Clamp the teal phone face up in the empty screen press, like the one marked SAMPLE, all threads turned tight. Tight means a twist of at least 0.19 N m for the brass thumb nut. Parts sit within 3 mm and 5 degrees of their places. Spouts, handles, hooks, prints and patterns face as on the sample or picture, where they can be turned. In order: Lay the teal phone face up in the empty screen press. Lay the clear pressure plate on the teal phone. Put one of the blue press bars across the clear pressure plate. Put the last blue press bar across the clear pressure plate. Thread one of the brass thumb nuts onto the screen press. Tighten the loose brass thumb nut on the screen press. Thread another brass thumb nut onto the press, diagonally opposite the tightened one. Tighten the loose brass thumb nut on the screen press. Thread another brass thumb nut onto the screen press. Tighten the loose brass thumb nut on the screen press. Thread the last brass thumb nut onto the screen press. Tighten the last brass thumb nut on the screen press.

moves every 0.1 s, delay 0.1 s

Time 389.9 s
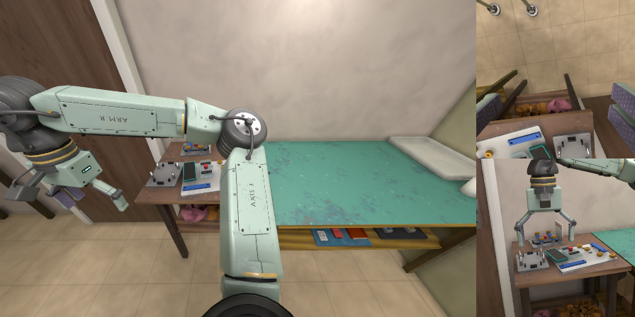C537 R417579309500600500401500514120e502541327

hold
B501503500
B504509500
B508518500
B511527500
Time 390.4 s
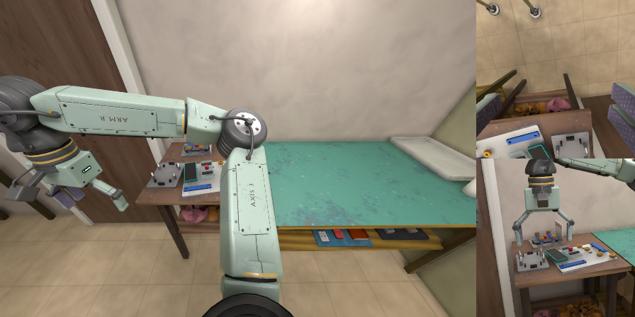C537 R416579309500600500401500514120e501542327

B514533500
B515536500
B514535500
B513532500
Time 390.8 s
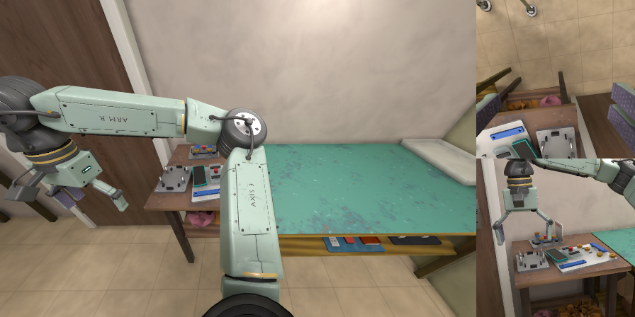C537 R413580312500600500401500514120e501542330

B511526500
B508519500
B504510500
hold
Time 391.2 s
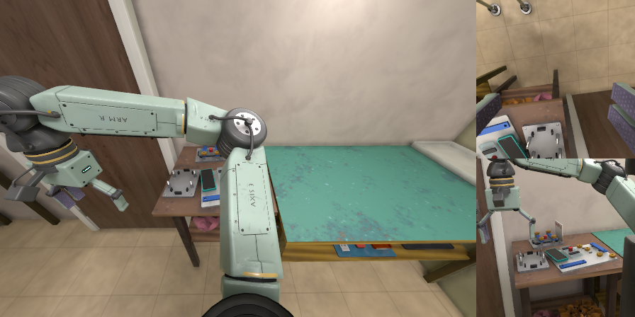C538 R415584308500600500401500513120e501546326

hold
hold
hold
hold
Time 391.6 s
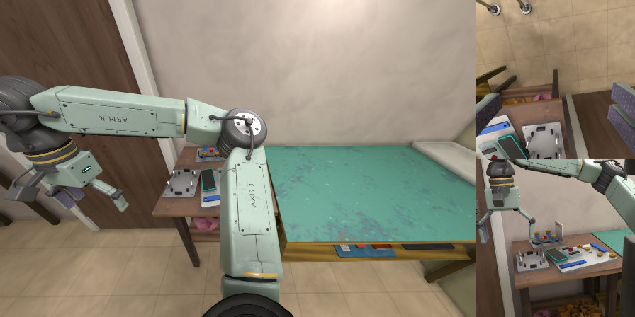C538 R416583308500600500401500513120e501546326

hold
R503502504500499500460
R506504509500499500460
R512508517500498500460
R518511524500496500460
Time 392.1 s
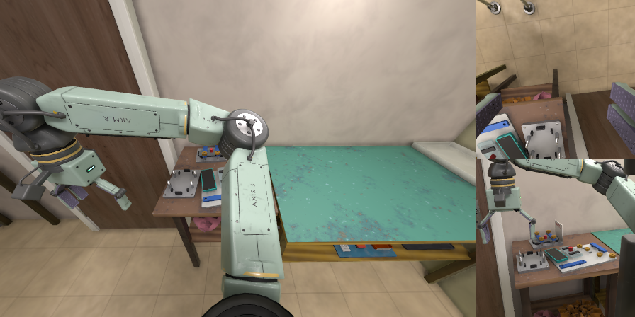C538 R417584309500600500401500513116e503547327

R523514531500495500460
R526516537500494500467
R527518538500494500500
R528518538500494499500e531504496
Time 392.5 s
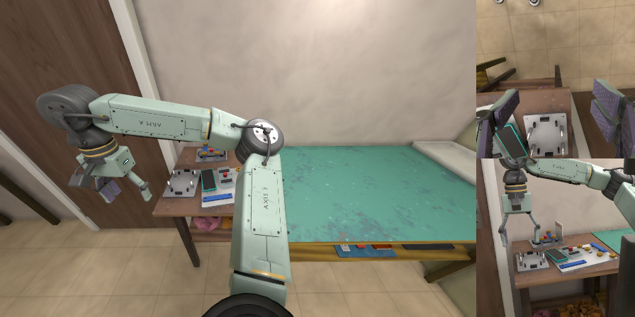C538 R425589320500600500400500507087e513554329

R529518539501493499500e530500494
R528517539501493500500e526508496
R528518539500494500500e523512497
R527518538500494500500e521502494
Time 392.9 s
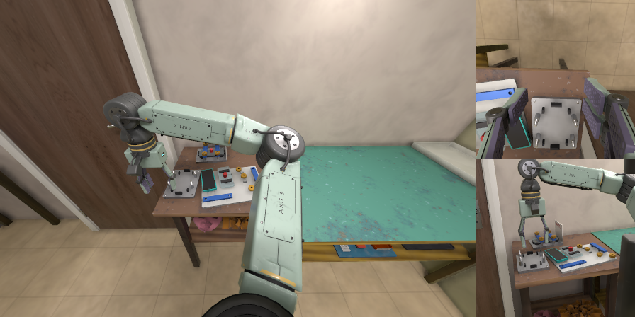C538 R439598339500600500400500495068e526558327

R528517538501494500500e519501494
R528517538501494500500e517508496
R527518538500494500500
R528518539500494500500
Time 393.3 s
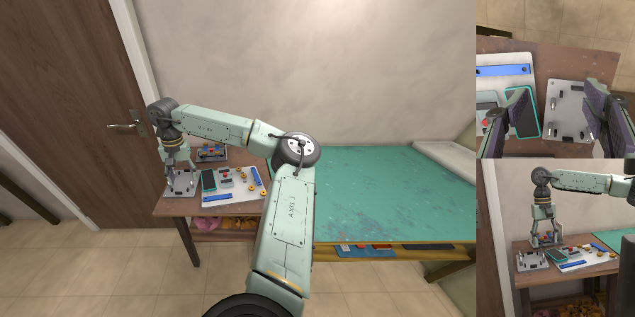C538 R451606356500600500401500486068e534560325

R528517538501494500500
R525517535501494500500
R520520528501495500500
R514522519501497499500
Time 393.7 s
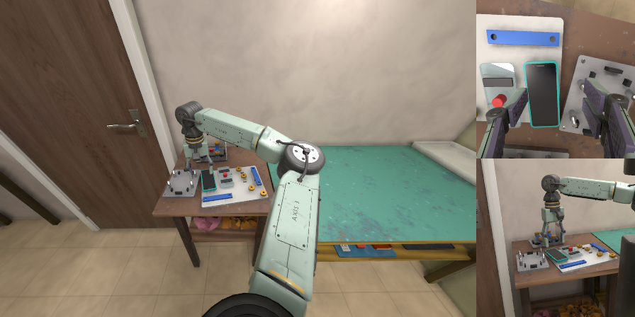C538 R461612371500600499402500478068e538566325

R507518510
R502513504
R500507500
hold
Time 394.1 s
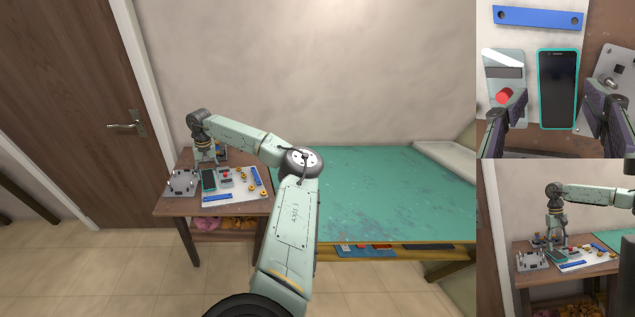C538 R466621378500600500403500474068e539570325

hold
hold
R498502505500499501500
R496505509
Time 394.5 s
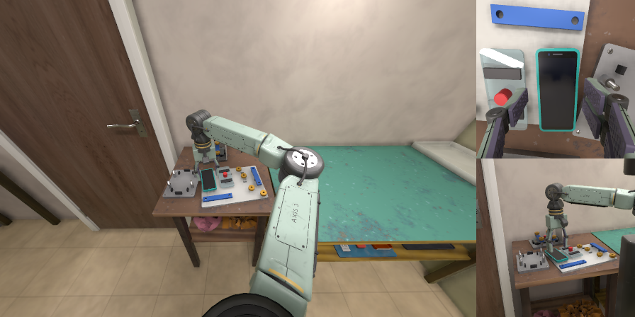C538 R466622378501600500403501474068e539570325

R495513511
R495519511
R497519507
R499514503
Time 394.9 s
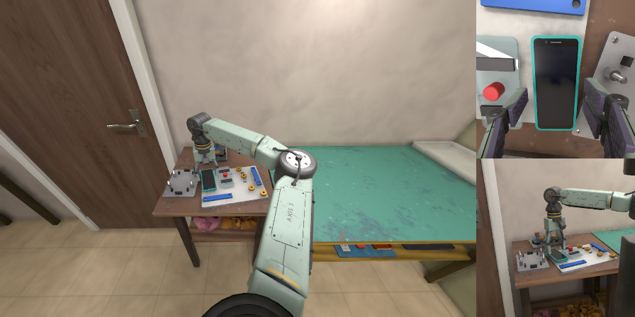C538 R465627382500600500404500474068e536573327

R500508501
R500503500500500500490
R500502500
hold
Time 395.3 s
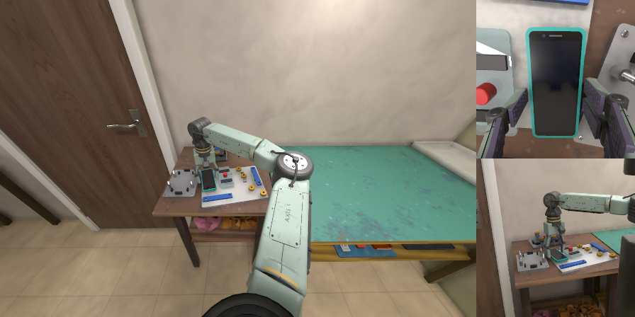C538 R464631383500600500404500474068e536575328

hold
hold
hold
R500500500500500500496
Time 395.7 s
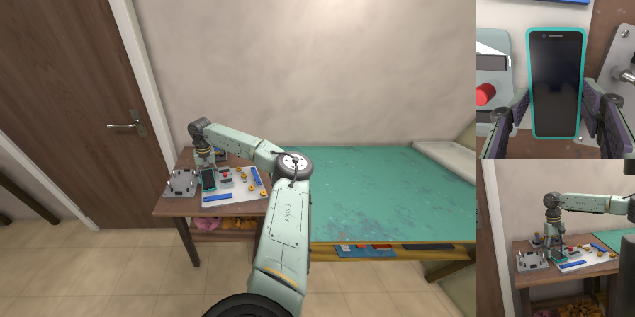C538 R464631383500600500404500474061e536575328

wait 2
R500495500
R500489500500502500500
R497480499500509500500
R494474498500517500500
R492475499500527500500
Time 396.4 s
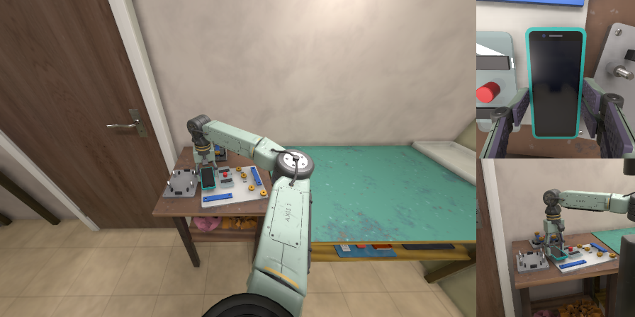C538 R464627383500600500402500479061e535573327

R490481499500534500500
R489486498500536500500
R489489498500536500500
R490492498500536500500
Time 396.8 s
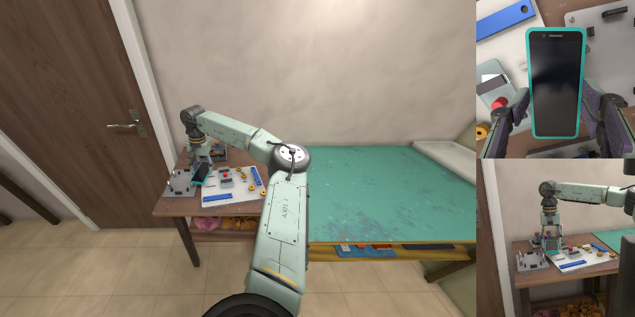C538 R460618382500600500403500526061e532568328

R489494498500537500500
R489495498500537500500
R489495498500537500500
R489496498500537500500
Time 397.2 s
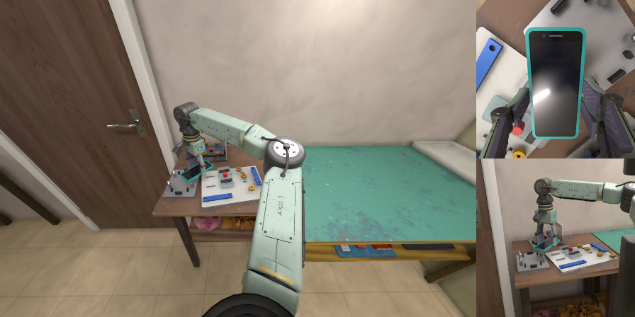C538 R456616381500600500426500567061e528564328

R490497499500537500500
R490497499500537501500
R489496498500537501500
R489497498500537500500
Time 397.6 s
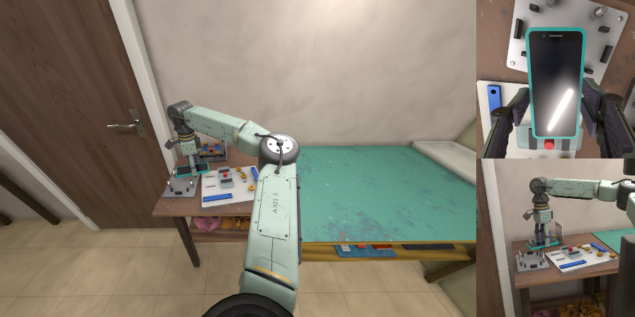C538 R451615381500600500480500598061e524562329

R489498498500536500500
R489498498500537500500
R490498498500537500500
R489499498500537500500
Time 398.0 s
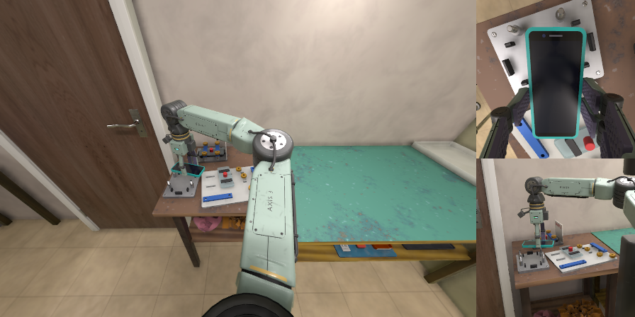C538 R446614380500600500528500596061e520559329

R489500498500537500500
R489501498500537500500
R490503498501536500500
R489506498501537500500
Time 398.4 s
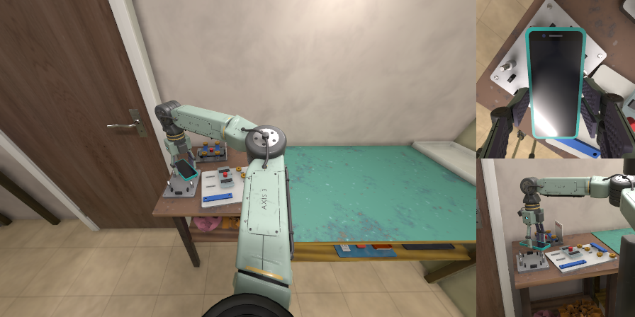C538 R441615379500600500579500561061e516557329

R489510498500536501500
R491517499500531501500
R493522499500524500500
R496520499500514500500
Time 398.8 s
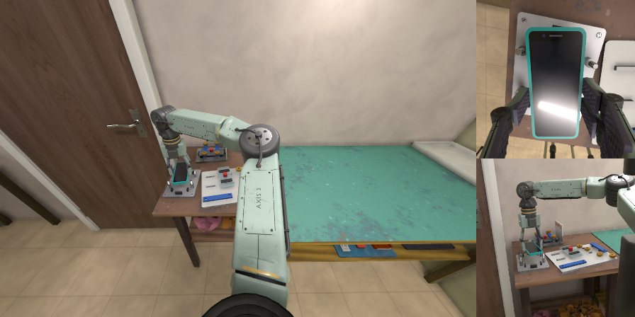C538 R437618378500600500598500519061e513557330

R499513500
R501507500
R500503500
hold
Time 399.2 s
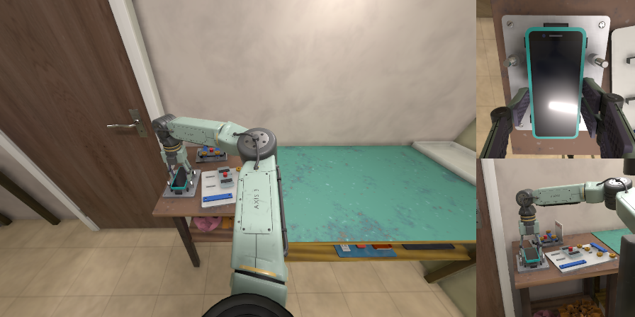C538 R436626378500600500600500502061e513560330

R500499500
hold
hold
R500500499500501500500
R500501499
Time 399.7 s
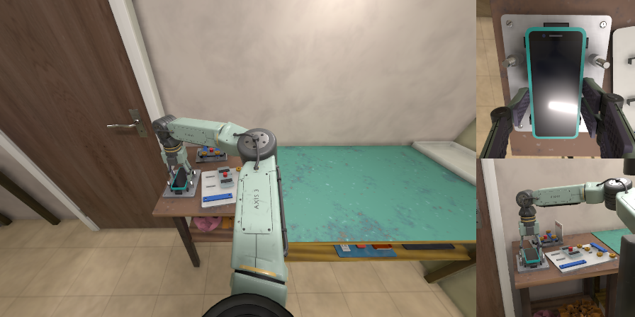C538 R436627378500600500600500502061e513560331

R501503499
R501503500
R500504500
R500504500
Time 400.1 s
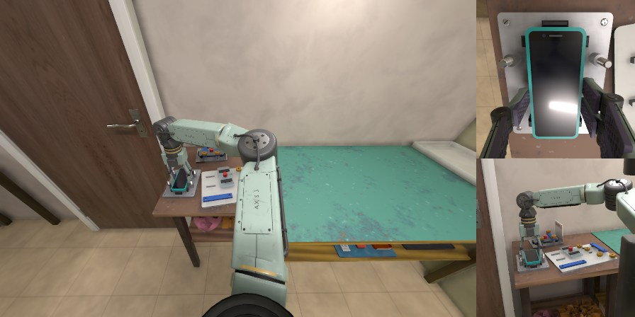C538 R436628378500600500600500501061e513561331

R500504500
R500504500
R500504500
R500504500
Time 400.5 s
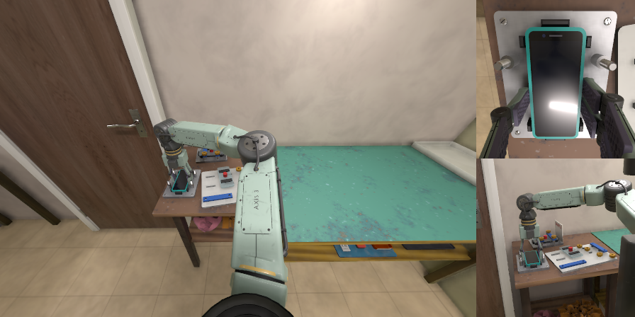C538 R436631378500600500600500501061e513562331

R500504500
R500503500
R500502499
hold
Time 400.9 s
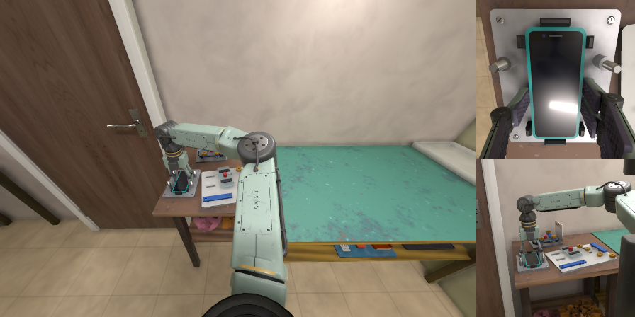C538 R436632378500600500600500501061e513563331

R500501500
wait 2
R500501500500500500512
hold
R500500500
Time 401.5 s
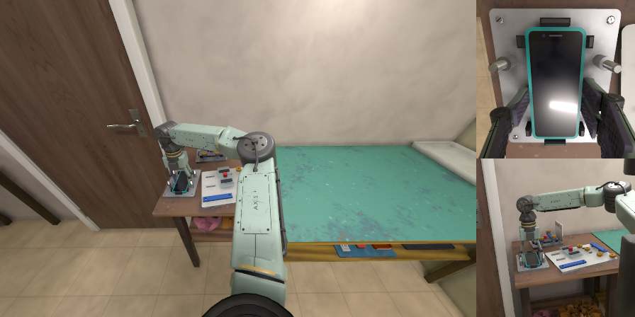C538 R436633378500600500600500501065e513563331

R500498500
R501493499
R501486499
R500473499
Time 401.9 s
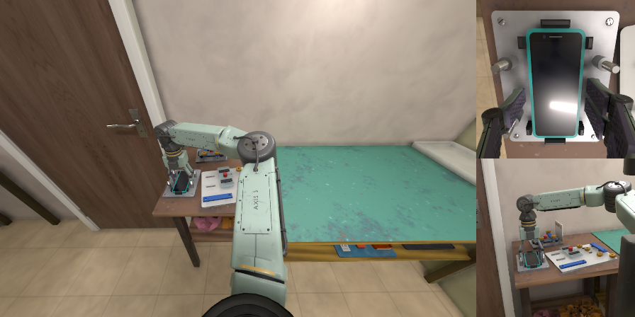C538 R436631378500600500600500501073e513562331

R502463499
R509463501
R518470503500498500462
R531482506500496500500
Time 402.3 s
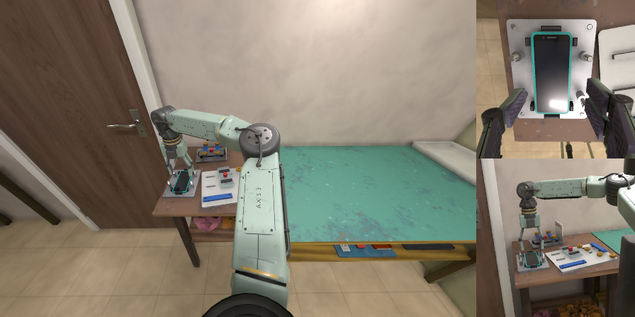C538 R438617379500600500600500502073e514556329

R542494507500494500500
R548505509499494500500
R551509509499493500500
R552509509500493500500
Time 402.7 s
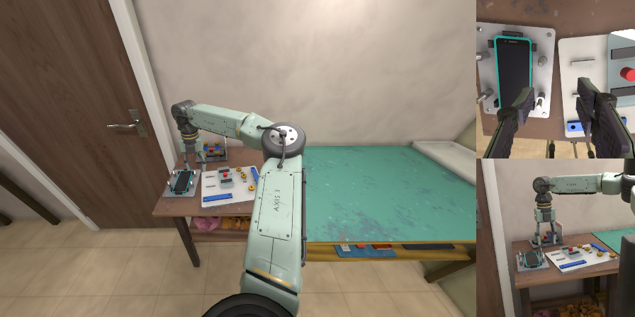C538 R457615382500600500599500510048e526554326

R551508509500493499500
R548508509500494499500
R540508507500495500500
R529506505500496500500
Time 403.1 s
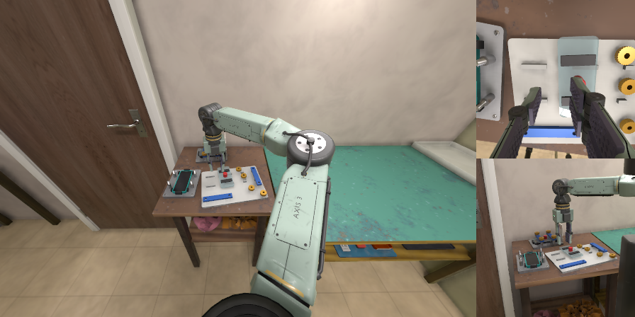C538 R478618386500600500598500520035e540557322

R517503503
R507501501
R502500500
hold
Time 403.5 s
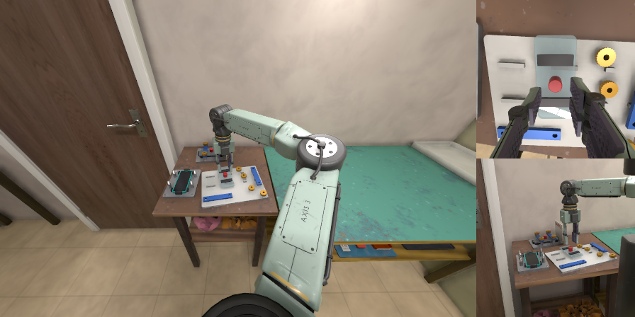C538 R485620387500600500597500523035e545558319

hold
R499503501
R499507502
R499513501
R500517500
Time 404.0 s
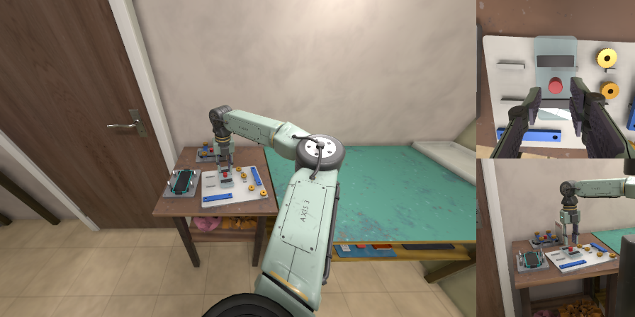C538 R484621387500600500597500523035e545558320

R500515500500499500500
R500510500500499500480
R500505500500500500500
R500502500
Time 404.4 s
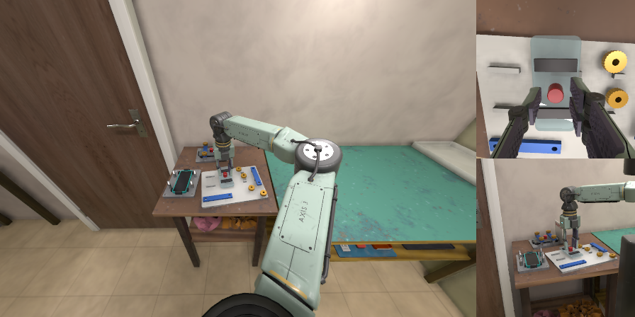C538 R484627387500600500597500524035e545561320

R500502500
hold
hold
R499496500
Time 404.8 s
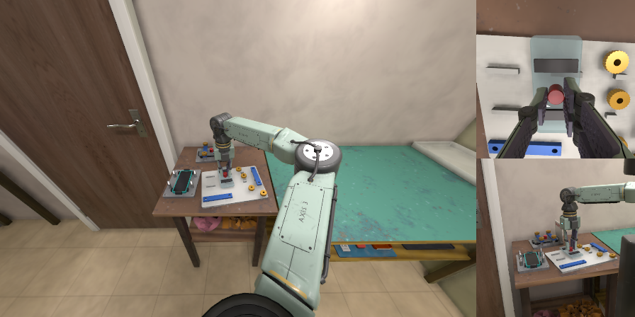C538 R484628387500600500597500523019e545562321

R497490500
R490484499500501500500
R480481497500503500500
R466483495500505499500
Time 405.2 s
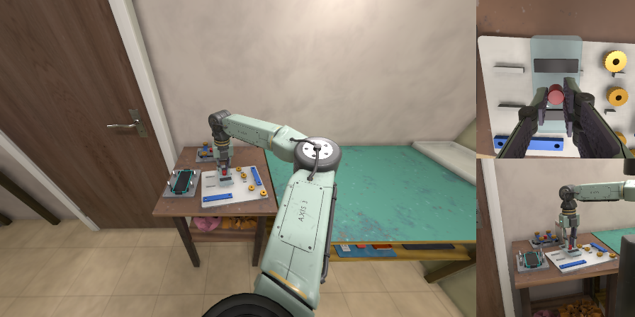C538 R483624387500600500597500523019e544560321

R455486493500506499500
R450488492500506500500
R450489492500506501500
R449488492500506501500
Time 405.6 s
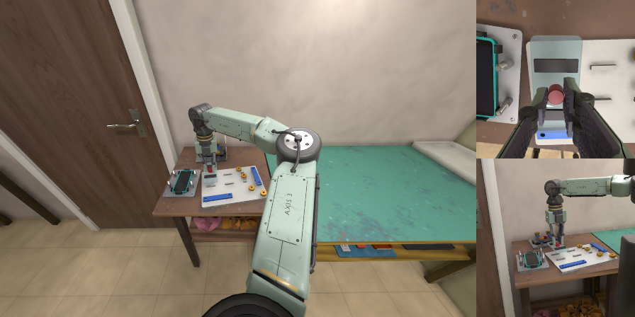C538 R465618384501600500599499515019e533556325

R449489493500507500500
R455495494500506500500
R461502494500505500500
R474514496501503500500
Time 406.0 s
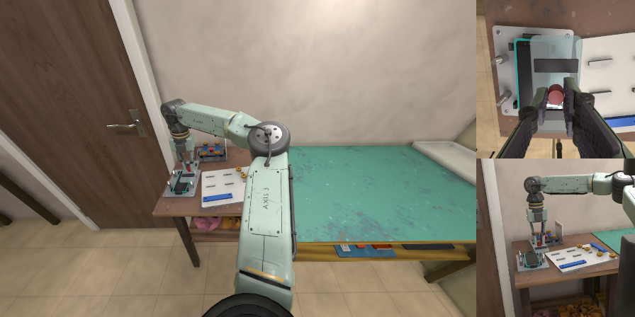C538 R444614381500600499600500505019e517555328

R485522498501502501500
R494520499500501501500
R498515499
R500509500
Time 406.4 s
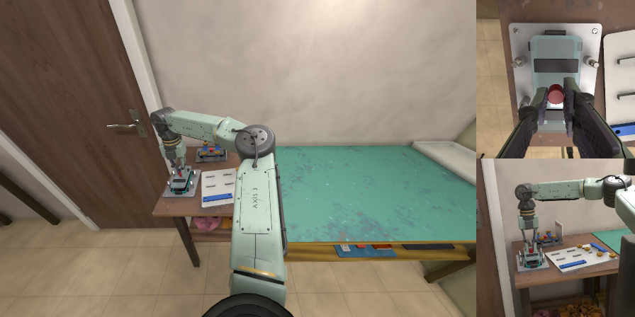C538 R436621380500600500600500501019e511558330

R500504500
hold
R500500500
hold
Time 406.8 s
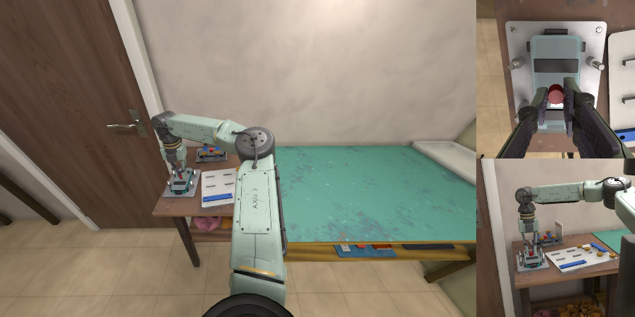C538 R436624380500600500600500501019e511559330

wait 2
R500501500
R500503501
R500504501
R500505500
R500505500
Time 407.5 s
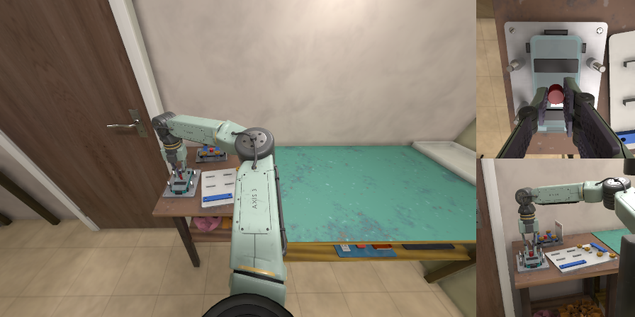C538 R436625380500600500600500501019e511560331

R500505500
R500503500
hold
hold
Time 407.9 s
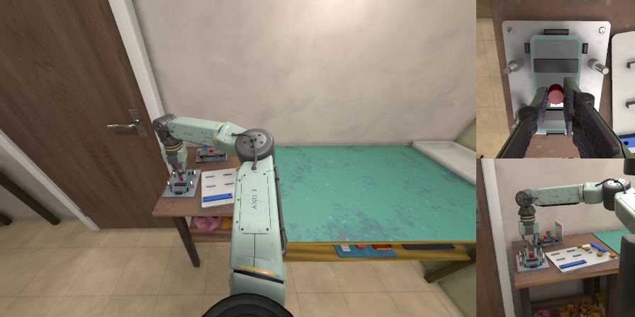C538 R435626380500600500600500501019e511561331

R500501500500499500513
R500500500
R500500500500500500500
R500498500
R500493500
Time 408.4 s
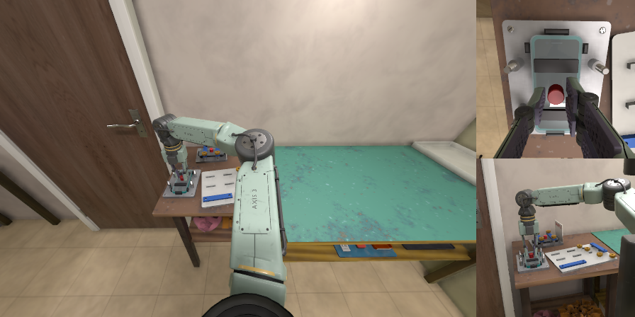C538 R436626380500600500600500502029e511561331

R501488500500499500500
R503483498500496500500
R507481495500491500506
R513488490500481500500
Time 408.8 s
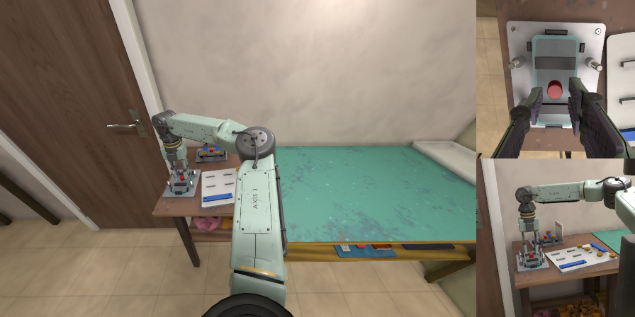C538 R436622380500600500600500505032e512558330

R520496486500472500500
R524502484500466500500
R526504482499463500500
R527505481499462499500
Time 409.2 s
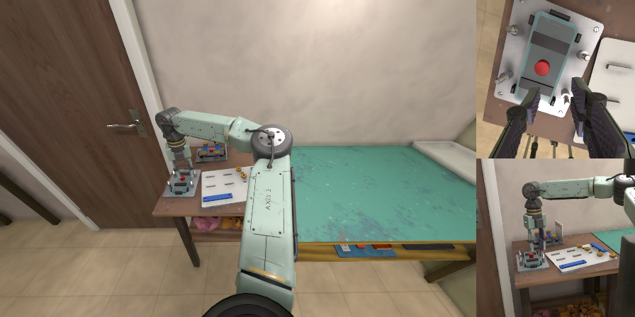C538 R444619374500600501591500541038e522557328

R526504482500463499500e531507492
R527504482500463500500e532509491
R527504481499462500500
R527505481499462500500
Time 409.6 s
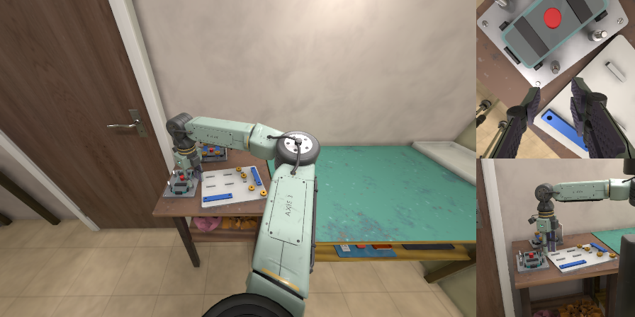C538 R455621366500600501555499583038e536560324

R526505482499463500500
R523504484499467499500
R520503486500471499500
R514502490500479500500
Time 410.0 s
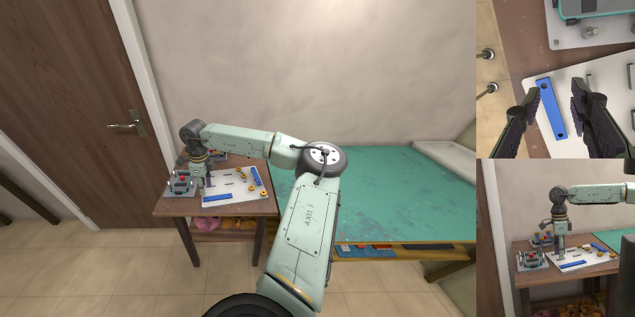C538 R467623358500600500504500600038e548563319

R509501493499487500500
R504501497
hold
hold
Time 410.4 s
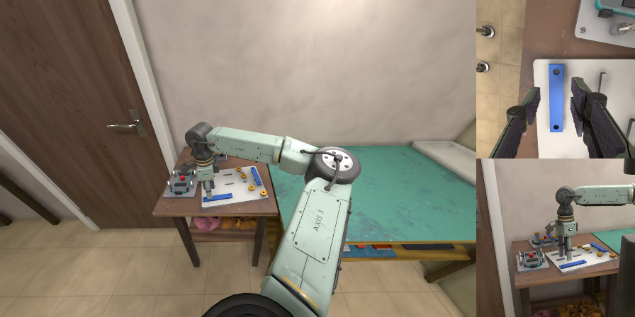C538 R471623355500600500482500598038e553564317

hold
R499503501500499500500
R499507501
R499515501
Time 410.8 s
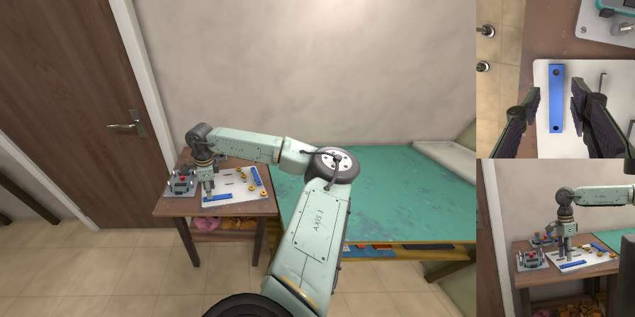C538 R471624355500600500481500598038e553565317

R500520500
R500518500
R500512500500500500480
R500507500
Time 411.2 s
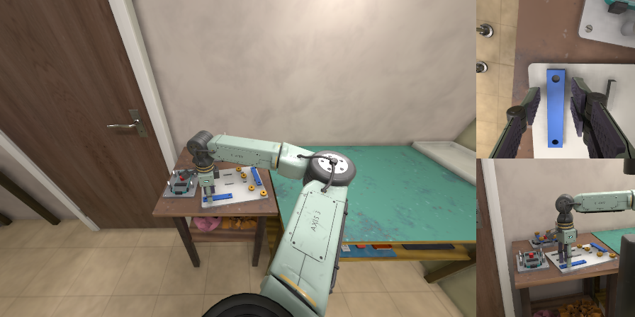C538 R471632355500600500481500598038e553568317

R500504500
hold
R500501500
hold
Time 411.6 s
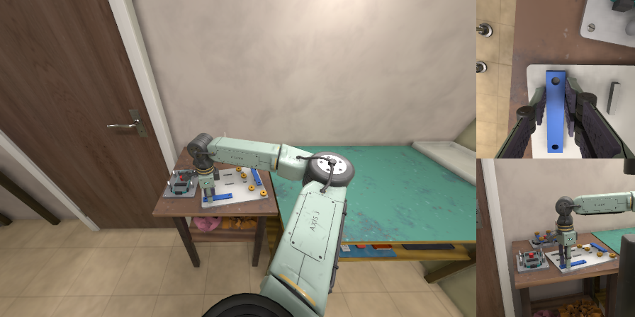C538 R471633355500600500481500598022e553569318

hold
R500496500500500500495
R499490500
R496481502500501500500
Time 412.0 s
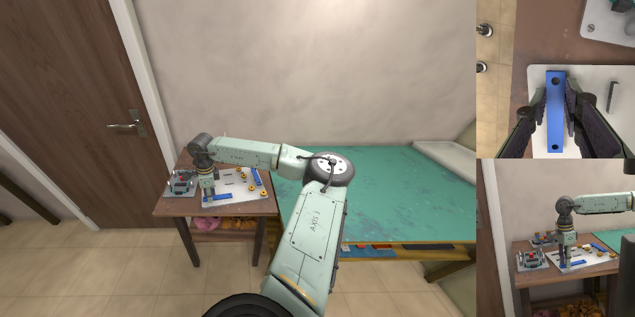C538 R471632355500600500481500598022e553569318

R490476504
R478477508500502500500
R467482512500504500500
R460487515500505500500
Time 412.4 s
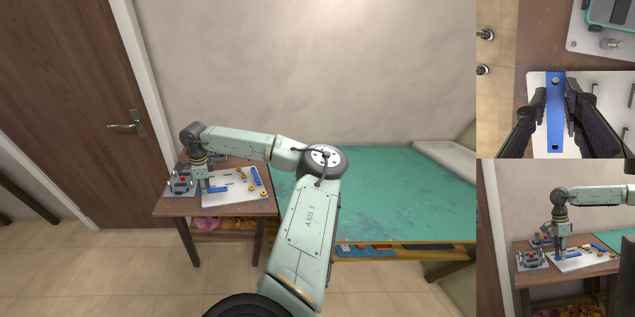C538 R464623358500600500484500599022e548564320

R456490516501505500500
R454491517501505500500
R454492517501505500500
R458493515501505500500
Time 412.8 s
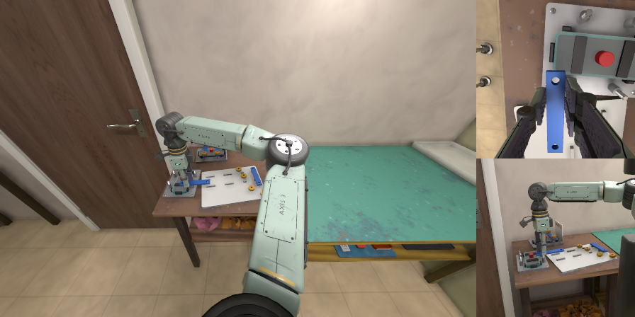C538 R445618365501600499491501600022e529562327

R461493514501505500500
R470497511501504500500
R479503508
R489507505500501501500
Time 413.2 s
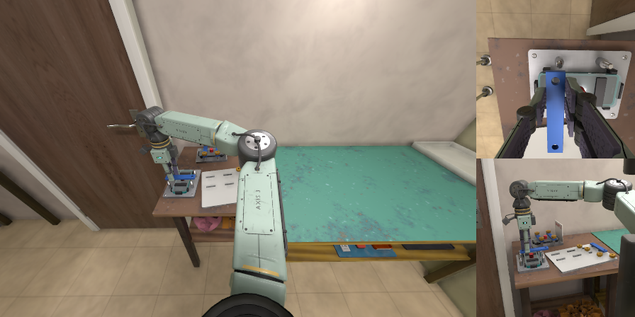C538 R430616370501600500498500600022e512561331

R496509502
R499507501
R500504500
R500502500
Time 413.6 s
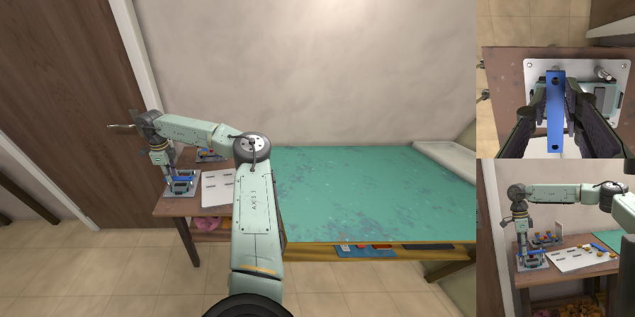C538 R428620371500600500498500600022e509563332

hold
hold
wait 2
R500502499500501500500
R500504499
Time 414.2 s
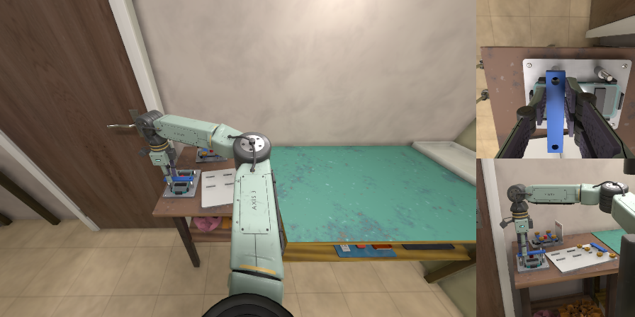C538 R428620371500600500498500600022e509563332

R500505500
R500504500
R500504500
R500505500
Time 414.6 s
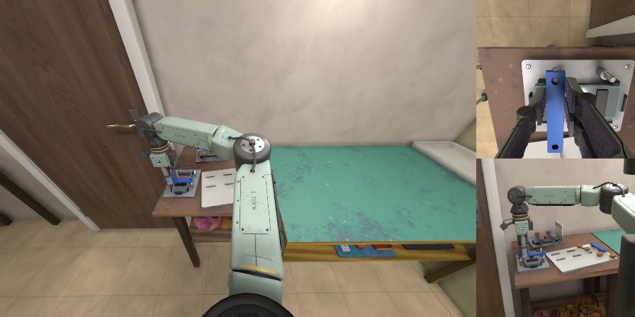C538 R428622371500600500499500600022e509564332

R500505500
R500505500
R500505500
R500504500
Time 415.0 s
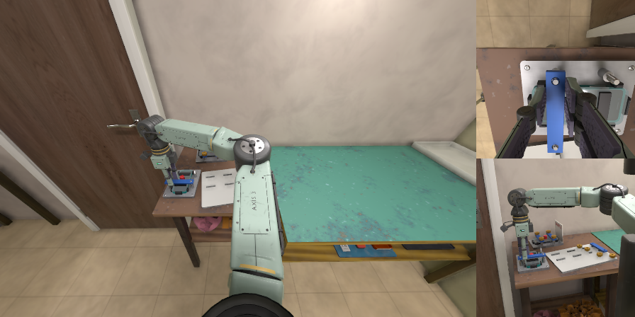C538 R428624371500600500499500600022e509565332

R500504500
R500505500
R500505500
R501504500
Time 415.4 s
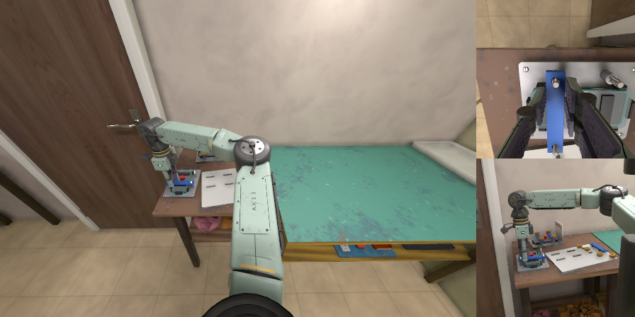C538 R428626371500600500499500600022e509566332

hold
R500501500
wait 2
R500500500500500500510
hold
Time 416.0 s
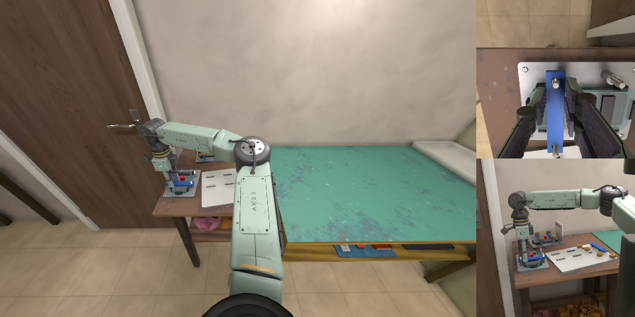C538 R428627371500600500499500600022e509567332

R500499500
R500498500
R500494500
R501489500
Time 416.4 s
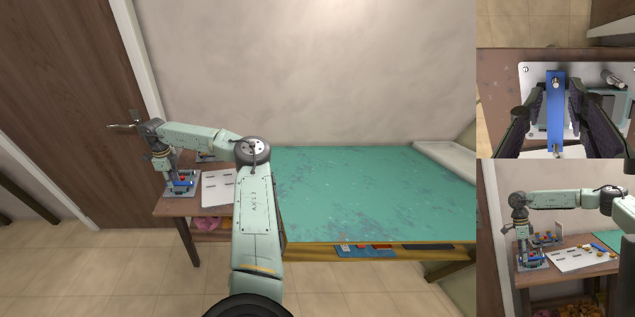C538 R428626371500600500499500600032e509566332

R504482501500501500500
R508480502500504500506
R518485505500509500500
R529494507500513500500
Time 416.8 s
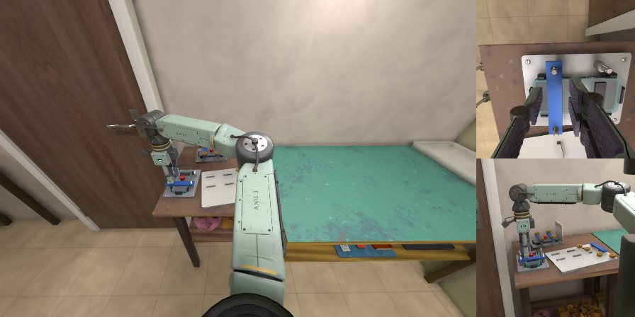C538 R430619371500600500503500600035e511563332

R538499509500516500500
R541501510500517500500
R542502510500518500500
R543502510500518500500
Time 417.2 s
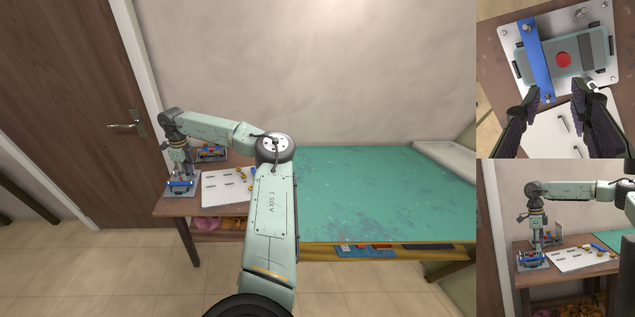C538 R444618375500600500524500597038e522561329

R543502510500518500500
R542502510500518500500
R542501510499518499500
R542501510499518499500
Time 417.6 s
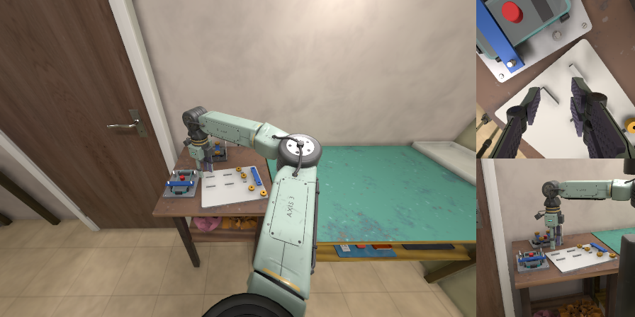C538 R465619380500600501552500585038e536561325

R543501511500519500500
R541501511500518500500
R542501511500518500500
R542502510500518500500
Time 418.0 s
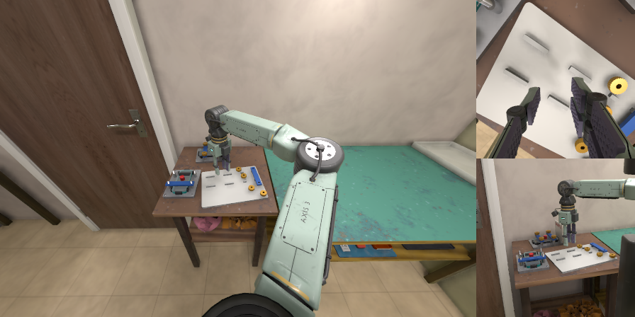C538 R484620385500600500574500568038e545560320

R543502510500518499500
R543502510500518499500
R542501510500518500500
R541501510500518500500
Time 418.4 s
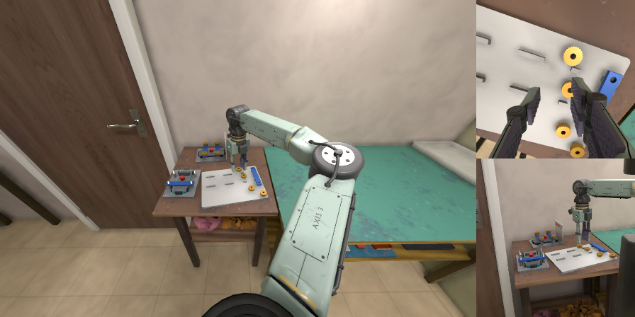C538 R502621389500600500589500545038e553560315

R539501510501517499500
R532501508501514499500
R524501506500510500500
R515501503500506500500
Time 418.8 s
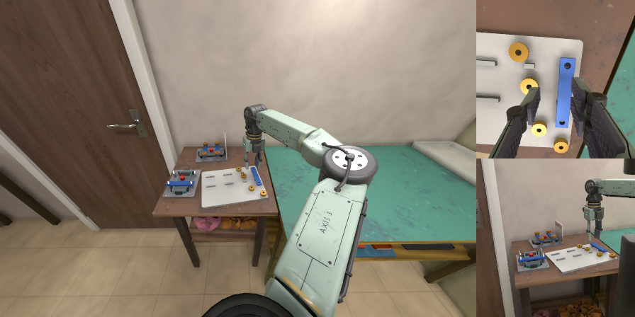C538 R518621393500600500597500523038e557561312

R507500501
hold
R499500501500500500500
R500500501
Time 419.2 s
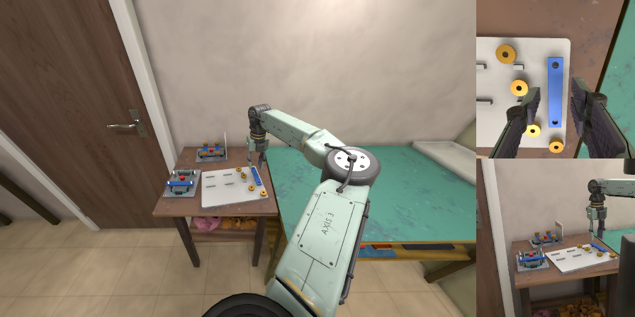C538 R520621393500600500598500520038e558561311

R500500500
R500500499
R500504500
R500509501
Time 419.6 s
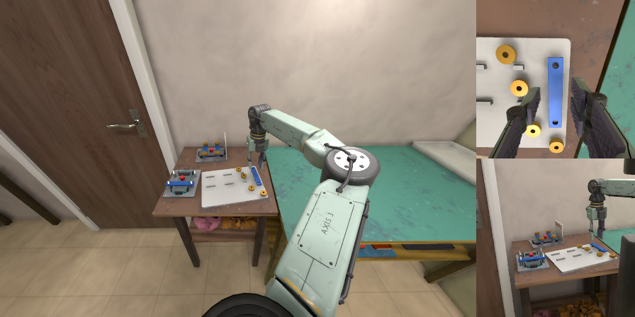C538 R520621393500600500598500519038e558561311

R499516501
R499521500
R500518500
R501512500500500500480
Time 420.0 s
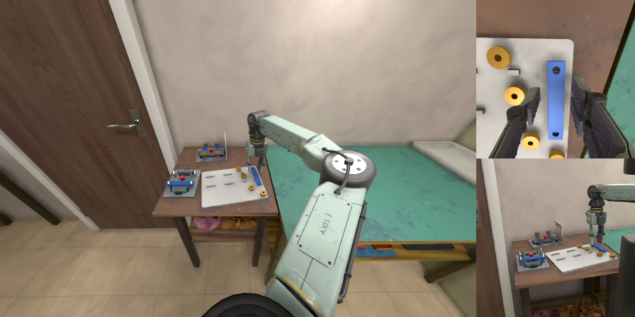C538 R520628394500600500598500519038e559564312

R500506500
R500503500
R500502500
hold
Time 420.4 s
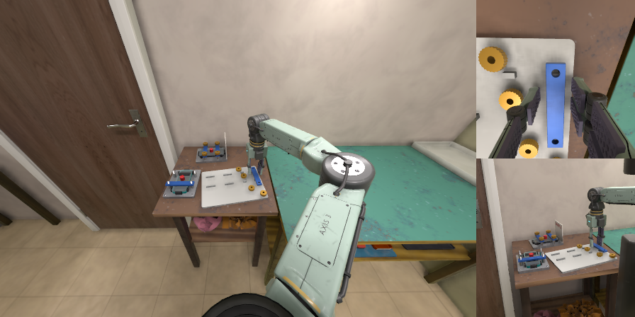C538 R520631394500600500598500520038e559566312

hold
hold
hold
hold
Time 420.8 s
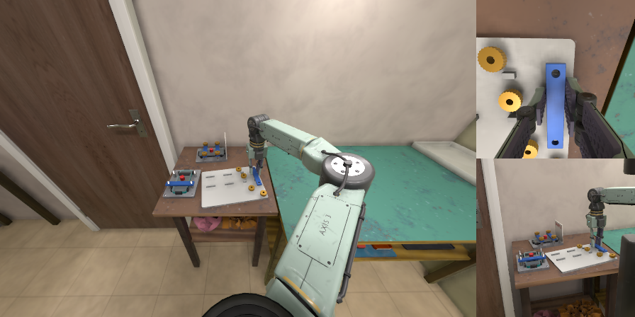C538 R520631394500600500598500520022e559566312

hold
R500500500500500500495
hold
hold
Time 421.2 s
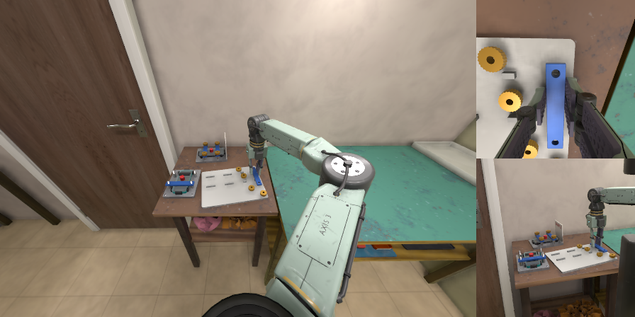C538 R520631394500600500598500520022e559566312

R500495500
R498490500
R490485499500496500500
R481484499500492500500
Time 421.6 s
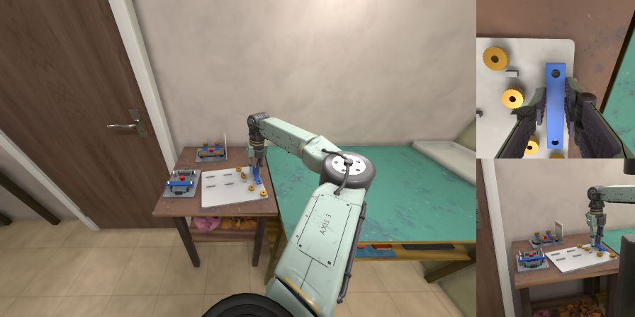C538 R519628394500600500598500520022e559565312

R471487498500487500500
R463493498500483500500
R459495498500482500500
R459495498500482500500
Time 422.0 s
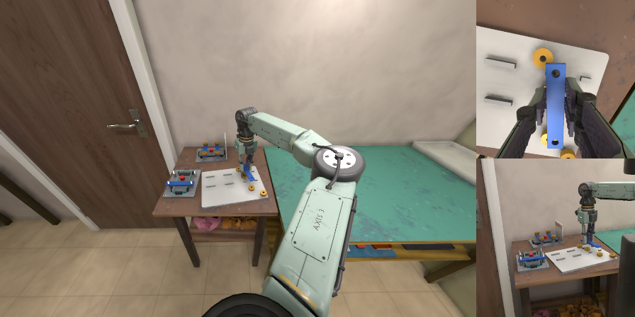C538 R506624393500600500591500540022e554562315

R459496498500482500500
R458496497500482500500
R460496498500482500500
R460495498500482501500
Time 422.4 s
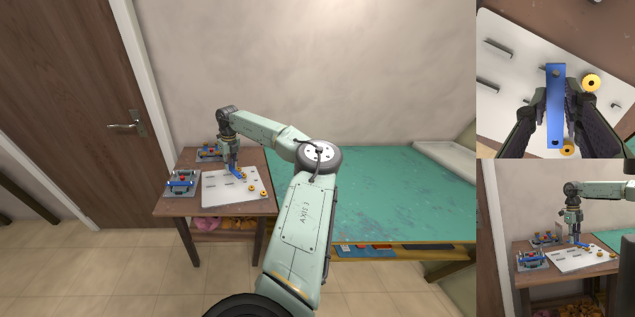C538 R488622392501600500577499564022e546562320

R460496498500482500500
R459496497500482500500
R459495497500482500500
R459495498500482500500
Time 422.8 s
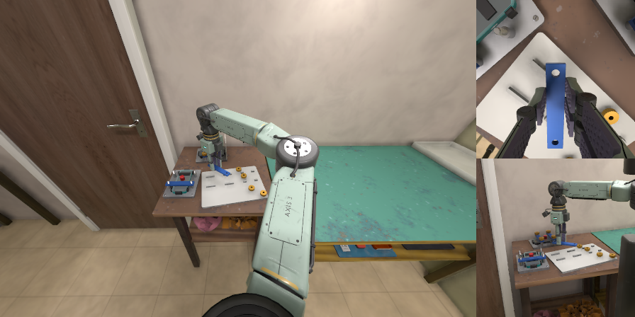C538 R470620391500600500557500582022e535562325

R459495498500482500500
R459496498500482500500
R460496498500482500500
R459496498500482500500
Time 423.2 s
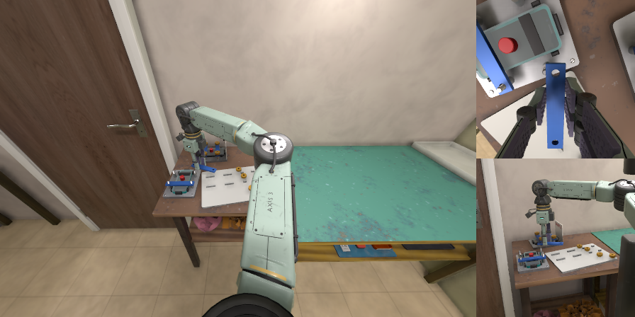C538 R452618390500600500532500595022e522562330

R460495498500483500500
R461496498501483501500
R467499498501485501500
R476503498500489500500
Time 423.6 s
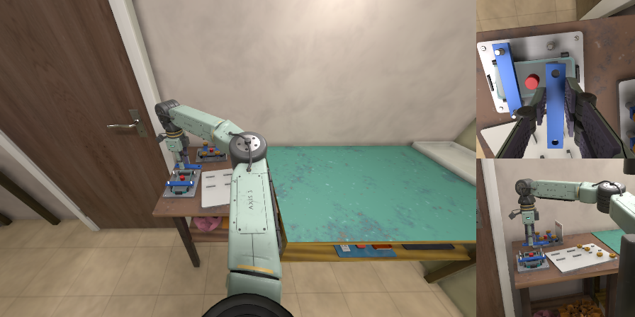C538 R435616389500600500507500600022e507563332

R486507499500494500500
R494510500
R499508500
R500504500
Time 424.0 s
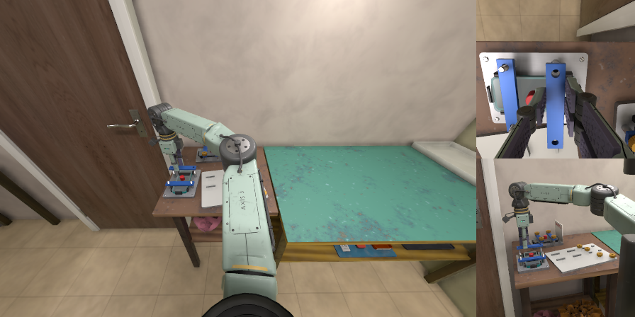C538 R430619388500600500499500600022e500565332

R500501500
hold
R500500500500499500500
hold
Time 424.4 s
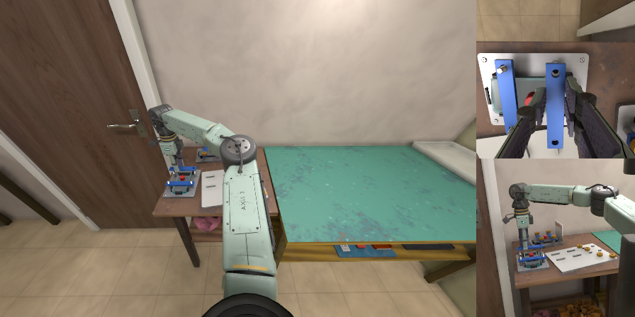C538 R430620388500600500499500600022e501566332

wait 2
R500501500
R500502500
R500504500
R500505500
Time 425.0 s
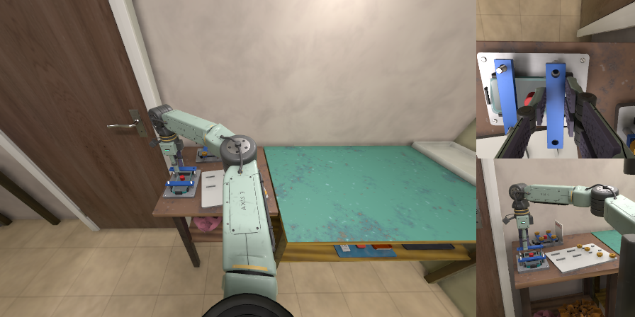C538 R430621388500600500498500600022e501566333

R500506500
R500506500500501500500
R500506500
R500506500
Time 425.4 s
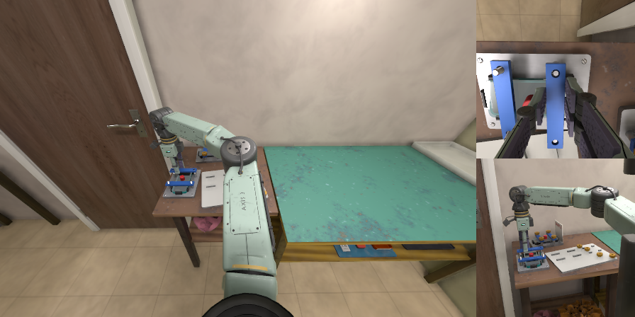C538 R430623388500600500498500600022e501567333

R501505500
R501505500
R500506500
R500506500
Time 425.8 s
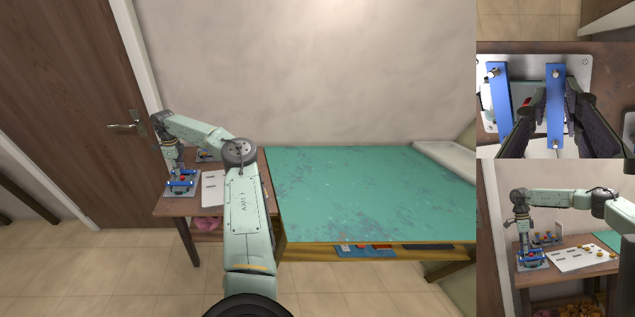C538 R430626388500600500499500600022e501568333

hold
hold
hold
hold
R500500500500500500510
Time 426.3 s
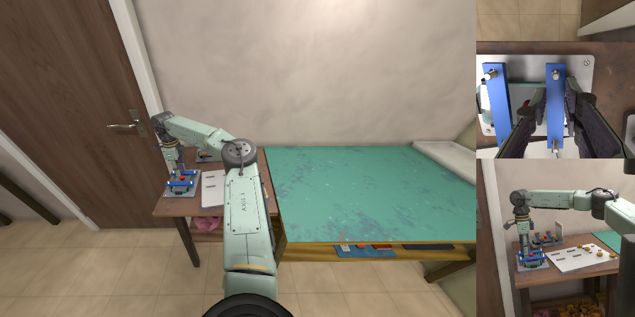C538 R430627388500600500499500600022e501569333

hold
R500499500
R500498500
R500494500
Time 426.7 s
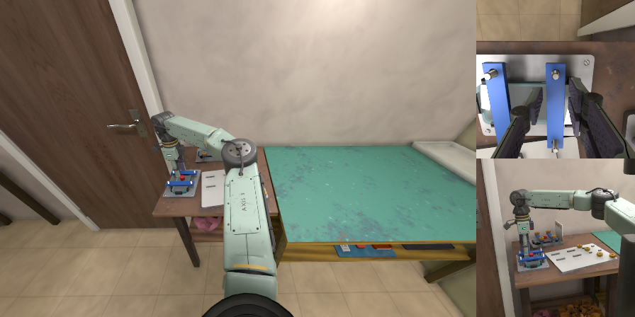C538 R430627388500600500499500600032e502569333

R500489500
R502481500500499500500
R505477501500497500512
R514482503500492500500
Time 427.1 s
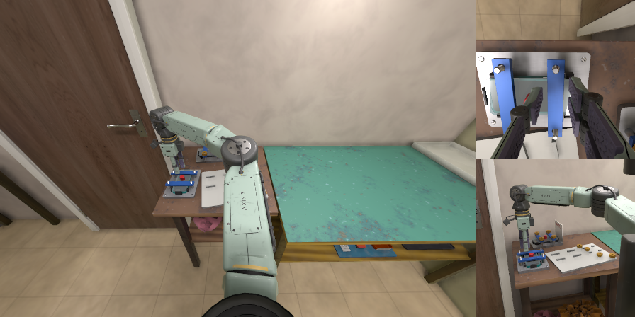C538 R430622388500600500498500600032e501566333

R524490504500488500500
R532498505500485500500
R535502506500483500500
R535504506499483499500
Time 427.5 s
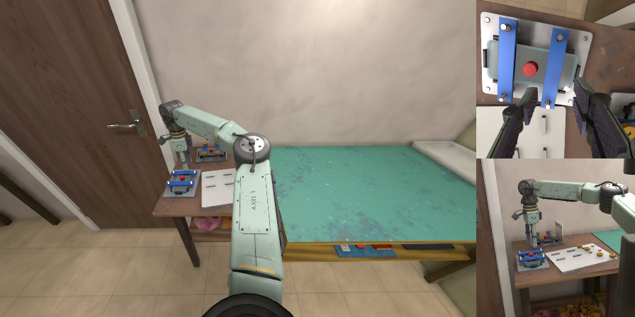C538 R442617390500600501478499598044e509564332

R535504506499483499500
R536504506500482500500
R537503507500482500500
R536503506500482500500
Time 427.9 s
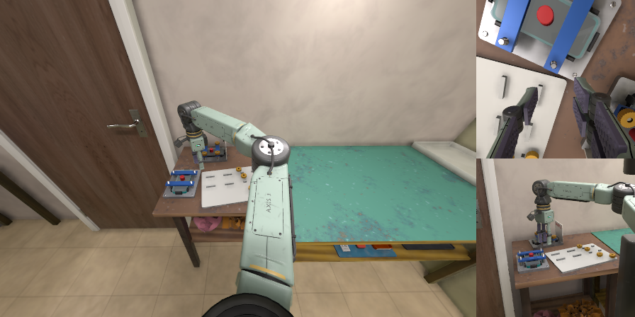C538 R457619393500600500453500588044e521565331

R535503506500482500500
R536503506500482500500
R536503506500483499500
R536504506500483499500
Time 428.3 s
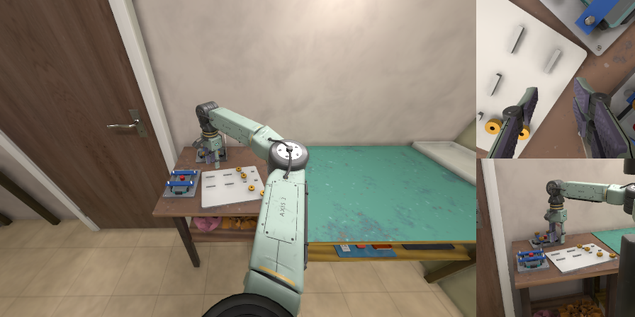C538 R473620396500600501431499573044e531567328

R536504506499482500500
R535503506499482500500
R536503506500482500500
R534503506500483500500
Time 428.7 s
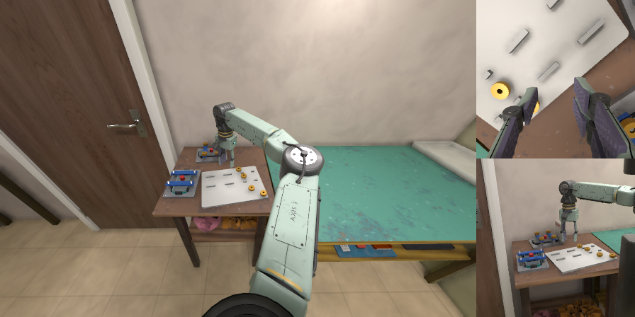C538 R488622398500600500415500552044e539568325

R531503505500485500500
R521502504500489499500
R514502503500493499500
R506501501
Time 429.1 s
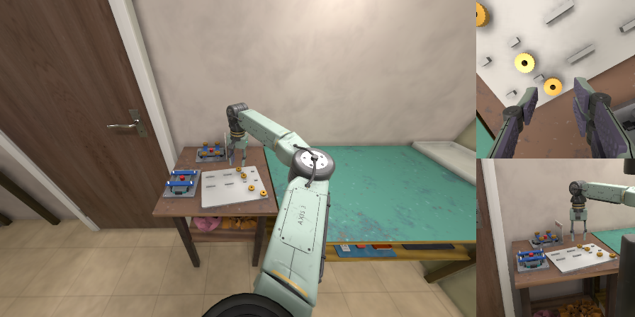C538 R500623401500600500406500534044e545569323

hold
hold
R499503500
R499508500
R499514500
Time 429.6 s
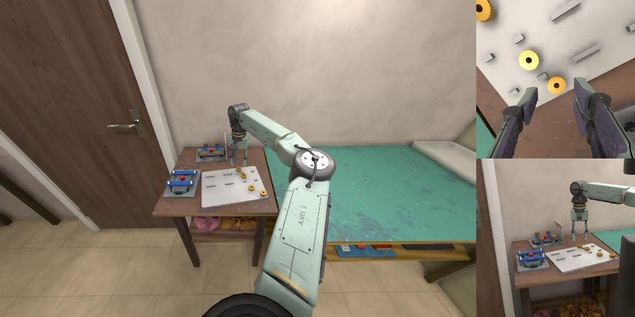C538 R501623401500600500406500533044e545570323

R499517500
R500515500
R500510500501500500479
R500506500
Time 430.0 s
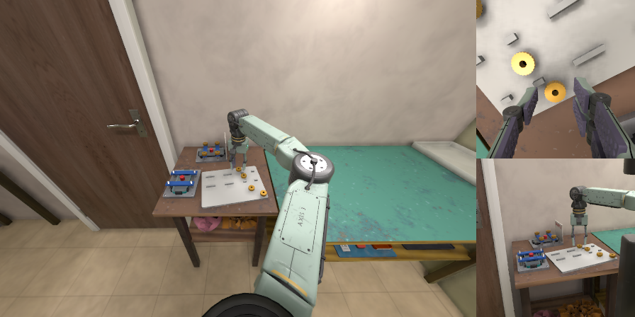C538 R500629401500600500406501533044e546573323

R500503500
R500502500
hold
R500501500
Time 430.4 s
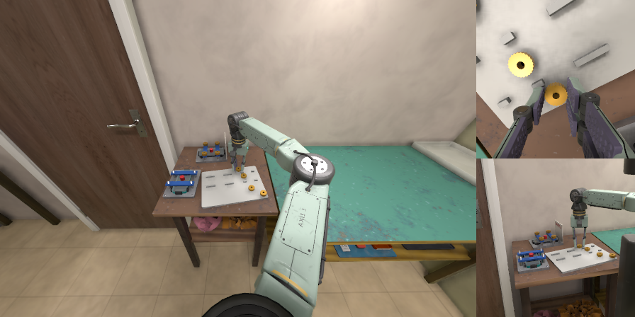C538 R500631401500600501406500533027e546574323

hold
hold
R500496500
R500490500
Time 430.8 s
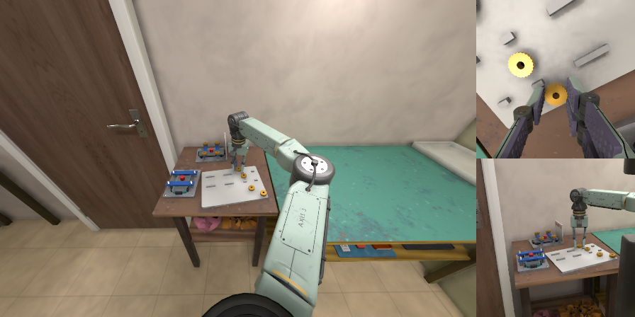C538 R500631401500600501406500533027e546574323

R497480499500499500500
R493475497500496500500
R485479492500491500500
R477487487499486500500
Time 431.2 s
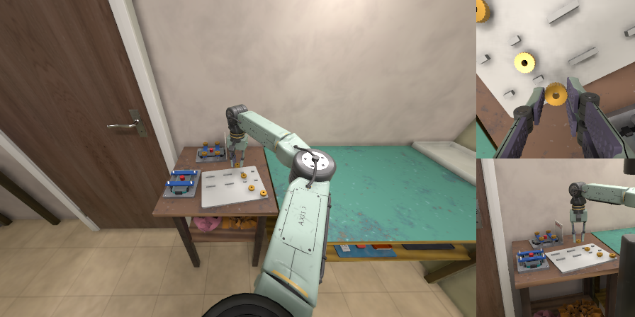C538 R498623400500600501404500529027e545570322

R472493484499483500500
R471495483500482500500
R470496483500482500500
R470496483500482500500
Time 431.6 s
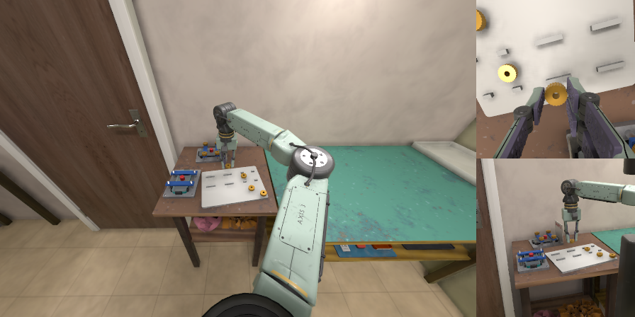C538 R488620394501600500400501507027e544568323

R470497483499482500500
R471497484499482500500
R469496483500481501500
R470496483500482501500
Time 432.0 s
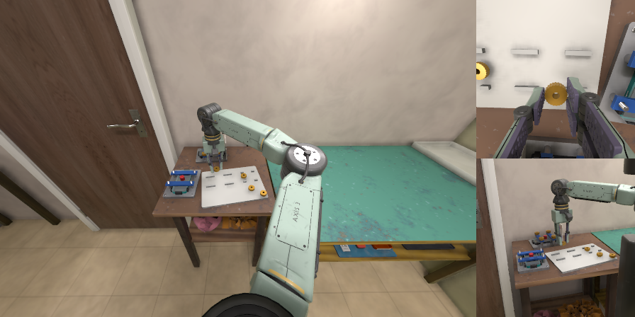C538 R473618385501600500403501476027e540567325

R471496484500483500500
R469496483499482500500
R469496483499481500500
R471497483500482500500
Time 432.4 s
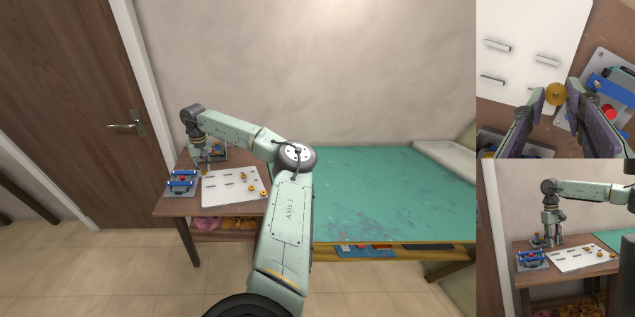C538 R460617378500600500413500451027e535566327

R473497485500483500500
R477498487500486500500
R485502492500491501500
R493506496500496501500
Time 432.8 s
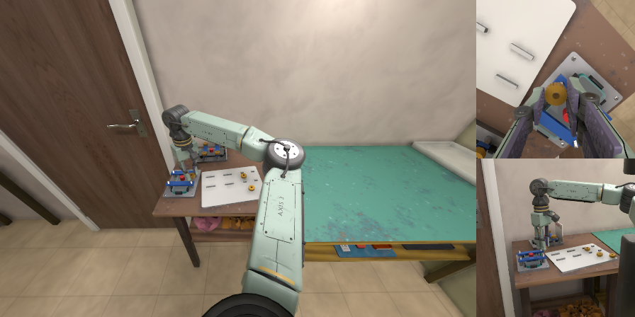C538 R449616372501600500427501432027e528566329

R498506499
R499503500
R500501500
hold
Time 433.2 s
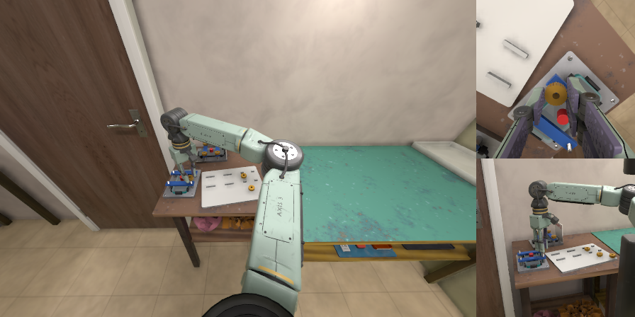C538 R448618371500600500428500431027e528567329

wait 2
R500501500
R500502500
R500503500
R500504500
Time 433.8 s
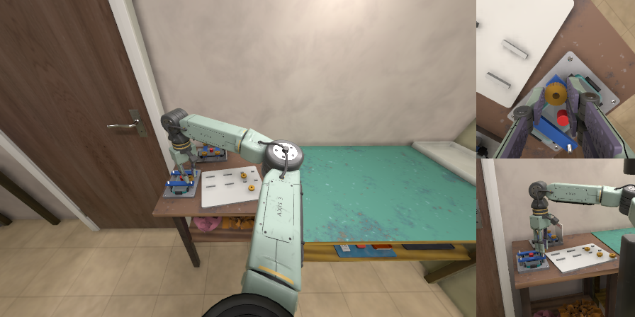C538 R448618371500600500428500431027e528568329

R501505500
R501506500
R500506500
R500505500
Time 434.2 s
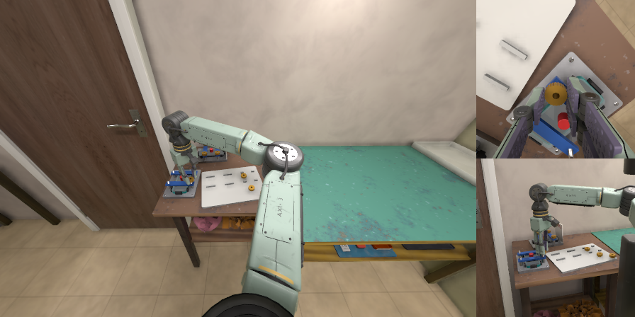C538 R449621371500600500428500431027e528569329

R500504500
hold
hold
R500502500500511499500
R500502500500523499500
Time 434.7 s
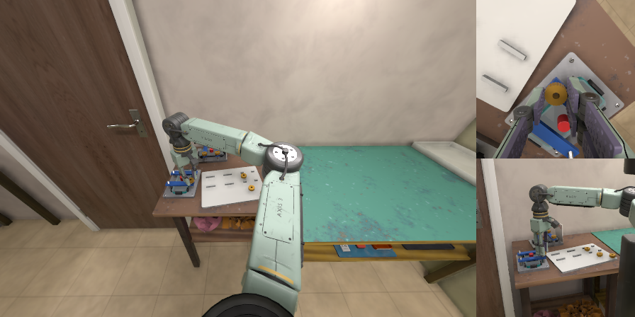C538 R448622371500600500428500431027e528569329

R500502500500537500500
R500502501500548500500
R500502501500552500500e499498500
R500502501500552500500
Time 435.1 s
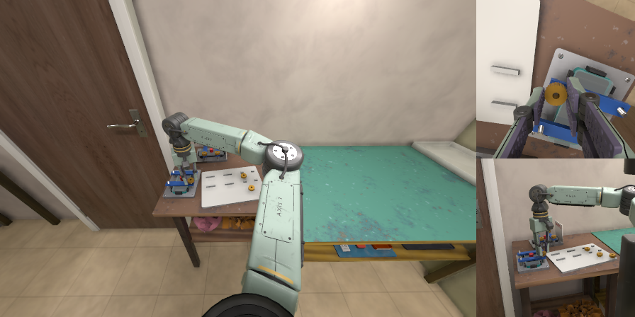C538 R448622371500600500406500466027e528568329

R500502501500554500500
R500502501501555500500
R500502501501554500500
R500502501500554500500
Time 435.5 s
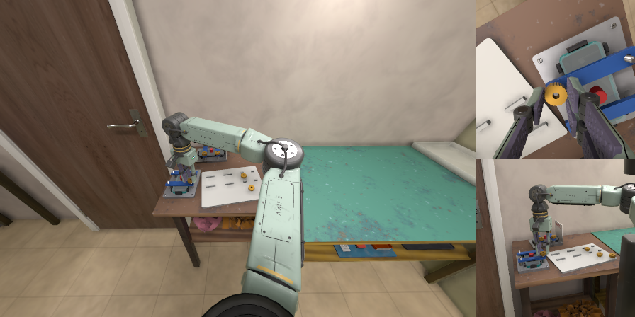C538 R448622371500600500414500550027e528566329

R501502501500553500500
R501502501501554500500
R501502501500554500500
R501502501500554500500
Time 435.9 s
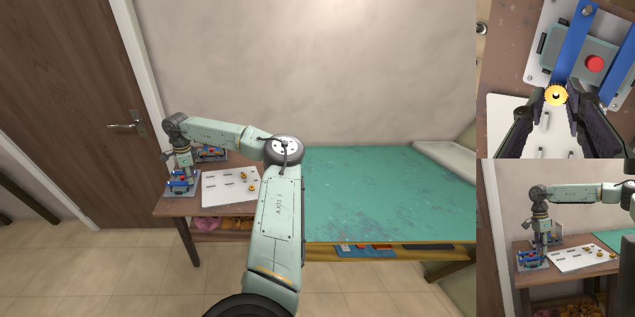C538 R448622371500600500475500597027e528562328

R501502501501553500500
R501502501500552500500
R501502501500553500500
R501502501500554499500
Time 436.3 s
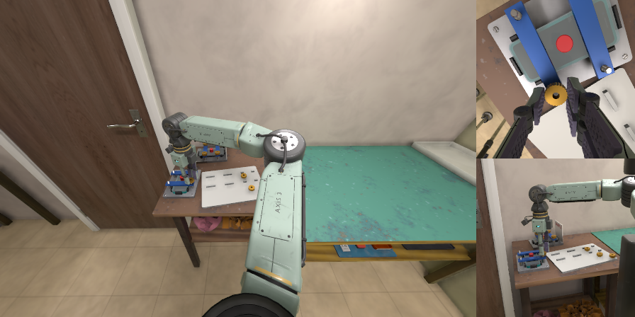C538 R448622371500600500551500586027e527559327

R501502500500553499500
R501502500500555500500
R501502500500554500500e500498499
R501502500500553499500e501504501
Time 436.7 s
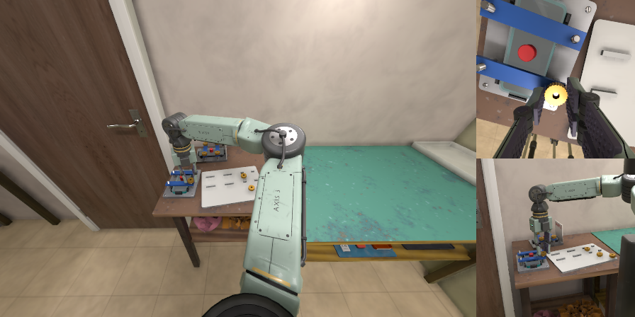C538 R448622371500600500597500523027e526554326

R501502500500554500500
R501502500500554500500e500500500
R501502500500553499500e500504501
R501502500500554500500
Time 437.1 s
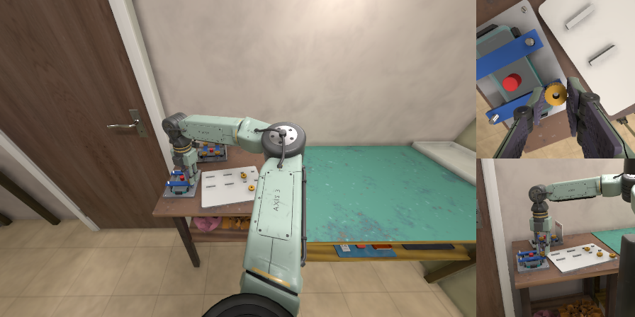C538 R448622371500600500586500448027e526554326

R501502500500553500500
R501502500500553500500
R500502500500543500500
R500502500500531500500
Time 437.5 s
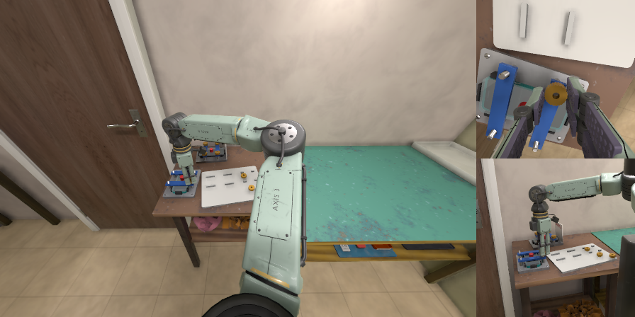C538 R448622371500600500524500403027e526552325

R500502500500517500500
hold
hold
R500500500
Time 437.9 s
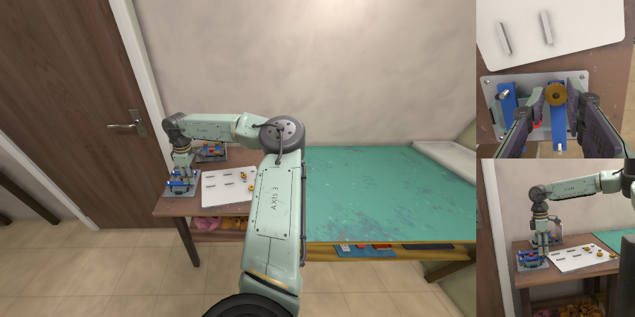C538 R448622371500600500495500400027e525550325

hold
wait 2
R500501500500489500510
R500502500500476500500
R500502500500463500500
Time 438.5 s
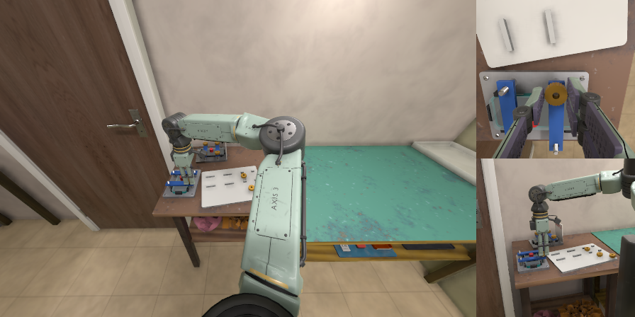C538 R448622371500600500501500400028e525550325

R501501500500453500500
R500500500500449500500
R500500500500448499500
R500500500500448499500
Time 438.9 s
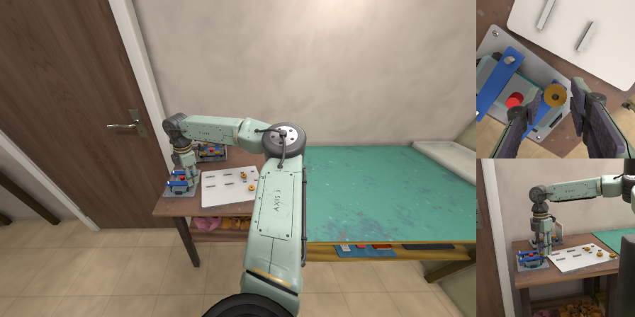C538 R449622371500600500562500422037e527554326

R500500500500447500500
R500500500500448500500
R500500500500448500500
R500500500499447500500
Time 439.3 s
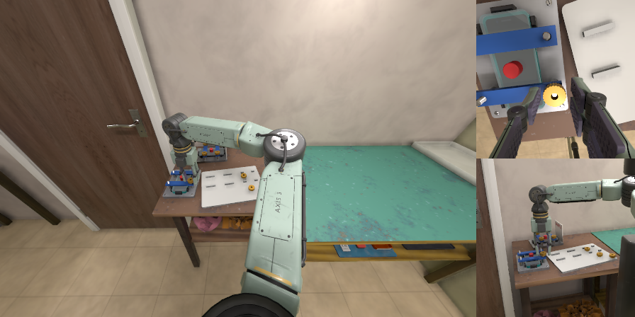C538 R449622371500600501599500488037e527559327

R500501500500447500500
R500501500500447500500
R500500500500446500500
R500500500500447500500
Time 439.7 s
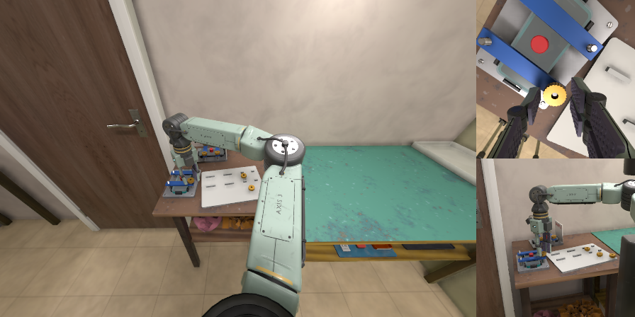C538 R449622371500600500571500570037e528563328

R500500500500448499500
R499500500500447499500
R500500500500447500500
R500500500499448500500
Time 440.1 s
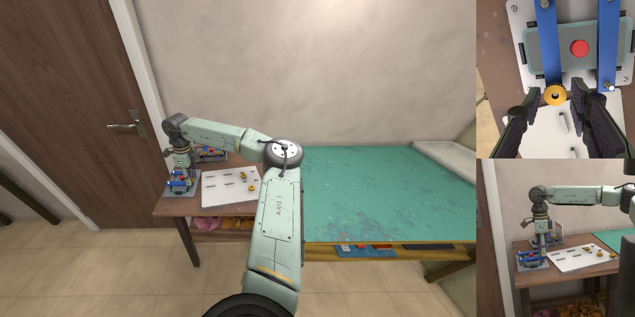C538 R448622371501600500500500600037e528566329

R500500500500448500500
R500500500500447500500
R501500500500447500500
R500500500500448500500
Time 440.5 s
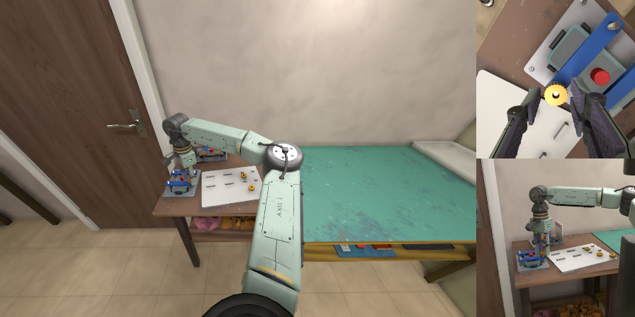C538 R449622371500600500429500570037e528568329

R499500500500447500500
R499500500500446499500
R500500500500447499500
R500500500500448500500
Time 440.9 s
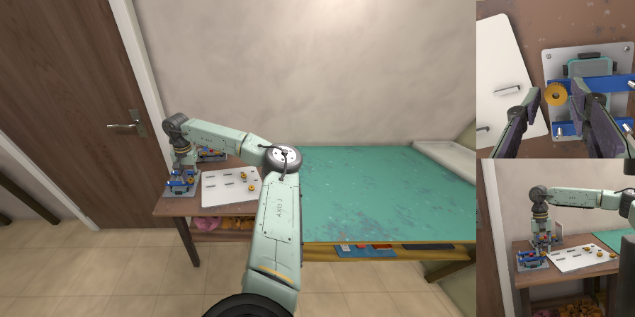C538 R448622371500600500400500499037e528570330

R500500500500448500500
R500500500500459500500
R500500500500471500486
R500501500500495500500
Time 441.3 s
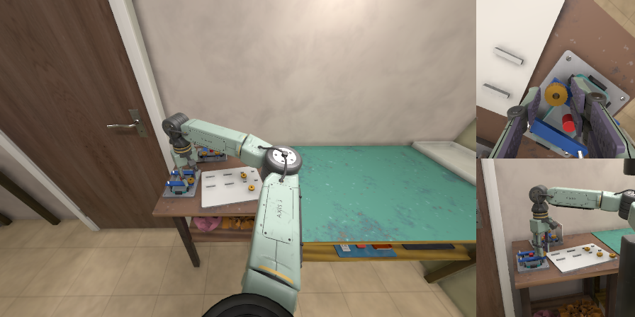C538 R448622371500600500423500437037e528572330

R500501500500517500500
R500500500500536500500e500500500
R500499500500548500500
R500499500500553500500
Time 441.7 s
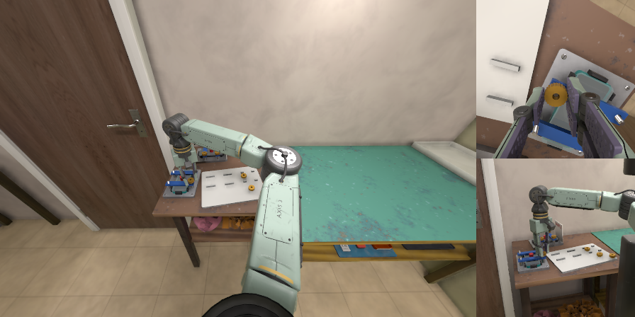C538 R448623371500600500407500464027e528572330

R500499500500554500500
R500499500500555500500
R500499500500554500500
R500499500500554500500
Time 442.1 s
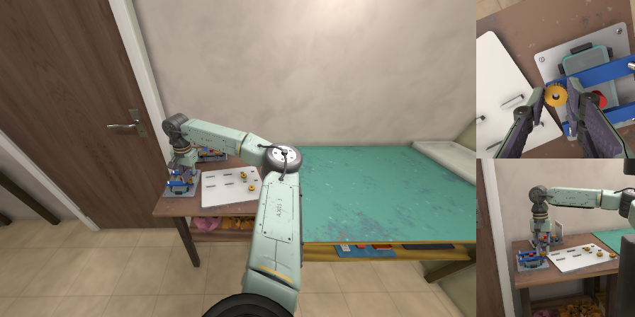C538 R448623371500600500410500543027e528570330

R501499500500554500500
R501499501501554500500
R501499501501554500500
R501499501500553500500
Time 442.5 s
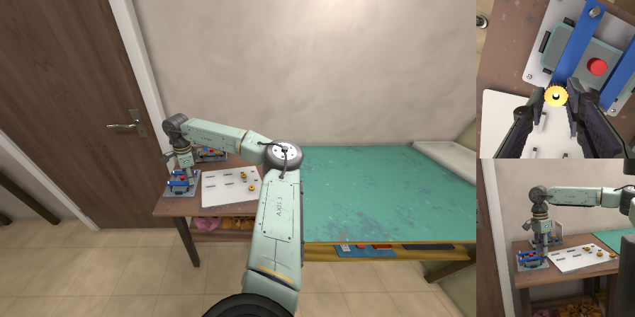C538 R448623371500600500468500595027e528567329

R501499501501553500500e501497499
R501500501501554500500
R501500501500553500500
R501500501501553500500
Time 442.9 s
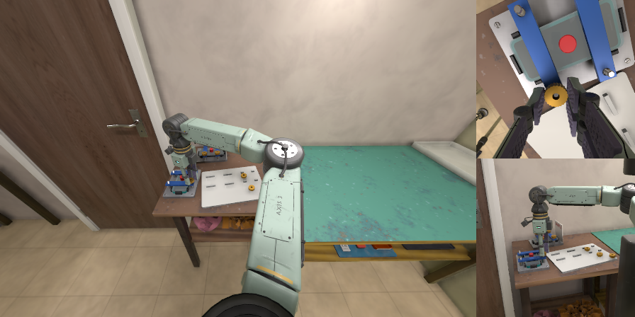C538 R448623371500600500545500589027e528566329

R501500500501554499500
R501500500500554499500
R501500500500554500500
R501500500500554499500
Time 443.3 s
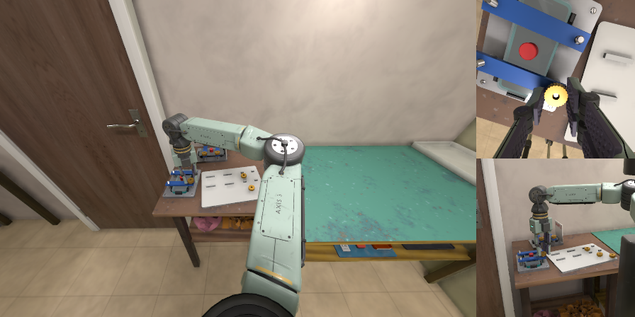C538 R448623371500600500592500539027e528562328

R501500500500553499500
R501500500500554500500
R501500500500555500500
R501500500500554499500
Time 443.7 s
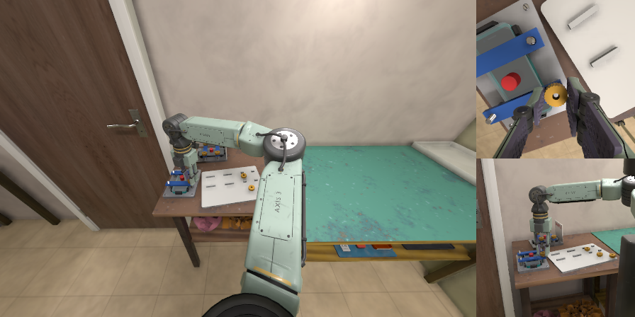C538 R448623371500600500587500451027e527558327

R501500500500553499500
R501500500500554500500
R501500500500552500500
R501500500500542499500
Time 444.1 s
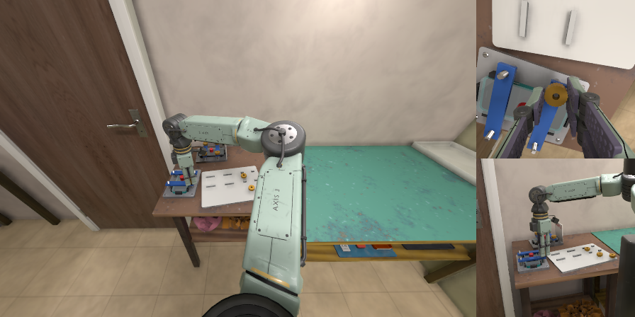C538 R448623371500600500525500403027e526553326

R501500500500530500500
R501499500500517500500
hold
hold
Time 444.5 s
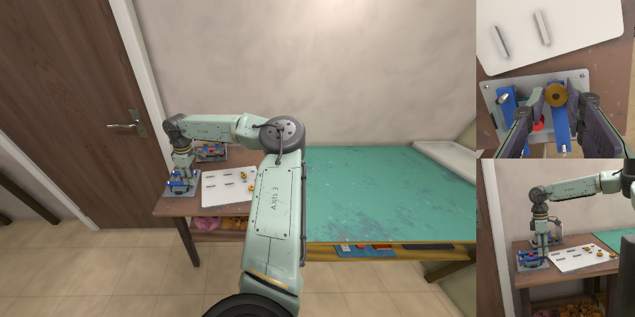C538 R448623371500600500488500401027e525550325

R501499500500489499510
R501499500500476499500
R501500500500462500500
R500500500500451500500
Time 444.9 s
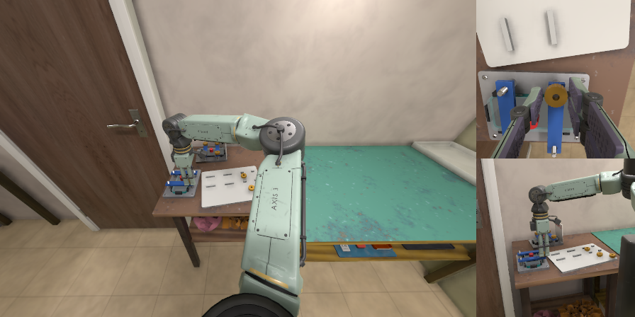C538 R449623371500600500511500401036e525551325

R499500500500447500500
R499500499500446500500
R500501500500447500500
R500500500500445499500
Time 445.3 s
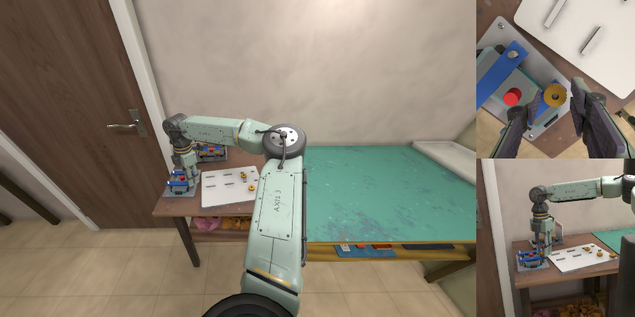C538 R449623371500600500571500430037e527555326

R500500500500446499500
R499500500500446500500
R500500500499447500500
R500500500500446500500
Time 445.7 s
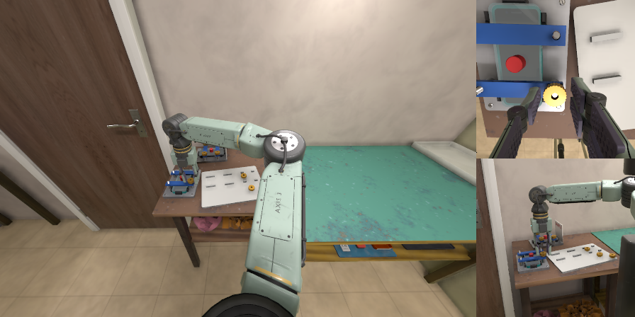C538 R448623371500600500599500513037e528560327

R500500500500446500500
R500500500500446500500
R500500500500448500500
R500501500500447499500
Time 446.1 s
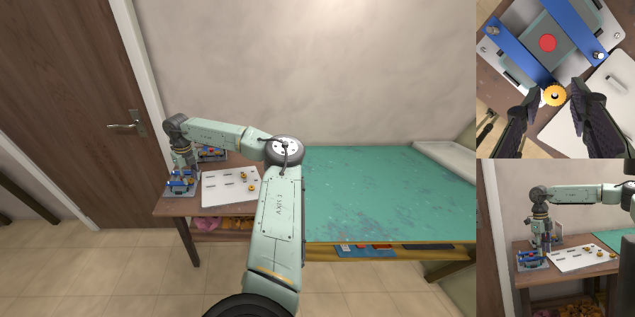C538 R449623371500600500559500580037e528563328

R500500500500446500500
R500500500500446500500
R500500500500446499500
R499500499500446499500
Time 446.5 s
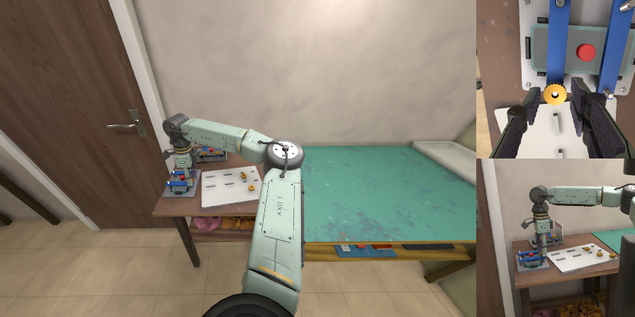C538 R449623371500600501484499599037e528566329

R499500500499446500500e499510502
R501500500499447500500
R500501500500446500500
R500500500500447500500
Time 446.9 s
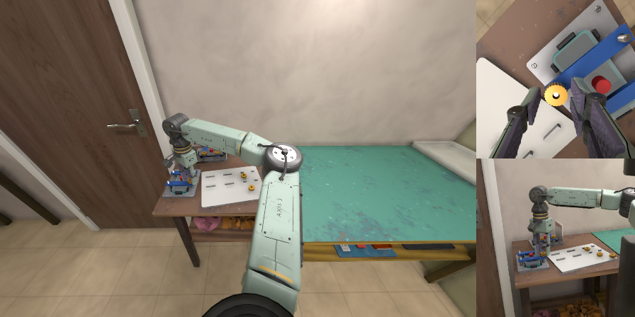C538 R449623371500600500417500556037e528570329

R500500500500447500500
R500500500500446500500
R500500500500446500500
R500500500500448499500
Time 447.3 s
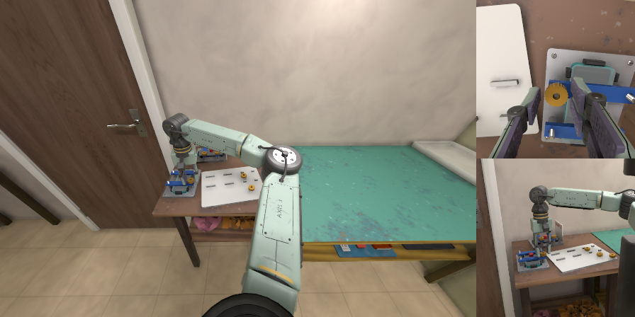C538 R449623371500600500401500490037e528572330

R500500500500458499500
R500500500500472500486
R500500500500494500500
R500500500500517500500
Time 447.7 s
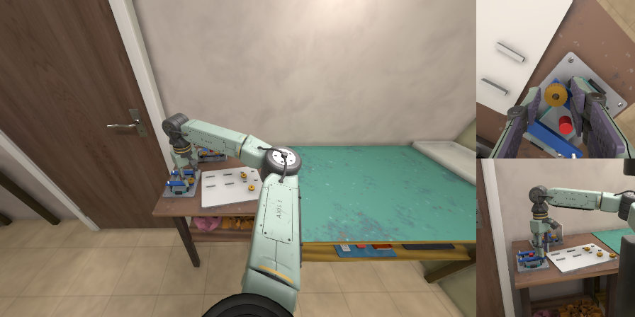C538 R448623371500600500426500433035e528573330

R500500500500537500500
R501500501500549500500
R501500501500552500500
R501500501501554500500
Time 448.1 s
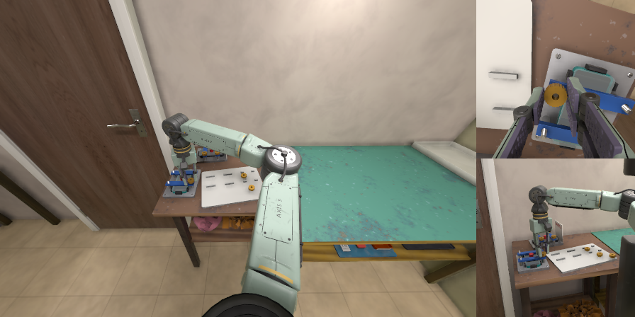C538 R448623371500600500401500484027e528572330

R501500501501553500500e500499500
R501500501501554500500
R501500501500555500500
R501500501501553500500
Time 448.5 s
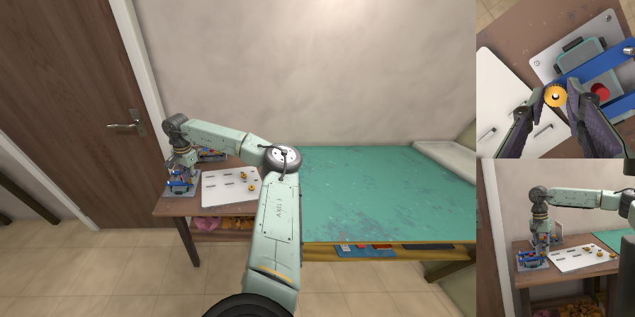C538 R448623371500600500420500560027e528570330

R501500501501553500500
R501500501501554500500
R501500500501553500500
R501500500501554500500
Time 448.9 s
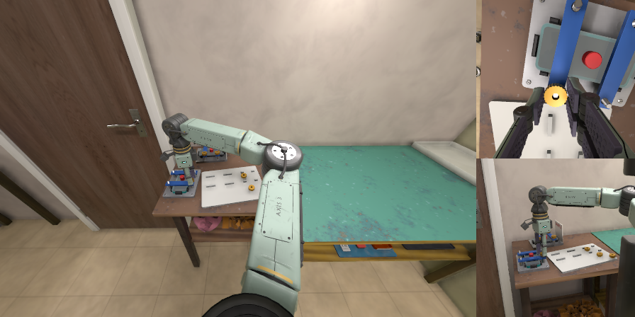C538 R448623371500600500487500599027e528568329

R501500500501554500500
R501500500501553500500
R501500500501553500500
R501500500500554499500
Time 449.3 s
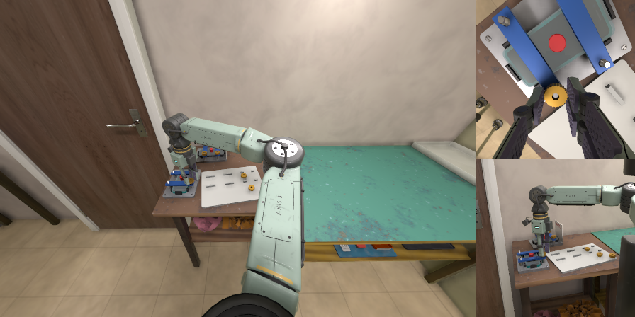C538 R448623371500600500563500578027e528565329

R501500500500553499500
R501500500500554499500
R501500500500555499500
R501500500500553499500
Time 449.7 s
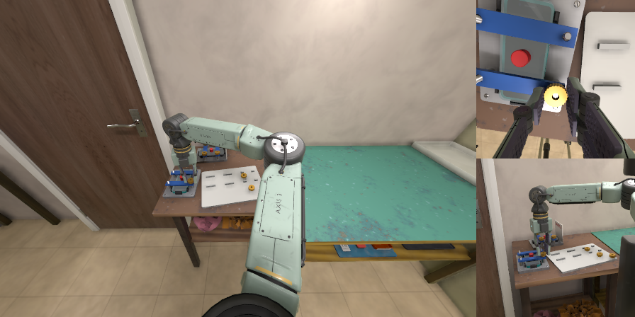C538 R448623371500600500600500509027e528561328

R501500500500553499500
R501500500500554499500
R501500500500554500500e498492498
R500500500500554500500
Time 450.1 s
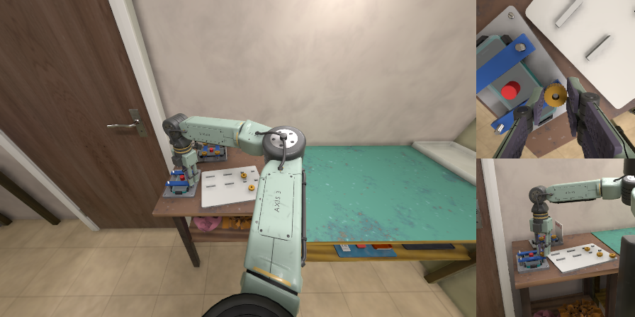C538 R448623371500600500582500443027e527557327

R500500500500554500500
R500500500500552500500
R500500500500542500500
R500500500500530500500
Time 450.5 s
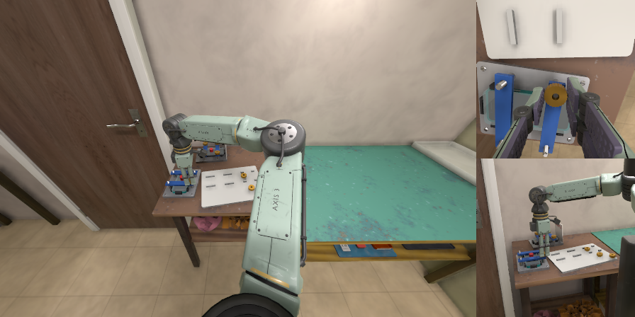C538 R448623371500600500508500400027e526552325

R500500500500516500500
R500500500500506500500
hold
hold
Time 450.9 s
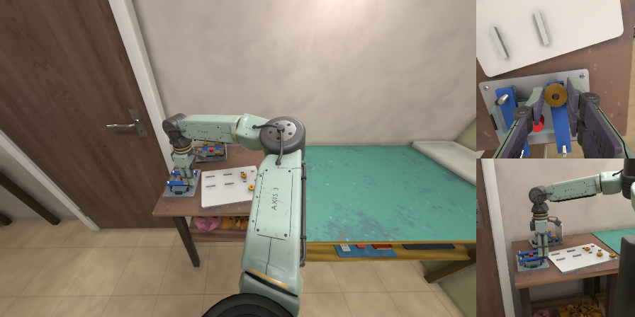C538 R448623371500600500487500401027e525550325

R500500500500489500510
R500500500500476499500
R500500500500462499500
R500500500500452500500
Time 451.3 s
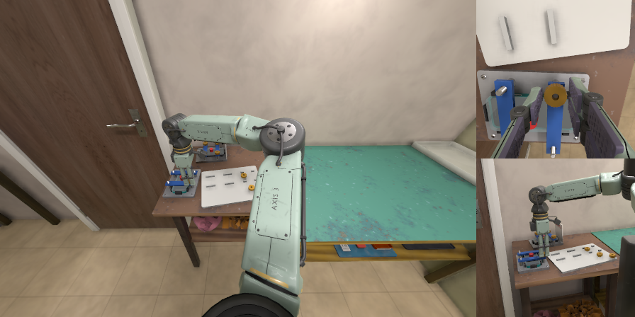C538 R448623371500600500505500400032e525551325

R501500500500448500500
R500500501500447500500
R499501500499447500500
R500501500500446500500
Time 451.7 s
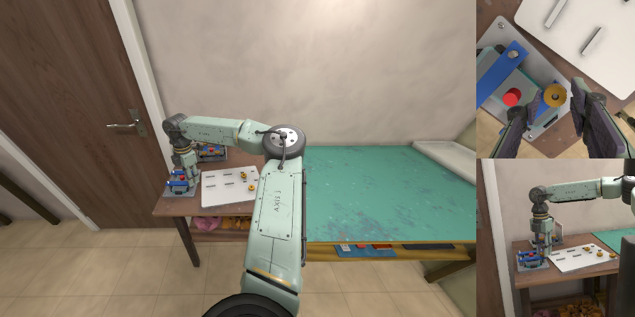C538 R448623371500600500578500438037e527556326

R500500500500446500500
R500499500500446500500
R499500500500447500500
R500501500500447500500
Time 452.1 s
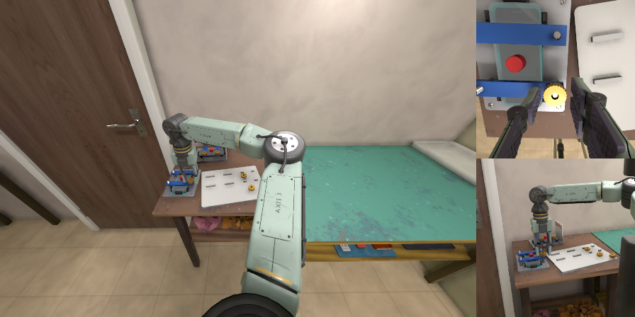C538 R448623371500600500599500513037e528560328

R500500500500446499500
R500500500500446500500
R500500500500446500500
R500500500500446500500
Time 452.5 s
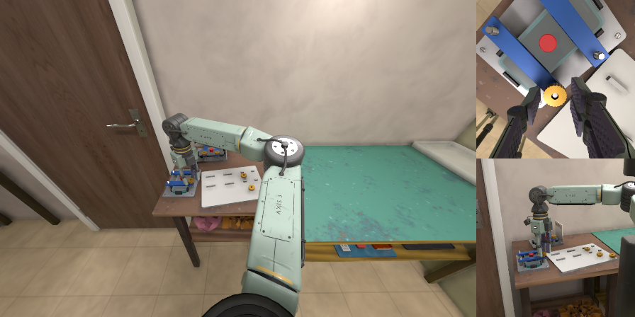C538 R449623371500600500559500581037e528564328

R500500500500447500500
R500500500500447499500
R500500500500446499500
R500500500500447500500
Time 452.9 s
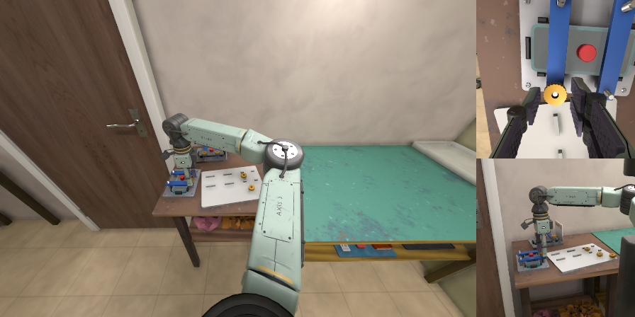C538 R448623371500600501483500599037e528567329

R500500500499446500500
R500500500499446500500
R500501500500447500500
R500501500500445500500
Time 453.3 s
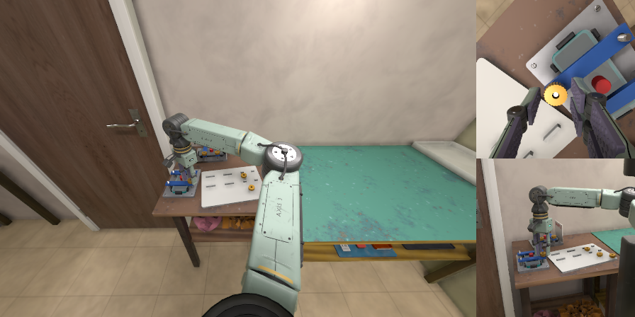C538 R448623371500600500418500557037e528569329

R500500500500445500500
R500499500500446500500
R500500500500447499500
R500500500500448500500
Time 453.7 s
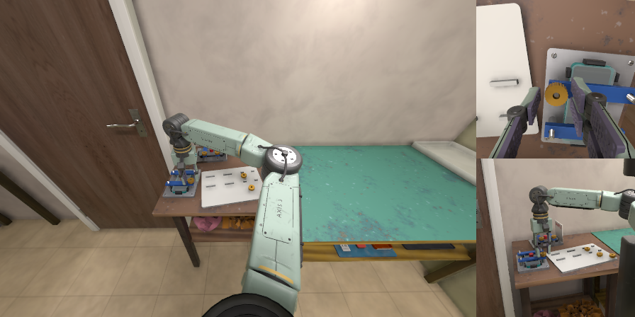C538 R449623371500600500402500479037e528571330

R500500500500457500500
R500500500500471500486
R500500500500494500500
R500500500500518500500e501503500
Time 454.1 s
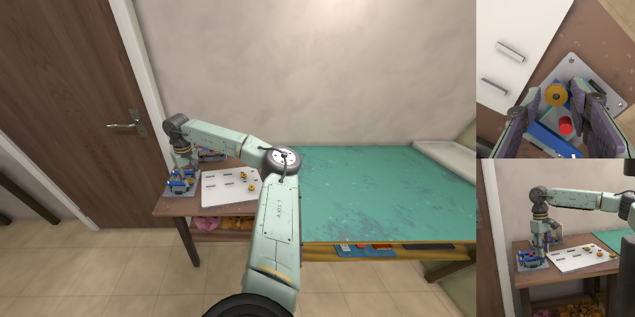C538 R448623371500600500426500432035e528573330

R500500500500537500500
R500500500500548500500
R500500500500553500500
R500500500500554500500
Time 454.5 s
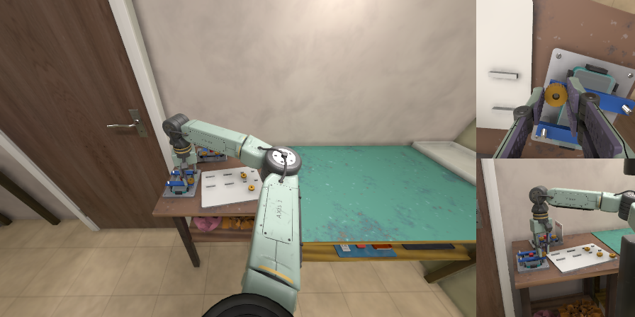C538 R448623371500600500401500483027e528573330

R500500500500554500500
R500500500500553500500
R500500501500554500500
R501500501500553500500
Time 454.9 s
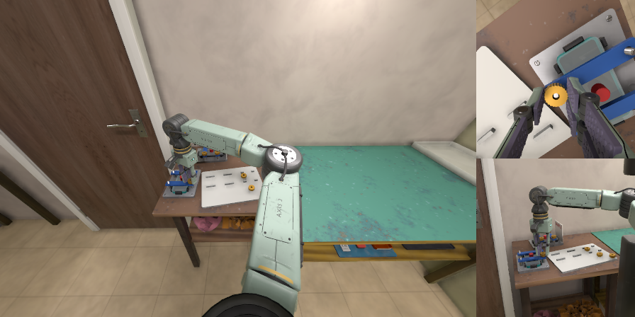C538 R448623371500600500419500559027e528570330

R501500501501555500500
R501500501500554500500
R501500501500554500500
R501500501500555499500
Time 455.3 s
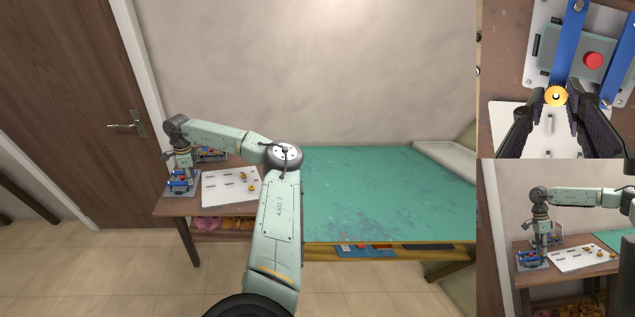C538 R448623371500600500486500599027e528568329

R501500501500555499500e500496499
R501500501500555499500
R501500501500554500500
R501500500501553500500
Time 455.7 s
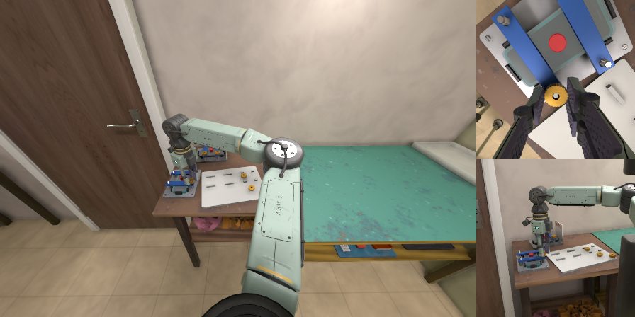C538 R448623371500600500563500578027e528566329

R501500500500553499500
R501500500500554499500
R501500500500554500500
R501500500500554500500
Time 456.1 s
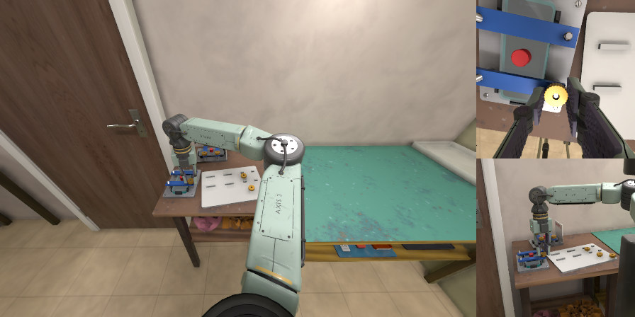C538 R448623371500600500599500510027e528562328

R501500500500554500500
R501500500500553500500
R501500500500554500500
R501500500500554500500
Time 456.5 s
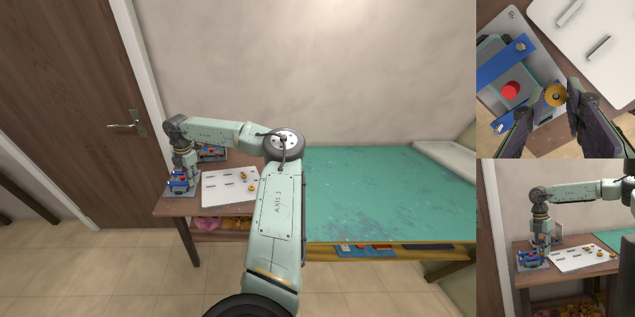C538 R448623371500600500577500436027e527558327

R501500500500555500500
R501500500500553500500e498492498
R501500500500543500500
R501500500500531500500
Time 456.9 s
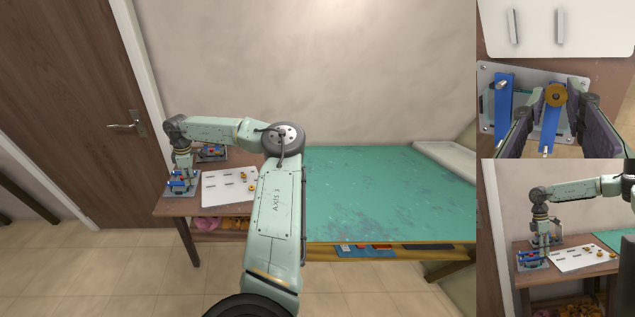C538 R448623371500600500509500400027e526554326

R501500500500516500500
hold
hold
R500500500500489499510
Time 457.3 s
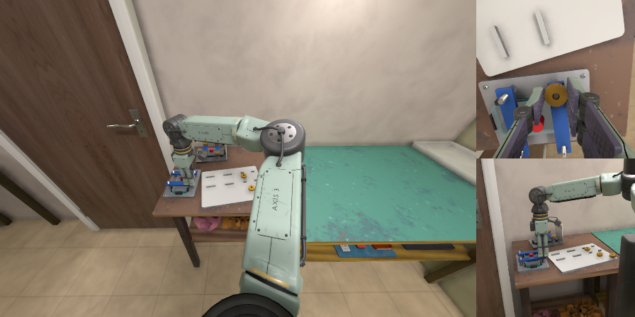C538 R448623371500600500488500401027e526552325

R500500500500476499500
R500500500500462500500
R501500500500452500500
R500500500500447500500
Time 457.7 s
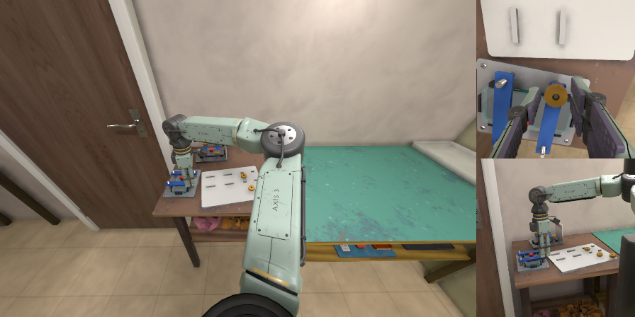C538 R449623371500600500530500405037e526554326

R499501500500445500500
R500500500500446500500
R500500500500446500500
R500500500500446500500
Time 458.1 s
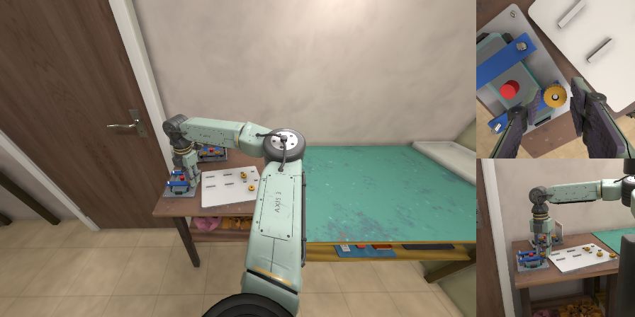C538 R449623371500600501589500455037e527558327

R500501499499446500500
R500500500500447499500
R500500500500446499500
R499500500500446500500
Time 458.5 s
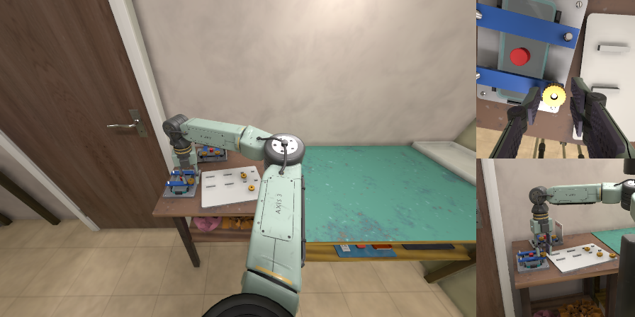C538 R449623371500600500597500523037e528562328

R500500500500446500500
R500500500500446500500
R500500500499446500500
R500500500499447500500
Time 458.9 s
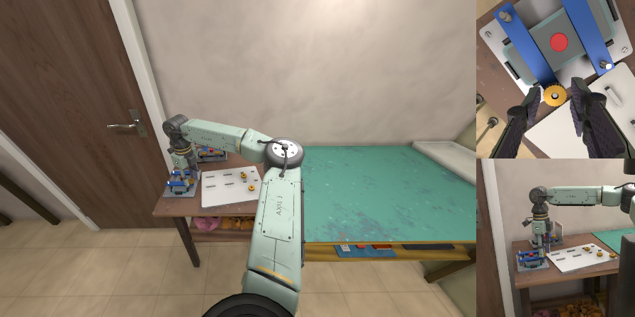C538 R448623371500600500541500591037e528565329

R500500500500447500500
R500500500500446500500
R500500500500446500500
R500500500500447500500
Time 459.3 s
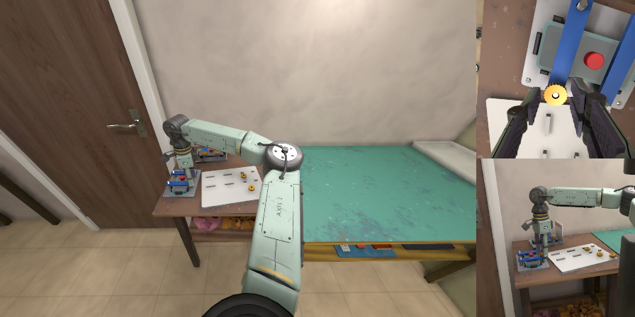C538 R448623371500600500463500593037e528568329

R500500500500447500500
R500500500500446500500
R500500500500446500500
R500500500500447499500
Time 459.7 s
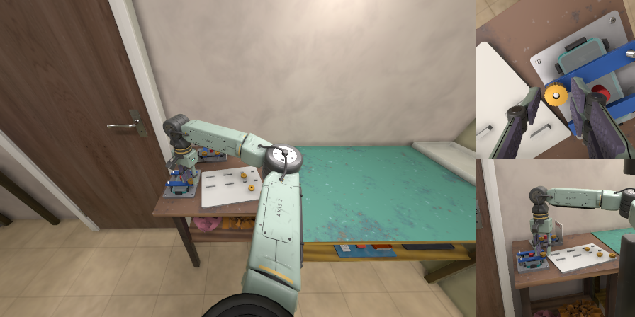C538 R449623371500600500412500547037e528571330

R500500500500446499500e499508501
R500500500500446500500
R500501500500448500500
R500500500500458500500
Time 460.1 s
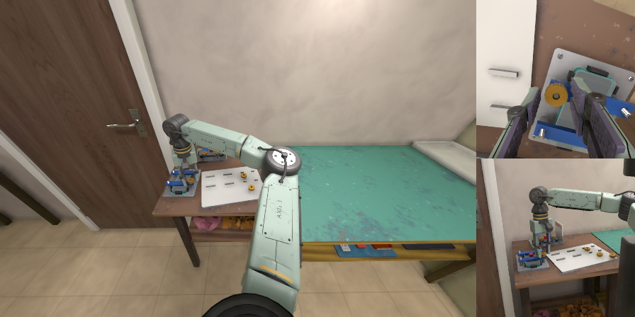C538 R449623371500600500408500460037e528573330

R500500500500471500486
R500500500500495500500
R500500500500518500500
R500500500500537500500
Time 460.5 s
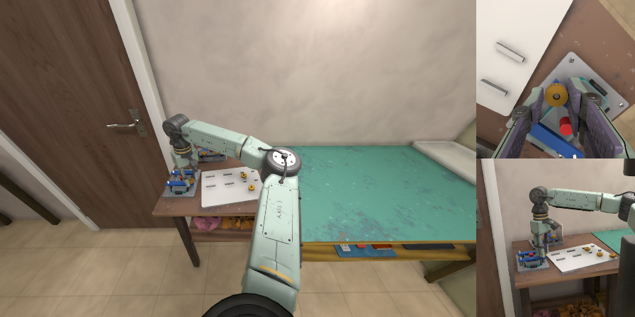C538 R448623371500600500422500437027e528574330

R501500500500548500500
R501500500500553500500
R500500500500496500500
hold
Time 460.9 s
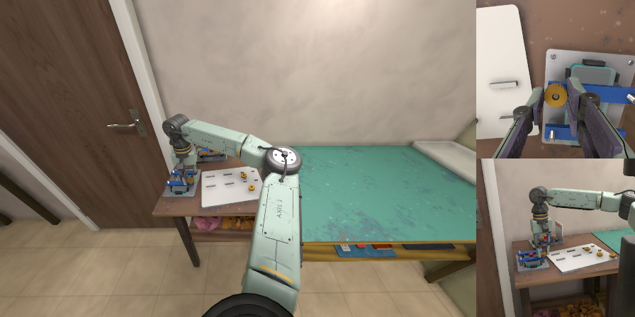C538 R448623371500600500400500493027e528572330

hold
hold
hold
R500500500500506500500
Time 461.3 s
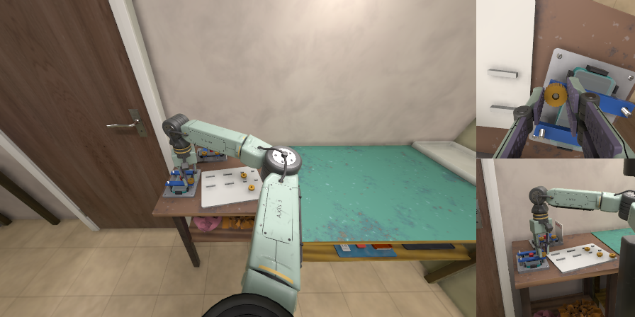C538 R448623371500600500405500470027e528572330

R500500500500515500500
R500500500500520500500
R500500500500521500500
R500500500500521500500
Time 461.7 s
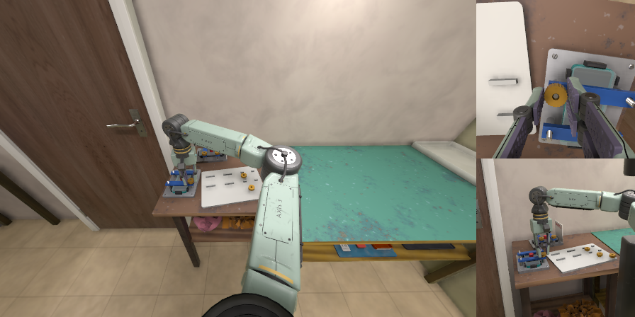C538 R448623371500600500401500489027e528572330

R500500500500521500500
R500500500500520500500
R500500500500519500500
R500500500500513500500
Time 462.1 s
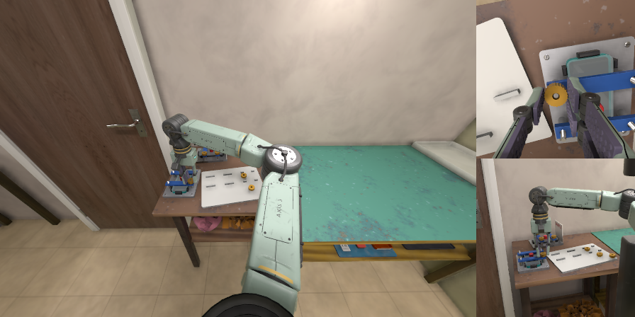C538 R448623371500600500402500518028e528571330

hold
hold
R500500500500501500512
R500499500
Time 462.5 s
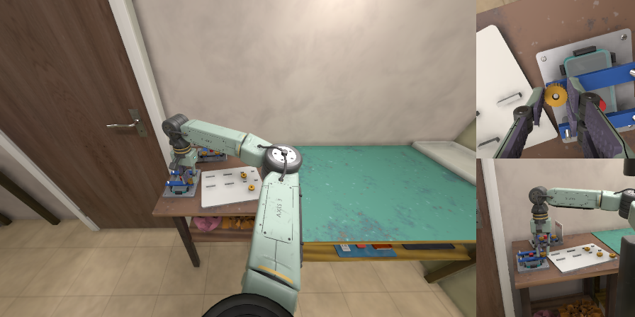C538 R448623371500600500403500525027e528571330

hold
R500497500
R500493500
R502488501
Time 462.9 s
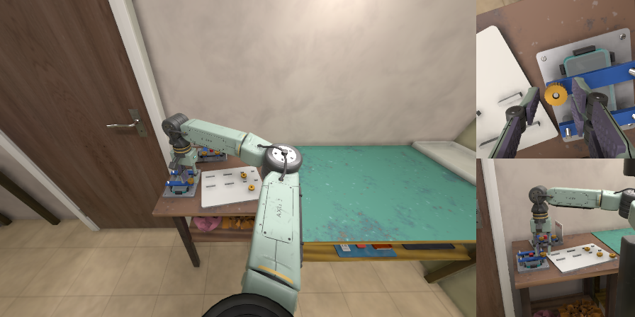C538 R448622371500600500403500526039e528570330

R508484503
R516482505500500500505
R529490508
R541500512
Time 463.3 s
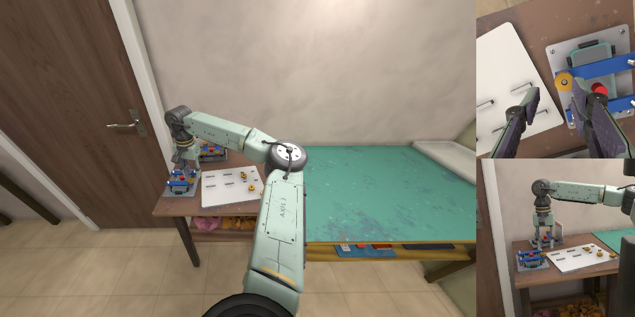C538 R453615373500600500403500525040e530567329

R548506515
R550507516
R550507515
R551508516
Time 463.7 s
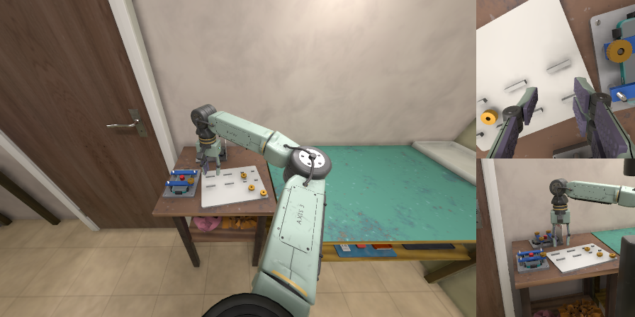C538 R474618379500600500403500526044e542569324

R551508516
R551508516
R545507513
R539506512
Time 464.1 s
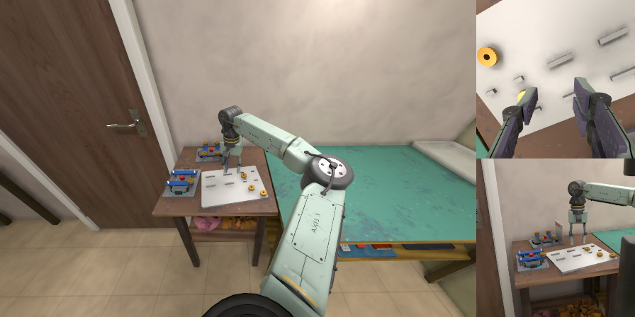C538 R496621386500600500403500526044e553571318

R526503508500500500500
R516502505
R507501502
hold
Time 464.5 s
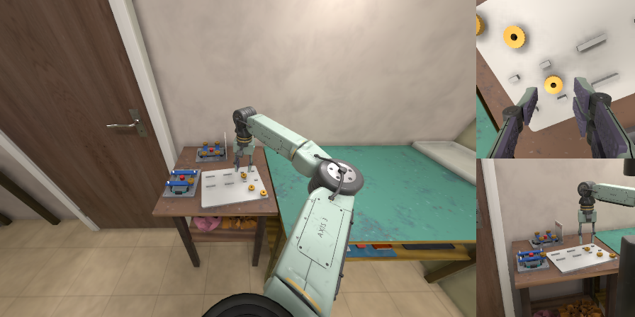C538 R506623389500600500403500526044e557572315

hold
R500503499500501500500
R500507499
R500513499500501500500
R500517499
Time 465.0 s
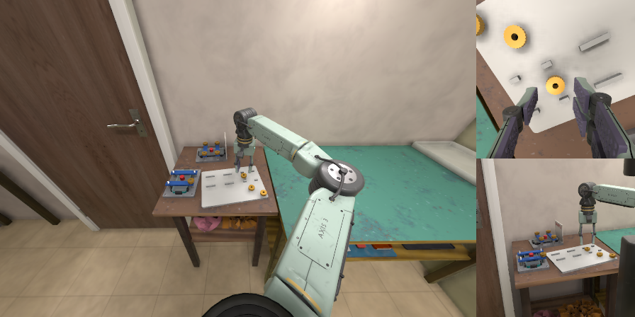C538 R507624389500600500404500526044e558573315

R500515500
R500510500500500500479
R500505500
R500503500
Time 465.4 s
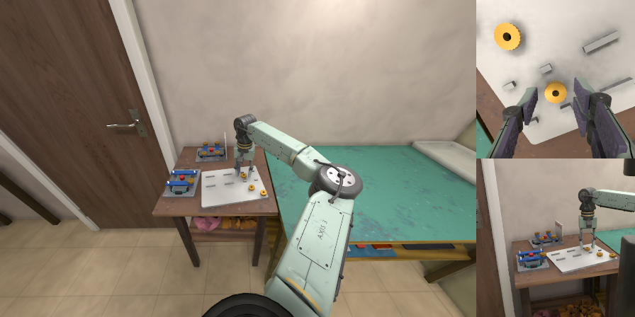C538 R507630389500600500404500527044e558576315

R500502500
hold
R500501500
hold
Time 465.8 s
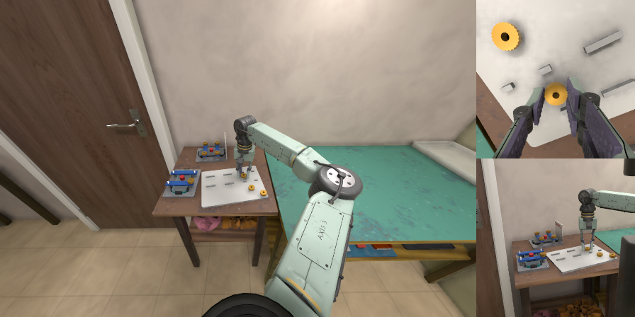C538 R507631389500600500404500527027e558576315

hold
R500496500
R498490500e499498500
R492482500501498500500e495495504
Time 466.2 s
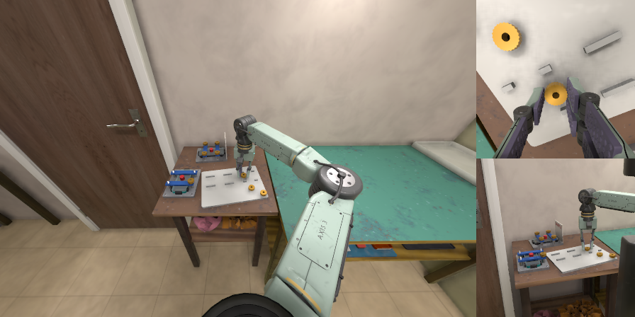C538 R507630389500600500404500527027e558576315

R485478500500496499500
R472482500500492499500
R460489500500489500500
R453493500500487500500
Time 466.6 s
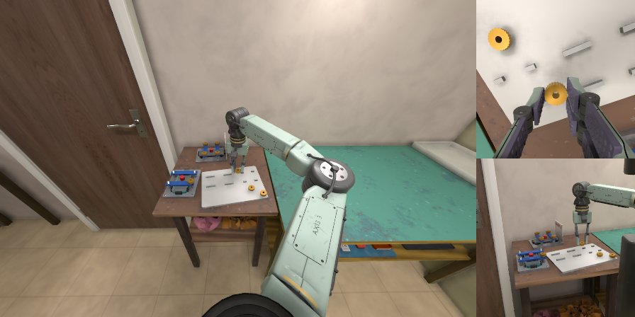C538 R500623389500600500402500521027e554573318

R450493500500486500500
R449493500500486500500
R450494500500487501500
R450495500500487501500
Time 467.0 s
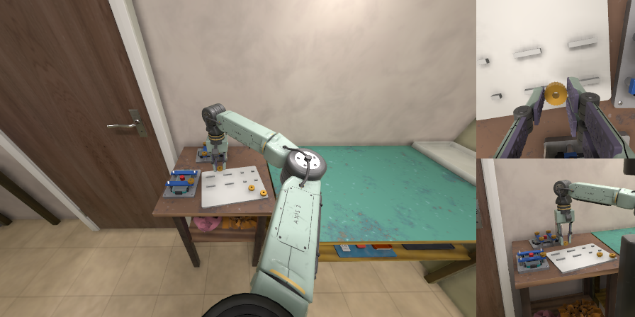C538 R476620389501600500400501498027e541571325

R450494500501486500500
R450494500501486500500
R450493500500486500500
R449493500500486500500
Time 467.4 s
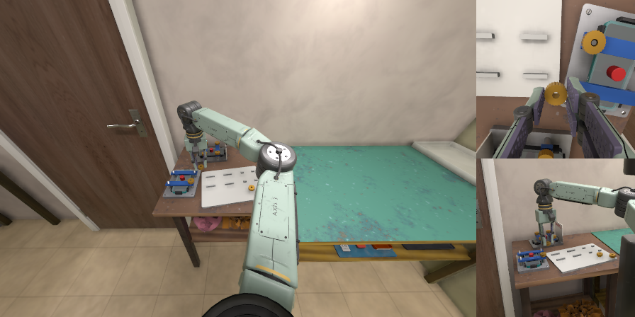C538 R454617389500600500403500477027e525570331

R450494500501486500500
R451495500501487501500
R455495500500488501500
R464498500500490500500
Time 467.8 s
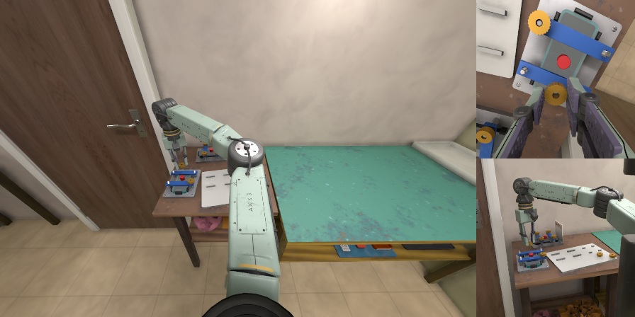C538 R432615389500600500409500458027e505568333

R475503500501493500500
R487507500501496501500
R495509500
R499507500
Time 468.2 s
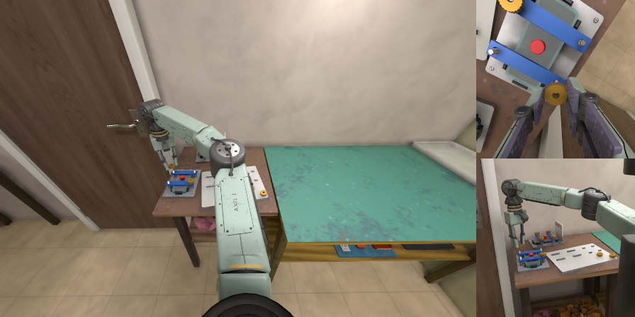C538 R423616388500600501414500450027e493569333

R500504500
hold
hold
R500500500
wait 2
R500501500
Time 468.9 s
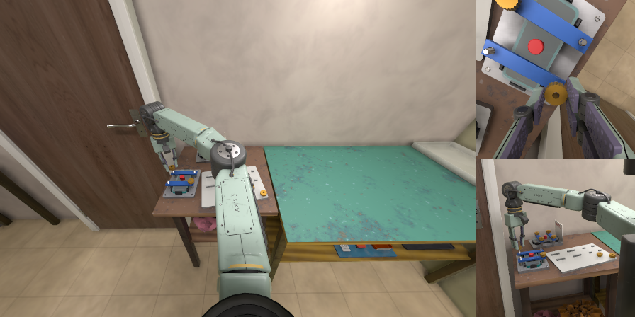C538 R423618388500600500413500450027e493570333

R500503500
R500504500
R500504500
R500505500
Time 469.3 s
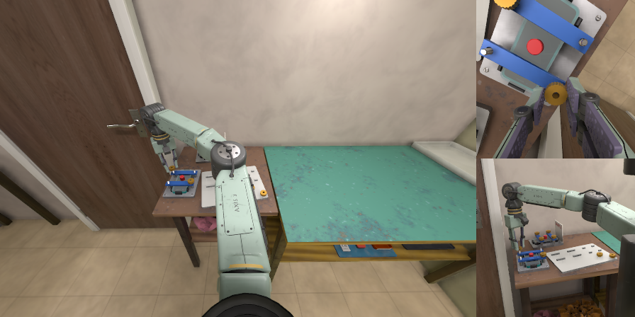C538 R423619388500600500414500450027e493570333

R501505500
R501505500
R500504500
R500503500
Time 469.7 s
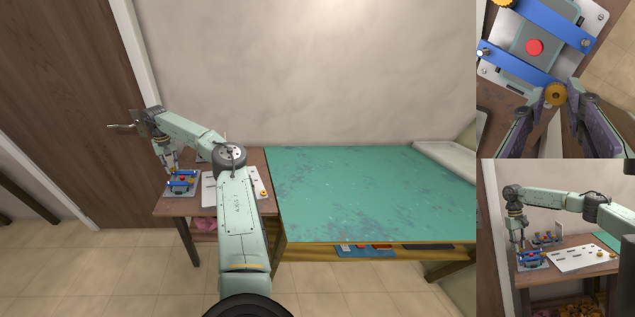C538 R423622388500600500414500450027e494572333

hold
hold
R500502500500511499500
R500502500500523499500
R500502500500536500500
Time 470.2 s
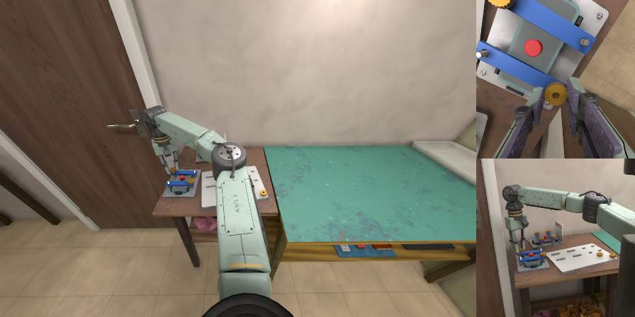C538 R423622388500600500411500455027e494572333

R500502500500547500500
R500502500500552500500
R500502500500552500500
R500502500500552500500
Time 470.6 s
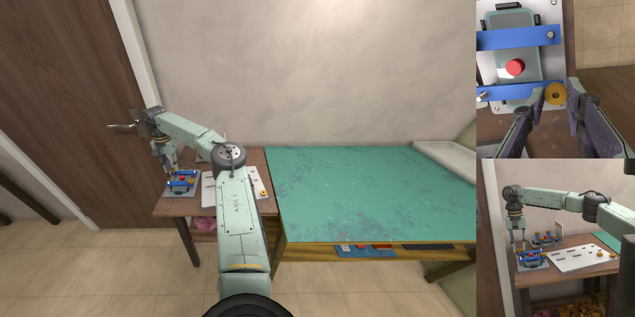C538 R423622388500600500402500518027e494571333

R500502500500553500500
R500502500500552500500
R500502500500553500500e501504500
R500502500500554500500
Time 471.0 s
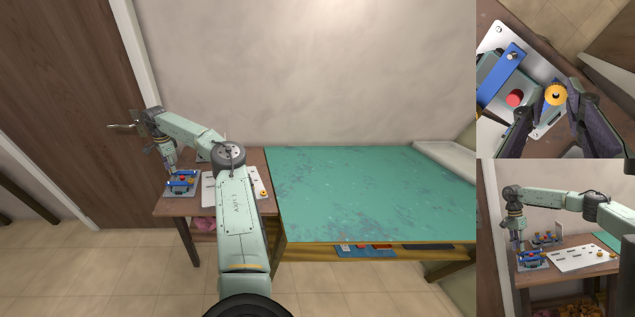C538 R423622388500600500441500581027e493571333

R500502500500554500500
R500502500501553500500
R500502500500552500500
R500502500500553500500
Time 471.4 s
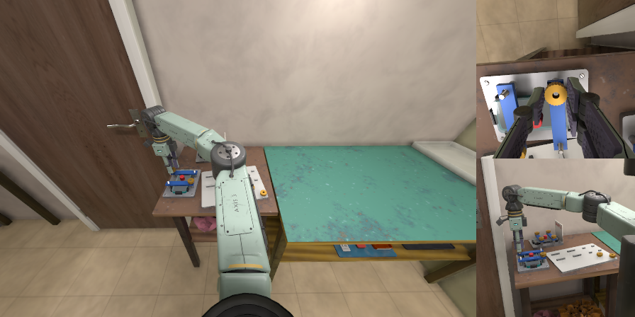C538 R423622388500600500516500599027e494571333

R500502500501552500500
R500502500500553500500
R500502500500553500500
R500502500500554499500
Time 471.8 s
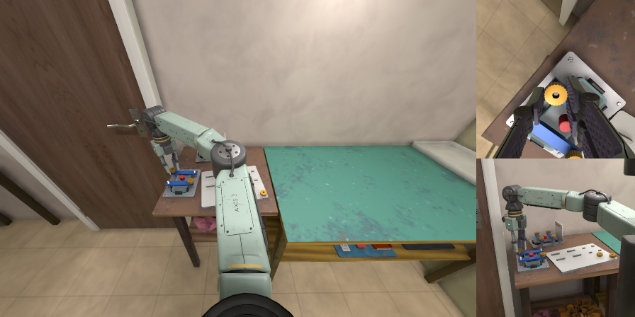C538 R423622388500600500581500559027e494570333

R500502500500553500500
R500502500500553500500
R500502500500553500500
R500502500500552500500
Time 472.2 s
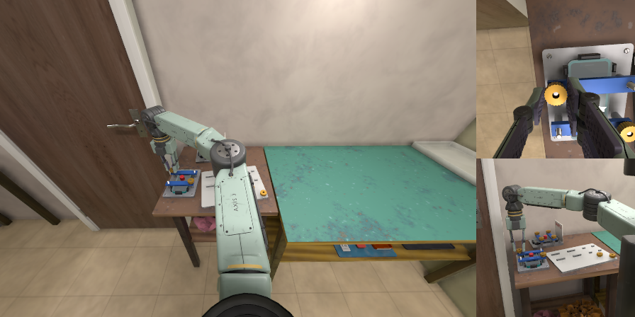C538 R423622388500600500599500484027e494569333

R500502500500553500500
R500502500500553500500
R500502500500553500500
R500502500500552500500
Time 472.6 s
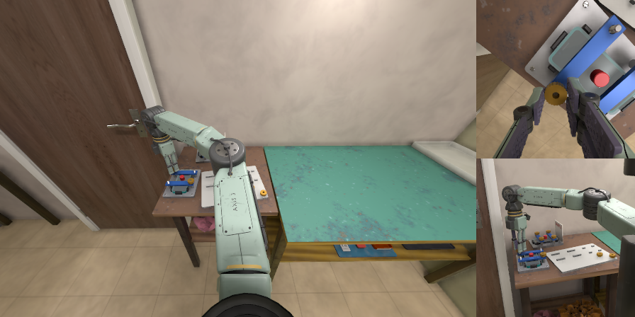C538 R423622388500600500559500419027e493568333

R500502500500551500500
R500502500500543500500
R500502500500531500500
R500502500500517500500
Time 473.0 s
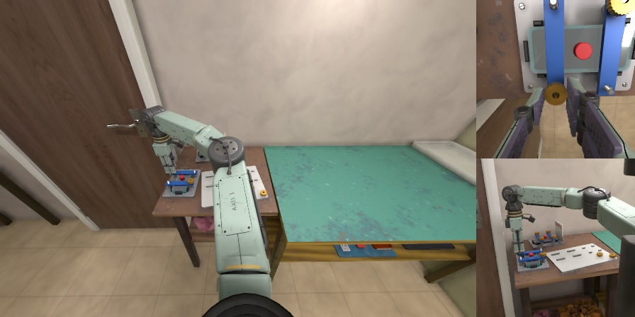C538 R423622389500600500492500400027e493567332

hold
hold
R500500500
hold
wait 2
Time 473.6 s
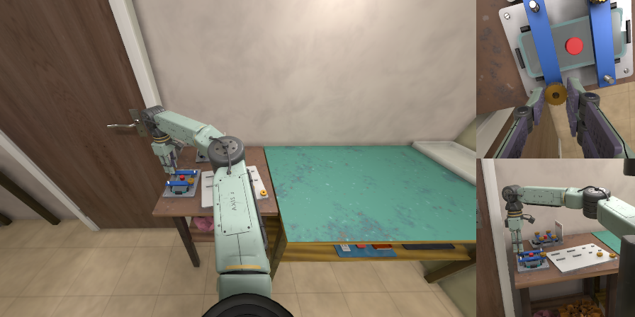C538 R423622388500600500478500403027e493566332

R500501500500490500510
R500502500500477500500
R500502500500463500500
R500501500500452500500
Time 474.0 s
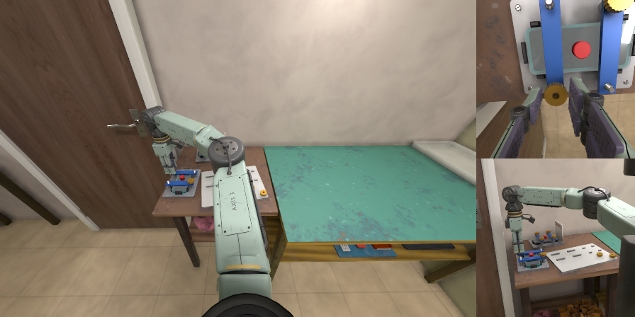C538 R423622388500600500501500400037e493567332

R500500499500447500500
R500500499500448500500
R500500500500447500500
R500500501500447500500
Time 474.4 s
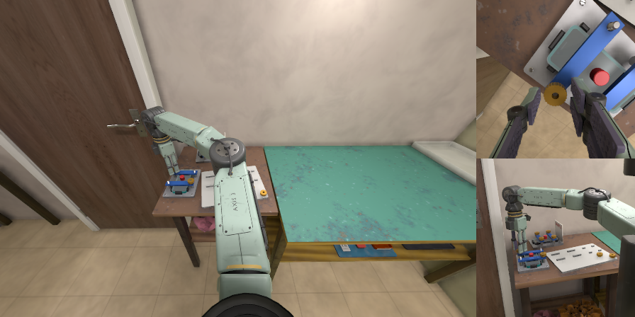C538 R423622388500600500564500423037e494568332

R500500500500448500500
R500500500500447500500
R500500500500447500500
R500500500500448500500
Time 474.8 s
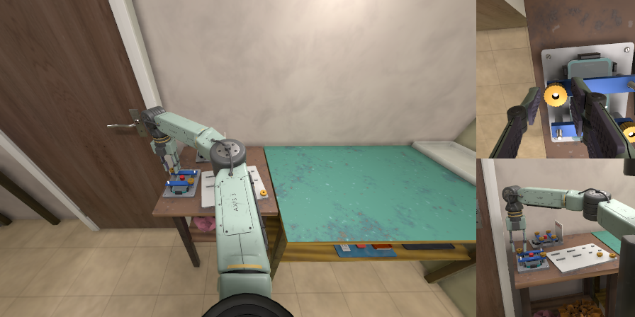C538 R423622388500600500600500493037e494569333

R500500500500446500500
R500500500500446499500
R500500500500446499500
R500500500500447500500
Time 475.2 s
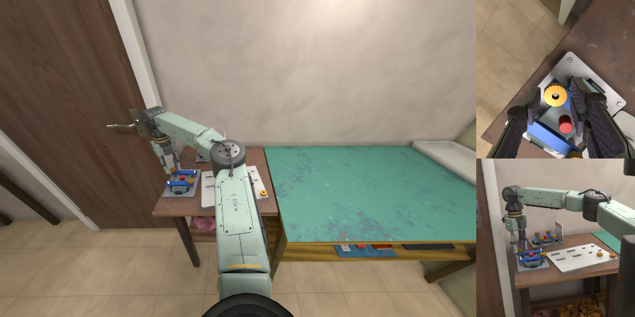C538 R423622388501600500569499573037e494570333

R500500500499446500500
R500500500499448500500
R500500500500446500500
R500500500500446500500
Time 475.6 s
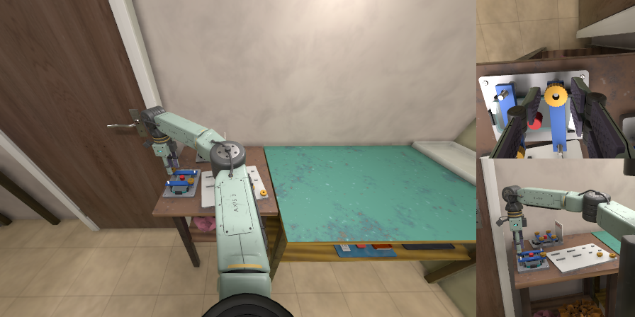C538 R423622388500600500496500600037e493570333

R500500500500446500500
R500500500500446500500
R500500500500447500500
R500500500500447500500
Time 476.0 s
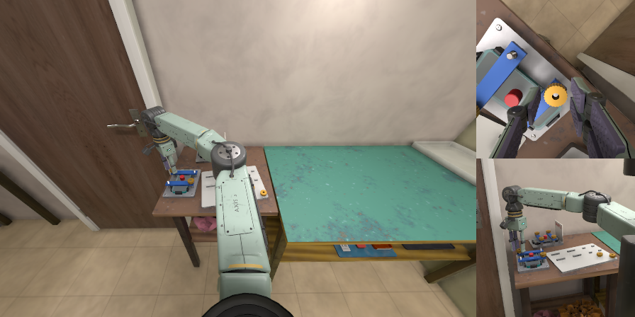C538 R423622388500600500425500566037e494571333

R500500500500446500500
R500500500500446500500
R500500500500447499500
R500500500500448499500
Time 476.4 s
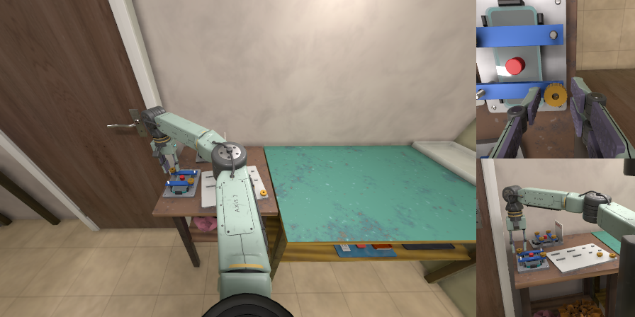C538 R423622388500600500400500493037e494571333

R500500500500458500500
R500500500500471500486
R500500500500495500500
R500500500500517500500
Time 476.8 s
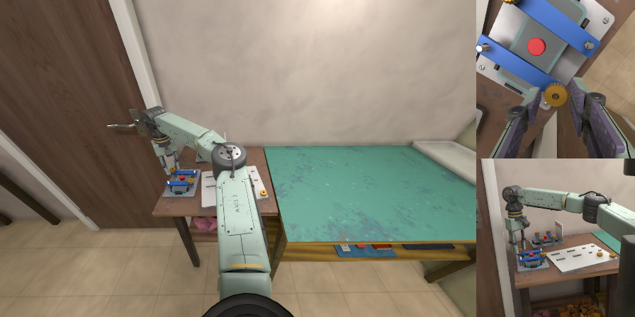C538 R423622388500600501418500443034e494572333

R500500501500536500500
R500500500500548500500
R500500500500553500500
R500500500500554500500
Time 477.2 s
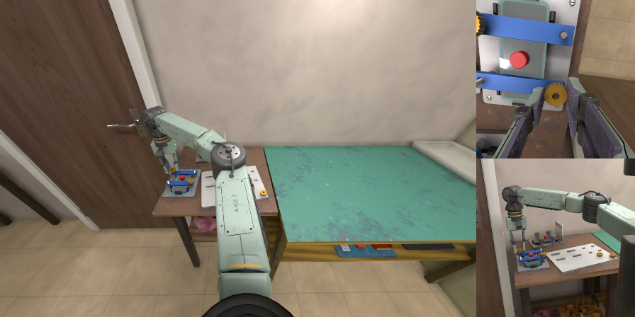C538 R423622388501600500400501496027e494571333

R500500500500554500500
R500500500500554500500
R500500500501554500500e502503500
R500500500501554500500
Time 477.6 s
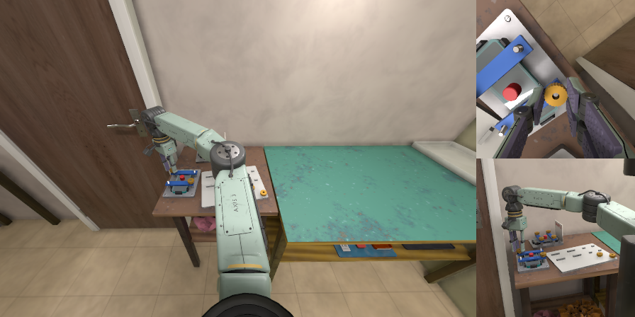C538 R423622388501600500428501569027e493571333

R500500500500554500500
R500500500501555500500
R500500500501554500500
R500500500501554500500
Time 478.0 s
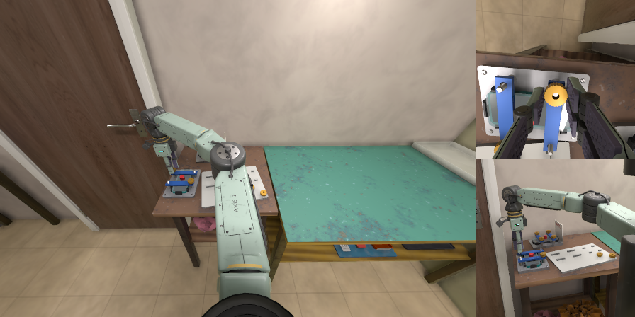C538 R423622388501600500490500600027e493571333

R500500500501554500500
R500500500501554500500
R500500500501553500500
R500500500501554500500
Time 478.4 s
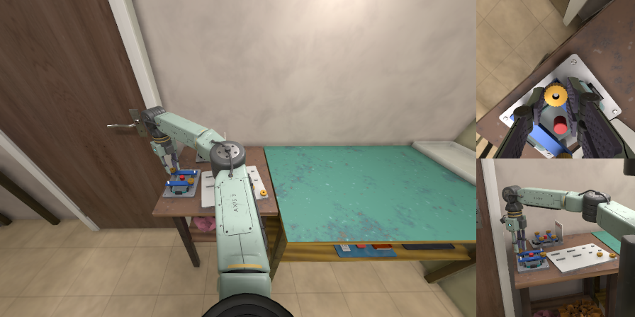C538 R423622388500600500573500569027e493570333

R500500500501553500500
R500500500501553499500
R500500500500554499500
R500500500500553500500
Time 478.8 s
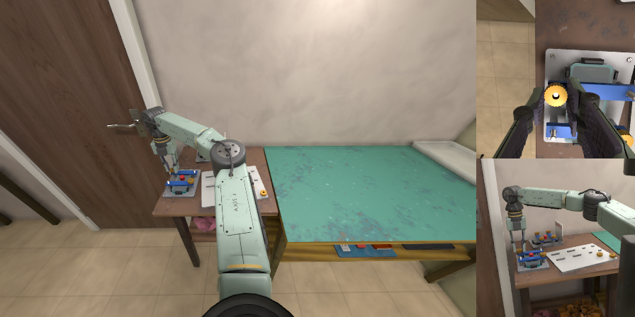C538 R423622388500600500600500496027e494569333

R500500500500554500500
R500500500500554500500
R500500500500553500500
R500500500500554500500
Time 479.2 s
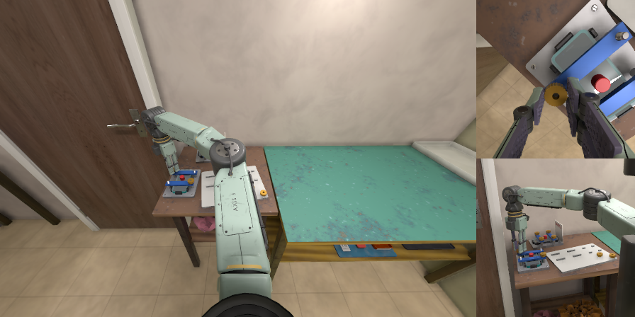C538 R423622388500600500567500426027e494568333

R500500500500554500500
R500500500500551500500
R500500500500543500500
R500500500500532500500
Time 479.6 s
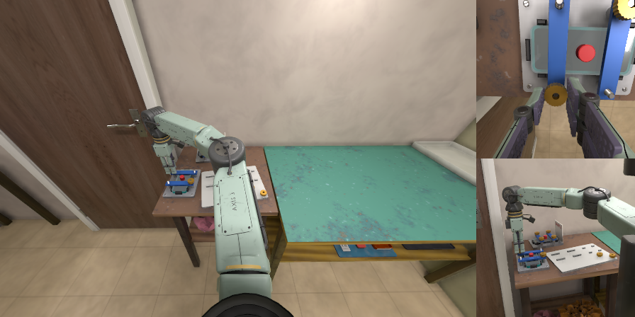C538 R423622388500600500496500400027e493567332

R500500500500516500500
R500500500500505500500
hold
hold
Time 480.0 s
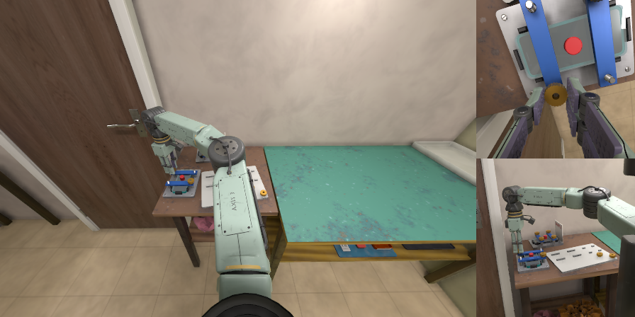C538 R423623388500600500475500403027e493566332

R500500500500489500510
R500500500500476500500
R500500500500462500500
R500500500500452500500
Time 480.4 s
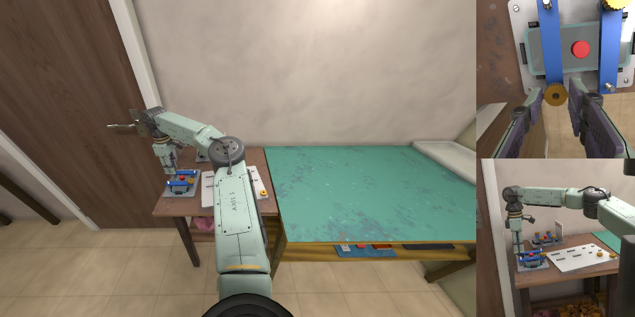C538 R423622388500600500498500400036e493567332

R500501500500447500500
R500501500500447500500
R500500500500446499500
R500500500500446499500
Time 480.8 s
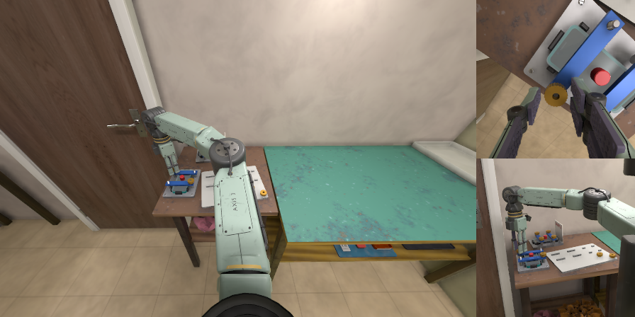C538 R423623388500600500570500428037e494568332

R500500500500446500500
R500500500500446500500
R500500500500447500500
R500500500499446500500
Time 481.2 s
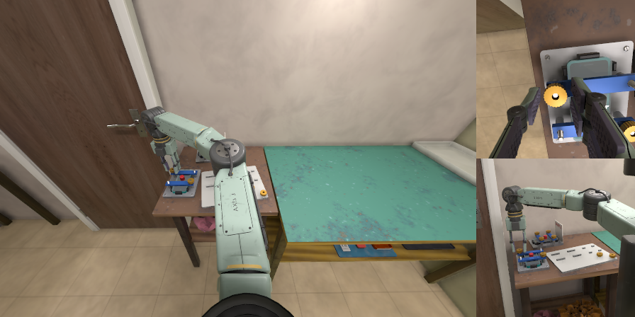C538 R423623388501600501600499500037e494569333

R500500500499446500500
R500500500500447500500
R500500500500447500500
R500500500500447500500
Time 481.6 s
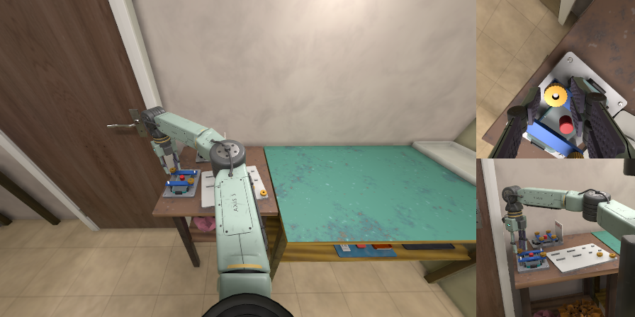C538 R423623388500600500569500573037e493570333

R500500500500447500500
R500500500500447500500
R500500500500446500500
R500500500500447500500
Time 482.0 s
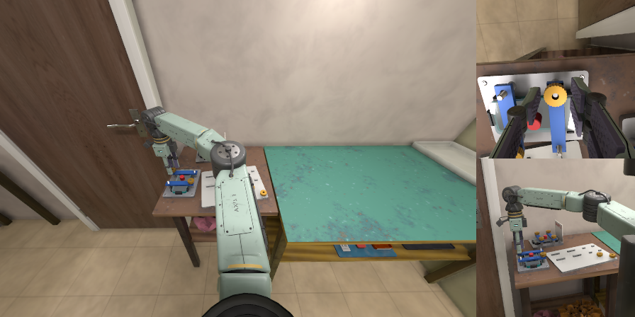C538 R423623388500600500496500600037e494570333

R500500500500445499500
R500500500500445499500
R500500500499446500500
R500500500499446500500
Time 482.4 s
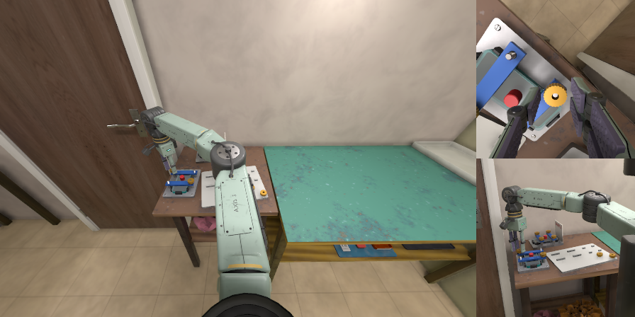C538 R423623388501600500425500566037e493571333

R500500500500447500500
R500500500500445500500
R500500500500446500500
R500500500500447500500
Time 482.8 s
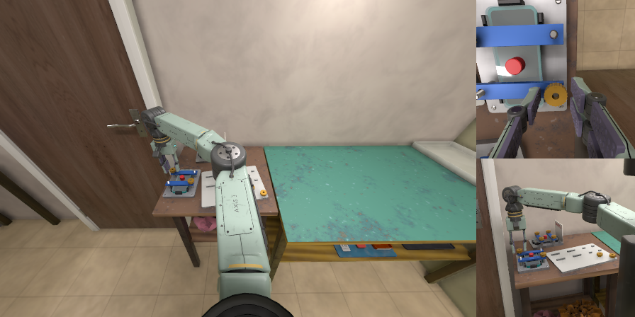C538 R423623388500600500400500492037e494571333

R500500500500457500500
R500500500500471500486
R500500500500495500500
R500500500500518500500
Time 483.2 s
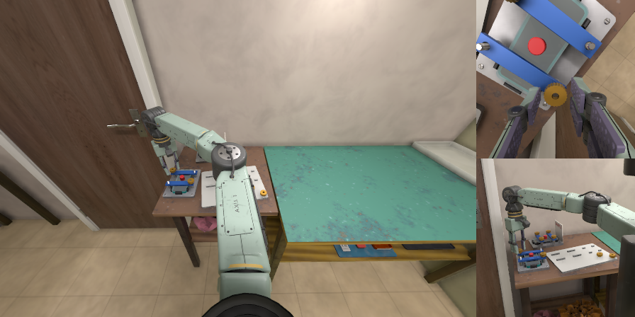C538 R423623388500600500418500442035e494572333

R500500500500537500500
R500500500500548500500
R500500500500553500500
R500500500500554500500e500502500
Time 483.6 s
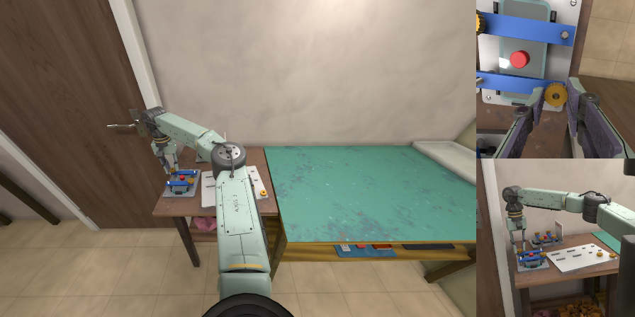C538 R423623388500600500400500496027e494571333

R499500500500554500500
R499500500500555500500
R500500500501553500500
R500500500501554500500
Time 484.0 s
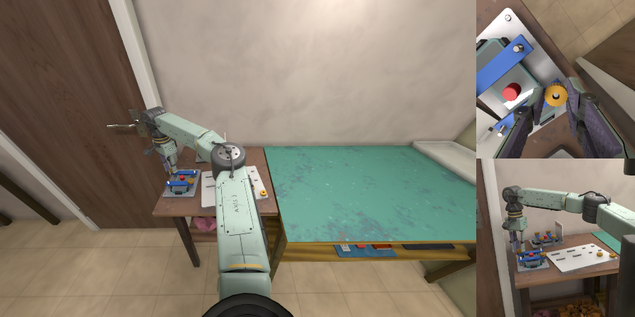C538 R423623388500600500427500569027e493572333

R500500500500554500500
R500500500500554500500
R500500500501554500500
R500500500501554500500
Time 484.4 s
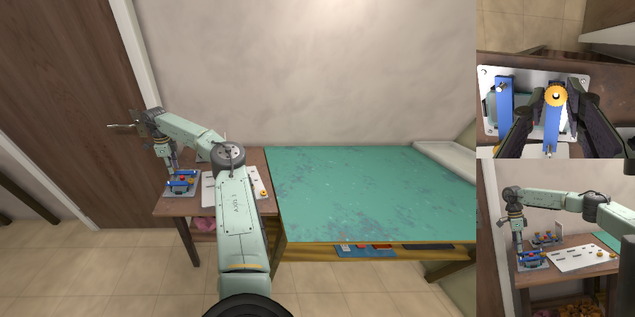C538 R423623388501600500499500600027e493571333

R500500500501554500500
R500500500501553500500
R500500500501553500500
R500500500501553500500
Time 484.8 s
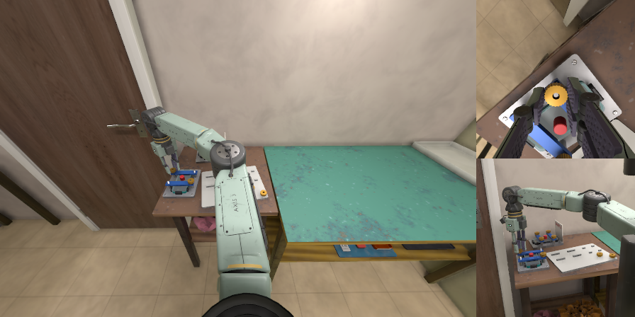C538 R423623388500600500571500570027e494570333

R500500500501555500500
R500500500500554499500
R500500500500553499500
R500500500500553500500
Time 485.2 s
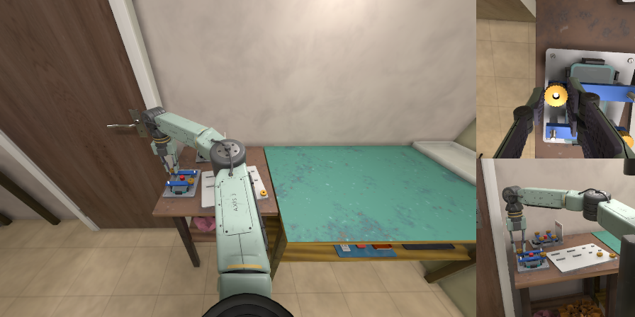C538 R423623388500600500600500507027e494569333

R500500500500554500500
R500500500500553499500e499501499
R500500500500554499500
R500500500500553500500
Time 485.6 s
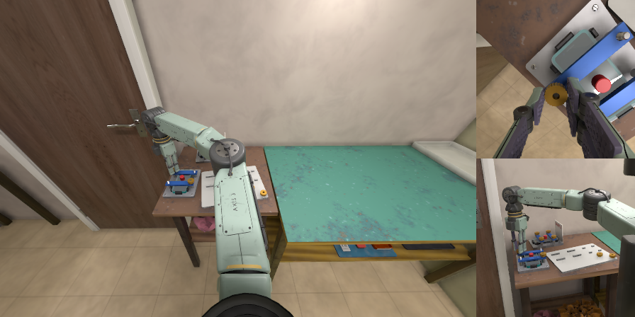C538 R423623388500600500567500426027e494568333

R500500500500553500500
R500500500500551500500
R500500500500542500500
R500500499500531500500
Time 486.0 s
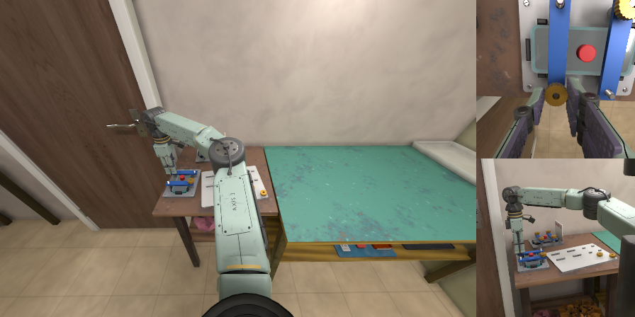C538 R423623388500600500497500400027e493568332

R500500499500517500500
hold
hold
R500500500500489500510
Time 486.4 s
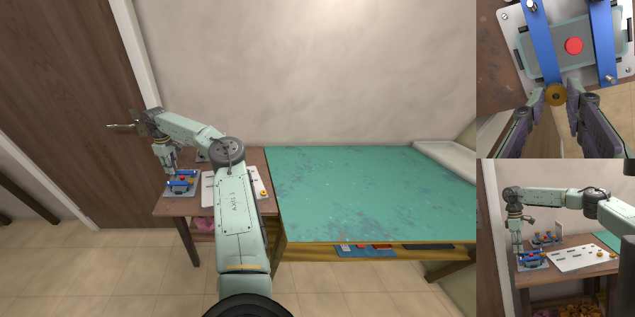C538 R423623388500600500476500403027e493567332

R500500499500476500500
R500500499500462500500
R500501500500452500500
R500501501500447500500
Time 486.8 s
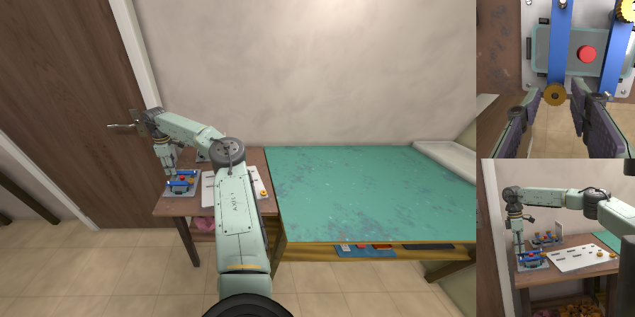C538 R423623388500600500518500402037e494567332

R500500500500447500500
R500499500500446500500
R500500500500446499500
R500500500500446499500
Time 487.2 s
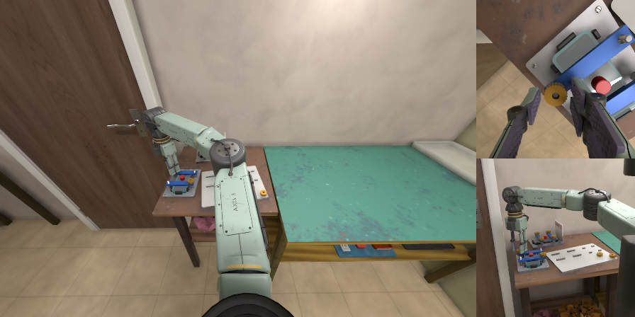C538 R423623388500600500583500445037e494569333

R500500500500447500500
R500500500500446500500
R500500500500446500500
R500500500499447500500
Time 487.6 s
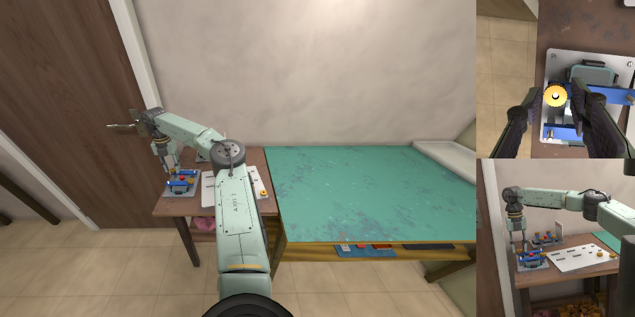C538 R423623388501600501598499521037e494569333

R500500500499447500500
R500500500500447500500
R500500500500447500500
R500500500500446500500
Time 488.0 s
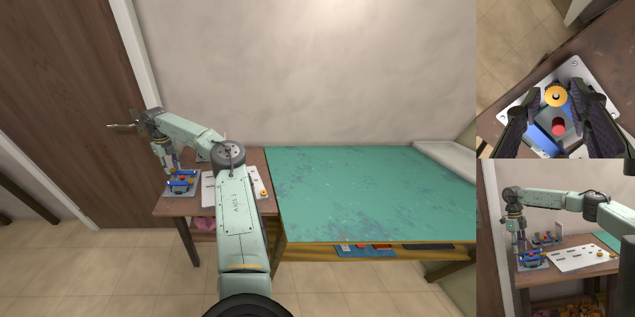C538 R423623388500600500553499585037e494570333

R500500500500445500500
R500500500500446500500
R500500500500447500500
R500500500500447499500
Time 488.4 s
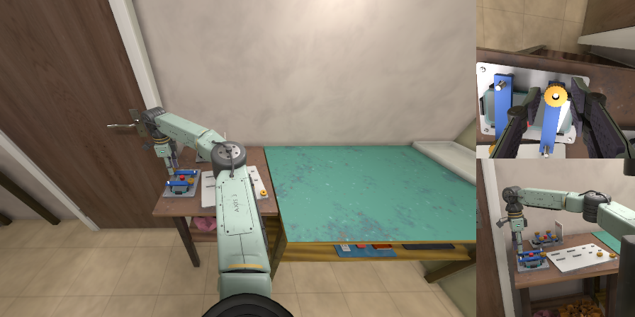C538 R423623388500600500476500597037e494571333

R501500500500446499500
R500500500499446500500
R500500500499446500500
R500500500500447500500
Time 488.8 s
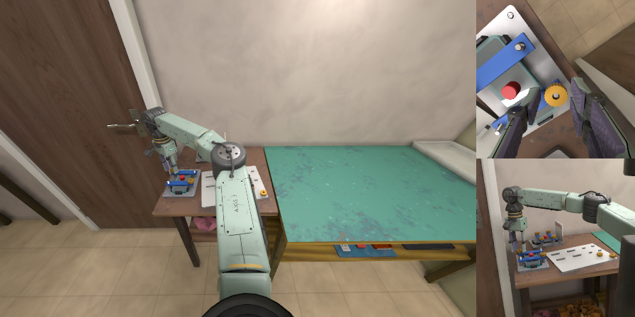C538 R423623388500600500413500550037e494571333

R500500500500446500500
R500500500500447500500
R499500500500448500500
R500500500500457500500
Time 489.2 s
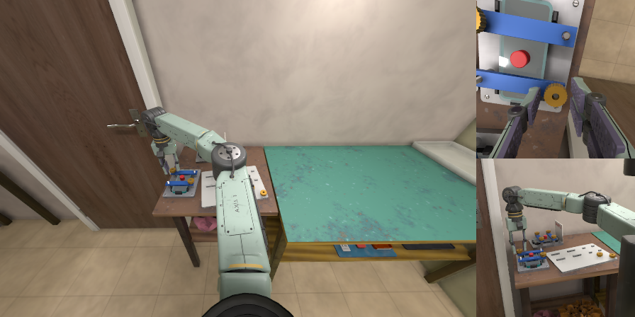C538 R423623388500600500404500473037e494572333

R500500500500471500486
R500500501500494500500
R500500500500517500500
R500501500500536500500
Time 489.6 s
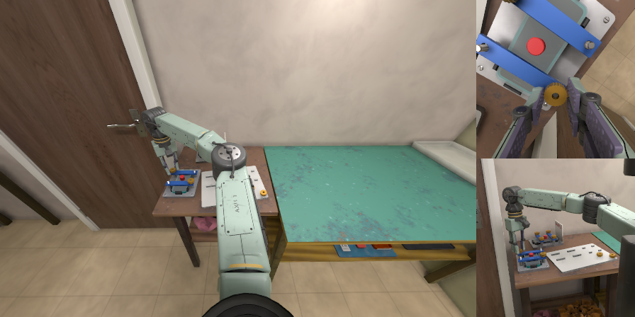C538 R423623388500600500415500448027e494572333

R500501500500548500500
R500501500500551500500
R500501500500553500500
R500501500500554500500
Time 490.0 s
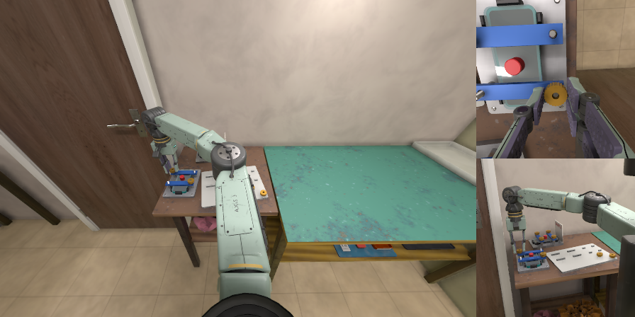C538 R423623388500600500401500514027e494571333

R500501500500553500500e500502500
R500501500500553500500
R500501500500553500500
R500501500500553500500
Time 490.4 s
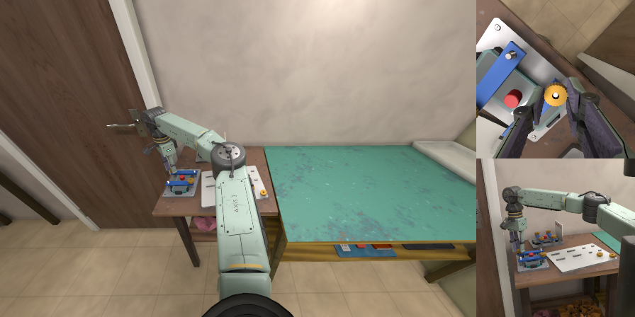C538 R423623388500600500440500580027e493571333

R499501500500553500500
R499501500501553500500
R499501500501554500500
R500501500501554500500
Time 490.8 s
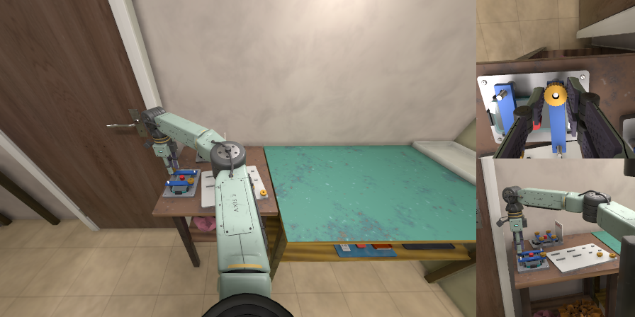C538 R423623388500600500516500599027e493571333

R500501500501552500500
R500501500501553500500
R500501500501554500500
R500501500501553500500
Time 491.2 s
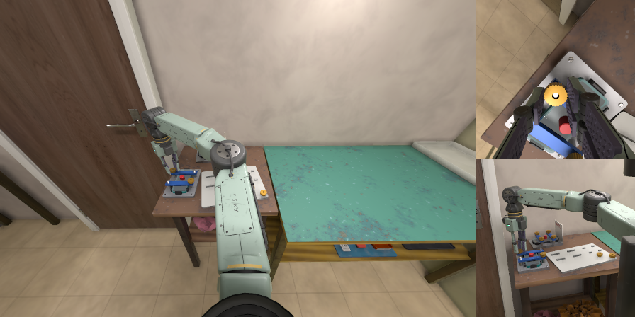C538 R423623388500600500581500558027e494570333

R500501500500552500500
R500501501500552500500
R500501500500553500500e499501501
R500501500500553500500
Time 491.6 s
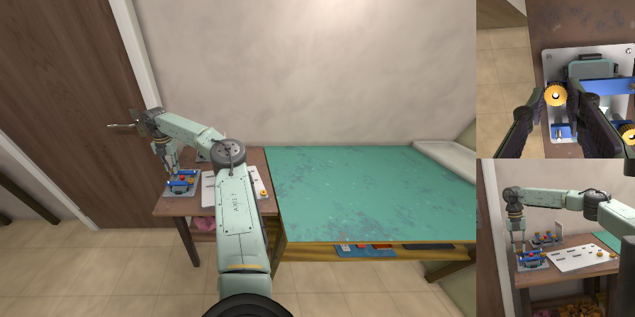C538 R423623388500600500599500484027e494569333

R500501500500553500500
R500501500500552500500
R500501500500550500500
R500501500500542500500
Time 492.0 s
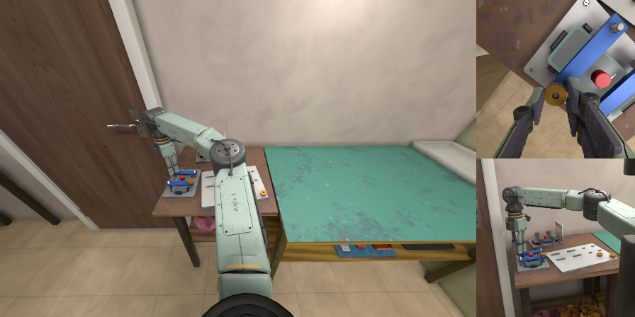C538 R423623388500600500566500425027e494569333

R500501500500530500500
R500501500500517500500
hold
hold
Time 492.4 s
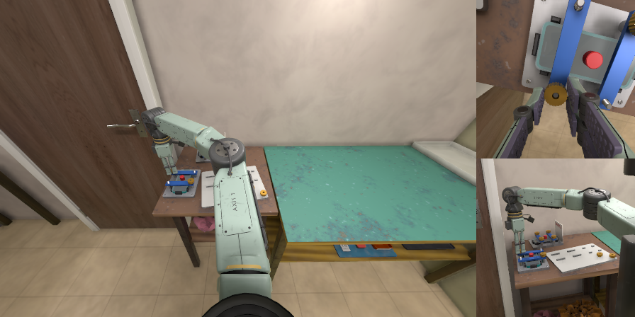C538 R423623388500600500524500403027e494568332

R500501500500489500510
R500501500500477500500
R500501500500465500500
R501499500500455500500
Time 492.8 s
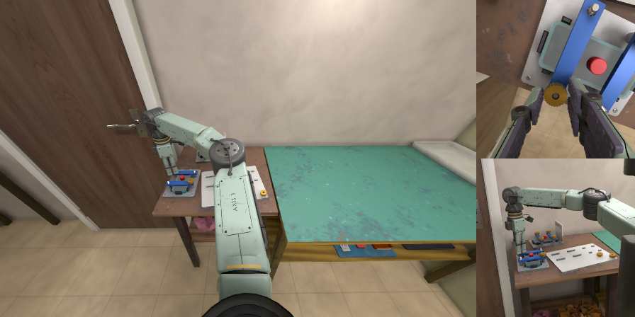C538 R423624388500600500545500411034e494568333

R501499500500451500500
R500500500500450500500
R499500500500452500500
R500500500500453500500
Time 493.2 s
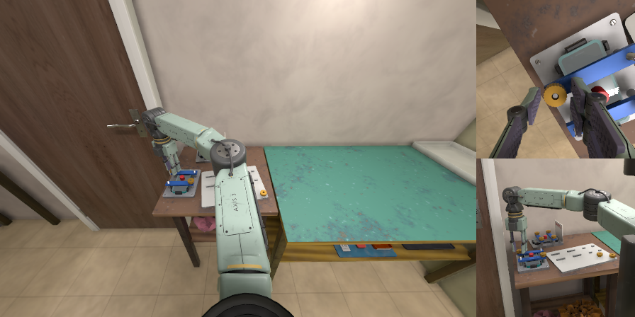C538 R423623388500600500593500463037e494569333

R500500500500460500500
R500500500500473500486
R500500500500492500500
R500500500500511500500
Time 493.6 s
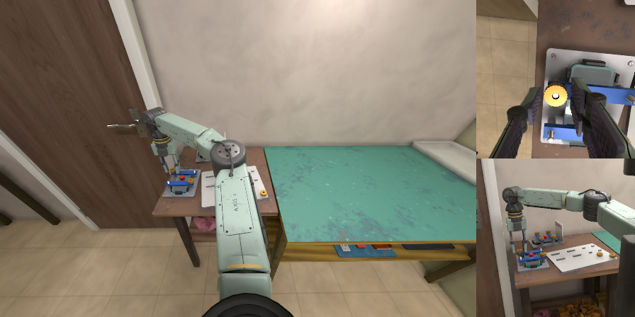C538 R423623388500600500599500512036e494570333

R500500500500526500500
R500500501500534500500
R500500501500538500500
R500500500500537500500
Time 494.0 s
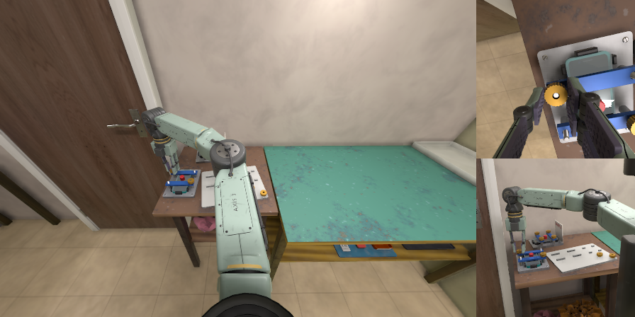C538 R423623388500600500596500472027e494569333

R501500500500530500500
R501500500500523500500
R501500500500520500500
R501500500500519500500
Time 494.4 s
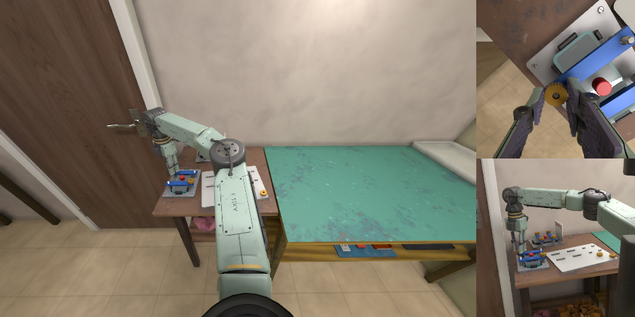C538 R423623388500600500576500435027e494569333

R501500500500519500500
R501500500500519499500
R501500500500520499500
R500500500500521500500
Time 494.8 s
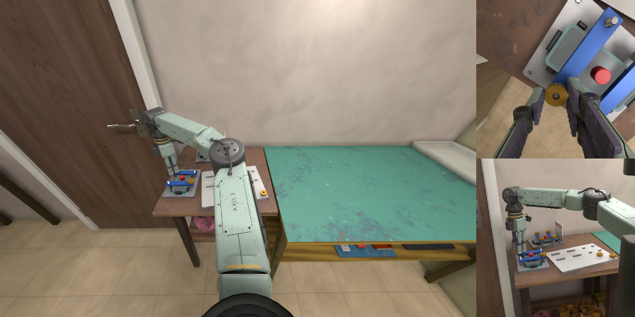C538 R423623388500600500556500417027e494568332

R500500500500521500500
R500500500500520500500
R500500500500520500500
R500500500500520500500
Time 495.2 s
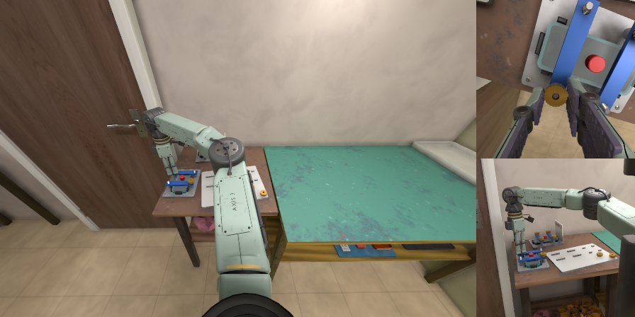C538 R423623388500600500533500406027e493568332

R500500500500514500500
hold
hold
R500500500500501500513
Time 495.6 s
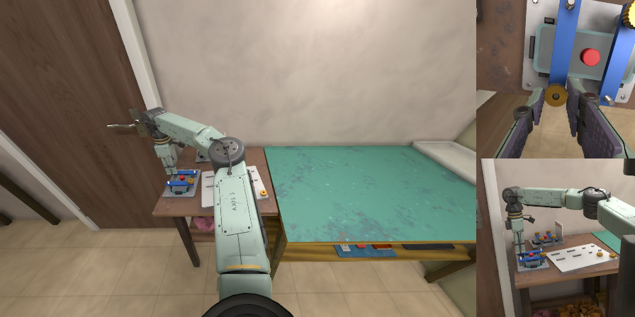C538 R423623388500600500515500401027e494567332

R500499500
hold
R500497500
R501493499500499500500
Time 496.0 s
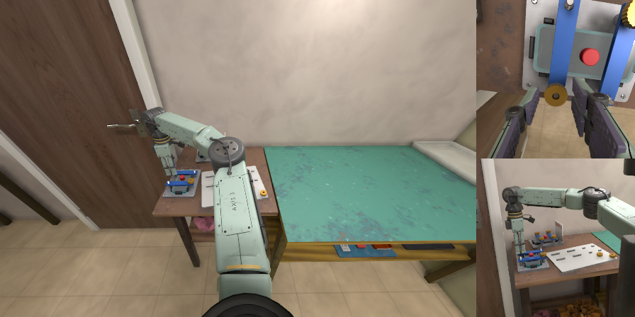C538 R423623388500600500515500401040e493567332

R503490499500497500504
R512490498500490500500e513499501
R522493496500481500500
R532497493500472500500
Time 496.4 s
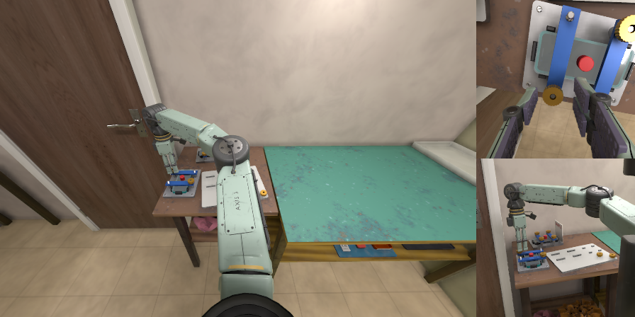C538 R427619388500600500525500403044e496566332

R539500491500465500500
R543502491499463500500
R544503491499461500500
R544502490499461500500
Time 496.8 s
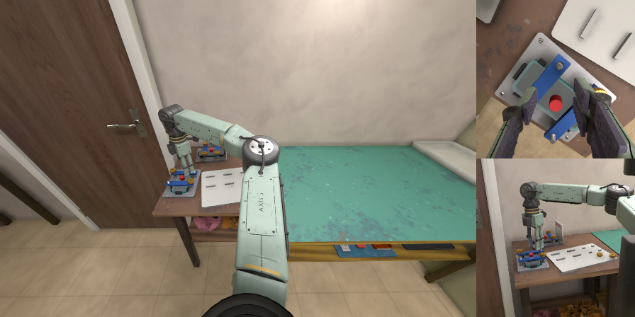C538 R444619384500600501570500428044e514566332

R545502490499461499500
R545502491499461499500
R545503491499460500500
R545503490499460500500
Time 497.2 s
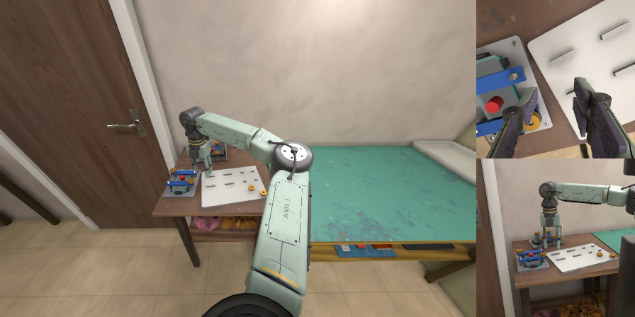C538 R463620380500600501598500479044e533567327

R545502490500460499500
R545502491500460499500
R544502491499461500500
R544502491499462500500
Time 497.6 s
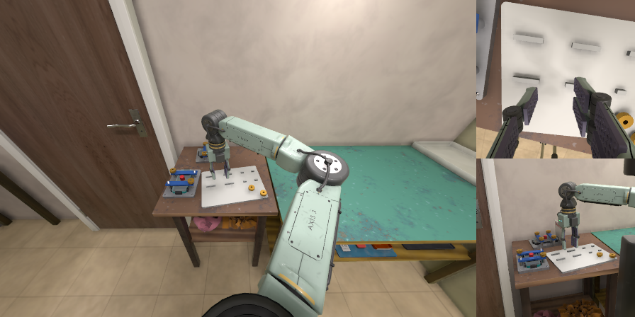C538 R482621376500600501593500537044e550569320

R545502490499461499500e530509478
R544502491499461499500e527509478
R543503491499461499500e526508477
R538502492500466500500e523507478
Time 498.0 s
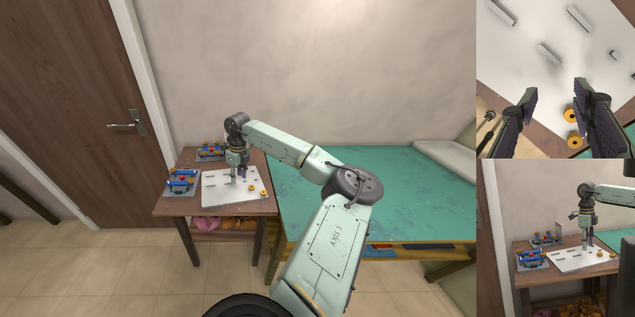C538 R502622372500600500556500583044e564572310

R531501493500472500500e517507483
R523501496500480499500e511504488
R513501497500488499500e506502493
R505501498499495500500e503500496
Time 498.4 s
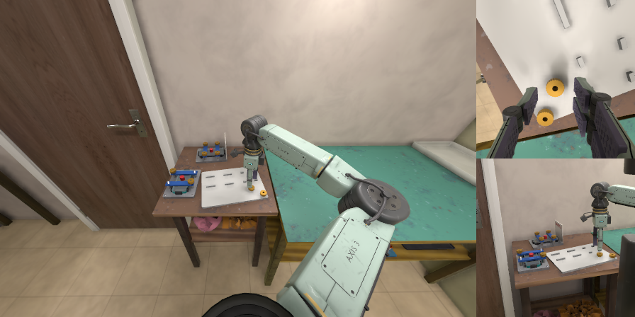C538 R514623369500600501523499597044e572576302

R502500500
hold
hold
R499503500
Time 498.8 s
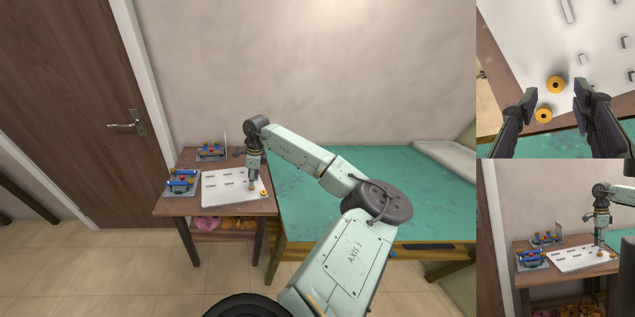C538 R515622369500600500520500598044e572575301

R499507500
R499513500
R500517500
R500516500
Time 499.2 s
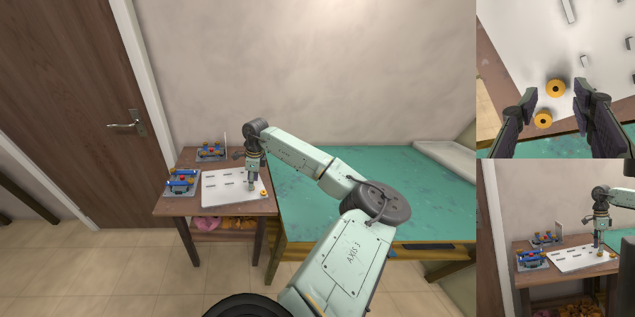C538 R515626369500600500520500598044e572577301

R500511500500500500479
R500505500
R500502500
R500502500
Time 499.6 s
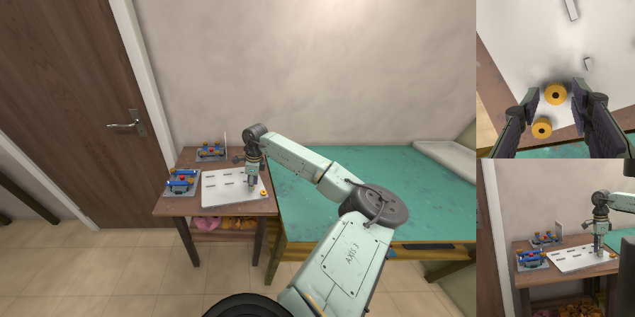C538 R515630369500600500520500598036e573579301

hold
hold
R500496500
R498489500500499500500
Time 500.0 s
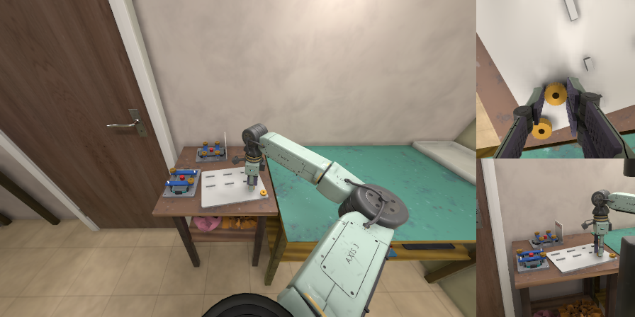C538 R515631369500600500520500598027e573579301

R492479500500494500500
R485474500500487500500
R472479501500477500500
R461487501500468500500
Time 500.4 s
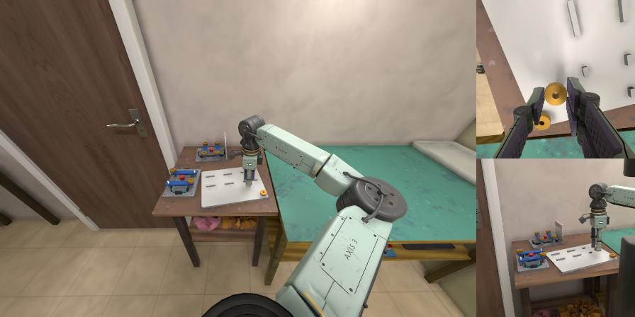C538 R510622369500600500506500600027e571575303

R455493501500464499500
R452495501500462500500e474492523
R451496501500461500500e471485522
R454496501500462500500
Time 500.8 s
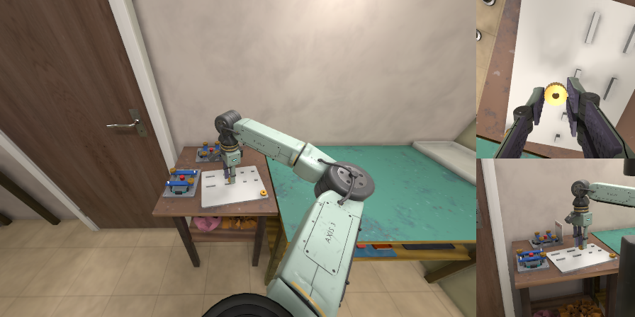C538 R490619370501600500453500588027e561572312

R453496501500462501500
R452496501500462501500
R452496501500461500500
R452496501500461500500
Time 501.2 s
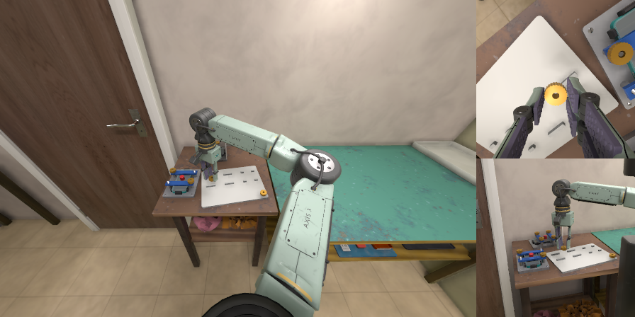C538 R469617370501600500413501549027e547570321

R452496501500461500500
R452496501500461501500
R451495501500460501500
R452495501501461500500
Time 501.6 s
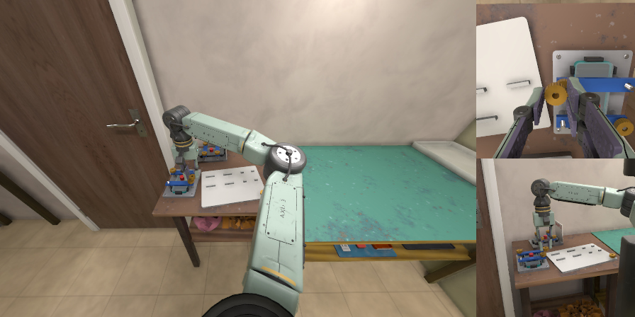C538 R451616370501600500400501500027e530570329

R453496501501462500500
R457497501500465501500
R465500501500471501500
R473503500501477500500
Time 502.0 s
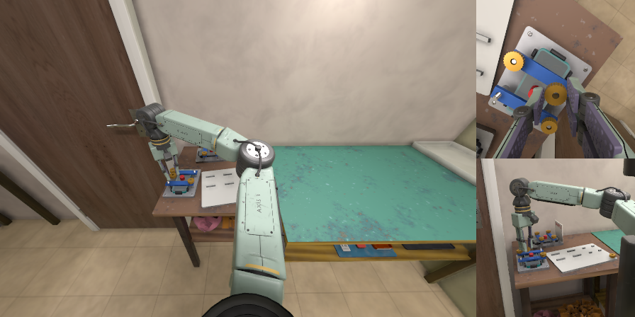C538 R429614371500600499419500441027e511569333

R485507500501487500500
R493509500500494500500
R498508501
R500504500
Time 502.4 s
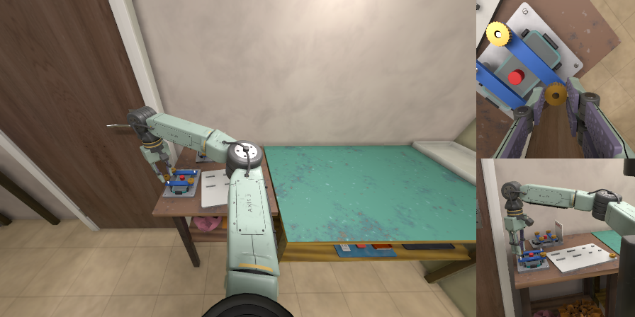C538 R423617371501600500430501428027e504570333

hold
hold
R500500500
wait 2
R500502500
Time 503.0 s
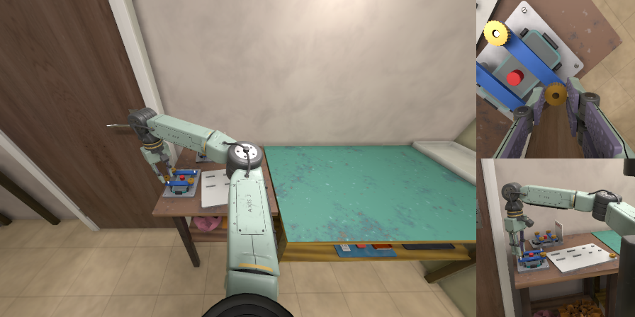C538 R423618371501600500431501428027e504571333

R500503500
R500504501500500501500
R500504500
R500505500
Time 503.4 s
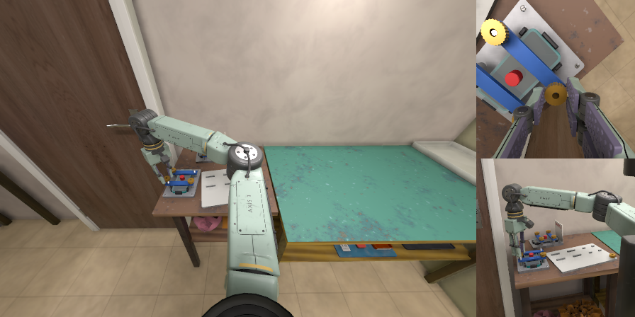C538 R423619371500600500431500428027e504572333

R500505500
R500505500
R500504500
hold
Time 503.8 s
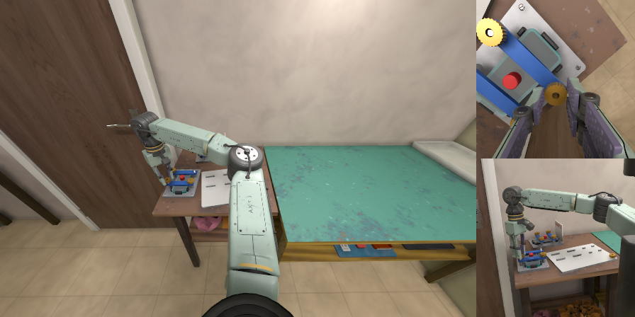C538 R423621371500600500431500428027e504573334

hold
R500502500500511500500
R500502500500524500500
R500502500500537500500
R499502500500547500500
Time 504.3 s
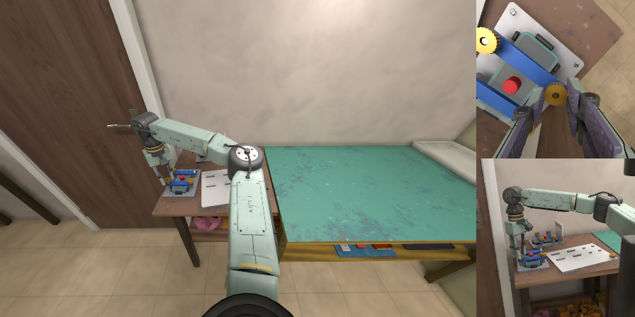C538 R423621371500600500419500441027e505573334

R499502500500552500500
R500502500500553500500
R500502500500554500500e501502500
R500502500500553500500
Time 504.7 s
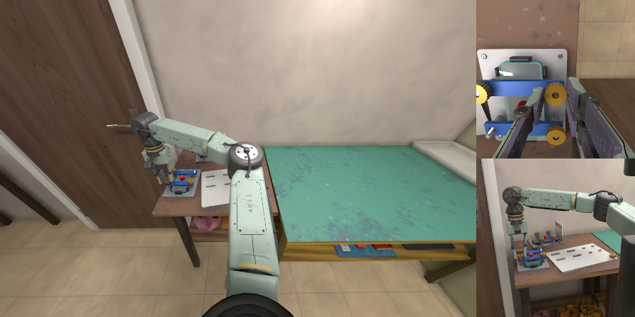C538 R423621371500600500400500510027e505571334

R500502500500554500500
R500502500500553500500
R500502500500554500500
R500502500500554500500
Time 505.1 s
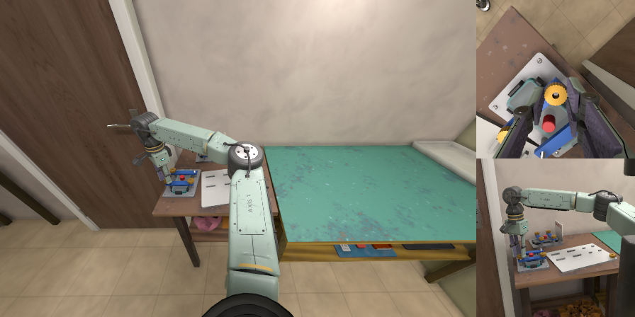C538 R423621371500600500436500577027e505571333

R500502500500553500500
R500502500500554500500
R500503500500554500500
R500503500500553500500
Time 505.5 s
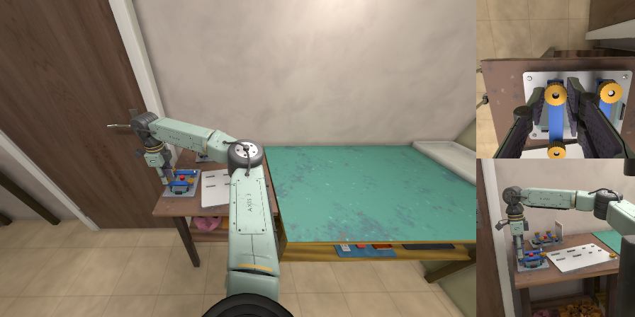C538 R423621371500600500510500599027e505569333

R500503500500553500500
R500503500500554500500
R500503500500554500500e501500500
R500503500500554500500
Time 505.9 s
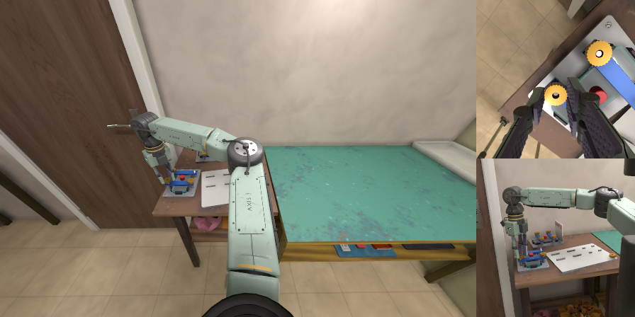C538 R423621371500600500571500571027e505567333

R500503500500553500500
R500503500500553500500
R500503500500554500500
R500503500500553500500
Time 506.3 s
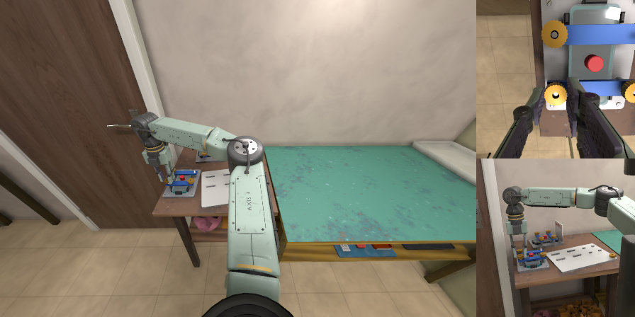C538 R423622371500600500599500489027e505566333

R500503500500553500500
R500503500500553500500
R500503500500554500500
R500503500500551500500
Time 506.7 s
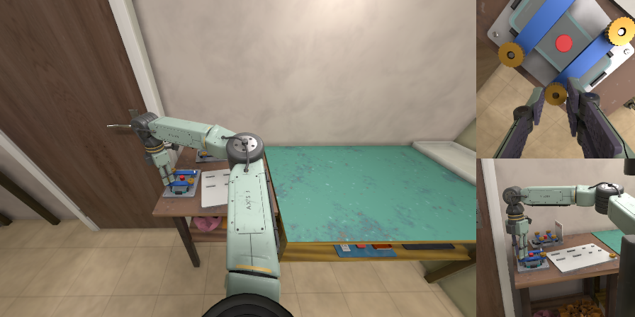C538 R423622371500600500562500422027e505564332

R500503500500543500500
R500503500500530500500
R499503500500517500500
hold
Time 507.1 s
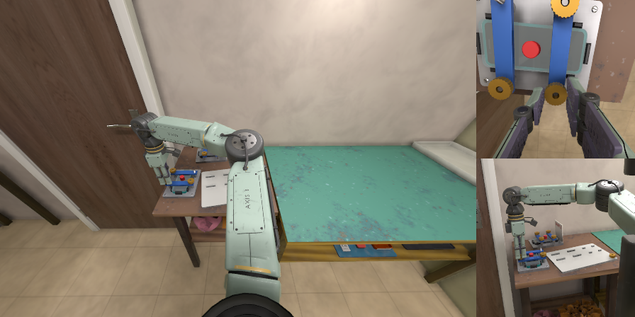C538 R423622371500600500506500400027e505561332

hold
R500500500
hold
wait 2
R499501500500489500510
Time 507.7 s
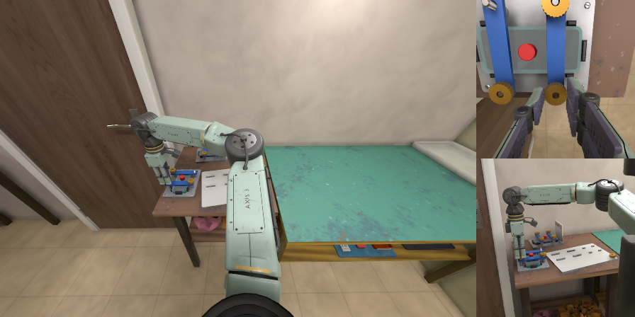C538 R423622371500600500500500400027e505561331

R499502500500476500500
R500502500500463500500
R500501500500453500500
R500501500500448500500
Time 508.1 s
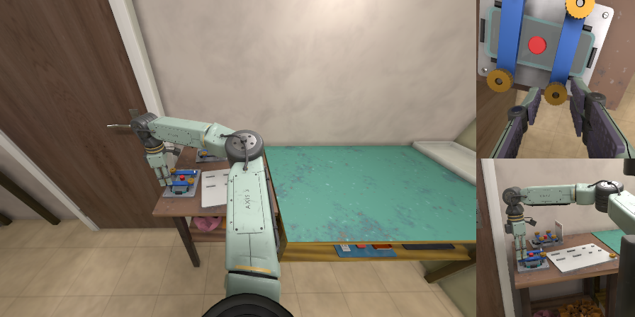C538 R423622371500600500533500405037e505562332

R500500500500448500500
R501500500500446500500
R501500500500447500500
R500501500500447500500
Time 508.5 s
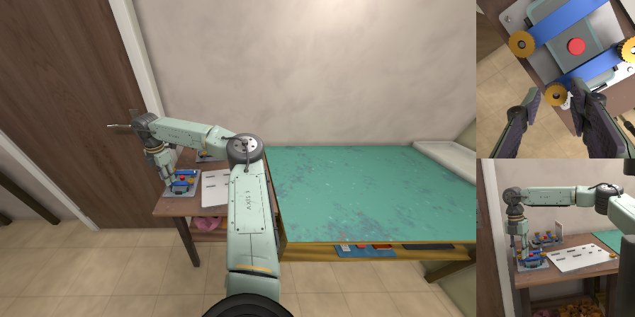C538 R423622371500600500590500457037e505565332

R500500500500446500500
R500500500500446500500
R500500500500447500500
R499500500500447500500
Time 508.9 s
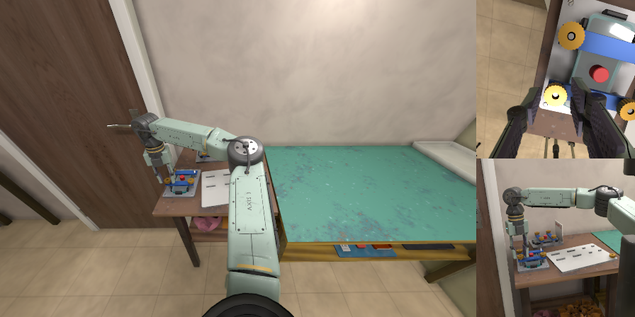C538 R423622371500600500594500534037e505567333

R500500500500447500500
R500500500500447500500
R500500500500446500500
R500500500500446500500
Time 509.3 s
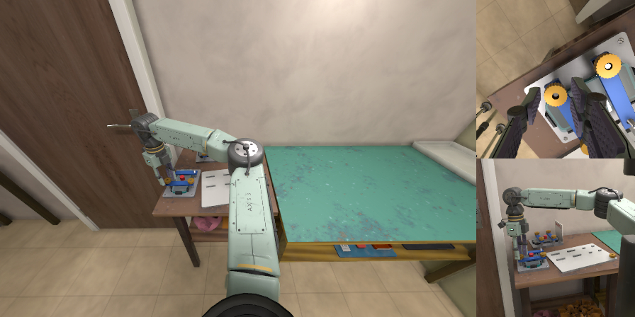C538 R423622371500600500542500591037e505569333

R500500500500447500500
R500500500500447500500
R500501500500447500500
R500501500500448500500
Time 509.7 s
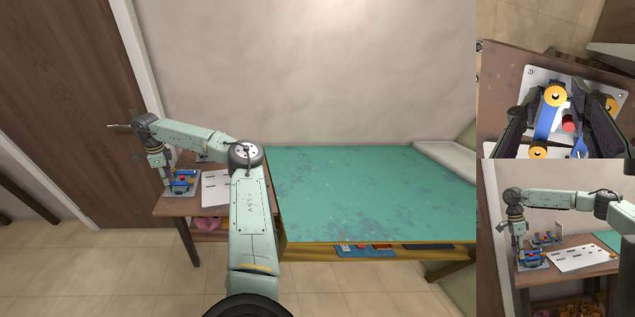C538 R423622371500600500472500596037e505570333

R500500500500447500500
R500499500500447500500
R500500500500447500500
R500500500500446500500
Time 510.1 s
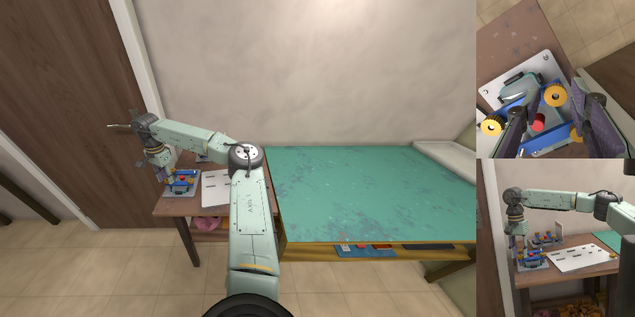C538 R423622371500600500412500548037e505571333

R500500500500447500500
R500500500500446500500
R500501500500449500500
R500500500500459500500
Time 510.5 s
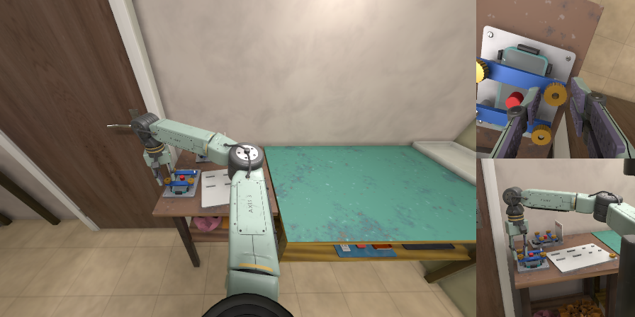C538 R423622371500600500408500461037e505572334

R500500500500472499486
R500500500500494499500
R500500500500517500500e501504500
R500500500500536501500
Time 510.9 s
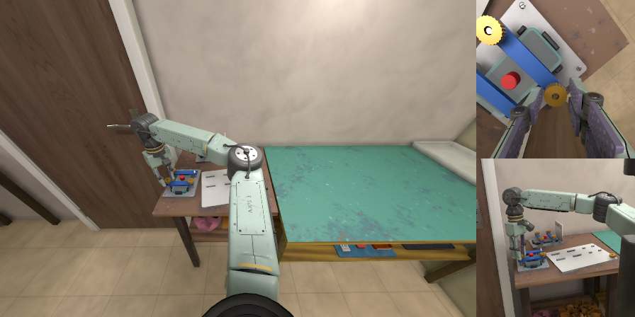C538 R423622371501600500430500428029e504573334

R500500500500549500500
R499500500500552500500
R499500500500554500500
R499500500501553500500
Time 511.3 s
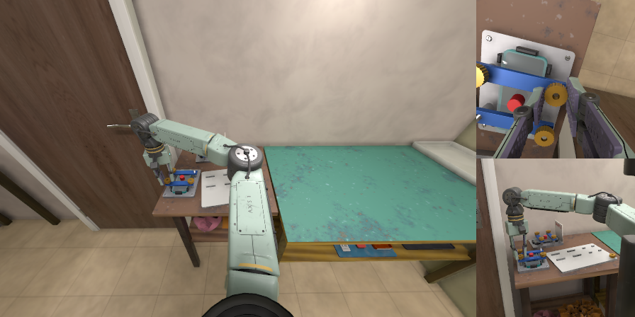C538 R423622371500600500401500485027e504573334

R499500500501553500500
R499500500500554500500
R499500500500553501500
R499500500501554500500
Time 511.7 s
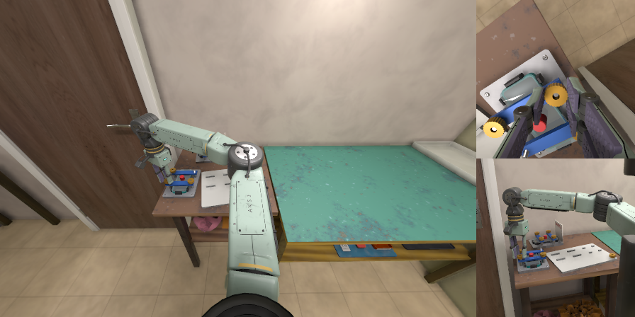C538 R423623371501600500420501560027e504571333

R499500500501553500500
R499500500501555501500
R499500500501553501500
R500500501501554501500e502499500
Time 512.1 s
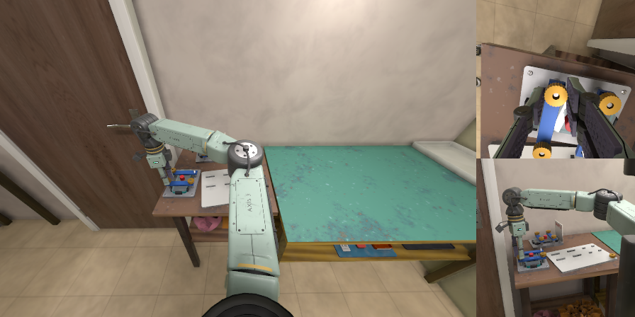C538 R423623371501600500488500599027e505570333

R500500501501554500500
R500500501501553500500
R500500500501554500500
R500500500501554500500
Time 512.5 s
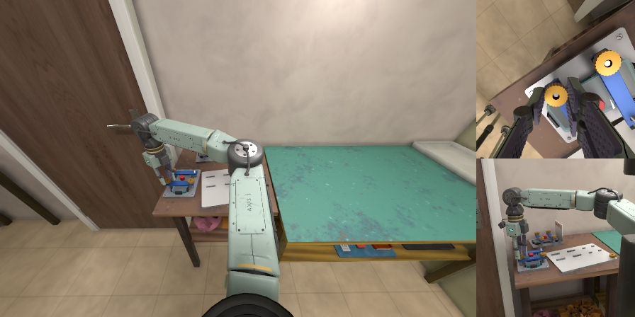C538 R423623371500600500563500577027e505569333

R500500500501555500500
R500500500501553500500
R500500500500553500500
R500500500500554500500
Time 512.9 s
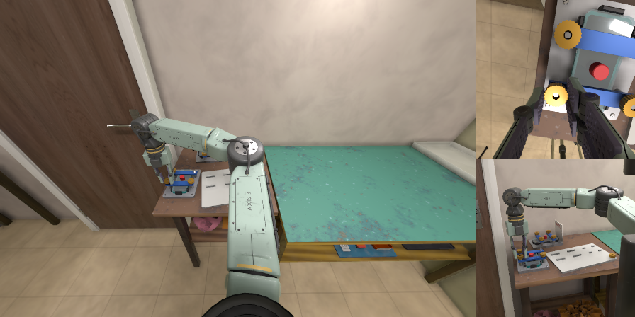C538 R423623371500600500600500508027e505567333

R500500500500554500500
R500500500500554500500
R500500500500554500500e500497499
R500500500500554500500
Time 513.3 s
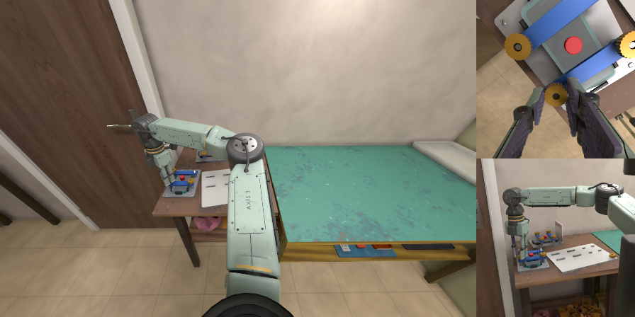C538 R423623371500600500582500442027e505564332

R500500500500552500500
R500500500500542500500
R500500500500531500500
R500500500500516500500
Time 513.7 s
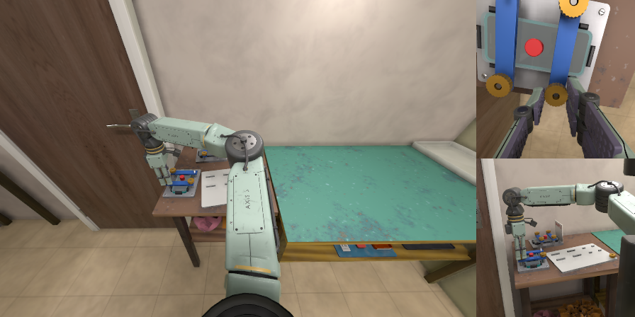C538 R423623371500600500511500401027e504562332

hold
hold
R500500500500489500510
R500500500500476500500
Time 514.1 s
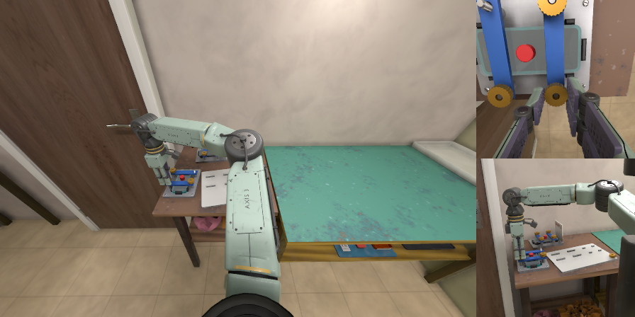C538 R423623371500600500497500400027e504561331

R500500500500462500500
R500500500500452500500
R500500500500447500500
R500500500500447500500
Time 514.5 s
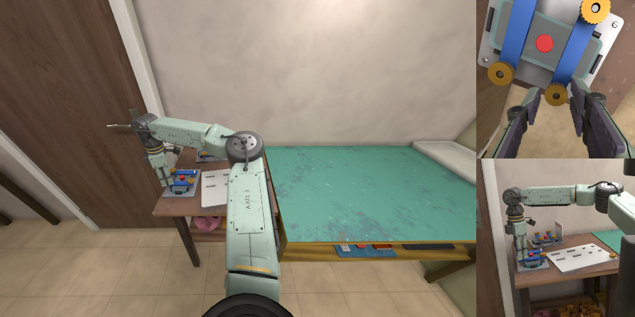C538 R423623371500600500548500412037e505563332

R500500500500447500500
R500500500500446500500
R500500500500446499500
R500500500500447499500
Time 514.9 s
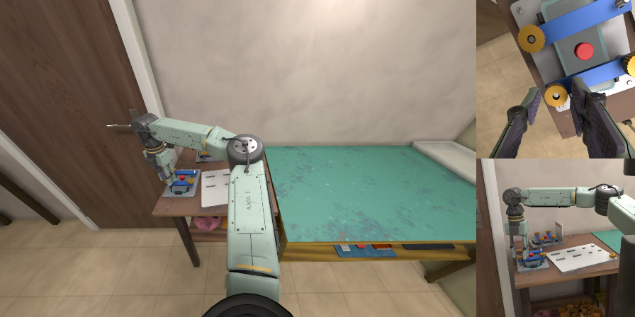C538 R423623371500600500593500464037e505565332

R500500500500446500500
R500500500500447500500
R500500500500446500500
R500500500500446500500
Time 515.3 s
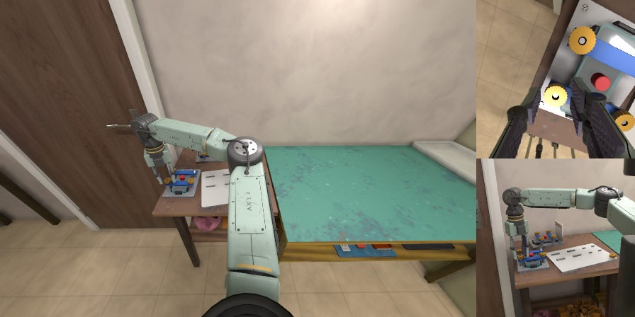C538 R423623371500600500586500550037e505567333

R500500500500446500500
R500500500500446500500
R500500500500446500500
R500500500500447500500
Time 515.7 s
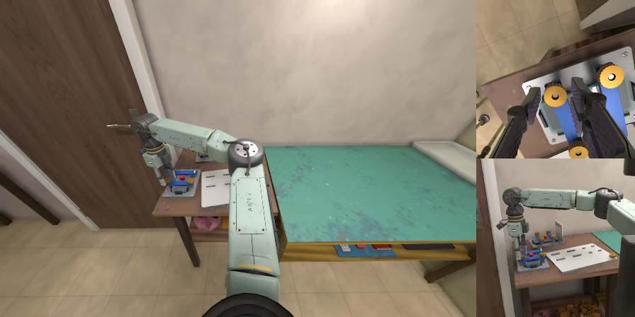C538 R423623371500600500523500597037e505569333

R500500500500446499500
R500501500500446499500
R500500499499447500500
R500500500499446500500
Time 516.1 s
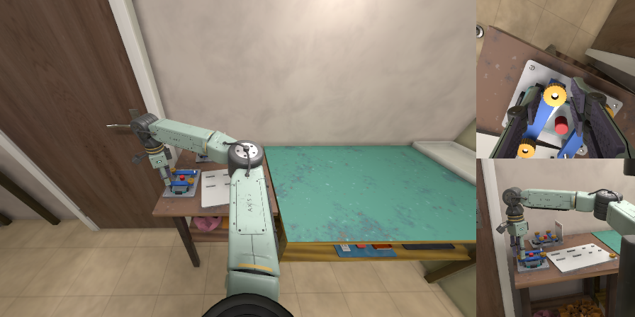C538 R423623371500600501447500585037e505570333

R500500500500447500500e499505501
R500500500500446500500
R500500500500445500500
R500500500500446500500
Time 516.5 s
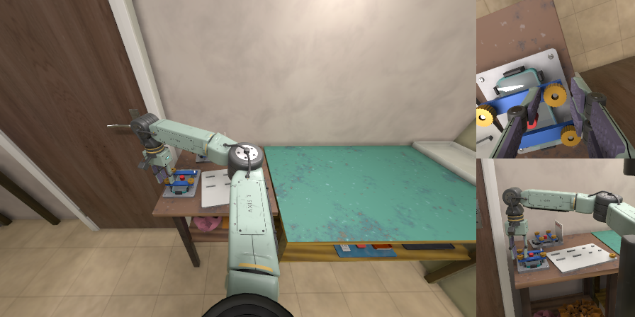C538 R423623371500600500402500521037e505572334

R500500500500447500500
R500500500500448500500
R500500500500457500500
R500500500500470500486
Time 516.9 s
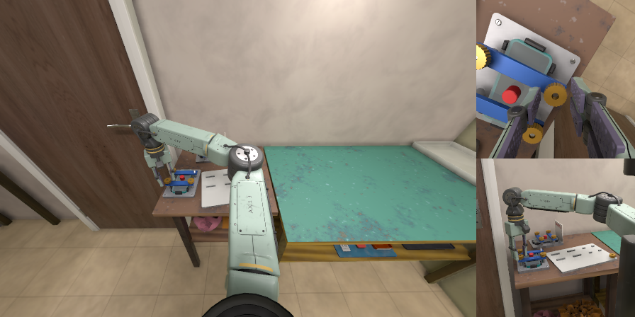C538 R423623371500600500416500445037e505573334

R500500500500494500500
R500500500500518500500
R500500500500537500500
R500500500500549500500
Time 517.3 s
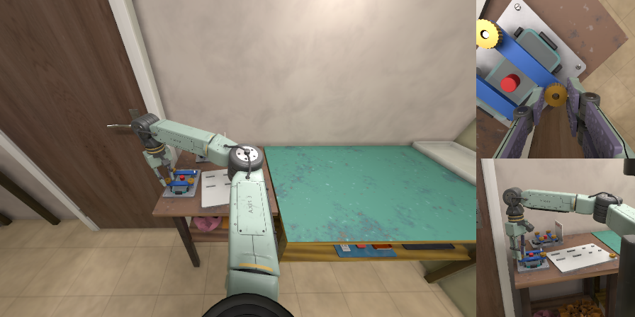C538 R423623371500600500424500435027e505573334

R500500500500552500500e500500500
R500500500500553500500
R500500500500553500500
R500500500500554500500
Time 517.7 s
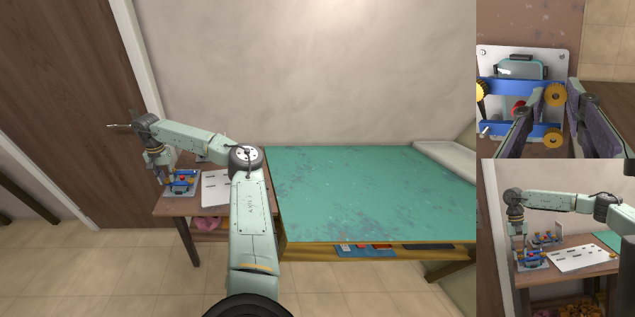C538 R423623371500600500400500504027e505573334

R500500500500554500500
R499500500500555500500
R499500500500553500500
R499500500500554500500e500501500
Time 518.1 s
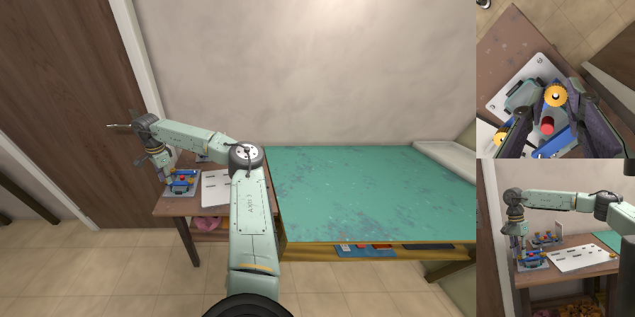C538 R423623371500600500434500575027e505571333

R500500500500554500500
R500500500500554500500
R500500500500553500500
R499500500500554500500
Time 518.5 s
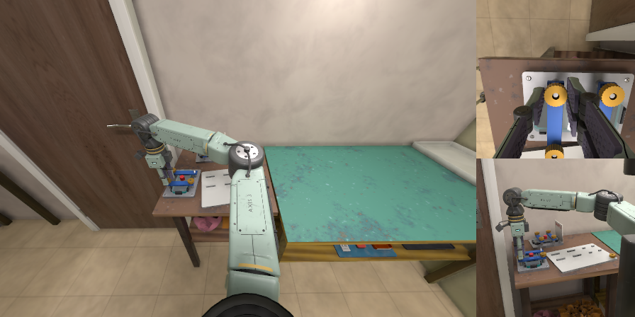C538 R423623371500600500507500600027e505571333

R500500500500554500500
R500500500500553500500
R500500500500554500500
R500500500500553500500
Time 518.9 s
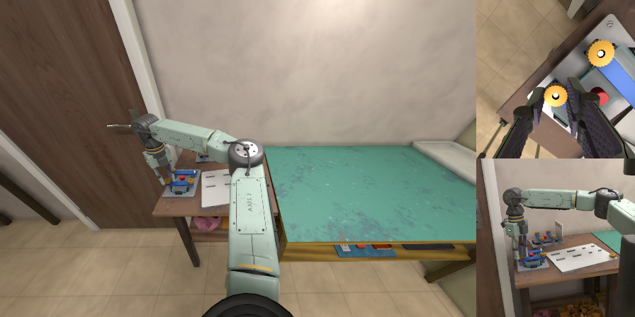C538 R423623371500600500578500563027e505569333

R500500500500553500500
R500500500500554500500
R500500500500554500500
R500500500500553500500
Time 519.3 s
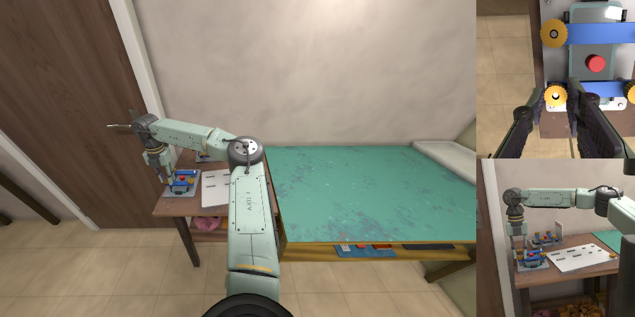C538 R423623371500600500599500488027e505566333

R500500500500554500500
R500500500500554500500
R500500500500553500500e500496499
R500500500500552500500
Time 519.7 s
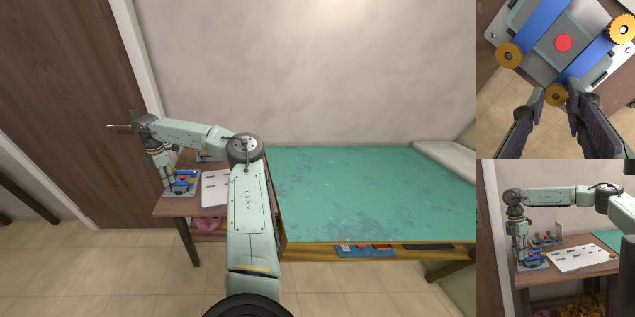C538 R423623371500600500561500421027e505564332

R500500500500542500500
R500500500500531500500
R500500500500517500500
hold
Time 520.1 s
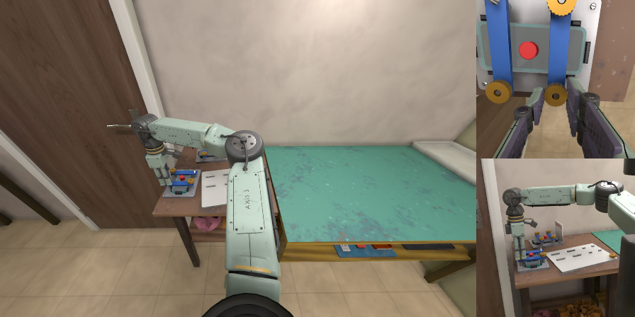C538 R423623371500600500506500400027e505562332

hold
R500500500500488500510
R500500500500476500500
R500500500500462500500
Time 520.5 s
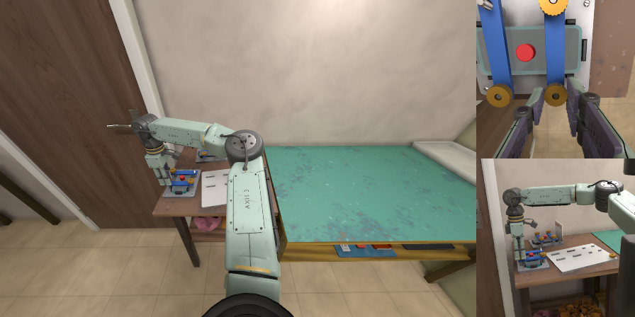C538 R423623371500600500503500400028e504562332

R500500500500452500500
R500500500500447500500
R500500500500447500500
R500500500500445500500
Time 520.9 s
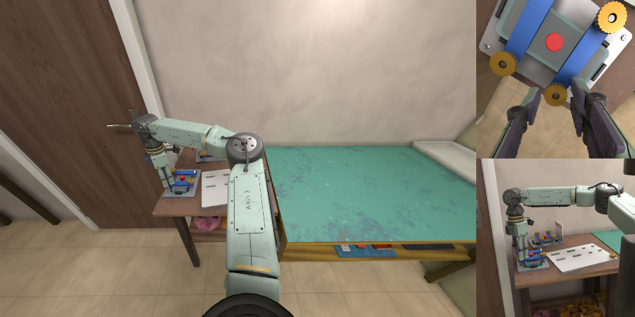C538 R423623371500600500564500423037e505564332

R500500500500447500500
R500500500500447500500
R500500500500447500500
R500500500500446500500
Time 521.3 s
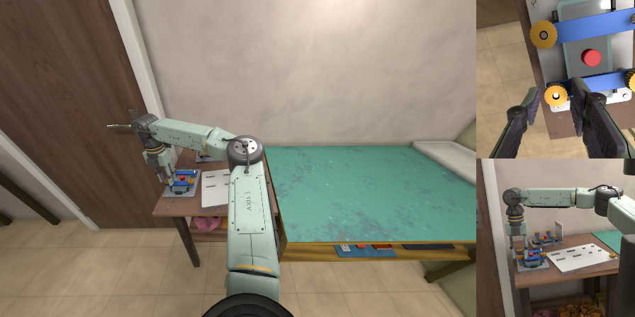C538 R423623371500600500600500493037e505566333

R500500500500446500500
R500500500500446500500
R500500500500447500500
R500500500500447500500
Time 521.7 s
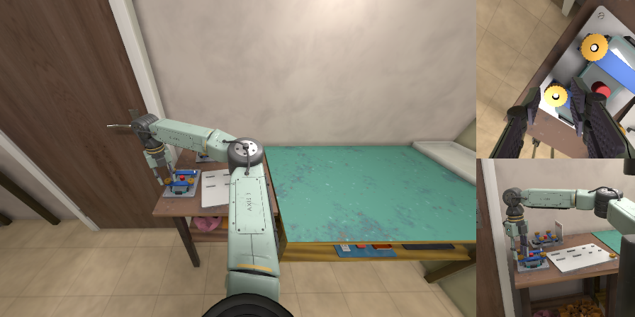C538 R423623371500600500574500567037e505568333

R500500500500447500500
R500500500500447500500e500507501
R500501500500447500500
R500501500500447500500
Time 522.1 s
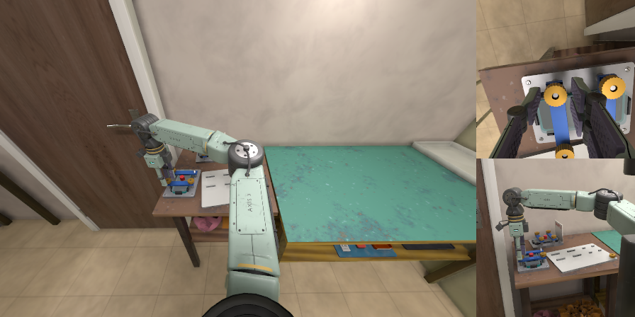C538 R423623371500600500503500600037e505570333

R500500500500447500500
R500500500500447500500
R500500500500446500500
R500500500500447500500
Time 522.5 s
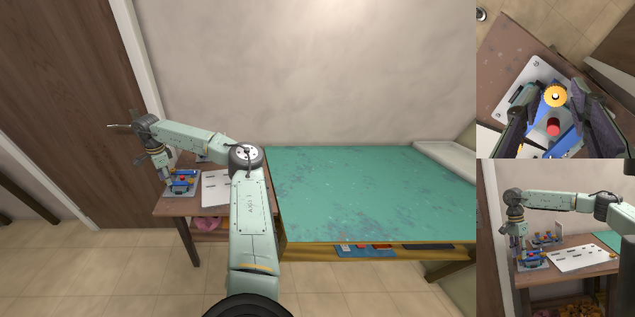C538 R423623371500600500438500578037e505572334

R500500500500445500500
R500500500500446499500
R500500500500446499500
R500500500500446500500
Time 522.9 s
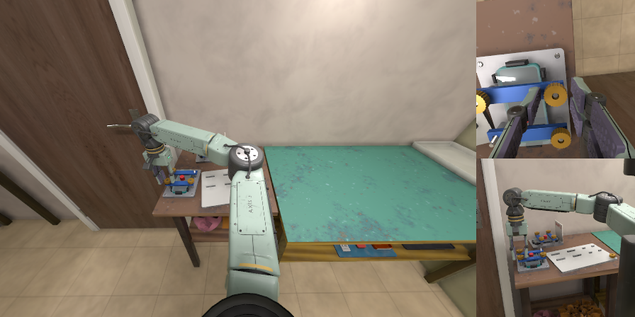C538 R423623371500600500400500500037e505573334

R500500500500448500500
R500500500500457500500
R500500500500471500486
R500500500500494500500
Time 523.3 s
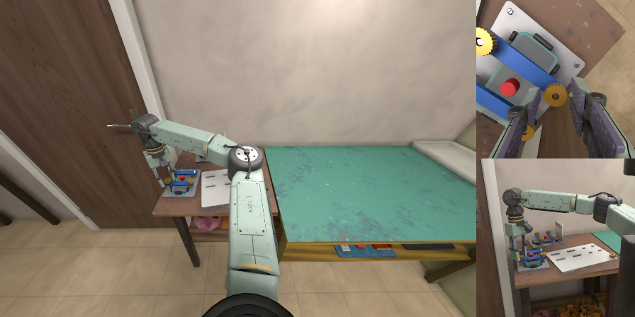C538 R423623371500600500426500433037e505573334

R500500500500517500500
R500500500500536500500
R500500500500547500500e500501500
R500500500500551500500
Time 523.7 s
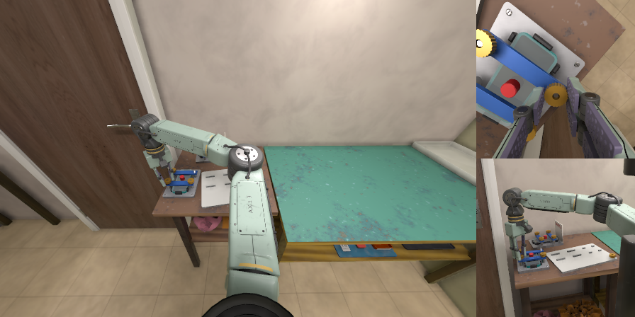C538 R423623371500600500416500446027e505573334

R500500500500553500500
R499500500500552500500
R499500500500551500500
R499500500501552500500
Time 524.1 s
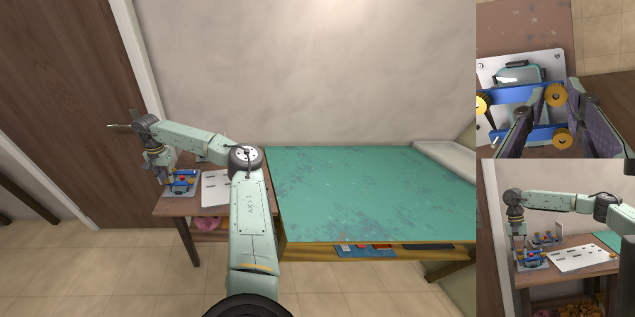C538 R423623371500600500401500512027e505573334

R499500500501553500500
R499500500500553500500
R499500500500553501500
R499500500500552500500e502500499
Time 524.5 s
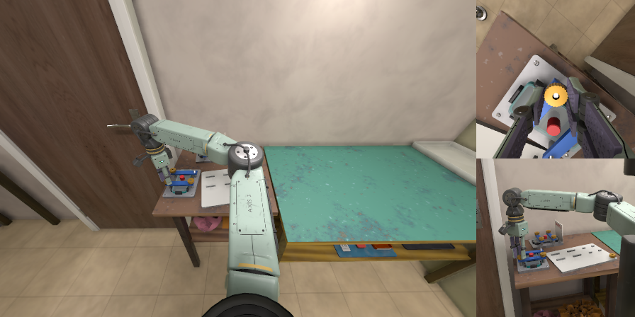C538 R423623371501600500446500584027e505571333

R499500500501553500500
R499500500501553500500
R499500500501553500500
R500500501501553500500
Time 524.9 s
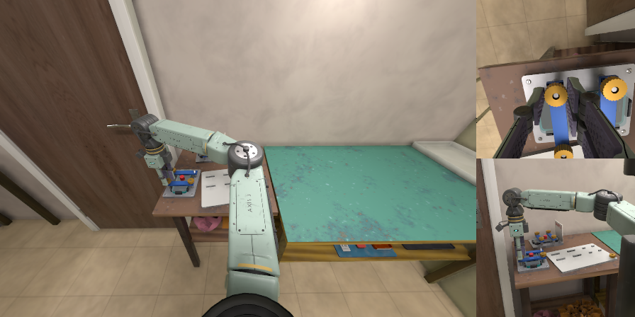C538 R423623371501600500520500598027e505570333

R500500501501552500500
R500500501501552500500
R500500500501553500500
R500500500501553500500
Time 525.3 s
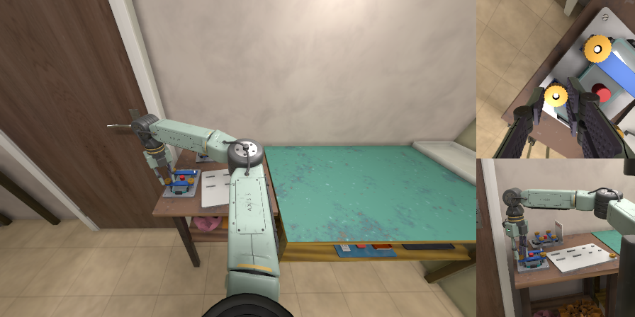C538 R423623371500600499583500555027e505569333

R500500500501552500500
R500500500500553500500e499498500
R500500500500552500500
R500500500500553500500
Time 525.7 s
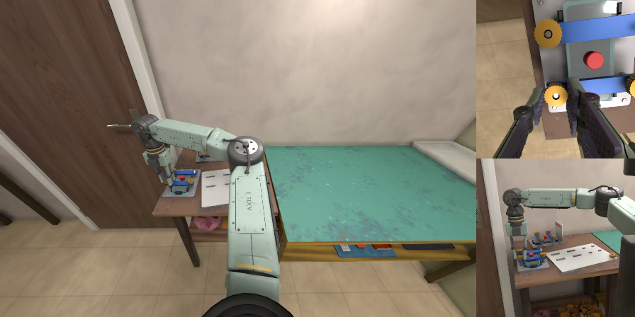C538 R423623371500600500598500480027e505567333

R500500500500551500500
R500500500500542500500
R500500500500530500500
R500500500500516500500
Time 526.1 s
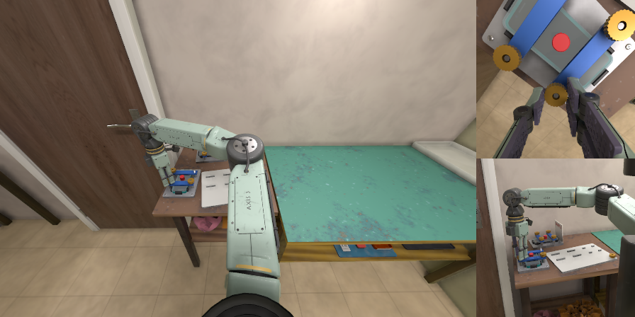C538 R423623371500600500560500420027e505565332

hold
hold
R500500500500490500510
R500500500500478500500
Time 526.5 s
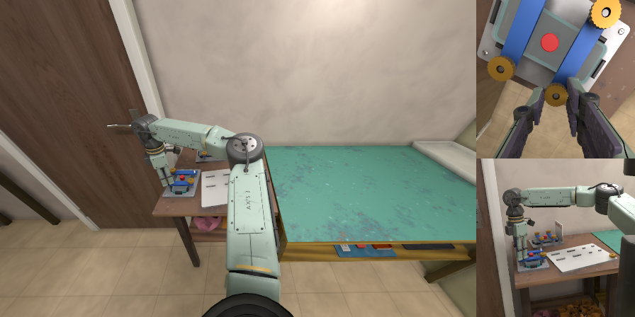C538 R423623371500600500548500412027e505564332

R500500500500466500500
R500500500500457500500
R500500500500452500500
R500500500500451499500
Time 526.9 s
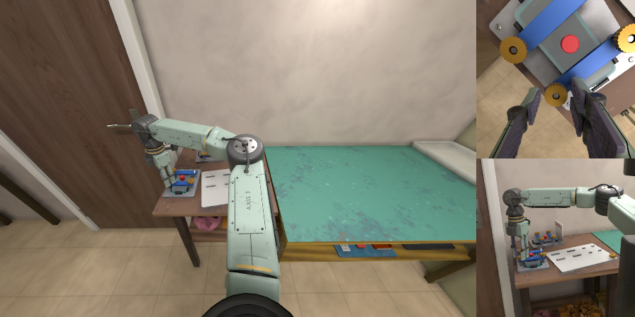C538 R423623371500600500582500443037e505565332

R500500500500451499500
R500500500500453500500
R500500500500462500500
R500500500500474500486
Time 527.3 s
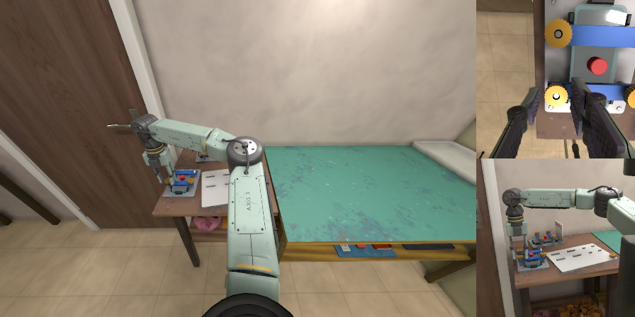C538 R423623371500600500599500512037e505567333

R500500500500492500500
R500500500500511500500
R500500500500526500500
R500500500500534500500
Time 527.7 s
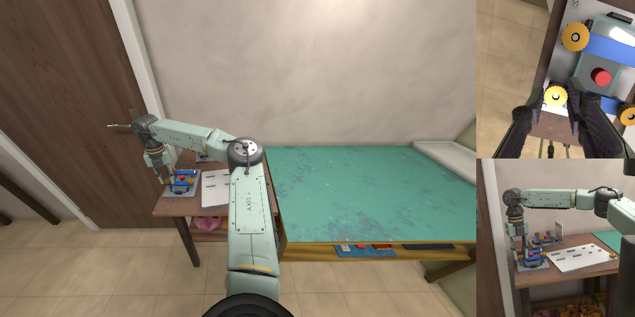C538 R423623371500600500597500526027e505567333

R500500500500537500500e500500500
R500500500500536500500
R500500500500530500500
R500500500500524500500
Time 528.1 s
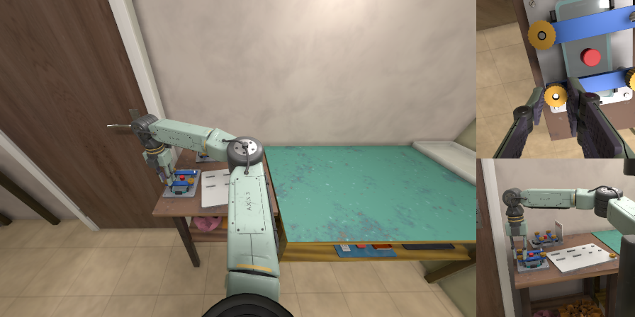C538 R423623371501600500597500474027e505567333

R500500500500520500500
R500500500500520500500
R500500500500519500500
R500500500501519500500
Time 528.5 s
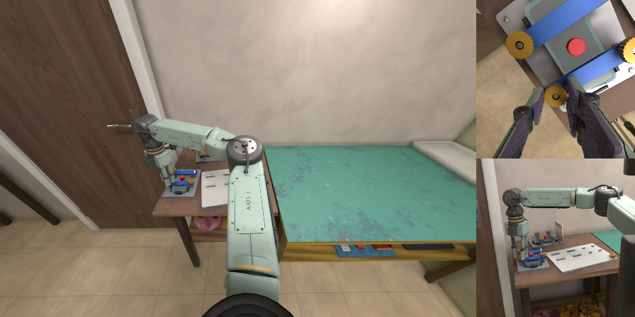C538 R423623371500600500583499444027e504566333

R500500500501520500500
R500500500500520500500
R500500500500520501500
R500500500500521501500
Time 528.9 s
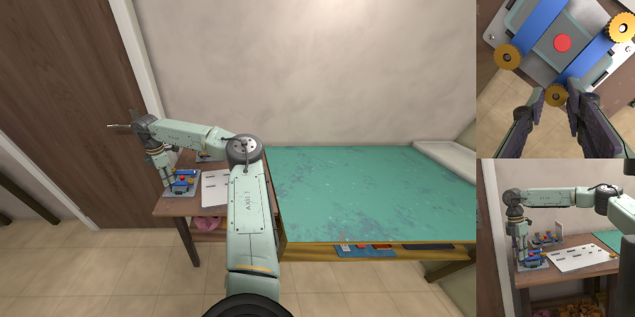C538 R423623371501600500564500424027e504565332

R500500500500521500500
R500500500500519499500
R500500500500513500500
hold
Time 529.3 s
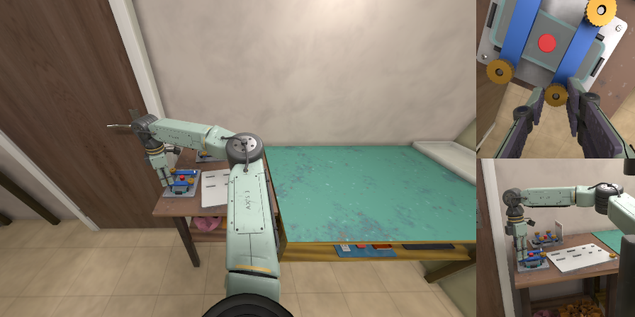C538 R423623371500600500544500410028e504564332

hold
R500499500500501500512
hold
R500498500
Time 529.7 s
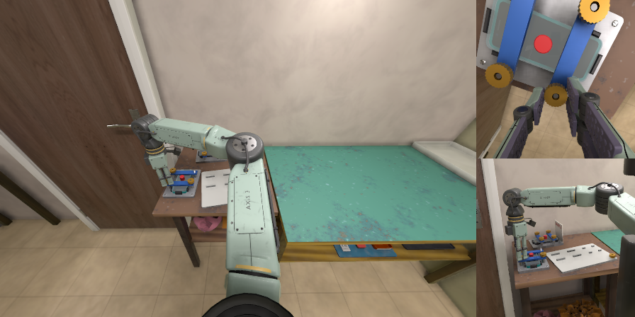C538 R423623371500600500537500407027e505564332

R500497500
R500493500
R502489500500499500504
R510486499500493500500
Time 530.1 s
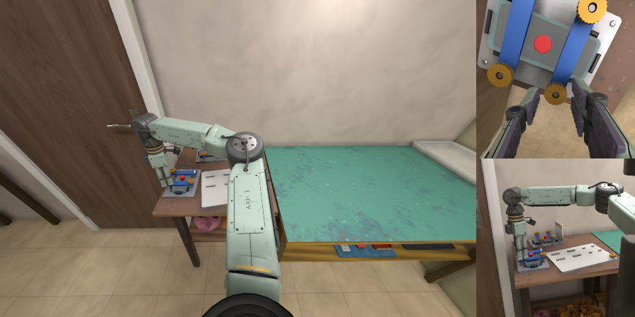C538 R423622371500600500536500407039e505563332

R519487498500486500500
R531493497500478500500
R541499496500470500500
R549503495499465500500
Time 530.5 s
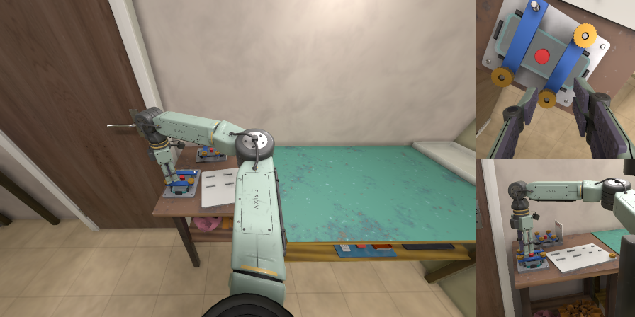C538 R431617370500600501554501416043e513561331

R552504495499463499500e547510491
R553504495500462499500
R553504496500461500500
R552504495499462500500
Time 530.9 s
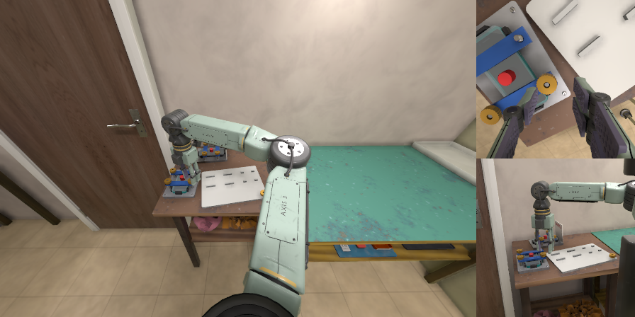C538 R453618368500600501590500457043e534564326

R552504495499462499500
R553503495500461499500
R553503495500461499500
R552504495499462499500
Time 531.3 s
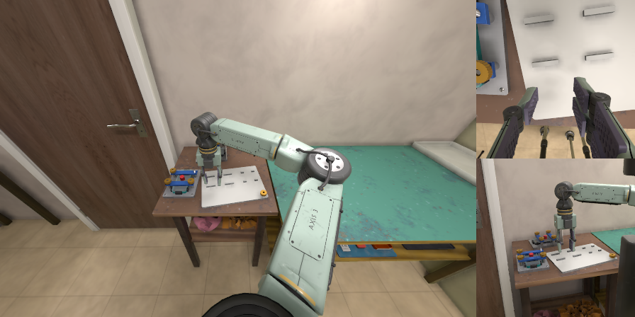C538 R476620366500600501599500513043e553567318

R552504496499462499500
R553503496499461500500
R552503495500461500500
R552504495500462499500
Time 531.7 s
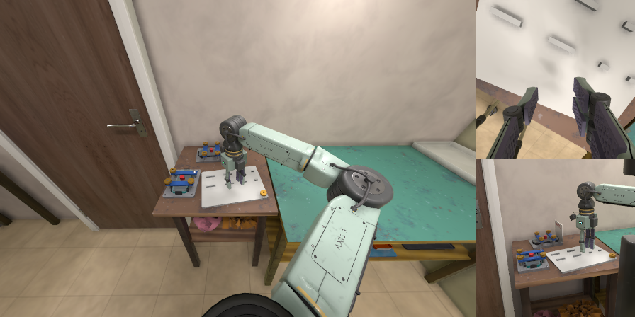C538 R496621364500600500581500559043e567572306

R550503495500464499500e523512472
R542503496499468499500
R533503497499474499500
R523501498500482499500e509499486
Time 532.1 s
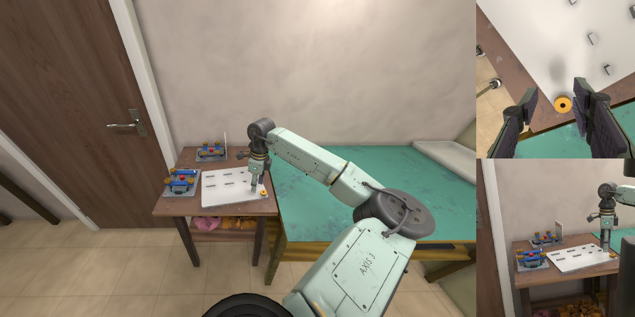C538 R520622362500600500533500594043e578576294

R514501499500490500500e505494491
hold
R502500500500499500500
hold
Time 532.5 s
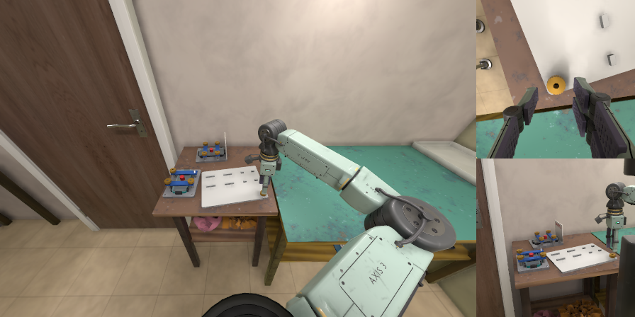C538 R527623362500600500515500599043e580576290

hold
R499503500
R499508501
R499513501
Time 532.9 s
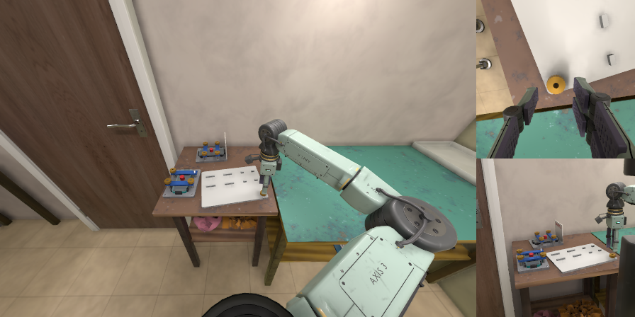C538 R527623362500600500515500599043e580576290

R500516500
R500514499
R500510500500500500480
R500505501
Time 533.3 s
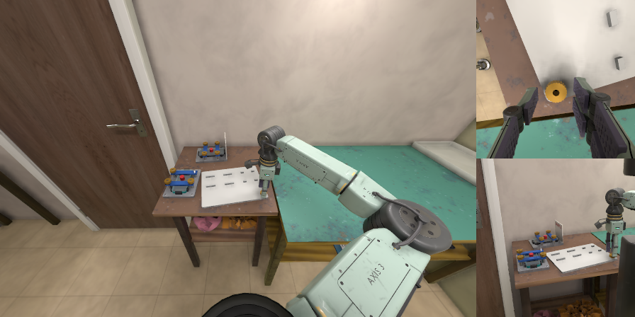C538 R527629362500600500515500599043e581579289

R500503500
hold
R500501500
R500501500
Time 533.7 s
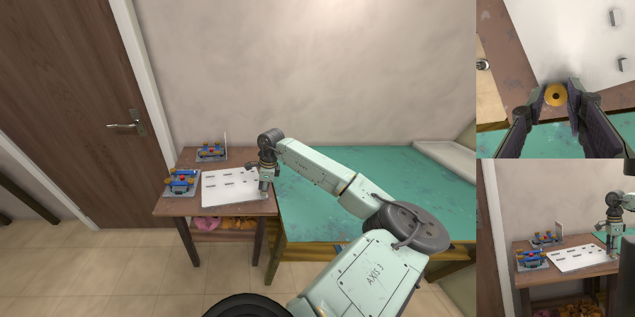C538 R527631362500600500515500599027e581579289

hold
hold
R500496500
R498490501500498500500
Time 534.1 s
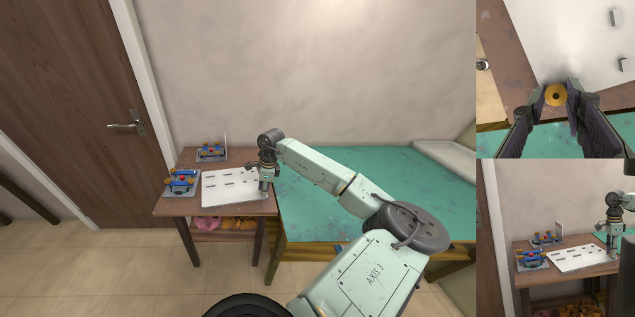C538 R527631362500600500515500599027e581579289

R490484504500492500500
R481483507500485500500
R470486510500476499500
R462491513500469499500
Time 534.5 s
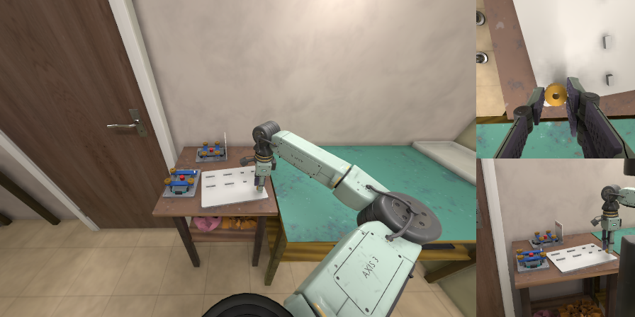C538 R521625364500600500499500600027e578576293

R456493515500464500500
R454493516500462500500
R453492516500462500500
R454493516500463500500
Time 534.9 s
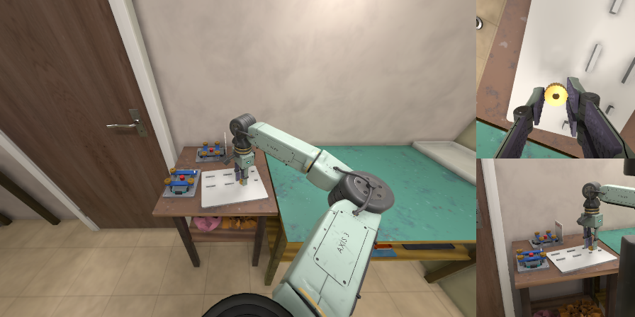C538 R502621370501600500447501585027e567574306

R453493516500461501500
R455493516501462501500
R454493516501462501500
R454493515501463500500
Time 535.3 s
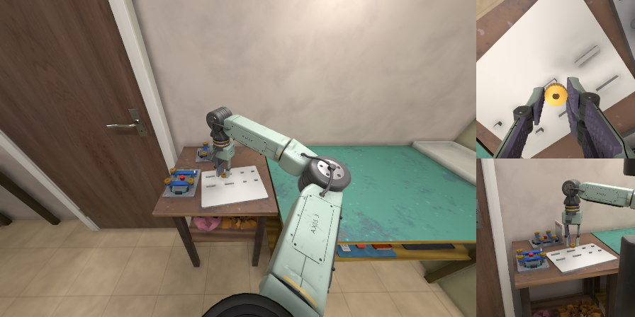C538 R482618377500600500409500542027e552573319

R454493515500463500500
R454492516500462500500
R455493516501463500500
R459494514501466500500
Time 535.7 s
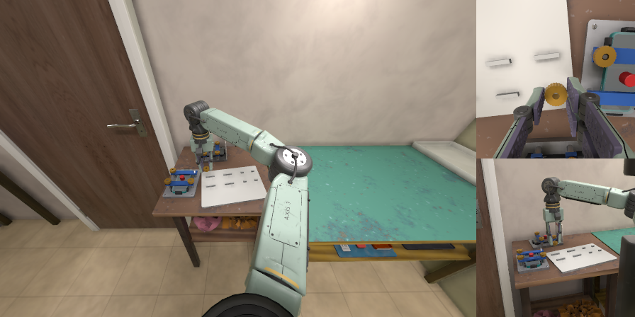C538 R462615384501600499401500488027e533571328

R467498511501472500500
R477502508501480501500
R487507505500488501500
R495509502500495500500
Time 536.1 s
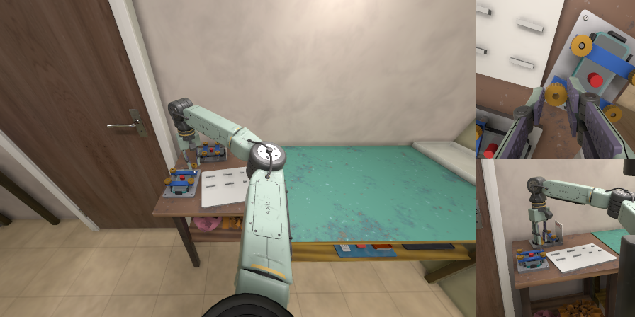C538 R449615388500600500411500454027e518570332

R499508501
R500504500
hold
R500500500
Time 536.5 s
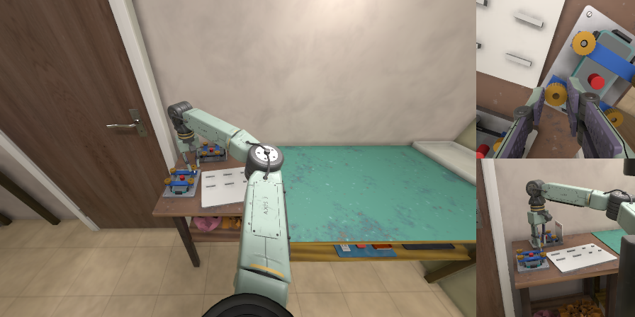C538 R448618388500600500413500450027e517572332

R500500500
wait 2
R500501500
R500503500
R500504500
R500505500
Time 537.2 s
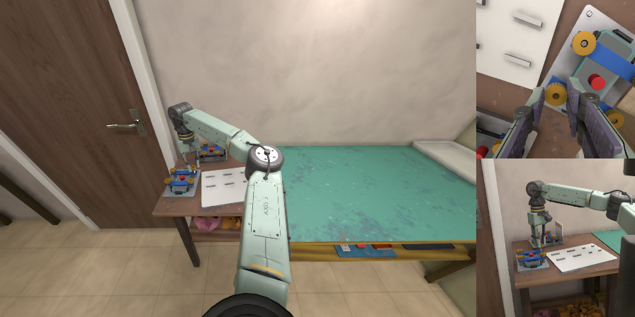C538 R448619389500600500413500450027e517572332

R500505500
R500505500
R501505500
R501505500
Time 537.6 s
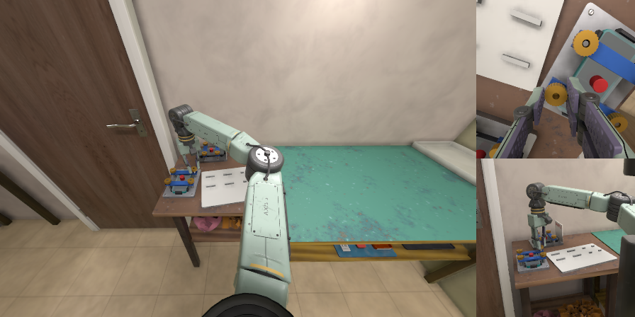C538 R448621389500600500413500450027e517573332

hold
hold
R500502500500511500500
R500502500500523500500
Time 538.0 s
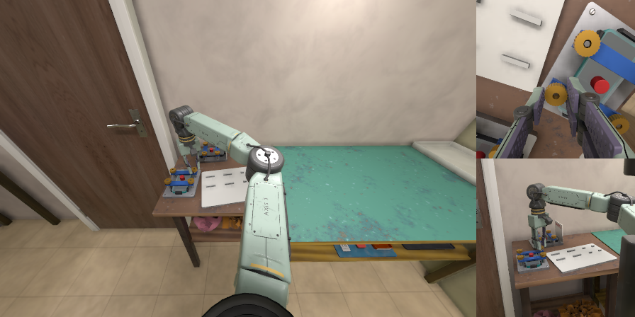C538 R448622389500600500412500452027e518574333

R500502500500536500500e499504501
R500502500500547500500
R500502500500552500500
R500502500500554500500
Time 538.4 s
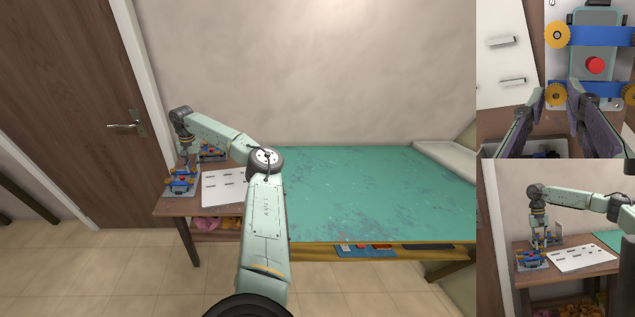C538 R448622389500600500400500508027e518574333

R500502500500553500500
R500502500500552500500
R500502500500553500500
R501502500500552500500
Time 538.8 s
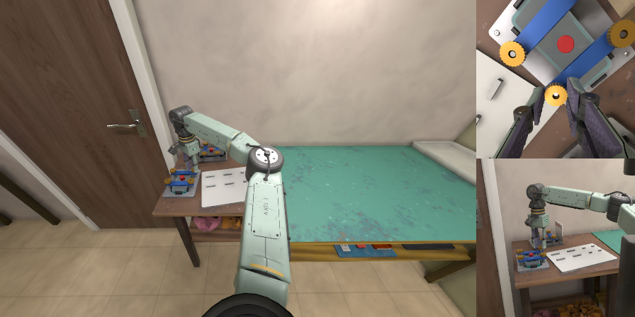C538 R448622389500600500428500569027e518574333

R501502500500552500500
R501502500500553500500
R501502500501553500500
R501502500500554500500
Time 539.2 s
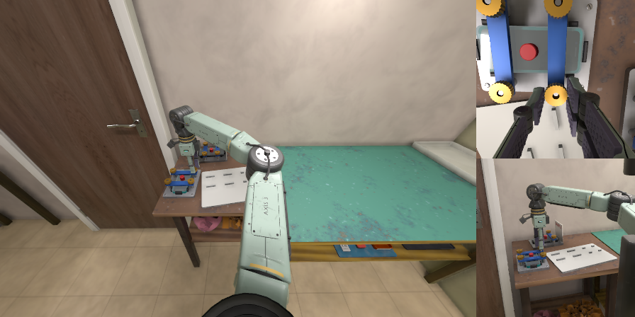C538 R448622389500600500507500600027e518573332

R501502500500554500500e501501500
R501502500500553499500
R501502500500553499500
R501502499500552500500
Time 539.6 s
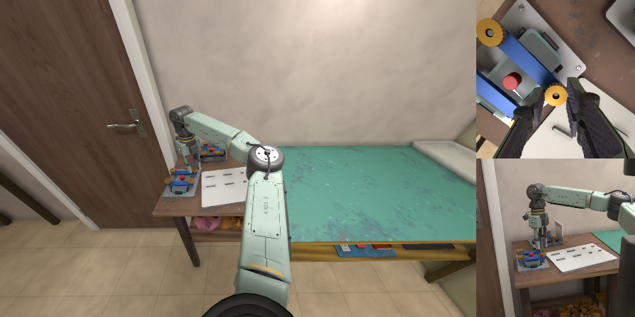C538 R448622389500600500576500565027e518572332

R501502499500553500500
R501502499499554499500
R501502499499554500500e499503501
R501502499500553500500
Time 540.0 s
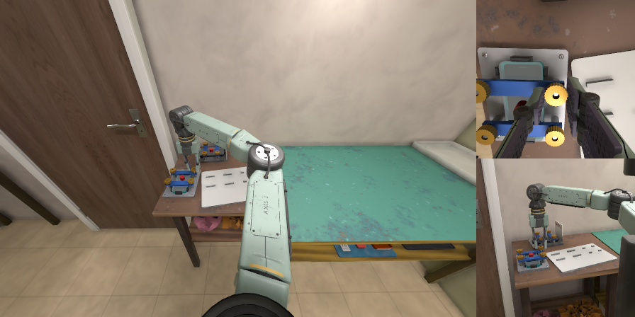C538 R448622389500600500600500492027e518571332

R501502499499552500500
R501502499499553500500
R501502499500552500500
R500502499500552500500
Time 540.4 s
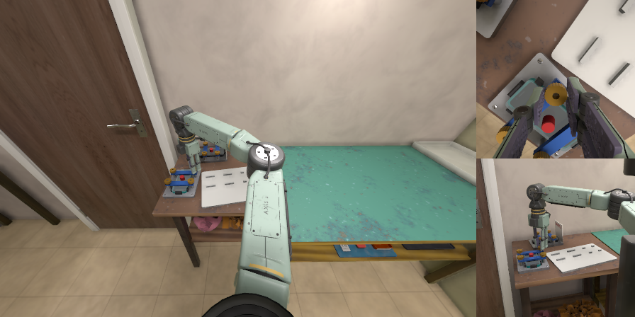C538 R448622389500600501565500424027e518571332

R500502499500552500500
R500502499500551500500
R500502499500543500500
R500502499500531500500
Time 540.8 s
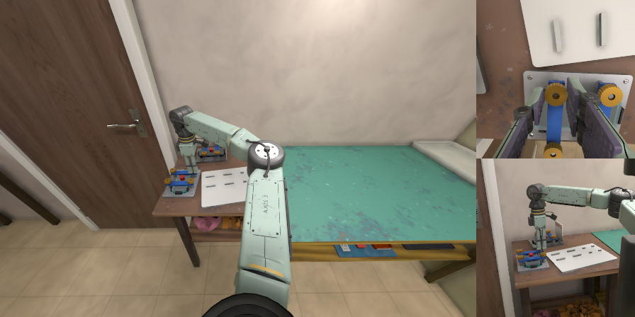C538 R448622389500600501497501400027e518569332

R500502499500517500500
hold
hold
hold
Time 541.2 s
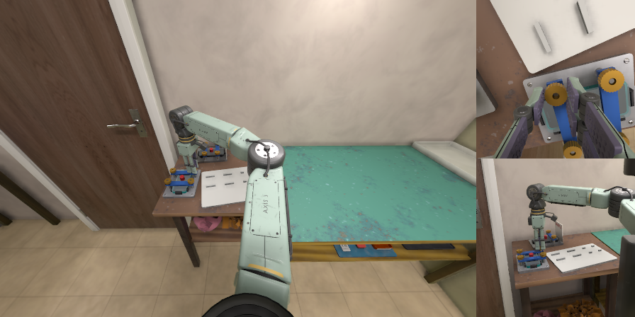C538 R448622389500600500476500403027e518569332

R500500500
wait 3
R500501500500489500510
R500502499500476500500
R500502499500462500500
R500501500500453500500
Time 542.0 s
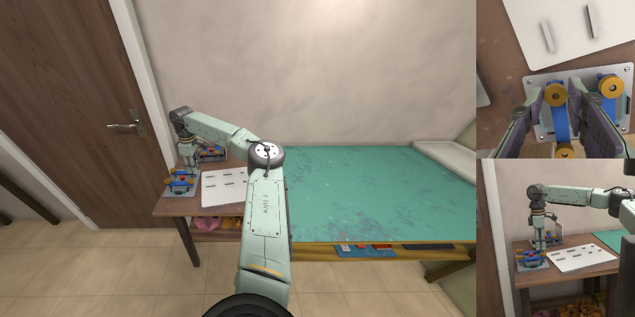C538 R448622389500600500493500400034e518569332

R500500500499447500500
R500500500499447500500
R500500500500447500500
R500500500500447500500
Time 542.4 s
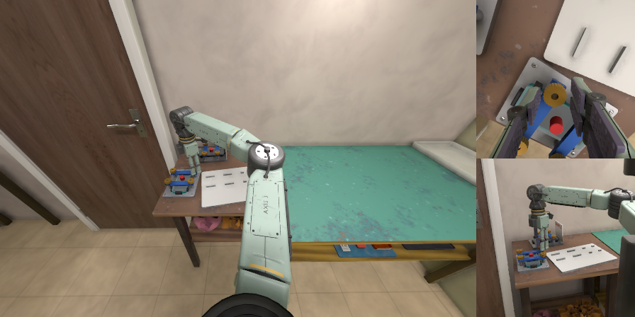C538 R448622389500600500555500416037e518570332

R500500500500447500500
R500500500500446500500
R500500500500447500500
R500500500500447500500
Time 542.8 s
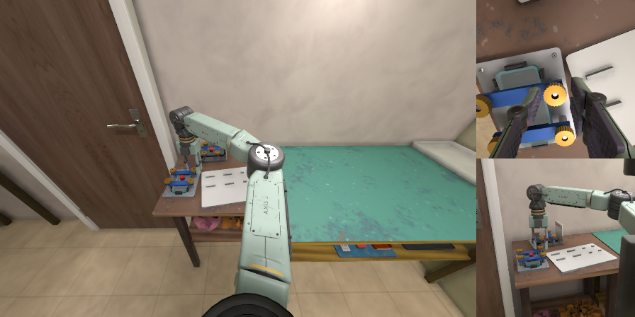C538 R448622388500600500600500492037e518571332

R500500500500446500500
R500500500500447500500
R500500500500446500500
R500500500500447500500
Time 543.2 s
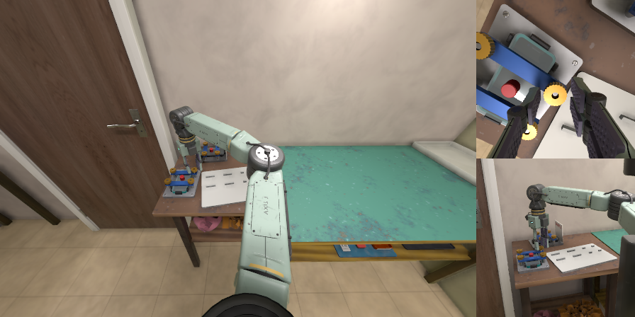C538 R448622389500600500576500565037e518572332

R500500500500446500500
R500500500500446500500e500507501
R500500500500447500500
R500501500500447500500
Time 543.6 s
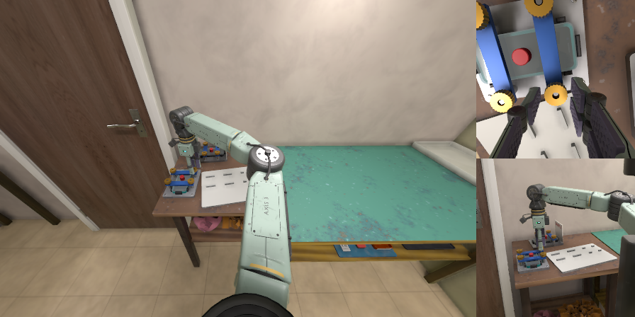C538 R448622389500600500506500600037e518573332

R500500500500447500500
R500500500500446500500
R500500500500447500500
R500500500500446499500
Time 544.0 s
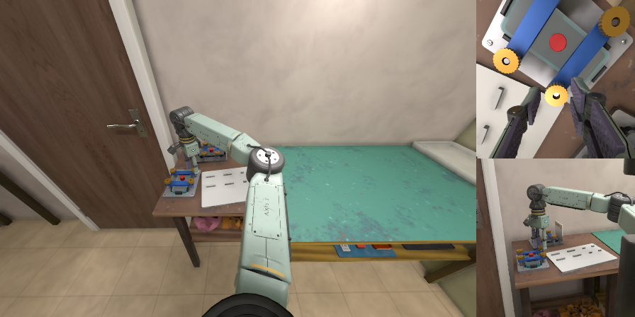C538 R448622389500600500432500574037e518574332

R500500500500447499500
R500500500500447500500
R500500500500446500500
R500500500500449500500
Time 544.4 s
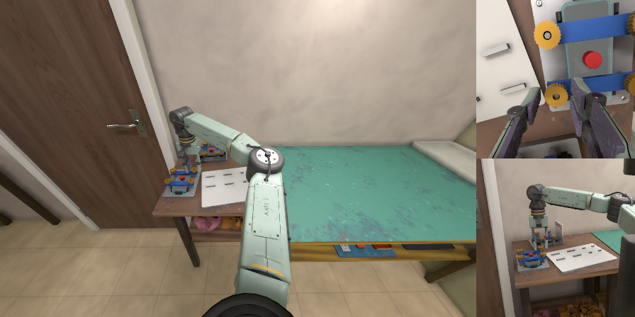C538 R448622389500600500400500502037e518574332

R500500500500457500500
R500500500500472500486
R500500500500495500500
R500500500500517500500
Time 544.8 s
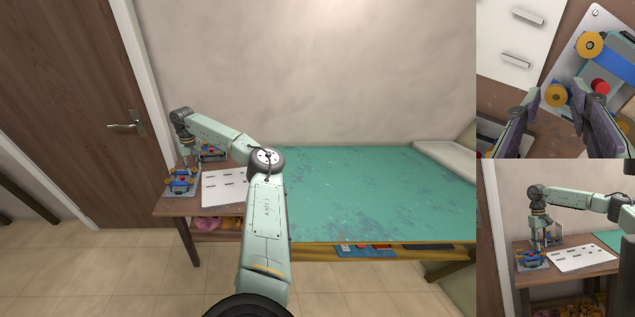C538 R448622389500600500417500444037e518574332

R500500500500536500500
R500500500500548500500
R500500500500553500500e498501501
R500500501500554500500
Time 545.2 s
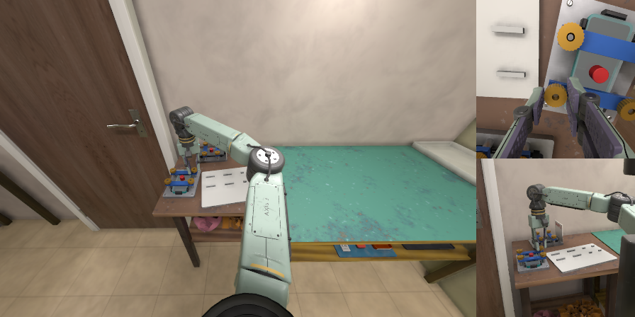C538 R448622388500600500401500486027e518574332

R501500501500555500500
R501500500500554500500
R501500500500554500500
R501501500500554500500
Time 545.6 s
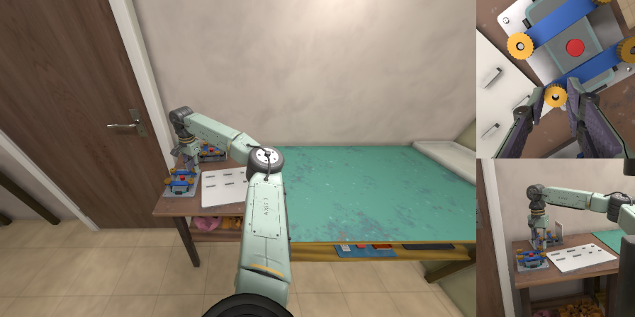C538 R448622389500600500421500562027e518574332

R501501500500555500500
R501501500500554500500
R501501500500553500500e501502500
R502501500500554500500
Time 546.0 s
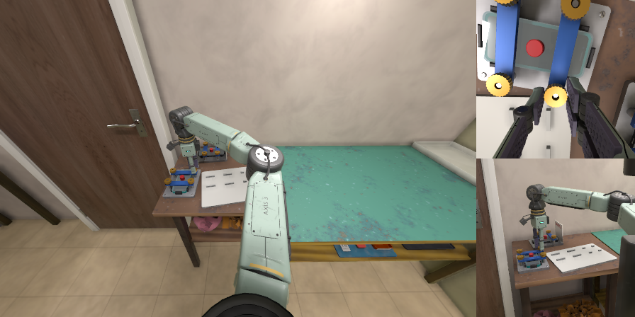C538 R448622389500600500490500599027e518573332

R502501499500555500500
R502501499500554500500
R501501499500554500500
R501501499500554499500
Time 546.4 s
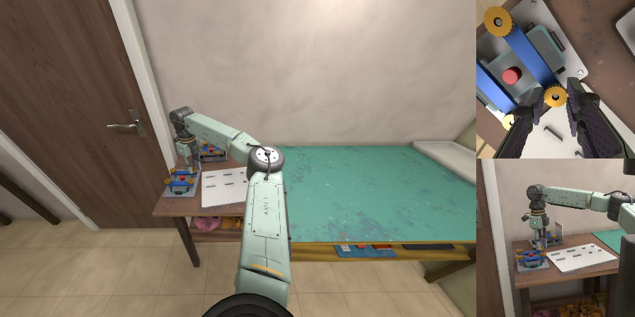C538 R448623389500600500565500576027e518573332

R501501499499554500500
R501501499499553500500
R501501499500553500500
R501501499500554500500e501501500
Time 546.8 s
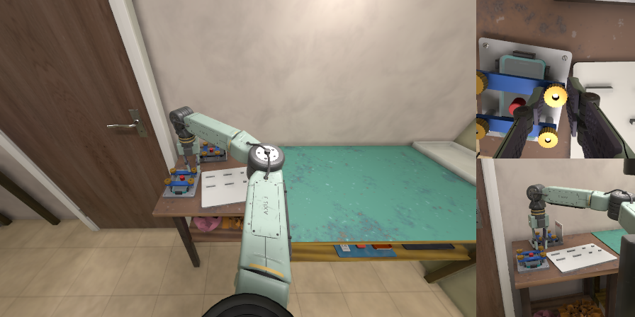C538 R448623389500600500600500507027e518572332

R501501499499554500500
R500501499499553500500
R500501499500554500500
R500501499500553500500
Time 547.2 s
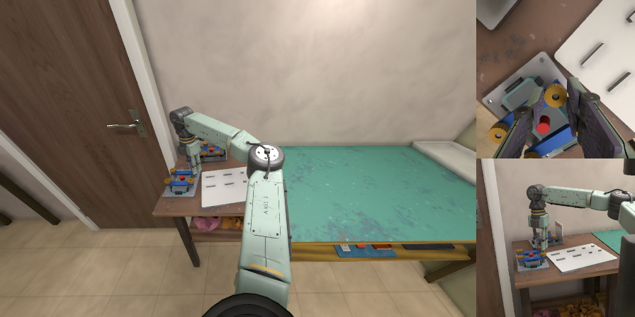C538 R448623389500600500574500432027e518571332

R500501499500553500500
R500501499500552500500
R500501499500543500500
R500501500500530500500
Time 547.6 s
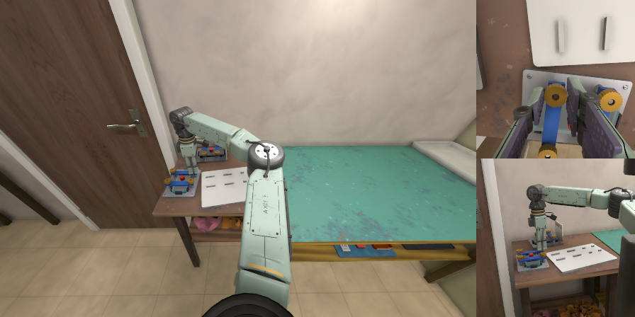C538 R448623389500600500503500400027e518569332

R500501500500517500500
hold
hold
R500501500500488500510
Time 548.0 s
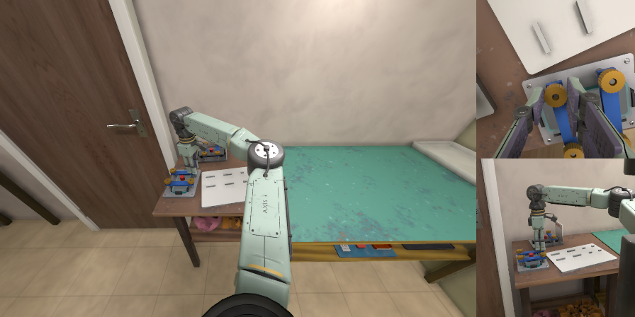C538 R448623389500600500475500403027e518569332

R500501500500475500500
R500500500500462500500
R500499500500452500500
R500500500500447500500
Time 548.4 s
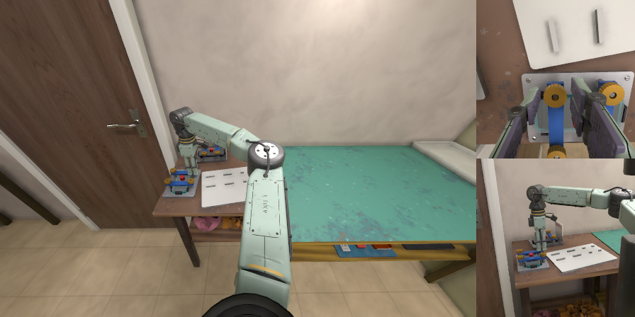C538 R448623389500600500508500400037e518569332

R500500500500446500500
R500500500500447500500
R500500500500446500500e500506501
R500500500500447500500
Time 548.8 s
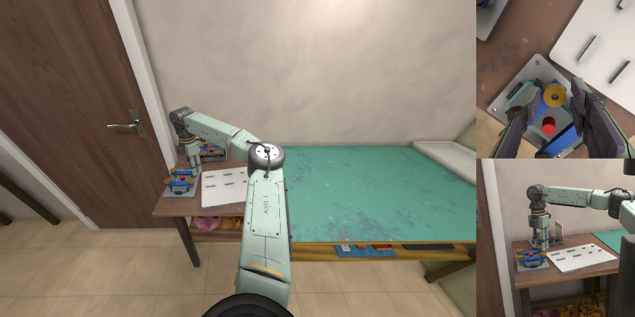C538 R448623389500600500570500428037e518570332

R500500500500446500500
R500500500500446500500
R500500500500445500500
R500500500500447500500
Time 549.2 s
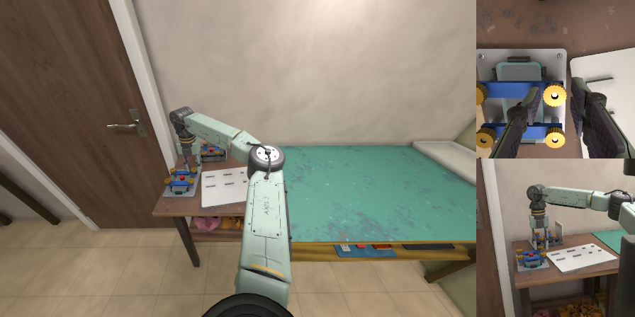C538 R448623389500600500599500511037e518572332

R500500500500446500500
R500500500500446500500
R500500500500445499500
R500500500500446499500
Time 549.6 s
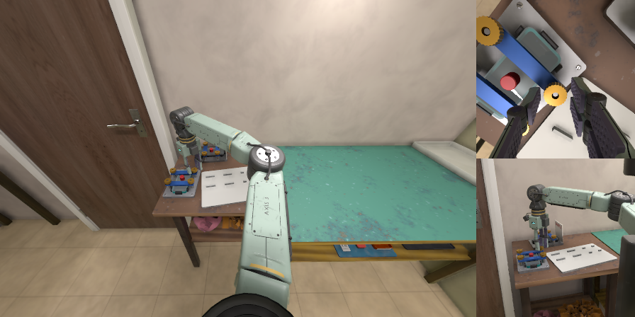C538 R448623389500600500570500572037e518573332

R500500500500446500500
R500500500500446500500
R500500500500446500500
R500500500500446500500
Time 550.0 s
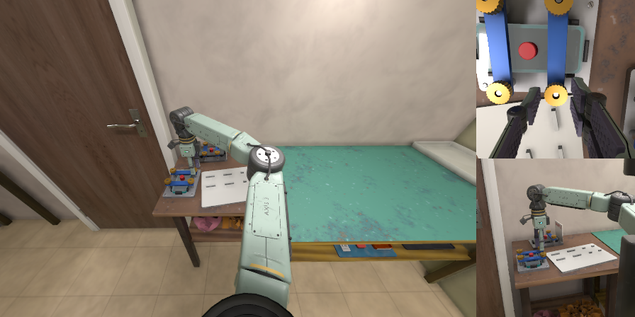C538 R448623389500600500487500599037e518573332

R500500500500446500500
R500500500500445499500e498505501
R500500500500445499500
R499500500499447500500
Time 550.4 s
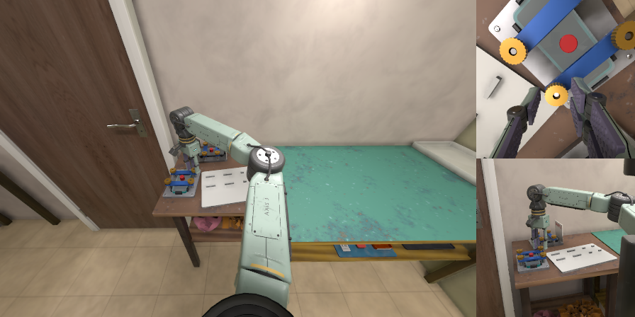C538 R448623389500600500419500558037e518574332

R500500500499447500500
R500500500500446500500
R500501500500448500500
R500500500500457500500
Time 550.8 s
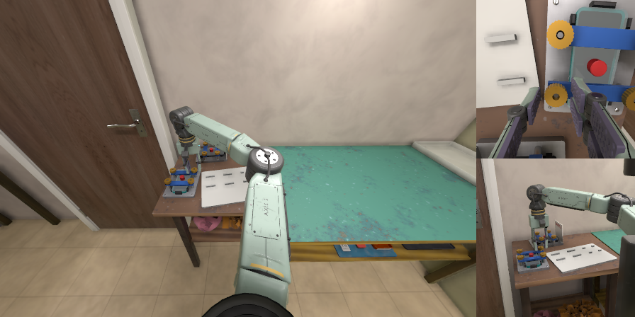C538 R448623389500600500400500493037e518575333

R500500500500471500486
R500500500500495500500
R500500500500518500500
R500500500500537500500
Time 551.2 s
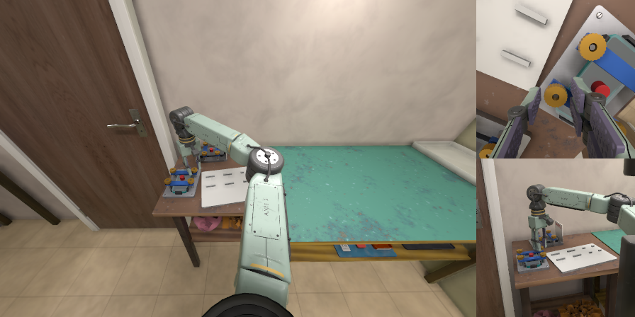C538 R448623389500600500417500445034e518575333

R500500500500548500500
R500500500500552500500
R500500500500553500500
R500500500500554500500e499502501
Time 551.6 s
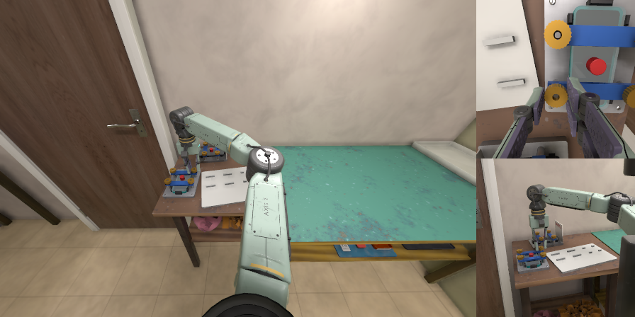C538 R448623389500600500400500497027e518574332

R500500500500553500500
R500500500500553500500
R501500500500554500500
R501500500500554500500
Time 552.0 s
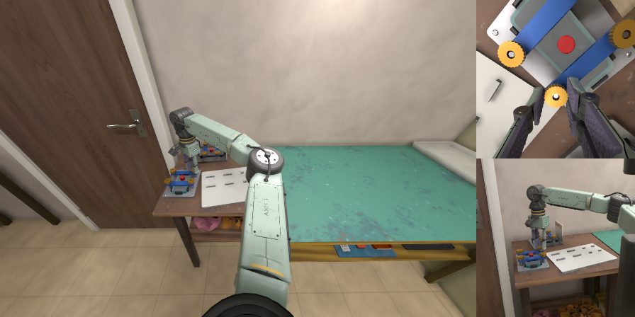C538 R448623388500600500435500576027e518575333

R501500500500553500500
R501500500500553500500
R501500500500554500500
R501500500500555499500
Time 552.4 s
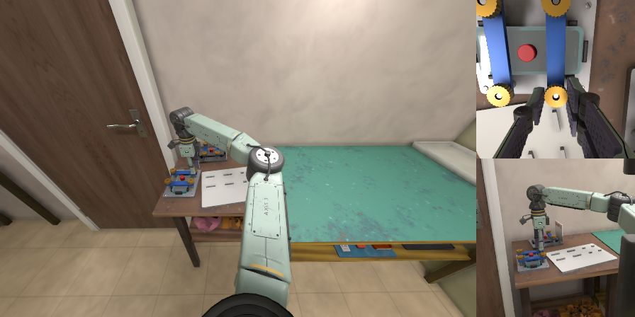C538 R448623389500600500509500600027e518574332

R501500500500554499500
R501500500500554500500e502501499
R502500499500554500500
R501500499500554500500
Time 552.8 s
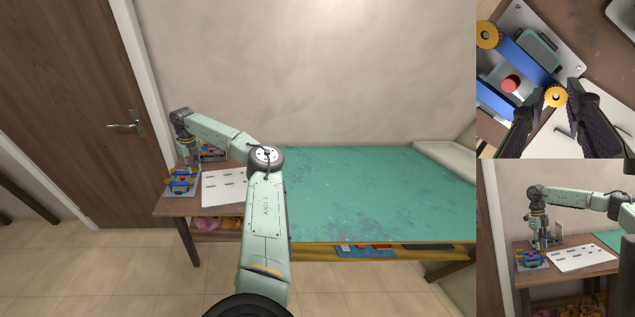C538 R448623389500600500578500562027e518573332

R501500499500553500500
R501500499500553500500
R501500499499555500500
R501500499499554500500
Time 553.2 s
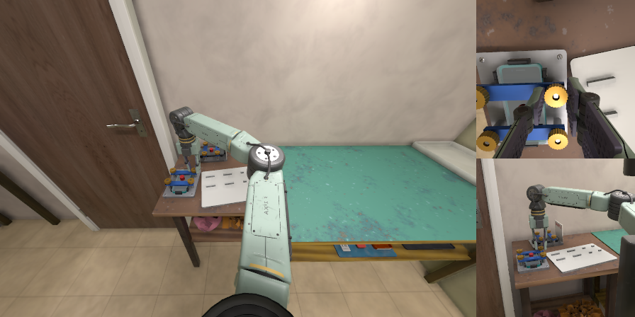C538 R448623389500600501600500497027e518572332

R501500499500553500500
R501500499500553500500e501500500
R501500499500554500500
R500500499500554500500
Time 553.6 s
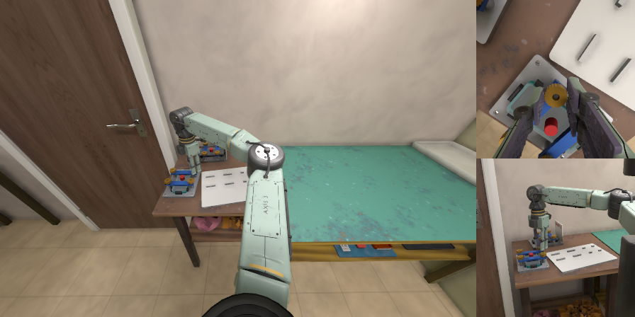C538 R448623389500600500559500420027e518571332

R500500499500553500500
R500500499500543500500
R500500499500531500500
R500500499500517500500
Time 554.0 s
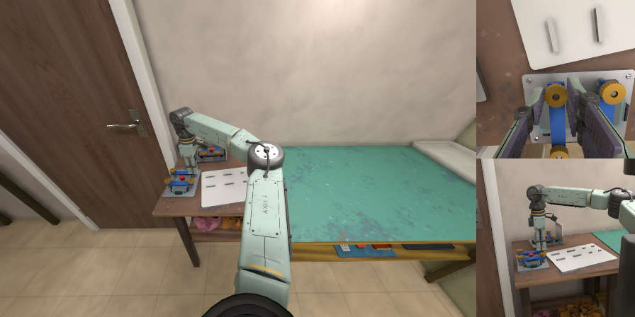C538 R448623389500600500490500401027e518570332

hold
hold
R500500499500488500510
R500500499500475500500
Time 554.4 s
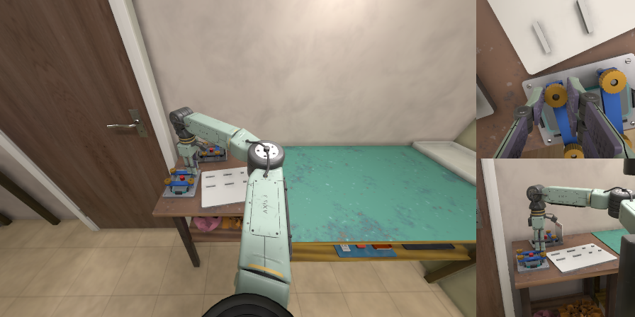C538 R448623389500600500475500403027e518569332

R500500500500462500500
R500500500500452500500
R500500500500447500500
R500500500500446500500
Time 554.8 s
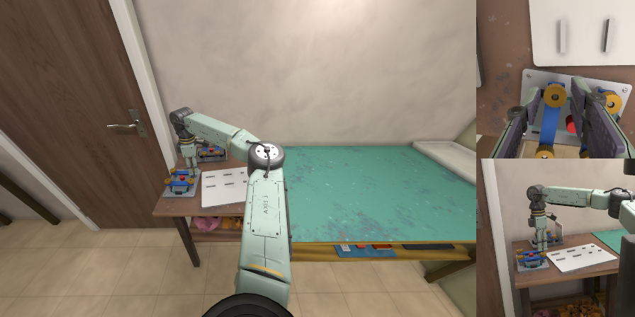C538 R448623389500600500526500404037e518570332

R500500500500447500500
R500500500500446500500
R500500500500445500500
R500500500500446500500e498506502
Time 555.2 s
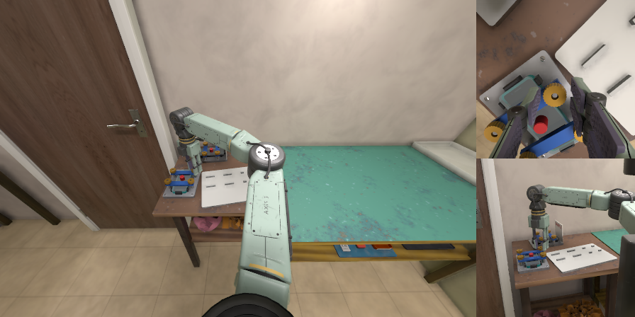C538 R448623388500600500588500452037e518571332

R500500500500447500500
R500500500500446500500
R500500500500447500500
R500500500500447500500
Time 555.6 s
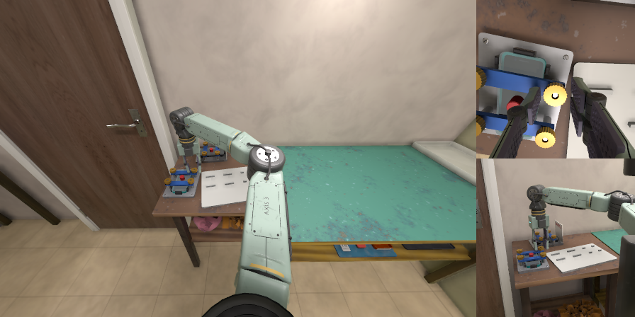C538 R448623388500600500595500531037e518573332

R500500500500446499500
R500500500500446499500
R500500500500446500500
R500500500500446500500
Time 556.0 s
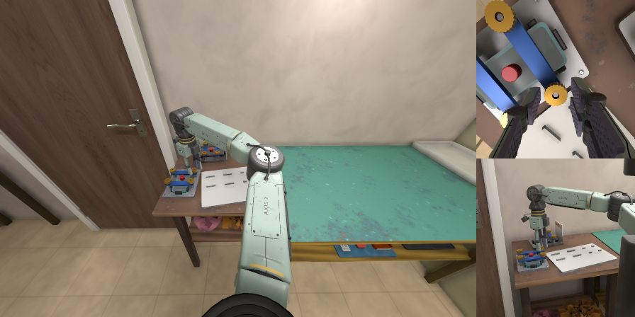C538 R448623388501600500545500589037e518573332

R500500500500446500500
R500500500500446500500
R500500500500447500500
R500500500500447500500
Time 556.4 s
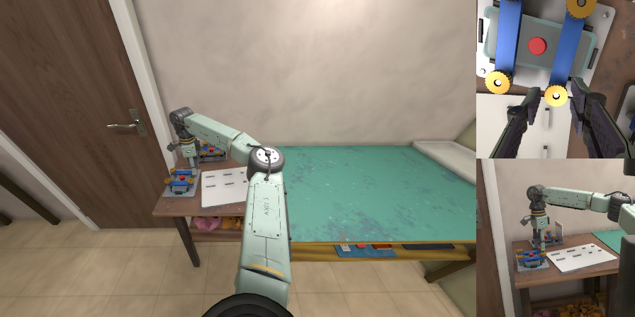C538 R448623389500600501466500594037e518573332

R500500500499447500500
R500500500500446499500
R499500500500446500500
R500500500500446500500
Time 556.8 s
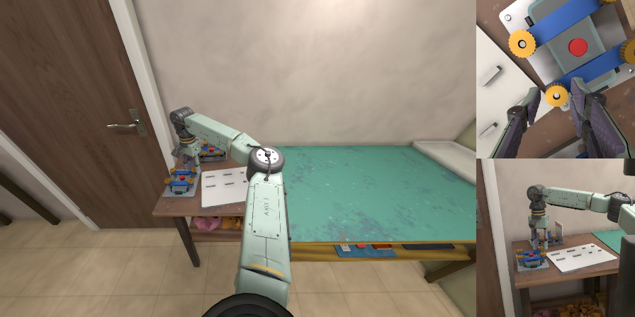C538 R448623389500600500409500542037e518574332

R500500500500447500500e499505501
R500500500500449500500
R500501500500458500500
R500500500500472500486
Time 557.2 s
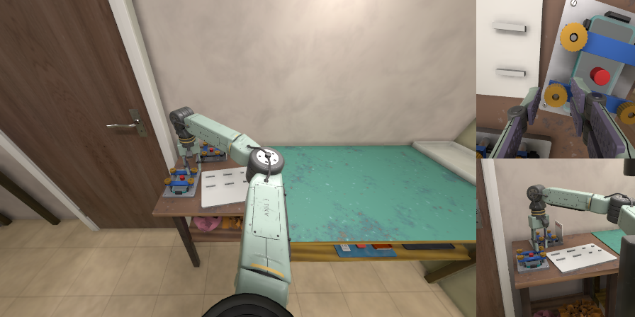C538 R448623389500600500407500464037e518575333

R500500500500494500500
R500500500500516500500
R500500500500535499500
R500500500500548500500
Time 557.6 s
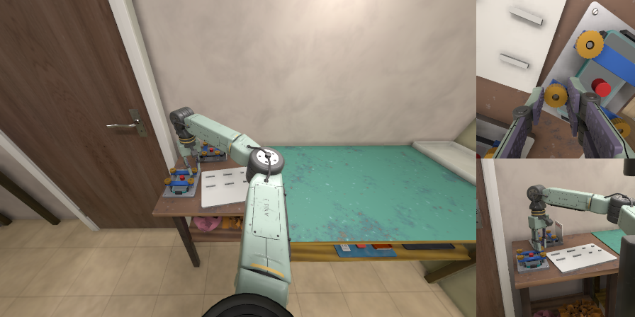C538 R448623389500600500412500452028e518575333

R500500500500552500500
R500500500500552500500
R500500500500553500500
R500500500500553500500
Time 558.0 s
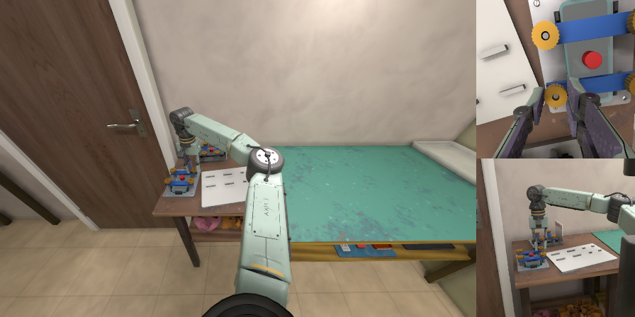C538 R448623388500600500403500524027e518574332

R501500500500553500500e501502500
R501500500500553500500
R501500500500553500500
R501500500500553500500
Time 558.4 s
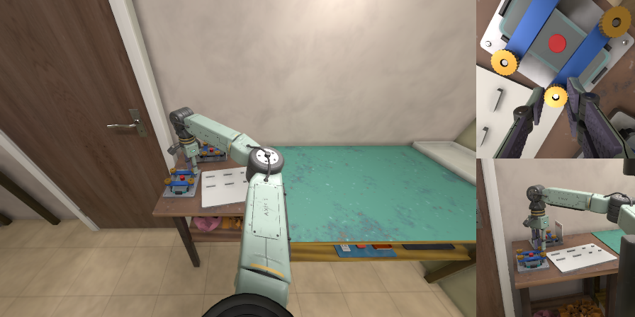C538 R448623388500600500448500586027e518574332

R501500500500552500500
R501500500500552500500
R501500500500552500500
R501500500500553500500
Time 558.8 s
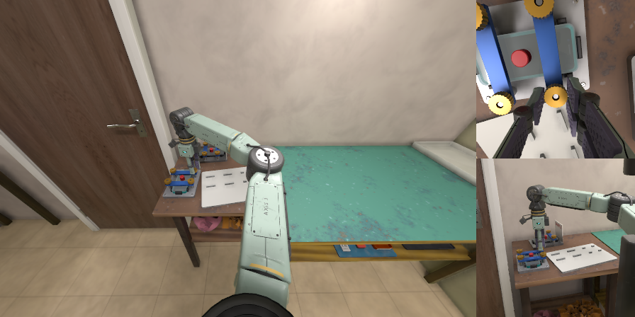C538 R448623389500600500524500597027e518574332

R501500499500553500500
R501500499500552500500
R501500499500553500500e501501500
R501500499500554500500
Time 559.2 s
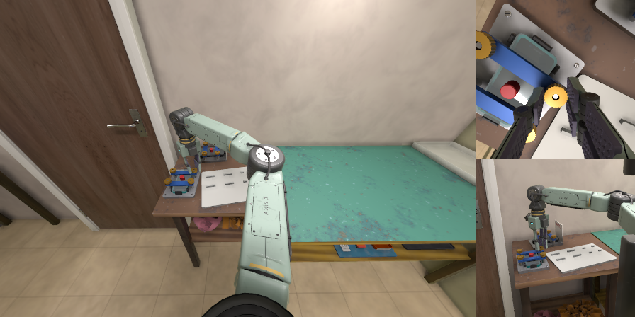C538 R448623389500600500586500552027e518572332

R501500499500553500500
R501500499500553500500
R501500499500553500500
R501500499500553500500
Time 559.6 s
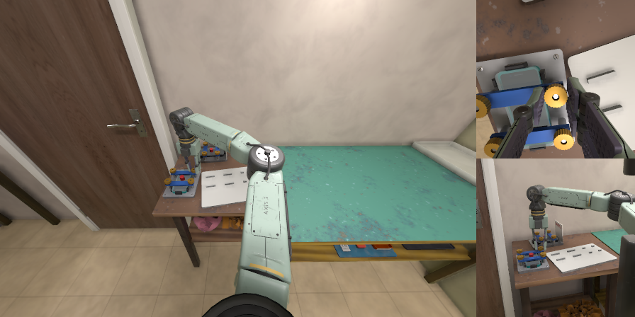C538 R448623389500600501597500475027e518572332

R500500499500552500500
R500500499500550500500
R500500499500541500500
R500500499500529500500
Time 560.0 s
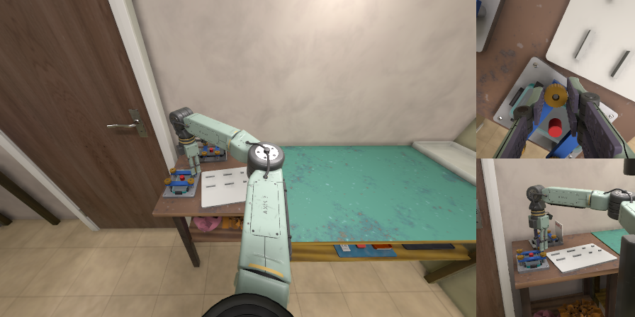C538 R448623389501600500551500414027e518571332

R500500499500516500500
R500500499500506500500
hold
hold
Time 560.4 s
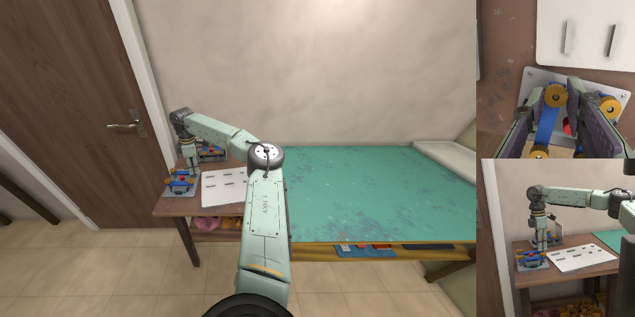C538 R448623389501600500525500403027e518570332

R500500499500489500510
R500500499500477500500
R500500500500465500500
R500500500500456500500e500505501
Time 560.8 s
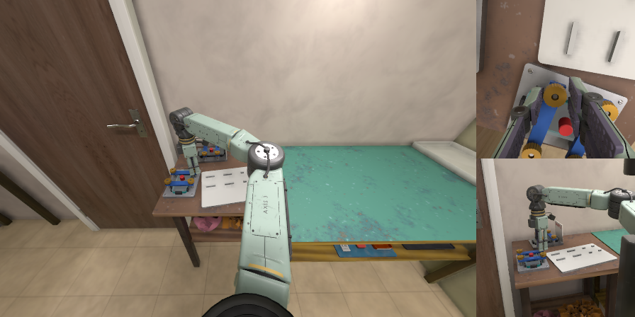C538 R448623389501600500540500409035e518570332

R500500500500452500500
R500500500500451500500
R500500500500452500500
R500500500499453500500
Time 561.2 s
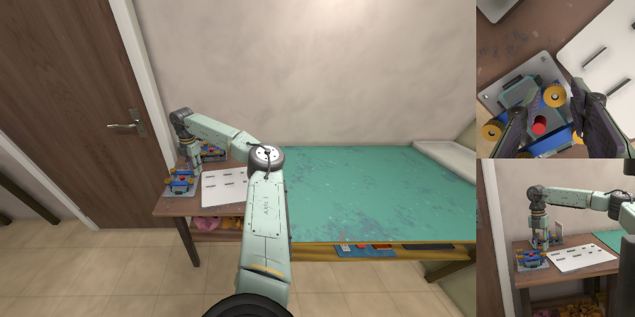C538 R448623389500600500589500455037e518572332

R500500500499461500500
R499500500500473500486
R500500500500493500500
R500500500500511500500
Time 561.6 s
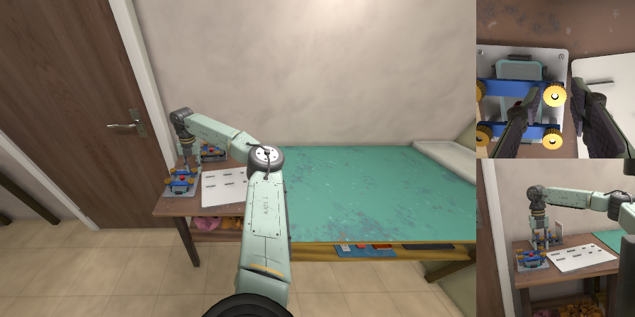C538 R448623389500600500600500506037e518572332

R500500500500526500500
R501500500501534500500
R501500500501538500500
R501500500500537500500
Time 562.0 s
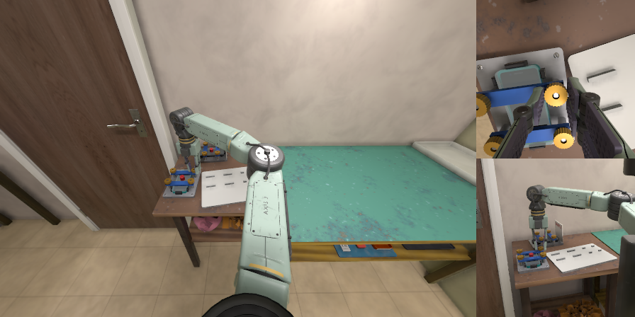C538 R448623388500600500598500479027e518572332

R501500500500531500500e499502501
R501500500500523500500
R501500500500520500500
R501500500500519500500
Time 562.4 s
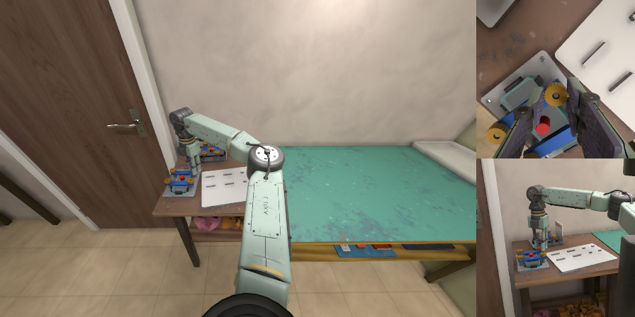C538 R448623389500600500578500438027e518572332

R501500500500519500500
R502500500500519500500
R502500500500520500500
R502500500500521500500
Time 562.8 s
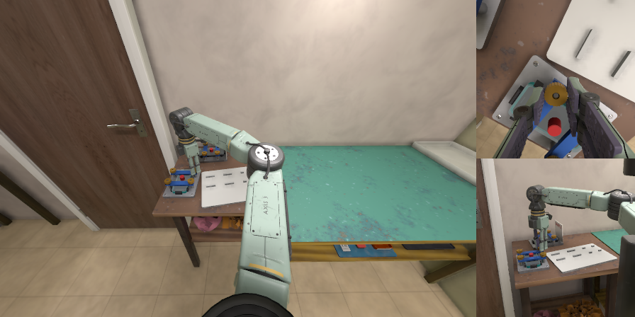C538 R448623389500600500561500420027e518571332

R501500499500521500500
R501500499500521500500
R501500499500521500500
R501500500499520500500
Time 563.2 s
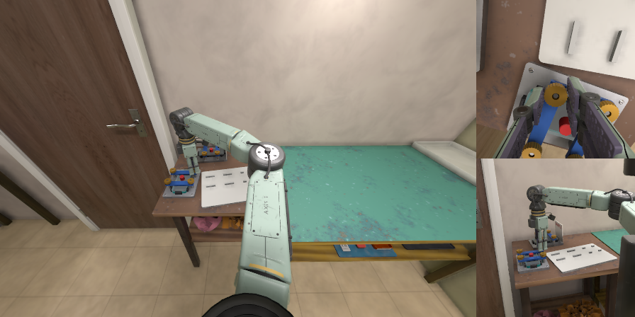C538 R448623389500600501532501405027e518571332

R501500499499513499500
R500500499
hold
R500500499500502500500
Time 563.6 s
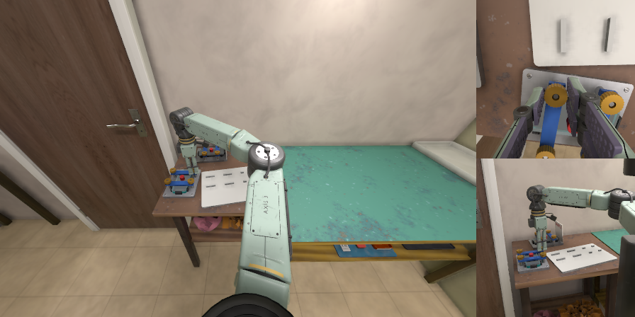C538 R448623389500600500516500401027e518570332

hold
hold
R500499499500501500513
hold
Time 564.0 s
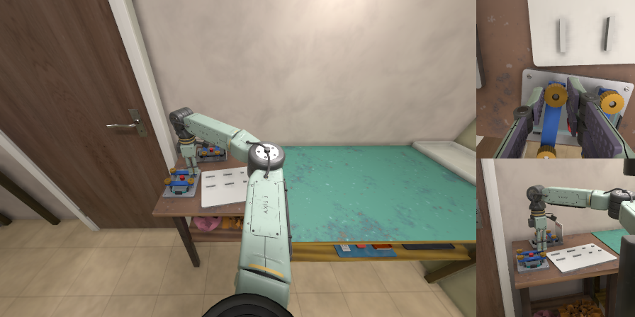C538 R448623389500600501515500401027e518570332

R500498500
R500498500
R500495500
R500490500500500500540
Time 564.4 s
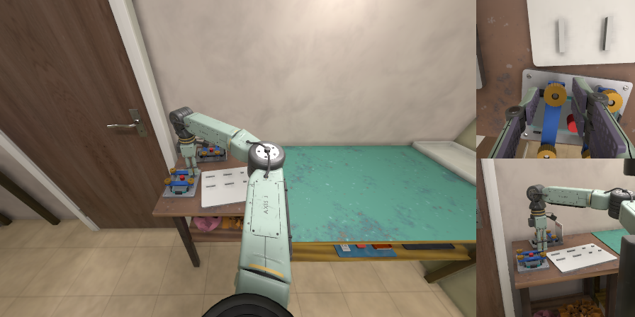C538 R448623389500600501514500401040e518570332

R500481500500500500540
R500474500499500500540
R500470500500500500540
R500469500500500500540
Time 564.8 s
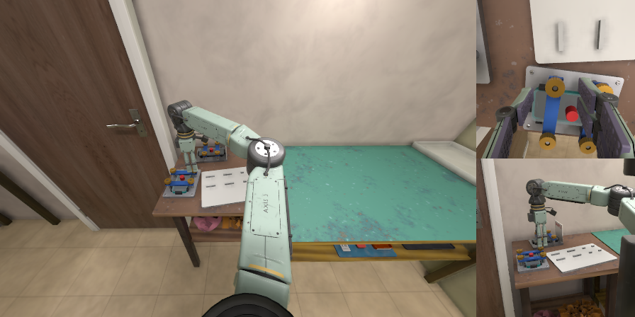C538 R448617388500600500514500401055e517566331

R500468500500500500533
R500471500
R500479500
R499487500
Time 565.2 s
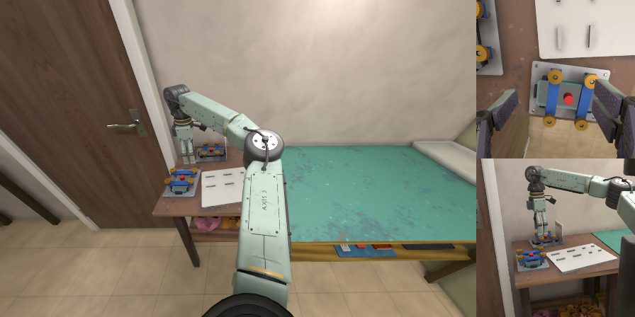C538 R448603389500600500514500401090e515560330

R500494500
R500498500
hold
hold
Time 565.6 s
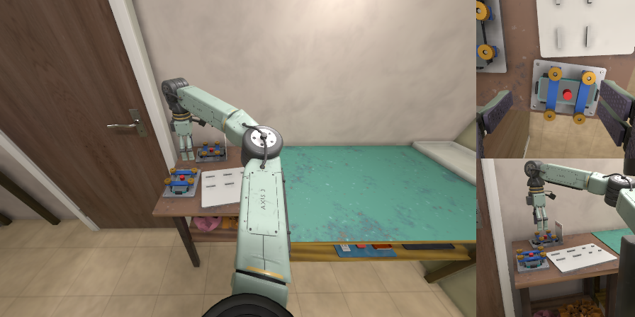C538 R448598389500600500514500401100e514558330

hold
hold
hold
hold
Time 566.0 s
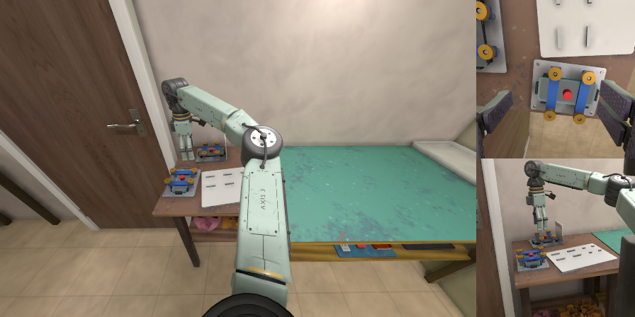C538 R448598389500600500514500401100e514558330

hold
hold
hold
hold
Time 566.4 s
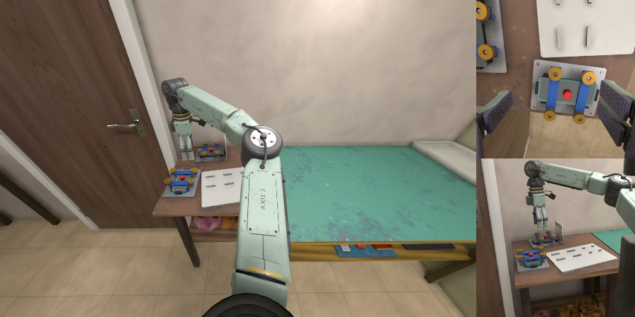C538 R448598389500600500514500401100e514558330

done
